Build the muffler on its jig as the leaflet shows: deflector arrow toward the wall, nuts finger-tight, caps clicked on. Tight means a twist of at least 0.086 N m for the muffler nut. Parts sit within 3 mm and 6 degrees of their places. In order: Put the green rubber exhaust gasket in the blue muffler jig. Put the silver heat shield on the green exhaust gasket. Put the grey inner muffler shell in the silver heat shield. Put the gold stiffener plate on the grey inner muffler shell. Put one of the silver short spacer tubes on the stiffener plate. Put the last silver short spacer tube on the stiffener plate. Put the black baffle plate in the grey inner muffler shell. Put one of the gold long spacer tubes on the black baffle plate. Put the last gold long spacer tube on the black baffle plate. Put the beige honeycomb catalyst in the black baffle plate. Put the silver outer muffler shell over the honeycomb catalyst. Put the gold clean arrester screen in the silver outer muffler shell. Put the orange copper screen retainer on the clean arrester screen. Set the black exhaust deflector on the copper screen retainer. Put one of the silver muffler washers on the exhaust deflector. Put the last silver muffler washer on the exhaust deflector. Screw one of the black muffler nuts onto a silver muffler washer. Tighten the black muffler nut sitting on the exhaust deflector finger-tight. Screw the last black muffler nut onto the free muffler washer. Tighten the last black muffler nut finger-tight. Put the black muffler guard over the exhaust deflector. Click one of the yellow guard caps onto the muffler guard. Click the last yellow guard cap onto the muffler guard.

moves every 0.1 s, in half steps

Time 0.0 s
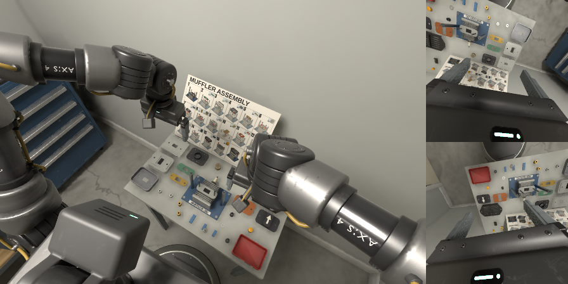C556 R531638300500600500410500544110e564552242 L473637351500600500410500544110e413549319

hold
R500496500 L500496500
R500490500e500490500 L500490500e500490500
R500478500e500478500 L500478500e500478500
R500468500e501466502 L500466500e501464502
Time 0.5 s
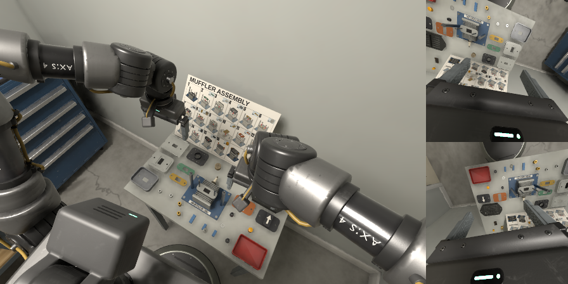C556 R531637300500600500410500545110e564551242 L473636351500600500410500544110e413547319

R499458498e500458500 L500456500e500458500
R499448498e499452496 L500448500e499452496
R500442500e498452494 L499444498e498452494
R500446500e499454496 L499448498e499454496
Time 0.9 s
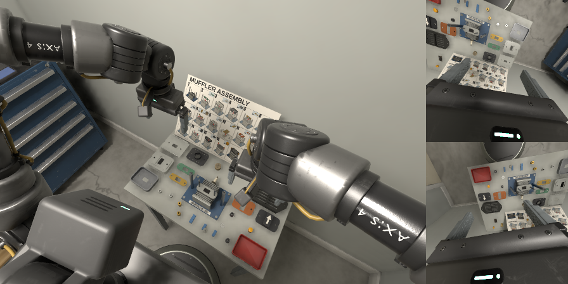C556 R531627300500600500410500545110e564542242 L473625351500600500410500544110e413538319

R500452500e499454498 L500452500e499454498
R500456500e500454500 L500456500e500456500
R500458500e501456502 L500458500e501456502
R500456500e501456502 L500456500e501456502
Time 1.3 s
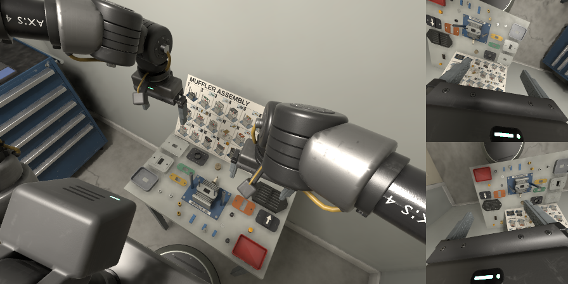C556 R531617300500600500410500545110e564533242 L473616351500600500410500544110e413529319

R500454500e500454500 L500454500e500454500
R500454500e500454500 L500454500e500454500
R499454498e500454500 L499454498e500454500
R499454498e500454500 L499454498e500454500
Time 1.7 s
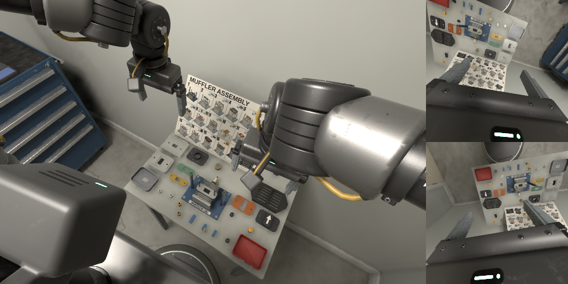C556 R531608300500600500410500545110e564524242 L473607351500600500410500544110e413520319

R500452500e500454500 L500452500e500454500
R498456501e501454502 L500456500e501454502
R498456501e501454502 L500456500e500454500
R500456500e500454500 L500456500e500454500
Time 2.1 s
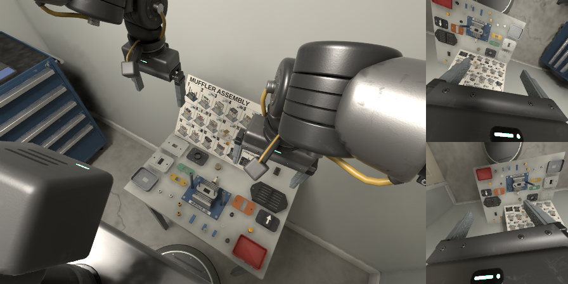C556 R531599300500600500410500545110e564515242 L473598351500600500410500544110e413511319

R500454500e500454500 L500454500e500454500
R500454500e500454500 L500454500e500454500
R500454500e500454500 L500454500e500454500
R500456500e500454500 L500456500e500454500
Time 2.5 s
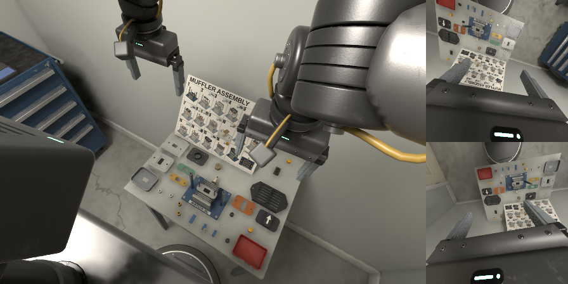C556 R531590300500600500410500545110e564506242 L473589351500600500410500544110e413502319

R500460500e501456504 L500460500e501456502
R500468500e503458507 L500468500e500458506
R500480500e504472505 L500480500e500472506
hold
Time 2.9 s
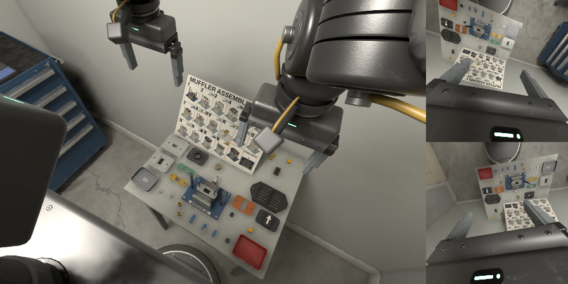C556 R531584300500600500410500544110e564498243 L473582351500600500410500544110e413494320

hold
hold
hold
hold
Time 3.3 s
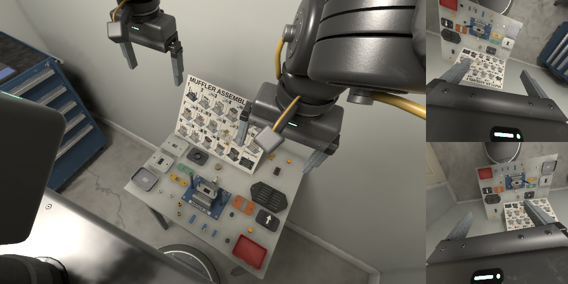C556 R531584300500600500410500545110e564498243 L473582351500600500410500544110e413494320

B505500500
B516500500
B527500500
B528500501
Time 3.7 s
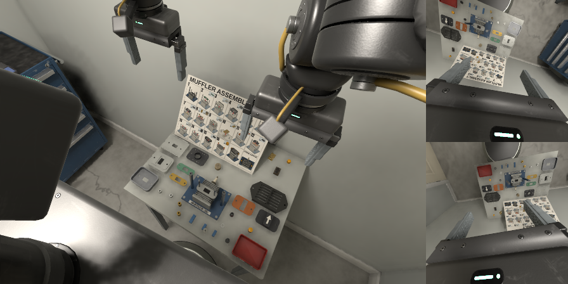C556 R534583305500600501410500544110e567498248 L476582356500600501410500544110e416494325

B518500501
hold
hold
hold
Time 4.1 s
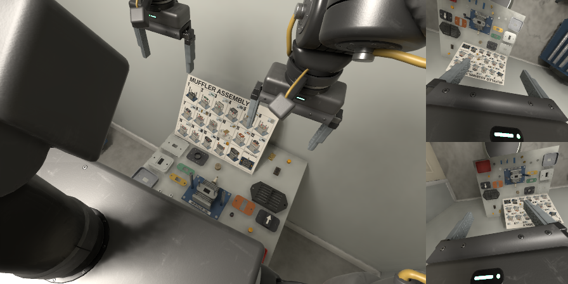C556 R537585312499600499410500544110e569498252 L479583363500600499410500544110e418494329

hold
hold
hold
hold
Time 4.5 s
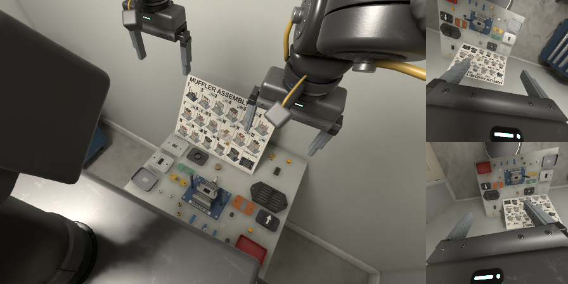C556 R536584309500600500410500544110e569498252 L478582360500600500410500544110e417494328

hold
hold
hold
R509516496500512500460e521514515 L497520493500492500460e498510522
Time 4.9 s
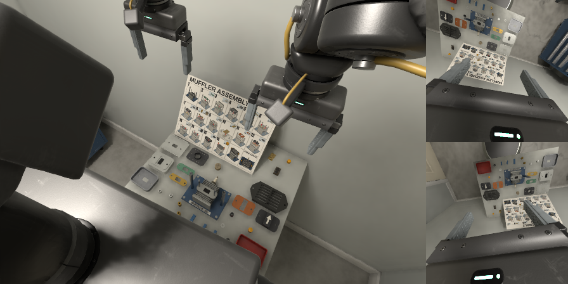C556 R536584309500600500410500544110e569498252 L477582360500600500410500544110e418494329

R528540511500526500460e544532534 L502550499500484500460e498524550
R553574526498546501460e571556554 L507592506498470501460e500548592
R571596534500560500460e572564558 L508618510500460500460e503574621
R580608533500570500460e566566554 L504634505500456500463e515586621
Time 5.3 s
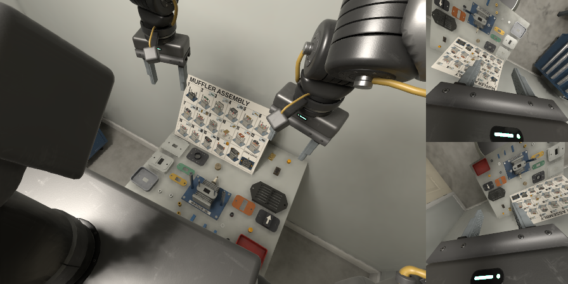C556 R546599313500600500430500571055e580507261 L478601360500600500403500524061e418503344

R579608527500572500460e557566546 L501634497500454500500
R575608522502574499467e561576545 L500634489500454500500
R576610519502574499500e569592544 L500636489502452499500e545594581
R578610523502572499500e573608538 L504636494502454499500e542604580
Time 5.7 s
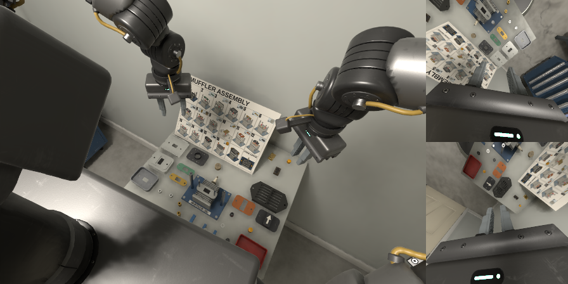C556 R561620318499600500473500596015e592522270 L478628359500600500400500492046e426519362

R580610529502572499500e566608530 L504638500500452500500e543612571
R572598530501564497500e551594521 L503640503500452500500e540622564
R558578522501552497500e540582514 L502638499499452498500
R537554513502538499500e529560508 L500638494501454497500e532632548
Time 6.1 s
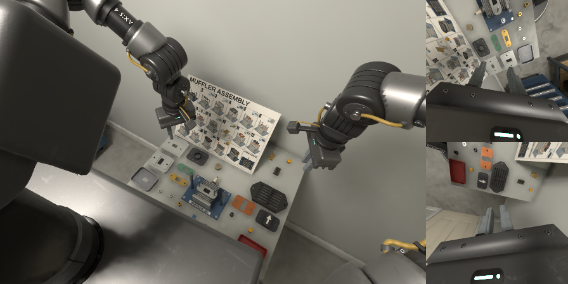C556 R574639323500600500513500599015e603542275 L479656359500600499408499460046e434543376

R522532506502524499500e517536504 L500634494502454499500e526638539
R512514502502512499500 L499638492502452499500e518650534
L501636497502452499500e509652522
R501500502 L502636499502454499500
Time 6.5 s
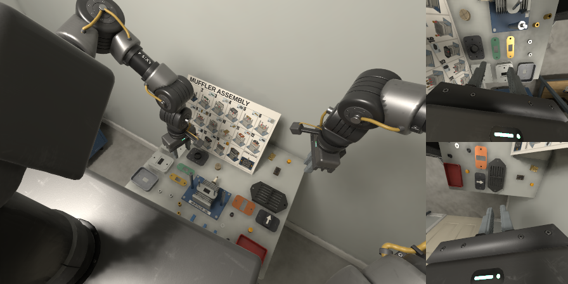C556 R577642323500600501521499598015e606546275 L479683358500600500426500433046e438572382

L502632499500456500500
L501616497501460497500
L503596497501466497500e497590493
L502566499502478499500e493570492
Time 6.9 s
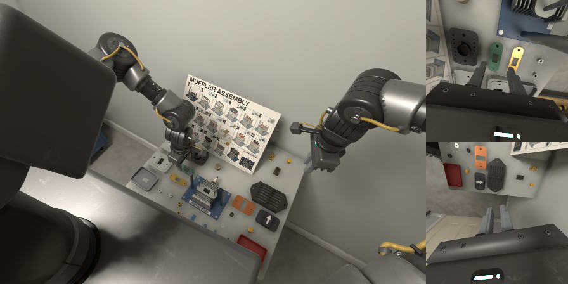C556 R577642323500600501521499598015e606546275 L480705358500600500446500416046e439594381

L503542501e489552494
L501520502e490526497
L500508500e496510500
Le498500501
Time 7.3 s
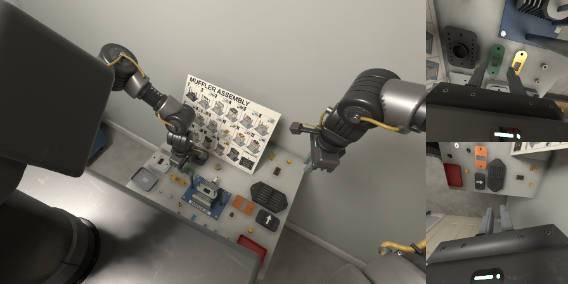C556 R576642323500600501521499598015e606546275 L480709358500600500448500415046e438601380

hold
hold
hold
L501512502499498498500
L500526504
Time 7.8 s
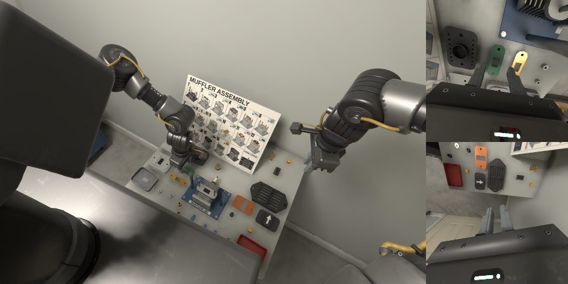C556 R577642323500600501521499598015e606546275 L480710358501600500448501415046e437602380

L500536504
L500538504
L501532502
L500522500
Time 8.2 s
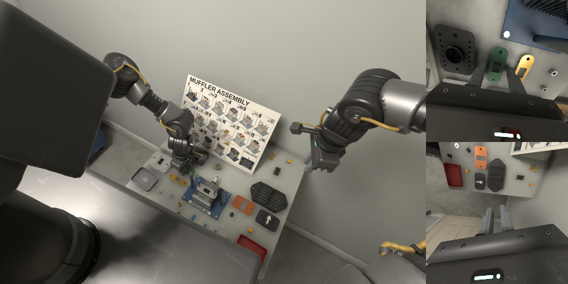C556 R577642323500600501521499598015e606546275 L480717359500600500448500414046e437607379

L501510502500500500500
hold
hold
hold
L499498498500500500473
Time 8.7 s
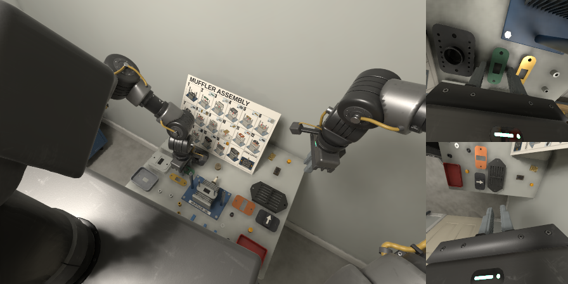C556 R577642323500600501521499598015e606546275 L480718359500600500448500414046e437608379

hold
L500500500
hold
hold
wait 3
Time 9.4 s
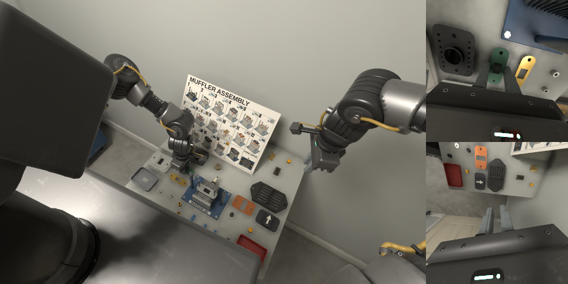C556 R577642323500600501521499598015e606546275 L480718359500600500448500414031e437608379

L500484500
L502466499
L513450499
L526444501
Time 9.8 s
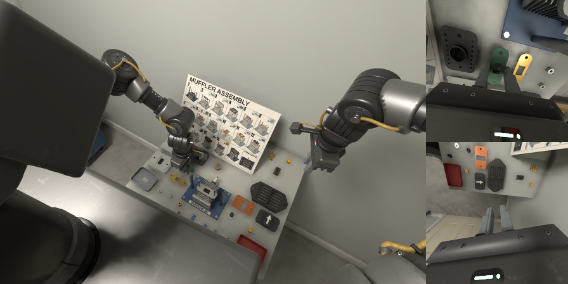C556 R576642323500600501521499598015e606546275 L481712359501600500448500414031e437604380

L546430501
L560414500e546434497
L568408497
L567410491
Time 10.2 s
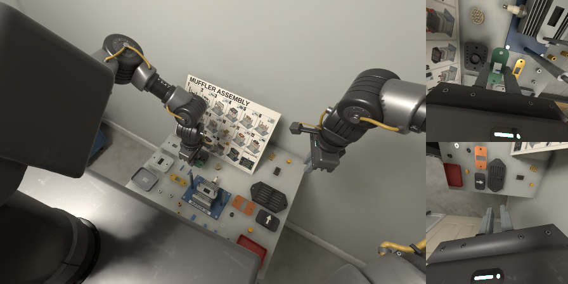C556 R577642323500600501521499598015e606546275 L491696359501600500448500414031e445592379

L561422470
L556436446
L544462420
L533482408
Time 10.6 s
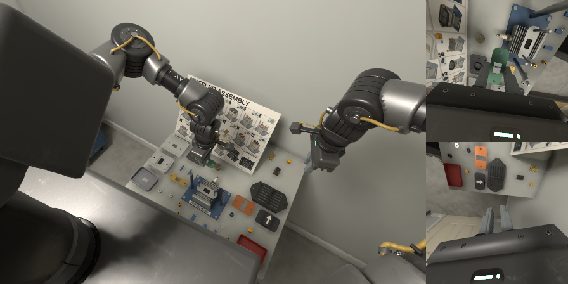C556 R576642323500600501521499598015e606546275 L502684350500600500448500414031e456585375

L522496414
L515500430
L510502453
L505506474
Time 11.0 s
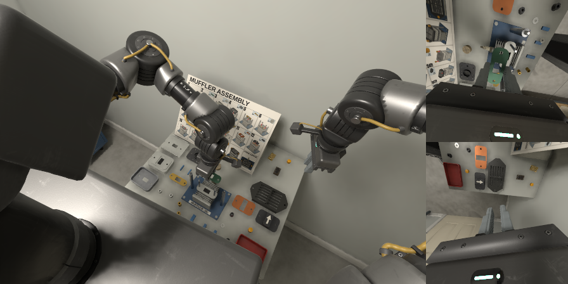C556 R577642323500600501521499598015e606546275 L506683335500600500448500414031e465586370

L502504488
hold
hold
hold
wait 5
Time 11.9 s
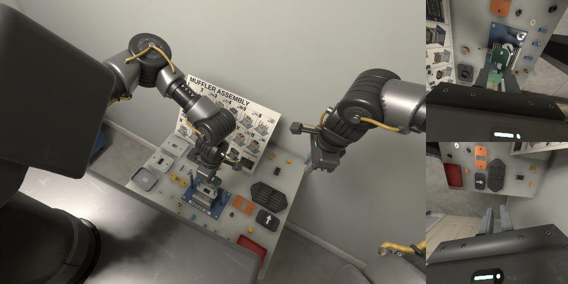C556 R577642323500600501521499598015e606546275 L506684334500600500448500414031e466587369

L488502485499500498500
L480504471501500497500
L480510471501502497500
L486514482
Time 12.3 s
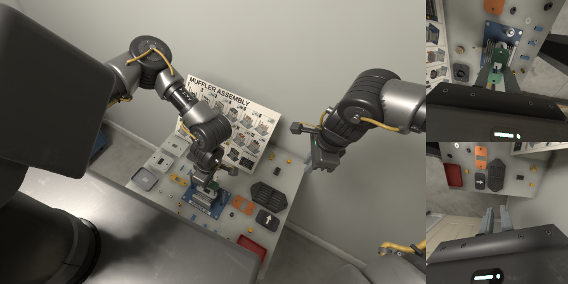C556 R576642323500600501521499598015e606546275 L503685330502600501448501415031e466588369

L494514491
L499510496
L500508500
L500506500
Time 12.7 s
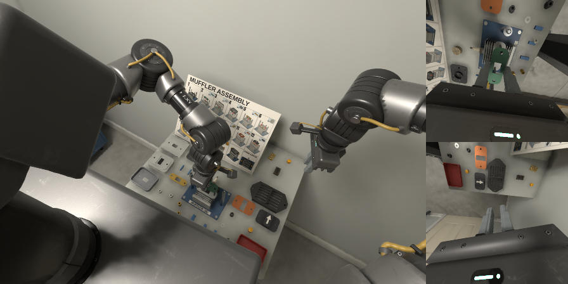C556 R577642323500600501521499598015e606546275 L503687329502600500448501415031e466590369

L500504500
L500504500
hold
hold
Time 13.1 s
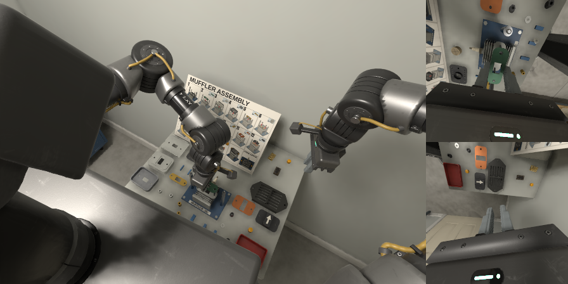C556 R577642323500600501521499598015e606546275 L503688329502600500448501415031e466591369

hold
L500520500
L500542500
L500562500
L500564500499500498500
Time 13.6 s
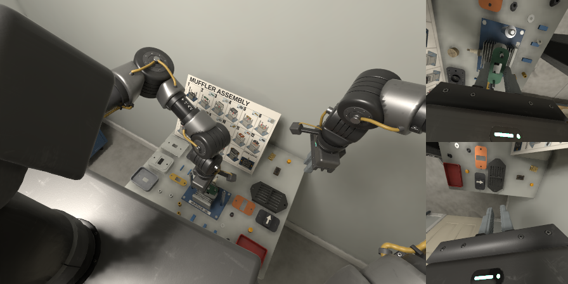C556 R577642323500600501521499598015e606546275 L503695329502600500448501415031e466596368

L500554500
L500536500
L500518500
L498506501500500500510
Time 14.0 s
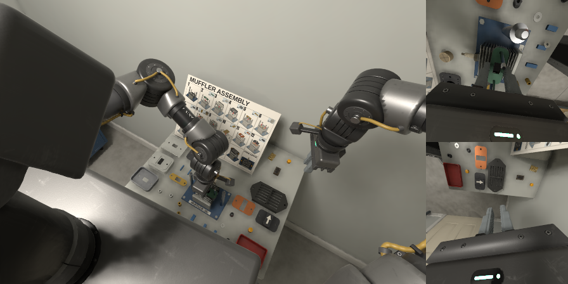C556 R576642323500600501521499598015e606546275 L503703329502600500448501415031e465603367

L500504500500500500506
hold
hold
hold
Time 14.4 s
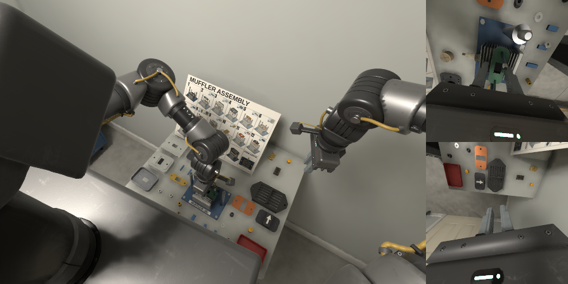C556 R577642323500600501521499598015e606546275 L503703329502600500448501415037e465602367

hold
L497482497e503480503
L497458497
L500430500
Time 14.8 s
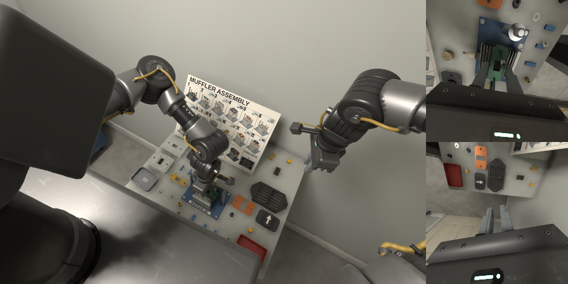C556 R577642323500600501521499598015e606546275 L503701329502600500448501415037e466599367

L496422501500500500540
L483434511500500500540
L464456523500500500540
L437478542499498503539
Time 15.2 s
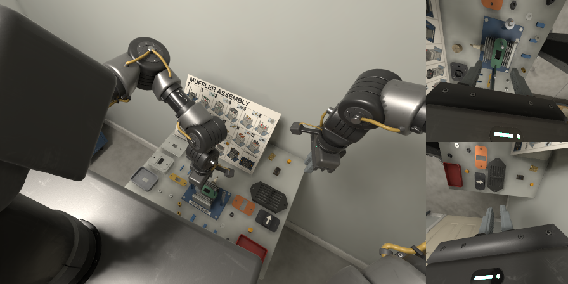C556 R577642323500600501521499598015e606546275 L500687331503600501448502415070e462589371

L416494559
L401506577
L401516588
L415526602
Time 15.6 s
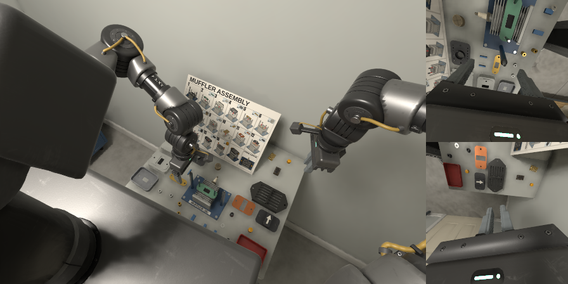C556 R577642323500600501521499598015e606546275 L485686342502600500448501414094e443588381

L432538611e393506529
L453548615501500502500
L465554619
L471556619
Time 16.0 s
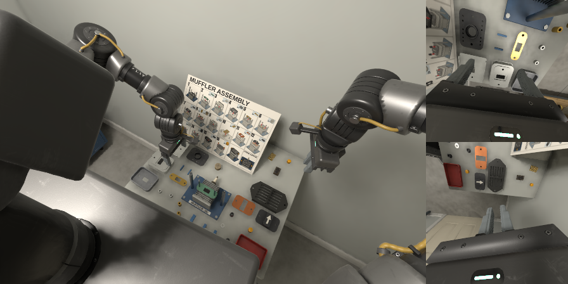C556 R576642323500600501521499598015e605547275 L472694364501600500448500415094e425591385

L472554614
L475546596500500500500
L480536575
L488530546
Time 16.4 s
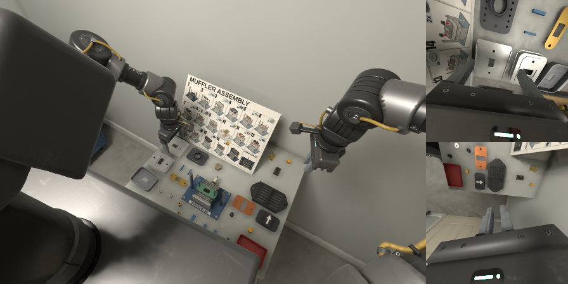C556 R576642323500600501521499598015e605547275 L467705387501600499448500415094e420596385

L494524524
L501516508
L501506502
hold
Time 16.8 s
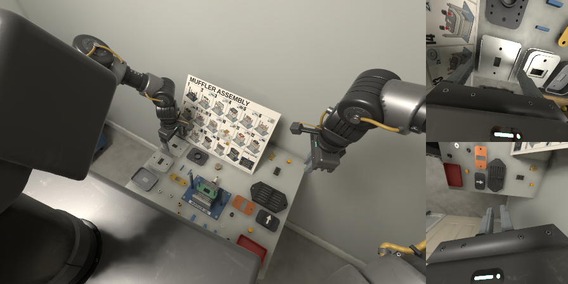C556 R577642323500600501521499598015e605547275 L466709390501600500448500415094e420598385

hold
L500518500
L502538499501500502500e505540490
L501544497
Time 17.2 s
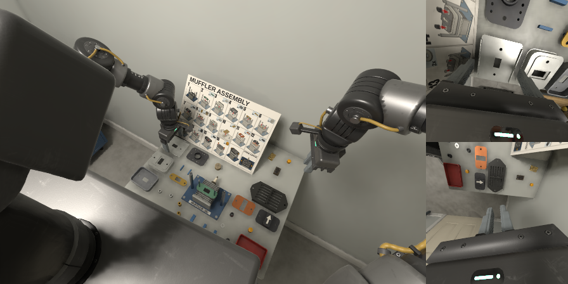C556 R576642323500600501521499598015e605546275 L466712390500600500448500415094e421601384

L499534498
L500520500
hold
hold
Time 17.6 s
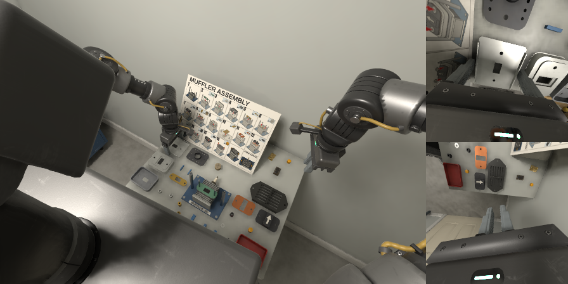C556 R577642323500600501521499598015e606546275 L466717390500600500448500415094e422605383

hold
L498498501500500500481
hold
L500500500
hold
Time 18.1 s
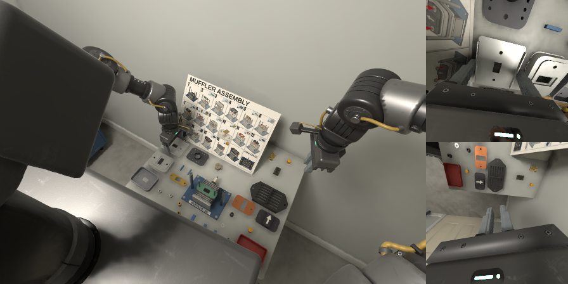C556 R577642323500600501521499598015e606546275 L466717390500600500448500415087e421605383

hold
hold
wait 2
L500482500
L501464497
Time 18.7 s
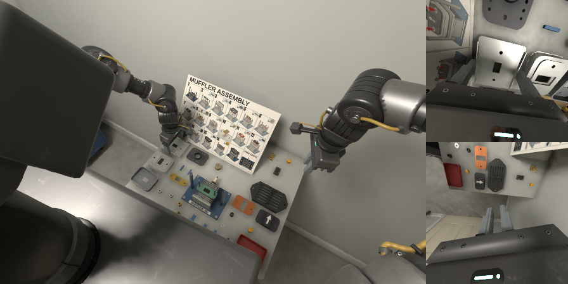C556 R577642323500600501521499598015e606546275 L466715390500600500448500415087e421605383

L508452488
L516450470
L530434450
L541420435
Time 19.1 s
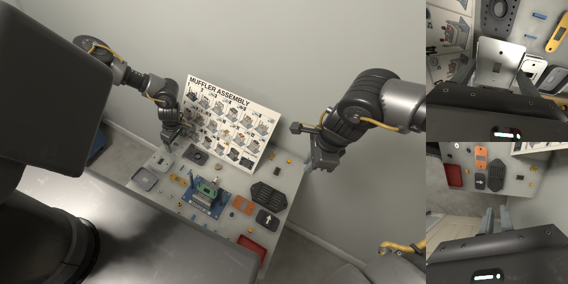C556 R576642323500600501521499598015e606546275 L470703383500600500448500415087e421598384

L549410423
L550408420
L550406418
L550406418
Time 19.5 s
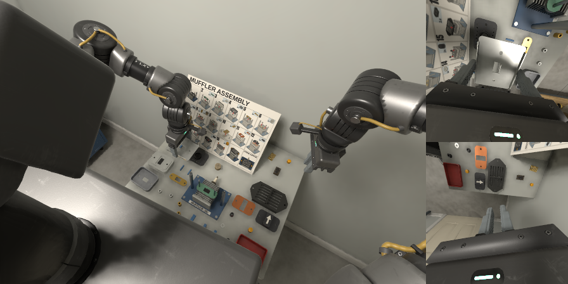C556 R577642323500600501521499598015e606546275 L480685367500600500448500415087e428588385

L551406416
L553410415e576432479
L556424407e589422469
L560440401e596432460
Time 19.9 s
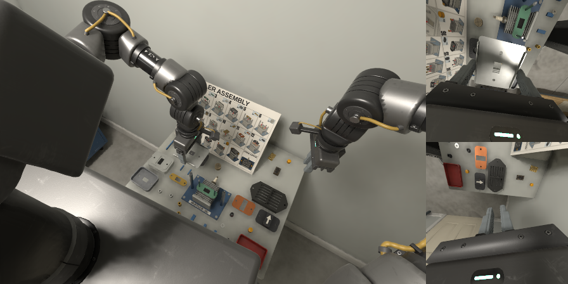C556 R576642323500600501521499598015e606546275 L490669350500600500448500415087e442575381

L560466397
L560492401
L551528416
L539560435
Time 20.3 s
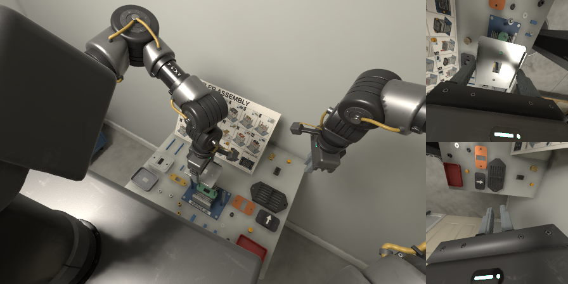C556 R577642323500600501521499598015e606546275 L501669332499600500448500415087e461573372

L523580461
L509578484
L501562497
L498540501
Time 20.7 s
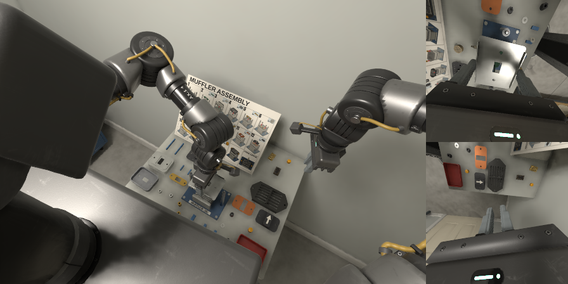C556 R577642323500600501521499598015e606546275 L503683328500600500448500415087e467585368

L498518501
hold
L500500500
hold
hold
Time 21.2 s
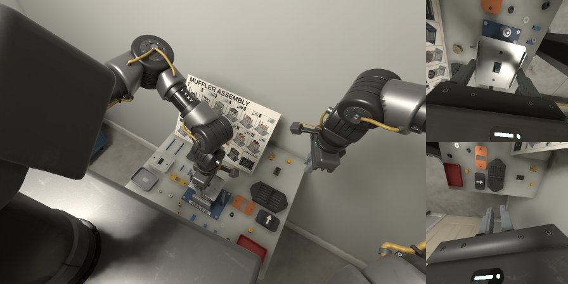C556 R577642323500600501521499598015e606546275 L503685329500600500448500415087e467587368

hold
L500500500
L500502500
L500506500
L500508500
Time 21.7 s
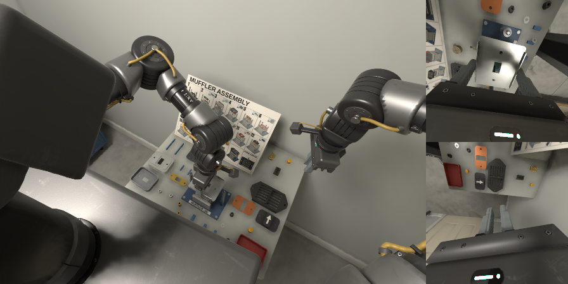C556 R577642323500600501521499598015e606546275 L503686329500600500448500415087e467588368

L500506500
L500504500
L498504501
L498506501
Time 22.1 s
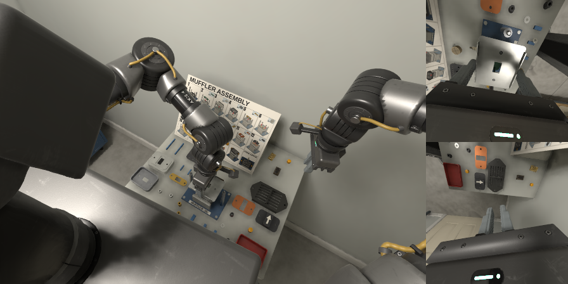C556 R577642323500600501521499598015e606546275 L503687329500600500448500415087e467589368

hold
hold
hold
L499520498
L499542498
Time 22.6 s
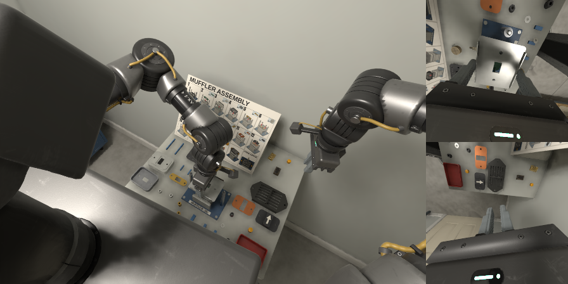C556 R577642323500600501521499598015e606546275 L503688329500600500448500415087e467590368

L499560498
L501560502
L500550500
L500534500
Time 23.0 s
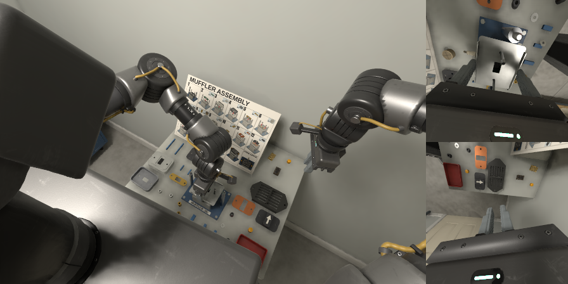C556 R577642323500600501521499598015e606546275 L503700329499600500448500415087e467599366

L500516500
L500506500502500499510
L500500500500500500506
hold
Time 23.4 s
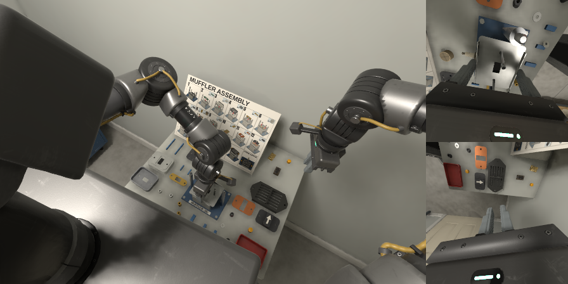C556 R576642323500600501521499598015e606546275 L503702329500600500448500415091e467600366

L500500500
hold
hold
L499480498
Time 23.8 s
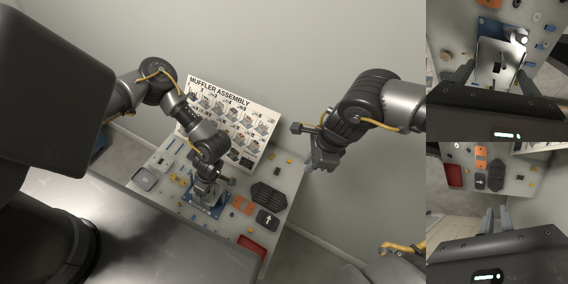C556 R577642323500600501521499598015e606546275 L503702329500600500448500415093e467601366

L500458500
L501438502e500446511
L496432501500500500492e498440512
L484446504
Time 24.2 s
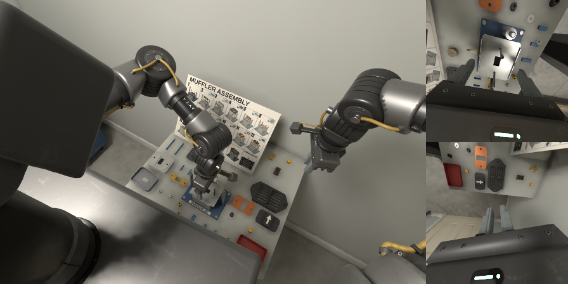C556 R577642323500600501521499598015e606546275 L503691329500600500448500415093e467592367

L464468508
L440496517
L417516524500502500500
L398532529
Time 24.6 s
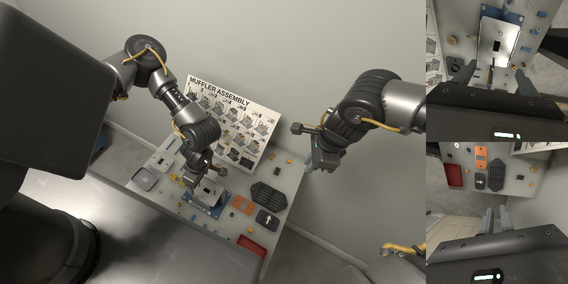C556 R577642323500600501521499598015e606546275 L493689332500600500448500415085e459590373

L386536532500502500500
L380538534500502500500
L378538535
L380538534500502500500e381524532
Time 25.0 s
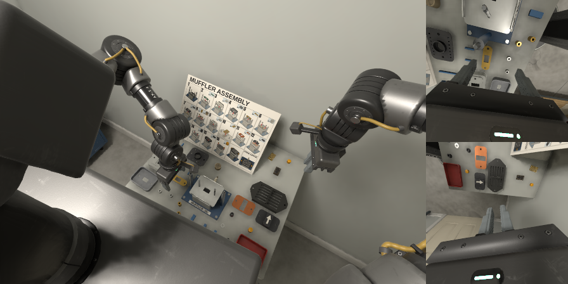C556 R577642323500600501521499598015e606546275 L470696338500600500446500416085e439596381

L382536533500502500500e363534524
L384534533e351538514
L391532530500502500500e353536502
L411528526500502500500
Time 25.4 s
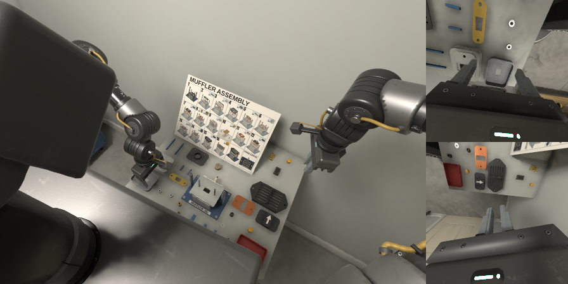C556 R577642323500600501521499598015e606546275 L448703345501600500445500416085e411602384

L433524520e405520488
L459520512e433520488
L479520506e456524487
Le482516492
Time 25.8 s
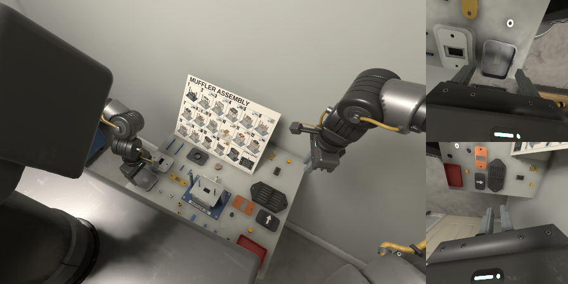C556 R576641323500600501521499598015e606546275 L438707347500600500445500417085e396606382

L498506501
hold
hold
hold
L500520500
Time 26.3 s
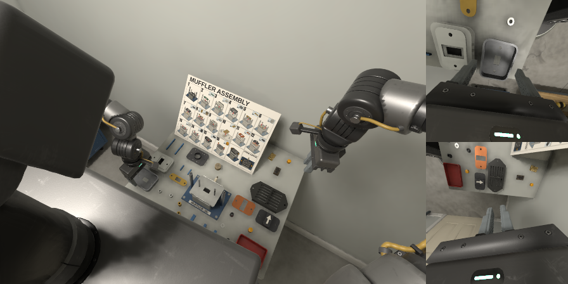C556 R576642323500600501521499598015e606546275 L437708348500600500445500417085e395607381

L500538500
L499544498
L500534500
L500518500
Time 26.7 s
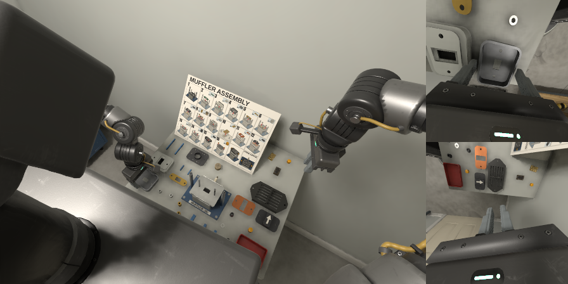C556 R576642323500600501521499598015e606546275 L437716347500600500445500417085e395613380

L500506500
hold
hold
L500500500501500502478
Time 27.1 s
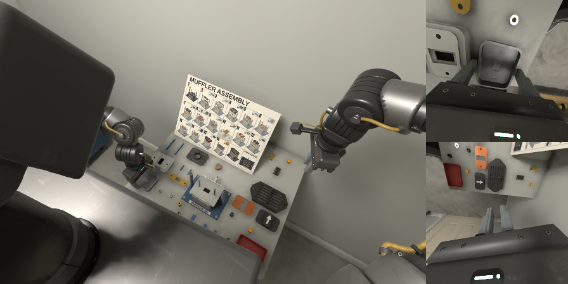C556 R577642323500600501521499598015e606546275 L437716348500600500445500417085e395613380

hold
hold
hold
hold
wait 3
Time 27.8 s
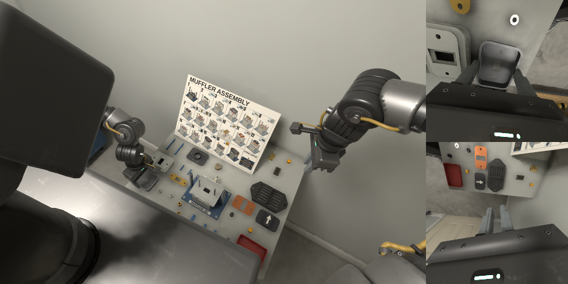C556 R576642323500600501521499598015e606546275 L437716348500600500445500417075e396613380

L500480500
L502462499
L517448495
L534444489
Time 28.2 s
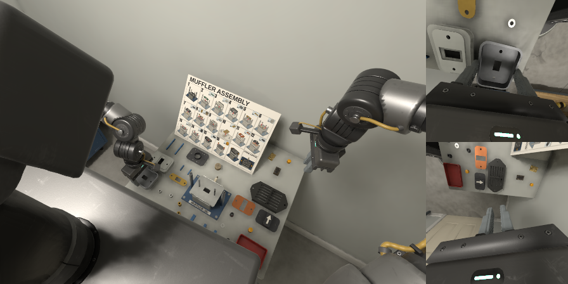C556 R576642323500600501521499598015e606546275 L439709347500600500445500417075e397610381

L560430483
L577414478500498500500
L590404473e628430514
L592400472e628418508
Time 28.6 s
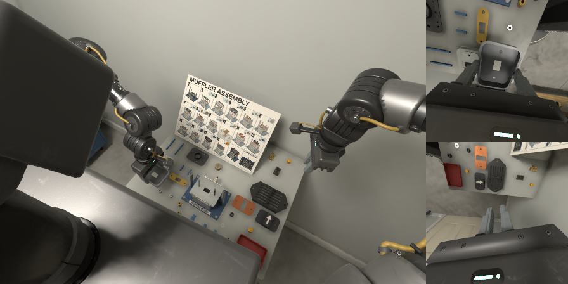C556 R577642323500600501521499598015e606546275 L454692343500600501446501416075e415600385

L592400472e623410497
L592400472498498501500e619386486
L592406472e610382474
L597414473500498500500
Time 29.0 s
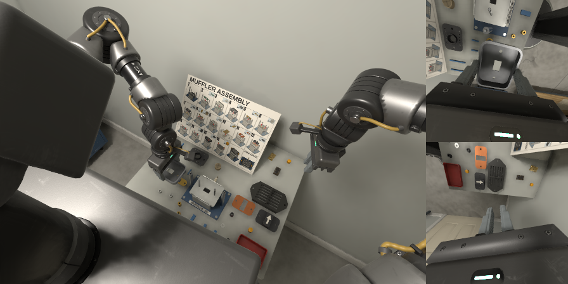C556 R576642323500600501521499598015e606546275 L472673338500600500446500416075e439579382

L608442468
L617472465500498500500
L614506466
L602532471
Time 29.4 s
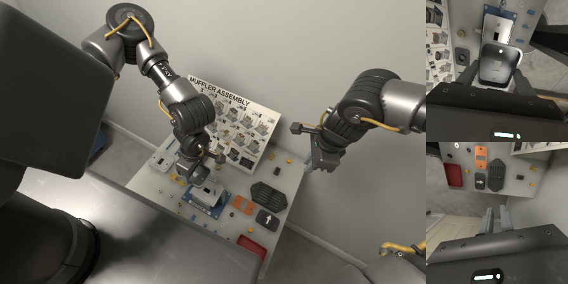C556 R577642323500600501521499598015e606546275 L495669331499600500447499415075e458573374

L576554479
L549566487499498498500
L521558494
L506542500501500497500
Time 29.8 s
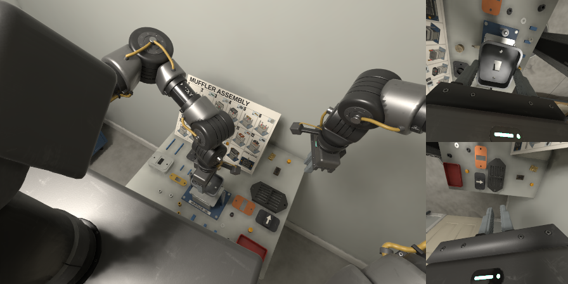C556 R577642323500600501521499598015e606546275 L504680328499600500448499414075e467583368

L498520501
hold
L498500501
hold
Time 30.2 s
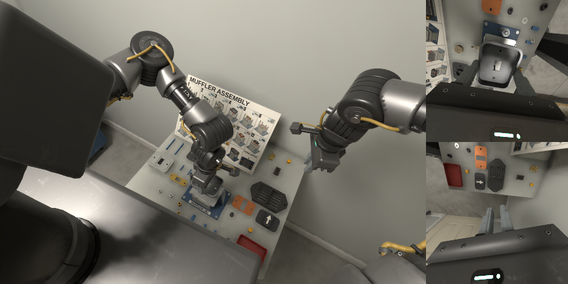C556 R577642323500600501521499598015e606546275 L504682328500600500448500415075e467585368

hold
hold
L498502501
hold
L500504500
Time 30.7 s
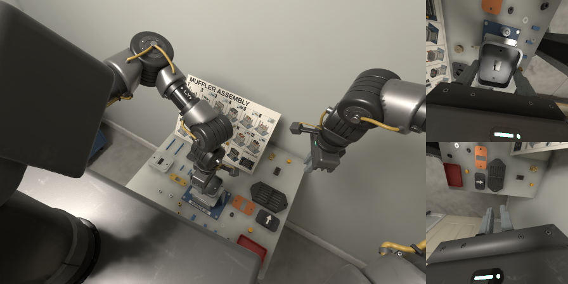C556 R577642323500600501521499598015e606546275 L503683329500600500448500415075e467585368

L500506500
L500506500
L500506500
L499504498
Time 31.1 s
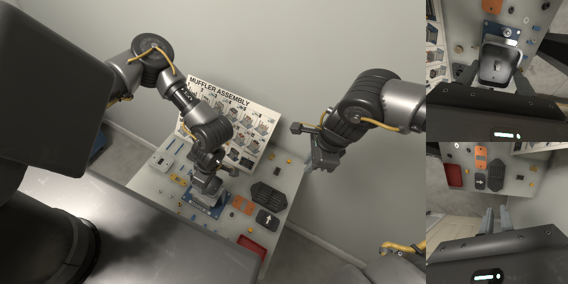C556 R577642323500600501521499598015e606546275 L503684329500600500448500415075e467586368

L497504499
hold
L500502500
hold
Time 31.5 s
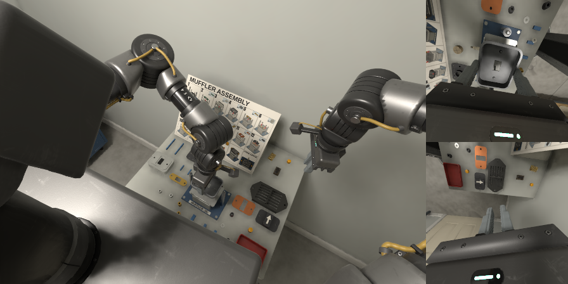C556 R577642323500600501521499598015e606546275 L503685329500600500448500415075e467587368

hold
hold
L498518501
L498540501
L500558500
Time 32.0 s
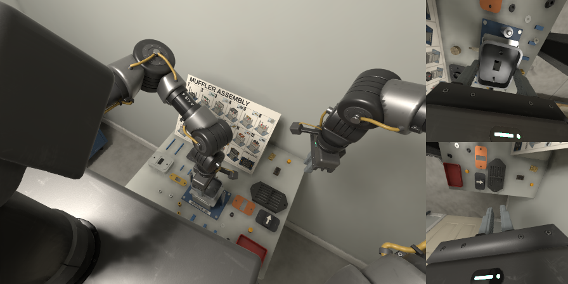C556 R577642323500600501521499598015e606546275 L503690329500600500448500415075e467590368

L502558499e503540492
L500548500e503532492
L500532500e500522496
Le499510498
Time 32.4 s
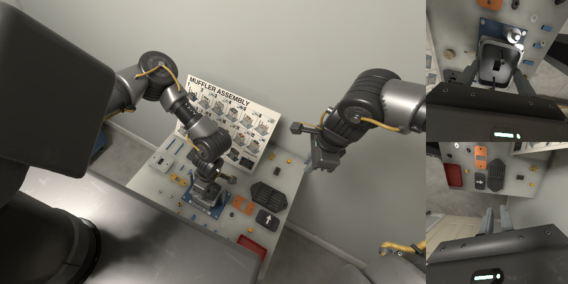C556 R577642323500600501521499598015e606546275 L503699329500600500448500415075e468597366

L499506498500500500510
L499500498500500500506
hold
hold
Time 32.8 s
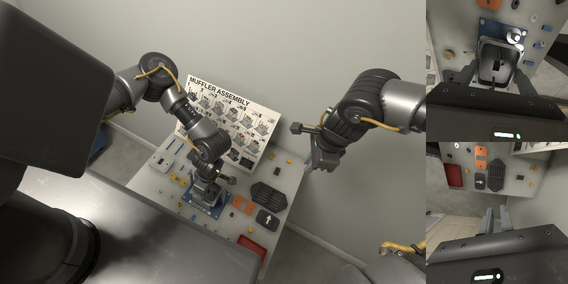C556 R577642323500600501521499598015e606546275 L503699329500600500448500415081e468597366

L500500500
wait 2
L498478501
L498454501500498500500
L501436502500496500500
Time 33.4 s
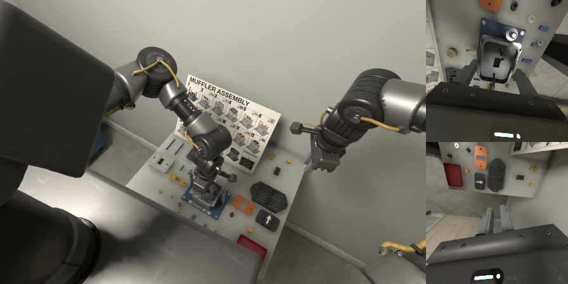C556 R577642323500600501521499598015e606546275 L503693329500600500449500414081e468594367

L498436505500490500461
L496454512500476500500
L491480521500460500500
L489496528498442501500
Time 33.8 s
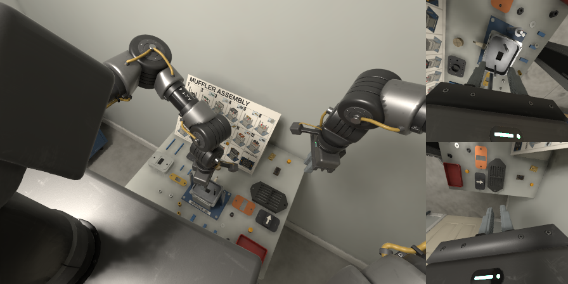C556 R577642323500600501521499598015e606546275 L503686331500600500462500408048e465588369

L488500535498432501500
L489500537500426500500
L486502536500426500500
L487500533500426500500
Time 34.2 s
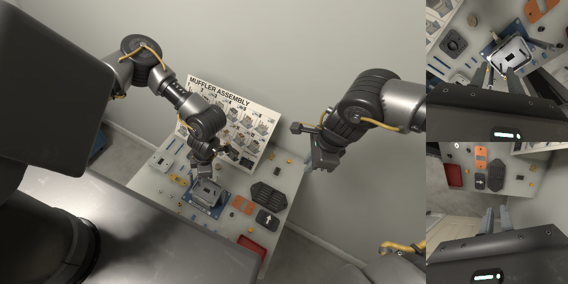C556 R577642323500600501521499598015e606546275 L500686338500600500509500400042e459590373

L488500535501426502500e474502515
L489500537501426502500
L488500535500426500500
L485502532502426499500
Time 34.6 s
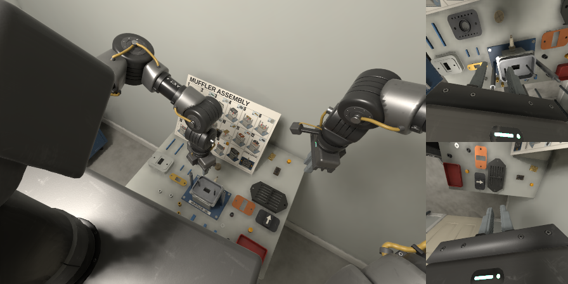C556 R577642323500600501521499598015e606546275 L498686345500600500557500418042e453591376

L481506527502426499500e477500511
L476510522500426500500e480492510
L474512517500426500500e475498512
L471516509500426500500
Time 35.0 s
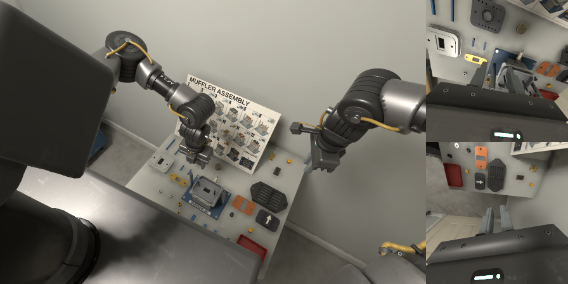C556 R577642323500600501521499598015e606546275 L494687349500600500590500455042e448591378

L468522502500426500500
L464526497500426500500
L462528496500426500500
L461528494500424500500
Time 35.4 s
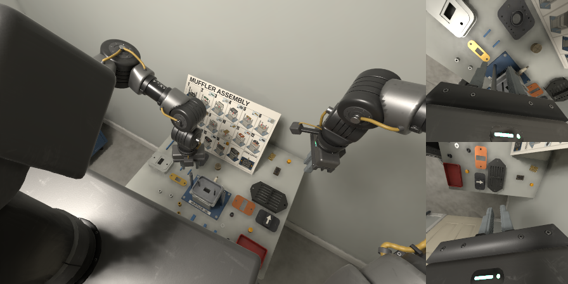C556 R577642323500600501521499598015e606546275 L487692349500600500600500505042e442598380

L463526493500426500500
L462528491500426500500
L461528494500426500500e470526501
L461528494500426500500e468524502
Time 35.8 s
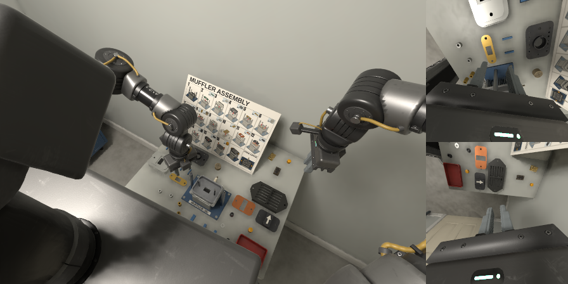C556 R577642323500600501521499598015e606546275 L479698348500600500581500559042e435604381

L464528495500430500500e470528499
L470536495500442500500
L476542494500454500500
L486540497500474500500
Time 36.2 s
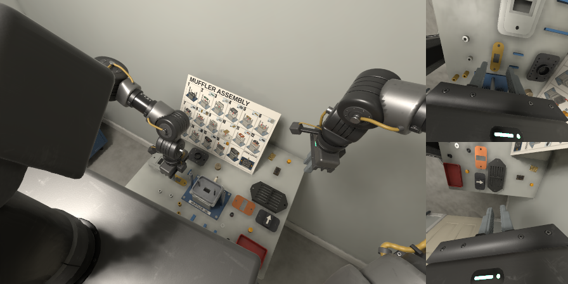C556 R576642323500600501521499598015e606546275 L473704347500600500556500583042e429611380

L494534500
L498520501500498500500
hold
hold
hold
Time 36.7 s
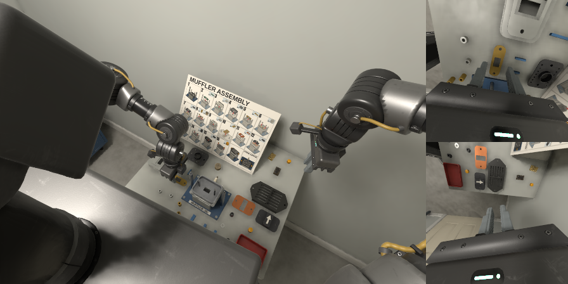C556 R577642323500600501521499598015e606546275 L473709347500600500552500586042e428614379

L500510500
L500524500
L500534500
L500536500
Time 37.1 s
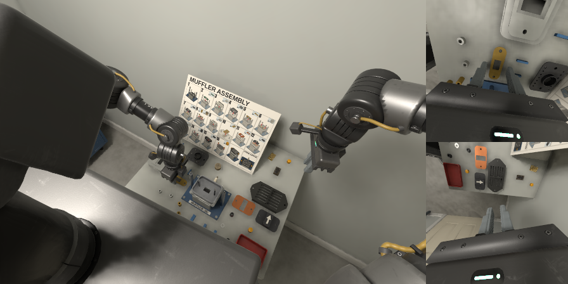C556 R577642323500600501521499598015e606546275 L473714347500600500552500585042e428617378

L500530500500498500500
L499520498
hold
L500502500
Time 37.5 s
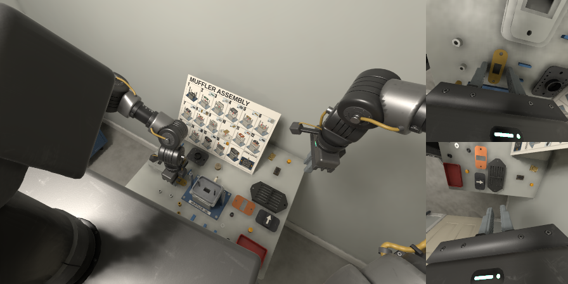C556 R577642323500600501521499598015e606546275 L473717347500600500551500586042e427620377

hold
hold
hold
L500500500500500500473
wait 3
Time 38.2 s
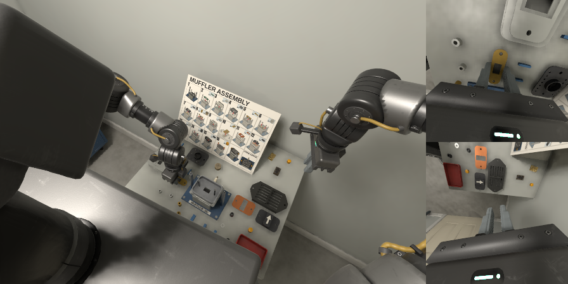C556 R577642323500600501521499598015e606546275 L473718347500600500551500586027e427620377

hold
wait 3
L499478498
L502452499
L517428506
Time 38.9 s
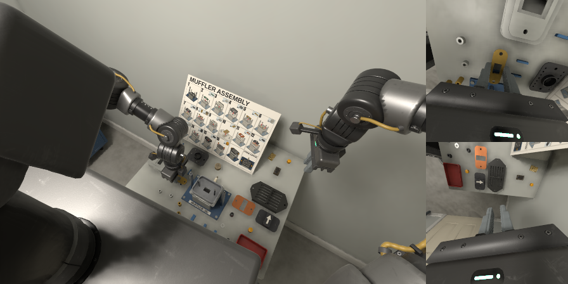C556 R576642323500600501521499598015e606546275 L473712347501600500551500586027e427618378

L539416511e545424517
L565406518e570402513
L582406522e579402503
L586412518499502503500e578404495
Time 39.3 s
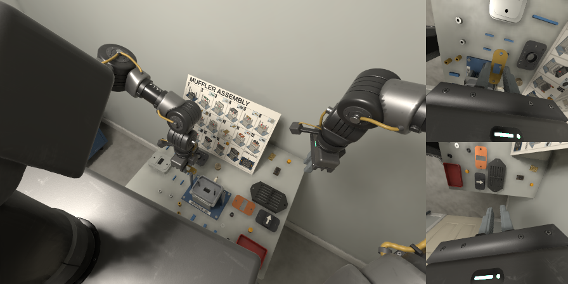C556 R577642323500600501521499598015e606546275 L486694350500600500551500586027e438601380

L581422505e576420485
L571442474e573446478
L560464444e574476469
L546482426e574476464
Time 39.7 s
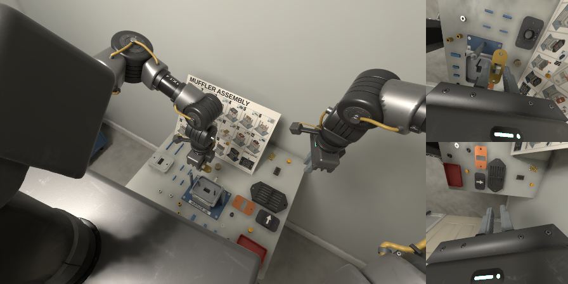C556 R576642323500600501521499598015e606546275 L499684344499600500552501586027e453590376

L536492428e569480462
L523502444e545490474
L513506467
L503504486
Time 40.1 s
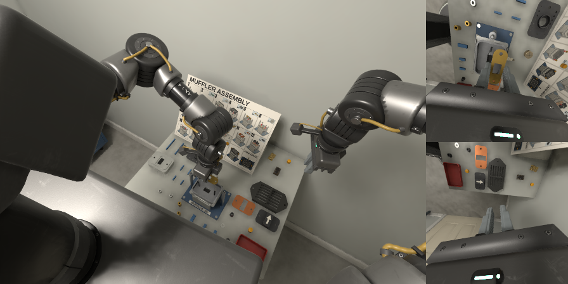C556 R577642323500600501521499598015e606546275 L504684334499600500552500586027e463588371

L499500498
hold
L500500500
hold
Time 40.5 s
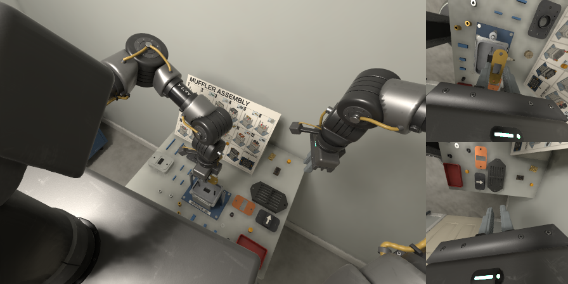C556 R576642323500600501521499598015e606546275 L504684334499600500552501586027e463588370

hold
hold
hold
hold
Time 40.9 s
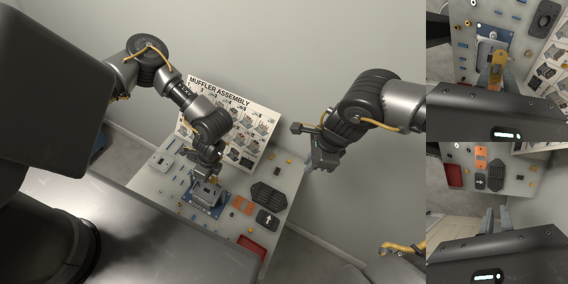C556 R577642323500600501521499598015e606546275 L504684334499600500552501586027e463588370

L498500484
L498502467
L498508467502502499500
L498514479
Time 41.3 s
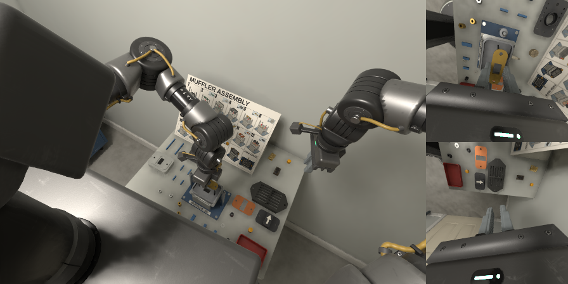C556 R577642323500600501521499598015e606546275 L503685330500600500552500585027e466589369

L498514490
L499510496
L498508501
L498506501
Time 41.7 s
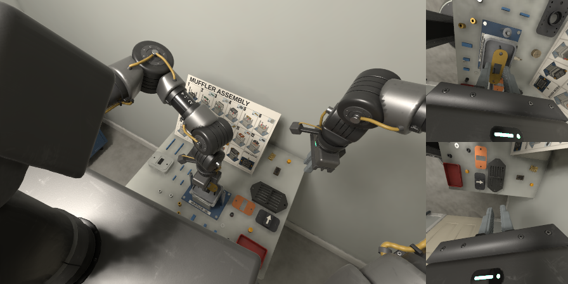C556 R576642323500600501521499598015e606546275 L503687329500600500552500585027e466591368

L500506500
L500504500
hold
hold
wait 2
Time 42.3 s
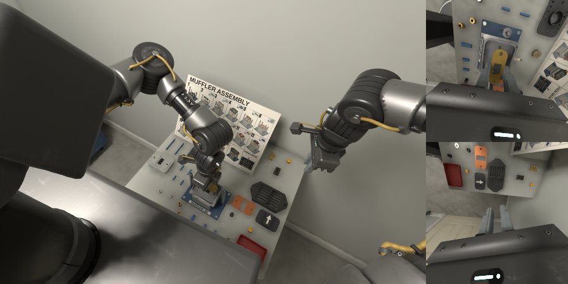C556 R577642323500600501521499598015e606546275 L503688329500600500552500585027e466592368

L500520500
L500540500
L500556500
L500556500499500498500
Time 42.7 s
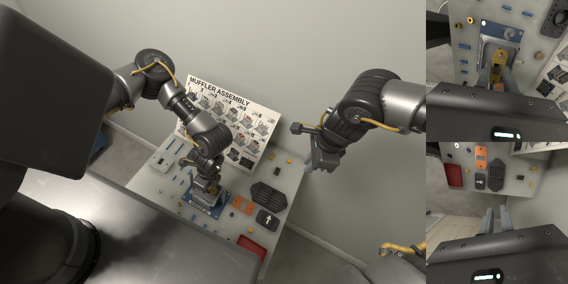C556 R577642323500600501521499598015e606546275 L503694329499600500552500585027e466597367

L500546500
L500530500
L500514500
L500506500500500500510
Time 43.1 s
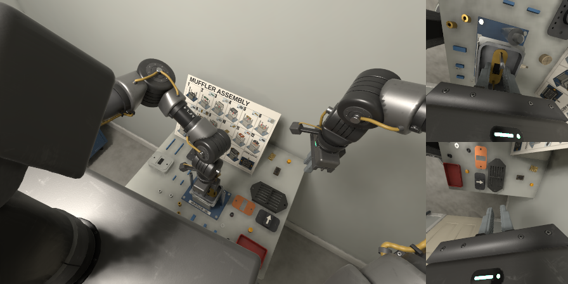C556 R576642323500600501521499598015e606546275 L503701329500600500552500585027e466602366

L500502500500500500506
hold
hold
hold
hold
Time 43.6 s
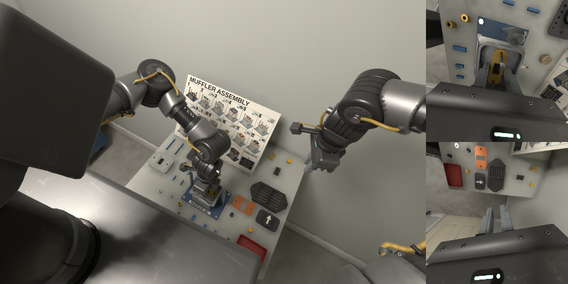C556 R577642323500600501521499598015e606546275 L503701329500600500552500585033e466603366

L497478499e503478503
L497454499
L500432500
L495430498500500500494
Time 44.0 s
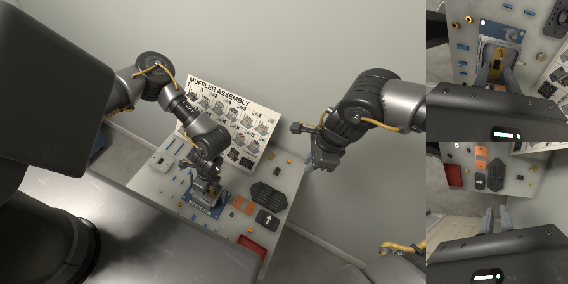C556 R577642323500600501521499598015e606546275 L503694329500600500552500585033e466597367

L479442489
L457466478
L427486466
L405498460e487496510
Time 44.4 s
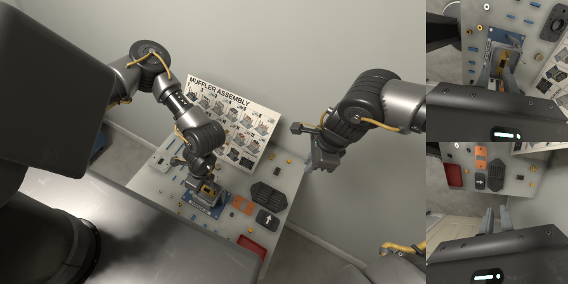C556 R577642323500600501521499598015e606546275 L498686326501600500552499585027e464591370

L392520465e479514512
L394540481e467536515
L409566508e439564524
L427584533e418572528
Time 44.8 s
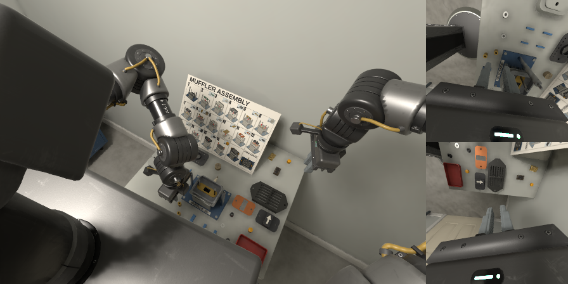C556 R577642323500600501521499598015e606546275 L476693321501600500552499585027e457598373

L447588546
L459578544
L475556529
L488538513
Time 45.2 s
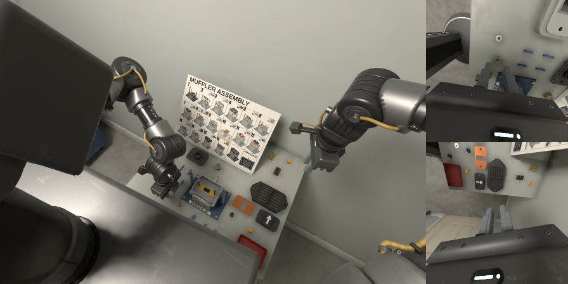C556 R576642324500600501521499598015e606546275 L467708329500600500552500585027e442609377

L499518503
hold
hold
hold
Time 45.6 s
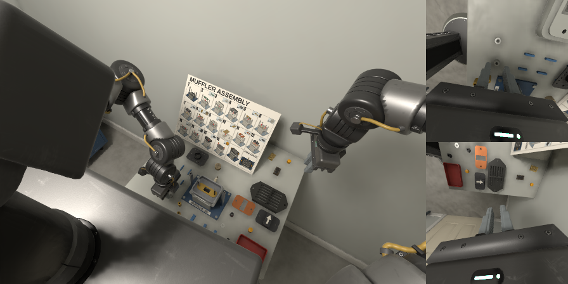C556 R577642323500600501521499598015e606546275 L467710329500600500552500585027e440611377

hold
hold
hold
hold
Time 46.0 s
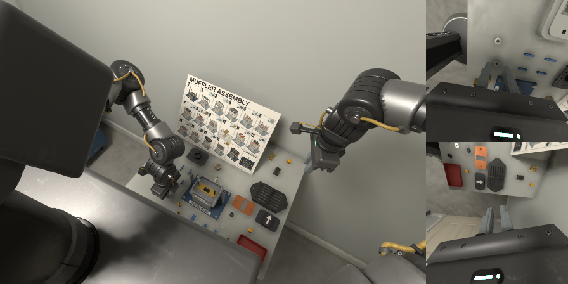C556 R577642323500600501521499598015e606546275 L467710329500600500552500585027e440611377

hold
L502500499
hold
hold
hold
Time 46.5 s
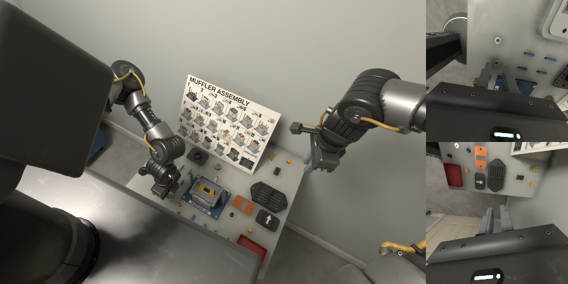C556 R577642323500600501521499598015e606546275 L467710329500600500552500585027e440611377

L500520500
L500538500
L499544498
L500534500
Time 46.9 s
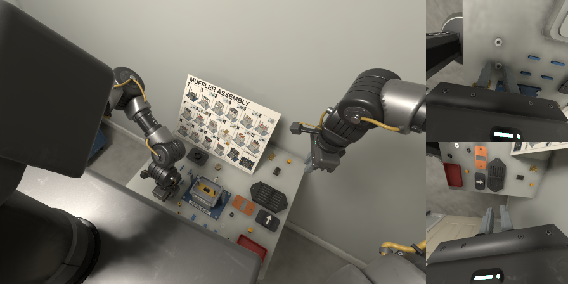C556 R577642323500600501521499598015e606546275 L467717329500600500553500585027e439616375

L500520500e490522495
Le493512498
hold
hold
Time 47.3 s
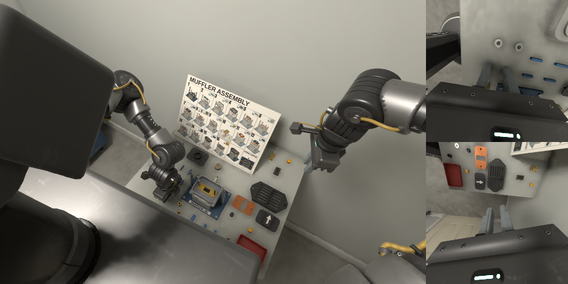C556 R577642323500600501521499598015e606546275 L467719329500600500552500585027e438618375

hold
L500478500
L500460500
L502452499
L500464500
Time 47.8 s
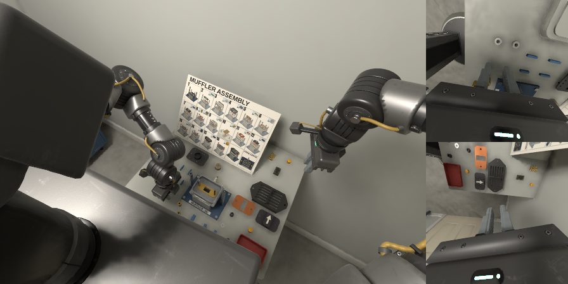C556 R577642323500600501521499598015e606546275 L467713329500600500552500585027e439614376

L500480500
hold
hold
hold
hold
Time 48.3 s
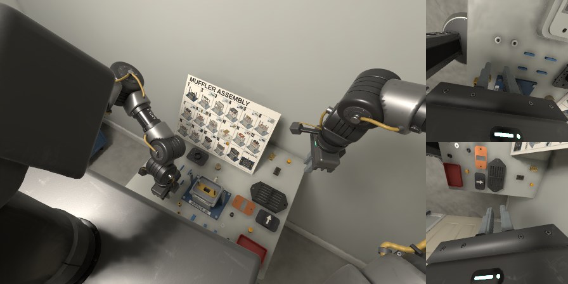C556 R577642323500600501521499598015e606546275 L467710329500600500552500585027e440613377

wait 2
L488496520500500500495
L475492540
L464490557
L464494555
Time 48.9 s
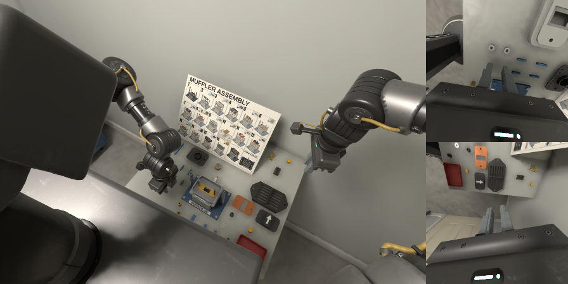C556 R577642323500600501521499598015e606546275 L463709335500600500552500585022e432610380

L470502544
L482510526
hold
L499504503
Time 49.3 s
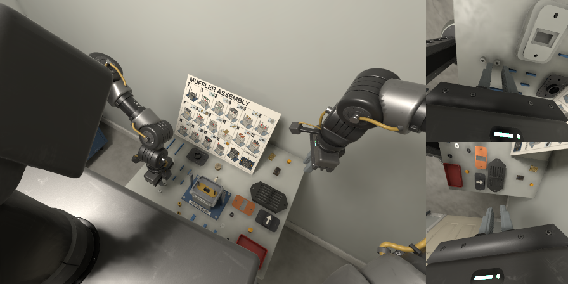C556 R576642323500600501521499598015e606546275 L459710342500600500552500585022e424609382

hold
hold
hold
L500500500
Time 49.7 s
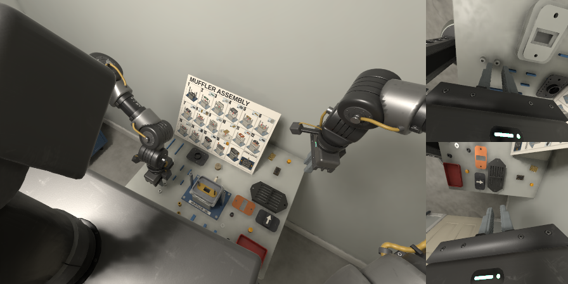C556 R577642323500600501521499598015e606546275 L459710342500600500552500585022e424609382

hold
hold
L500512500
L500524500
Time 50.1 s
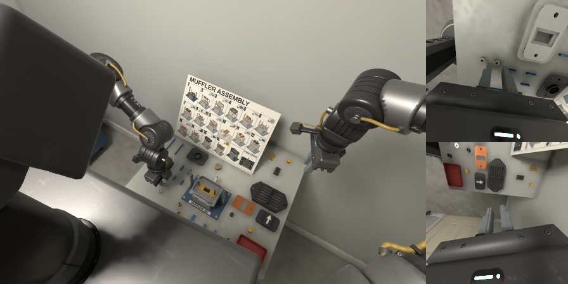C556 R577642323500600501521499598015e606546275 L459711342500600500552500585022e424609381

L500534500
L500536500501498502500
L500530500e506516493
L499520498500500500500
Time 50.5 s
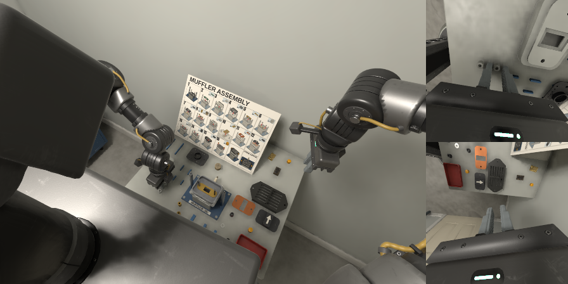C556 R576642323500600501521499598015e606546275 L459717342499600500552500586022e424614380

L502508499
hold
hold
hold
hold
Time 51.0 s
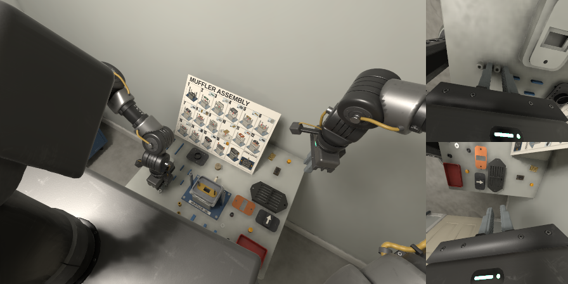C556 R576642323500600501521499598015e606546275 L459719342500600500552500585022e424615379

L500500500500500500478
hold
hold
hold
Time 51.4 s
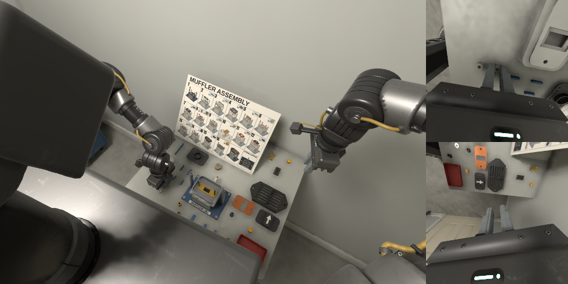C556 R577642323500600501521499598015e606546275 L459719342500600500552500585012e424615379

hold
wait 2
L500480500
L501462497
L512448487
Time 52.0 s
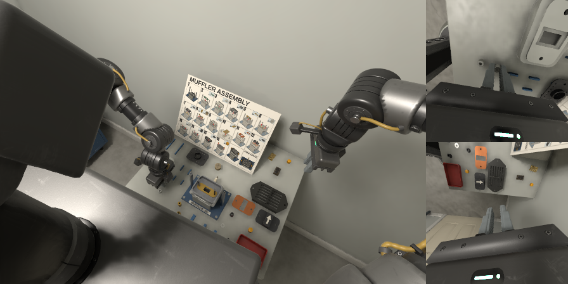C556 R576642323500600501521499598015e606546275 L460714341500600500552500585012e424612380

L523444472
L541428452
L554414436e609446487
L567406431e628432476
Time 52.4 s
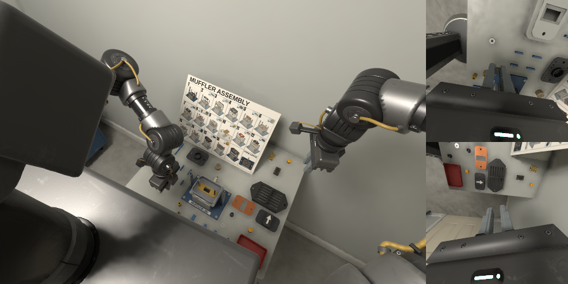C556 R576642323500600501521499598015e606546275 L468699332500600500552500585012e438605380

L575408434
L595422446
L610442463e600436454
L625466485e580450458
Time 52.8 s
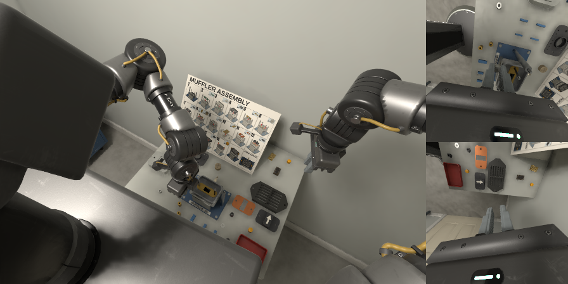C556 R577642323500600501521499598015e606546275 L487685322499600500552500585012e461592372

L627484502e567468457
L613496509
L592498511
L559502509
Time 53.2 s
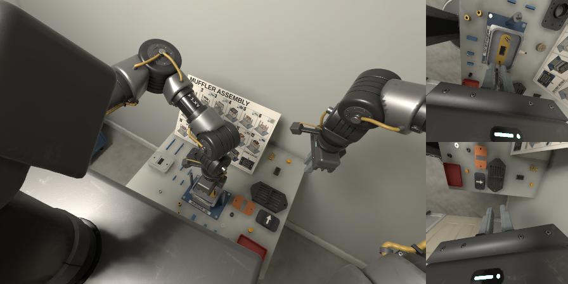C556 R577642323500600501521499598015e606546275 L508684324499600500552501585012e472587364

L535506506
hold
L503502501
hold
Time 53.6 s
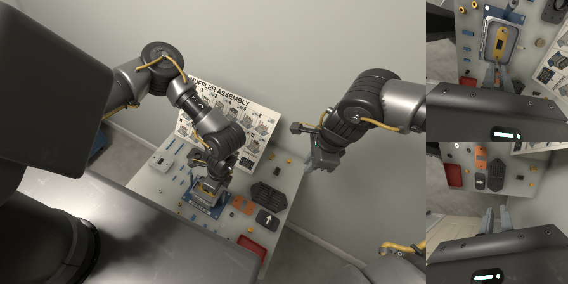C556 R576642323500600501521499598015e606546275 L511685324500600500552500585012e474588363

L500500500
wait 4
L498500501
hold
L498500501
hold
hold
L497502499
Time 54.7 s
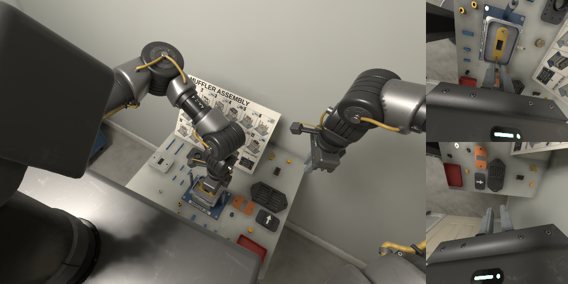C556 R577642323500600501521499598015e606546275 L511685324500600500552500585012e473588363

L497502497
L499504496
L499506498
L500508500
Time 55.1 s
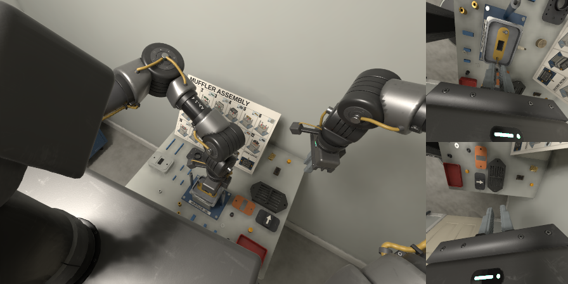C556 R577642323500600501521499598015e606546275 L511686324500600500552500585012e474589363

L500506500
L500506500
hold
hold
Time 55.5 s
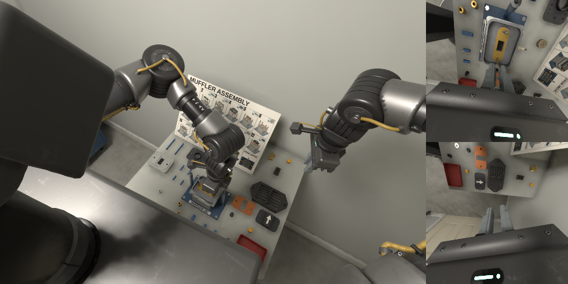C556 R577642323500600501521499598015e606546275 L511687324500600500552500585012e474590362

L500500500
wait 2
L498518501
L498538501
L499554498
L500554500
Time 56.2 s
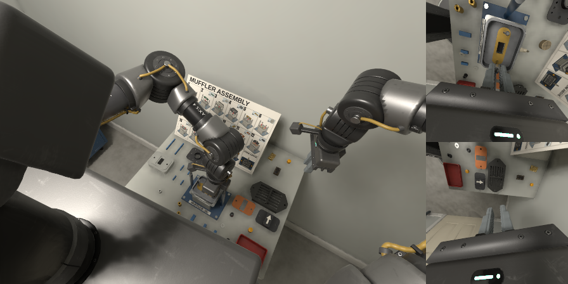C556 R577642323500600501521499598015e606546275 L511693324500600500552500585012e474595362

L500544500
L498530501
hold
L500506500499500498510
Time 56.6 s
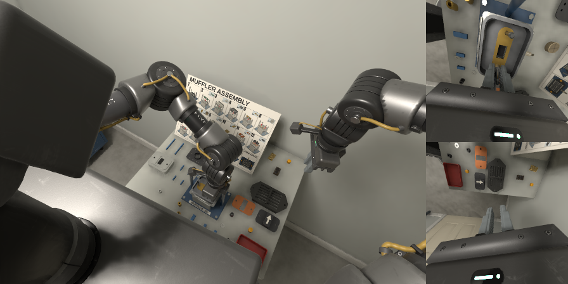C556 R577642323500600501521499598015e606546275 L511700324500600500552500585012e473600361

L500500500500500500506
hold
hold
hold
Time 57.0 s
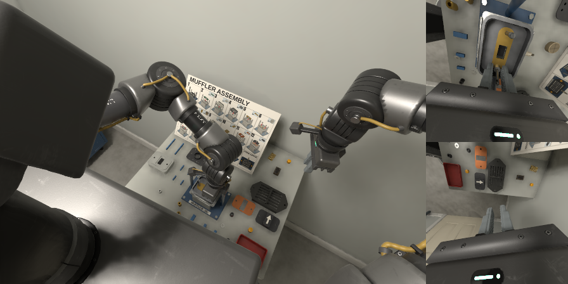C556 R577642323500600501521499598015e606546275 L511700324500600500552500585018e473600361

hold
hold
hold
L500478500e501480504
L500456500e501462508
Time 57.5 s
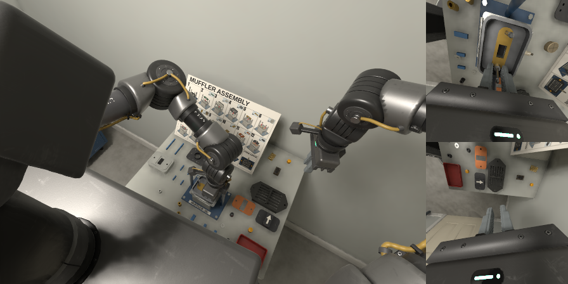C556 R577642323500600501521499598015e606546275 L511698324500600500552500585018e474599361

L497436499e500448511
L490434497500500500509
L474450493
L449472490
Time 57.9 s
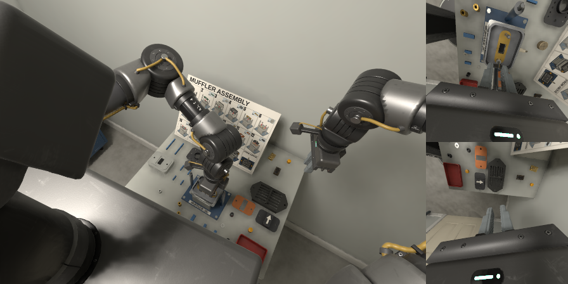C556 R577642323500600501521499598015e606546275 L508687323500600500552500585025e473590363

L416490483
L391498478
L373508479e458516529
L368518487e452526530
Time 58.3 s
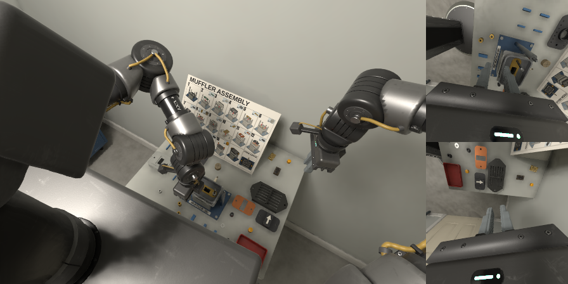C556 R577642323500600501521499598015e606546275 L486687320500600500552500585027e465591369

L374538508e433540537
L382556529
L399572548
L413578558
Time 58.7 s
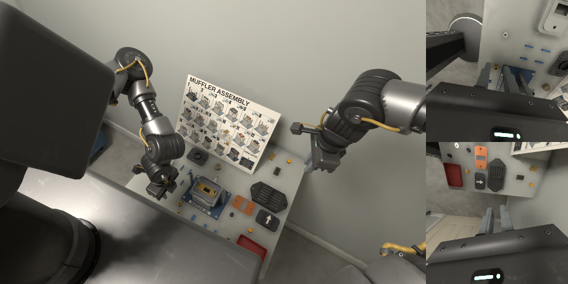C556 R577642323500600501521499598015e606546275 L465698325500600500552500585027e449601376

L429572556
L447558545
L470542527
L485532512
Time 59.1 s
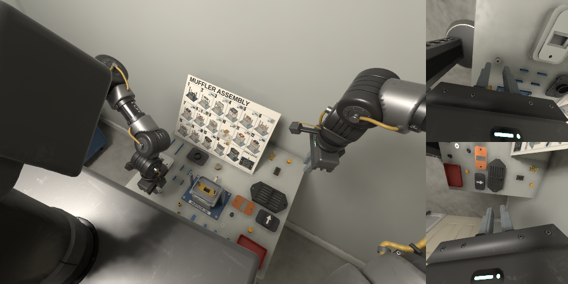C556 R576641323500600501521499598015e606546275 L455709333500600500552500585027e428610380

Le478520498
L499506503
L501500502
hold
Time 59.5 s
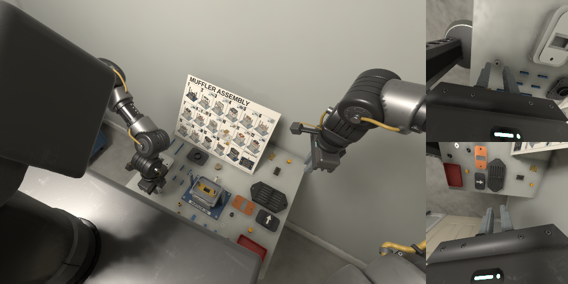C556 R577642323500600501521499598015e606546275 L455711334500600500552500585027e425612380

hold
hold
hold
hold
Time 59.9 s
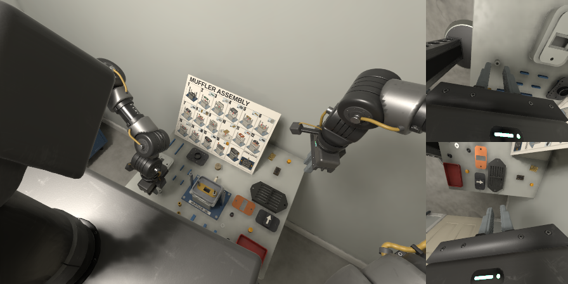C556 R577642323500600501521499598015e606546275 L455710334500600500552500585027e425613380

hold
L502500499
hold
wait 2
L500520500
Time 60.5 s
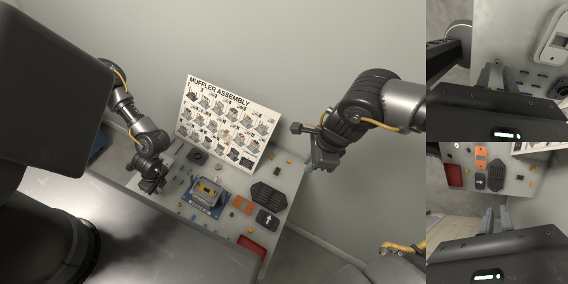C556 R577642323500600501521499598015e606546275 L455711334500600500552500585027e425613380

L500538500
L500544500
L501534502
L500520500
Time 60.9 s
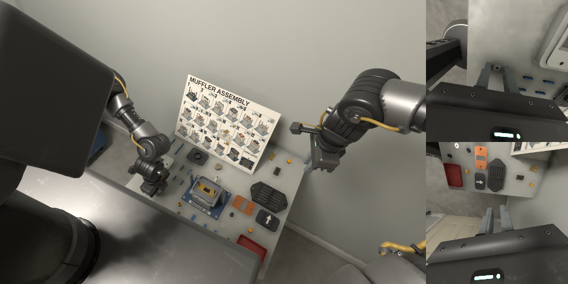C556 R576642323500600501521499598015e606546275 L455718334500600500552500585027e424618378

hold
hold
hold
L500500500500498500473
hold
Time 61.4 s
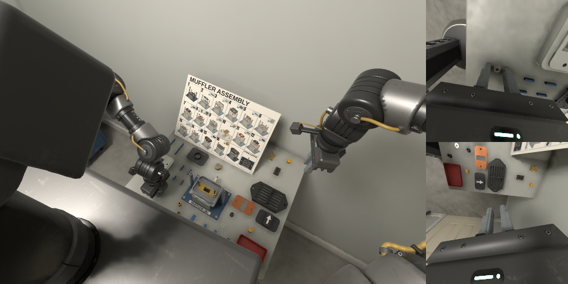C556 R577642323500600501521499598015e606546275 L455719334500600500552500586027e423619378

hold
hold
hold
hold
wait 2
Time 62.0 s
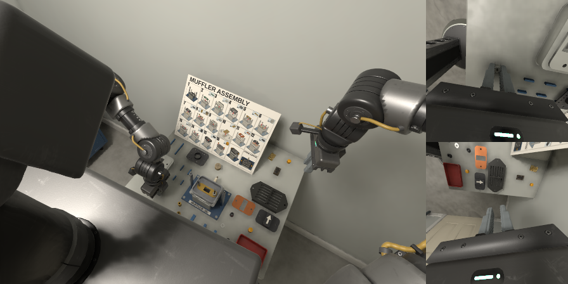C556 R577642323500600501521499598015e606546275 L455719334500600500551500586013e423619378

L500480500
L504458500e515468511
L519438499e536450514
L536428499
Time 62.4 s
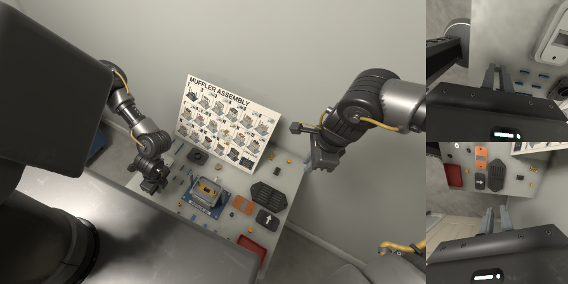C556 R576642323500600501521499598015e606546275 L457710334500600500551500586013e426614380

L558408499
L568394499
L577382500
L575386499e569390496
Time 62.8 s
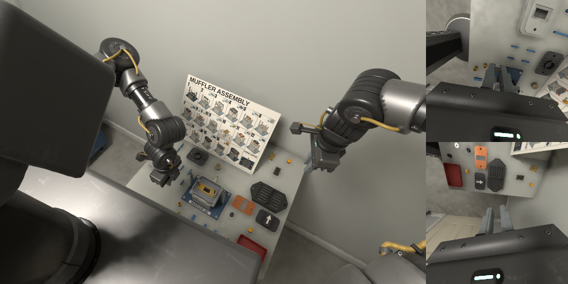C556 R577642323500600501521499598015e606546275 L471689334500600500551500586013e440597381

L570398498e558400490
L568416497e549418487
L574456497e548456481
L583492498
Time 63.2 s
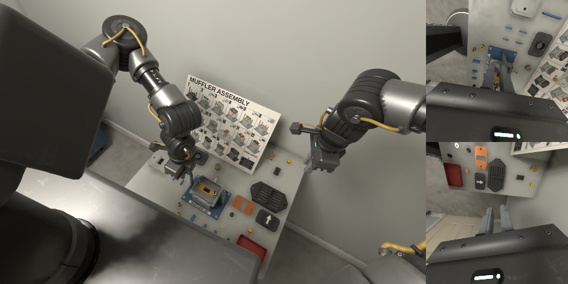C556 R576641323500600501521499598015e606546275 L485676333499600500551500586013e451581378

L577524500
L565542500
L539544500
L517536500
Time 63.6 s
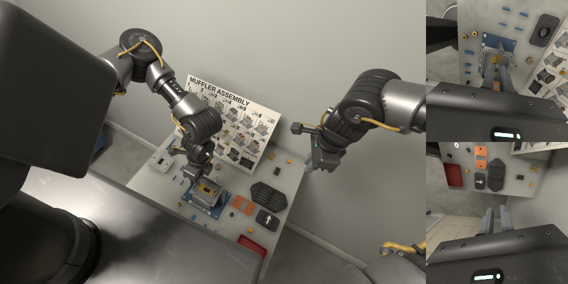C556 R577642323500600501521499598015e606546275 L496683333499600500551501586013e459586373

L502520499
hold
hold
hold
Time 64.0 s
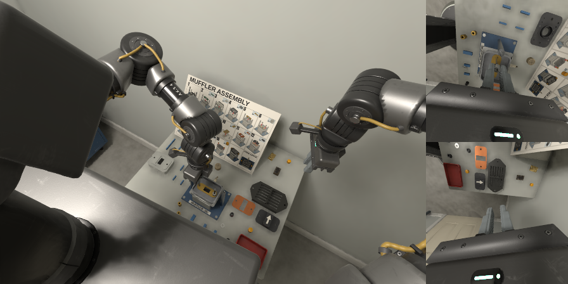C556 R576642323500600501521499598015e606546275 L496685333500600500551500586013e460589373

hold
L500502500
L500504500
L499508498
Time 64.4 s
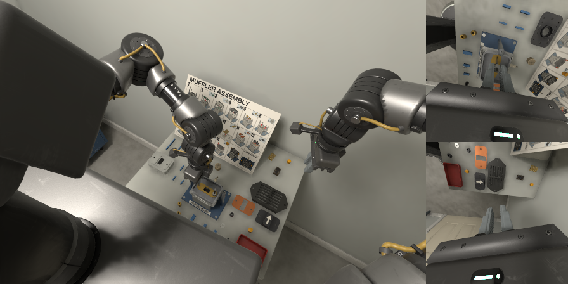C556 R577642323500600501521499598015e606546275 L496685333500600500551500586013e460589373

L499508498
L500506500
L502506499
L500506500
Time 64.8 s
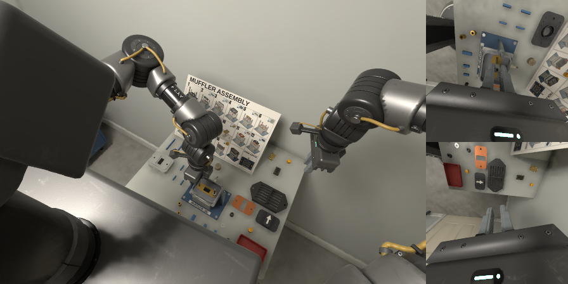C556 R577642323500600501521499598015e606546275 L496687333500600500551500586013e460590373

L500506500
hold
L500500500
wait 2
L500518500
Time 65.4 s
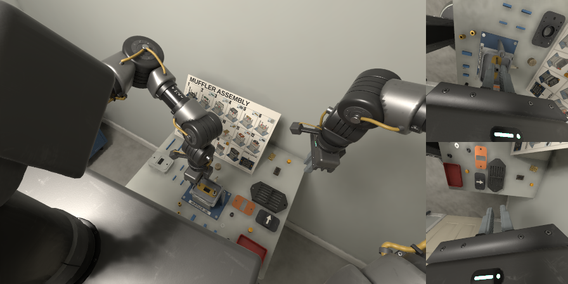C556 R577642323500600501521499598015e606546275 L496687333500600500551500586013e460591372

L500538500
L500554500
L500554500499500498500
L498544501
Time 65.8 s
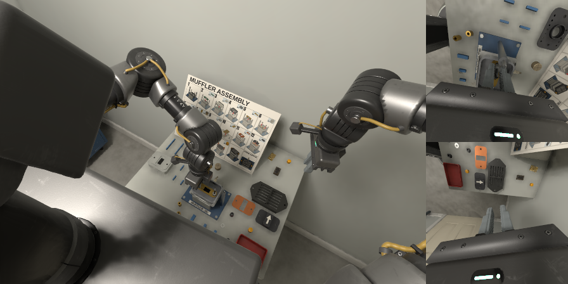C556 R577642323500600501521499598015e606546275 L496697333500600500552500586013e460598371

L500530500e502516495
L500514500e505504496
L500504500500500500510
L500500500500500500506
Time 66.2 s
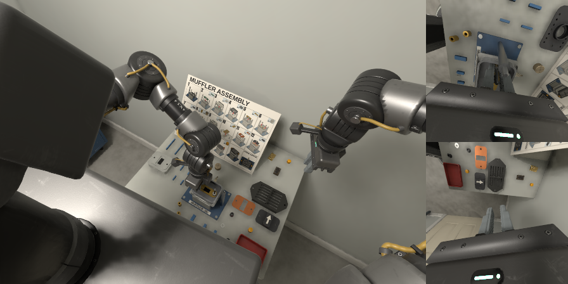C556 R577642323500600501521499598015e606546275 L496700333500600500551500586013e460600371

hold
hold
hold
hold
L499480498
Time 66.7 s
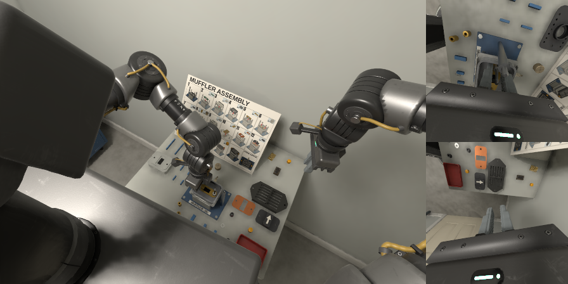C556 R577642323500600501521499598015e606546275 L496700333500600500551500586019e460600371

L498458501
L499432503
L498416507500500500528
L499412524
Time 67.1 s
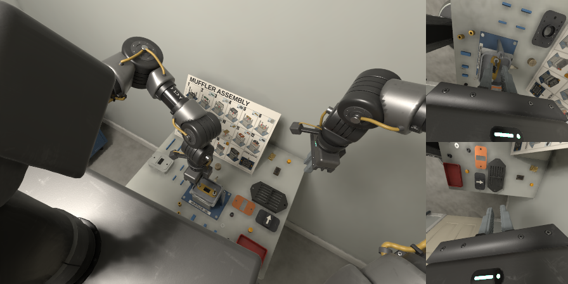C556 R577642323500600501521499598015e606546275 L496688334501600500552500586019e459591373

L497424546
L495446569
L492474578e454466525
L491510581e461492520
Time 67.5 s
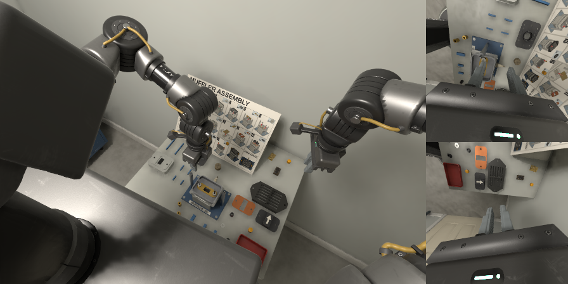C556 R577642323500600501521499598015e606546275 L495677347501600500551500586047e451581378

L494542578
L495570575
L496586577
L495592579
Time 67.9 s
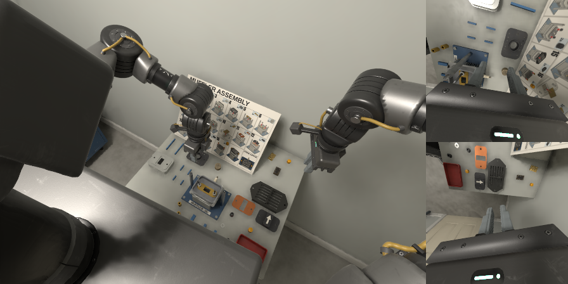C556 R577642323500600501521499598015e606546275 L494689360500600499552501586047e446588380

L494590573502502499500
L493578565
L496562551
L499544530
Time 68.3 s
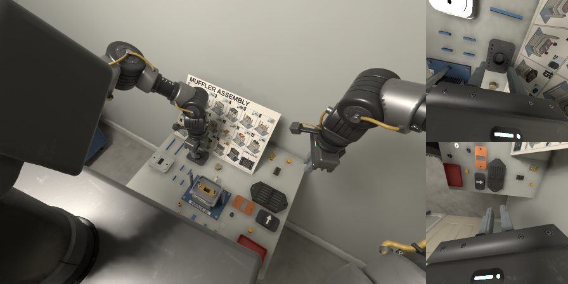C556 R576642323500600501521499598015e606546275 L493705375500600500552500585047e444598379

L501530513
L501516502
hold
L500500500
hold
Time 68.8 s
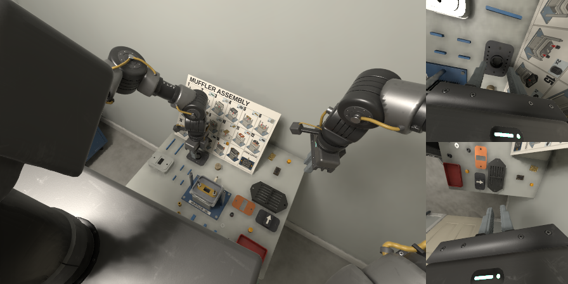C556 R577642323500600501521499598015e606546275 L493708375500600500552500585047e444601378

hold
L500520500e509508496
L499538498
L499544498
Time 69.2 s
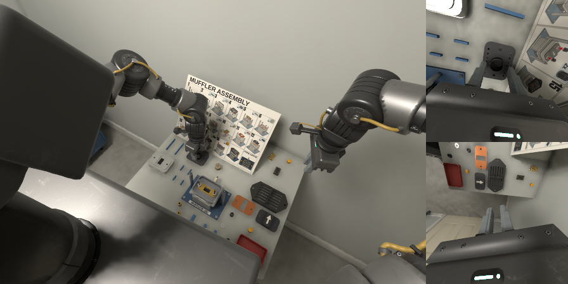C556 R577642323500600501521499598015e606546275 L493713375500600500552500585047e446603377

L500532500
L500520500
hold
hold
hold
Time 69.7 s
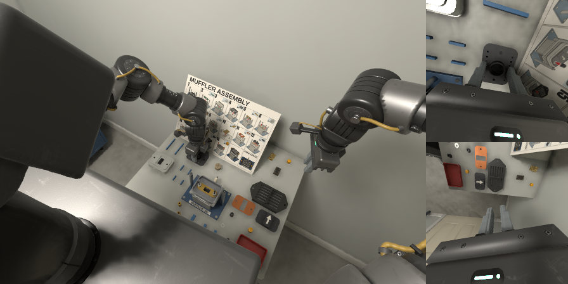C556 R577642323500600501521499598015e606546275 L493717375500600500552500585047e446607376

L500498500500500500473
hold
hold
hold
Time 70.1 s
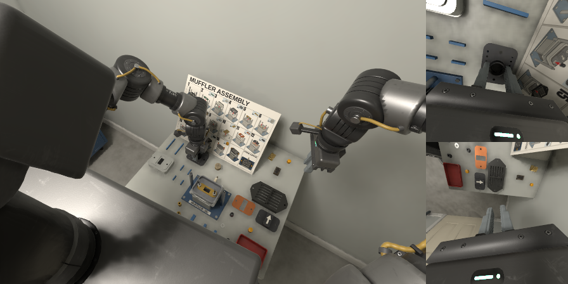C556 R577642323500600501521499598015e606546275 L493716375500600500552500585032e446607376

hold
L500500500
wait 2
L500482500
L499464498
L502450488
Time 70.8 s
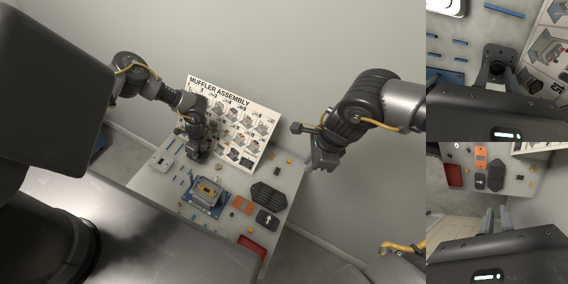C556 R577642323500600501521499598015e606546275 L493713375500600500552500585032e446604377

L506446472
L511430451
L516414436e513442506
L516402425
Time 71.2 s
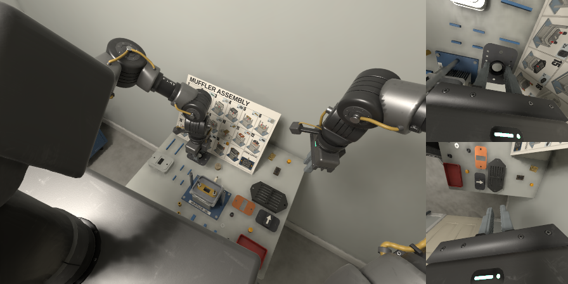C556 R576642323500600501521499598015e606546275 L496698365501600500552499585032e446596379

L517400422
L515402423
L516410425
L515426423
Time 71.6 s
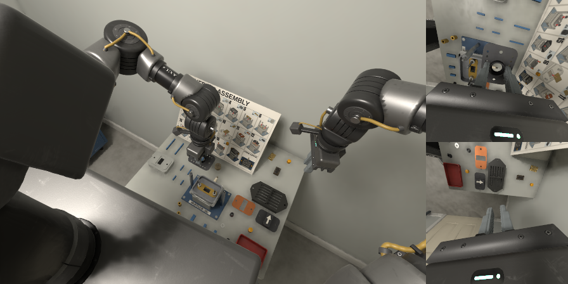C556 R577642323500600501521499598015e606546275 L499679351501600501552499585032e450584378

Re500498500 L516450421e549466477
L518484415
L520512415
L516536427
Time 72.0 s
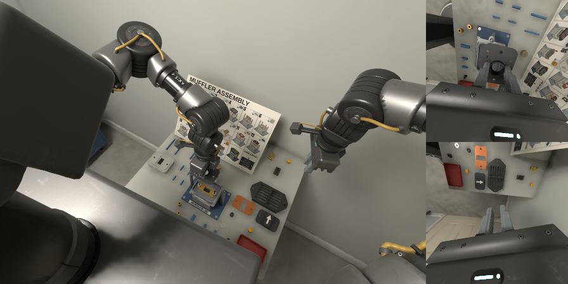C556 R577642323500600501521499598015e605546275 L502677334500600500552500585032e461582372

L511542446
L505540470
L502530488
L499516498
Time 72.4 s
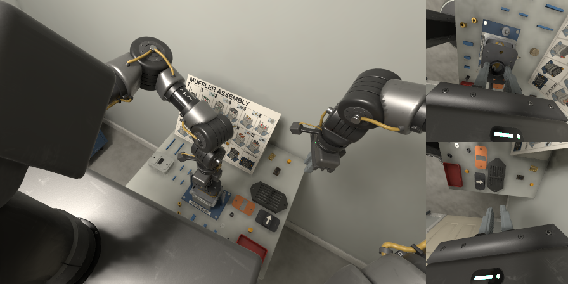C556 R577642323500600501521499598015e605546275 L503684329500600500552500585032e466589369

hold
hold
hold
hold
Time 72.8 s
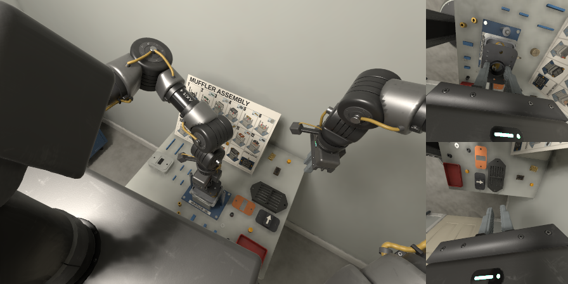C556 R577642323500600501521499598015e605546275 L503684329500600500552500585032e466589369

hold
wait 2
L500502500
L500504500
L499506498
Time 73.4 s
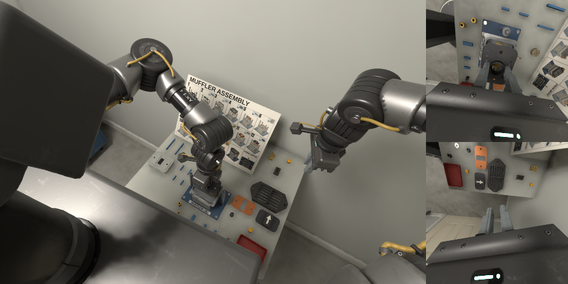C556 R577642323500600501521499598015e605546275 L503685329500600500552500585032e466590369

L499506498
L500506500
L500506500
L500504500
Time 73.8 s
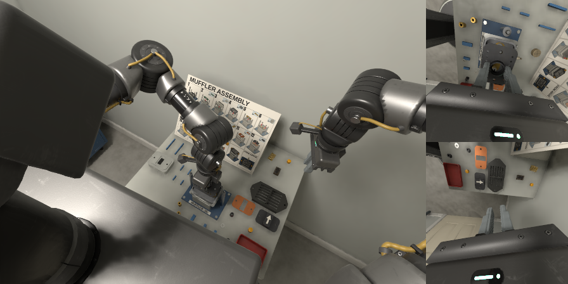C556 R577642323500600501521499598015e605546275 L503686329500600500552500585032e466591368

L500504500
hold
hold
hold
L498514501
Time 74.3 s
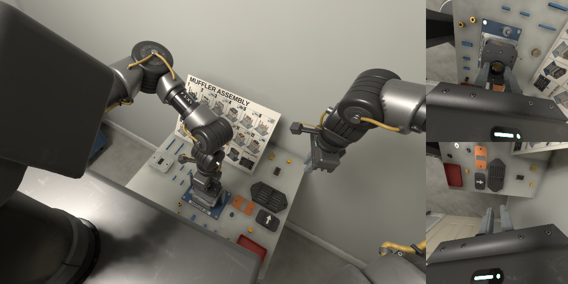C556 R577642323500600501521499598015e605546275 L504687329500600500552500585032e466591368

L498528501
L498542501
L500542500
L500532500
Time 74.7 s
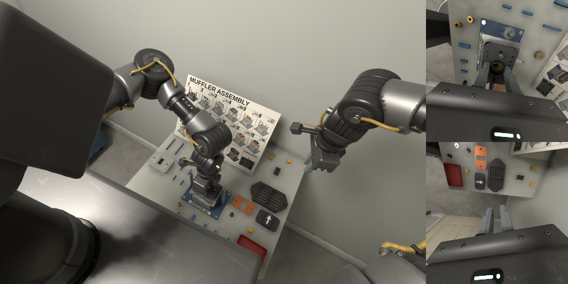C556 R577642323500600501521499598015e605546275 L503694329500600500552500585032e466597368

L500520500
L500510500
L500506500500500500510
L500502500500500500506
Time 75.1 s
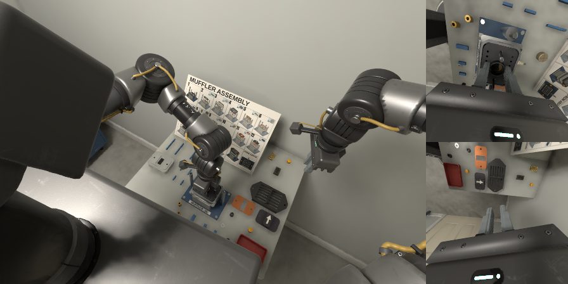C556 R577642323500600501521499598015e605546275 L503697329500600500552500585032e466599367

hold
hold
hold
hold
L499478498e503478503
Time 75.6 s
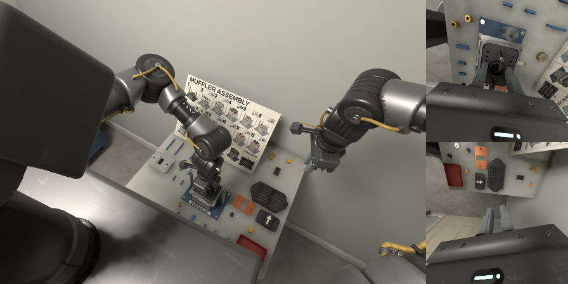C556 R577642323500600501521499598015e605546275 L503697329500600500552500585038e466599367

L499458498e504462505
L497448497
L489454494500500500489
L474480484
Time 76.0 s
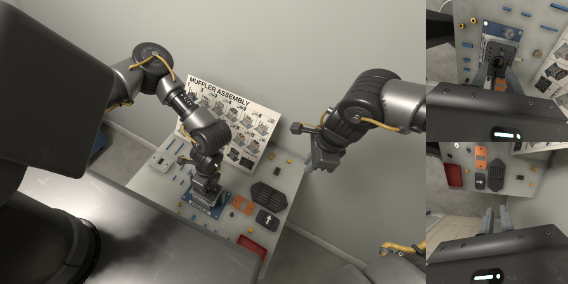C556 R577642323500600501521499598015e605546275 L502687328501600500552500585038e466592368

L457508474
L434538457
L416550445
L409554439
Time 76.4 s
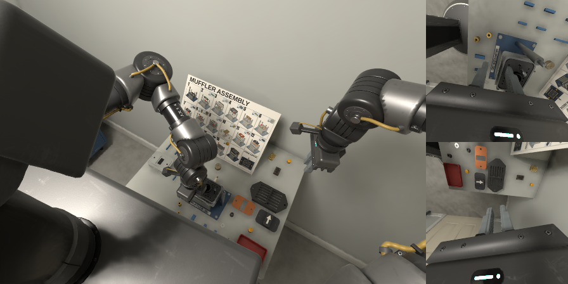C556 R577642323500600501521499598015e605546275 L491693321501600500552500585038e464598368

L415552443e497560486
L435554455
L453554469
L474548482
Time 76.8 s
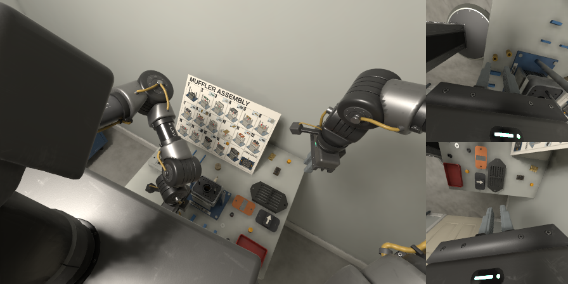C556 R576642323500600501521499598015e605546275 L478704311501600500552500585027e463611365

L490534495
L498518501
hold
hold
hold
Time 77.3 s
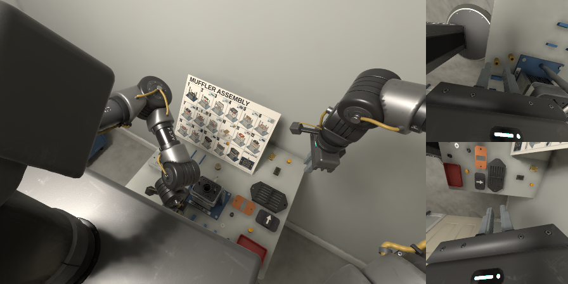C556 R577642323500600501521499598015e605546275 L476708311500600500552500585027e461615365

L497512499
L497524499
L497534499
L498534501
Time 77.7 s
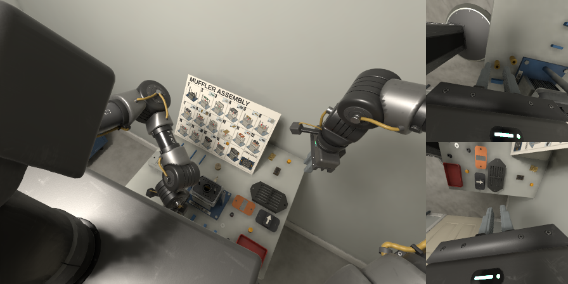C556 R577642323500600501521499598015e605546275 L476712310500600500552500585027e460618364

L498528501501500502500
L500520500
hold
hold
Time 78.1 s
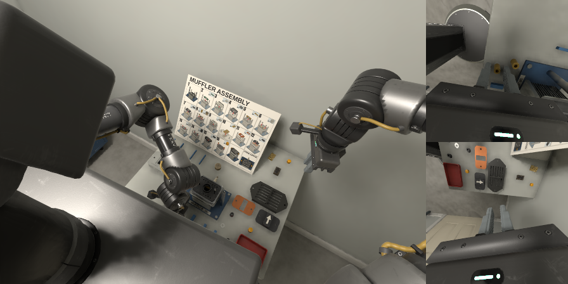C556 R577642323500600501521499598015e605546275 L476717311499600500552500585027e459621363

hold
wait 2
L500500500500498500473
hold
hold
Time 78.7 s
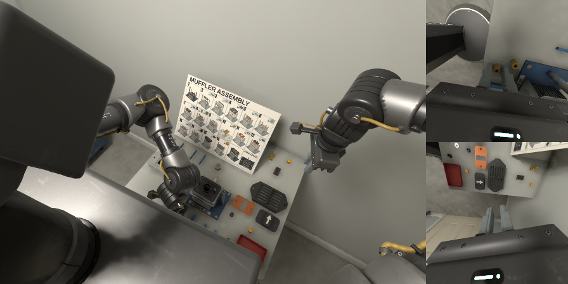C556 R577642323500600501521499598015e605546275 L476717311500600500552500586022e459621363

hold
hold
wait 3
L500482500
L501464502
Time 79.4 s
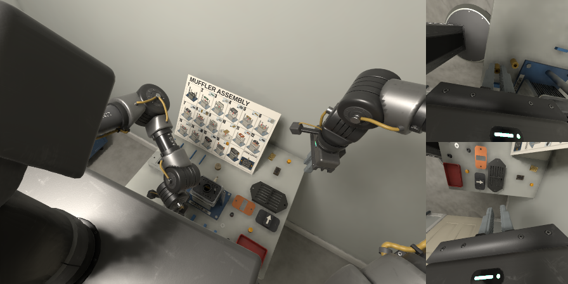C556 R577642323500600501521499598015e605546275 L476715311500600500552500586013e459621363

L513448506e523454508
L528444511e526444511
L552428518e532428509
L568412525e530414512
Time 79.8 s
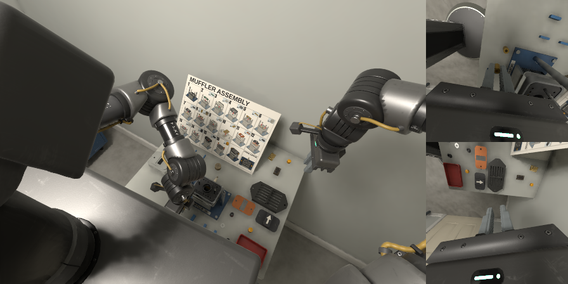C556 R576641323500600501521499598015e605546275 L483702313500600500552500586013e463610365

L576402530e531404507
L576408528e524406508
L578420529
L576440528
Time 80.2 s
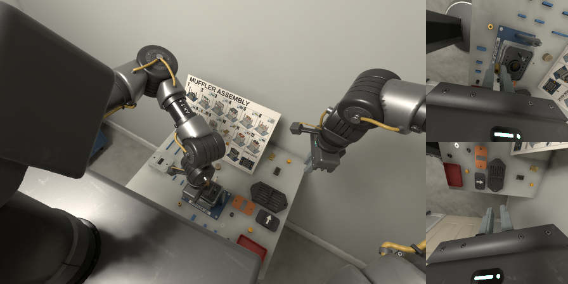C556 R577642323500600501521499598015e605546275 L498685319499600500552500586013e469592366

L574466529
L569486529499500498500
L551502521
L530504512
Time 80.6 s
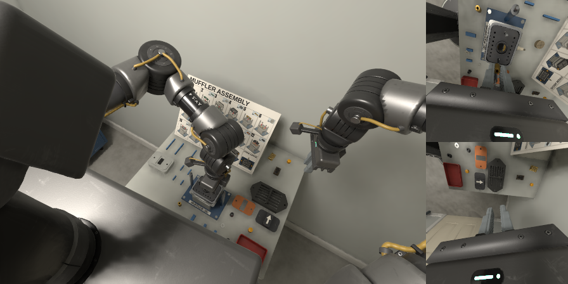C556 R577642323500600501521499598015e605546275 L509682324500600500552501586013e472588364

L512504504
hold
hold
hold
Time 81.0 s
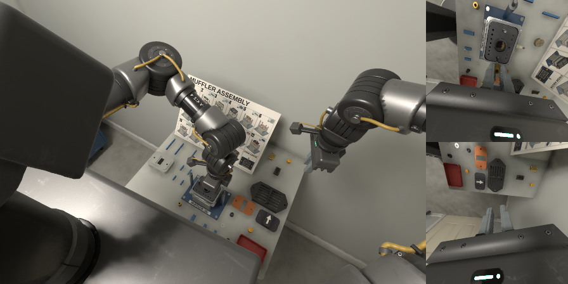C556 R577642323500600501521499598015e605546275 L511683324500600500552500586013e472589363

hold
L496502501
L496504500
L496506500
L497506499
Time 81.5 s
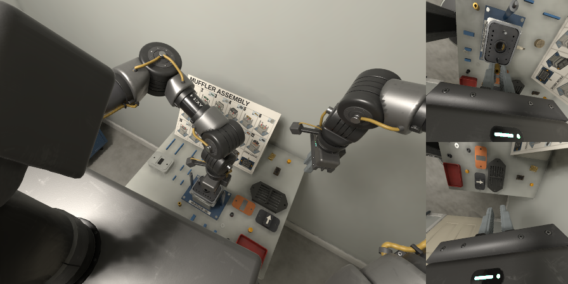C556 R577642323500600501521499598015e605546275 L510684324500600500552500586013e472589364

L500506500
L500506500
L500506500
L500506500
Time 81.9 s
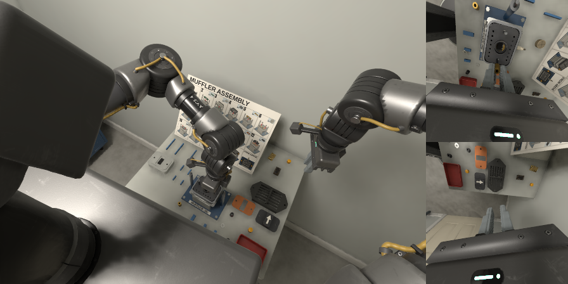C556 R577642323500600501521499598015e605546275 L510685324500600500552500586013e472590364

hold
hold
hold
L498514501
L498528501
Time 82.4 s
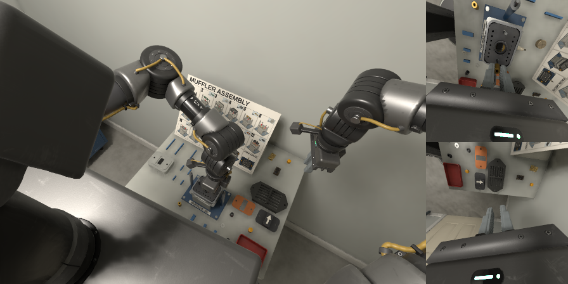C556 R577642323500600501521499598015e605546275 L510687324500600500552500586013e472591363

L500538500
L500538500
L500530500
L497520499
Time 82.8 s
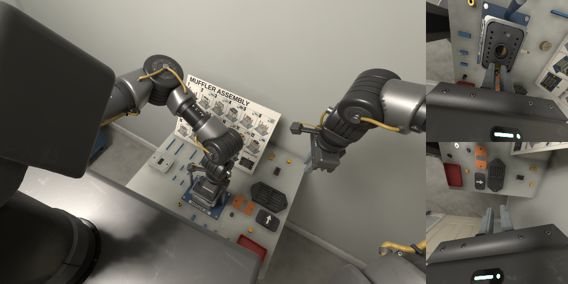C556 R577642323500600501521499598015e605546275 L510694324500600500552500586013e472597363

L500510500
L500506500500500500510
L500502500500500500505
hold
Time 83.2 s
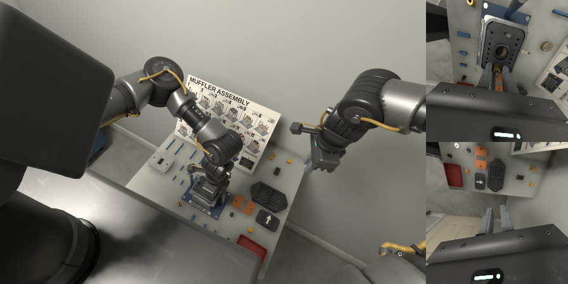C556 R577642323500600501521499598015e605546275 L510695324500600500552500586023e472598362

hold
hold
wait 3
L500478500
L498460501
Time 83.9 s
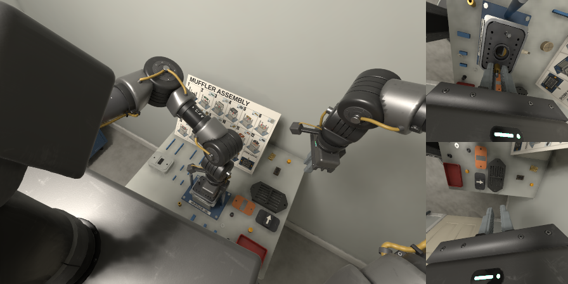C556 R577642323500600501521499598015e605546275 L510694324500600500552500586018e472597362

L491452499e497460510
L477462496500500500509
L450476494
L421492490
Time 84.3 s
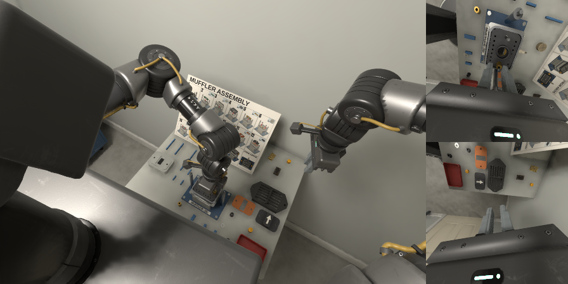C556 R577642323500600501521499598015e605546275 L506686324500600500552500586027e470591365

L397508489
L383522488
L389548486
L407572487499502503500e458566512
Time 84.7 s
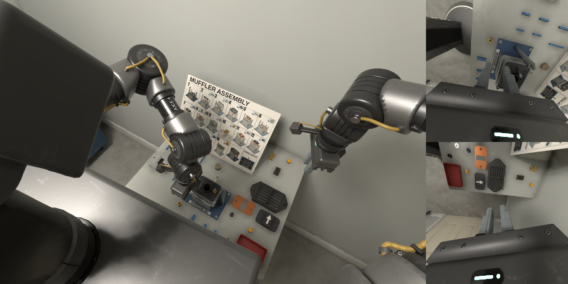C556 R576642323500600501521499598015e606546275 L485690321501600500552500586027e460597371

L438586490
L466584496
L487566499
L496544501
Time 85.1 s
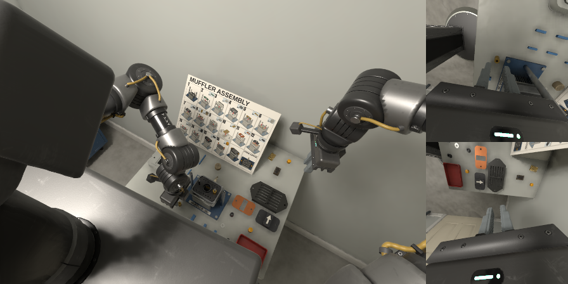C556 R577642323500600501521499598015e606546275 L476706320499600499552501585027e454611371

L498520501
hold
hold
hold
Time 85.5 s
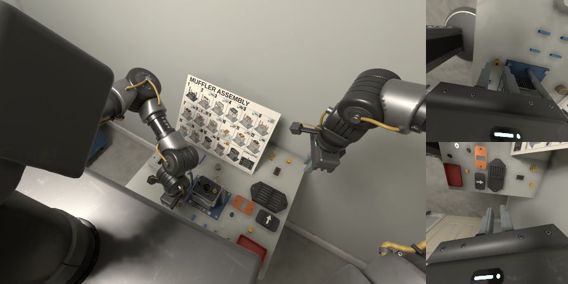C556 R577642323500600501521499598015e605546275 L476708320499600500552501585027e453613370

L502512499
L504524499
L501534497
L501534497501500497500
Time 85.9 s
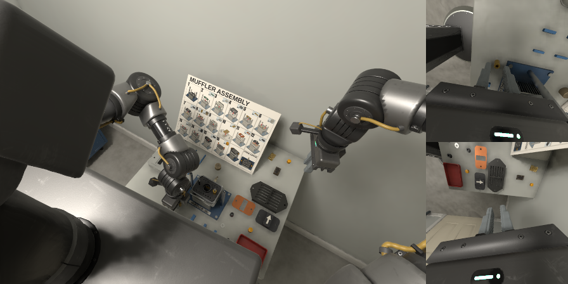C556 R577642323500600501521499598015e605546275 L477713320499600500552501585027e453616370

L500530500
L500520500
hold
hold
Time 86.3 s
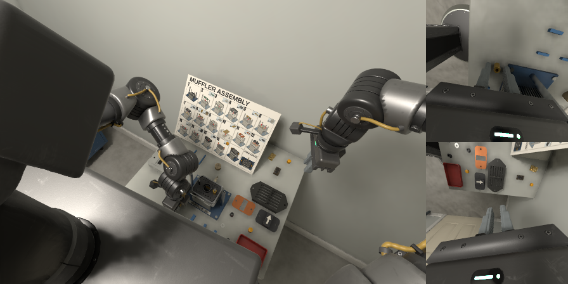C556 R577642323500600501521499598015e605546275 L477717320501600500552500585027e451619369

hold
L500500500500500500473
hold
hold
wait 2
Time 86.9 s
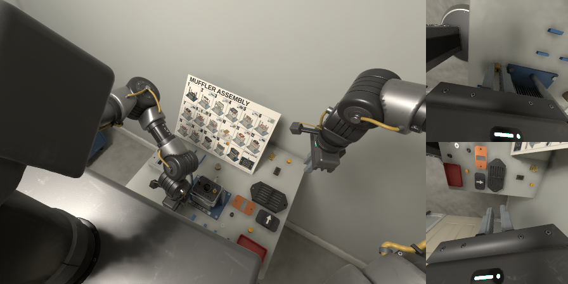C556 R577642323500600501521499598015e605546275 L477717320501600500552500585012e451619369

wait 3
L499478498
L499454498e516464509
L500418500e527432515
L503396503
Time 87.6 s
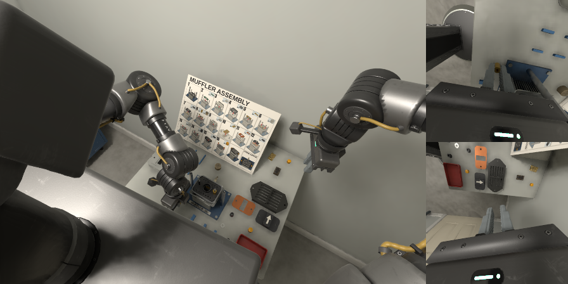C556 R576642323500600501521499598015e605546275 L476709320501600500552499585012e454613370

L518388512
L535396523
L555412536
L567430545
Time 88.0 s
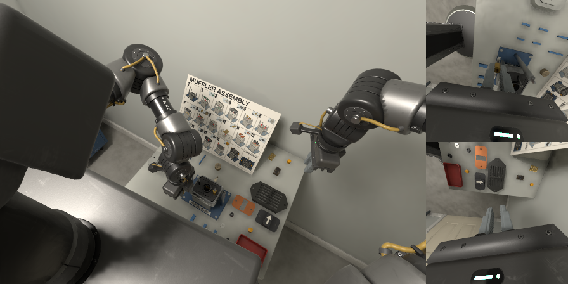C556 R577642323500600501521499598015e605546275 L483688324501600500552499585012e458594373

L570456548
L564478544
L546496529
L528502517
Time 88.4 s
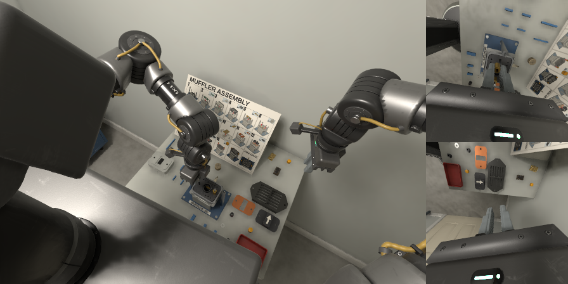C556 R577642323500600501521499598015e605546275 L495682332500600500552500585012e459588373

L511504506
hold
hold
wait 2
L500502500
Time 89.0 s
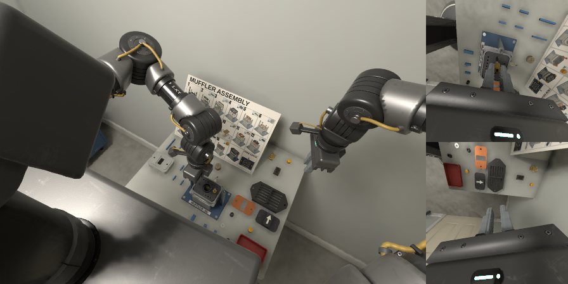C556 R577642323500600501521499598015e605546275 L496683333501600500552500585012e459588373

L500504500
L500506500
L500506500
L500506500
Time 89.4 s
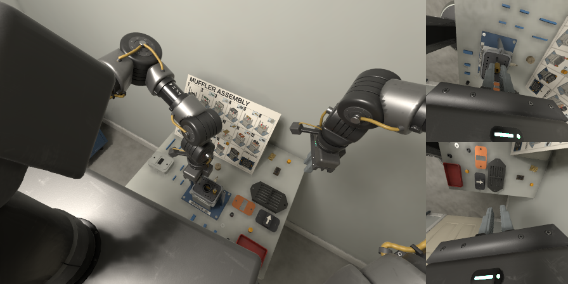C556 R577642323500600501521499598015e605546275 L496684333500600500552500585012e459589373

L500506500
L499506498
hold
L500504500
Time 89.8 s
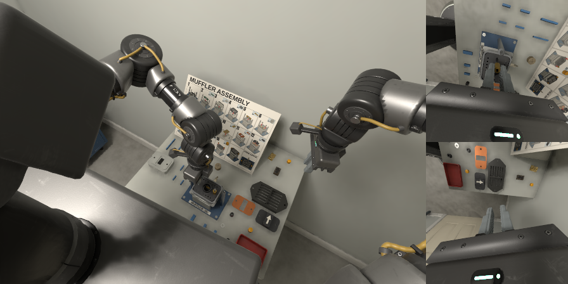C556 R577642323500600501521499598015e605546275 L496685333500600500552500585012e459590373

hold
hold
hold
L500512500
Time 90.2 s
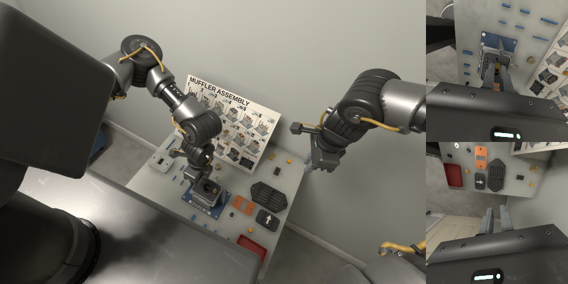C556 R577642323500600501521499598015e605546275 L496685333500600500552500585012e459590373

L500526500e503514497
L498538501
L498538501
L500532500500498500500
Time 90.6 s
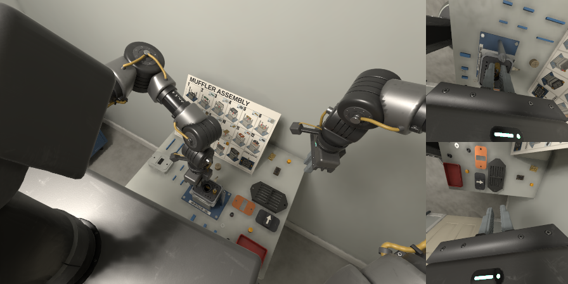C556 R577642323500600501521499598015e605546275 L496692333500600500552500585012e459594372

L500522500
hold
L500504500500500500510
L500500500500500500506
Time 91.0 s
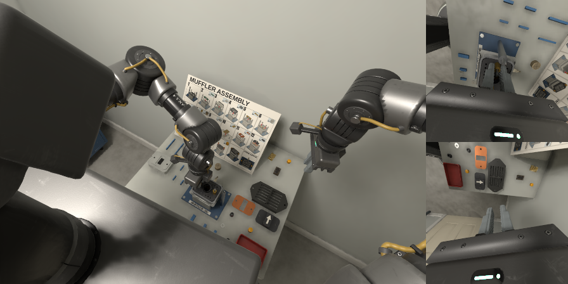C556 R577642323500600501521499598015e605546275 L496694333500600500552500586020e459597372

hold
hold
hold
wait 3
L500480500
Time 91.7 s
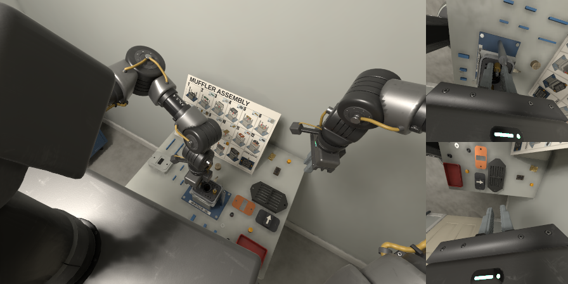C556 R577642323500600501521499598015e605546275 L496694333500600500552500586018e459597372

L501462502
L503454507
L510462515500500500524
L524478534
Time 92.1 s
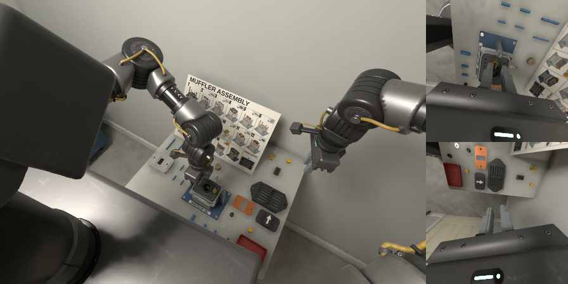C556 R577642323500600501521499598015e605546275 L497687334500600500552500586018e459591373

L537498556
L547526570e505506496
L551548576e510518492
L552566578
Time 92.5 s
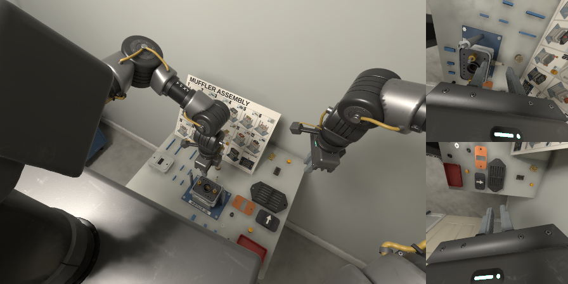C556 R577641323500600501521499598015e606546275 L506690347500600500552500586042e460591372

L551576576500500500500
L543570567
L536560553
L521544532
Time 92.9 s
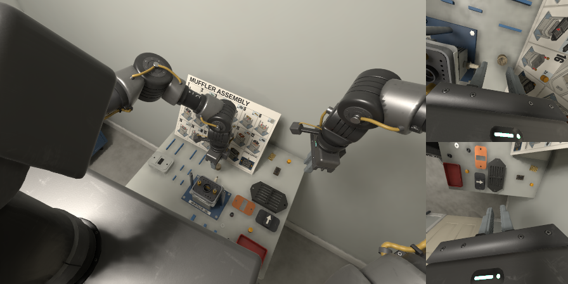C556 R577642323500600501521499598015e605546275 L514704360499600499552501586042e464600368

L511534517
L504518505
hold
hold
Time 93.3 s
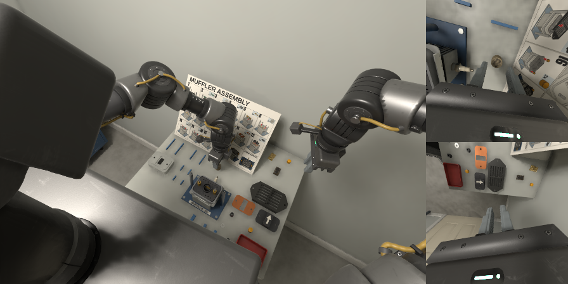C556 R577642323500600501521499598015e605546275 L516708362500600500552501586042e466604366

hold
L500512500
L500524500
L500536500
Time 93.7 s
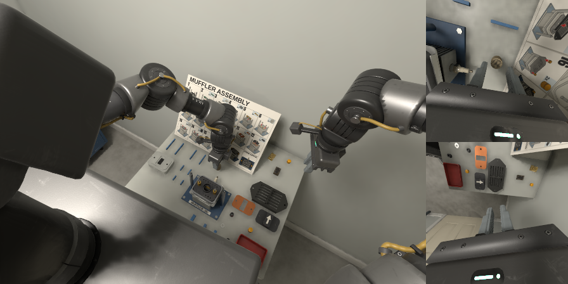C556 R577642323500600501521499598015e605546275 L516710362500600500552500586042e466605365

L498536501
L500530500
L499518498
L500508500502502499500
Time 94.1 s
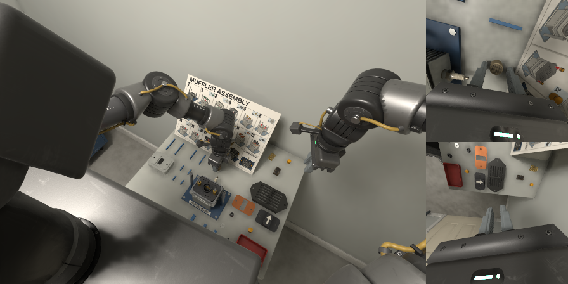C556 R577642323500600501521499598015e605546275 L516716362500600500552500586042e467610363

hold
hold
hold
L500500500500500500473
hold
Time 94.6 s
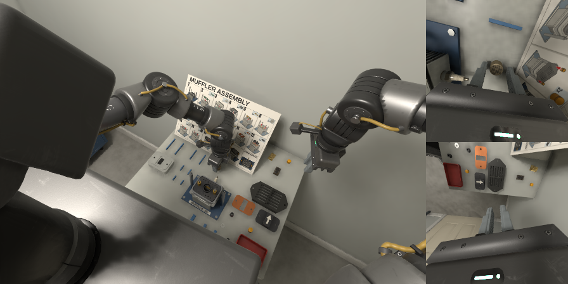C556 R577642323500600501521499598015e605546275 L516717362500600500552500585042e467610363

hold
hold
hold
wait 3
L499484498
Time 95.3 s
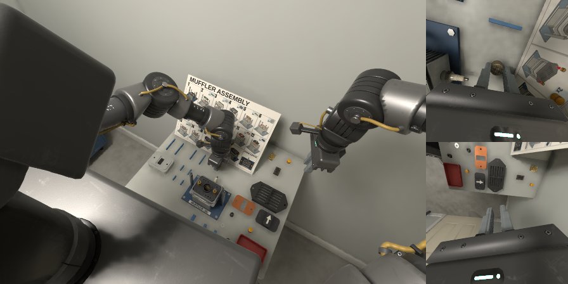C556 R577642323500600501521499598015e605546275 L516717362500600500552500585027e467610363

L499466498
L496448491e493458520
L491440478e492452523
L485424463
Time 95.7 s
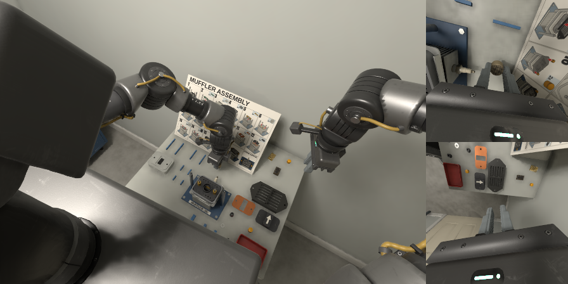C556 R577642323500600501521499598015e605546275 L515708360500600501552499585027e466603366

L480414450
L476416432
L468432418
L463456407e503478501
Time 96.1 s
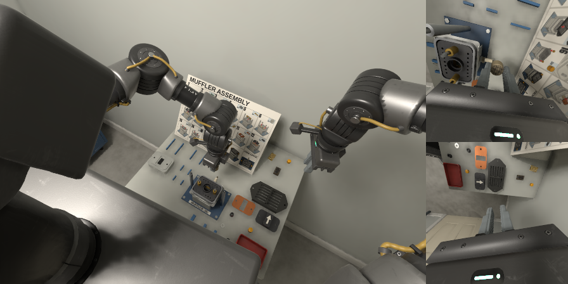C556 R577642323500600501521499598015e605546275 L511692348501600501552499585027e462594370

L463478407e510492494
L470494417e518506486
L476500432e516512487
L485504456e512508491
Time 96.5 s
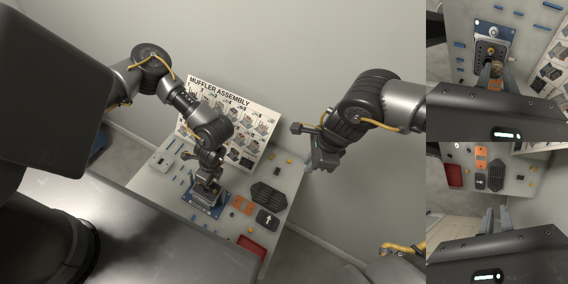C556 R577642323500600501521499598015e605546275 L505689332500600501552499585027e465593369

L490506474
hold
L497502497
hold
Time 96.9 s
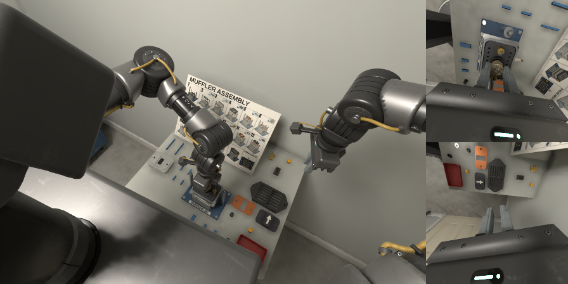C556 R577642323500600501521499598015e605546275 L503690329500600500552500585027e466594368

L500500500
hold
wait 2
L498502501
L498504501
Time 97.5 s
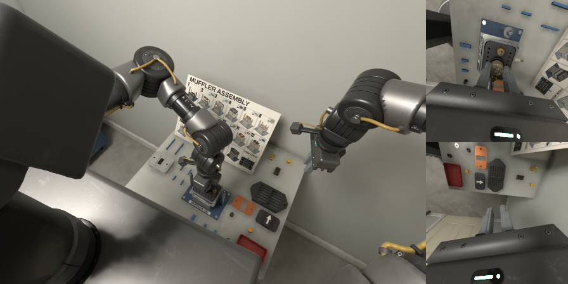C556 R577642323500600501521499598015e605546275 L503691329500600500552500585027e466594368

L498506501
L499506498
L499506498
L499506498
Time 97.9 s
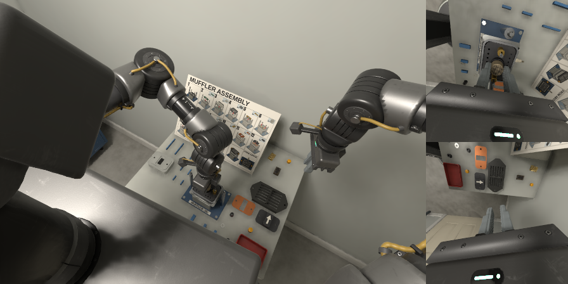C556 R577642323500600501521499598015e605546275 L503692329500600500552500585027e466595368

L500506500
hold
L500502500
hold
hold
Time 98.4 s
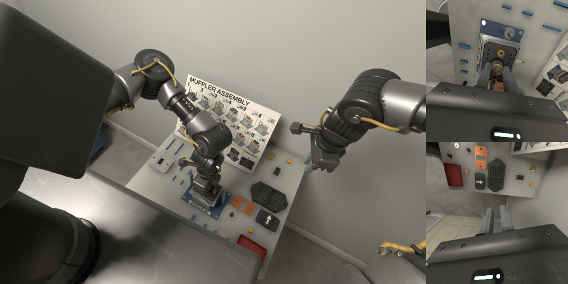C556 R577642323500600501521499598015e605546275 L503693329500600500552500585027e466596368

L500506500
L500510500
L500510500
L500504500500498500510
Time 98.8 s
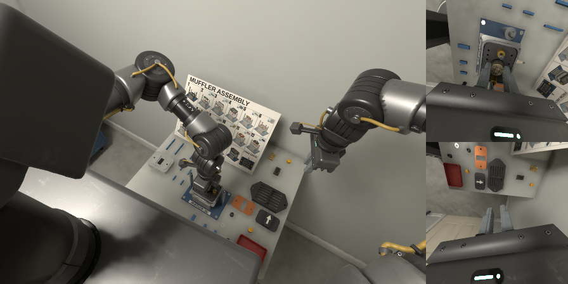C556 R577642323500600501521499598015e605546275 L503694329500600500552500585027e466597367

L500502500500498500507
hold
hold
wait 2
L497478499
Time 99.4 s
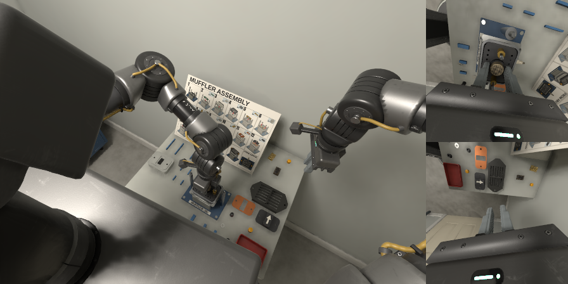C556 R577642323500600501521499598015e605546275 L503694329500600500552500586034e466598367

L496454501
L490432508
L478428515500500500540e482432520
L455436533500500500540e457428534
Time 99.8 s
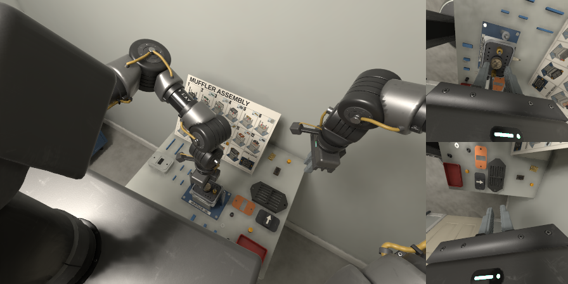C556 R577642323500600501521499598015e605546275 L501683330500600500552500586034e464589370

L434454550500500500540
L412478567498498501540
L403498575498498501540
L401532575498498501528
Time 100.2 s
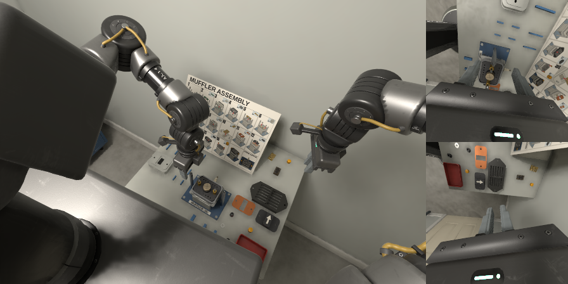C556 R577642323500600501521499598015e606546275 L486677342500600500551500586074e447582379

L407560569
L413578564501498502500e396550526
L415584563e403552515
L417584563e400552509
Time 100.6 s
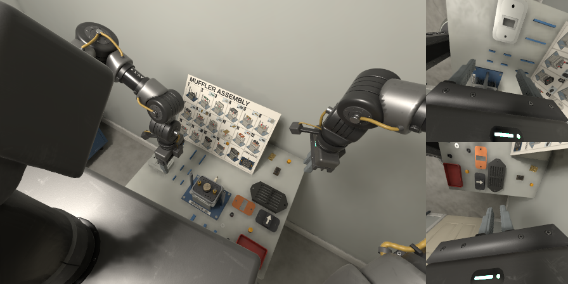C556 R576642323500600501521499598015e606546275 L469691355500600500550500586090e426591385

L420580559500498500500e405548503
L431570553e420538499
L445554541e438528496
L467540526e464524495
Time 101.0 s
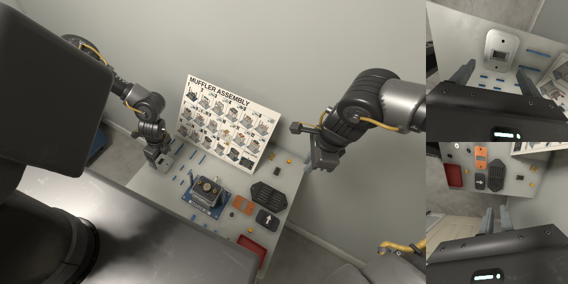C556 R576641323500600501521499598015e605546275 L455705365500600499550501587090e410599385

L484530513e483518496
L497516503e499508498
hold
hold
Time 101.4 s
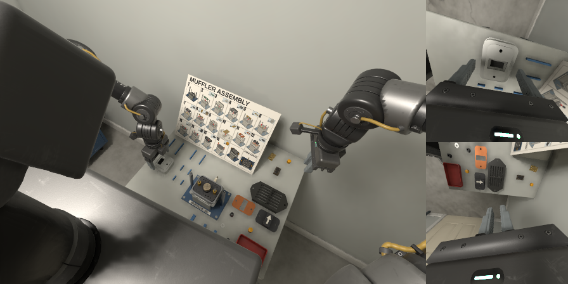C556 R577642323500600501521499598015e605546275 L452709367500600500550500587090e408601384

hold
hold
L502512499
L502524499502498499500
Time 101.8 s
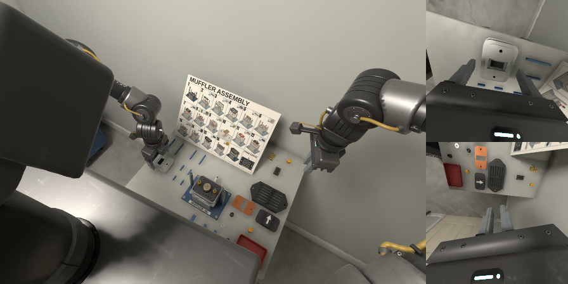C556 R576642323500600501521499598015e605546275 L452710367500600500550500587090e408601384

L502534499
L501534502
L500530500
L500520500
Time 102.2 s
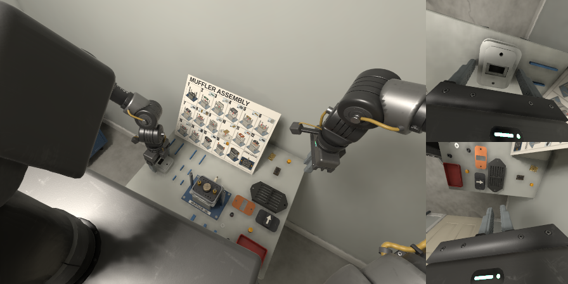C556 R577642323500600501521499598015e605546275 L453716367500600500549500587090e409606383

hold
hold
hold
L500500500500500500473
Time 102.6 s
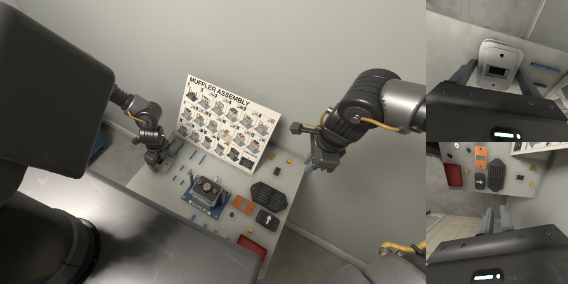C556 R577642323500600501521499598015e605546275 L453717367500600501549500587090e409607383

hold
hold
hold
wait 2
L500482500
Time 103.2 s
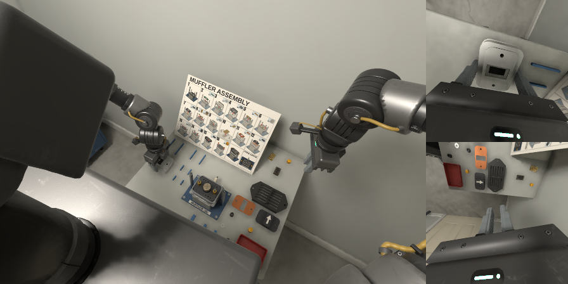C556 R577642323500600501521499598015e605546275 L453718367500600500549500587076e409607383

L502462499
L512448491
L526444479
L546428465e547456510
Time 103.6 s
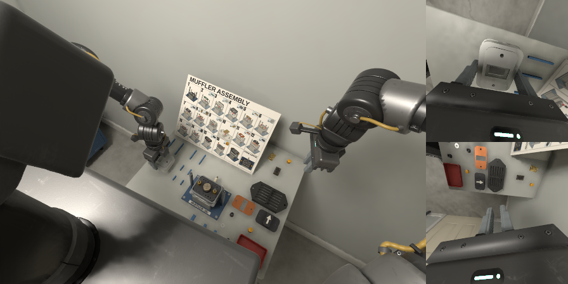C556 R576642323500600501521499598015e605546275 L455709365500600501549499587076e410602384

L562412454498502501500e566444509
L569402447e578436506
L571400444e584434499
L571400444500502500500e588428494
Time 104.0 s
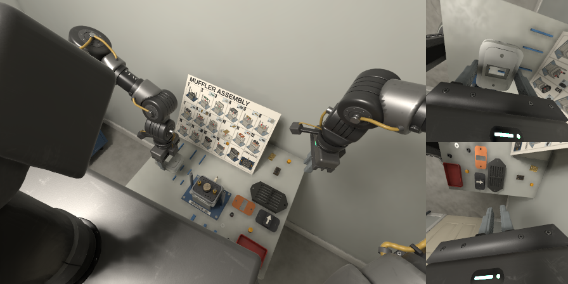C556 R577642323500600501521499598015e605546275 L466693357500600500549500587076e424591385

L571400446
L571406444500502500500
L574416443
L581442438
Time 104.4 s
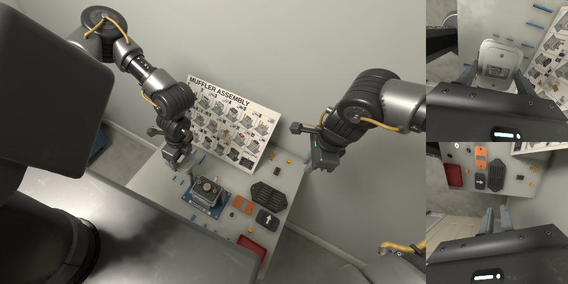C556 R576642323500600501521499598015e605546275 L482672345501600500550499586076e441577382

L588472433500502500500
L588508433
L579534439500502500500e592528451
L560556455
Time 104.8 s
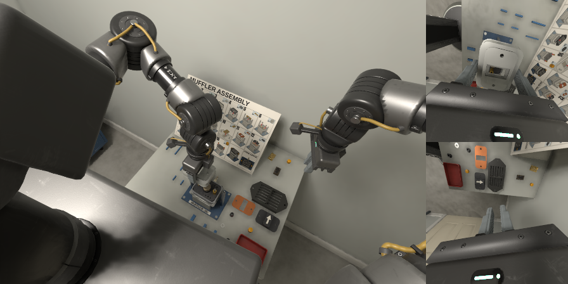C556 R577642323500600501521499598015e605546275 L498672332500600500551500586076e461578372

L537564473
L516558487
L503538497
L498518501
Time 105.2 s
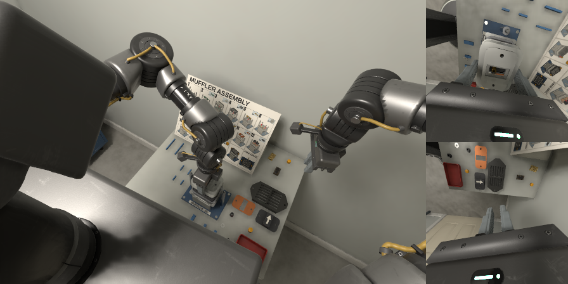C556 R577642323500600501521499598015e605546275 L504683329500600500551500586076e467586368

L498506501500502500500
hold
hold
hold
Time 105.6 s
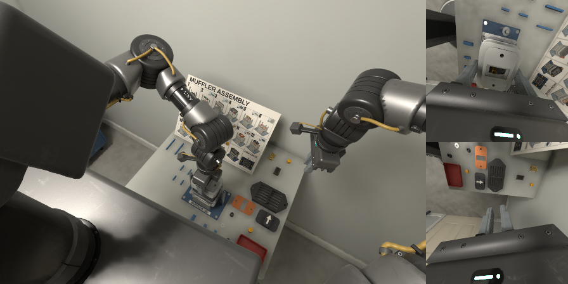C556 R577642323500600501521499598015e605546275 L504683329500600500552500585076e467587368

hold
hold
hold
L499514498500498500500
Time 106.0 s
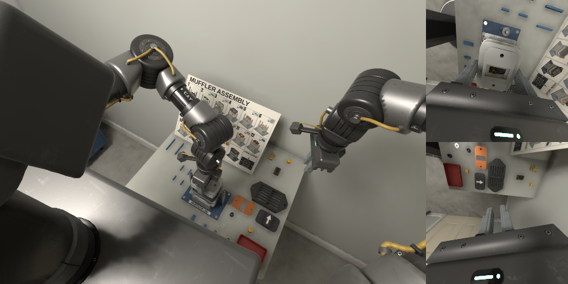C556 R577642323500600501521499598015e605546275 L503683329500600500552500585076e467587368

L501526497
L501532497
L501526502
L500518500
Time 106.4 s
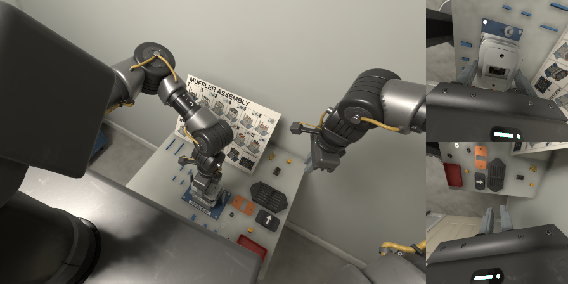C556 R577642323500600501521499598015e605546275 L504689329500600500551500586076e467592367

L500510500
L499506498
L498506501
L500506500
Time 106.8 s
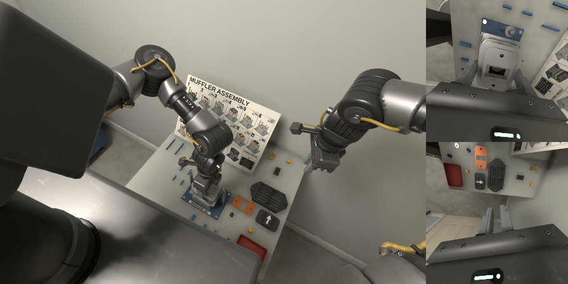C556 R577642323500600501521499598015e605546275 L504691328500600500551500586076e467593367

L500504500
L500502500
hold
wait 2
L500506500
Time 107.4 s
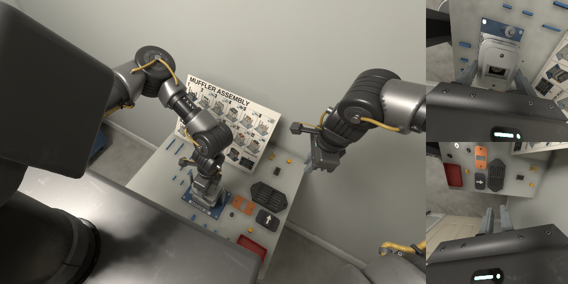C556 R577642323500600501521499598015e605546275 L504692329500600500551500586076e467594367

L500514500
L500518500
L500512500
L500506500
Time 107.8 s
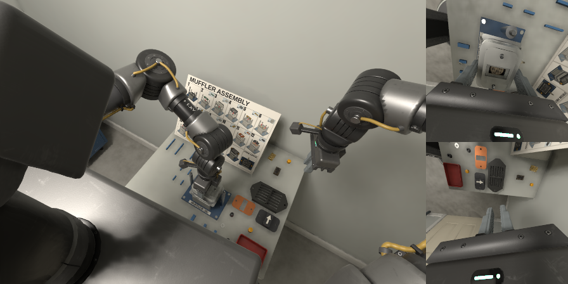C556 R577642323500600501521499598015e605546275 L504694329500600500551500586076e467596367

L500504500500500500510
L500502500500500500505
hold
hold
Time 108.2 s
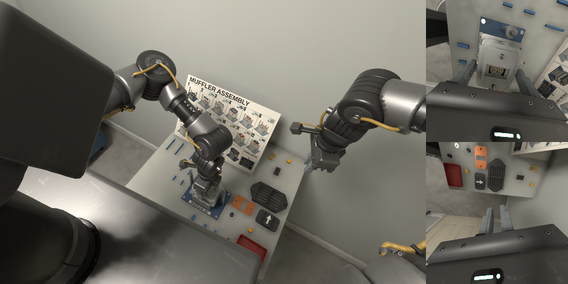C556 R577642323500600501521499598015e605546275 L504695329500600500551500586083e467596367

hold
hold
hold
hold
R500508506500512500500 L497480499
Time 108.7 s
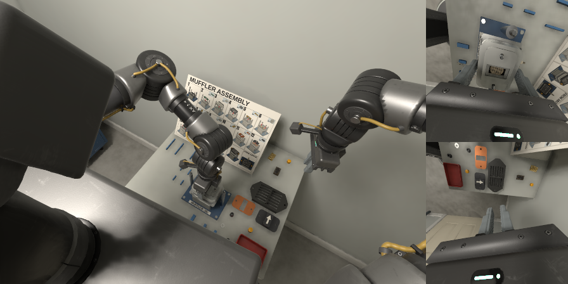C556 R577642323500600501521499598015e605546275 L504695329500600500551500586081e467596367

R499516513500526500500 L497462499e498468507
R500530522501546502500 L495452504e495456510
R500538528501562502500 L487460510
R502546532501572502500 L467476519
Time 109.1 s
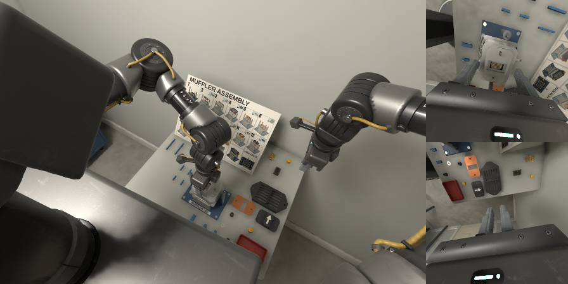C556 R577648328499600501553500585015e605551279 L502686329500600501551499586081e466590368

R501546534501574502500 L446494532
R499546535501574502500 L421504550
R499546535501574502500 L399508561
R499546535501574502500 L389508567e383492557
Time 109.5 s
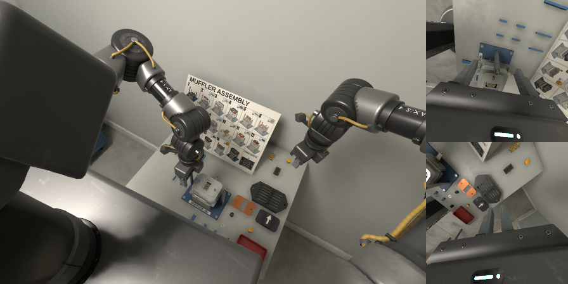C556 R577657335498600501587501549015e605559285 L486687339500600500551500586081e452589377

R501546534501574502500 L387508568
R501548534501576504500 L389506567
R502548533501576504500e489542526 L388508565
R502546533500576504500 L390508565
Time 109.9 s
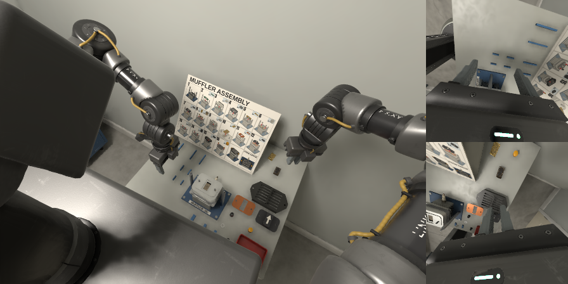C556 R577667341497600503600503499015e603568290 L464688353500600500551500586081e426588385

R501546534499574503500 L394508563
R500548532499574503500 L404506557e379492503
R500546532499574503500 L424504547e404490497
R502548533500576504500 L448502531e434492496
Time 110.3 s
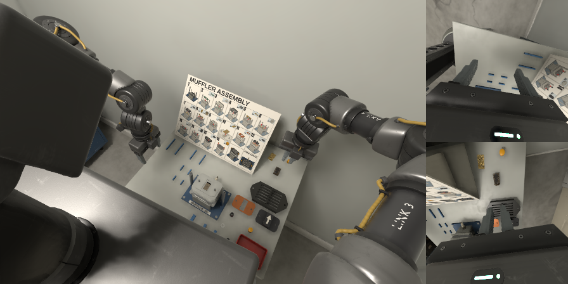C556 R577676348496600503587505450015e600577295 L446690363500600500551500586081e402587386

R504548533500576504500 L469502519e455498496
R504548533500574504500 L487500510e482496498
R502548533499574503500
R501548534497574503500
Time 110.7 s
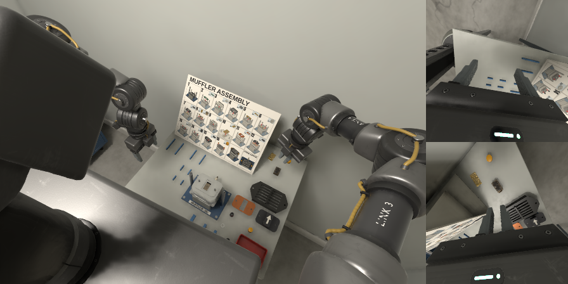C556 R578686355495600504551506414015e597587299 L444690365500600500551500586081e397586385

R501546534498576505500
R501546534498576505500
R502546533498574505500
R502546533498574505500
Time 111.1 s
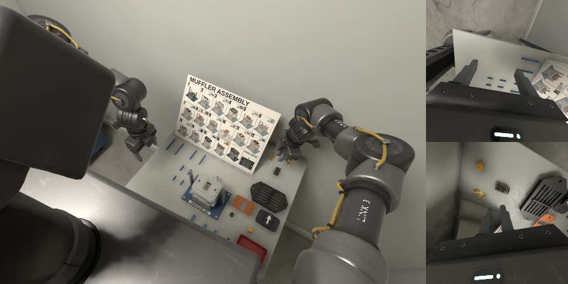C556 R578695362493600505501505400015e591598303 L444690365500600500551500586081e397586385

R502548533497574503500
R501548534497574503500
R500546532498570505500
R500540528498562505500
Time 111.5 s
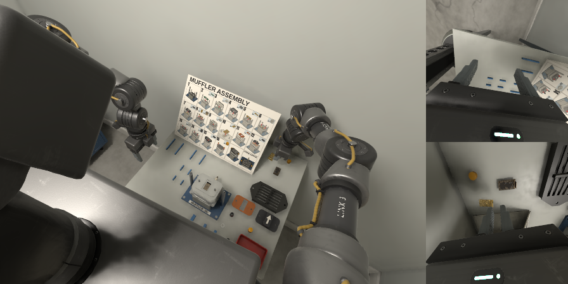C556 R578704368492600506453502412015e581607308 L444690365500600500551500586081e397586385

R501534523497552503500
R500528515498534501500
R499524509500520500500
R500516504
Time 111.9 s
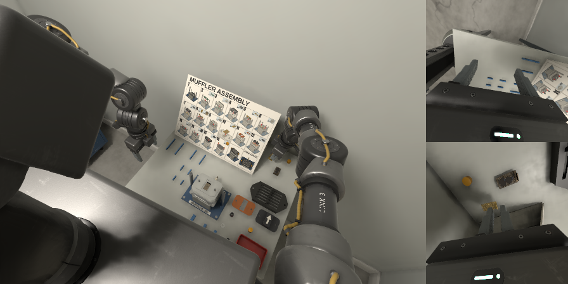C556 R578710371492600506435500424015e570613313 L443690365500600500551500586081e397586385

hold
hold
hold
hold
hold
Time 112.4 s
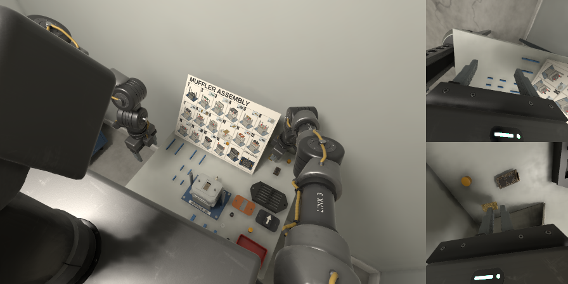C556 R578710371493599507435500424015e569614313 L444690365500600500551500586081e397586385

R501498502
hold
hold
hold
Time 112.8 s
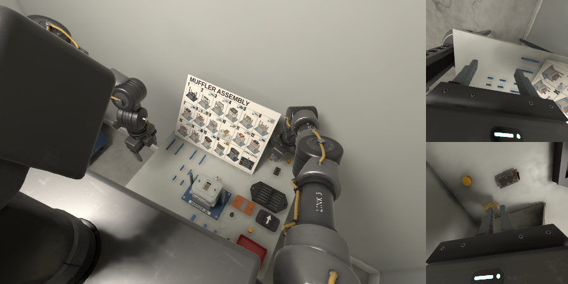C556 R578710371493600507435500424015e568614314 L444690365500600500551500586081e397586385

R497516499498500501500
R497526503
R495532509500500500500
R496532512502500499500
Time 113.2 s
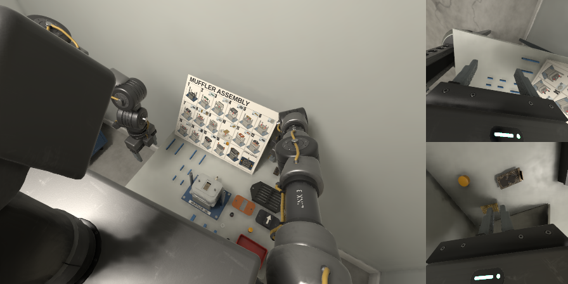C556 R578714372492600506435499424015e559617316 L444690365500600500551500586081e397586385

R498530505
R500520500
R502510499
R500504500
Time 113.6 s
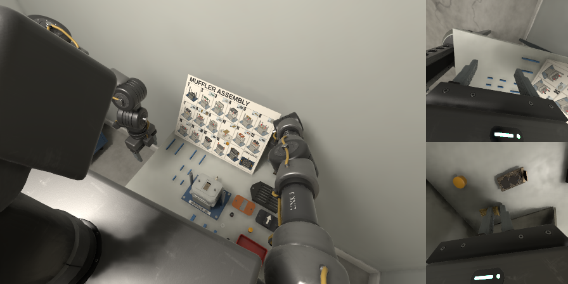C556 R578718372492599506435500424015e557621315 L444690365500600500551500586081e397586385

hold
hold
hold
R500500500500498500485
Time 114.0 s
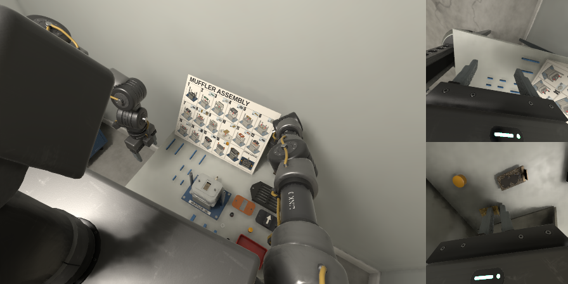C556 R577718373492599507435500424015e557621315 L443690365500600500551500586081e397586385

hold
R500500500500500500500
hold
hold
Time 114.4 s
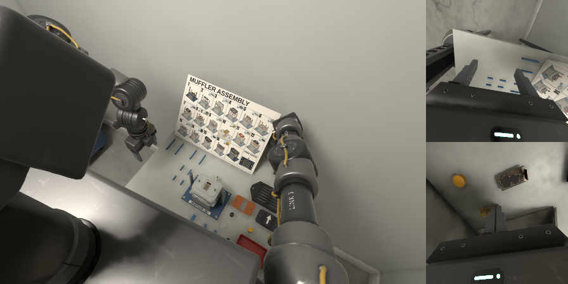C556 R577718373492599507435500424000e557621315 L444690365500600500551500586081e397586385

hold
hold
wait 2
R503484497e528474500
R502468493e561450496
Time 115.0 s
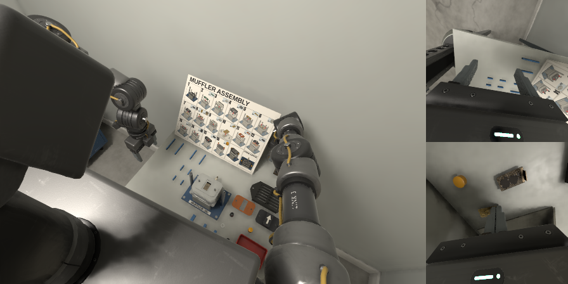C556 R577718372492600506435500424000e558620315 L443690365500600500551500586081e397586385

R496458484e594440482
R484460470e605450467
R474456455e610452452
R465450443
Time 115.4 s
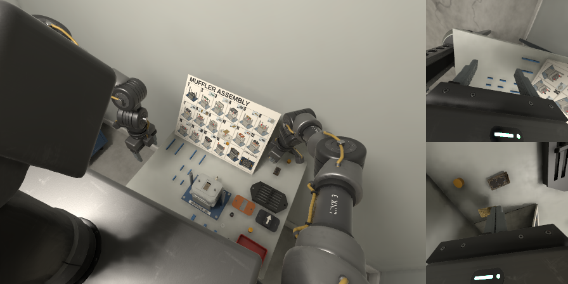C556 R574709366493599507435501424000e578609310 L444690365500600500551500586081e397586385

R451448429
R436442420499498503500
R420444416
R405448421498496501500e530476478
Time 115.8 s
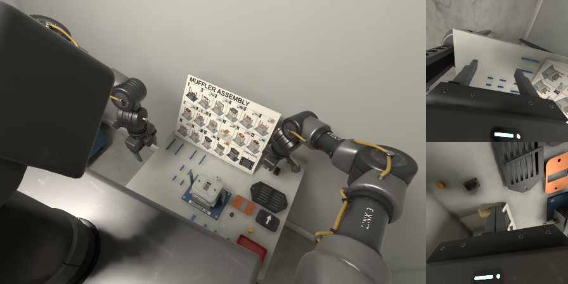C556 R561697351492599507436501423000e593602299 L444690365500600500551500586081e397586385

R391458431498494501500e504484500
R382466439498492501500e484490519
R378470447496490501500
R376472448496490501500
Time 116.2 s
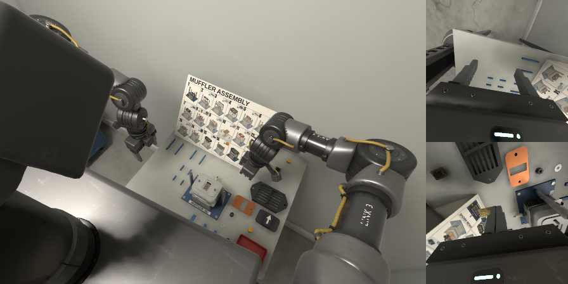C556 R539690340492599507440501420000e592600301 L444690365500600500551500586081e397586385

R376470448498492501500e443486552
R378472447498492501500e432472561
R384472451498492501500e422460565
R392474454498492501500e416460561
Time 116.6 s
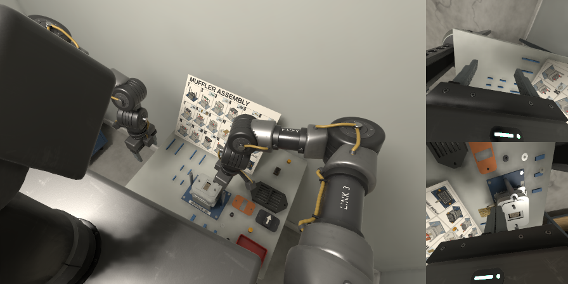C556 R515684330491599506445500417000e579596313 L444690365500600500551500586081e397586385

R407480461498492501500e420474549
R427494468
R450508477498496501500
R473520487
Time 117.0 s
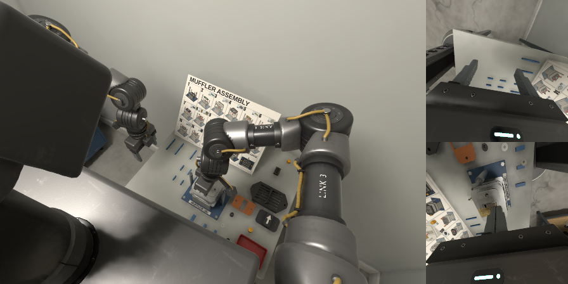C556 R502684324491599505448500415000e566593320 L443690365500600500551500586081e397586385

R491522495
hold
hold
hold
hold
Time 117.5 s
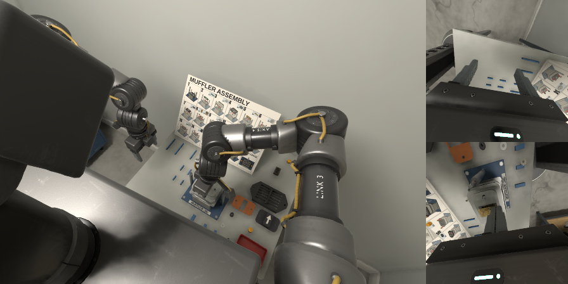C556 R501686324491599505448499415000e564596320 L443690365500600500551500586081e397586385

hold
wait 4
R500508500
R499516503502500499500
R498516501
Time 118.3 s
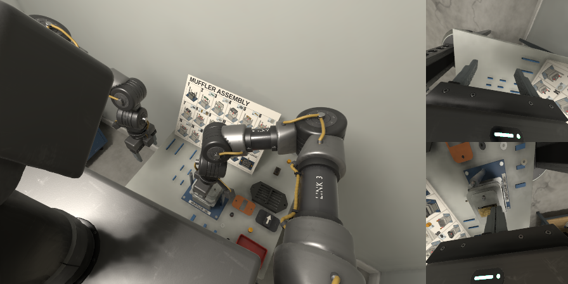C556 R501687324491599505448500415000e564597320 L443690365500600500551500586081e397586385

R500510500
R500506500
R500506500
R500506500
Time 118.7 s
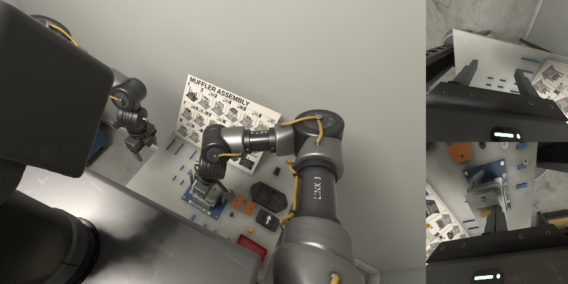C556 R501689324491599506448500415000e564599320 L444690365500600500551500586081e397586385

R500506500
hold
hold
hold
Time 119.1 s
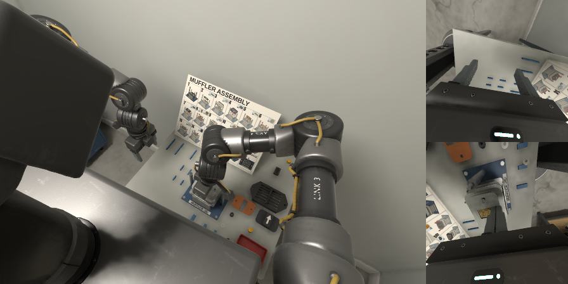C556 R501690324491599506448500415000e564599320 L444690365500600500551500586081e397586385

R500500500500500500512
hold
hold
hold
hold
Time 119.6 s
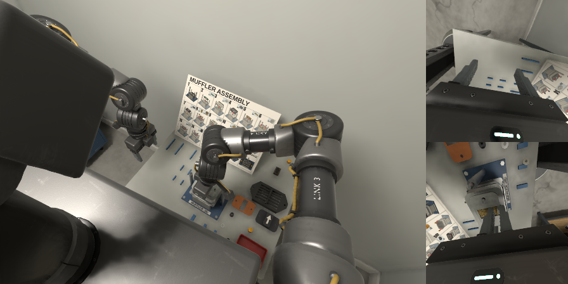C556 R501690324491599506448500415012e564599320 L444690365500600500551500586081e397586385

hold
R499482498
R504462499500500500540
R521448498499500498540
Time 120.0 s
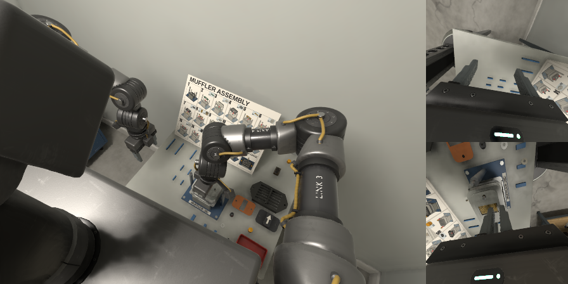C556 R502685324491599506448500415012e564597320 L444690365500600500551500586081e397586385

R543448494497500497540e534442493
R567456491497500497540e545426484
R590468488496500495534e560434472
R604490485495500493500e573460461
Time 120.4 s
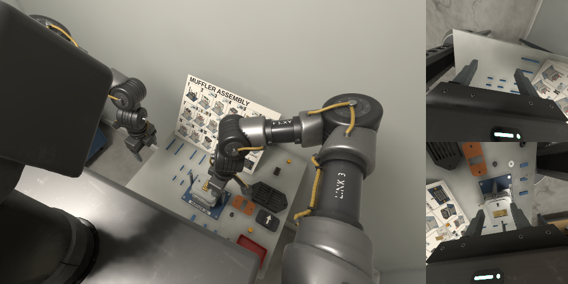C556 R516677322494600504448500415062e573584317 L443690365500600500551500586081e397586385

R604514485495500493500e576498453
R590546488496500495500e562526456
R572576491496500495500e549566459
R557600493
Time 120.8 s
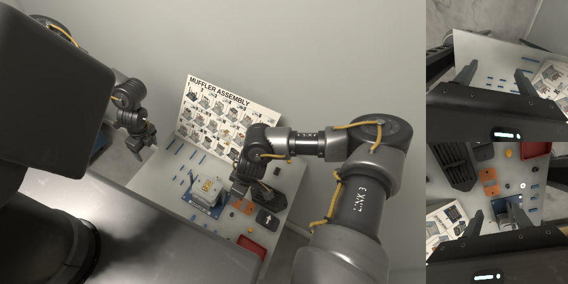C556 R533688320498600501448499415062e586588309 L444690365500600500551500586081e397586385

R548606492499500496500
R540596493500500496500
R532578494
R520556496
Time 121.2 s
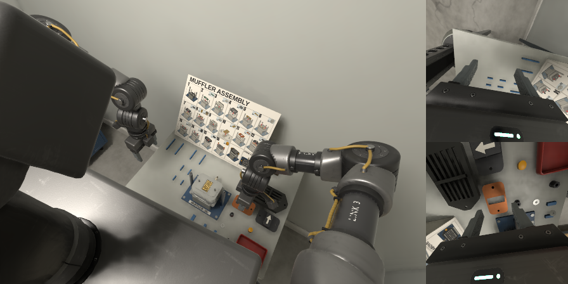C556 R540706319499600500448500415062e590603303 L444690365500600500551500586081e397586385

R510536498499500498500
R501518502
hold
hold
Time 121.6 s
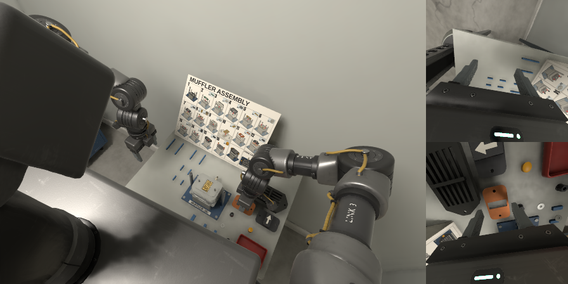C556 R541709319500600500448500414062e589607302 L443690365500600500551500586081e397586385

hold
hold
R499510498
R498524501
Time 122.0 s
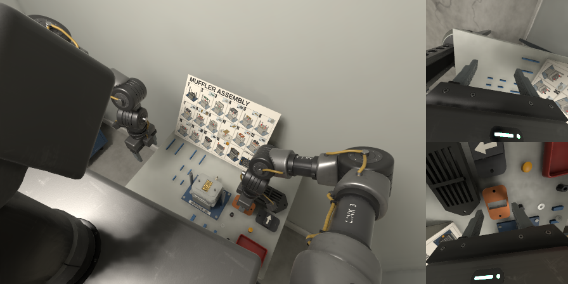C556 R541710319500600500448500414062e589607302 L444690365500600500551500586081e397586385

R498534501500502500500e491520499
R498536501e491520499
R498528501
R499520498
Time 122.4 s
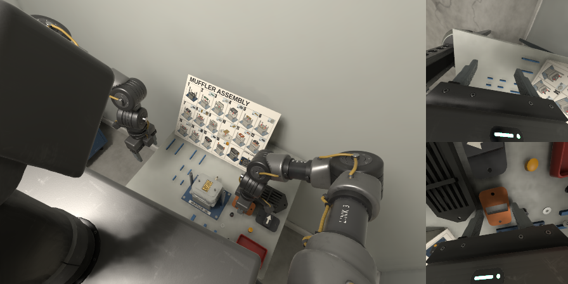C556 R540717319500600500447500415062e587611302 L444690365500600500551500586081e397586385

R500508500
hold
hold
R500500500500500500481
hold
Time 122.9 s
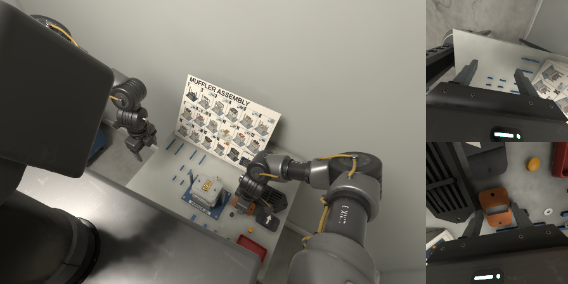C556 R540718319500600500447500415057e587612301 L444690365500600500551500586081e397586385

hold
hold
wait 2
R500482500
R499462503
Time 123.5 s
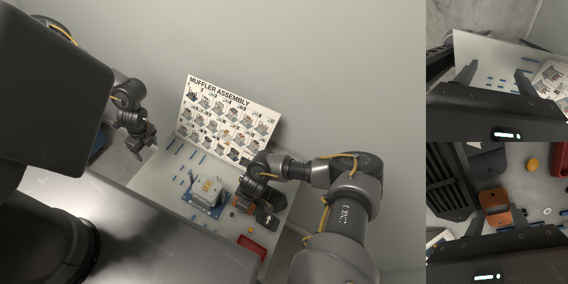C556 R540715319500600500447500415055e587612301 L444690365500600500551500586081e397586385

R494444511
R486434520
R477414535e489434532
R474400543e482422537
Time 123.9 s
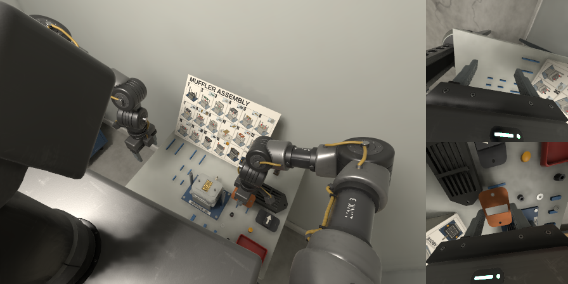C556 R537701324500600500447500415055e587603305 L444690365500600500551500586081e397586385

R470392548e478418537
R469394547500500500500e476422531
R458404540e466430533
R445418530e456442535
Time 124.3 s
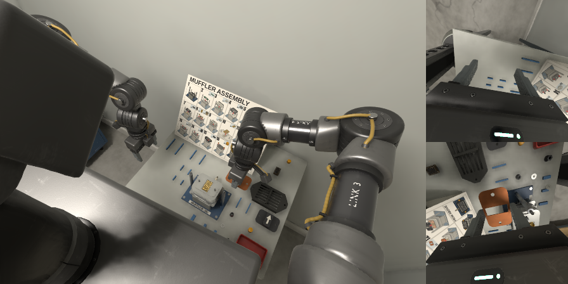C556 R530681333500600501447500415055e582587312 L444690365500600500551500586081e397586385

R423450513e439464541
R408478495e424468547
R402508480e414492544
R409516476e418506538
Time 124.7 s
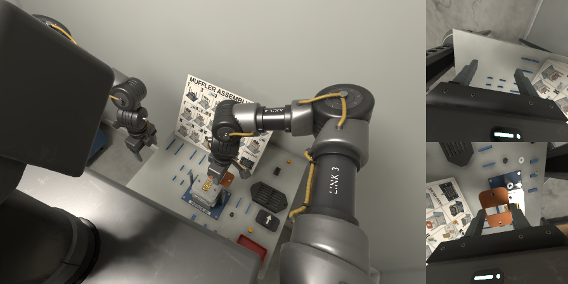C556 R513677332500600500447500415055e568581320 L443690365500600500551500586081e397586385

R426532475
R448534484
R473534491
R490528495
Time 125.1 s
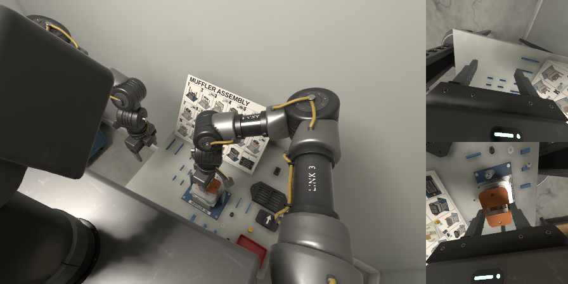C556 R504684329500600500447500415055e557587324 L443690365500600500551500586081e397586385

R497516499
hold
R500500500
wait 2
R500502500
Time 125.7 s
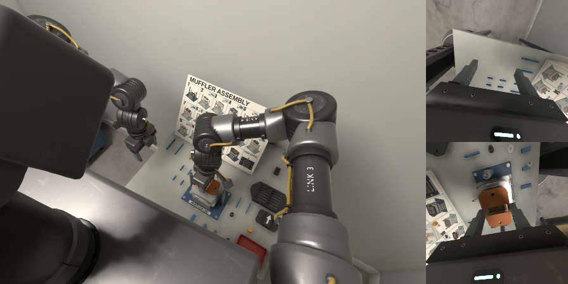C556 R503685328500600500447500415055e557589324 L443690365500600500551500586081e397586385

R499504503500498500500
R498506501
R500506500
R500506500
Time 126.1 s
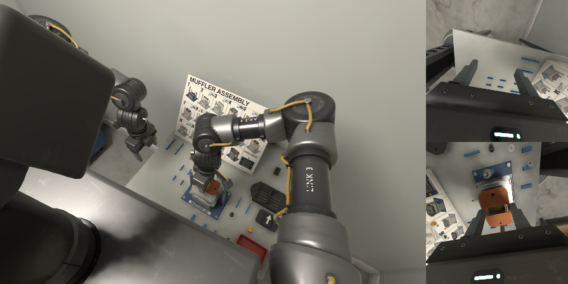C556 R503687329500600500448500414055e557590324 L444690365500600500551500586081e397586385

R500506500
R500506500
R499506498
hold
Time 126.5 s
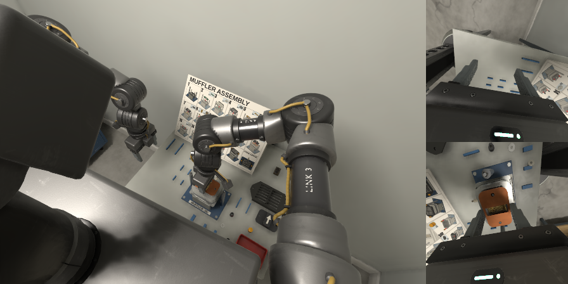C556 R503688329500600500448500415055e557591324 L444690365500600500551500586081e397586385

hold
hold
R502504499
R502510499
R502512499
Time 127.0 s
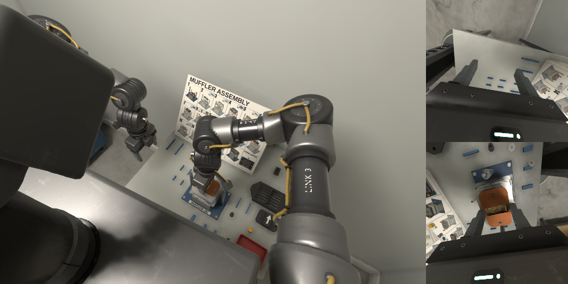C556 R503689329500600500448500414055e557592324 L444690365500600500551500586081e397586385

R500510500
hold
R500502500500500500510
R500500500500500500506
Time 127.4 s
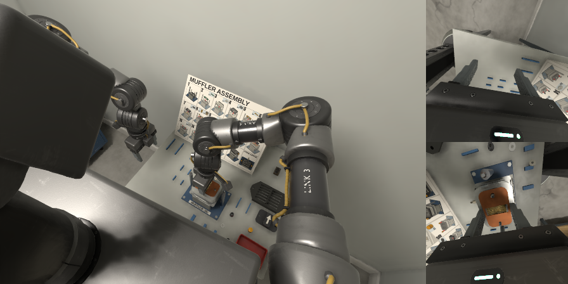C556 R503690329500600500448500414055e556593324 L444690365500600500551500586081e397586385

hold
hold
hold
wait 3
R502478499
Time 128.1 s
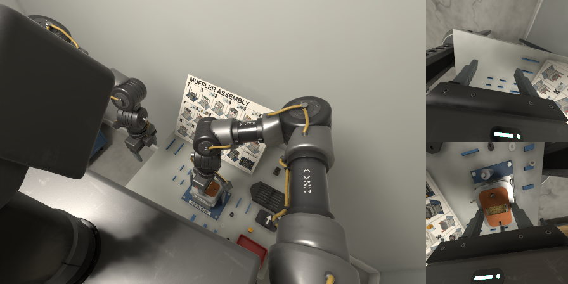C556 R503690329500600500448500414061e556593324 L444690365500600500551500586081e397586385

R506456498500498500479
R522444491500484500500
R539448480500470500500
R566456472500452500500e564448477
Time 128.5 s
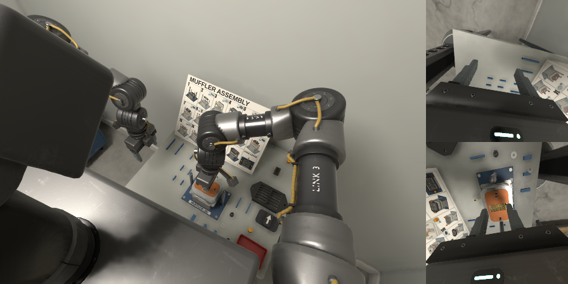C556 R507681327500600500457500410040e561585323 L443690365500600500551500586081e397586385

R585466465500438500500e577456466
R598486459498428501500e586470456
R601508456498426501500
R602534458500426500500
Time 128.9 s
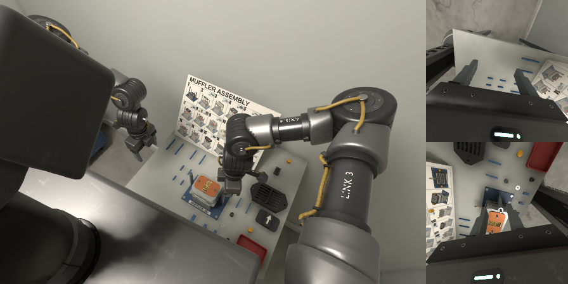C556 R524678320500600500500500400040e578579315 L444690365500600500551500586081e397586385

R599556457500424500500
R599574457499424498500
R600580459499426498500
R598580459500428500500
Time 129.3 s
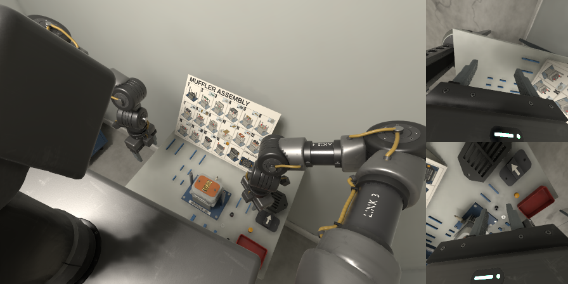C556 R544691312500600500549500413040e594588301 L444690365500600500551500586081e397586385

R593576459500430500500e569558408
R580566464502440499500e557550415
R564554473502450499500e542544427
R541540484502468499500e525536449
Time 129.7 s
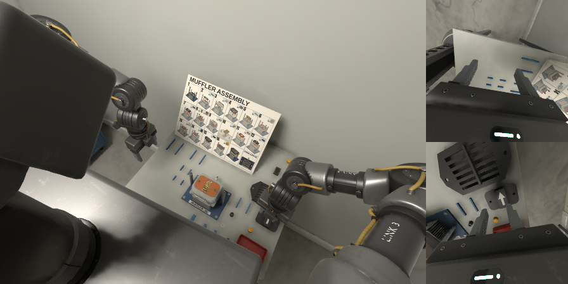C556 R559703305500600500578500437040e606598285 L444690365500600500551500586081e397586385

R520530492500484500500e513532467 L498500501
R506518498500494500500
hold
hold
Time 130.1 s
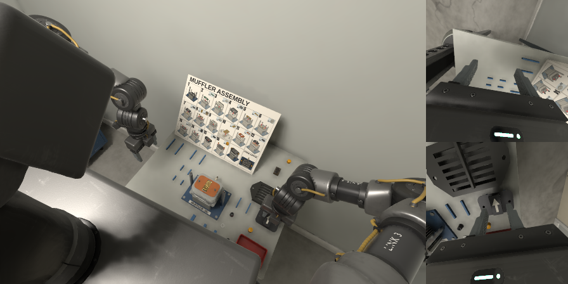C556 R563708304500600500585500447040e608603281 L443690365500600500551500586081e397586385

hold
R498520501
R496538501
R496544501
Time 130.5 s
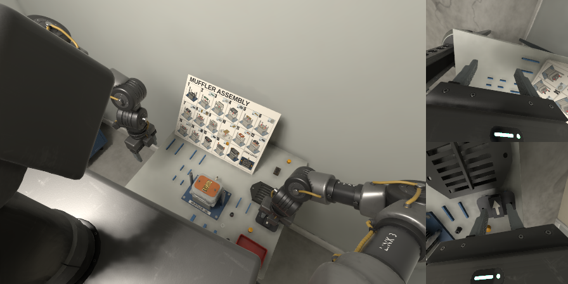C556 R563713304500600500585500447040e607605281 L443690365500600500551500586081e397586385

R498532501
R500518500
hold
hold
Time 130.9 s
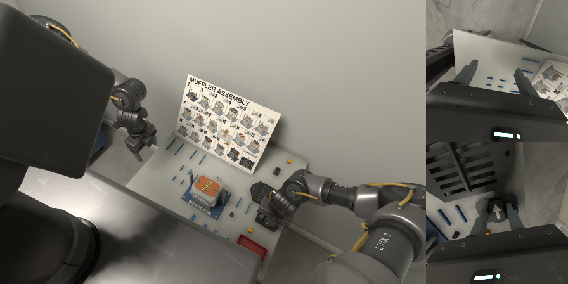C556 R563716304500600500585500447040e606609281 L443690365500600500551500586081e397586385

hold
R500500500500500500473
hold
hold
hold
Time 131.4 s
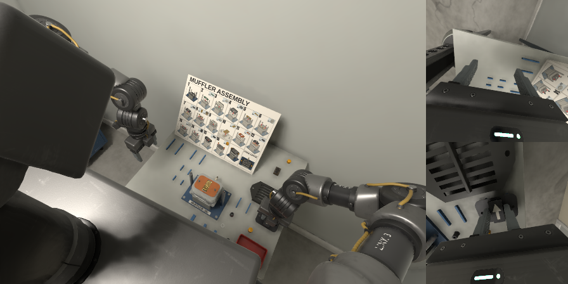C556 R563716304500600500585500447025e606609281 L443690365500600500551500586081e397586385

hold
hold
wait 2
R498480501
R496462501
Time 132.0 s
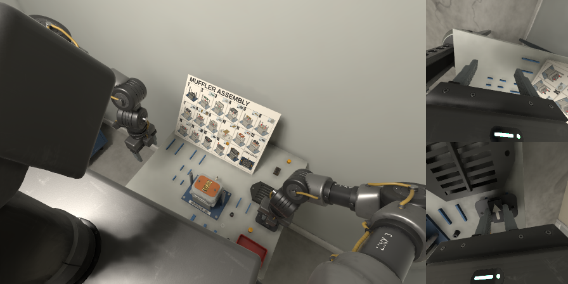C556 R562714304500600500585500447025e606608281 L444690365500600500551500586081e397586385

R482448509
R463444515
R437428527500498500500e470458561
R421414533e452448581
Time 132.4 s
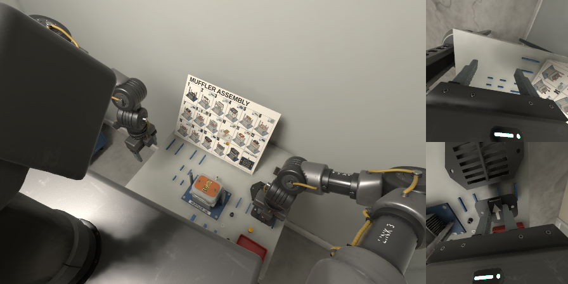C556 R554702307500600501585501447025e604601287 L444690365500600500551500586081e397586385

R408404538e441438592
R404402540e433434591
R406400539e428428584
R406404539e421426578
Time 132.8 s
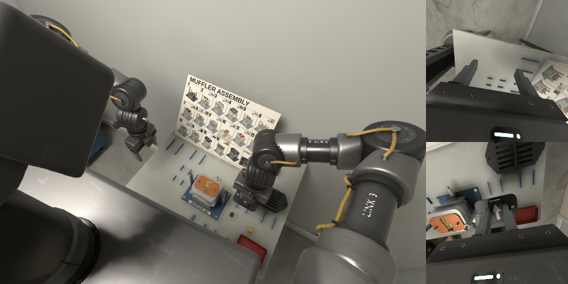C556 R536682315500600500585500447025e591589304 L443690365500600500551500586081e397586385

R401422539e413440573
R392444542e389438574
R387478546e381462568
R393512544e389494556
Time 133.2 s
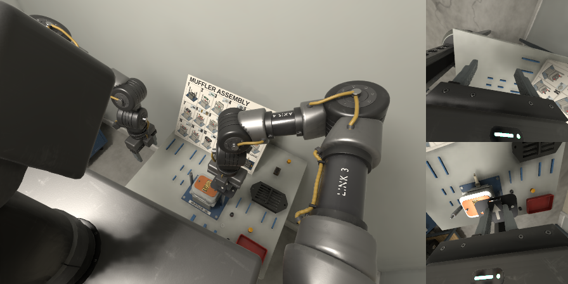C556 R515674323501600500585499447025e571577318 L443690365500600500551500586081e397586385

R410532538
R434538528
R465538516
R487532505
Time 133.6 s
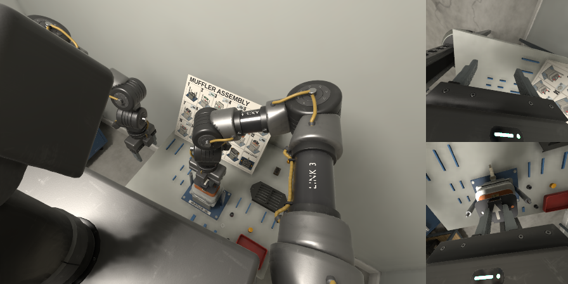C556 R503681329500600500585500447025e557583324 L443690365500600500551500586081e397586385

R498520501
hold
R500500500
hold
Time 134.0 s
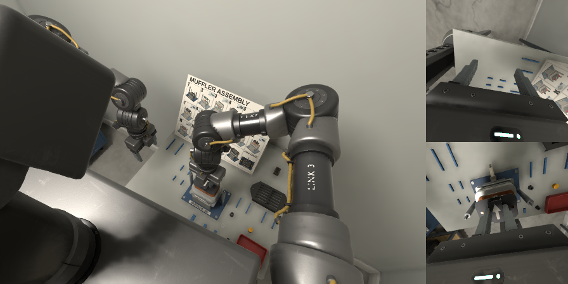C556 R503683329500600500585500447025e556585324 L443690365500600500551500586081e397586385

hold
hold
R503508501500498500500
R503514501
R503516501
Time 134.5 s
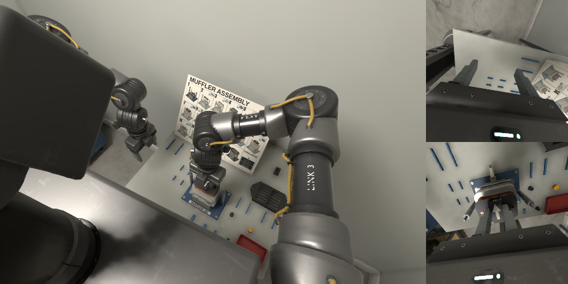C556 R503684329500600500586500448025e556586324 L443690365500600500551500586081e397586385

R500510500
R500506500
R499504498
R500506500
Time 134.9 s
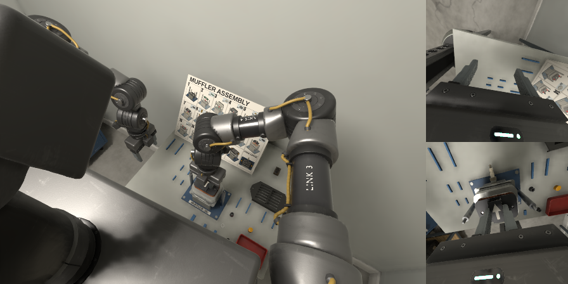C556 R503686329500600500586500448025e556587324 L443690365500600500551500586081e397586385

R500506500
hold
hold
hold
R499506498
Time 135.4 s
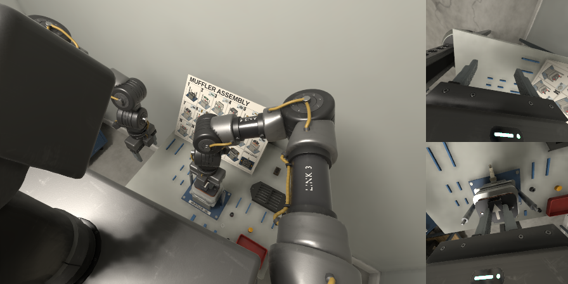C556 R503687329500600500586500448025e556588324 L443690365500600500551500586081e397586385

R501512497
hold
R500504500500500500510
R500500500500500500506
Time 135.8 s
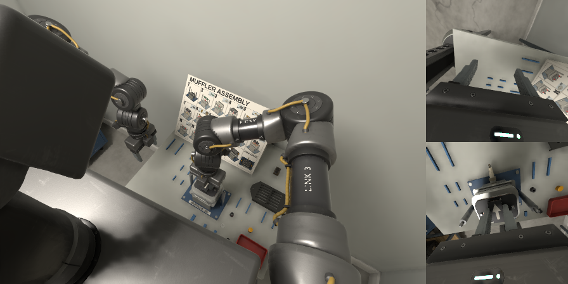C556 R503689329500600500586500448025e556590324 L443690365500600500551500586081e397586385

R500500500
hold
R500500500
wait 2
R501486497500502500500
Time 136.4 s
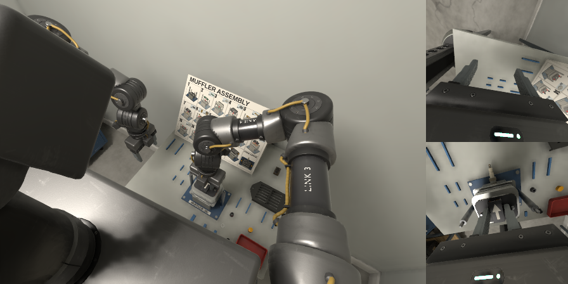C556 R503689329500600500586500448031e556590324 L443690365500600500551500586081e397586385

R502474495500506500496
R506476489500520500500
R511492479500534500500
R518500465500552500500
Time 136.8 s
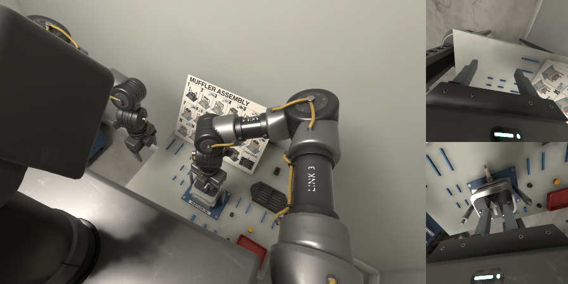C556 R504685327500600500578500438027e558588324 L443690365500600500551500586081e397586385

R522500457500562500500e526510490
R525500454500570500500e528508489
R525500454500572500500e523510489
R525502454500574500500e525512488
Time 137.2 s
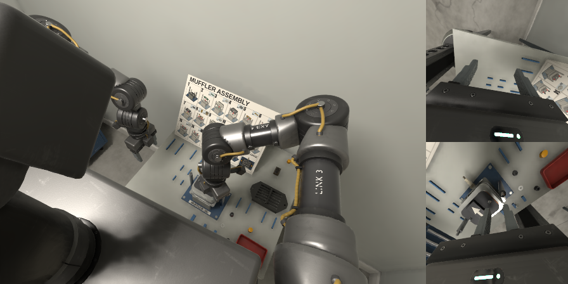C556 R509685318500600500543500410027e563590322 L443690365500600500551500586081e397586385

R524502452500572500500
R525506454500572500500
R525512454498572501500e515508490
R525518454498572501500e518508491
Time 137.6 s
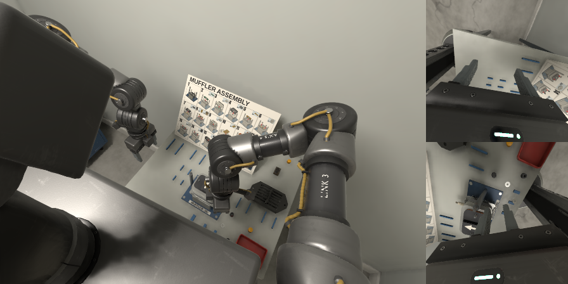C556 R514686309500600501496500400027e568592319 L443690365500600500551500586081e397586385

R525528454500570500500
R522558457500564500500
R518588465500552500500
R511596479498532501500
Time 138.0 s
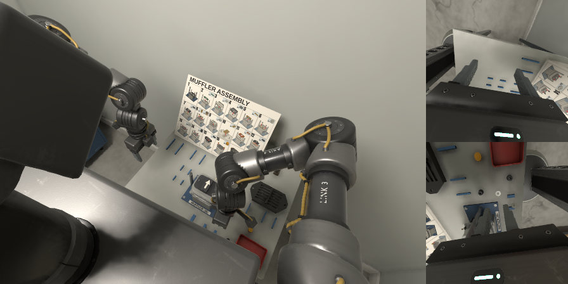C556 R518697301500600500454500411027e572602315 L443690365500600500551500586081e397586385

R505586491500514500500
R502562499
R499540498
R500518500500500500500
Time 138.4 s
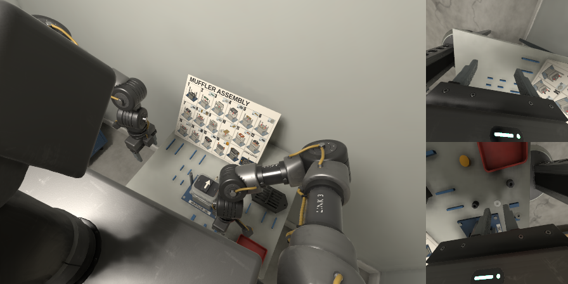C556 R519710300500600500448500414027e573614310 L444690365500600500551500586081e397586385

hold
hold
hold
R500512500
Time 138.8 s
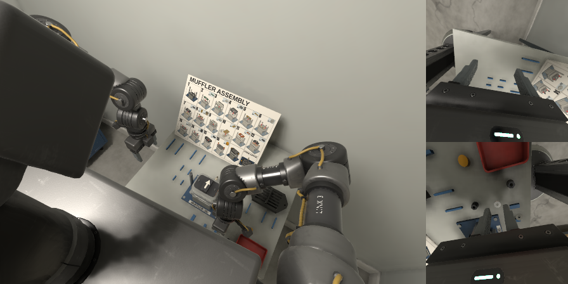C556 R519711300500600500448500414027e573615310 L444690365500600500551500586081e397586385

R499524498
R499534498
R499534498e495520493
R500530500
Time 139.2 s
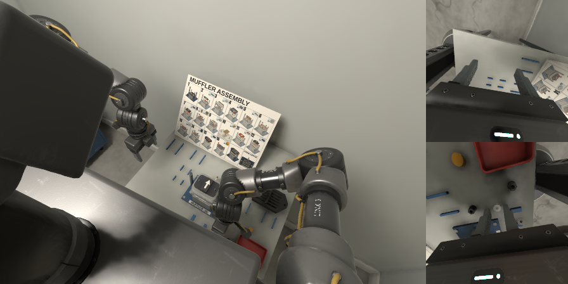C556 R519717300500600500448500414027e573619308 L443690365500600500551500586081e397586385

R498520501
hold
hold
R502502499
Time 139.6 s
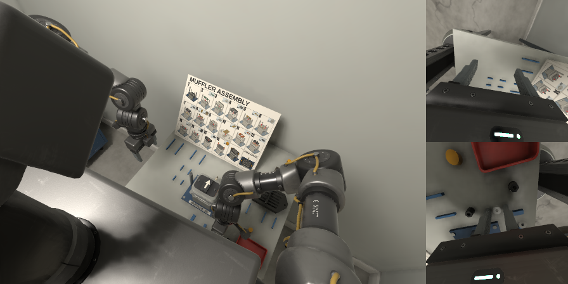C556 R519719300500600500448500414027e573620308 L443690365500600500551500586081e397586385

hold
hold
R502502499500502500480
hold
hold
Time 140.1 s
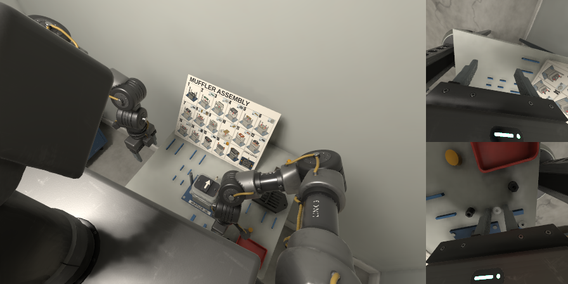C556 R519719300500600500448500415027e573620308 L443690365500600500551500586081e397586385

hold
hold
hold
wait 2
R500482500
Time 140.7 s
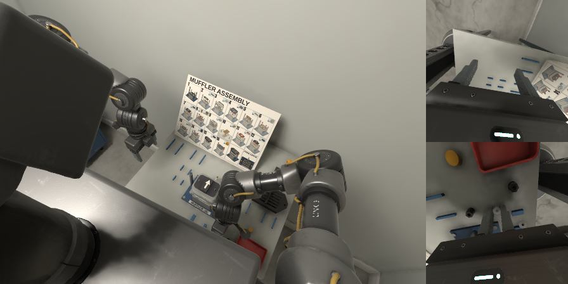C556 R519719300500600500447500415017e573620308 L443690365500600500551500586081e397586385

R500460500
R500426500
R497404499
R487392499e479412545
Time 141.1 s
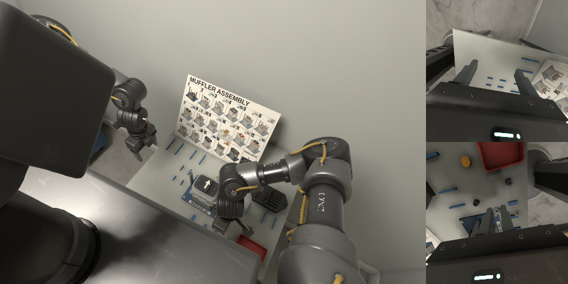C556 R518704300499600501447500415017e573612311 L444690365500600500551500586081e397586385

R474396499
R458410502
R449430507e428424547
R457452528e439422537
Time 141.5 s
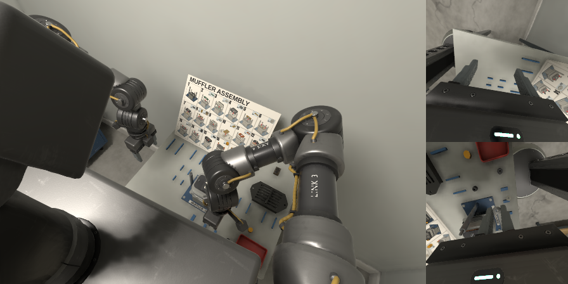C556 R511688300500600500447500415017e563596321 L443690365500600500551500586081e397586385

R472464554
R491482576
R506492588
R514500585
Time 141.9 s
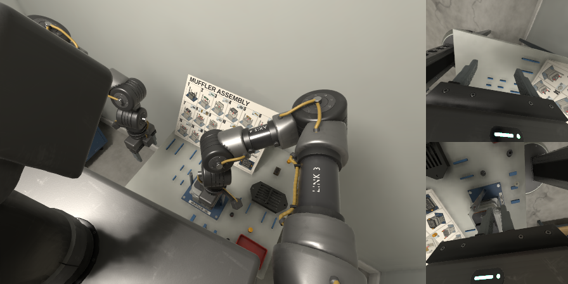C556 R509684315500600500448500415017e561587323 L443690365500600500551500586081e397586385

R511500571
R506502549
R504504526
R503504512
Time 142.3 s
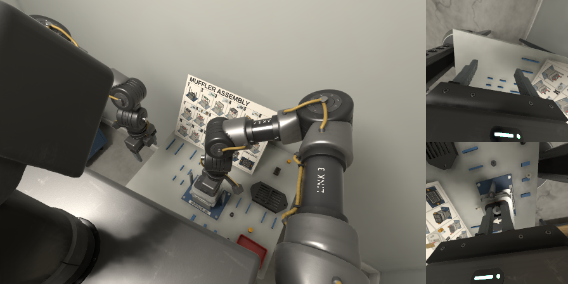C556 R510685324500600500448500415017e563586322 L443690365500600500551500586081e397586385

hold
hold
hold
hold
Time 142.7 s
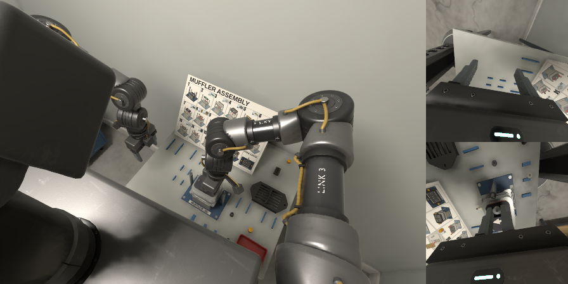C556 R511685324500600500448500415017e563586322 L444690365500600500551500586081e397586385

hold
hold
R499502498
R501504497
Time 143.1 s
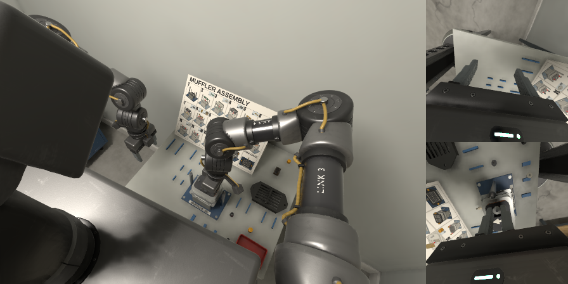C556 R510685324500600500448500415017e563586322 L443690365500600500551500586081e397586385

R501506497
R500508500
R500508500
R500506500
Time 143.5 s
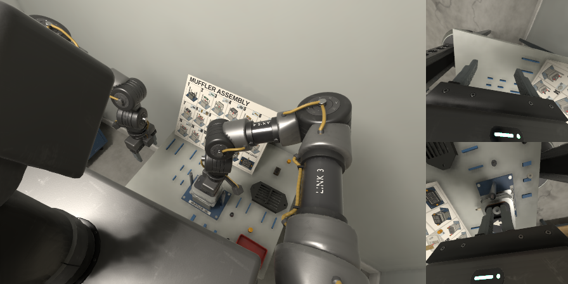C556 R510687324500600500448500415017e563588322 L443690365500600500551500586081e397586385

R499504498
R499504498
R499504498
R500502500
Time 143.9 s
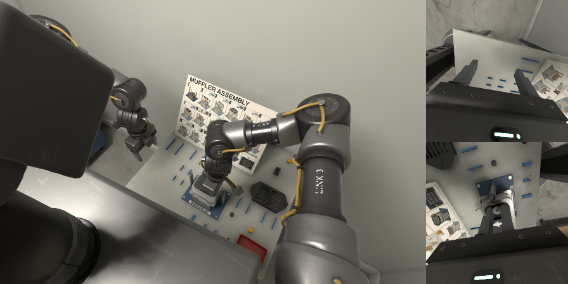C556 R510688324500600500448500415017e563588322 L443690365500600500551500586081e397586385

hold
hold
R500504500
R500508500
R500508500
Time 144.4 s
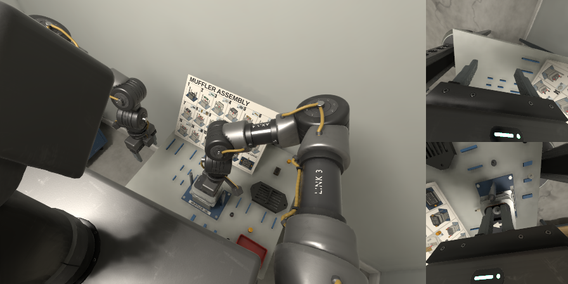C556 R510689324500600500448500415017e563589322 L443690365500600500551500586081e397586385

R500504500500498500510
R500502500500498500506
hold
hold
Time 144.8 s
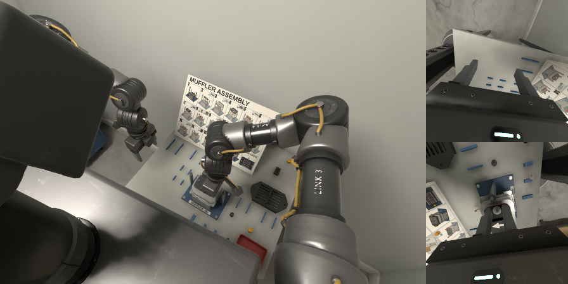C556 R510689324500600500448500414023e563590322 L443690365500600500551500586081e397586385

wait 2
R499486498
R500474494501500502509
R498476479506500509500
R496488457513500516500e544500481
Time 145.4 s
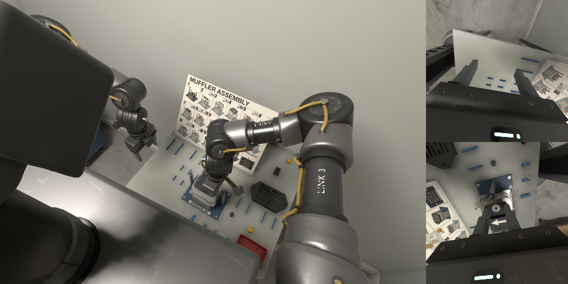C556 R510686323498600501448500414032e565587321 L443690365500600500551500586081e397586385

R492500430520500529500e573530461
R490508409525500537500
R489528401526500539500
R488550408525500537500
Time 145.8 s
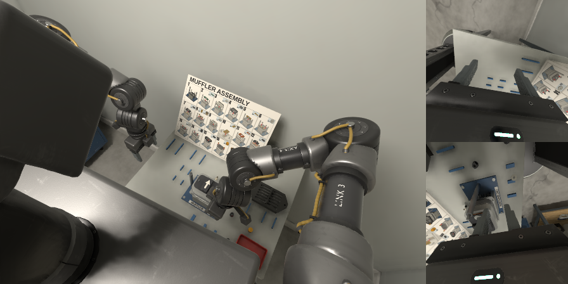C556 R508687307476596517448502414032e582599310 L443690365500600500551500586081e397586385

R490576426521500531500
R494592442516500524500
R498586458513500516500
R500574468511500513500
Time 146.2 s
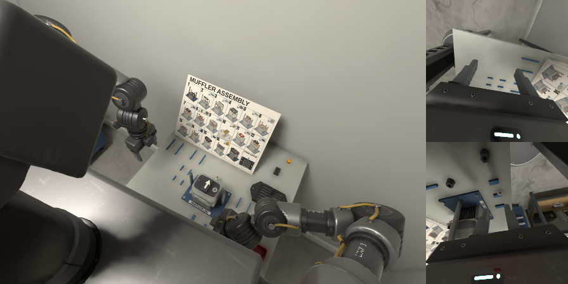C556 R506703295461588526448502415032e599630273 L444690365500600500551500586081e397586385

R496552484
R494536496504500505500
R493516505503498503500
hold
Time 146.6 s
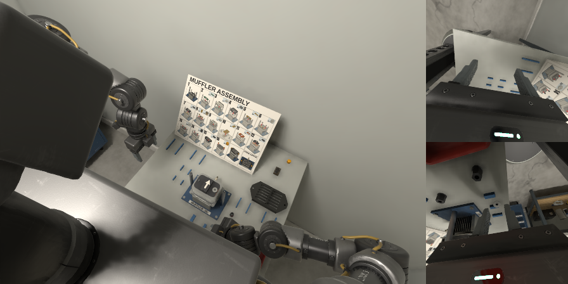C556 R506711292457586529448503415032e600638259 L443690365500600500551500586081e397586385

hold
R500500500
hold
hold
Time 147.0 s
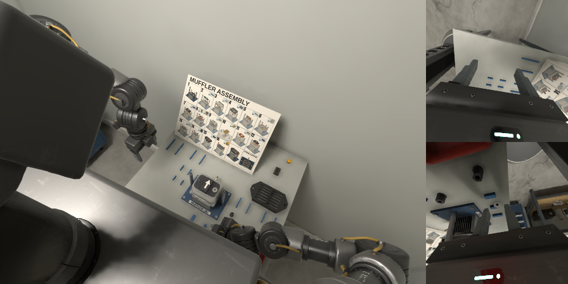C556 R506711293457585530448504415032e600638259 L444690365500600500551500586081e397586385

hold
hold
R493510505502500506500
R486520508506502510500
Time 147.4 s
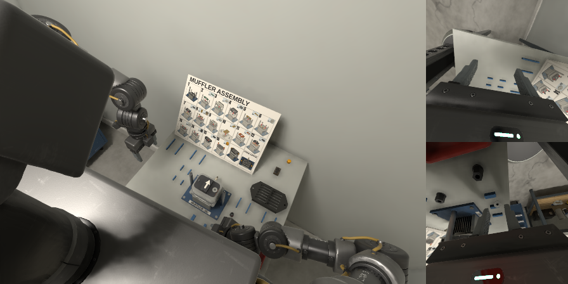C556 R505711293456585530448503414032e599638258 L443690365500600500551500586081e397586385

R481528512506502510500e489524478
R481528512507500508500e485522489
R484524513505500507500
R490518506
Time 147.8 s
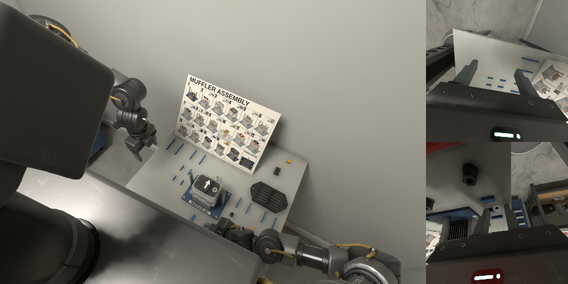C556 R502716295452581533448504415032e597642255 L444690365500600500551500586081e397586385

R495508504
hold
hold
hold
R496502501500500500476
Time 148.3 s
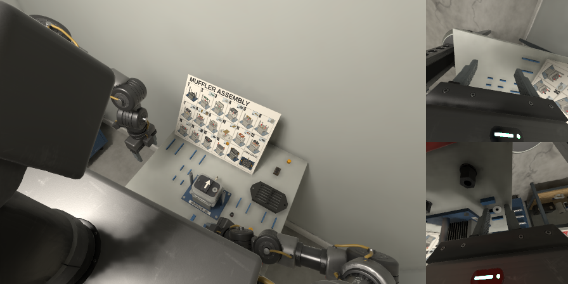C556 R501718296451580534447503415032e596643255 L444690365500600500551500586081e397586385

hold
hold
hold
hold
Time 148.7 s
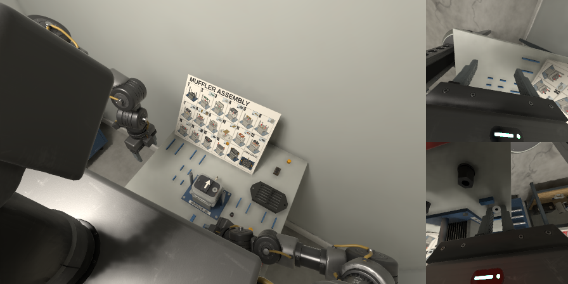C556 R501718295450580534447503415017e596643255 L443690365500600500551500586081e397586385

hold
hold
hold
R507488497
R515472494499500498500
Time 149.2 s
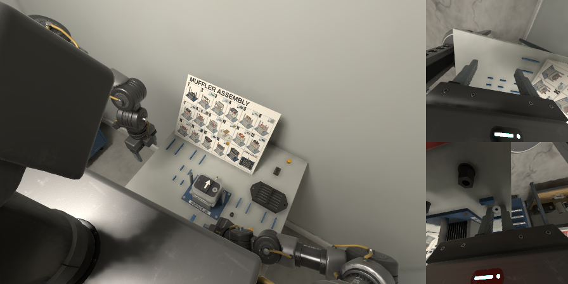C556 R501717295451580534447503415017e597643255 L443690365500600500551500586081e397586385

R513460501498500494500
R506454515494500491500
R492440535489500487500
R486424553484500481500e465420690
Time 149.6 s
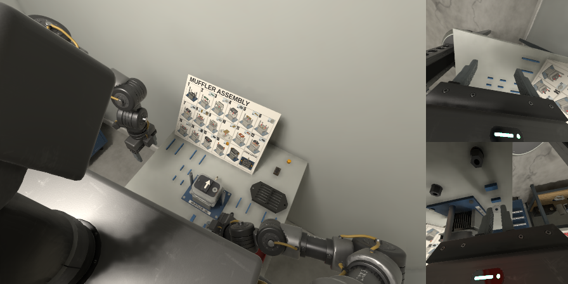C556 R503708298454583531447503415017e598637264 L444690365500600501551500586081e397586385

R484412564482498475500e430378738
R488408569483498472500e401344736
R490408568482500471500
R491408564482502471500
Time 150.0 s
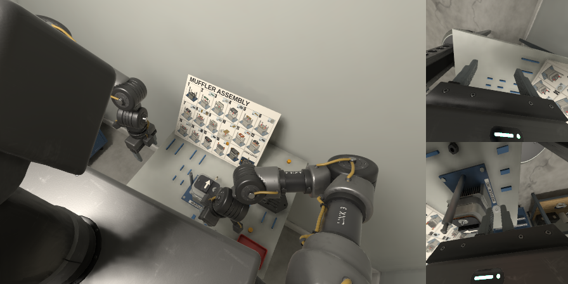C556 R500691311468592521448502414017e583611305 L443690365500600500551500586081e397586385

R490424566479502469500
R488454573479500468500
R487488576477500468500
R487512576480500471500
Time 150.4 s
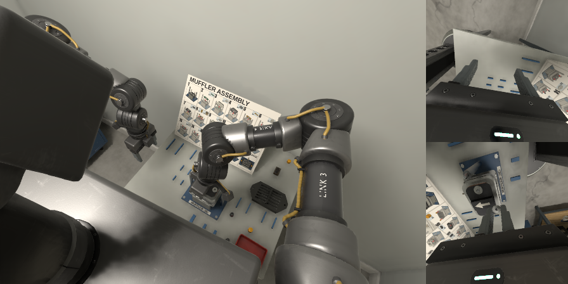C556 R497681324488599508448501414017e562590322 L444690365500600501551500586081e397586385

R488524558485502478500
R493524537492500486500
R497516519497500493500
R500506506499500496500
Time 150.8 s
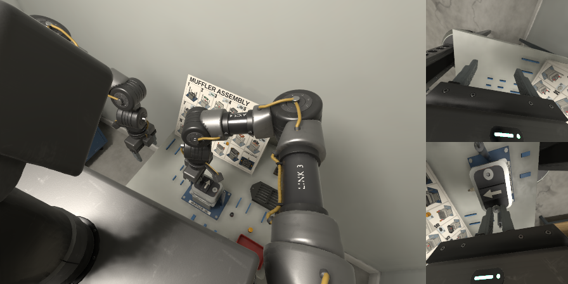C556 R496685333499600500448500415017e551590326 L443690365500600500551500586081e397586385

hold
hold
hold
hold
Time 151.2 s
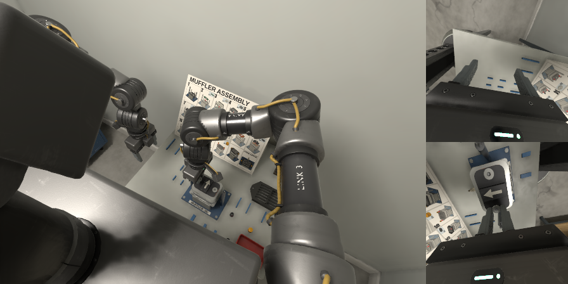C556 R496685333500600500448500415017e550590326 L443690365500600500551500586081e397586385

hold
hold
hold
hold
R499502498
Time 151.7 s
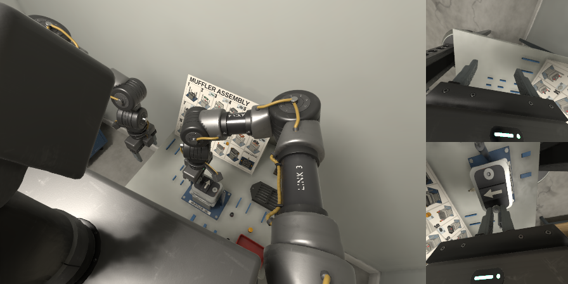C556 R496685333500600500448500415017e550590326 L443690365500600500551500586081e397586385

hold
hold
hold
hold
R500502500
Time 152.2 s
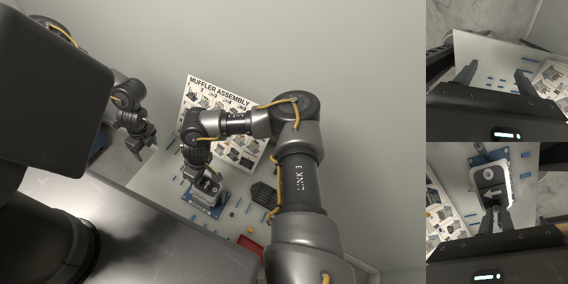C556 R496685333500600500448500415017e550590326 L443690365500600500551500586081e397586385

R500504500
R500508500
R500506500
R500506500
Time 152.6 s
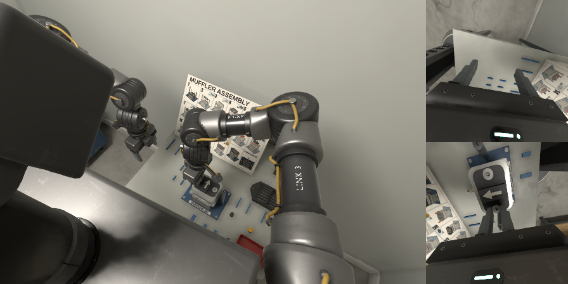C556 R496686333500600500448500415017e550591326 L443690365500600500551500586081e397586385

R500506500
R500506500
hold
hold
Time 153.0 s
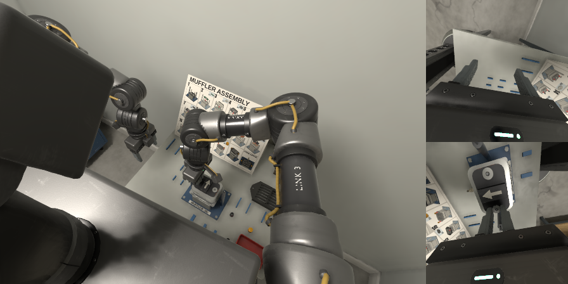C556 R495687333500600500448500415017e549592326 L443690365500600500551500586081e397586385

hold
R502506499
R502508499
R502508499
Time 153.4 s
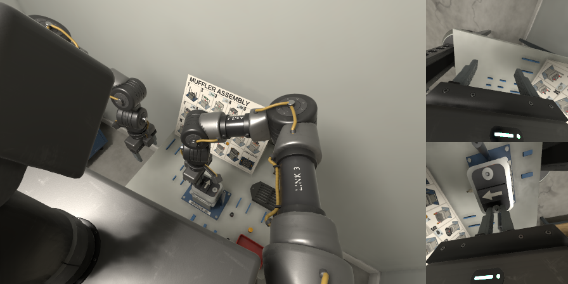C556 R495688333500600500448500415017e549593326 L443690365500600500551500586081e397586385

R502504499500500500510
R502502499500500500506
hold
hold
hold
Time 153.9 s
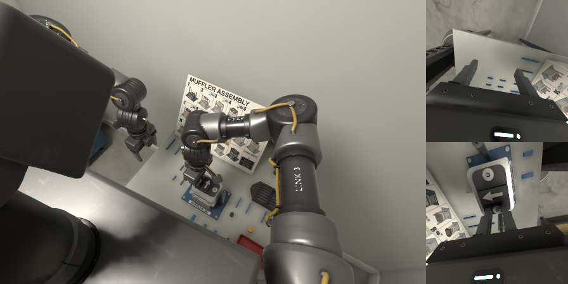C556 R496689333500600500448500415023e550593326 L443690365500600500551500586081e397586385

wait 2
R501484497500498500500
R502472493500492500504
R509470484500476500500e509470501
R515478473500460500500e514472499
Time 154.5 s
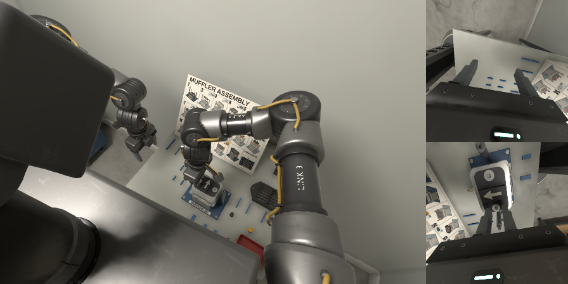C556 R496685332500600500454500411026e550590326 L443690365500600500551500586081e397586385

R523480461500442500500e520472496
R527480455500432500500e524472495
R530482450500426500500e528474493
R530488450500424500500e529480493
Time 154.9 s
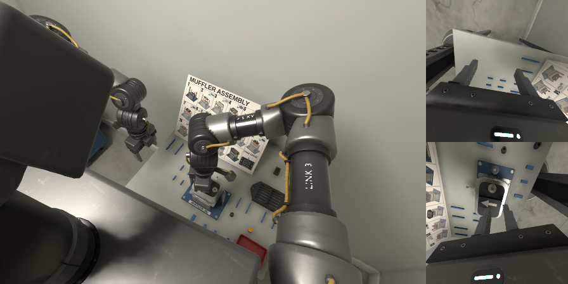C556 R501681324500600500496500400027e555584325 L443690365500600500551500586081e397586385

R529498448500424500500e525492492
R529508448500424500500e520502492
R529518448500424500500
R530528450498424501500
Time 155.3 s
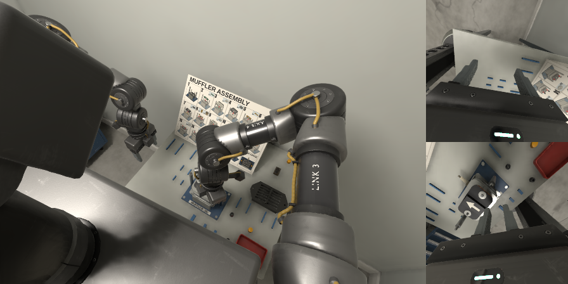C556 R507682314500600501546501411027e560584323 L443690365500600500551500586081e397586385

R528536450498426501500
R530544450500424500500
R530546450500424500500
R530546450500424500500
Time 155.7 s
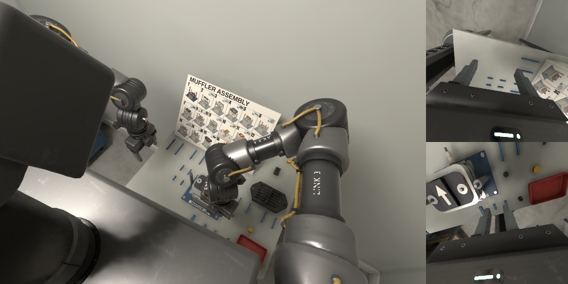C556 R513690304499600500584500445027e564593321 L443690365500600500551500586081e397586385

R529548448500426500500e517548483
R529548448502426499500
R528546450500426500500
R529544452500426500500e538570459
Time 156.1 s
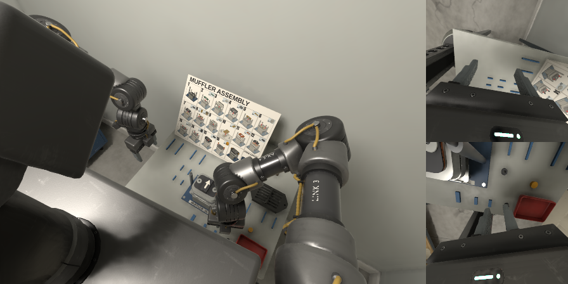C556 R518699294500600500600500493027e569603317 L443690365500600500551500586081e397586385

R526540457500434500500e539566457
R521534462500446500500e530554462
R514530475500466500500
R506526487500482500500
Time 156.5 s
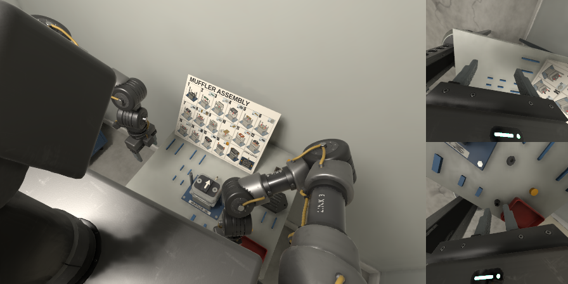C556 R523707286500600500595500530027e575613310 L444690365500600500551500586081e397586385

R501516497502492499500
hold
R500500500500500500500
hold
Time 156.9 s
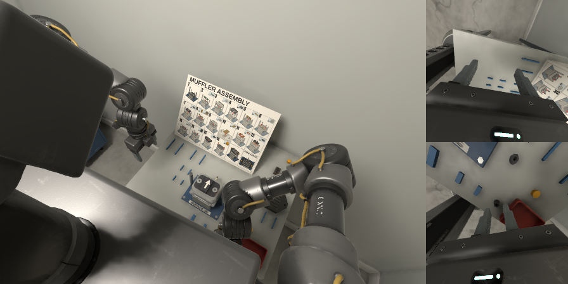C556 R523709286500600500594500534027e575615309 L443690365500600500551500586081e397586385

hold
R499520498e510526481
R499540498500498500500e516550464
R499544498e515552462
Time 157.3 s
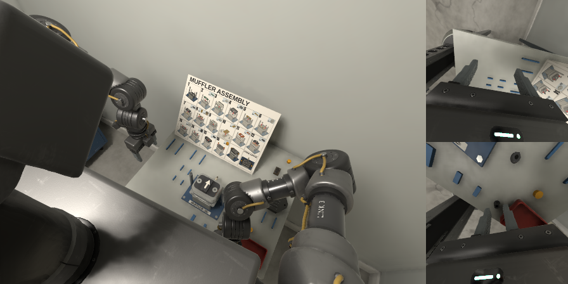C556 R523712286500600500594500534027e577620305 L443690365500600500551500586081e397586385

R500534500
R500518500
hold
R500500500
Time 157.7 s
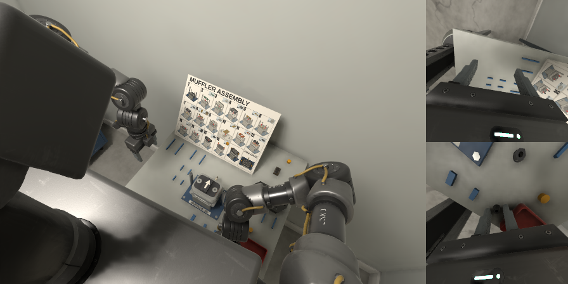C556 R523717286500600500594500535027e578624302 L444690365500600500551500586081e397586385

hold
hold
R500500500500500500473
hold
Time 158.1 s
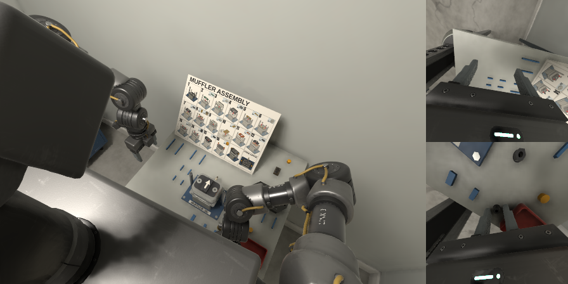C556 R523717286500600500594500535027e578624302 L444690365500600500551500586081e397586385

hold
hold
hold
hold
hold
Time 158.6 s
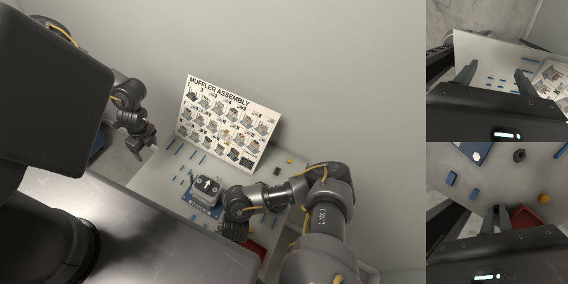C556 R523717286500600500594500535012e578624302 L443690365500600500551500586081e397586385

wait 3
R497500499
hold
hold
R500498500
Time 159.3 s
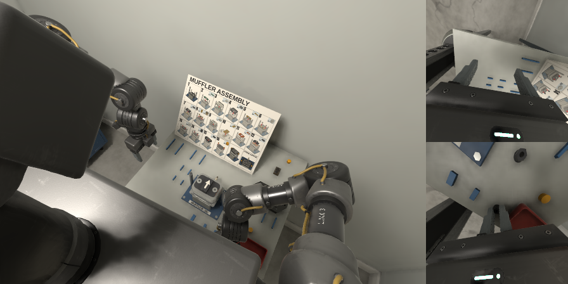C556 R522717286500600500594500535012e578625302 L443690365500600500551500586081e397586385

hold
hold
R500482500
R499464503500498500500
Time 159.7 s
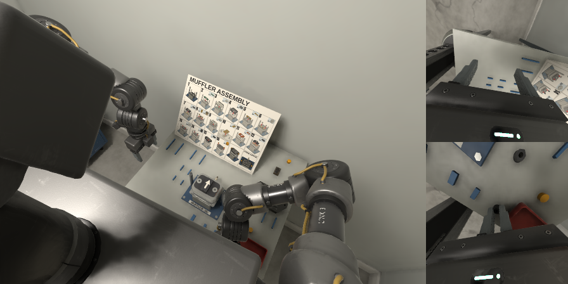C556 R522715286500600500594500535012e578624303 L444690365500600500551500586081e397586385

R496454512500486500500
R493454520500470500500
R490448534500450500500
R486442542500438500500
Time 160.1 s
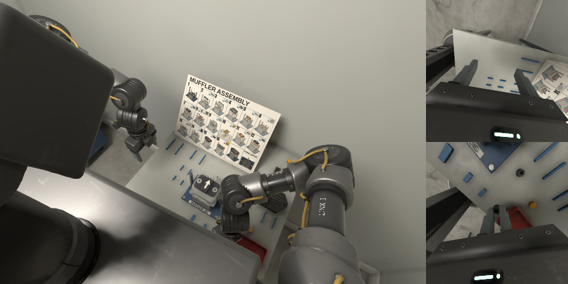C556 R521705291500600500583500556012e576616308 L443690365500600500551500586081e397586385

R484436547500430500500
R486434546500428500500
R487434548500428500500e482422531
R485434549500428500500
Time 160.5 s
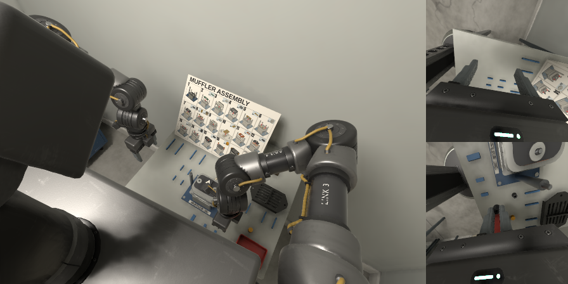C556 R518692300500600500546500589012e572602315 L443690365500600500551500586081e397586385

R484438547500430500500
R484442547500430500500e478414521
R485448549500428500500e475414518
R486458551500428500500
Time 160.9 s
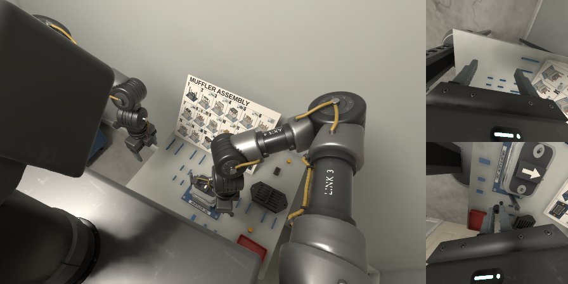C556 R515681310500600500499500600012e568585320 L443690365500600500551500586081e397586385

R484472547500428500500
R487482548500428500500
R486490546500430500500
R487498544500436500500
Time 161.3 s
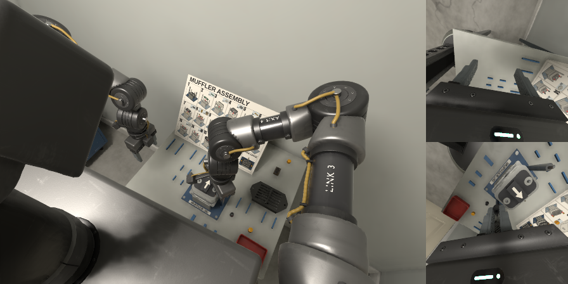C556 R512678319500600500453500588012e566580321 L444690365500600500551500586081e397586385

R487510537500444500500
R490518530500456500500
R496524517500474500500e496524501
R498526507503488501500e502528499
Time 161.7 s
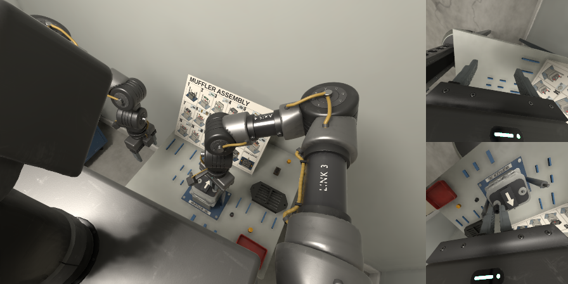C556 R510680324500600500432500573012e563582322 L443690365500600500551500586081e397586385

R500518500e504520499
Re502506499
hold
hold
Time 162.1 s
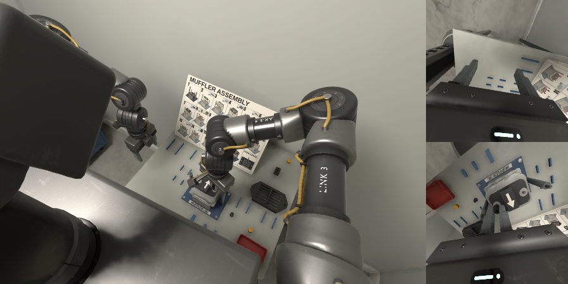C556 R510683324500600501431499573012e564584322 L444690365500600500551500586081e397586385

hold
hold
hold
R502502499497500499500
R502504499
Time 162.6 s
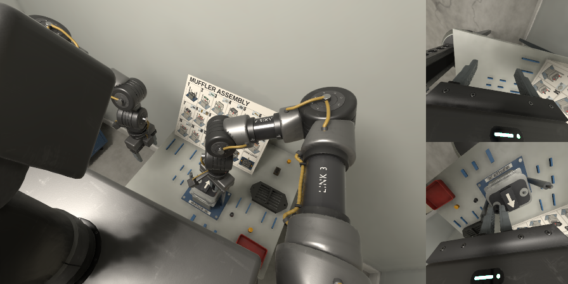C556 R510683324500600500431500573012e563584322 L444690365500600500551500586081e397586385

R502508499
R500508500
R500506500
R500506500
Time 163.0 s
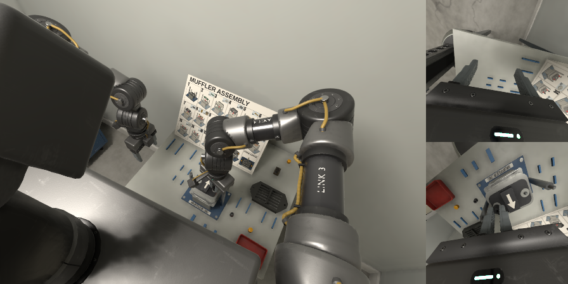C556 R511684324500600500431500573012e563585322 L443690365500600500551500586081e397586385

R500506500
R500506500
hold
hold
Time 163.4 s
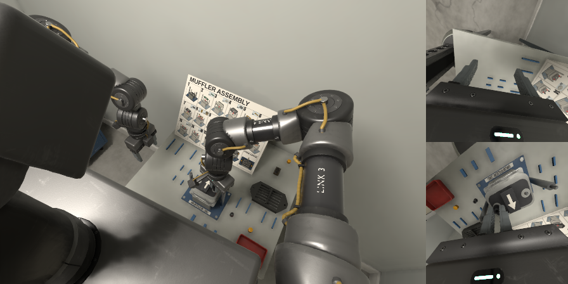C556 R511685324500600500431500573012e563586322 L444690365500600500551500586081e397586385

hold
R500500500500508500500
R499500498500546500500
R499502498500588500500
R499502498500614500500
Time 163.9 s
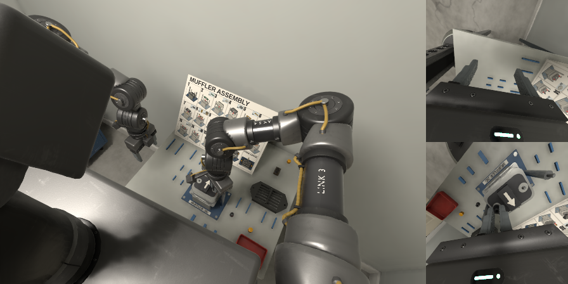C556 R511685324500600499455500589012e564588321 L443690365500600500551500586081e397586385

R499502498500620500500
R499502498500622500500
R499502498500624500500e496494501
R500502500499624498500
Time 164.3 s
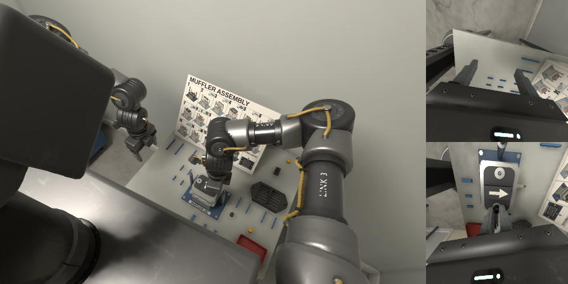C556 R511685324500600500535500594012e565590321 L443690365500600500551500586081e397586385

R500502500499622498500
R500502500499622498500e501516497
R500502500502620499500e496498501
R500502500502622499500e497488503
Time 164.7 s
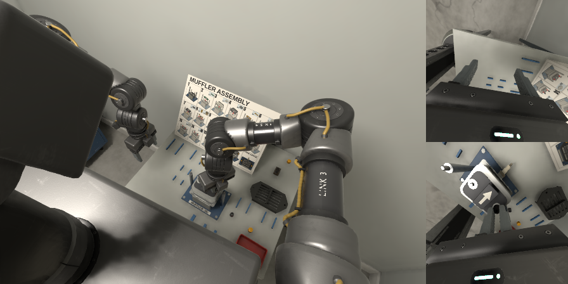C556 R511685324500600499593500537012e565590321 L443690365500600500551500586081e397586385

R500502500500622500500
R500502500499622498500
R500502500499622498500e496502501
R500502500499622498500e495490504
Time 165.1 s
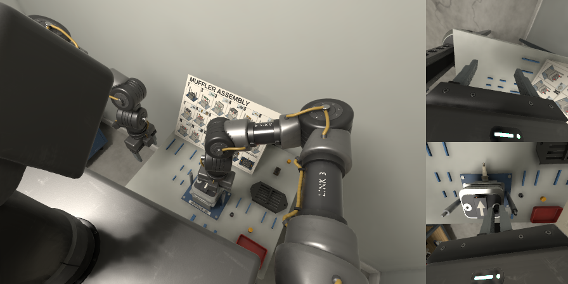C556 R510685324500600500590500457012e565591321 L443690365500600500551500586081e397586385

R500502500500622500500
R501502502499624498500
R501502502499622498500e498502501
R502502499499622498500e495486504
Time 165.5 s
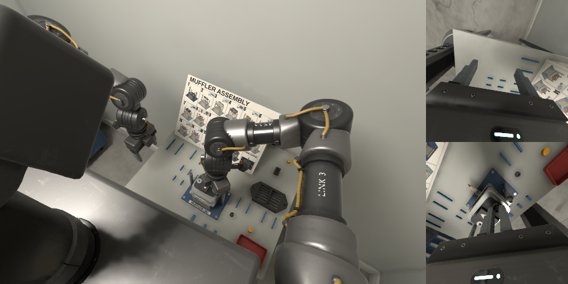C556 R510685324500600499529499404012e565591321 L443690365500600500551500586081e397586385

R502502499502622499500
R502502499499622498500
R502502499499624498500e498502501
R502502499500622500500e493492503
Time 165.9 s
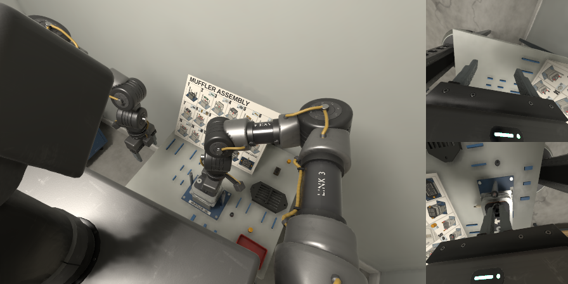C556 R510686324500600500449500414012e565591321 L443690365500600500551500586081e397586385

R502502499500614500500
R502502499500576500500
R502502499500534500500
hold
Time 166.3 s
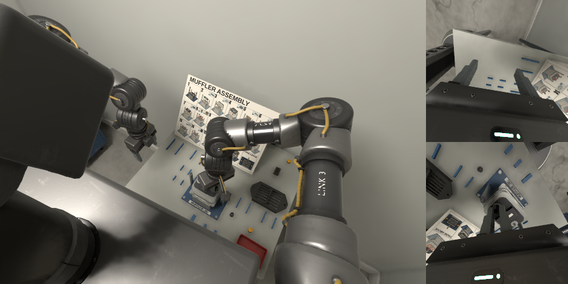C556 R510686324500600500412500453012e565590321 L443690365500600500551500586081e397586385

hold
R501502497500500500510
R501502497500498500508
hold
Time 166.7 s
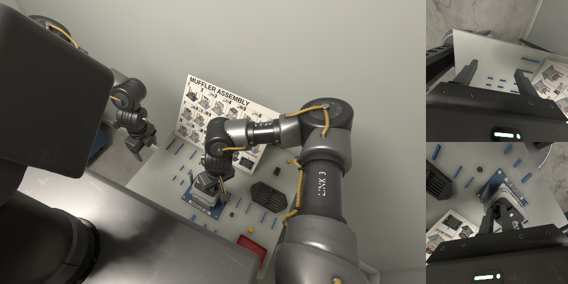C556 R510686324500600500412500453020e565590321 L443690365500600500551500586081e397586385

hold
R500500500500492500500
R500498500500452500500e491488504
R500498500500406500500
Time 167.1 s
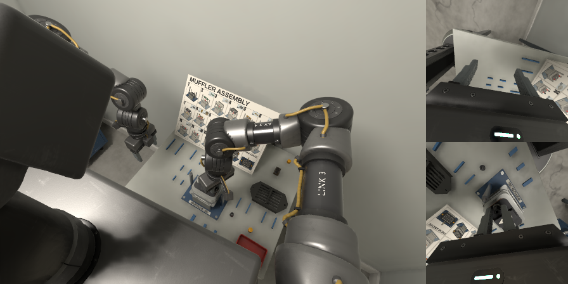C556 R510686324500600500423500436020e565590321 L444690365500600500551500586081e397586385

R500500500500378500500
R500500500500372500500e491478506
R500500500500372500500
R500500500500372500500
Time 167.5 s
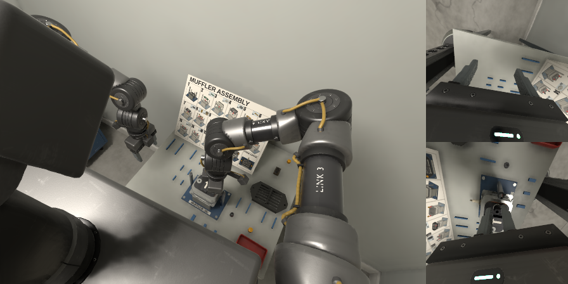C556 R510686324500600500498500400020e563586322 L443690365500600500551500586081e397586385

R500500500500372500500
R500498500500372500500e491478504 Le498500501
R499500498498374501500
R500500500498372501500e487476505 Le498500501
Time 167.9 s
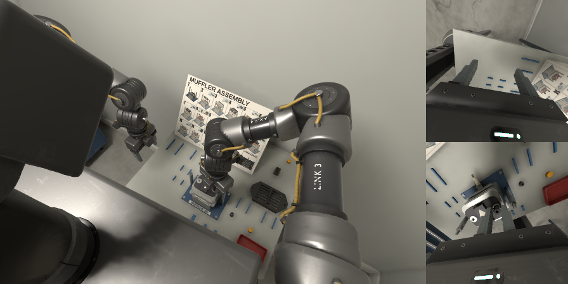C556 R510686324500600500568499427020e561582323 L443690365500600500551500586081e397586385

R500500500501372502500
R500500500501372502500
R502500499500372500500e489478504
R500500500500372500500
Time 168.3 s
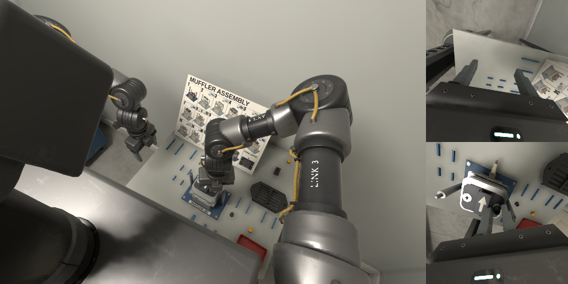C556 R511686324500600500599500515020e558579324 L443690365500600500551500586081e397586385

R500500500500372500500
R499502498500372500500e500498500
R500498500501372502500
R502500499499370503500
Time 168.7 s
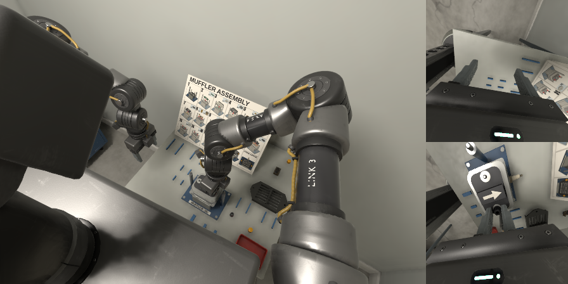C556 R510686324500600500551500586020e557577324 L443690365500600500551500586081e397587385

R502498499498372501500e500496500
R499500498500372500500e500508500
R498500501500372500500
R500500500500372500500
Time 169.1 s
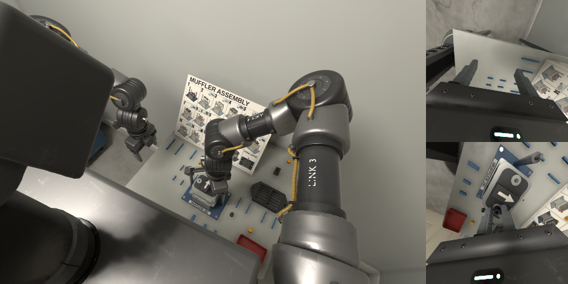C556 R510686324500600500467500595020e557576324 L443690365500600500551500586081e397586385

R502500499500374500500e502504499
R500500500500380500480
R501500497498420501500
R502500499500466500500
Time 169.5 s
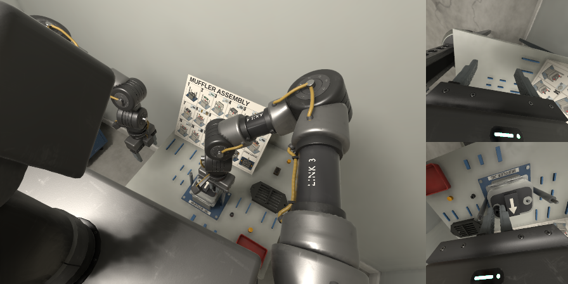C556 R510686324500600500416500554012e556576324 L444690365500600500551500586081e397586385

hold
R500500500500508500500
R500500500500550500500
R500500500500594500500
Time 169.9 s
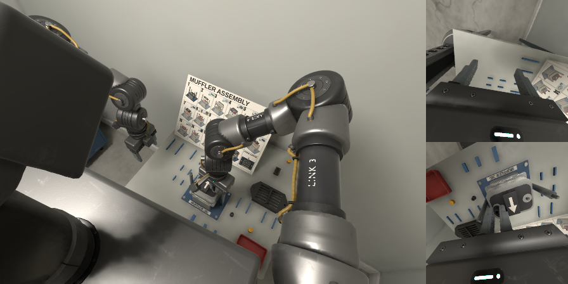C556 R510686324500600500428500569012e557577324 L443690365500600500551500586081e397586385

R500500500500620500500
R500500500500626500500
R500500500500628500500
R500500500500628500500e511520496
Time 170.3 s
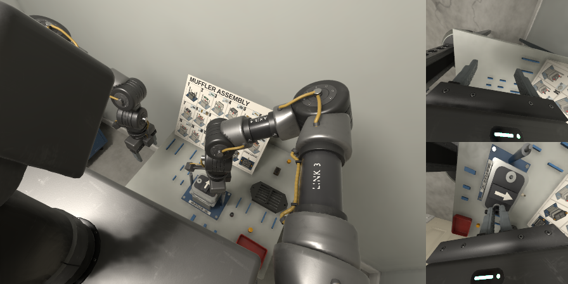C556 R510686324500600500505500600012e560581323 L443690365500600500551500586081e397586385

R500500500500628500500
R500500500500630500500
R500500500500628500500e509514496
R500500500499628498500
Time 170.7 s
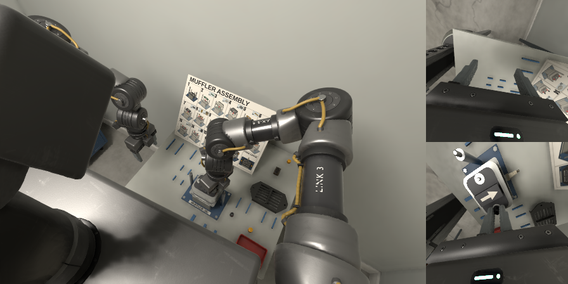C556 R510686324500600500580501560012e563585322 L444690365500600500551500586081e397586385

R500500500499628498500
R500500500499628498500
R500500500500628500500
R500500500501628497500
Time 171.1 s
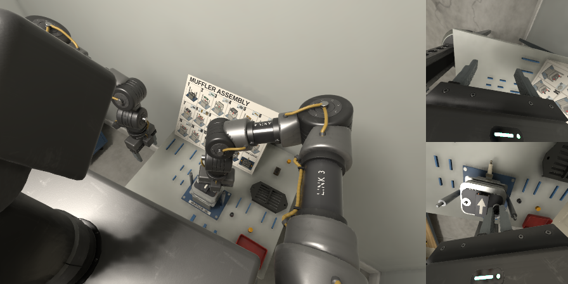C556 R510686324500600500597500478012e564589321 L443690365500600500551500586081e397586385

R500500500499628498500
R500500500499628498500e503514497
R500500500500628500500e496490501
R500500500500628500500
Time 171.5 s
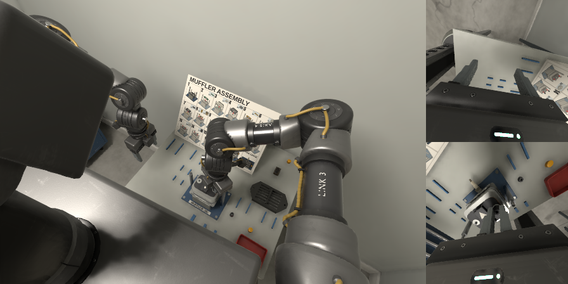C556 R510686324500600500546500411012e565591321 L444690365500600500551500586081e397586385

R502500499499628498500e498500501
R502500499499628498500e502504499
R502500499499628498500e497488503
R502500499499628498500
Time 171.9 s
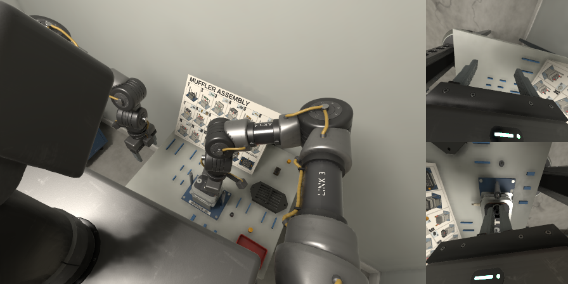C556 R510686324500600500461500408012e565591321 L443690365500600500551500586081e397586385

R502500499499626498500e502504499
R502500499500620500500
R502500499500580500500
R502500499499534498500
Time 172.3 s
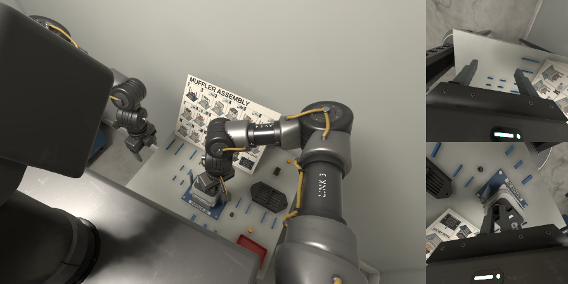C556 R510686324500600500412500452012e566592320 L443690365500600500551500586081e397586385

hold
hold
R502500499500500500500
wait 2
R502500499500500500510
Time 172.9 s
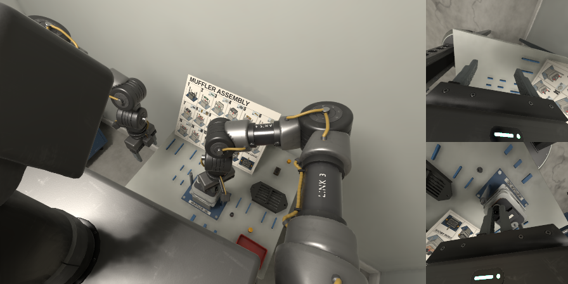C556 R510686324500600500412500453012e566593320 L443690365500600500551500586081e397586385

R502500499500500500508
hold
hold
R497500499500474500500
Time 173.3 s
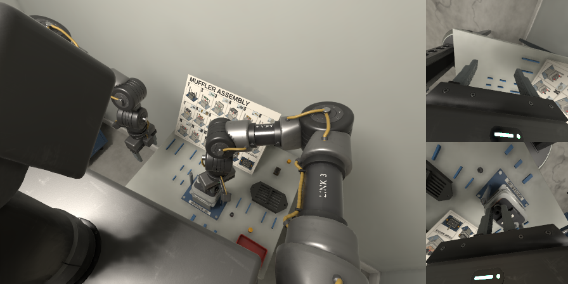C556 R511686324500600500412500452020e566593320 L444690365500600500551500586081e397586385

R497500499500428500500
R498500501500390500500e490482506
R500500500500374500500
R500498500500370500500
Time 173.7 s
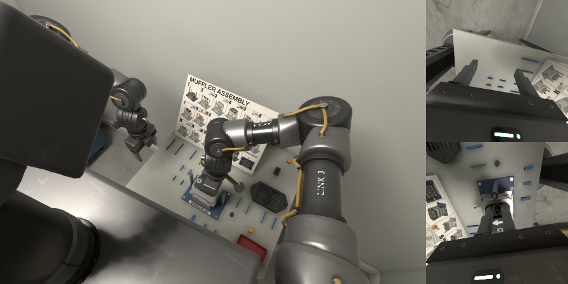C556 R511686324500600500466500406020e564590321 L443690365500600500551500586081e397586385

R499500498501372502500e495478504
R500498500501370502500
R500498500500372500500
R500500500500374500500
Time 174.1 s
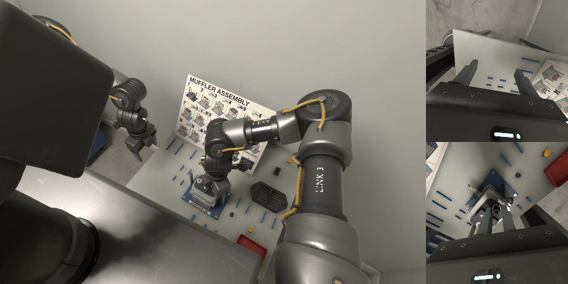C556 R510686324500600500550500413020e563586322 L444690365500600500551500586081e397586385

R500500500500372500500e489480504 Le498500501
R502500499500372500500
R500498500500372500500
R500500500500370500500e489478504 Le500502500
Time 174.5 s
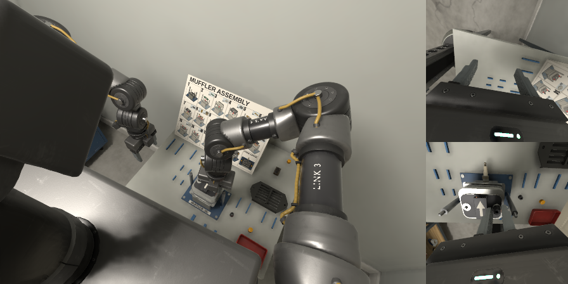C556 R510686324500600500598500483020e560582323 L443690365500600500551500586081e397586385

R500498500500370500500
R500500500498372501500
R500498500499372503500e486478503
R500500500499372503500
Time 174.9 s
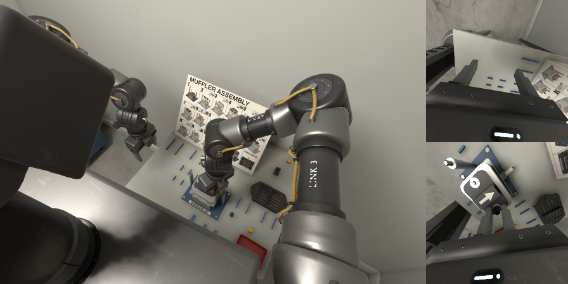C556 R510686324500600500577500564020e558578324 L443690365500600500551500586081e397586385

R500498500501370502500e490486502
R499500498500372500500e500506500
R500500500500372500500
R502500499500372500500
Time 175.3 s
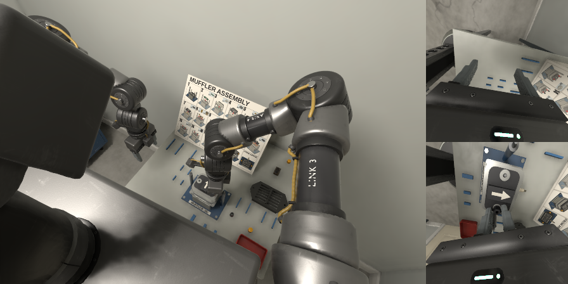C556 R510686324500600500499500600020e557577324 L443690365500600500551500586081e397586385

R502500499500370500500e502504499
R499498498500372500500
R499500498498374501500
R500500500498400501480
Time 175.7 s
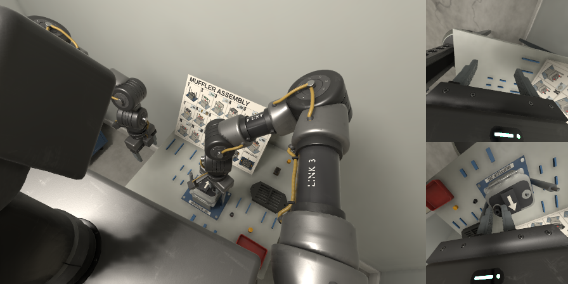C556 R510686324500600500424501565020e557576324 L444690365500600500551500586081e397586385

R500500500500444500500
hold
R500500500500498500500
hold
hold
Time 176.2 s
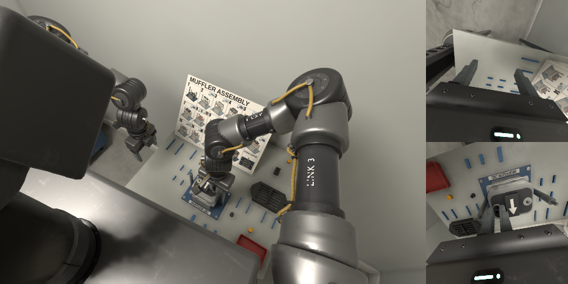C556 R510686324500600500415500553012e556575324 L443690365500600500551500586081e397587385

R500500500500526500500
R500500500500572500500
R500500500500612500500e514514497
R500500500500626500500
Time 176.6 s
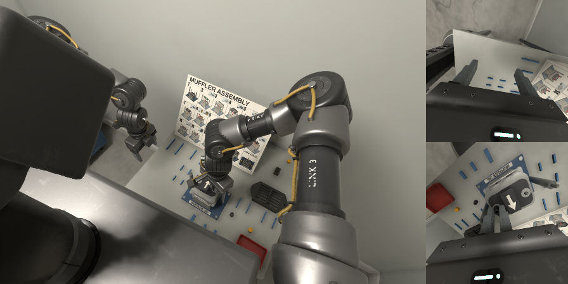C556 R510686324500600500443500582012e557577324 L443690365500600500551500586081e397586385

R500500500500628500500
R500500500500628500500
R500500500500630500500e514518497
R500500500500628500500
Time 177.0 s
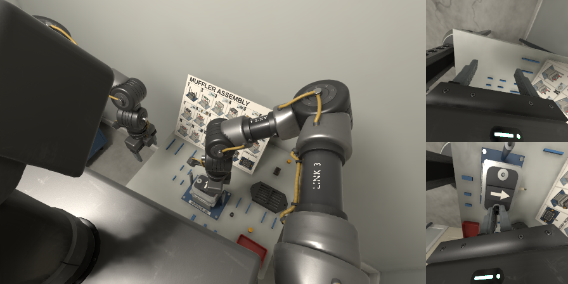C556 R510686324500600500527501596012e560581323 L443690365500600500551500586081e397586385

R500500500499626498500
R500500500499628498500
R500500500499628498500
R500500500502628499500e509514496
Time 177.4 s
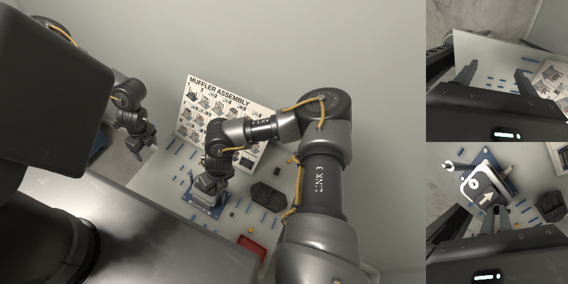C556 R510686324500600499591500542012e563586322 L443690365500600500551500586081e397586385

R500500500502628499500
R500500500499628498500
R500500500500628500500
R500500500500628500500
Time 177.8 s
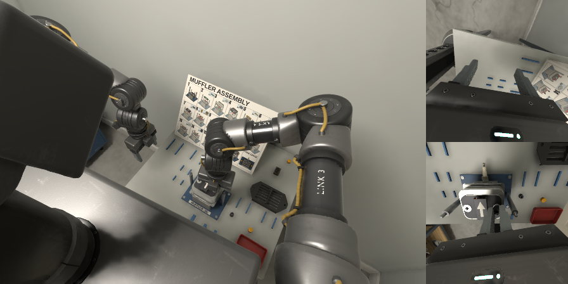C556 R510686324500600499591500458012e564589321 L443690365500600500551500586081e397586385

R500500500500630500500e505516496
R500500500500628500500e502502499
R500500500499628498500e497488503
R500500500499628498500
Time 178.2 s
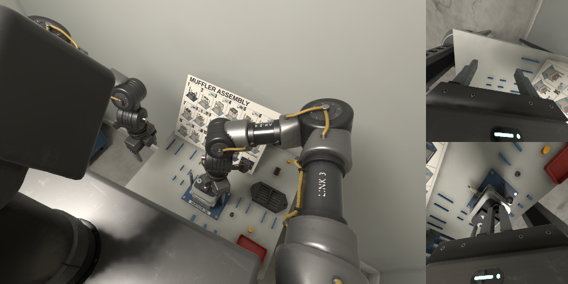C556 R510686324500600500526500403012e565590321 L443690365500600500551500586081e397586385

R500500500499628498500
R500500500500628500500e498498501
R500500500500630500500e497486503
R500500500500628500500
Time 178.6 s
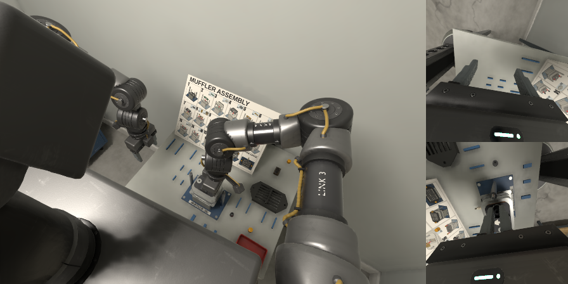C556 R510686324500600500442499418012e565590321 L444690365500600500551500586081e397586385

R500500500499602498500
R500500500499556498500
hold
hold
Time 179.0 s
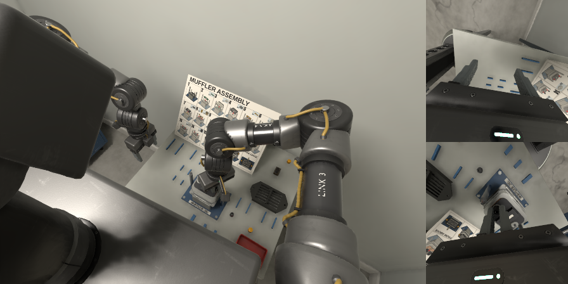C556 R510686324500600499412500453012e565592321 L444690365500600500551500586081e397586385

hold
R500500500500500500510
R500500500500500500508
hold
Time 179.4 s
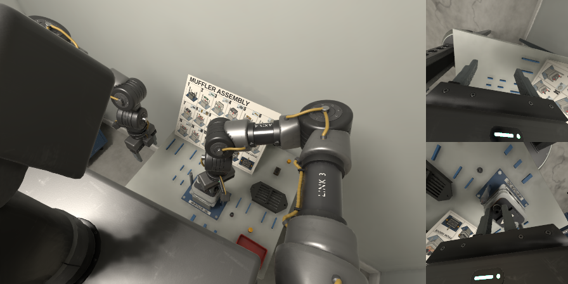C556 R510686324500600499412500453022e565592321 L443690365500600500551500586081e397586385

hold
R500500500500472500500
R500500500500426500500e497486503
R500500500500390500500
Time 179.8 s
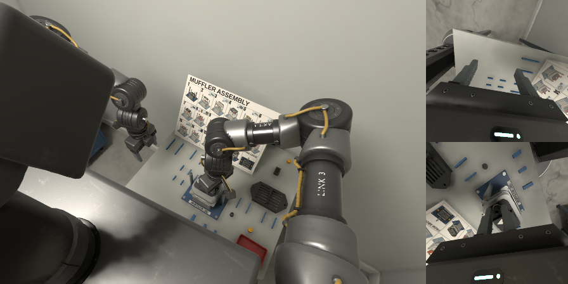C556 R510686324500600499430500429020e565591321 L443690365500600500551500586081e397586385

R502500499500376500500
R499500498501372502500e491476506
R499498498501372502500
R500498500500370500500
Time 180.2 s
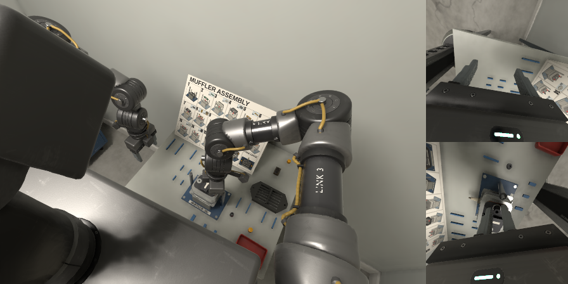C556 R510686324500600500509500400020e563587322 L443690365500600500551500586081e397587385

R500500500500370500500
R500500500500372500500
R502500499500372500500e491476506
R500500500500374500500
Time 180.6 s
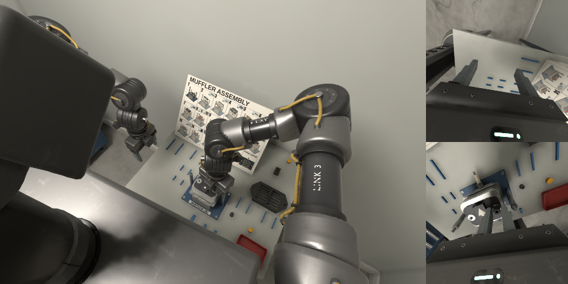C556 R511686324500600500582500443020e561583323 L443690365500600500551500586081e397587385

R500498500500372500500
R499498498499372503500e491482504
R500498500499372503500
R500500500500372500500
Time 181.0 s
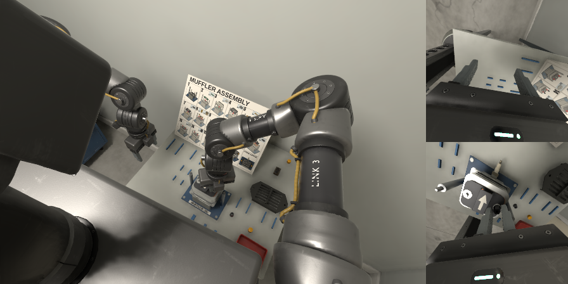C556 R511686324500600499597500526020e559579324 L443690365500600500551500586081e397586385

R500502500500374500500e481478505
R500500500500370500500e494488502
R500498500500372500500e502500499
R499498498499372503500
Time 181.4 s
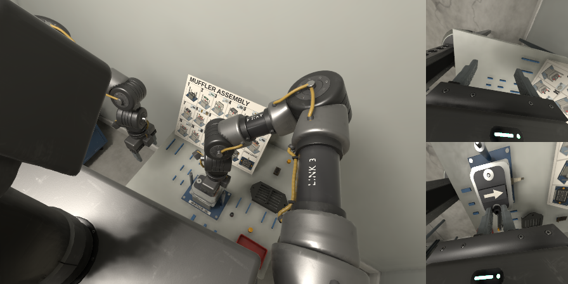C556 R510686324500600500542500591020e557577324 L443690365500600500551500586081e397586385

R502500499499374503500
R502498499500372500500e502502499
R499500498500370500500
R499500498500372500500
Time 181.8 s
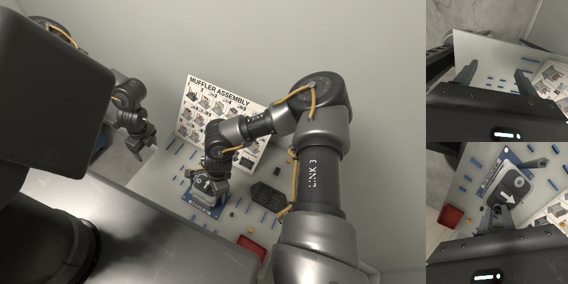C556 R510686324500600500457500590020e557577324 L443690365500600500551500586081e397587385

R501500502500372500500
R500500500500400500480
R500500500500444500500
hold
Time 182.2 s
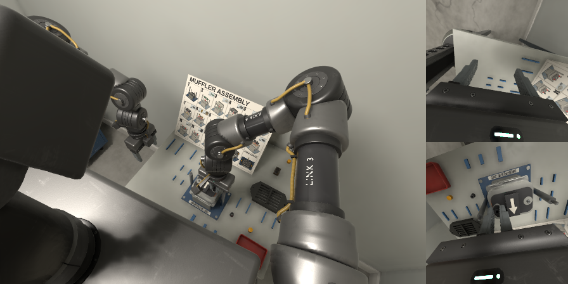C556 R510686324500600500415500553012e555575325 L443690365500600500551500586081e397587385

hold
R500500500500526500500
R500500500500572500500e508504499
R500500500500610500500
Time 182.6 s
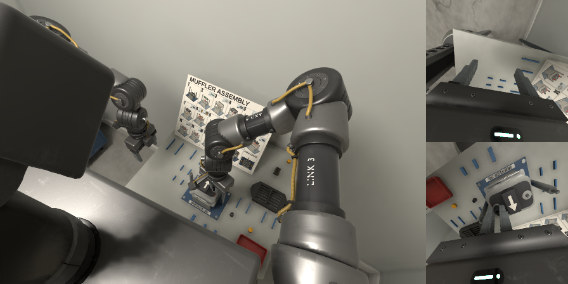C556 R510686324500600500435500576012e556575324 L443690365500600500551500586081e397586385

R500500500500624500500
R500500500500630500500
R500500500500630500500e516518496 Le498500501
R500500500500628500500
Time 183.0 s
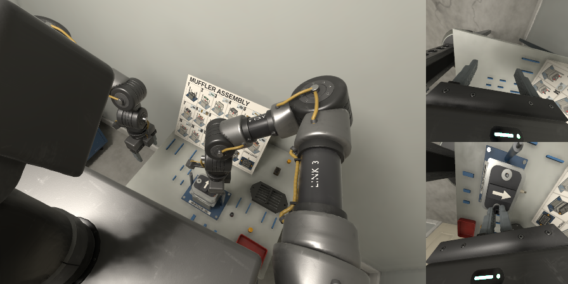C556 R510686324500600499516500599012e559579324 L444690365500600500551500586081e397586385

R500500500500626500500
R500500500500628500500
R500500500500628500500e511518496
R500500500500628500500
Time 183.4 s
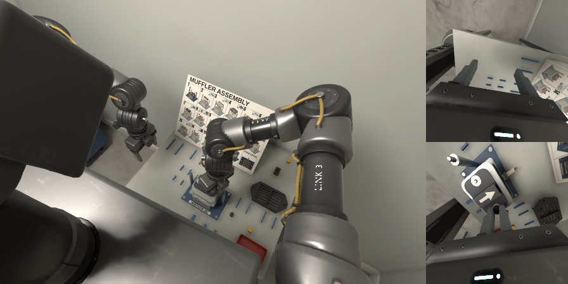C556 R510686324500600499586501552012e561583323 L444690365500600500551500586081e397586385

R500500500499628498500
R500500500499630498500
R500500500499630498500e507516497
R500500500502628499500
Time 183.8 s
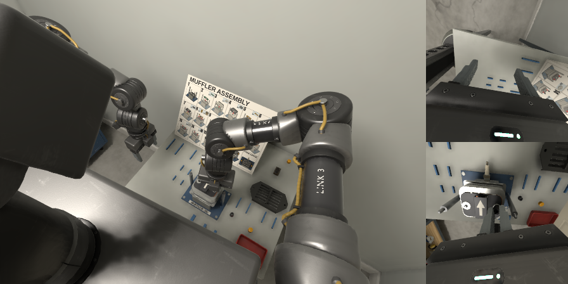C556 R510686324500600499594500467012e563587322 L443690365500600500551500586081e397587385

R500500500501626497500
R500500500499628498500
R500500500500628500500
R500500500500630500500e503510497
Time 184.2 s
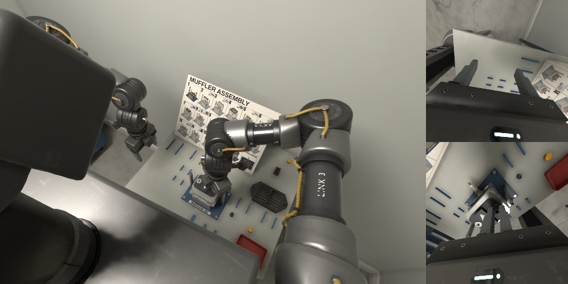C556 R510686324500600500536500407012e565591321 L443690365500600500551500586081e397587385

R500500500500628500500e493488503
R502500499500628500500
R502500499499628498500
R500500500499628498500e500504500
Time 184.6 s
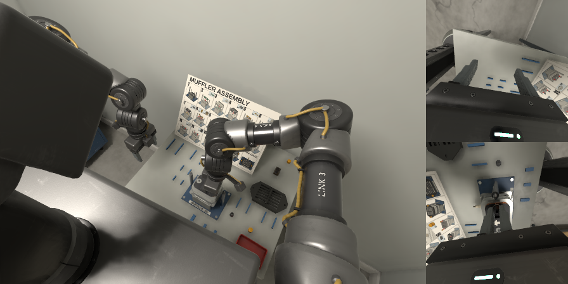C556 R510686324500600500461500408012e565592321 L443690365500600500551500586081e397587385

R502500499500628500500e493490503
R502500499500600500500
R502500499500556500500
hold
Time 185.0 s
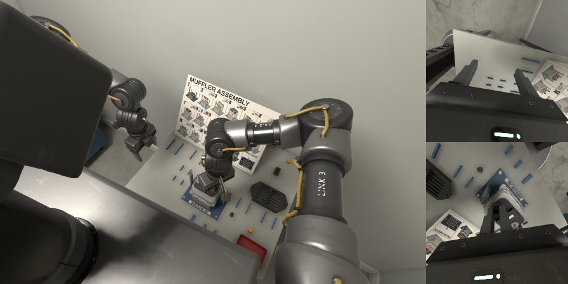C556 R510686324500600500412500453012e565591321 L443690365500600500551500586081e397587385

hold
R500500500500500500500
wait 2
R502500499500500500510
R502500499500500500508
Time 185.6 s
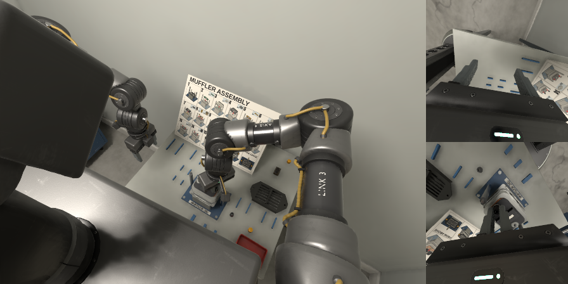C556 R510686324500600500412500453014e565591321 L443690365500600500551500586081e397586385

hold
hold
R499500498500492500500
R497500499500452500500e493486505
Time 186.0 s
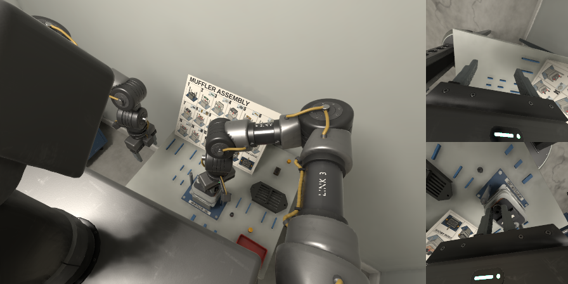C556 R511686324500600500412500452020e565591321 L443690365500600500551500586081e397586385

R498500501500406500500
R500498500500378500500
R500500500500374500500
R500500500500372500500e491480506
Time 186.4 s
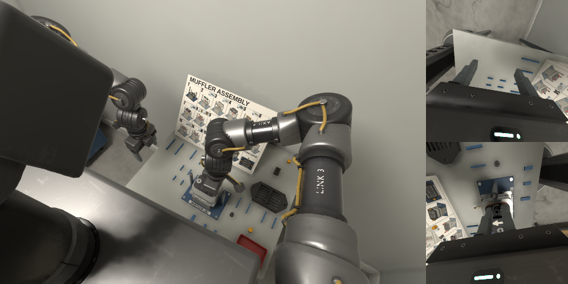C556 R510686324500600500466500406020e563587322 L443690365500600500551500586081e397587385

R500500500500372500500
R500498500500372500500e487476505
R500498500500370500500
R500500500501372502500
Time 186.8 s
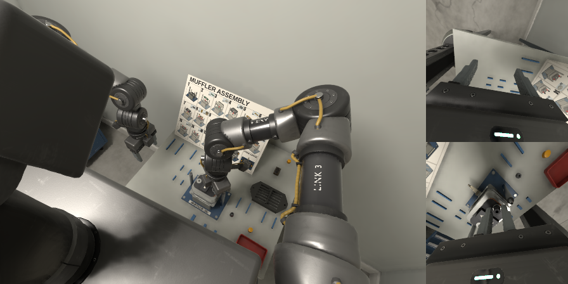C556 R510686324501600500551500414020e561583323 L443690365500600500551500586081e397586385

R500500500499374503500e489478504
R502498499500372500500
R500498500500372500500
R499498498500372500500
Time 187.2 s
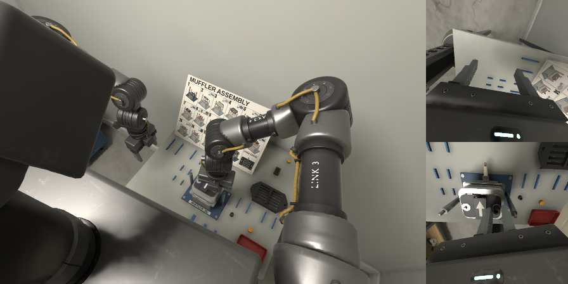C556 R511686324500600500599500484020e559579324 L444690365500600500551500586081e397587385

R500500500500374500500e484482504
R500500500501372502500
R500500500499370503500e502498499
R499500498498372501500
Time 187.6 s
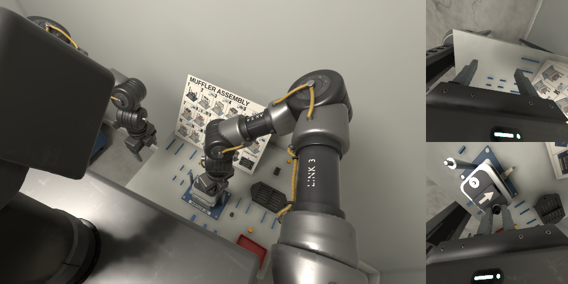C556 R510686324500600500577500564020e557576324 L443690365500600500551500586081e397587385

R500500500500372500500
R502500499500374500500e500502500
R500498500500372500500
R499500498500370500500
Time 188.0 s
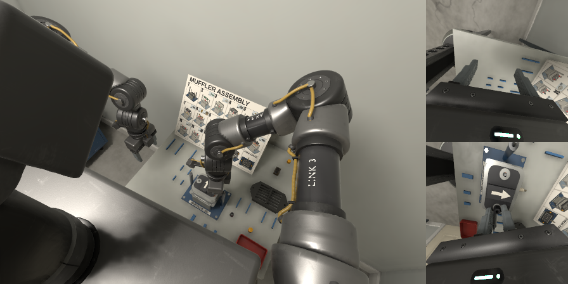C556 R510686324500600500500500600020e557577324 L443690365500600500551500586081e397587385

R500500500501370502500e504506499
R500500500498372501500
R502500499498382501480
R502498499500420500500
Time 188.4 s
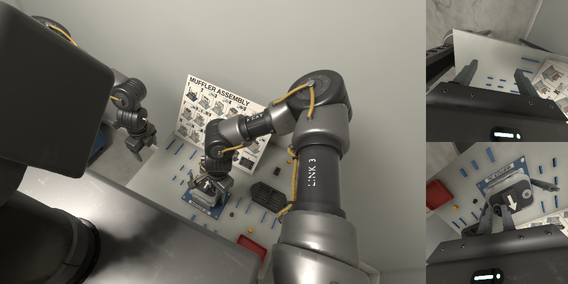C556 R511686324500600499424501565020e556576324 L444690365500600500551500586081e397587385

hold
R498498501500494500500
R500500500500508500500
R500500500500550500500
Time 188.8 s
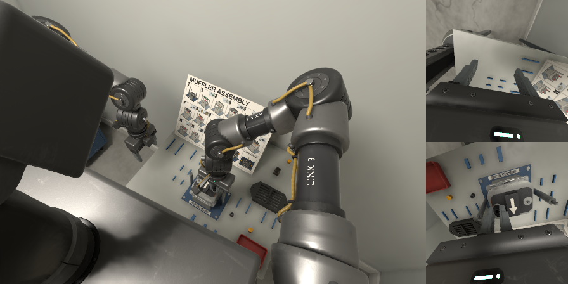C556 R510686324500600500416500554012e556575324 L443690365500600500551500586081e397587385

R500500500500596500500
R500500500500624500500
R500500500500630500500
R500500500500632500500
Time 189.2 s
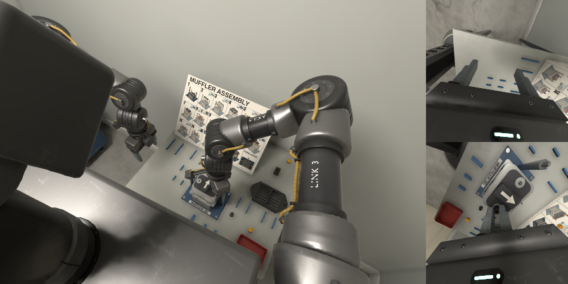C556 R511686324500600500474500597012e559580324 L443690365500600500551500586081e397587385

R500500500500632500500
R500500500500632500500e511518496
R500500500499632498500
R500500500499632498500
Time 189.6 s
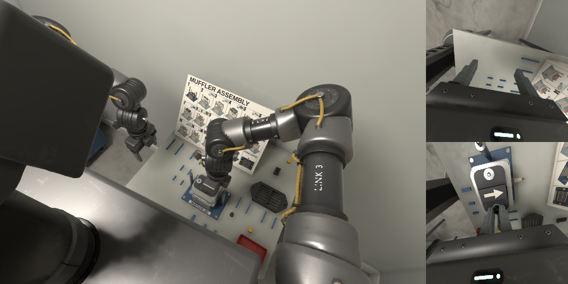C556 R510686324500600500559500580012e562584323 L443690365500600500551500586081e397586385

R500500500499632498500
R500500500502632499500e511518496
R500500500502632499500
R500500500499630498500
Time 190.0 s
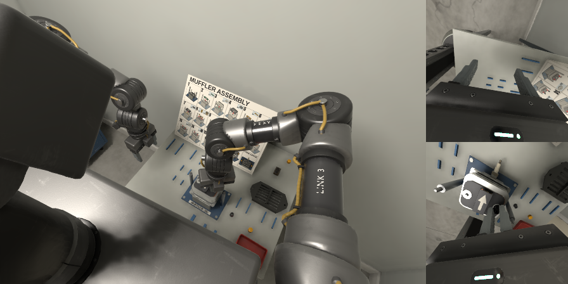C556 R510686324500600500600500504012e564588322 L443690365500600500551500586081e397587385

R500500500499632498500
R500500500499632498500e505518496
R500500500502632499500e504504499
R500500500502632499500e499488503
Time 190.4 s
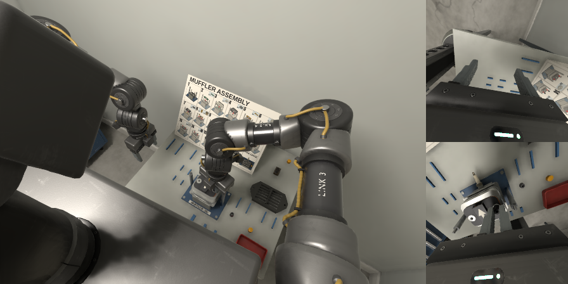C556 R510686324500600500565500424012e565591321 L444690365500600500551500586081e397586385

R502500499499630498500
R502500499499632498500
R502500499499632498500e498500501
R502500499500632500500e494490502
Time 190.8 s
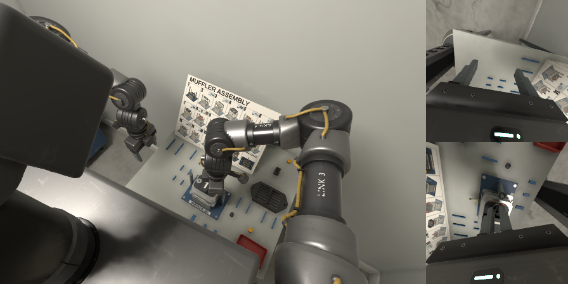C556 R510686324500600500482500402012e565591321 L443690365500600500551500586081e397587385

R502500499500632500500
R502500499500632500500e503512497
R502500499500624500500
R502500499500582500500
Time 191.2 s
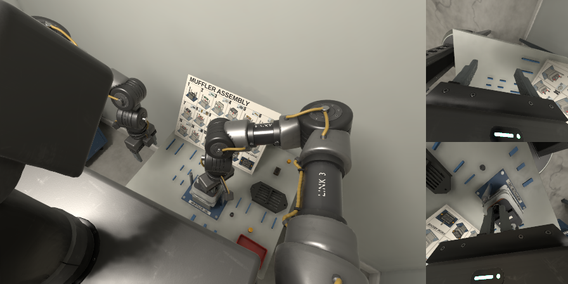C556 R510686324500600500413500451012e565592320 L443690365500600500551500586081e397587385

R502500499500536500500
hold
R502500499500502500500
hold
hold
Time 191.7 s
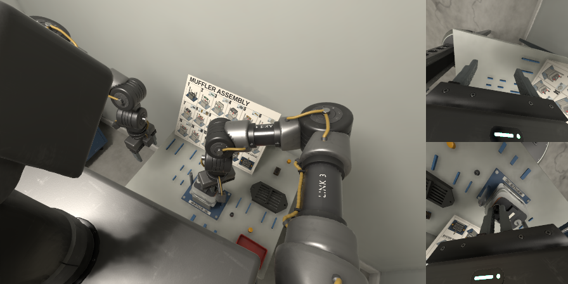C556 R510686324500600500406500466012e566593320 L443690365500600500551500586081e397587385

R502500499500500500510
R502500499500500500508
hold
R499500498
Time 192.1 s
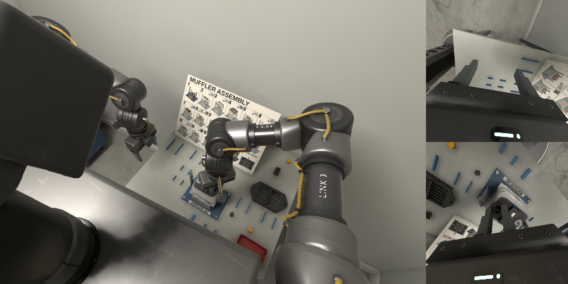C556 R511686324500600500406500466020e566593320 L444690365500600500551500586081e397587385

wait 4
R500500500
hold
hold
R500478500500498500500e496464506
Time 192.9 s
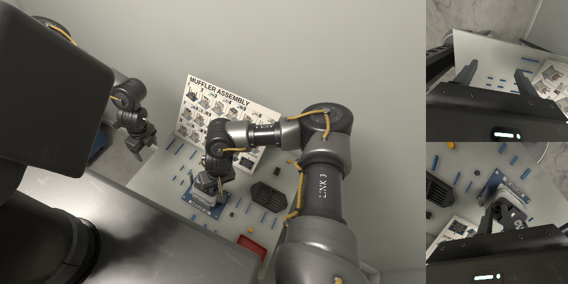C556 R511686324500600500406500466020e566593320 L444690365500600500551500586081e397587385

R499460498500494500507e491436510
R501458491499480498500
R500472483500462500500
R501486476500446500500
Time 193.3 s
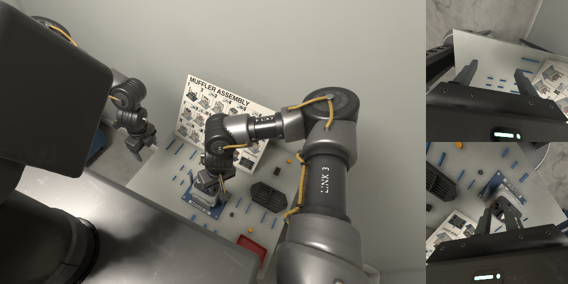C556 R510680323500600500411500454027e564583321 L443690365500600500551500586081e397587385

R504496473500434500500
R503500469498428501500
R501500470498428501500e498492501
R501500470500430500500
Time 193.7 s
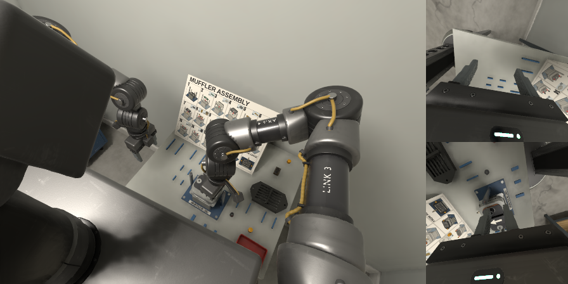C556 R511679317500600499442499419027e565582321 L444690365500600500551500586081e397587385

R501500470500430500500
R503500469500428500500
R503500469500428500500
R504500471500428500500
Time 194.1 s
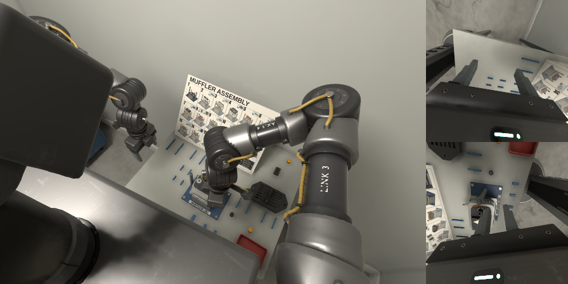C556 R511679311500600500487500401027e564582322 L443690365500600500551500586081e397587385

R502502473500430500500
R504508477500428500500e498504501 Le500502500
R507512480500428500500
R513518489500428500500
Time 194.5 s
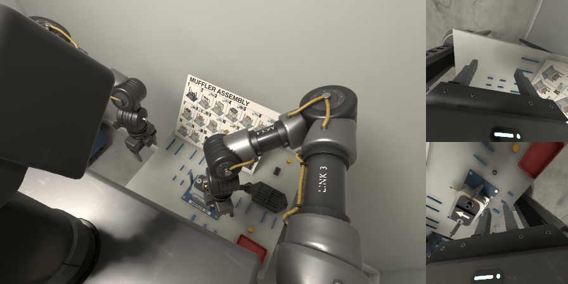C556 R512680306500600500535500406027e564583322 L443690365500600500551500586081e397587385

R517524493500428500500
R521532498500428500500
R524536501500428500500
R526538505500428500500e526526485
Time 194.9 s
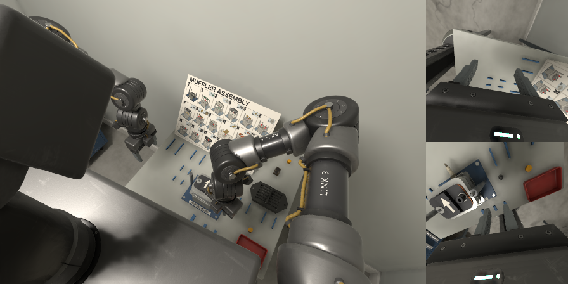C556 R516686306500600500575500434027e568589320 L443690365500600500551500586081e397587385

R526540507500428500500
R525540509500428500500
R524542508500428500500
R524542508501428502500
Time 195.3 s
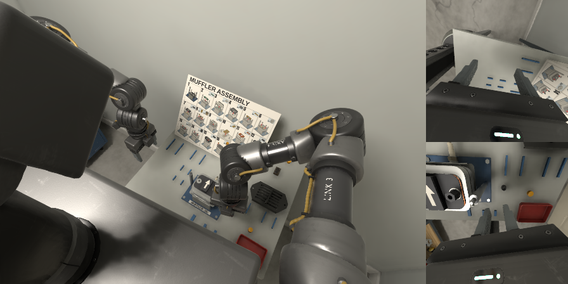C556 R521694307500600499597499478027e573595316 L443690365500600500551500586081e397587385

R526542507501428502500
R526540507500428500500e520518486
R524538508500432500500
R520532507500440500500e521526481
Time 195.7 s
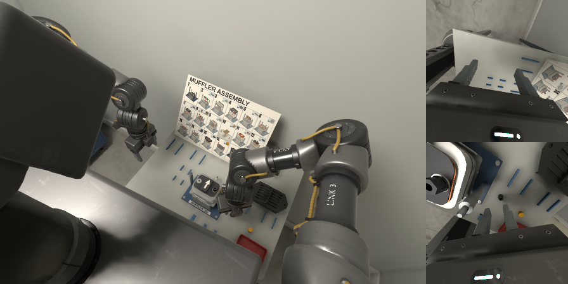C556 R526702309500600499597500526027e577599313 L444690365500600500551500586081e397587385

R516528507500452500500e521536477
R512526504500466500500e516532481
R507524502500482500500e505518491
R502514499
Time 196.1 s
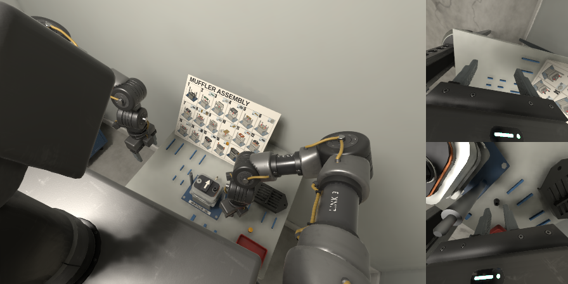C556 R528707310500600499588500548027e580605310 L444690365500600500551500586081e397587385

hold
hold
hold
hold
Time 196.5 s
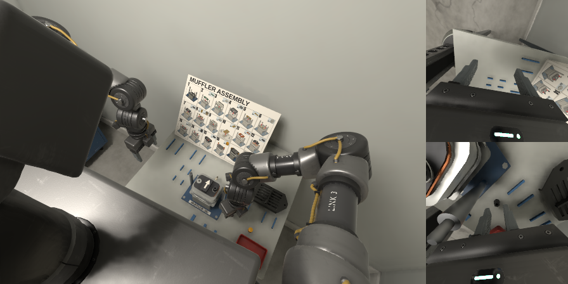C556 R528708310500600499587500549027e579605310 L443690365500600500551500586081e397587385

hold
hold
R500512500501498502500
R500524500503496501500
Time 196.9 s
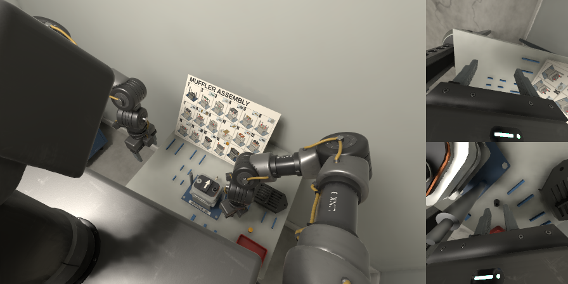C556 R528709310500600499587500549027e580606310 L443690365500600500551500586081e397587385

R499534498502494499500
R499536498e499538487
R500528500500498500500e506536483
R500520500e508530482
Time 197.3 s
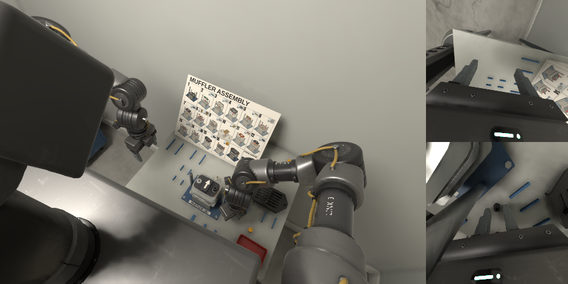C556 R528716309500600500586500552027e580612307 L443690365500600500551500586081e397587385

hold
R500504500
hold
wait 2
R499500498500500500473
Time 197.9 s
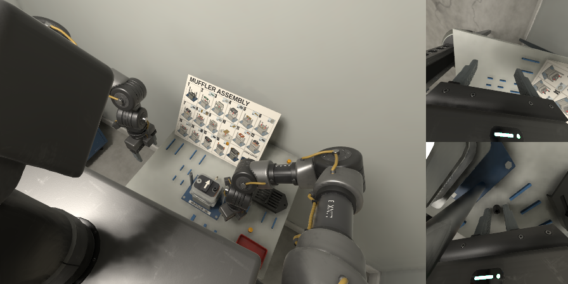C556 R528717310500600500586500552027e580614306 L443690365500600500551500586081e397587385

hold
hold
hold
hold
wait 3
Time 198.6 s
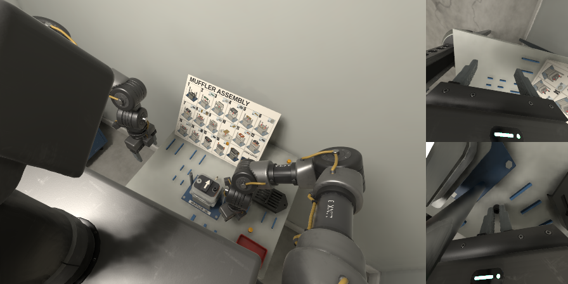C556 R528717309500600500586500552012e580614306 L443690365500600500551500586081e397587385

R500480500
R498460501500498500500
R487444501500484500500
R470438499500468500500
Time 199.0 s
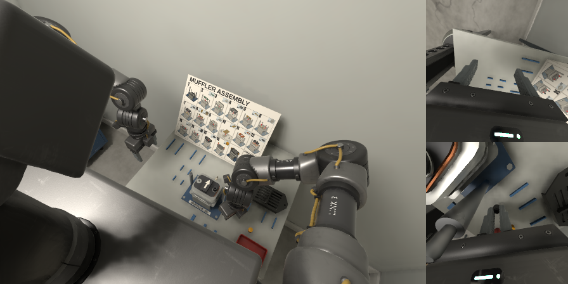C556 R527709309500600500582500557012e580610308 L444690365500600500551500586081e397587385

R452422497500450500500
R439408498500438500500
R435404500500430500500
R436406501497428499500
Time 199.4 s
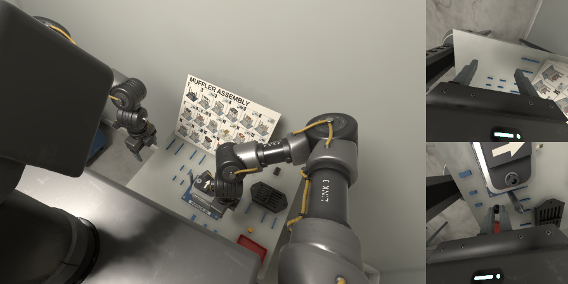C556 R515692309500600501551500586012e571598317 L443690365500600500551500586081e397587385

R440416506497428499500
R446432515500428500500e437430531
R453452527500430500500e453446523
R457466538500430500500
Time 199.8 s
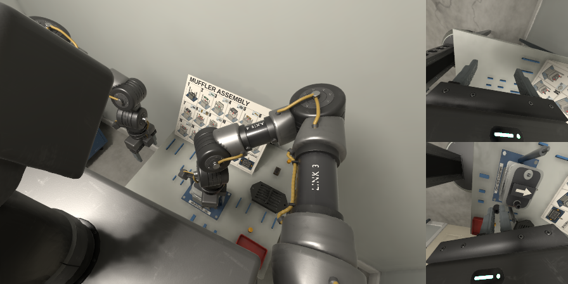C556 R505679313500600500505500600012e559584324 L443690365500600500551500586081e397587385

R465486548498430501500
R469500557500428500500
R475514561500430500500
R477518563501432502500
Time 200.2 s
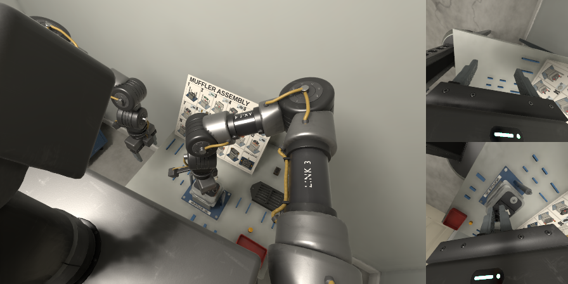C556 R499679324500600500457500590012e553582326 L443690365500600500551500586081e397587385

R483518556501442502500
R485514544501452502500
R490510530502466499500
R494508517502480499500
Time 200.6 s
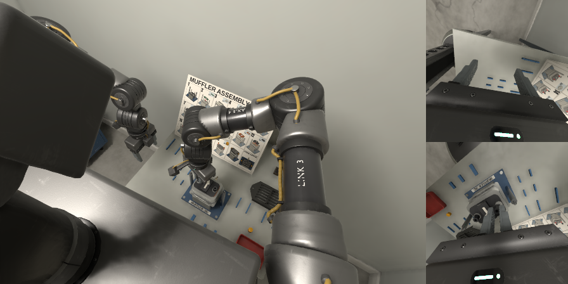C556 R496682332500600500433500574012e549583326 L443690365500600500551500586081e397587385

R497506508
R499504503500498500500
hold
hold
hold
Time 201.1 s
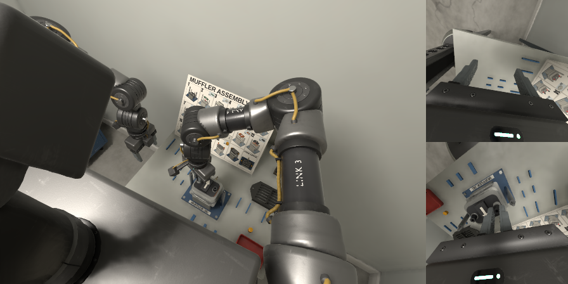C556 R496683333500600500431500573012e548583327 L443690365500600500551500586081e397587385

hold
R502500499
R503502501
R503506501
R500508500
R500506500
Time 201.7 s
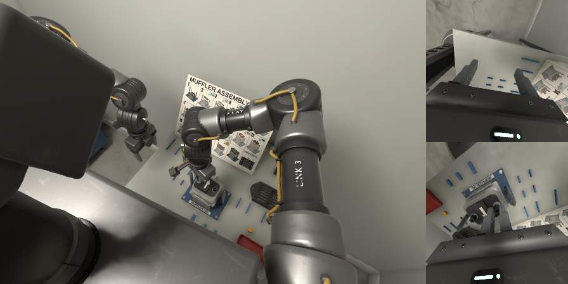C556 R496684333500600500431500573012e548584327 L443690365500600500551500586081e397587385

R500506500
hold
R499506498
hold
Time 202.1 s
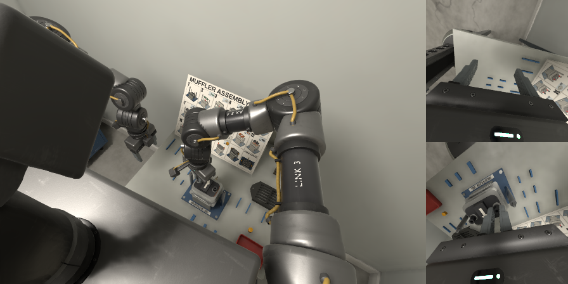C556 R496685333500600500431500573012e548584327 L443690365500600500551500586081e397587385

hold
hold
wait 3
R500500500500506500500
R501500497500546500500
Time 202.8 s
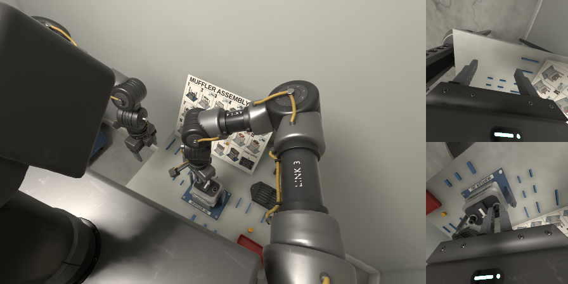C556 R496685333500600500432500573012e548585327 L443690365500600500551500586081e397587385

R501500497500590500500
R501500497500618500500
R501500497500622500500
R501500497500622500500e511520496
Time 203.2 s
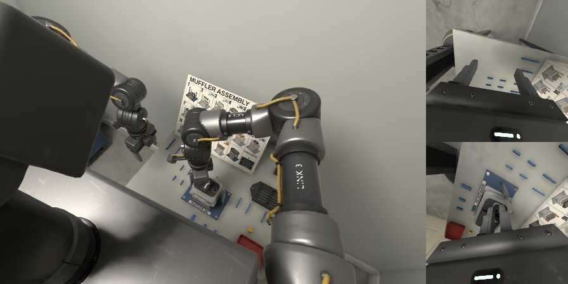C556 R496685333500600500495500600012e550589326 L443690365500600500551500586081e397587385

R501500497500624500500
R499500498500624500500e502500499
R499500498500624500500
R499500498500622500500e496494501
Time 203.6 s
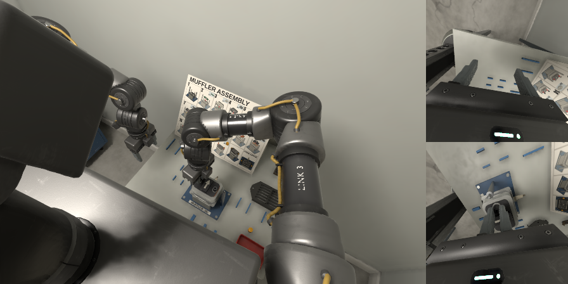C556 R496685333500600500570500571012e551591326 L443690365500600500551500586081e397587385

R500500500500624500500e498498501
R500500500500622500500
R500500500500624500500e498498501
R500500500500622500500e496496501
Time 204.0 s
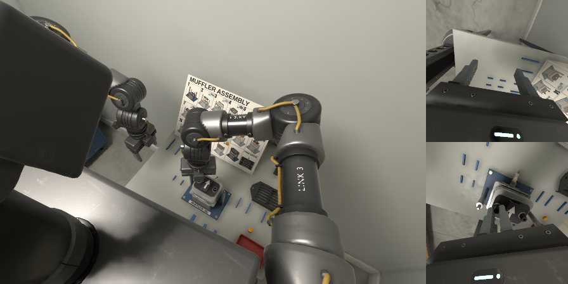C556 R496685333500600500600500495012e551592325 L443690365500600500551500586081e397587385

R500500500500624500500e498498501
R500500500500624500500e498498501
R500500500500624500500
R500502500500624500500e498496501
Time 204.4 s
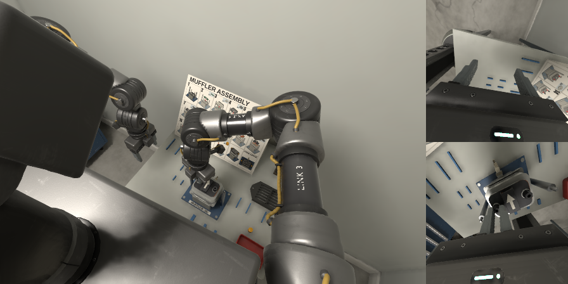C556 R496685333500600500563500422012e550591326 L443690365500600500551500586081e397587385

R502502499500624500500e498496501
R502502499500622500500
R502502499500624500500e500502500
R502502499500624500500e500500500
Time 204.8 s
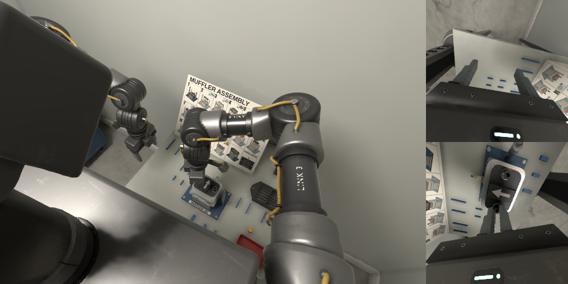C556 R496685333500600500484500401012e550592326 L443690365500600500551500586081e397587385

R502502499500624500500e498500501
R502502499498624501500e498498501
R502502499498616501500
R502502499500576500500
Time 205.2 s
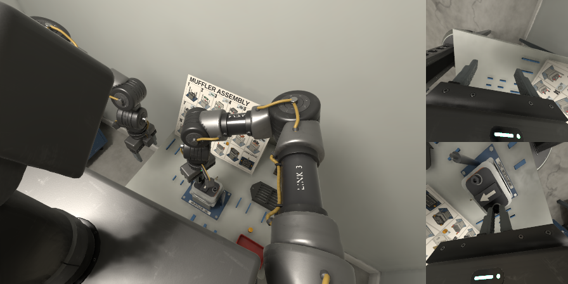C556 R496686333500600500422500437012e550591326 L443690365500600500551500586081e397587385

R502502499500534500500
hold
hold
R501502497500498500510
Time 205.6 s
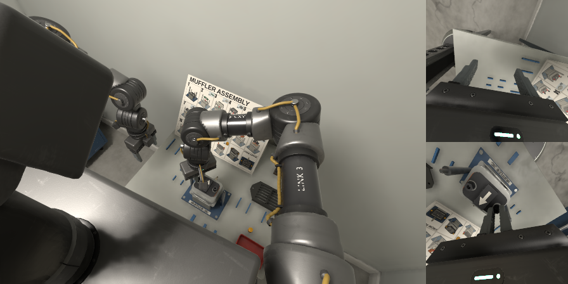C556 R496686333500600500409500458012e550592326 L443690365500600500551500586081e397587385

R501502497500498500508
hold
hold
R500500500500492500500
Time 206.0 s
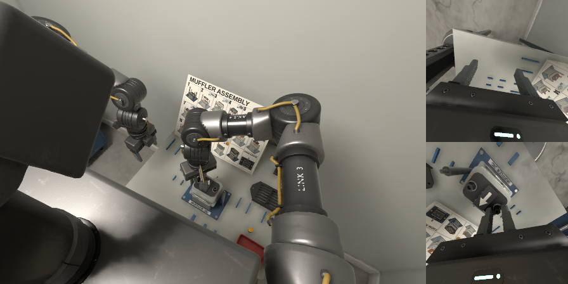C556 R496686333500600500410500457020e551592325 L444690365500600500551500586081e397587385

R500498500500452500500
R500498500500406500500e493472505
R499500498500378500500 Le501494502
R500500500500374500500
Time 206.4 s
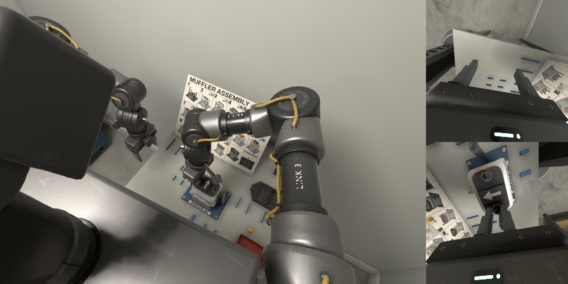C556 R496686333500600500452500412020e549588326 L443690365500600500551500586081e397587385

R500498500500372500500
R500500500500372500500
R500500500500370500500e483470505
R500500500500370500500e489482504
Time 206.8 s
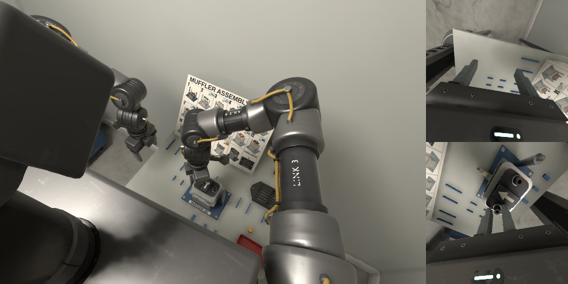C556 R496686333500600500536500407020e547583327 L444690365500600500551500586081e397586385

R500500500500372500500e498492501 Le500498500
R499500498500372500500
R502500499500372500500e502502499 Le502500499
R499500498500372500500
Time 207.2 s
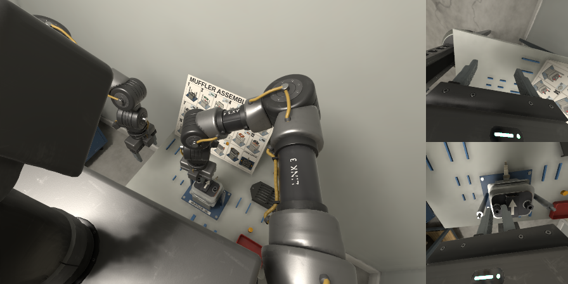C556 R496686333500600500595500467020e545581327 L443690365500600500551500586081e397586385

R500500500501372502500e506506500
R500500500501372502500
R502500499500372500500e504506500
R500498500500372500500
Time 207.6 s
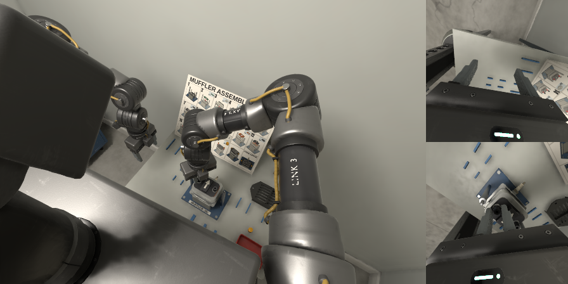C556 R496686333500600500585500552020e546581327 L443690365500600500551500586081e397586385

R499500498500372500500e501504502
R500500500500372500500e502504499 Le500498500
R502500499500372500500
R502500499500372500500e504502499 Le500500500
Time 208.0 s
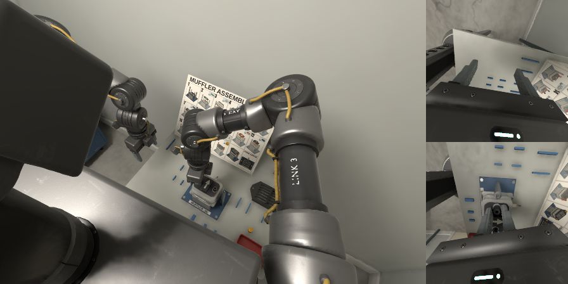C556 R496686333500600500515500599020e546581327 L443690365500600500551500586081e397586385

R499502498500374500500
R499502498501372502500e504506500
R500498500500370500500e501498502
R502500499500382500480
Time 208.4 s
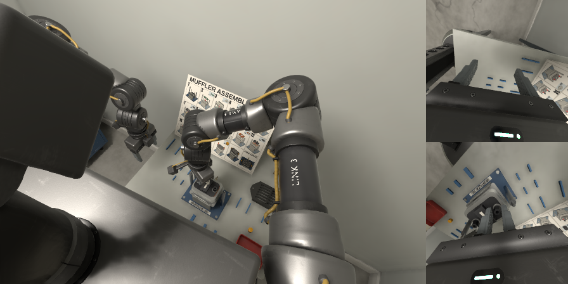C556 R496686333500600500434500576020e546582327 L443690365500600500551500586081e397586385

R500500500500420500500
hold
hold
R502500499500508500500
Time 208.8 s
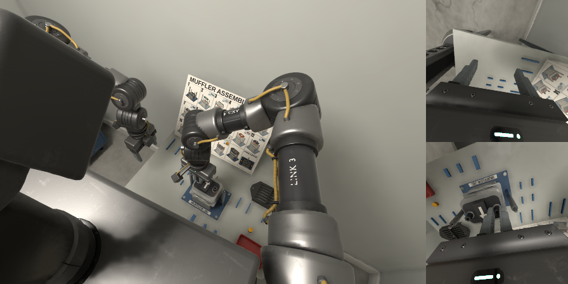C556 R496686333500600500418500557012e545581327 L443690365500600500551500586081e397586385

R502500499500548500500
R502500499500594500500
R502500499500622500500
R502500499500628500500
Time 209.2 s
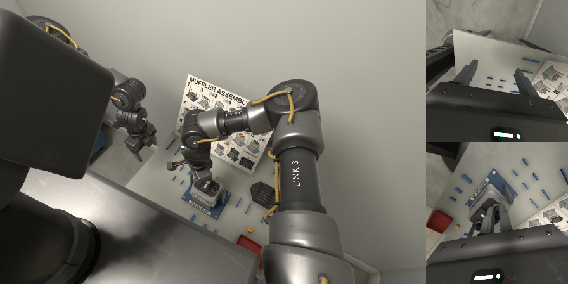C556 R496686333500600500467500594012e547584327 L443690365500600500551500586081e397586385

R502500499500626500500
R502500499500628500500
R502500499500628500500
R501500497500630500500e507524495
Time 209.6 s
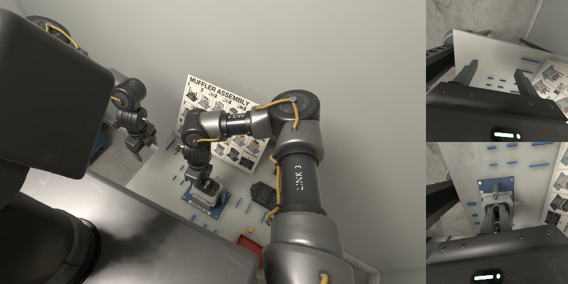C556 R496686333500600500541500591012e550590326 L443690365500600500551500586081e397586385

R501500497500630500500e506508498
R501500497500628500500e500498500
R501500497500628500500
R501500497500626500500e500496500
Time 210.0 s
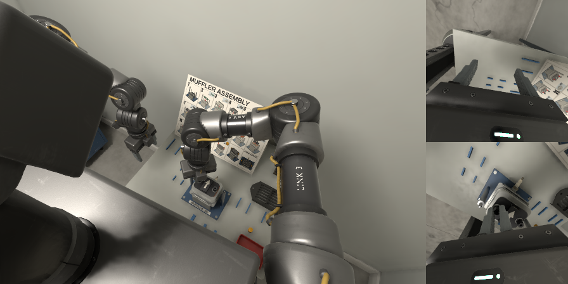C556 R496686333500600500599500516012e550592326 L443690365500600500551500586081e397586385

R501500497500628500500e500498500
R501500497500628500500e498498501
R501500497498628501500e498498501
R501500497498628501500
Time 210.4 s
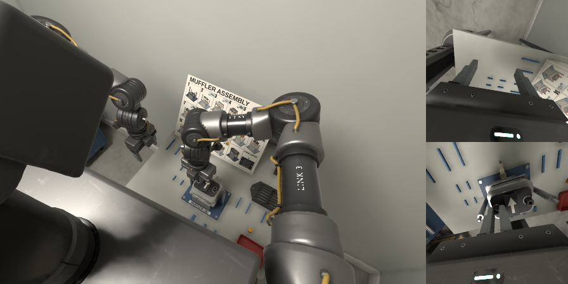C556 R496686333500600500576500435012e550592326 L443690365500600500551500586081e397586385

R501500497500628500500e498498501
R501500497500630500500e498500501
R499500498500628500500e496496501
R499500498500628500500e498496501
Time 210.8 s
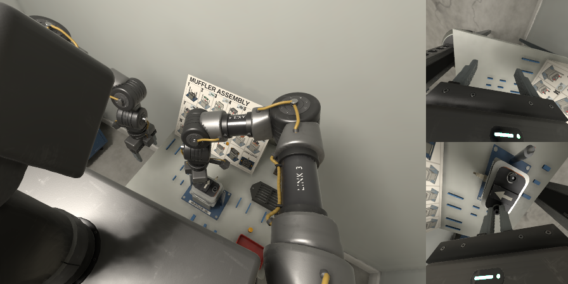C556 R496686333500600500498500400012e550592326 L443690365500600500551500586081e397586385

R499500498500628500500
R499500498500626500500e498498501
R499500498498630501500e498498501
R499500498498620501500
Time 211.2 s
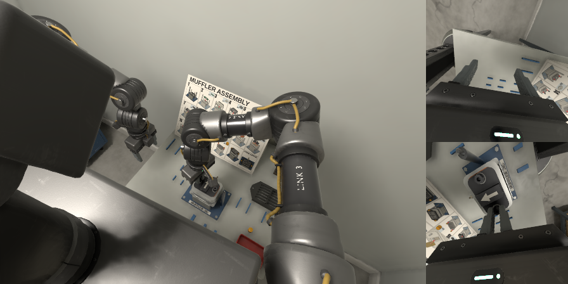C556 R496686333500600500430500429012e550591326 L444690365500600500551500586081e397586385

R500500500500580500500
hold
hold
R500500500500500500500
hold
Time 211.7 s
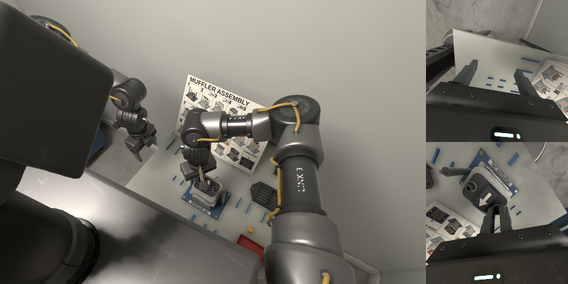C556 R496686333500600500410500457012e551593325 L443690365500600500551500586081e397586385

R500500500500500500510
R500500500500500500508
hold
hold
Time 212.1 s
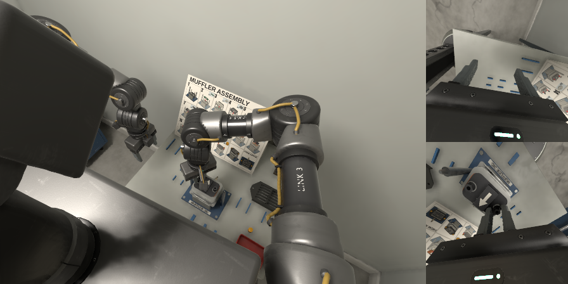C556 R496686333500600500409500457020e551593325 L443690365500600500551500586081e397586385

R501500497500474500500
R501500497500428500500
R500500500500390500500e493472505
R500498500500374500500
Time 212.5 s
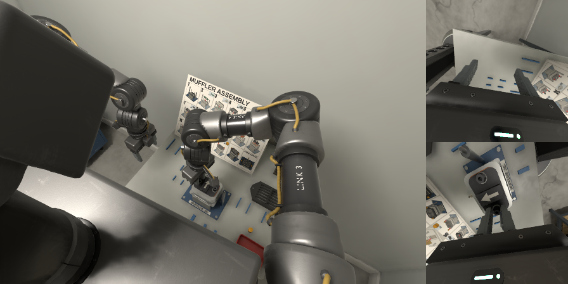C556 R496686333500600500442500419020e550591326 L444690365500600500551500586081e397586385

R500498500500370500500
R500500500500372500500e491470504
R500500500500372500500
R500498500500372500500
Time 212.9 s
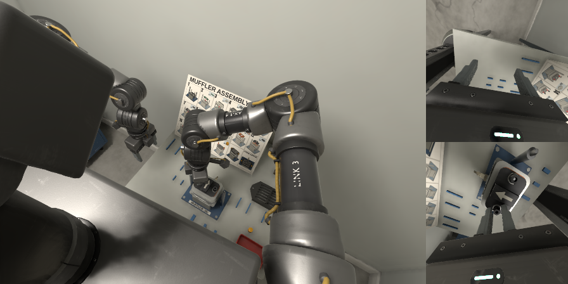C556 R496686333500600500525500403020e547585327 L443690365500600500551500586081e397586385

R500498500500370500500
R500500500500372500500e496490501 Le502500499
R500500500500374500500
R499500498500372500500e506506498 Le500498500
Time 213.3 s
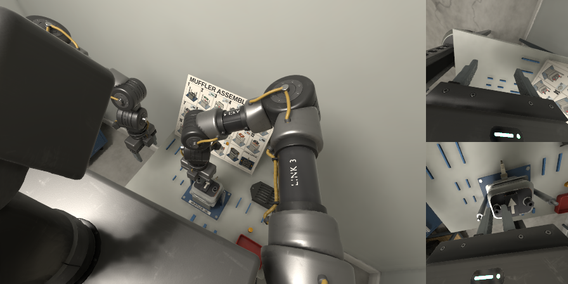C556 R496686333500600500590500457020e546582327 L443690365500600500551500586081e397586385

R500498500500370500500
R502500499500372500500e506508500 Le502500499
R500500500500372500500
R499500498501374502500e504504500
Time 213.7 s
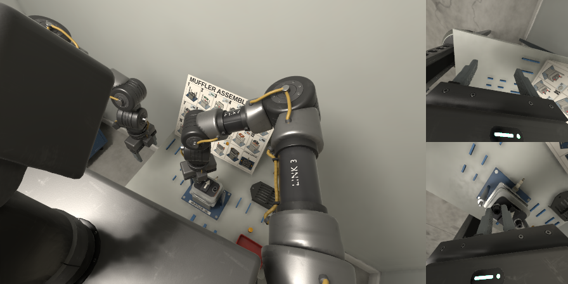C556 R496686333500600500590500543020e546582327 L443690365500600500551500586081e397586385

R500498500500374500500e502498499 Le500498500
R502500499500374500500e503502501
R500498500500372500500e500500500 Le502500499
R500500500500372500500
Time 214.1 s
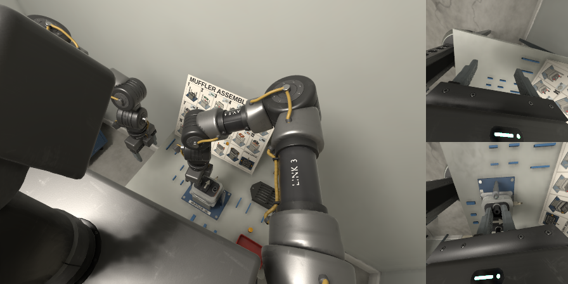C556 R496686333500600500527500596020e546582327 L443690365500600500551500586081e397586385

R500500500500370500500e501502502
R500500500500372500500
R500500500500372500500e506506500 Le500498500
R500498500500372500500
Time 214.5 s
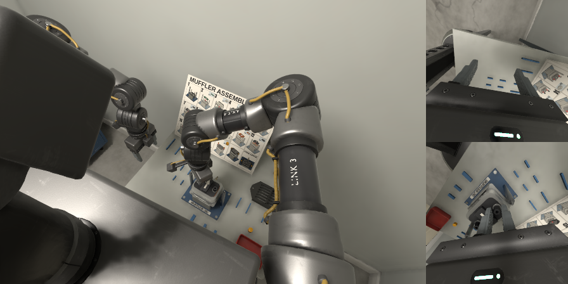C556 R496686333500600500443500582020e546581327 L443690365500600500551500586081e397586385

R501500497500398500480e501498502
R499500498500446500500
R500500500500484500500
hold
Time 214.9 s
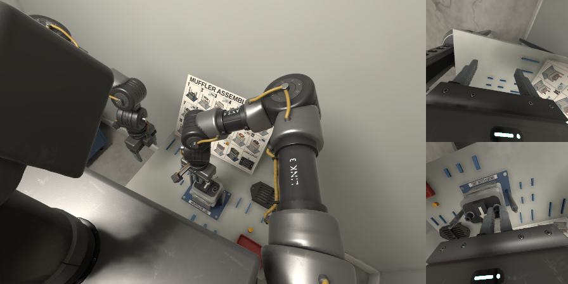C556 R496686333500600500418500557012e545581327 L443690365500600500551500586081e397586385

R502500499500526500500
R502500499500572500500
R502500499498610501500
R502500499498626501500
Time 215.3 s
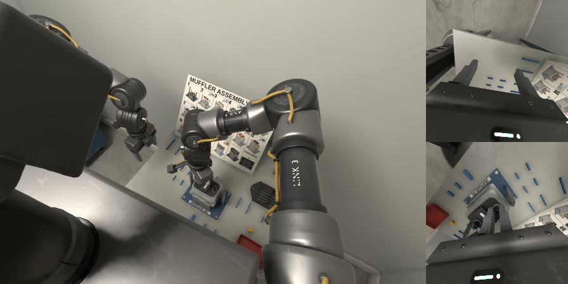C556 R496686333500600500456500590012e547584327 L443690365500600500551500586081e397586385

R502500499500628500500
R502500499500630500500
R502500499500628500500
R502500499500630500500
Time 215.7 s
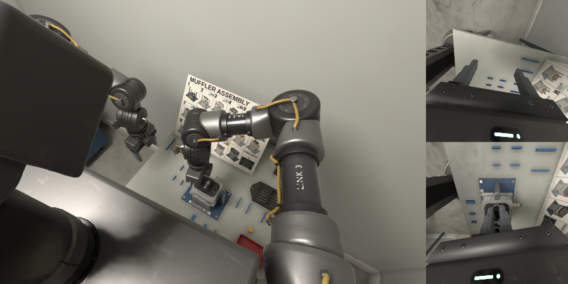C556 R496686333500600500541500591012e550590326 L443690365500600500551500586081e397586385

R501500497500628500500e504508499
R501500497500628500500e498496501
R501500497498628501500
R501500497498628501500e498498501
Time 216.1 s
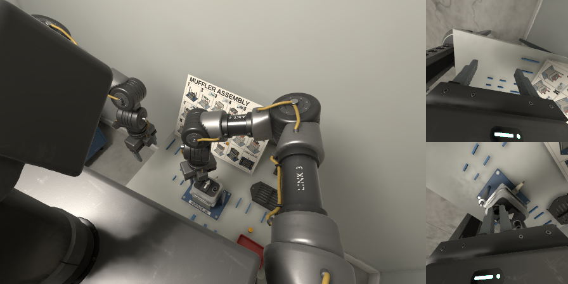C556 R496686333500600500596500526012e551592325 L443690365500600500551500586081e397586385

R501500497498630501500
R501500497500626500500e498498501
R501500497498628501500e498496501
R501500497498628501500
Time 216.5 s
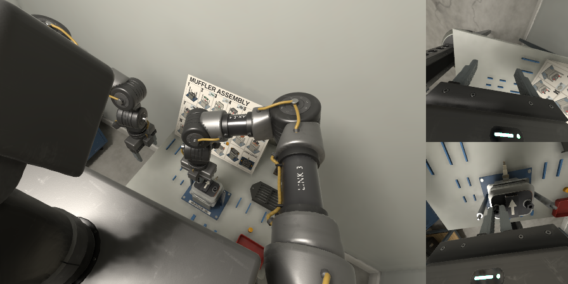C556 R496686333500600500582501443012e551592326 L443690365500600500551500586081e397586385

R501500497498628501500e496496501
R499500498500628500500
R499500498500630500500e494494502
R499500498498628501500e496496501
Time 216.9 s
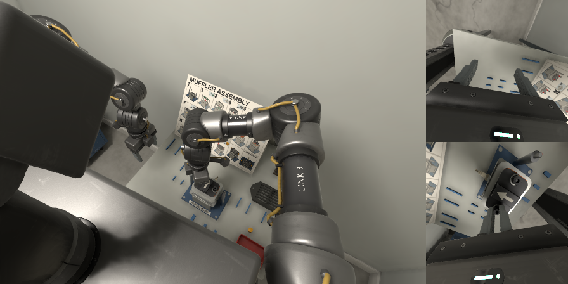C556 R496686333500600501510501400012e551592325 L444690365500600500551500586081e397586385

R499500498498628501500
R499500498498628501500e498496501
R499500498500628500500
R499500498500628500500
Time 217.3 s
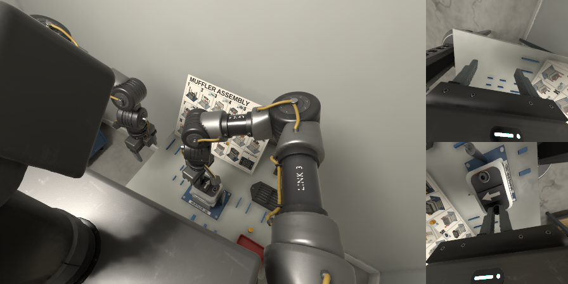C556 R496686333500600500430500428012e550591326 L443690365500600500551500586081e397586385

R500500500500604500500e505522496
R500500500500556500500
hold
R500500500500502500500
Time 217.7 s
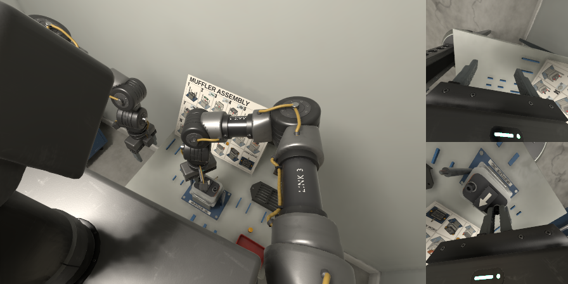C556 R496686333500600500409500458012e551594325 L443690365500600500551500586081e397586385

hold
R500500500500500500510
R500500500500500500508
hold
hold
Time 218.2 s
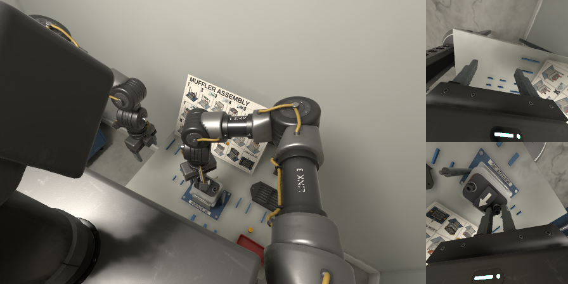C556 R496686333500600500409500458020e551594325 L443690365500600500551500586081e397586385

R500500500500492500500
R500500500500452500500
R500500500500406500500e493476505
R500500500500378500500
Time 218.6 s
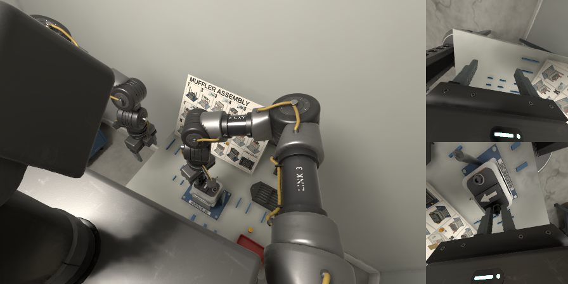C556 R496686333500600500434500425020e550592326 L444690365500600500551500586081e397586385

R499498498500372500500
R501498497500372500500
R502500499500372500500e487468505
R500500500500372500500
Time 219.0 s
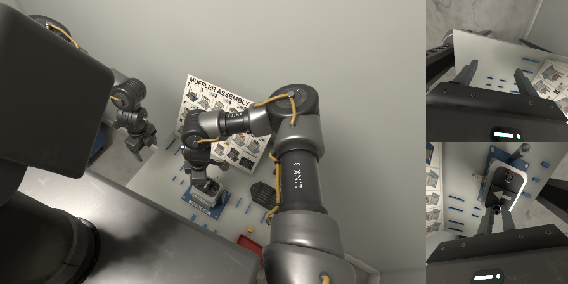C556 R496686333500600500515500401020e548587326 L443690365500600500551500586081e397586385

R500498500500372500500
R500498500500372500500
R500498500500372500500e498492501 Le500498500
R500500500500372500500
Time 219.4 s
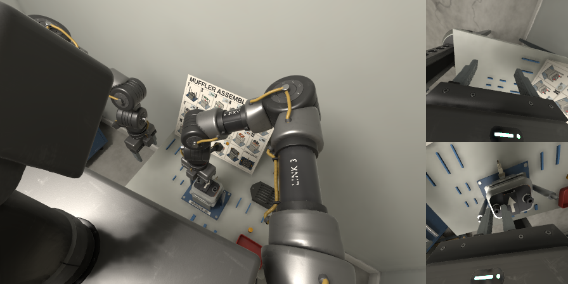C556 R496686333500600500585500448020e546582327 L443690365500600500551500586081e397586385

R500500500500372500500e504506499 Le498500501
R502500499500372500500
R499500498500372500500e506506498 Le498500501
R500498500500370500500
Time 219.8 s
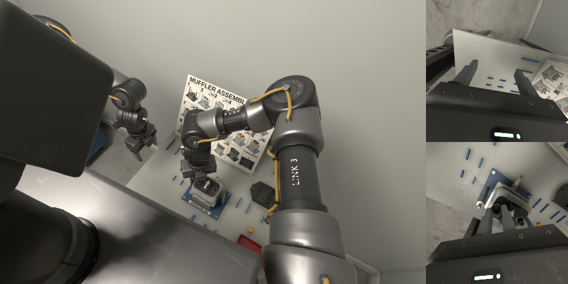C556 R496686333500600500595500531020e546582327 L443690365500600500551500586081e397586385

R499500498500370500500e504504499 Le498500501
R500500500500370500500e502500499 Le498500501
R500500500500374500500
R501500502500372500500e502500499 Le498500501
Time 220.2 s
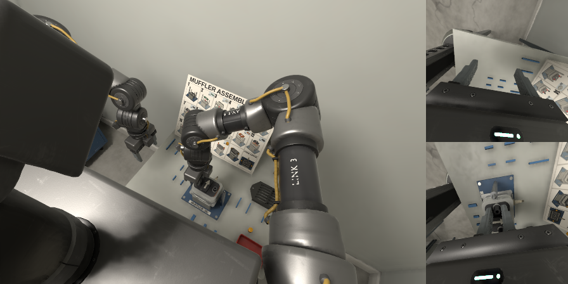C556 R496686333500600500536500593020e546582327 L444690365500600500551500586081e397586385

R500498500500372500500
R499500498498372501500e508508499 Le500500500
R500498500500370500500
R502502499500374500500
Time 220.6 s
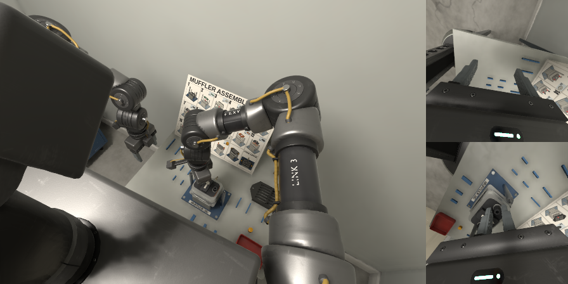C556 R496686333500600500452500588020e546582327 L443690365500600500551500586081e397586385

R502498499500380500480
R500500500500422500500
R498498501500466500500
hold
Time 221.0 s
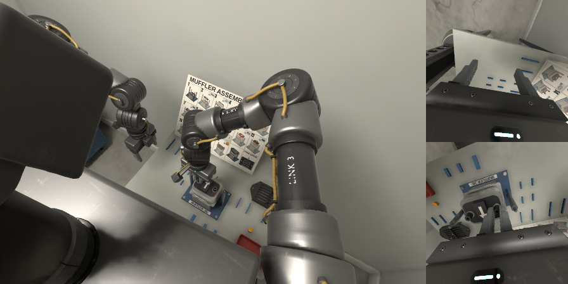C556 R496686333500600500418500557012e544578327 L443690365500600500551500586081e397586385

R501500497500508500500
R501500497500550500500
R501500497500594500500
R501500497500622500500
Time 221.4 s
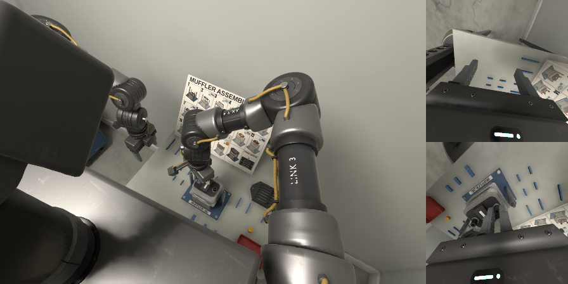C556 R496686333500600500447500585012e545581327 L443690365500600500551500586081e397586385

R501500497500628500500
R501500497500628500500
R501500497500628500500
R501500497500628500500
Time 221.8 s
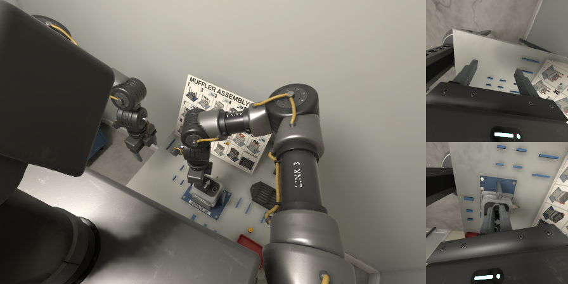C556 R496686333500600500520500598012e548587327 L443690365500600500551500586081e397586385

R501500497500630500500
R501500497500628500500
R501500497500628500500e506510498
R501502497500628500500e498498501
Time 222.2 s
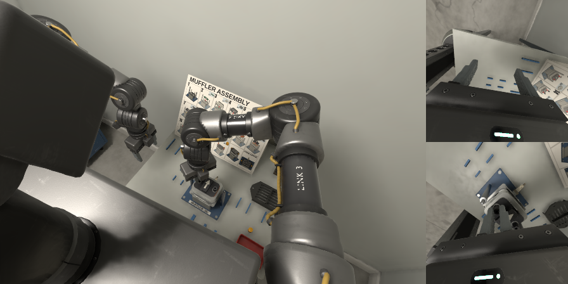C556 R496686333500600500593500537012e550592326 L443690365500600500551500586081e397586385

R501502497500626500500
R501502497500626500500e498496501
R501502497500630500500
R501502497500628500500e500498500
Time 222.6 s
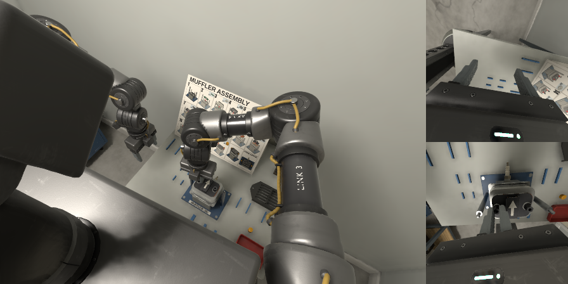C556 R496686333500600500588500453012e550591326 L443690365500600500551500586081e397586385

R501502497500630500500e500500500
R501502497500626500500
R501502497500628500500e500502500
R501502497500628500500e498500501
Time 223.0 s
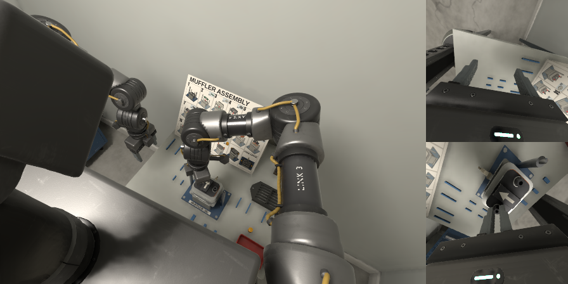C556 R496686333500600500531500405012e550592326 L443690365500600500551500586081e397586385

R501502497500628500500e500500500
R501502497500628500500e500500500
R501502497500628500500
R501502497500628500500e500500500
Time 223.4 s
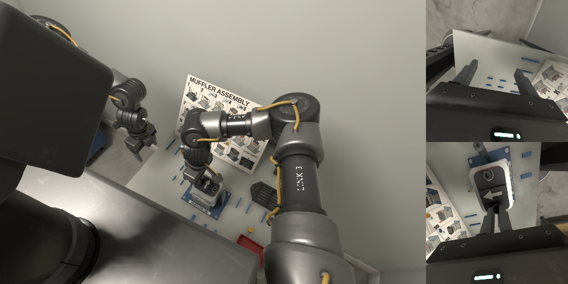C556 R496686333500600500438500422012e550592326 L443690365500600500551500586081e397586385

R501502497500622500500e500500500
R501502497500578500500
R501502497500536500500
hold
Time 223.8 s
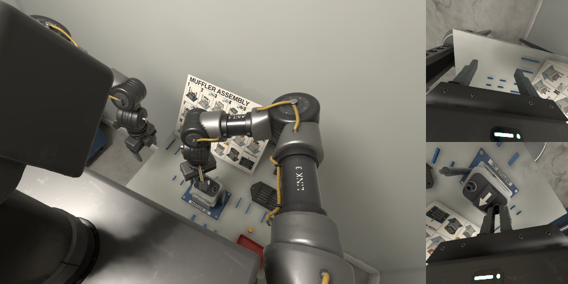C556 R496686333500600500409500458012e550592326 L443690365500600500551500586081e397586385

hold
hold
R500500500500500500500
hold
hold
hold
R500500500500500500510
R500500500500500500508
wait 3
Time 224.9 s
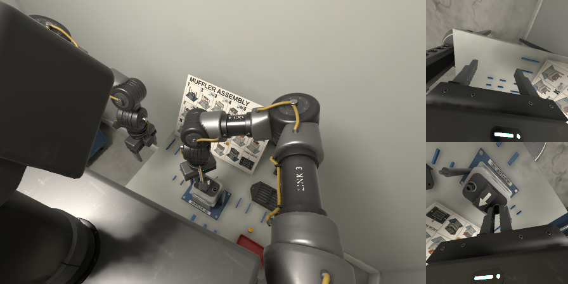C556 R496686333500600500409500458012e550592326 L443690365500600500551500586081e397586385

hold
hold
hold
R501500497500480500500
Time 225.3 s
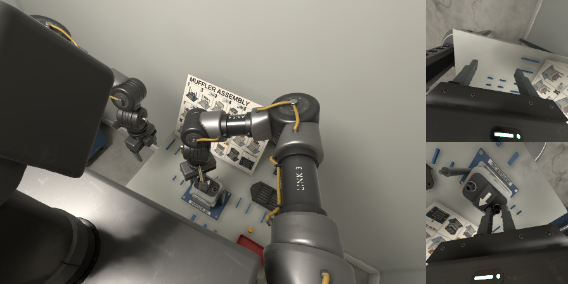C556 R496686333500600500409500458020e550592326 L443690365500600500551500586081e397586385

R501500497498436501500
R502500499498394501500
R501500502500376500500e493468505
R500500500501372502500
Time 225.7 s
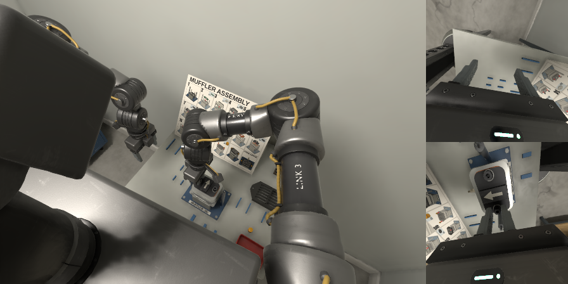C556 R496686333500600500457500410020e549589326 L444690365500600500551500586081e397586385

R499500498500372500500
R500498500500370500500e483468505
R500498500500372500500
R500500500500374500500e494486502 Le500498500
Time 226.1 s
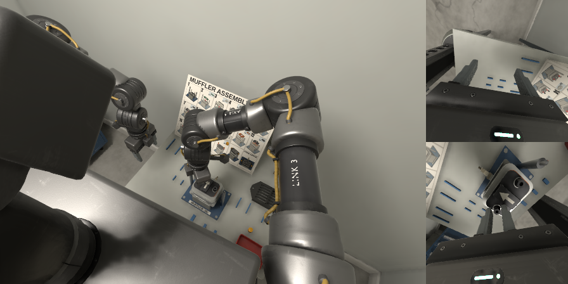C556 R496686333500600500542500409020e546582327 L443690365500600500551500586081e397586385

R500500500501374502500
R500500500501372502500e502502499
R502500499500372500500e500500500 Le498500501
R499500498500374500500e498502501
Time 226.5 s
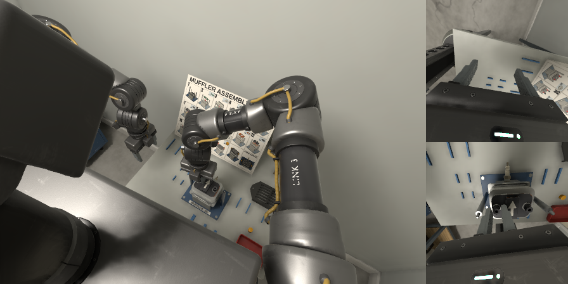C556 R496686333500600500597500474020e546582327 L444690365500600500551500586081e397586385

R500498500500372500500e502502499 Le500500500
R500500500500372500500
R500500500501372502500e502502499
R500500500501372502500
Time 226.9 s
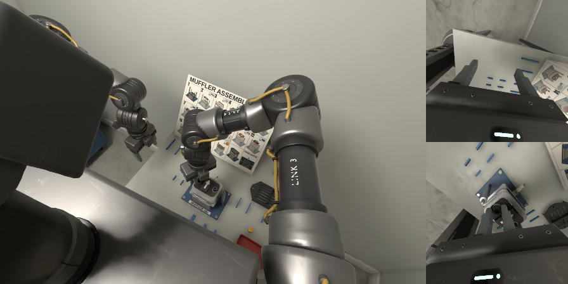C556 R496686333500600500582500557020e546582327 L443690365500600500551500586081e397586385

R500498500501374502500e504504499
R500498500502372499500e498500501
R502500499500372500500e500502500
R500500500500370500500e498500501
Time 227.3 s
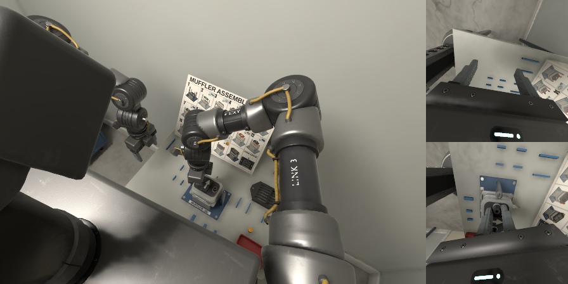C556 R496686333500600500520500598020e546582327 L443690365500600500551500586081e397586385

R500500500500370500500
R499500498500372500500e501504502
R500498500500372500500
R502500499500390500480
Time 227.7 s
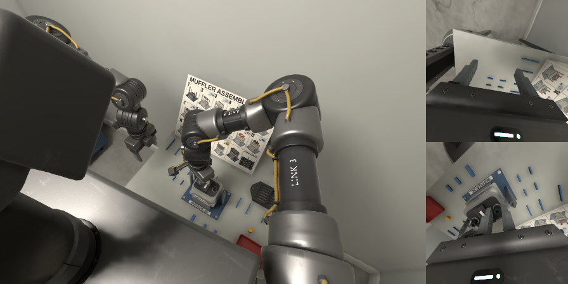C556 R496686333500600500430500572020e546582327 L443690365500600500551500586081e397586385

R500500500500434500500
hold
hold
R499500498500520500500
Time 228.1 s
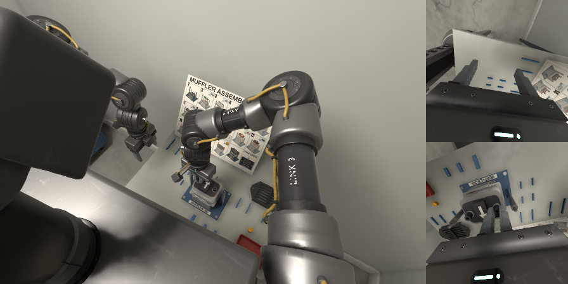C556 R496686333500600500418500557012e545580327 L443690365500600500551500586081e397586385

R499500498500564500500
R499500498500606500500
R499500498500630500500
R499500498501632502500
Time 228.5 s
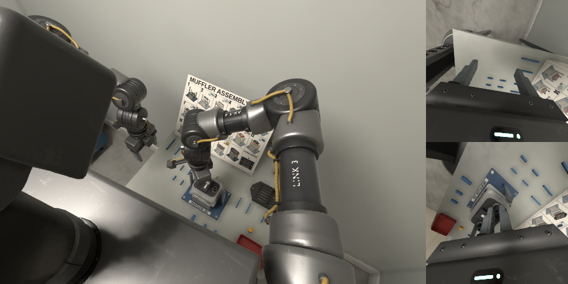C556 R496686333500600500475500597012e547584327 L444690365500600500551500586081e397586385

R499500498501632502500
R499500498500632500500
R500500500500632500500
R500500500500630500500
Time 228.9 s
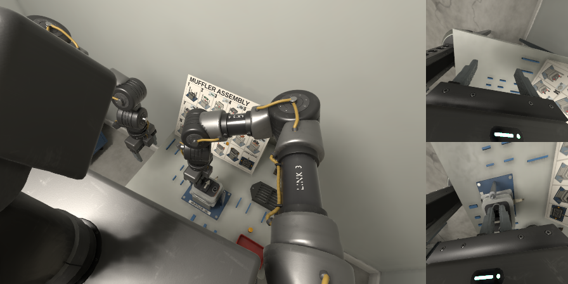C556 R496686333500600500551500586012e550590326 L444690365500600500551500586081e397586385

R500500500500630500500e506504498
R500500500500630500500
R500500500500632500500e500496500
R500500500500632500500e498498501
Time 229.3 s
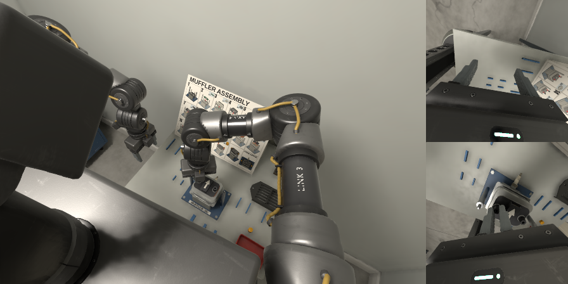C556 R496686333500600500600500504012e551592325 L443690365500600500551500586081e397586385

R501500502500632500500
R501500502500632500500e498498501
R503500501500632500500e500498500
R503500501500632500500e494492502
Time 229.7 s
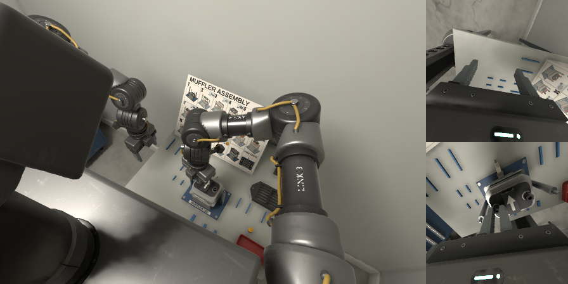C556 R496686333500600500565500424012e550592326 L443690365500600500551500586081e397586385

R503500501500634500500e500498500
R503500501500632500500
R502500499500632500500e498498501
R502500499500632500500
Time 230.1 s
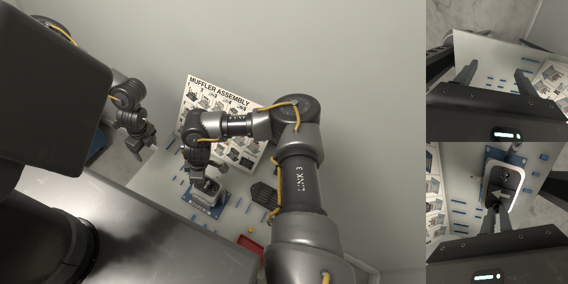C556 R496686333500600501482500402012e551592325 L443690365500600500551500586081e397586385

R502500499498634501500e494492502
R504500499498620501500e496494501
R504500499500588500500
R504500499500560500500
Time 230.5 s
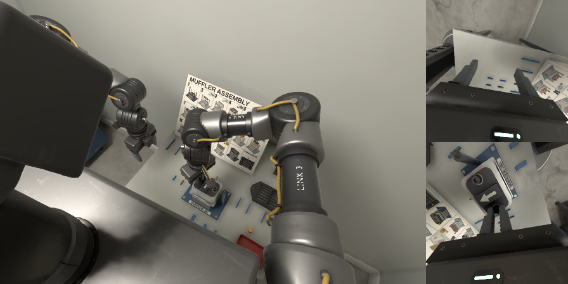C556 R496686333500600501421500438012e550591326 L443690365500600500551500586081e397586385

R501500497500548500500
R501500497498544501500
R501500497498544501500
R501500497500538500500
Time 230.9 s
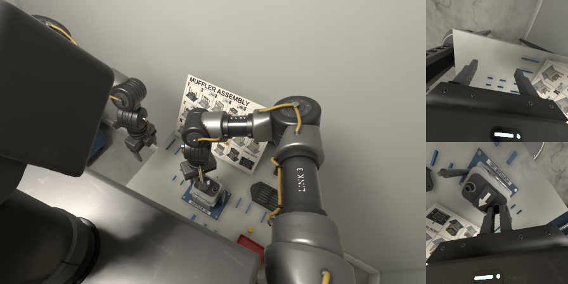C556 R496686333499600500407500464012e551594325 L443690365500600500551500586081e397586385

R501500497499524498500
hold
hold
R501500497500500500510
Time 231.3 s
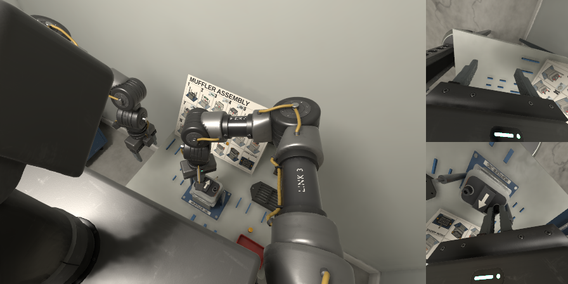C556 R496686333500600500404500471012e551594325 L443690365500600500551500586081e397586385

R501500497500500500508
hold
hold
hold
hold
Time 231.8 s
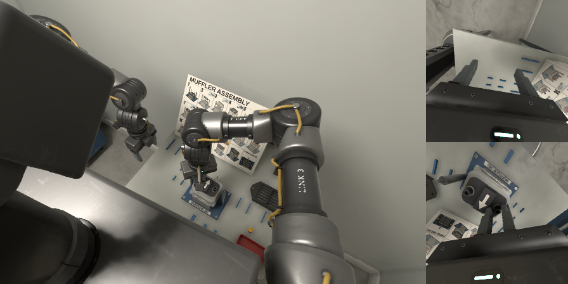C556 R496686333500600500404500471020e551595325 L444690365500600500551500586081e397586385

R504488500500496500500e501484502
R511478500500490500500e508458503
R527474498500476500500e513446501
R543480494500460500500e530454495
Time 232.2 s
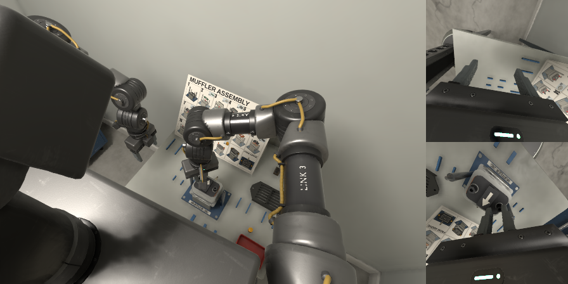C556 R498683333500600500407500464020e552588325 L443690365500600500551500586081e397586385

R560480494500446500500e549462487
R572482493498436501500e562468482
R578480495498430501500e570470475
R580486495500428500500e572482470
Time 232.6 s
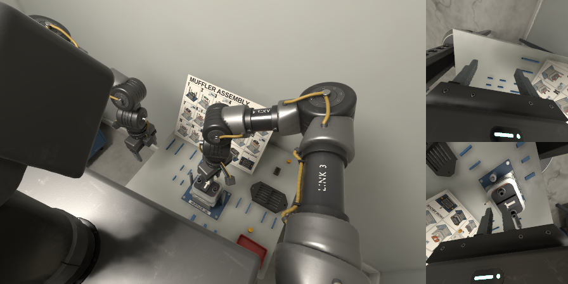C556 R511679332500600500429500429020e564581322 L444690365500600500551500586081e397586385

R576500492500430500500e567492469
R576508492500428500500
R574518492500428500500
R576530492500428500500
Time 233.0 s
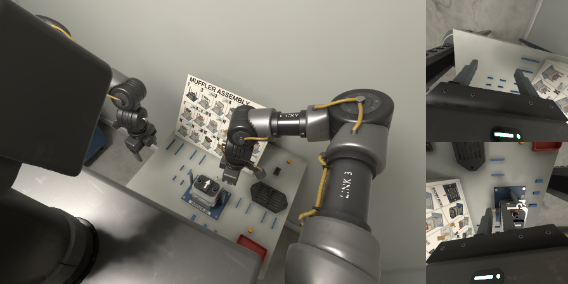C556 R526681330500600500471500404020e576580315 L443690365500600500551500586081e397586385

R577536493500430500500
R577542493500430500500
R577544493500428500500e543512468 Le498500501
R577544493502428499500e544520464
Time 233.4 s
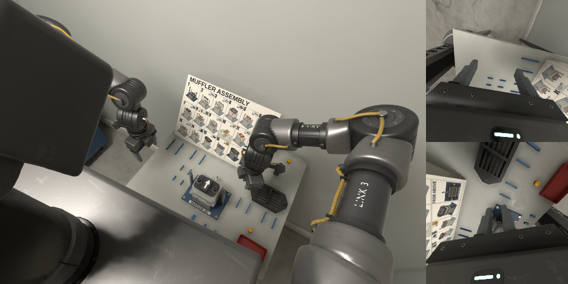C556 R541689329500600499519500402020e586583309 L444690365500600500551500586081e397586385

R575544494502430499500e546534458
R576544492500430500500e548538453
R574544492500430500500e544540453
R572542493500434500500e538538455
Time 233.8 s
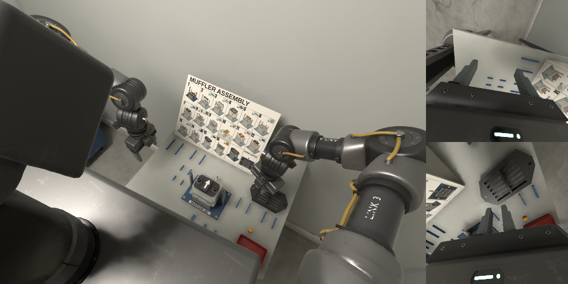C556 R556697328500600499562500422020e595590300 L444690365500600500551500586081e397586385

R562538495502442499500
R548530496502454499500e522522470
R529526497502470499500e515524477
R514522499500484500500e506526487
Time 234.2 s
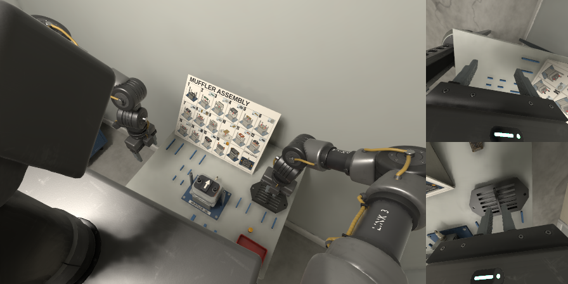C556 R566703327500600500583500444020e600595294 L444690365500600500551500586081e397586385

R506514500
hold
hold
hold
R500520500
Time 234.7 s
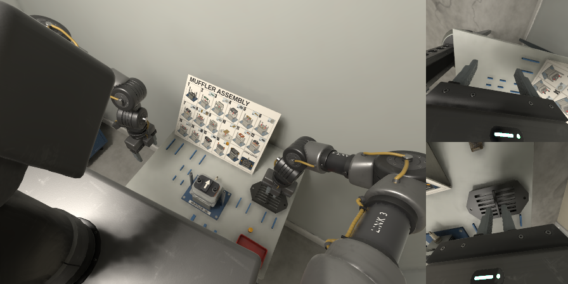C556 R567706327500600500585500448020e600597293 L443690365500600500551500586081e397586385

R500538500500498500500
R500546500
R500534500
R498520501
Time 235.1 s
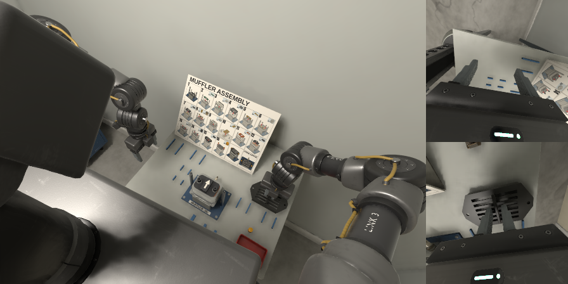C556 R567713327500600500586500449020e598603294 L444690365500600500551500586081e397586385

hold
hold
R499498498
hold
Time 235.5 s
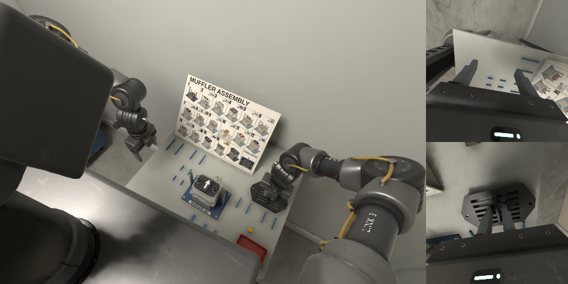C556 R567714327500600500586500449020e598603294 L443690365500600500551500586081e397586385

R502500499500500500480
hold
R500500500
hold
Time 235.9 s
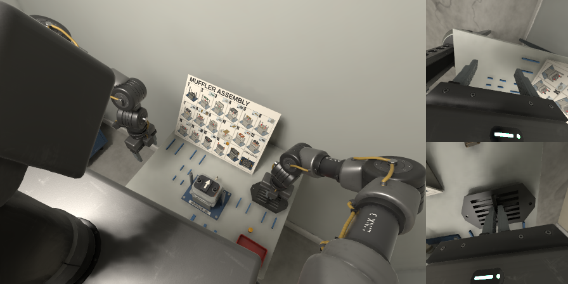C556 R567714327500600500586500449005e598603294 L444690365500600500551500586081e397586385

hold
hold
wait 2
R500480500
R496462500
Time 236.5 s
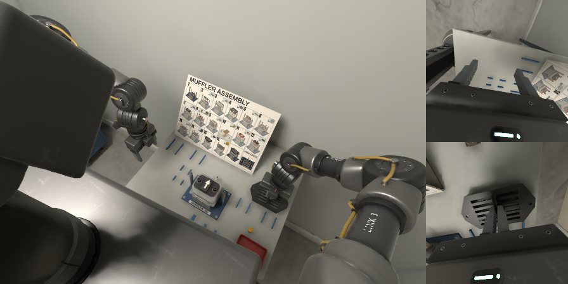C556 R567712327500600500586500449005e598603293 L444690365500600500551500586081e397586385

R484448502
R463446499
R439428503
R417414502e475446540
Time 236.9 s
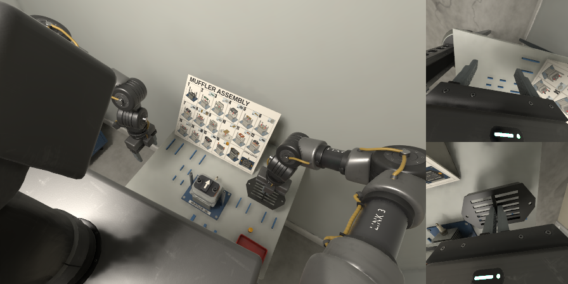C556 R559699327500600500586500449005e598596295 L444690365500600500551500586081e397586385

R407404504
R405402503
R404400501
R404402501
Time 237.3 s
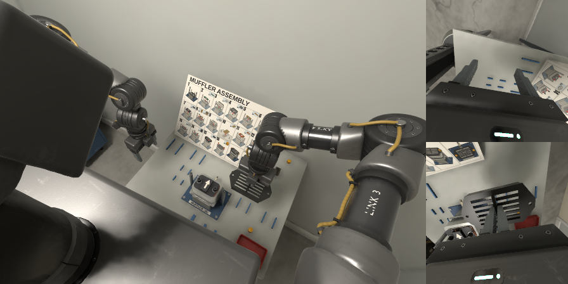C556 R540680328500600500586500449005e591584305 L443690365500600500551500586081e397586385

R400410503
R396428502e421446555
R389462503500502500500e409470557
R383492503e398496557
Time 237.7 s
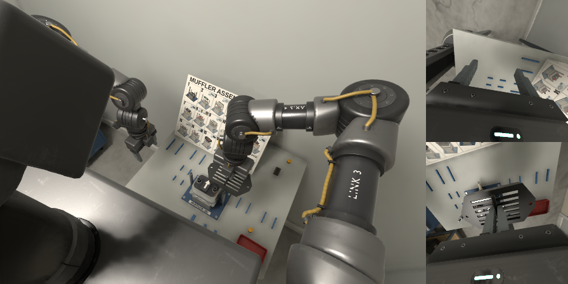C556 R519668328500600500585500448005e575574316 L443690365500600500551500586081e397586385

R396516502e397500549
R415522501e410498538
R445520502
R468516500
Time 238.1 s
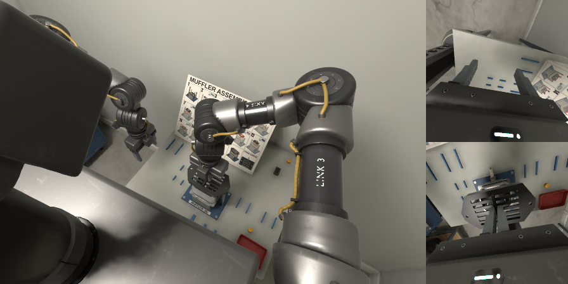C556 R504672329500600500585500448005e558575324 L443690365500600500551500586081e397586385

hold
R497502499
hold
hold
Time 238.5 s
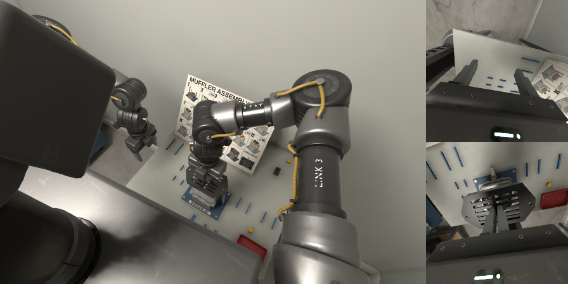C556 R503673329500600500585500448005e556576324 L444690365500600500551500586081e397586385

hold
R503510501
R504520500
R504526500
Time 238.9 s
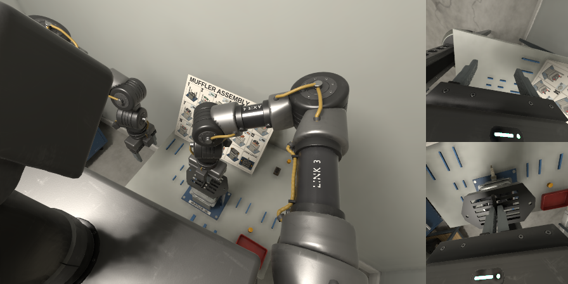C556 R503676329500600500585500448005e557578324 L443690365500600500551500586081e397586385

R500522500
R500516500
R500508500
R500506500
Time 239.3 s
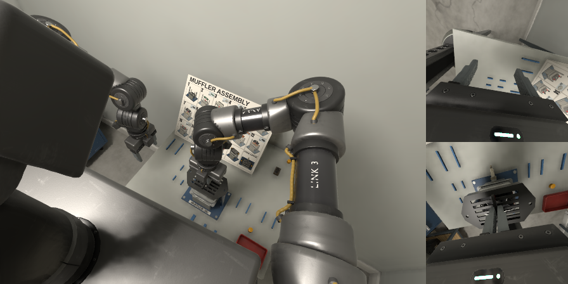C556 R503679329500600500585500448005e557580324 L443690365500600500551500586081e397586385

hold
R500506500
R500504500
hold
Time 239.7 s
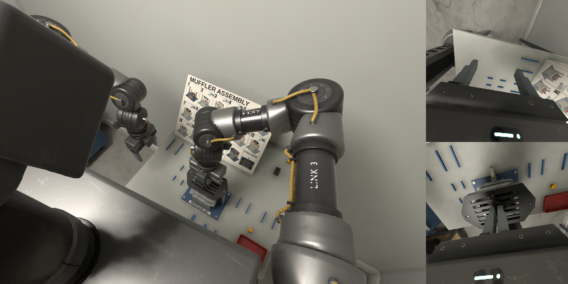C556 R503680329500600500585500448005e556581324 L443690365500600500551500586081e397586385

hold
R499508498
R499514498
R500514500
R501506502500500500510
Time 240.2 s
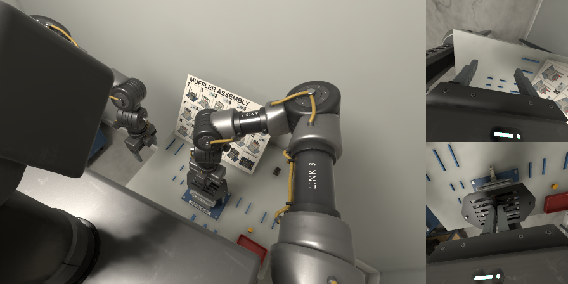C556 R503682329500600500585500448005e556583325 L443690365500600500551500586081e397586385

R500502500500500500508
hold
hold
hold
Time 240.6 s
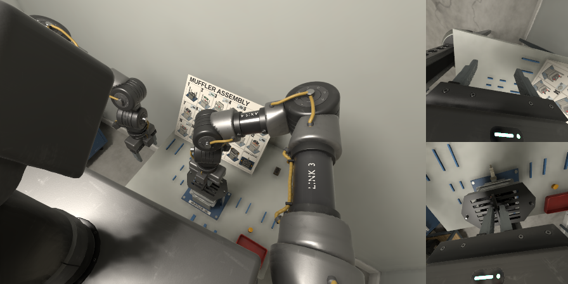C556 R503682329500600500585500448013e556583325 L443690365500600500551500586081e397586385

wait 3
R505484496 L490500506
R510472492500500500518 L478500515
R528464478 L466500522
R545468461 L462500524
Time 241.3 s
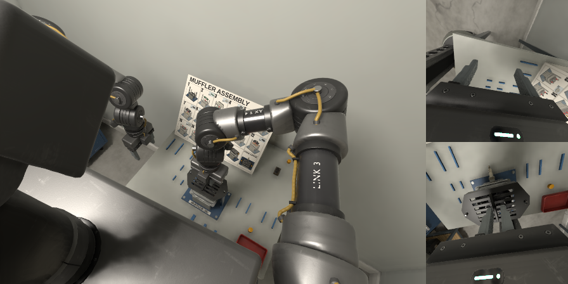C556 R505679328500600500585500448017e559580324 L441690367500600500552500586081e393586385

R568476443e564470473 L467500519
R583490433e576486464 L481498512
R587520432e583514459 L493498505
R585552432
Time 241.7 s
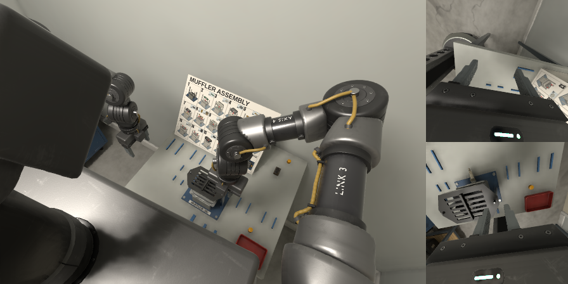C556 R520676315500600501585500448031e573578317 L435690370500600500551500586081e387585383

R580578436
R580590434
R578592435
R573590439
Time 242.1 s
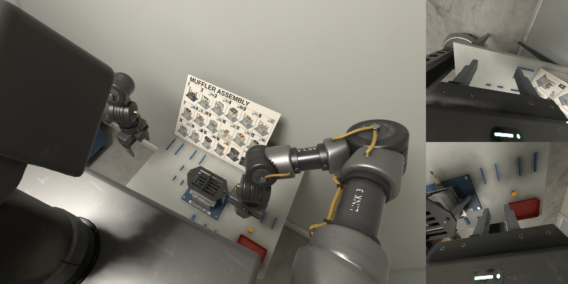C556 R536692303500600500585500448031e589593305 L435690371500600500551500586081e387585383

R560584451e562580418
R544576464e544574427
R522560480e523558450
R509540494e508534476
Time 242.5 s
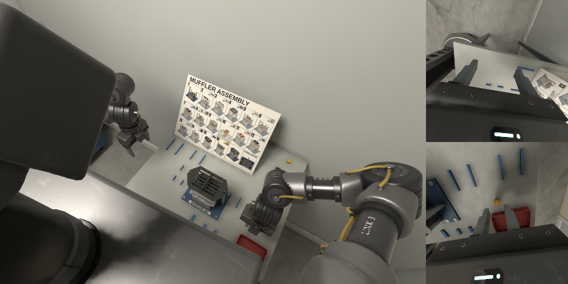C556 R545708295500600500585500448031e599607291 L435690370500600500551500586081e387585383

R500520500e501516491 L498500501497500499500
Re501504497
hold
hold
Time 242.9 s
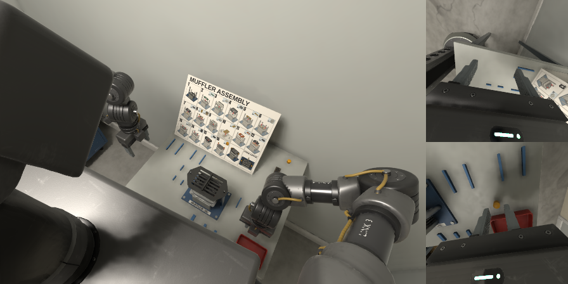C556 R545710295500600500585500448031e599609290 L435690370501600499551500586081e386585383

hold
R498510501
R496522501
R496534500
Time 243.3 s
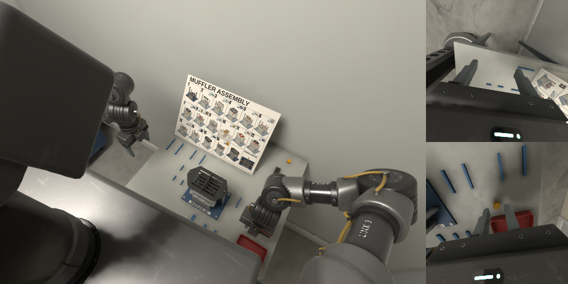C556 R545712295500600500585500448031e598611290 L435690370500600499551500586081e386585383

R498536501
R499530498 L500500500
R500518500
R499510498
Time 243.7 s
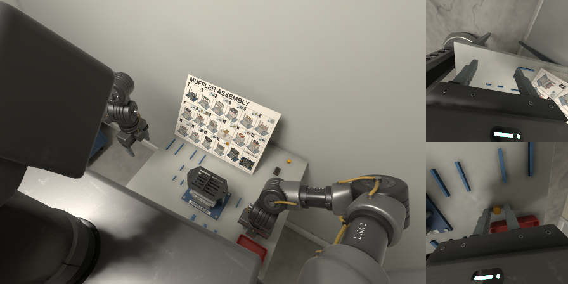C556 R545718295500600500585500448031e597615289 L435690370500600499551500586081e386585383

hold
hold
hold
R500498500500500500476
hold
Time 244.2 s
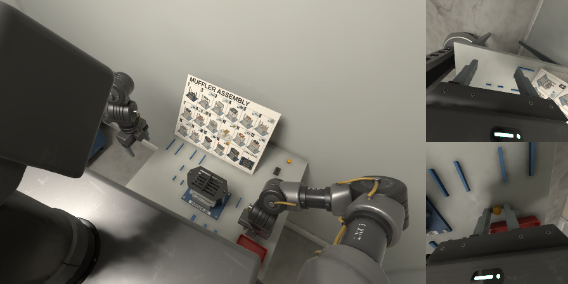C556 R545718295500600500585500448031e597616288 L435690370500600499551500586081e386585383

hold
R500500500
hold
hold
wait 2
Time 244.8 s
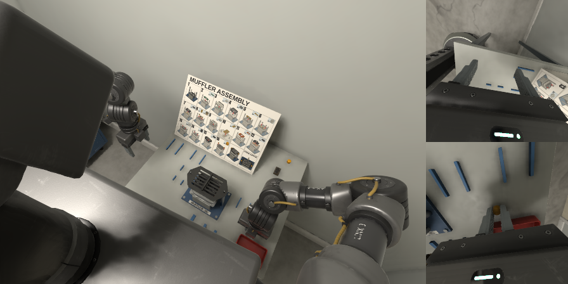C556 R544718295500600500585500448015e597616288 L435690370500600499551500586081e386585383

R500478500
R500450500
R497412503
R491388506
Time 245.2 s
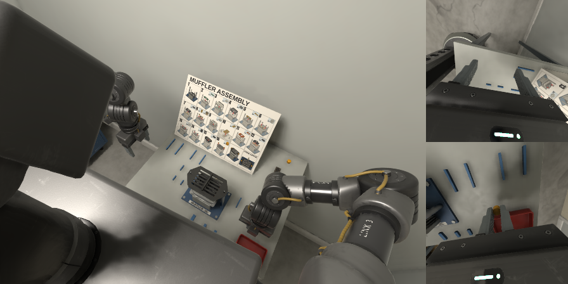C556 R544706295500600501585501448015e599610290 L435690370500600499551500586081e386585383

R474378521e475402563
R452386536
R428402556
R410418567
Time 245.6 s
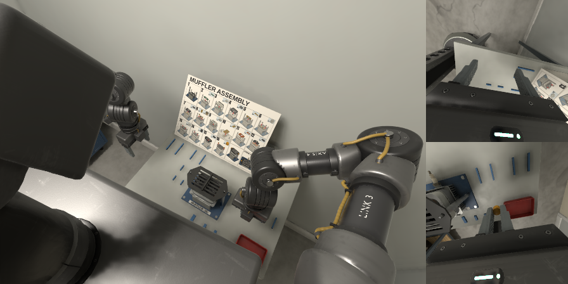C556 R534685303500600500585500448015e591592304 L435690370500600499551500586081e386585383

R399436576
R394454580
R390474582e387474563
R388488582500500500500e386484555
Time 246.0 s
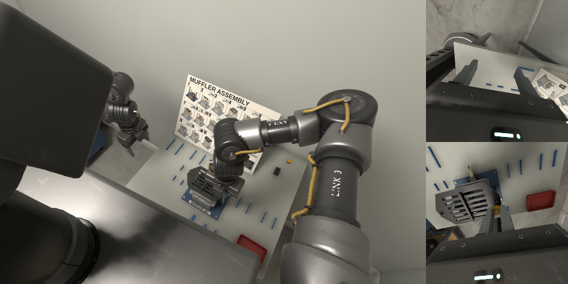C556 R513677319500600500585499448015e570583319 L435690370500600499551500586081e386585383

R389496584
R392498581
R407498569
R427500554
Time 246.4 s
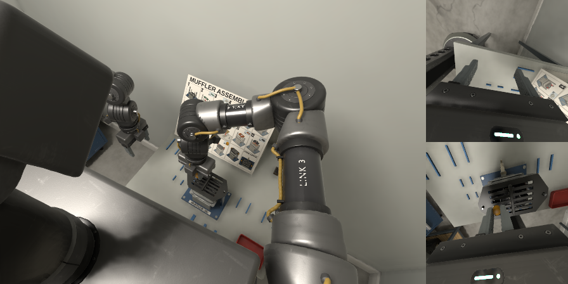C556 R495677333501600499585499448015e549582326 L435690371500600499551500586081e386585383

R454504535
R474506521
R491504510
hold
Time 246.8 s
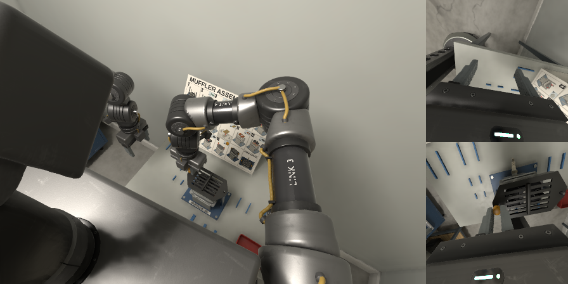C556 R488678338500600500585500448015e542583328 L435690370500600499551500586081e386585383

hold
hold
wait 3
R501500497
hold
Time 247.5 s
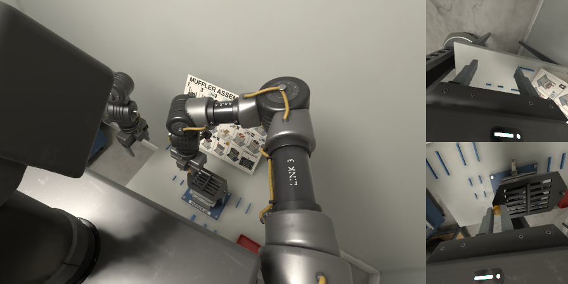C556 R488678338500600500585500448015e542583328 L435690370500600499551500586081e386585383

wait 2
R500502500
R499504498
R499506498
R501506497
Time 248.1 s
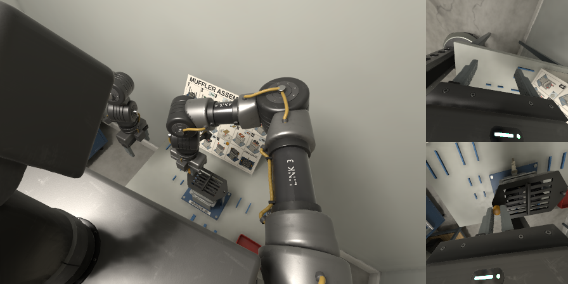C556 R488678338500600500585500448015e542584328 L435690370500600499551500586081e386585383

R502506499
R500506500
R500506500
R500504500
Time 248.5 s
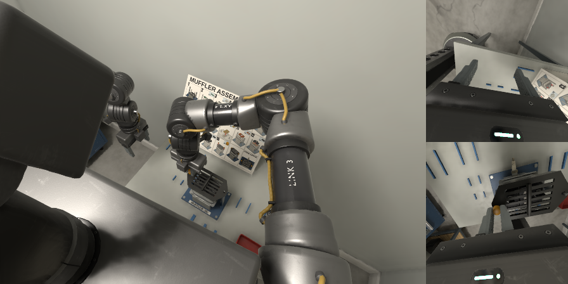C556 R488680337500600500585500448015e542585328 L435690370500600499551500586081e386585383

R500502500
hold
hold
R500504500
R500508500
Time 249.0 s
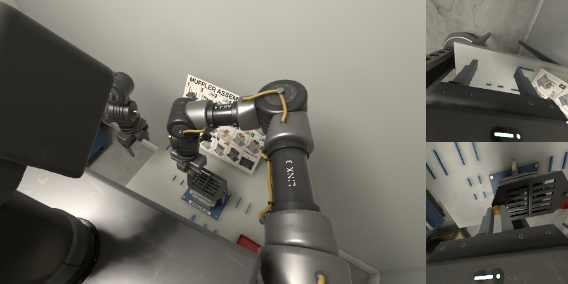C556 R488680338500600500585500448015e542585328 L435690370500600499551500586081e386585383

R502510499
R502508499
R502508499
R502510499
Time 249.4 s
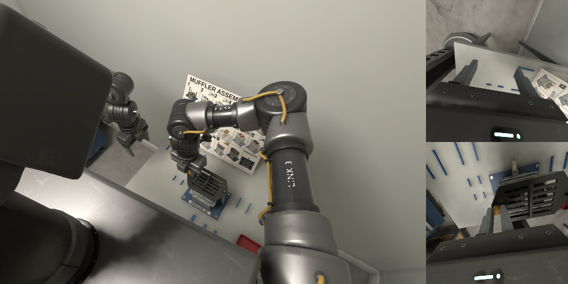C556 R488681337500600500585500448015e542586328 L435690370500600499551500586081e386585383

hold
hold
R500502500
R502496499
hold
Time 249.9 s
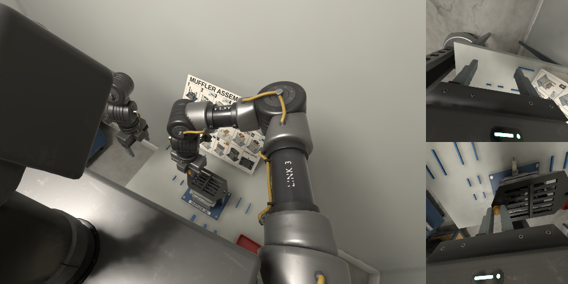C556 R488681337500600500585500448015e542586328 L435690370500600499551500586081e386585383

hold
hold
hold
R500498500500500500510
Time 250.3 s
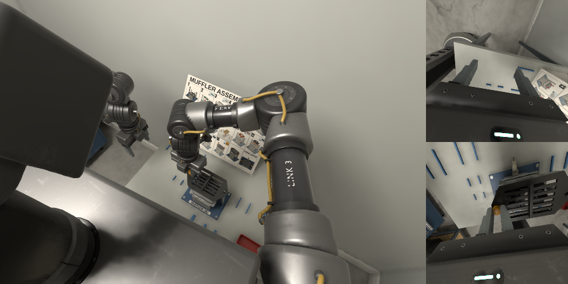C556 R488681337500600500585500448015e542586328 L435690370500600499551500586081e386585383

R500498500500500500506
hold
hold
hold
hold
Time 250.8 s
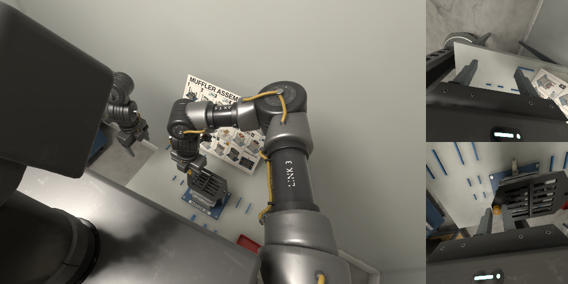C556 R488681338500600500585500448021e542586328 L435690370500600499551500586081e386585383

R504488500500502500500
R512476502500506500509
R526478507500520500500
R545490510500534500500
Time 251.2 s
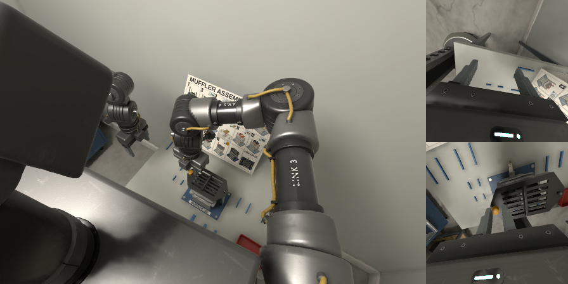C556 R491678338500600500581500441028e544584327 L435690370501600499551500586081e386585383

R569500518502552499500
R589500523503564501500e578502480
R598500526503572501500e579494477
R600500525503574501500e572480476 Le500502500
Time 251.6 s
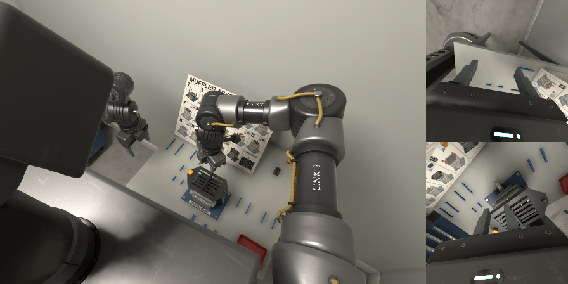C556 R508678343500600501548501412030e558584324 L435690370500600499551500586081e386585383

R596502525504572499500e563482475
R596506527504572500500e568498471
R595508527503572501500e567512467
R598514526503574501500e565516464
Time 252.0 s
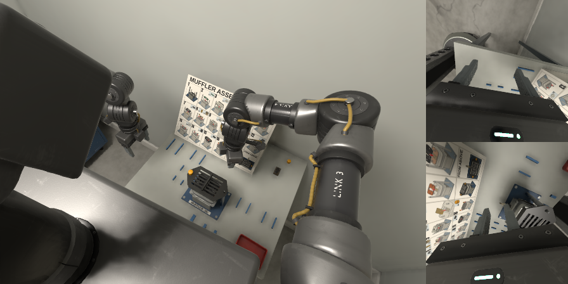C556 R527679348501600503500503400030e571583318 L435690370501600499551500586081e386586383

R600516525503574501500e556514467
R598522526503572503500
R596522527505572502500
R598524526505574502500
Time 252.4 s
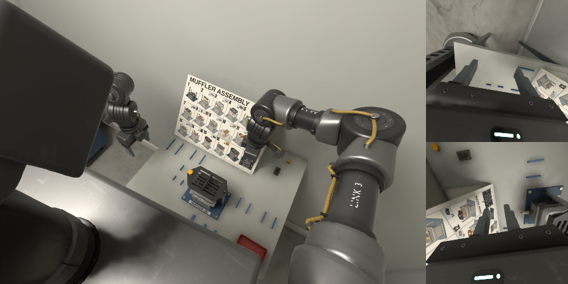C556 R547683354501600505452505413030e582587311 L435690370500600499551500586081e386585383

R596526525505572502500
R598526526503572503500
R596526525503572503500
R598524526503574503500
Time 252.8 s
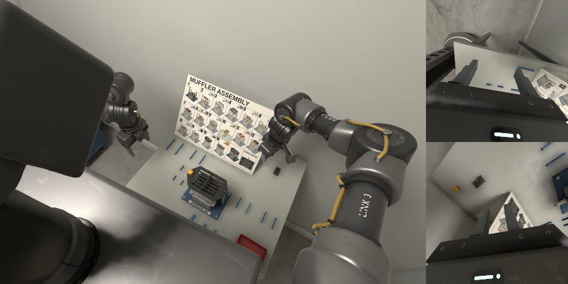C556 R566688359502600506415505447030e589593306 L435690370500600499551500586081e386585383

R596526527506572504500
R596526527506572504500
R594526526506570504500
R593524524504570505500
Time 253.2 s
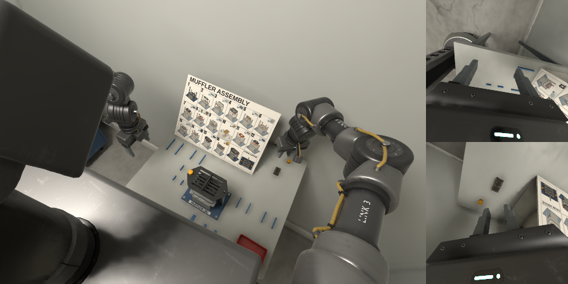C556 R585693364502600508400503494030e590599303 L435690370500600499551500586081e386585383

R582522522503562503500
R567518519503550503500
R544512515503534501500
R530506510503522501500
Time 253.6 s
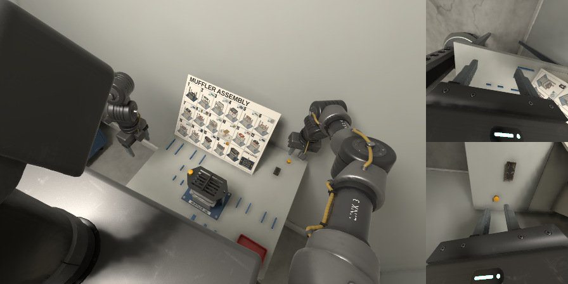C556 R597697367502600509403500525030e586603305 L435690370500600499551500586081e386585383

R512504504502510499500
R504500500502504499500
R500500500
hold
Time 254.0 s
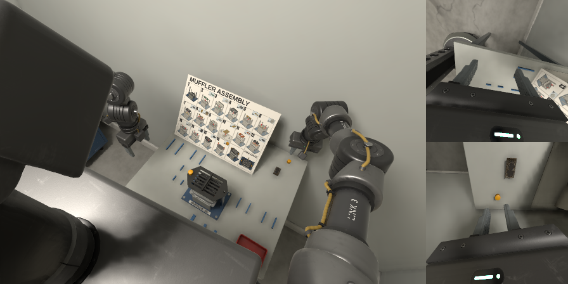C556 R598697368503599510404500529030e585604306 L435690370500600499551500586081e386585383

hold
R500504500e503498501 L500504500e505500502
R500518500e503512501 L500518500e505514502
R500536500e503532501 L500536500e503534501
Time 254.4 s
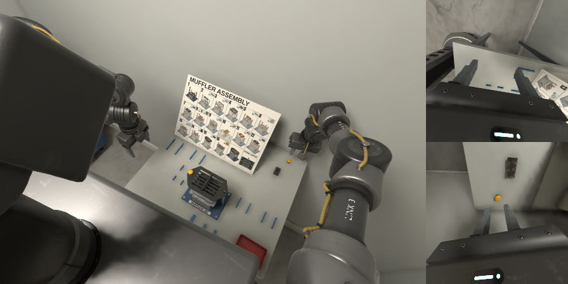C556 R598699367503599510404500528030e586604306 L435692370500600499551500586081e387586383

R500550500e500550500 L499550498e500550500
R500552500e500552500 L500552500e500554500
R500548500e500548500 L500548500e500550500
R500534500e502536499 L500534500e500536500
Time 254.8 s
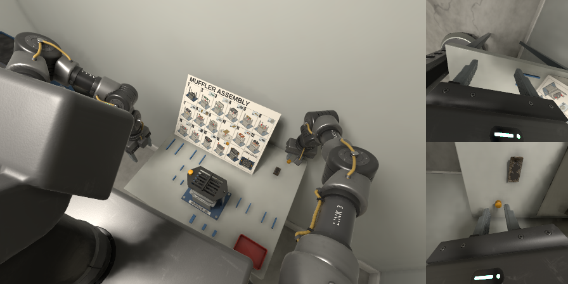C556 R598709368503599510404500528030e585614306 L435702370500600499551500586081e386596383

hold
hold
hold
hold
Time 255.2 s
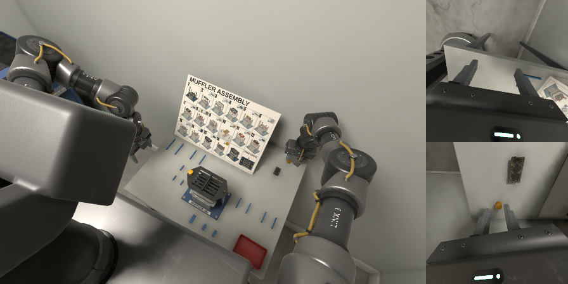C556 R598710368503599510404500528030e586616306 L435703370500600499551500586081e386598383

hold
R498504501
R499512503
R498522507
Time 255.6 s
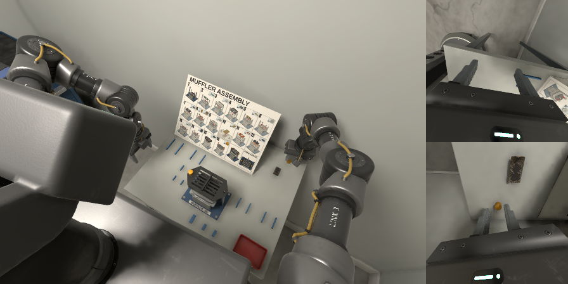C556 R598712368503599510404500528030e585617306 L435703370500600499551500586081e386598383

R499532509
R497536510
R500530506
R501520504
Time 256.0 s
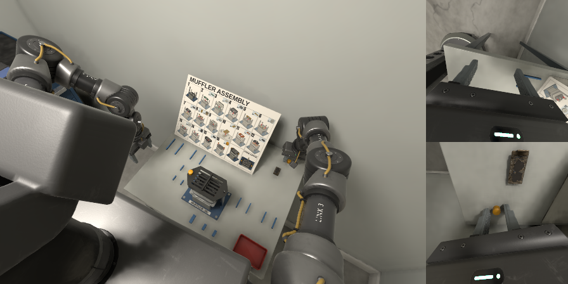C556 R598718370503599510404500528030e577622310 L435703370500600499551500586081e386598383

R503508501
hold
hold
R500500500500500500476
hold
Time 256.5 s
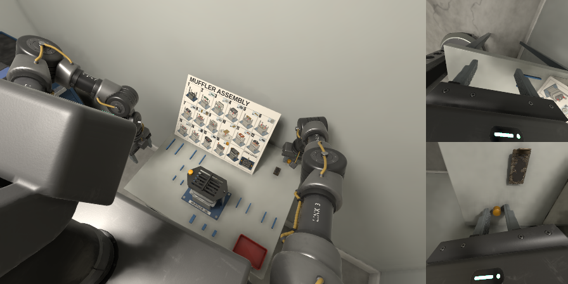C556 R598718370503599510404500528030e576623311 L435703370500600499551500586081e386598383

hold
hold
hold
hold
R501484497
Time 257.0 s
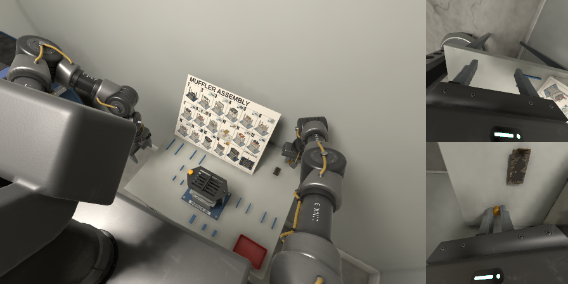C556 R598719370503599510404500528015e575623311 L435703370500600499551500586081e386598383

R498468494
R487458488500496500500
R470460479498488501500
R446454465498480501500
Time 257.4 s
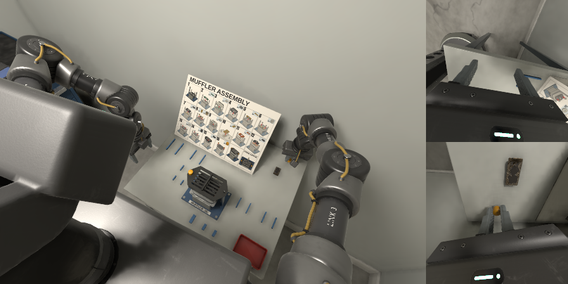C556 R595712368503599510403500525015e585618306 L435703370500600499551500586081e386598383

R424444455498472501500
R409436443498466501500e558456456
R403434439498464501500
R401432438499464503500
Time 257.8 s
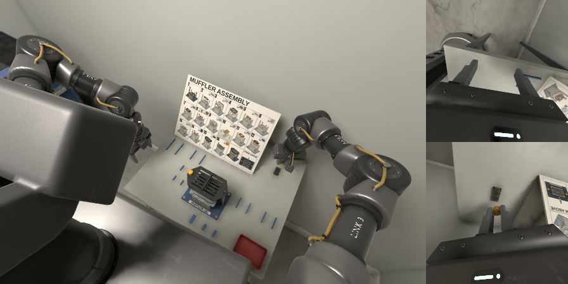C556 R579700358502599510400501504015e597610297 L435703370500600499551500586081e386598383

R401432440499462503500e518448491
R404434441496462501500e504432505
R401434440496462501500e495424515
R398440437496462501500e484430519
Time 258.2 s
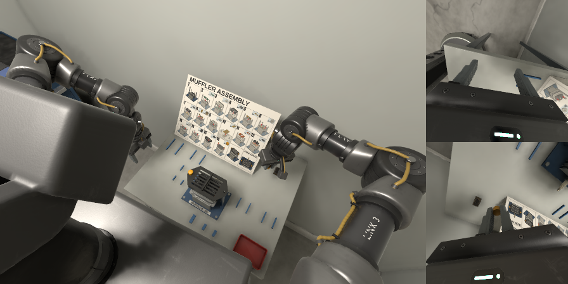C556 R560687346499599510402501479015e599598297 L435703370500600499551500586081e386598383

R395448434498462501500e477434524
R392456433498460501500e469446531
R389472430498458501500e458470540
R388482432499458503500e447488546
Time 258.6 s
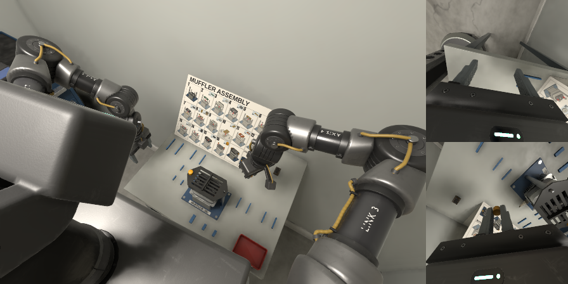C556 R540678333496599509411501454015e593588302 L435703370501600499551500586081e386598383

R393496437499460503500e444496550
R410498445499466503500e443492546
R429500457498474501500e443478542
R453504469500482500500e453482529
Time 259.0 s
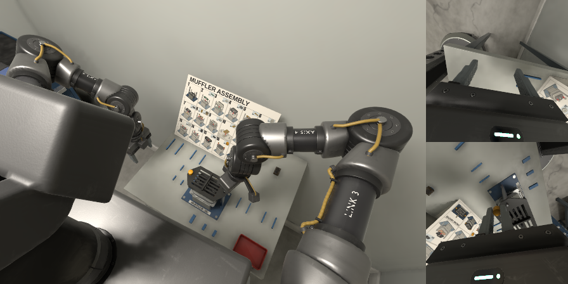C556 R522677322493599508424500435015e582586311 L435703370500600499551500586081e387598383

R474504482500490500500
R488504492
hold
hold
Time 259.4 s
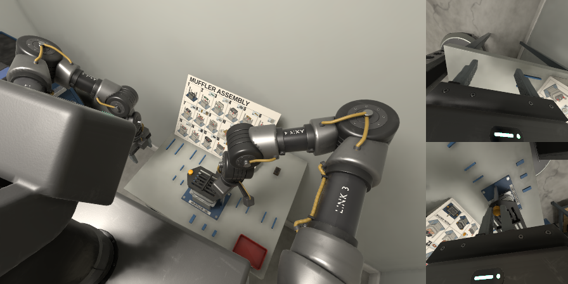C556 R518678320493599507427500431015e578585314 L435703370500600499551500586081e386598383

hold
hold
hold
hold
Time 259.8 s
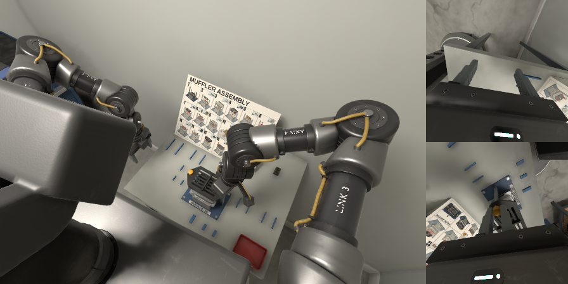C556 R518678320493599507427500431015e578585313 L435703370500600499551500586081e386598383

R500502500 L500500500
R500504500
R500506500
R500506500
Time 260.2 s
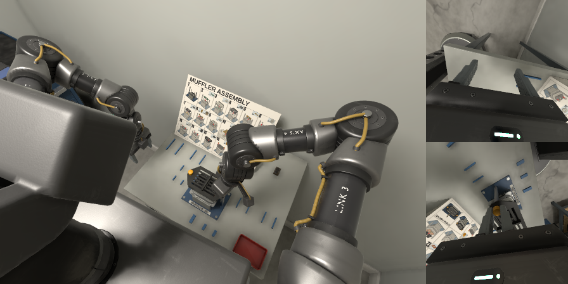C556 R518679320493599507427500431015e578585314 L435703370500600499551500586081e386598383

R499506498
R499506498
R502506499
R502506499
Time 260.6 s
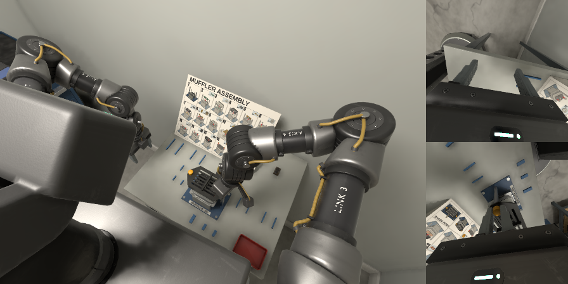C556 R518680320493599507427500431015e578587314 L435703370500600499551500586081e386598383

hold
hold
R500500500
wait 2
R500504500
R500508500
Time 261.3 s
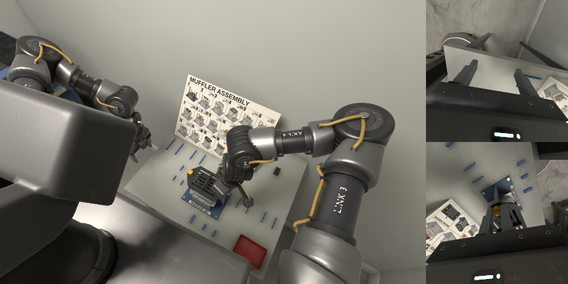C556 R518680320493599507427500431015e578587314 L435703370500600499551500586081e386598383

R500510500
R500508500
R500508500
R500510500
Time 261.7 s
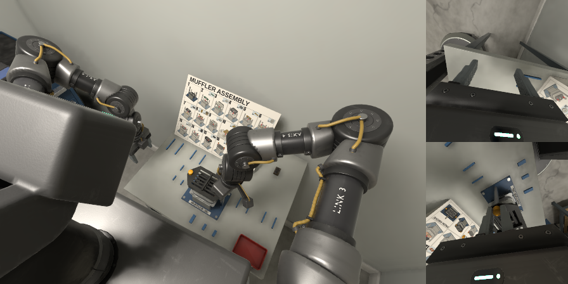C556 R518681320493599508427500431015e578588314 L435703370500600499551500586081e386598383

hold
hold
R500502500
R500496500
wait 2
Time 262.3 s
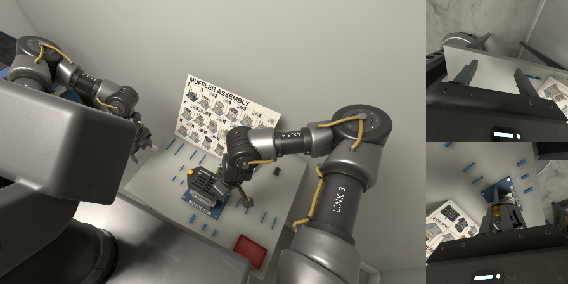C556 R518682320493599507427500431015e578588314 L435703370500600499551500586081e386598383

hold
hold
R500498500500500500510
R500498500500500500506
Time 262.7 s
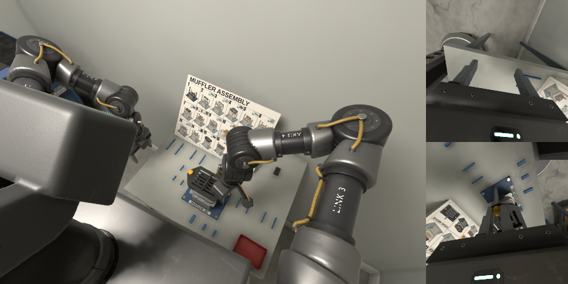C556 R518682320493599507427500431015e578588314 L435703370500600499551500586081e386598383

hold
hold
hold
hold
R502482499
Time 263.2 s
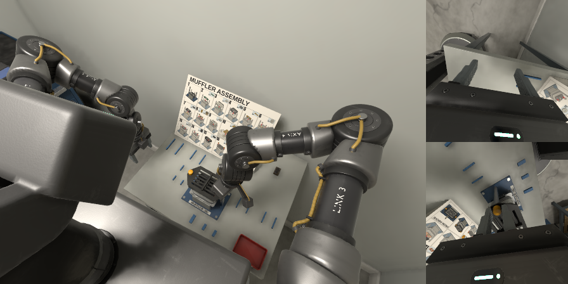C556 R518681320493599507427500431021e578588314 L435703370500600499551500586081e386598383

R503462497
R510446492
R520442486497500497538
R543448472493500494500
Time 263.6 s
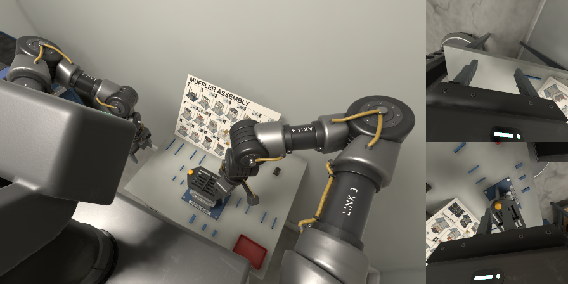C556 R521671318494600506427500431024e580580312 L435703370500600499551500586081e386598383

R561456463493500492500e540448461
R567466458493500492500e543456455
R561470463493500492500e540462459
R544478470493500494500e528474468
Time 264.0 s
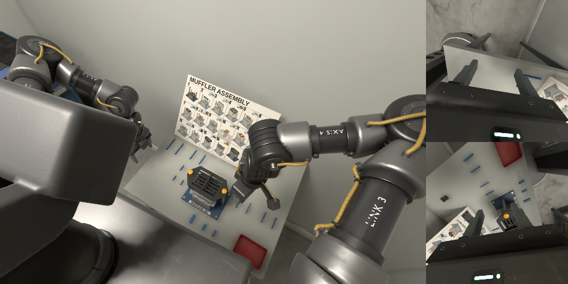C556 R533664310499600502427500431059e588571303 L435703370500600499551500586081e386598383

R528482483
R512492491497500499500
hold
hold
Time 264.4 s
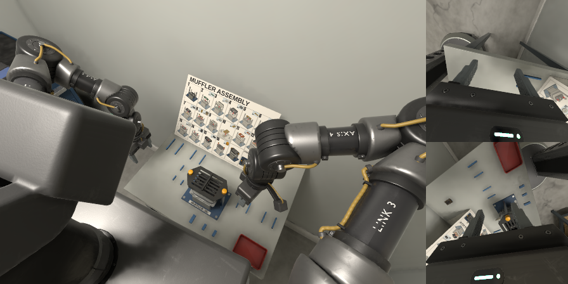C556 R535663309500600500427500431059e591569300 L435703370500600499551500586081e386598383

hold
hold
hold
R500500500
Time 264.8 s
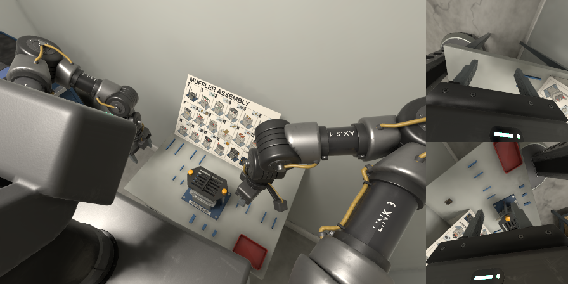C556 R535663309500600500427500431059e590569300 L435703370500600499551500586081e386598383

hold
hold
hold
hold
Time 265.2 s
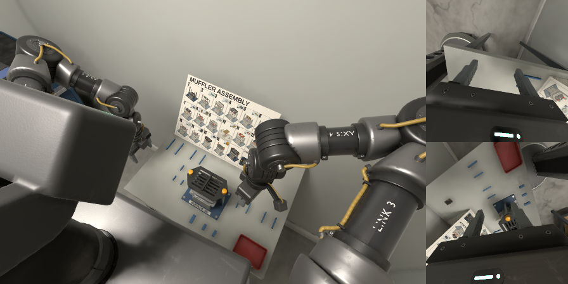C556 R535663309500600500427500431059e590569300 L435703370500600499551500586081e386598383

done
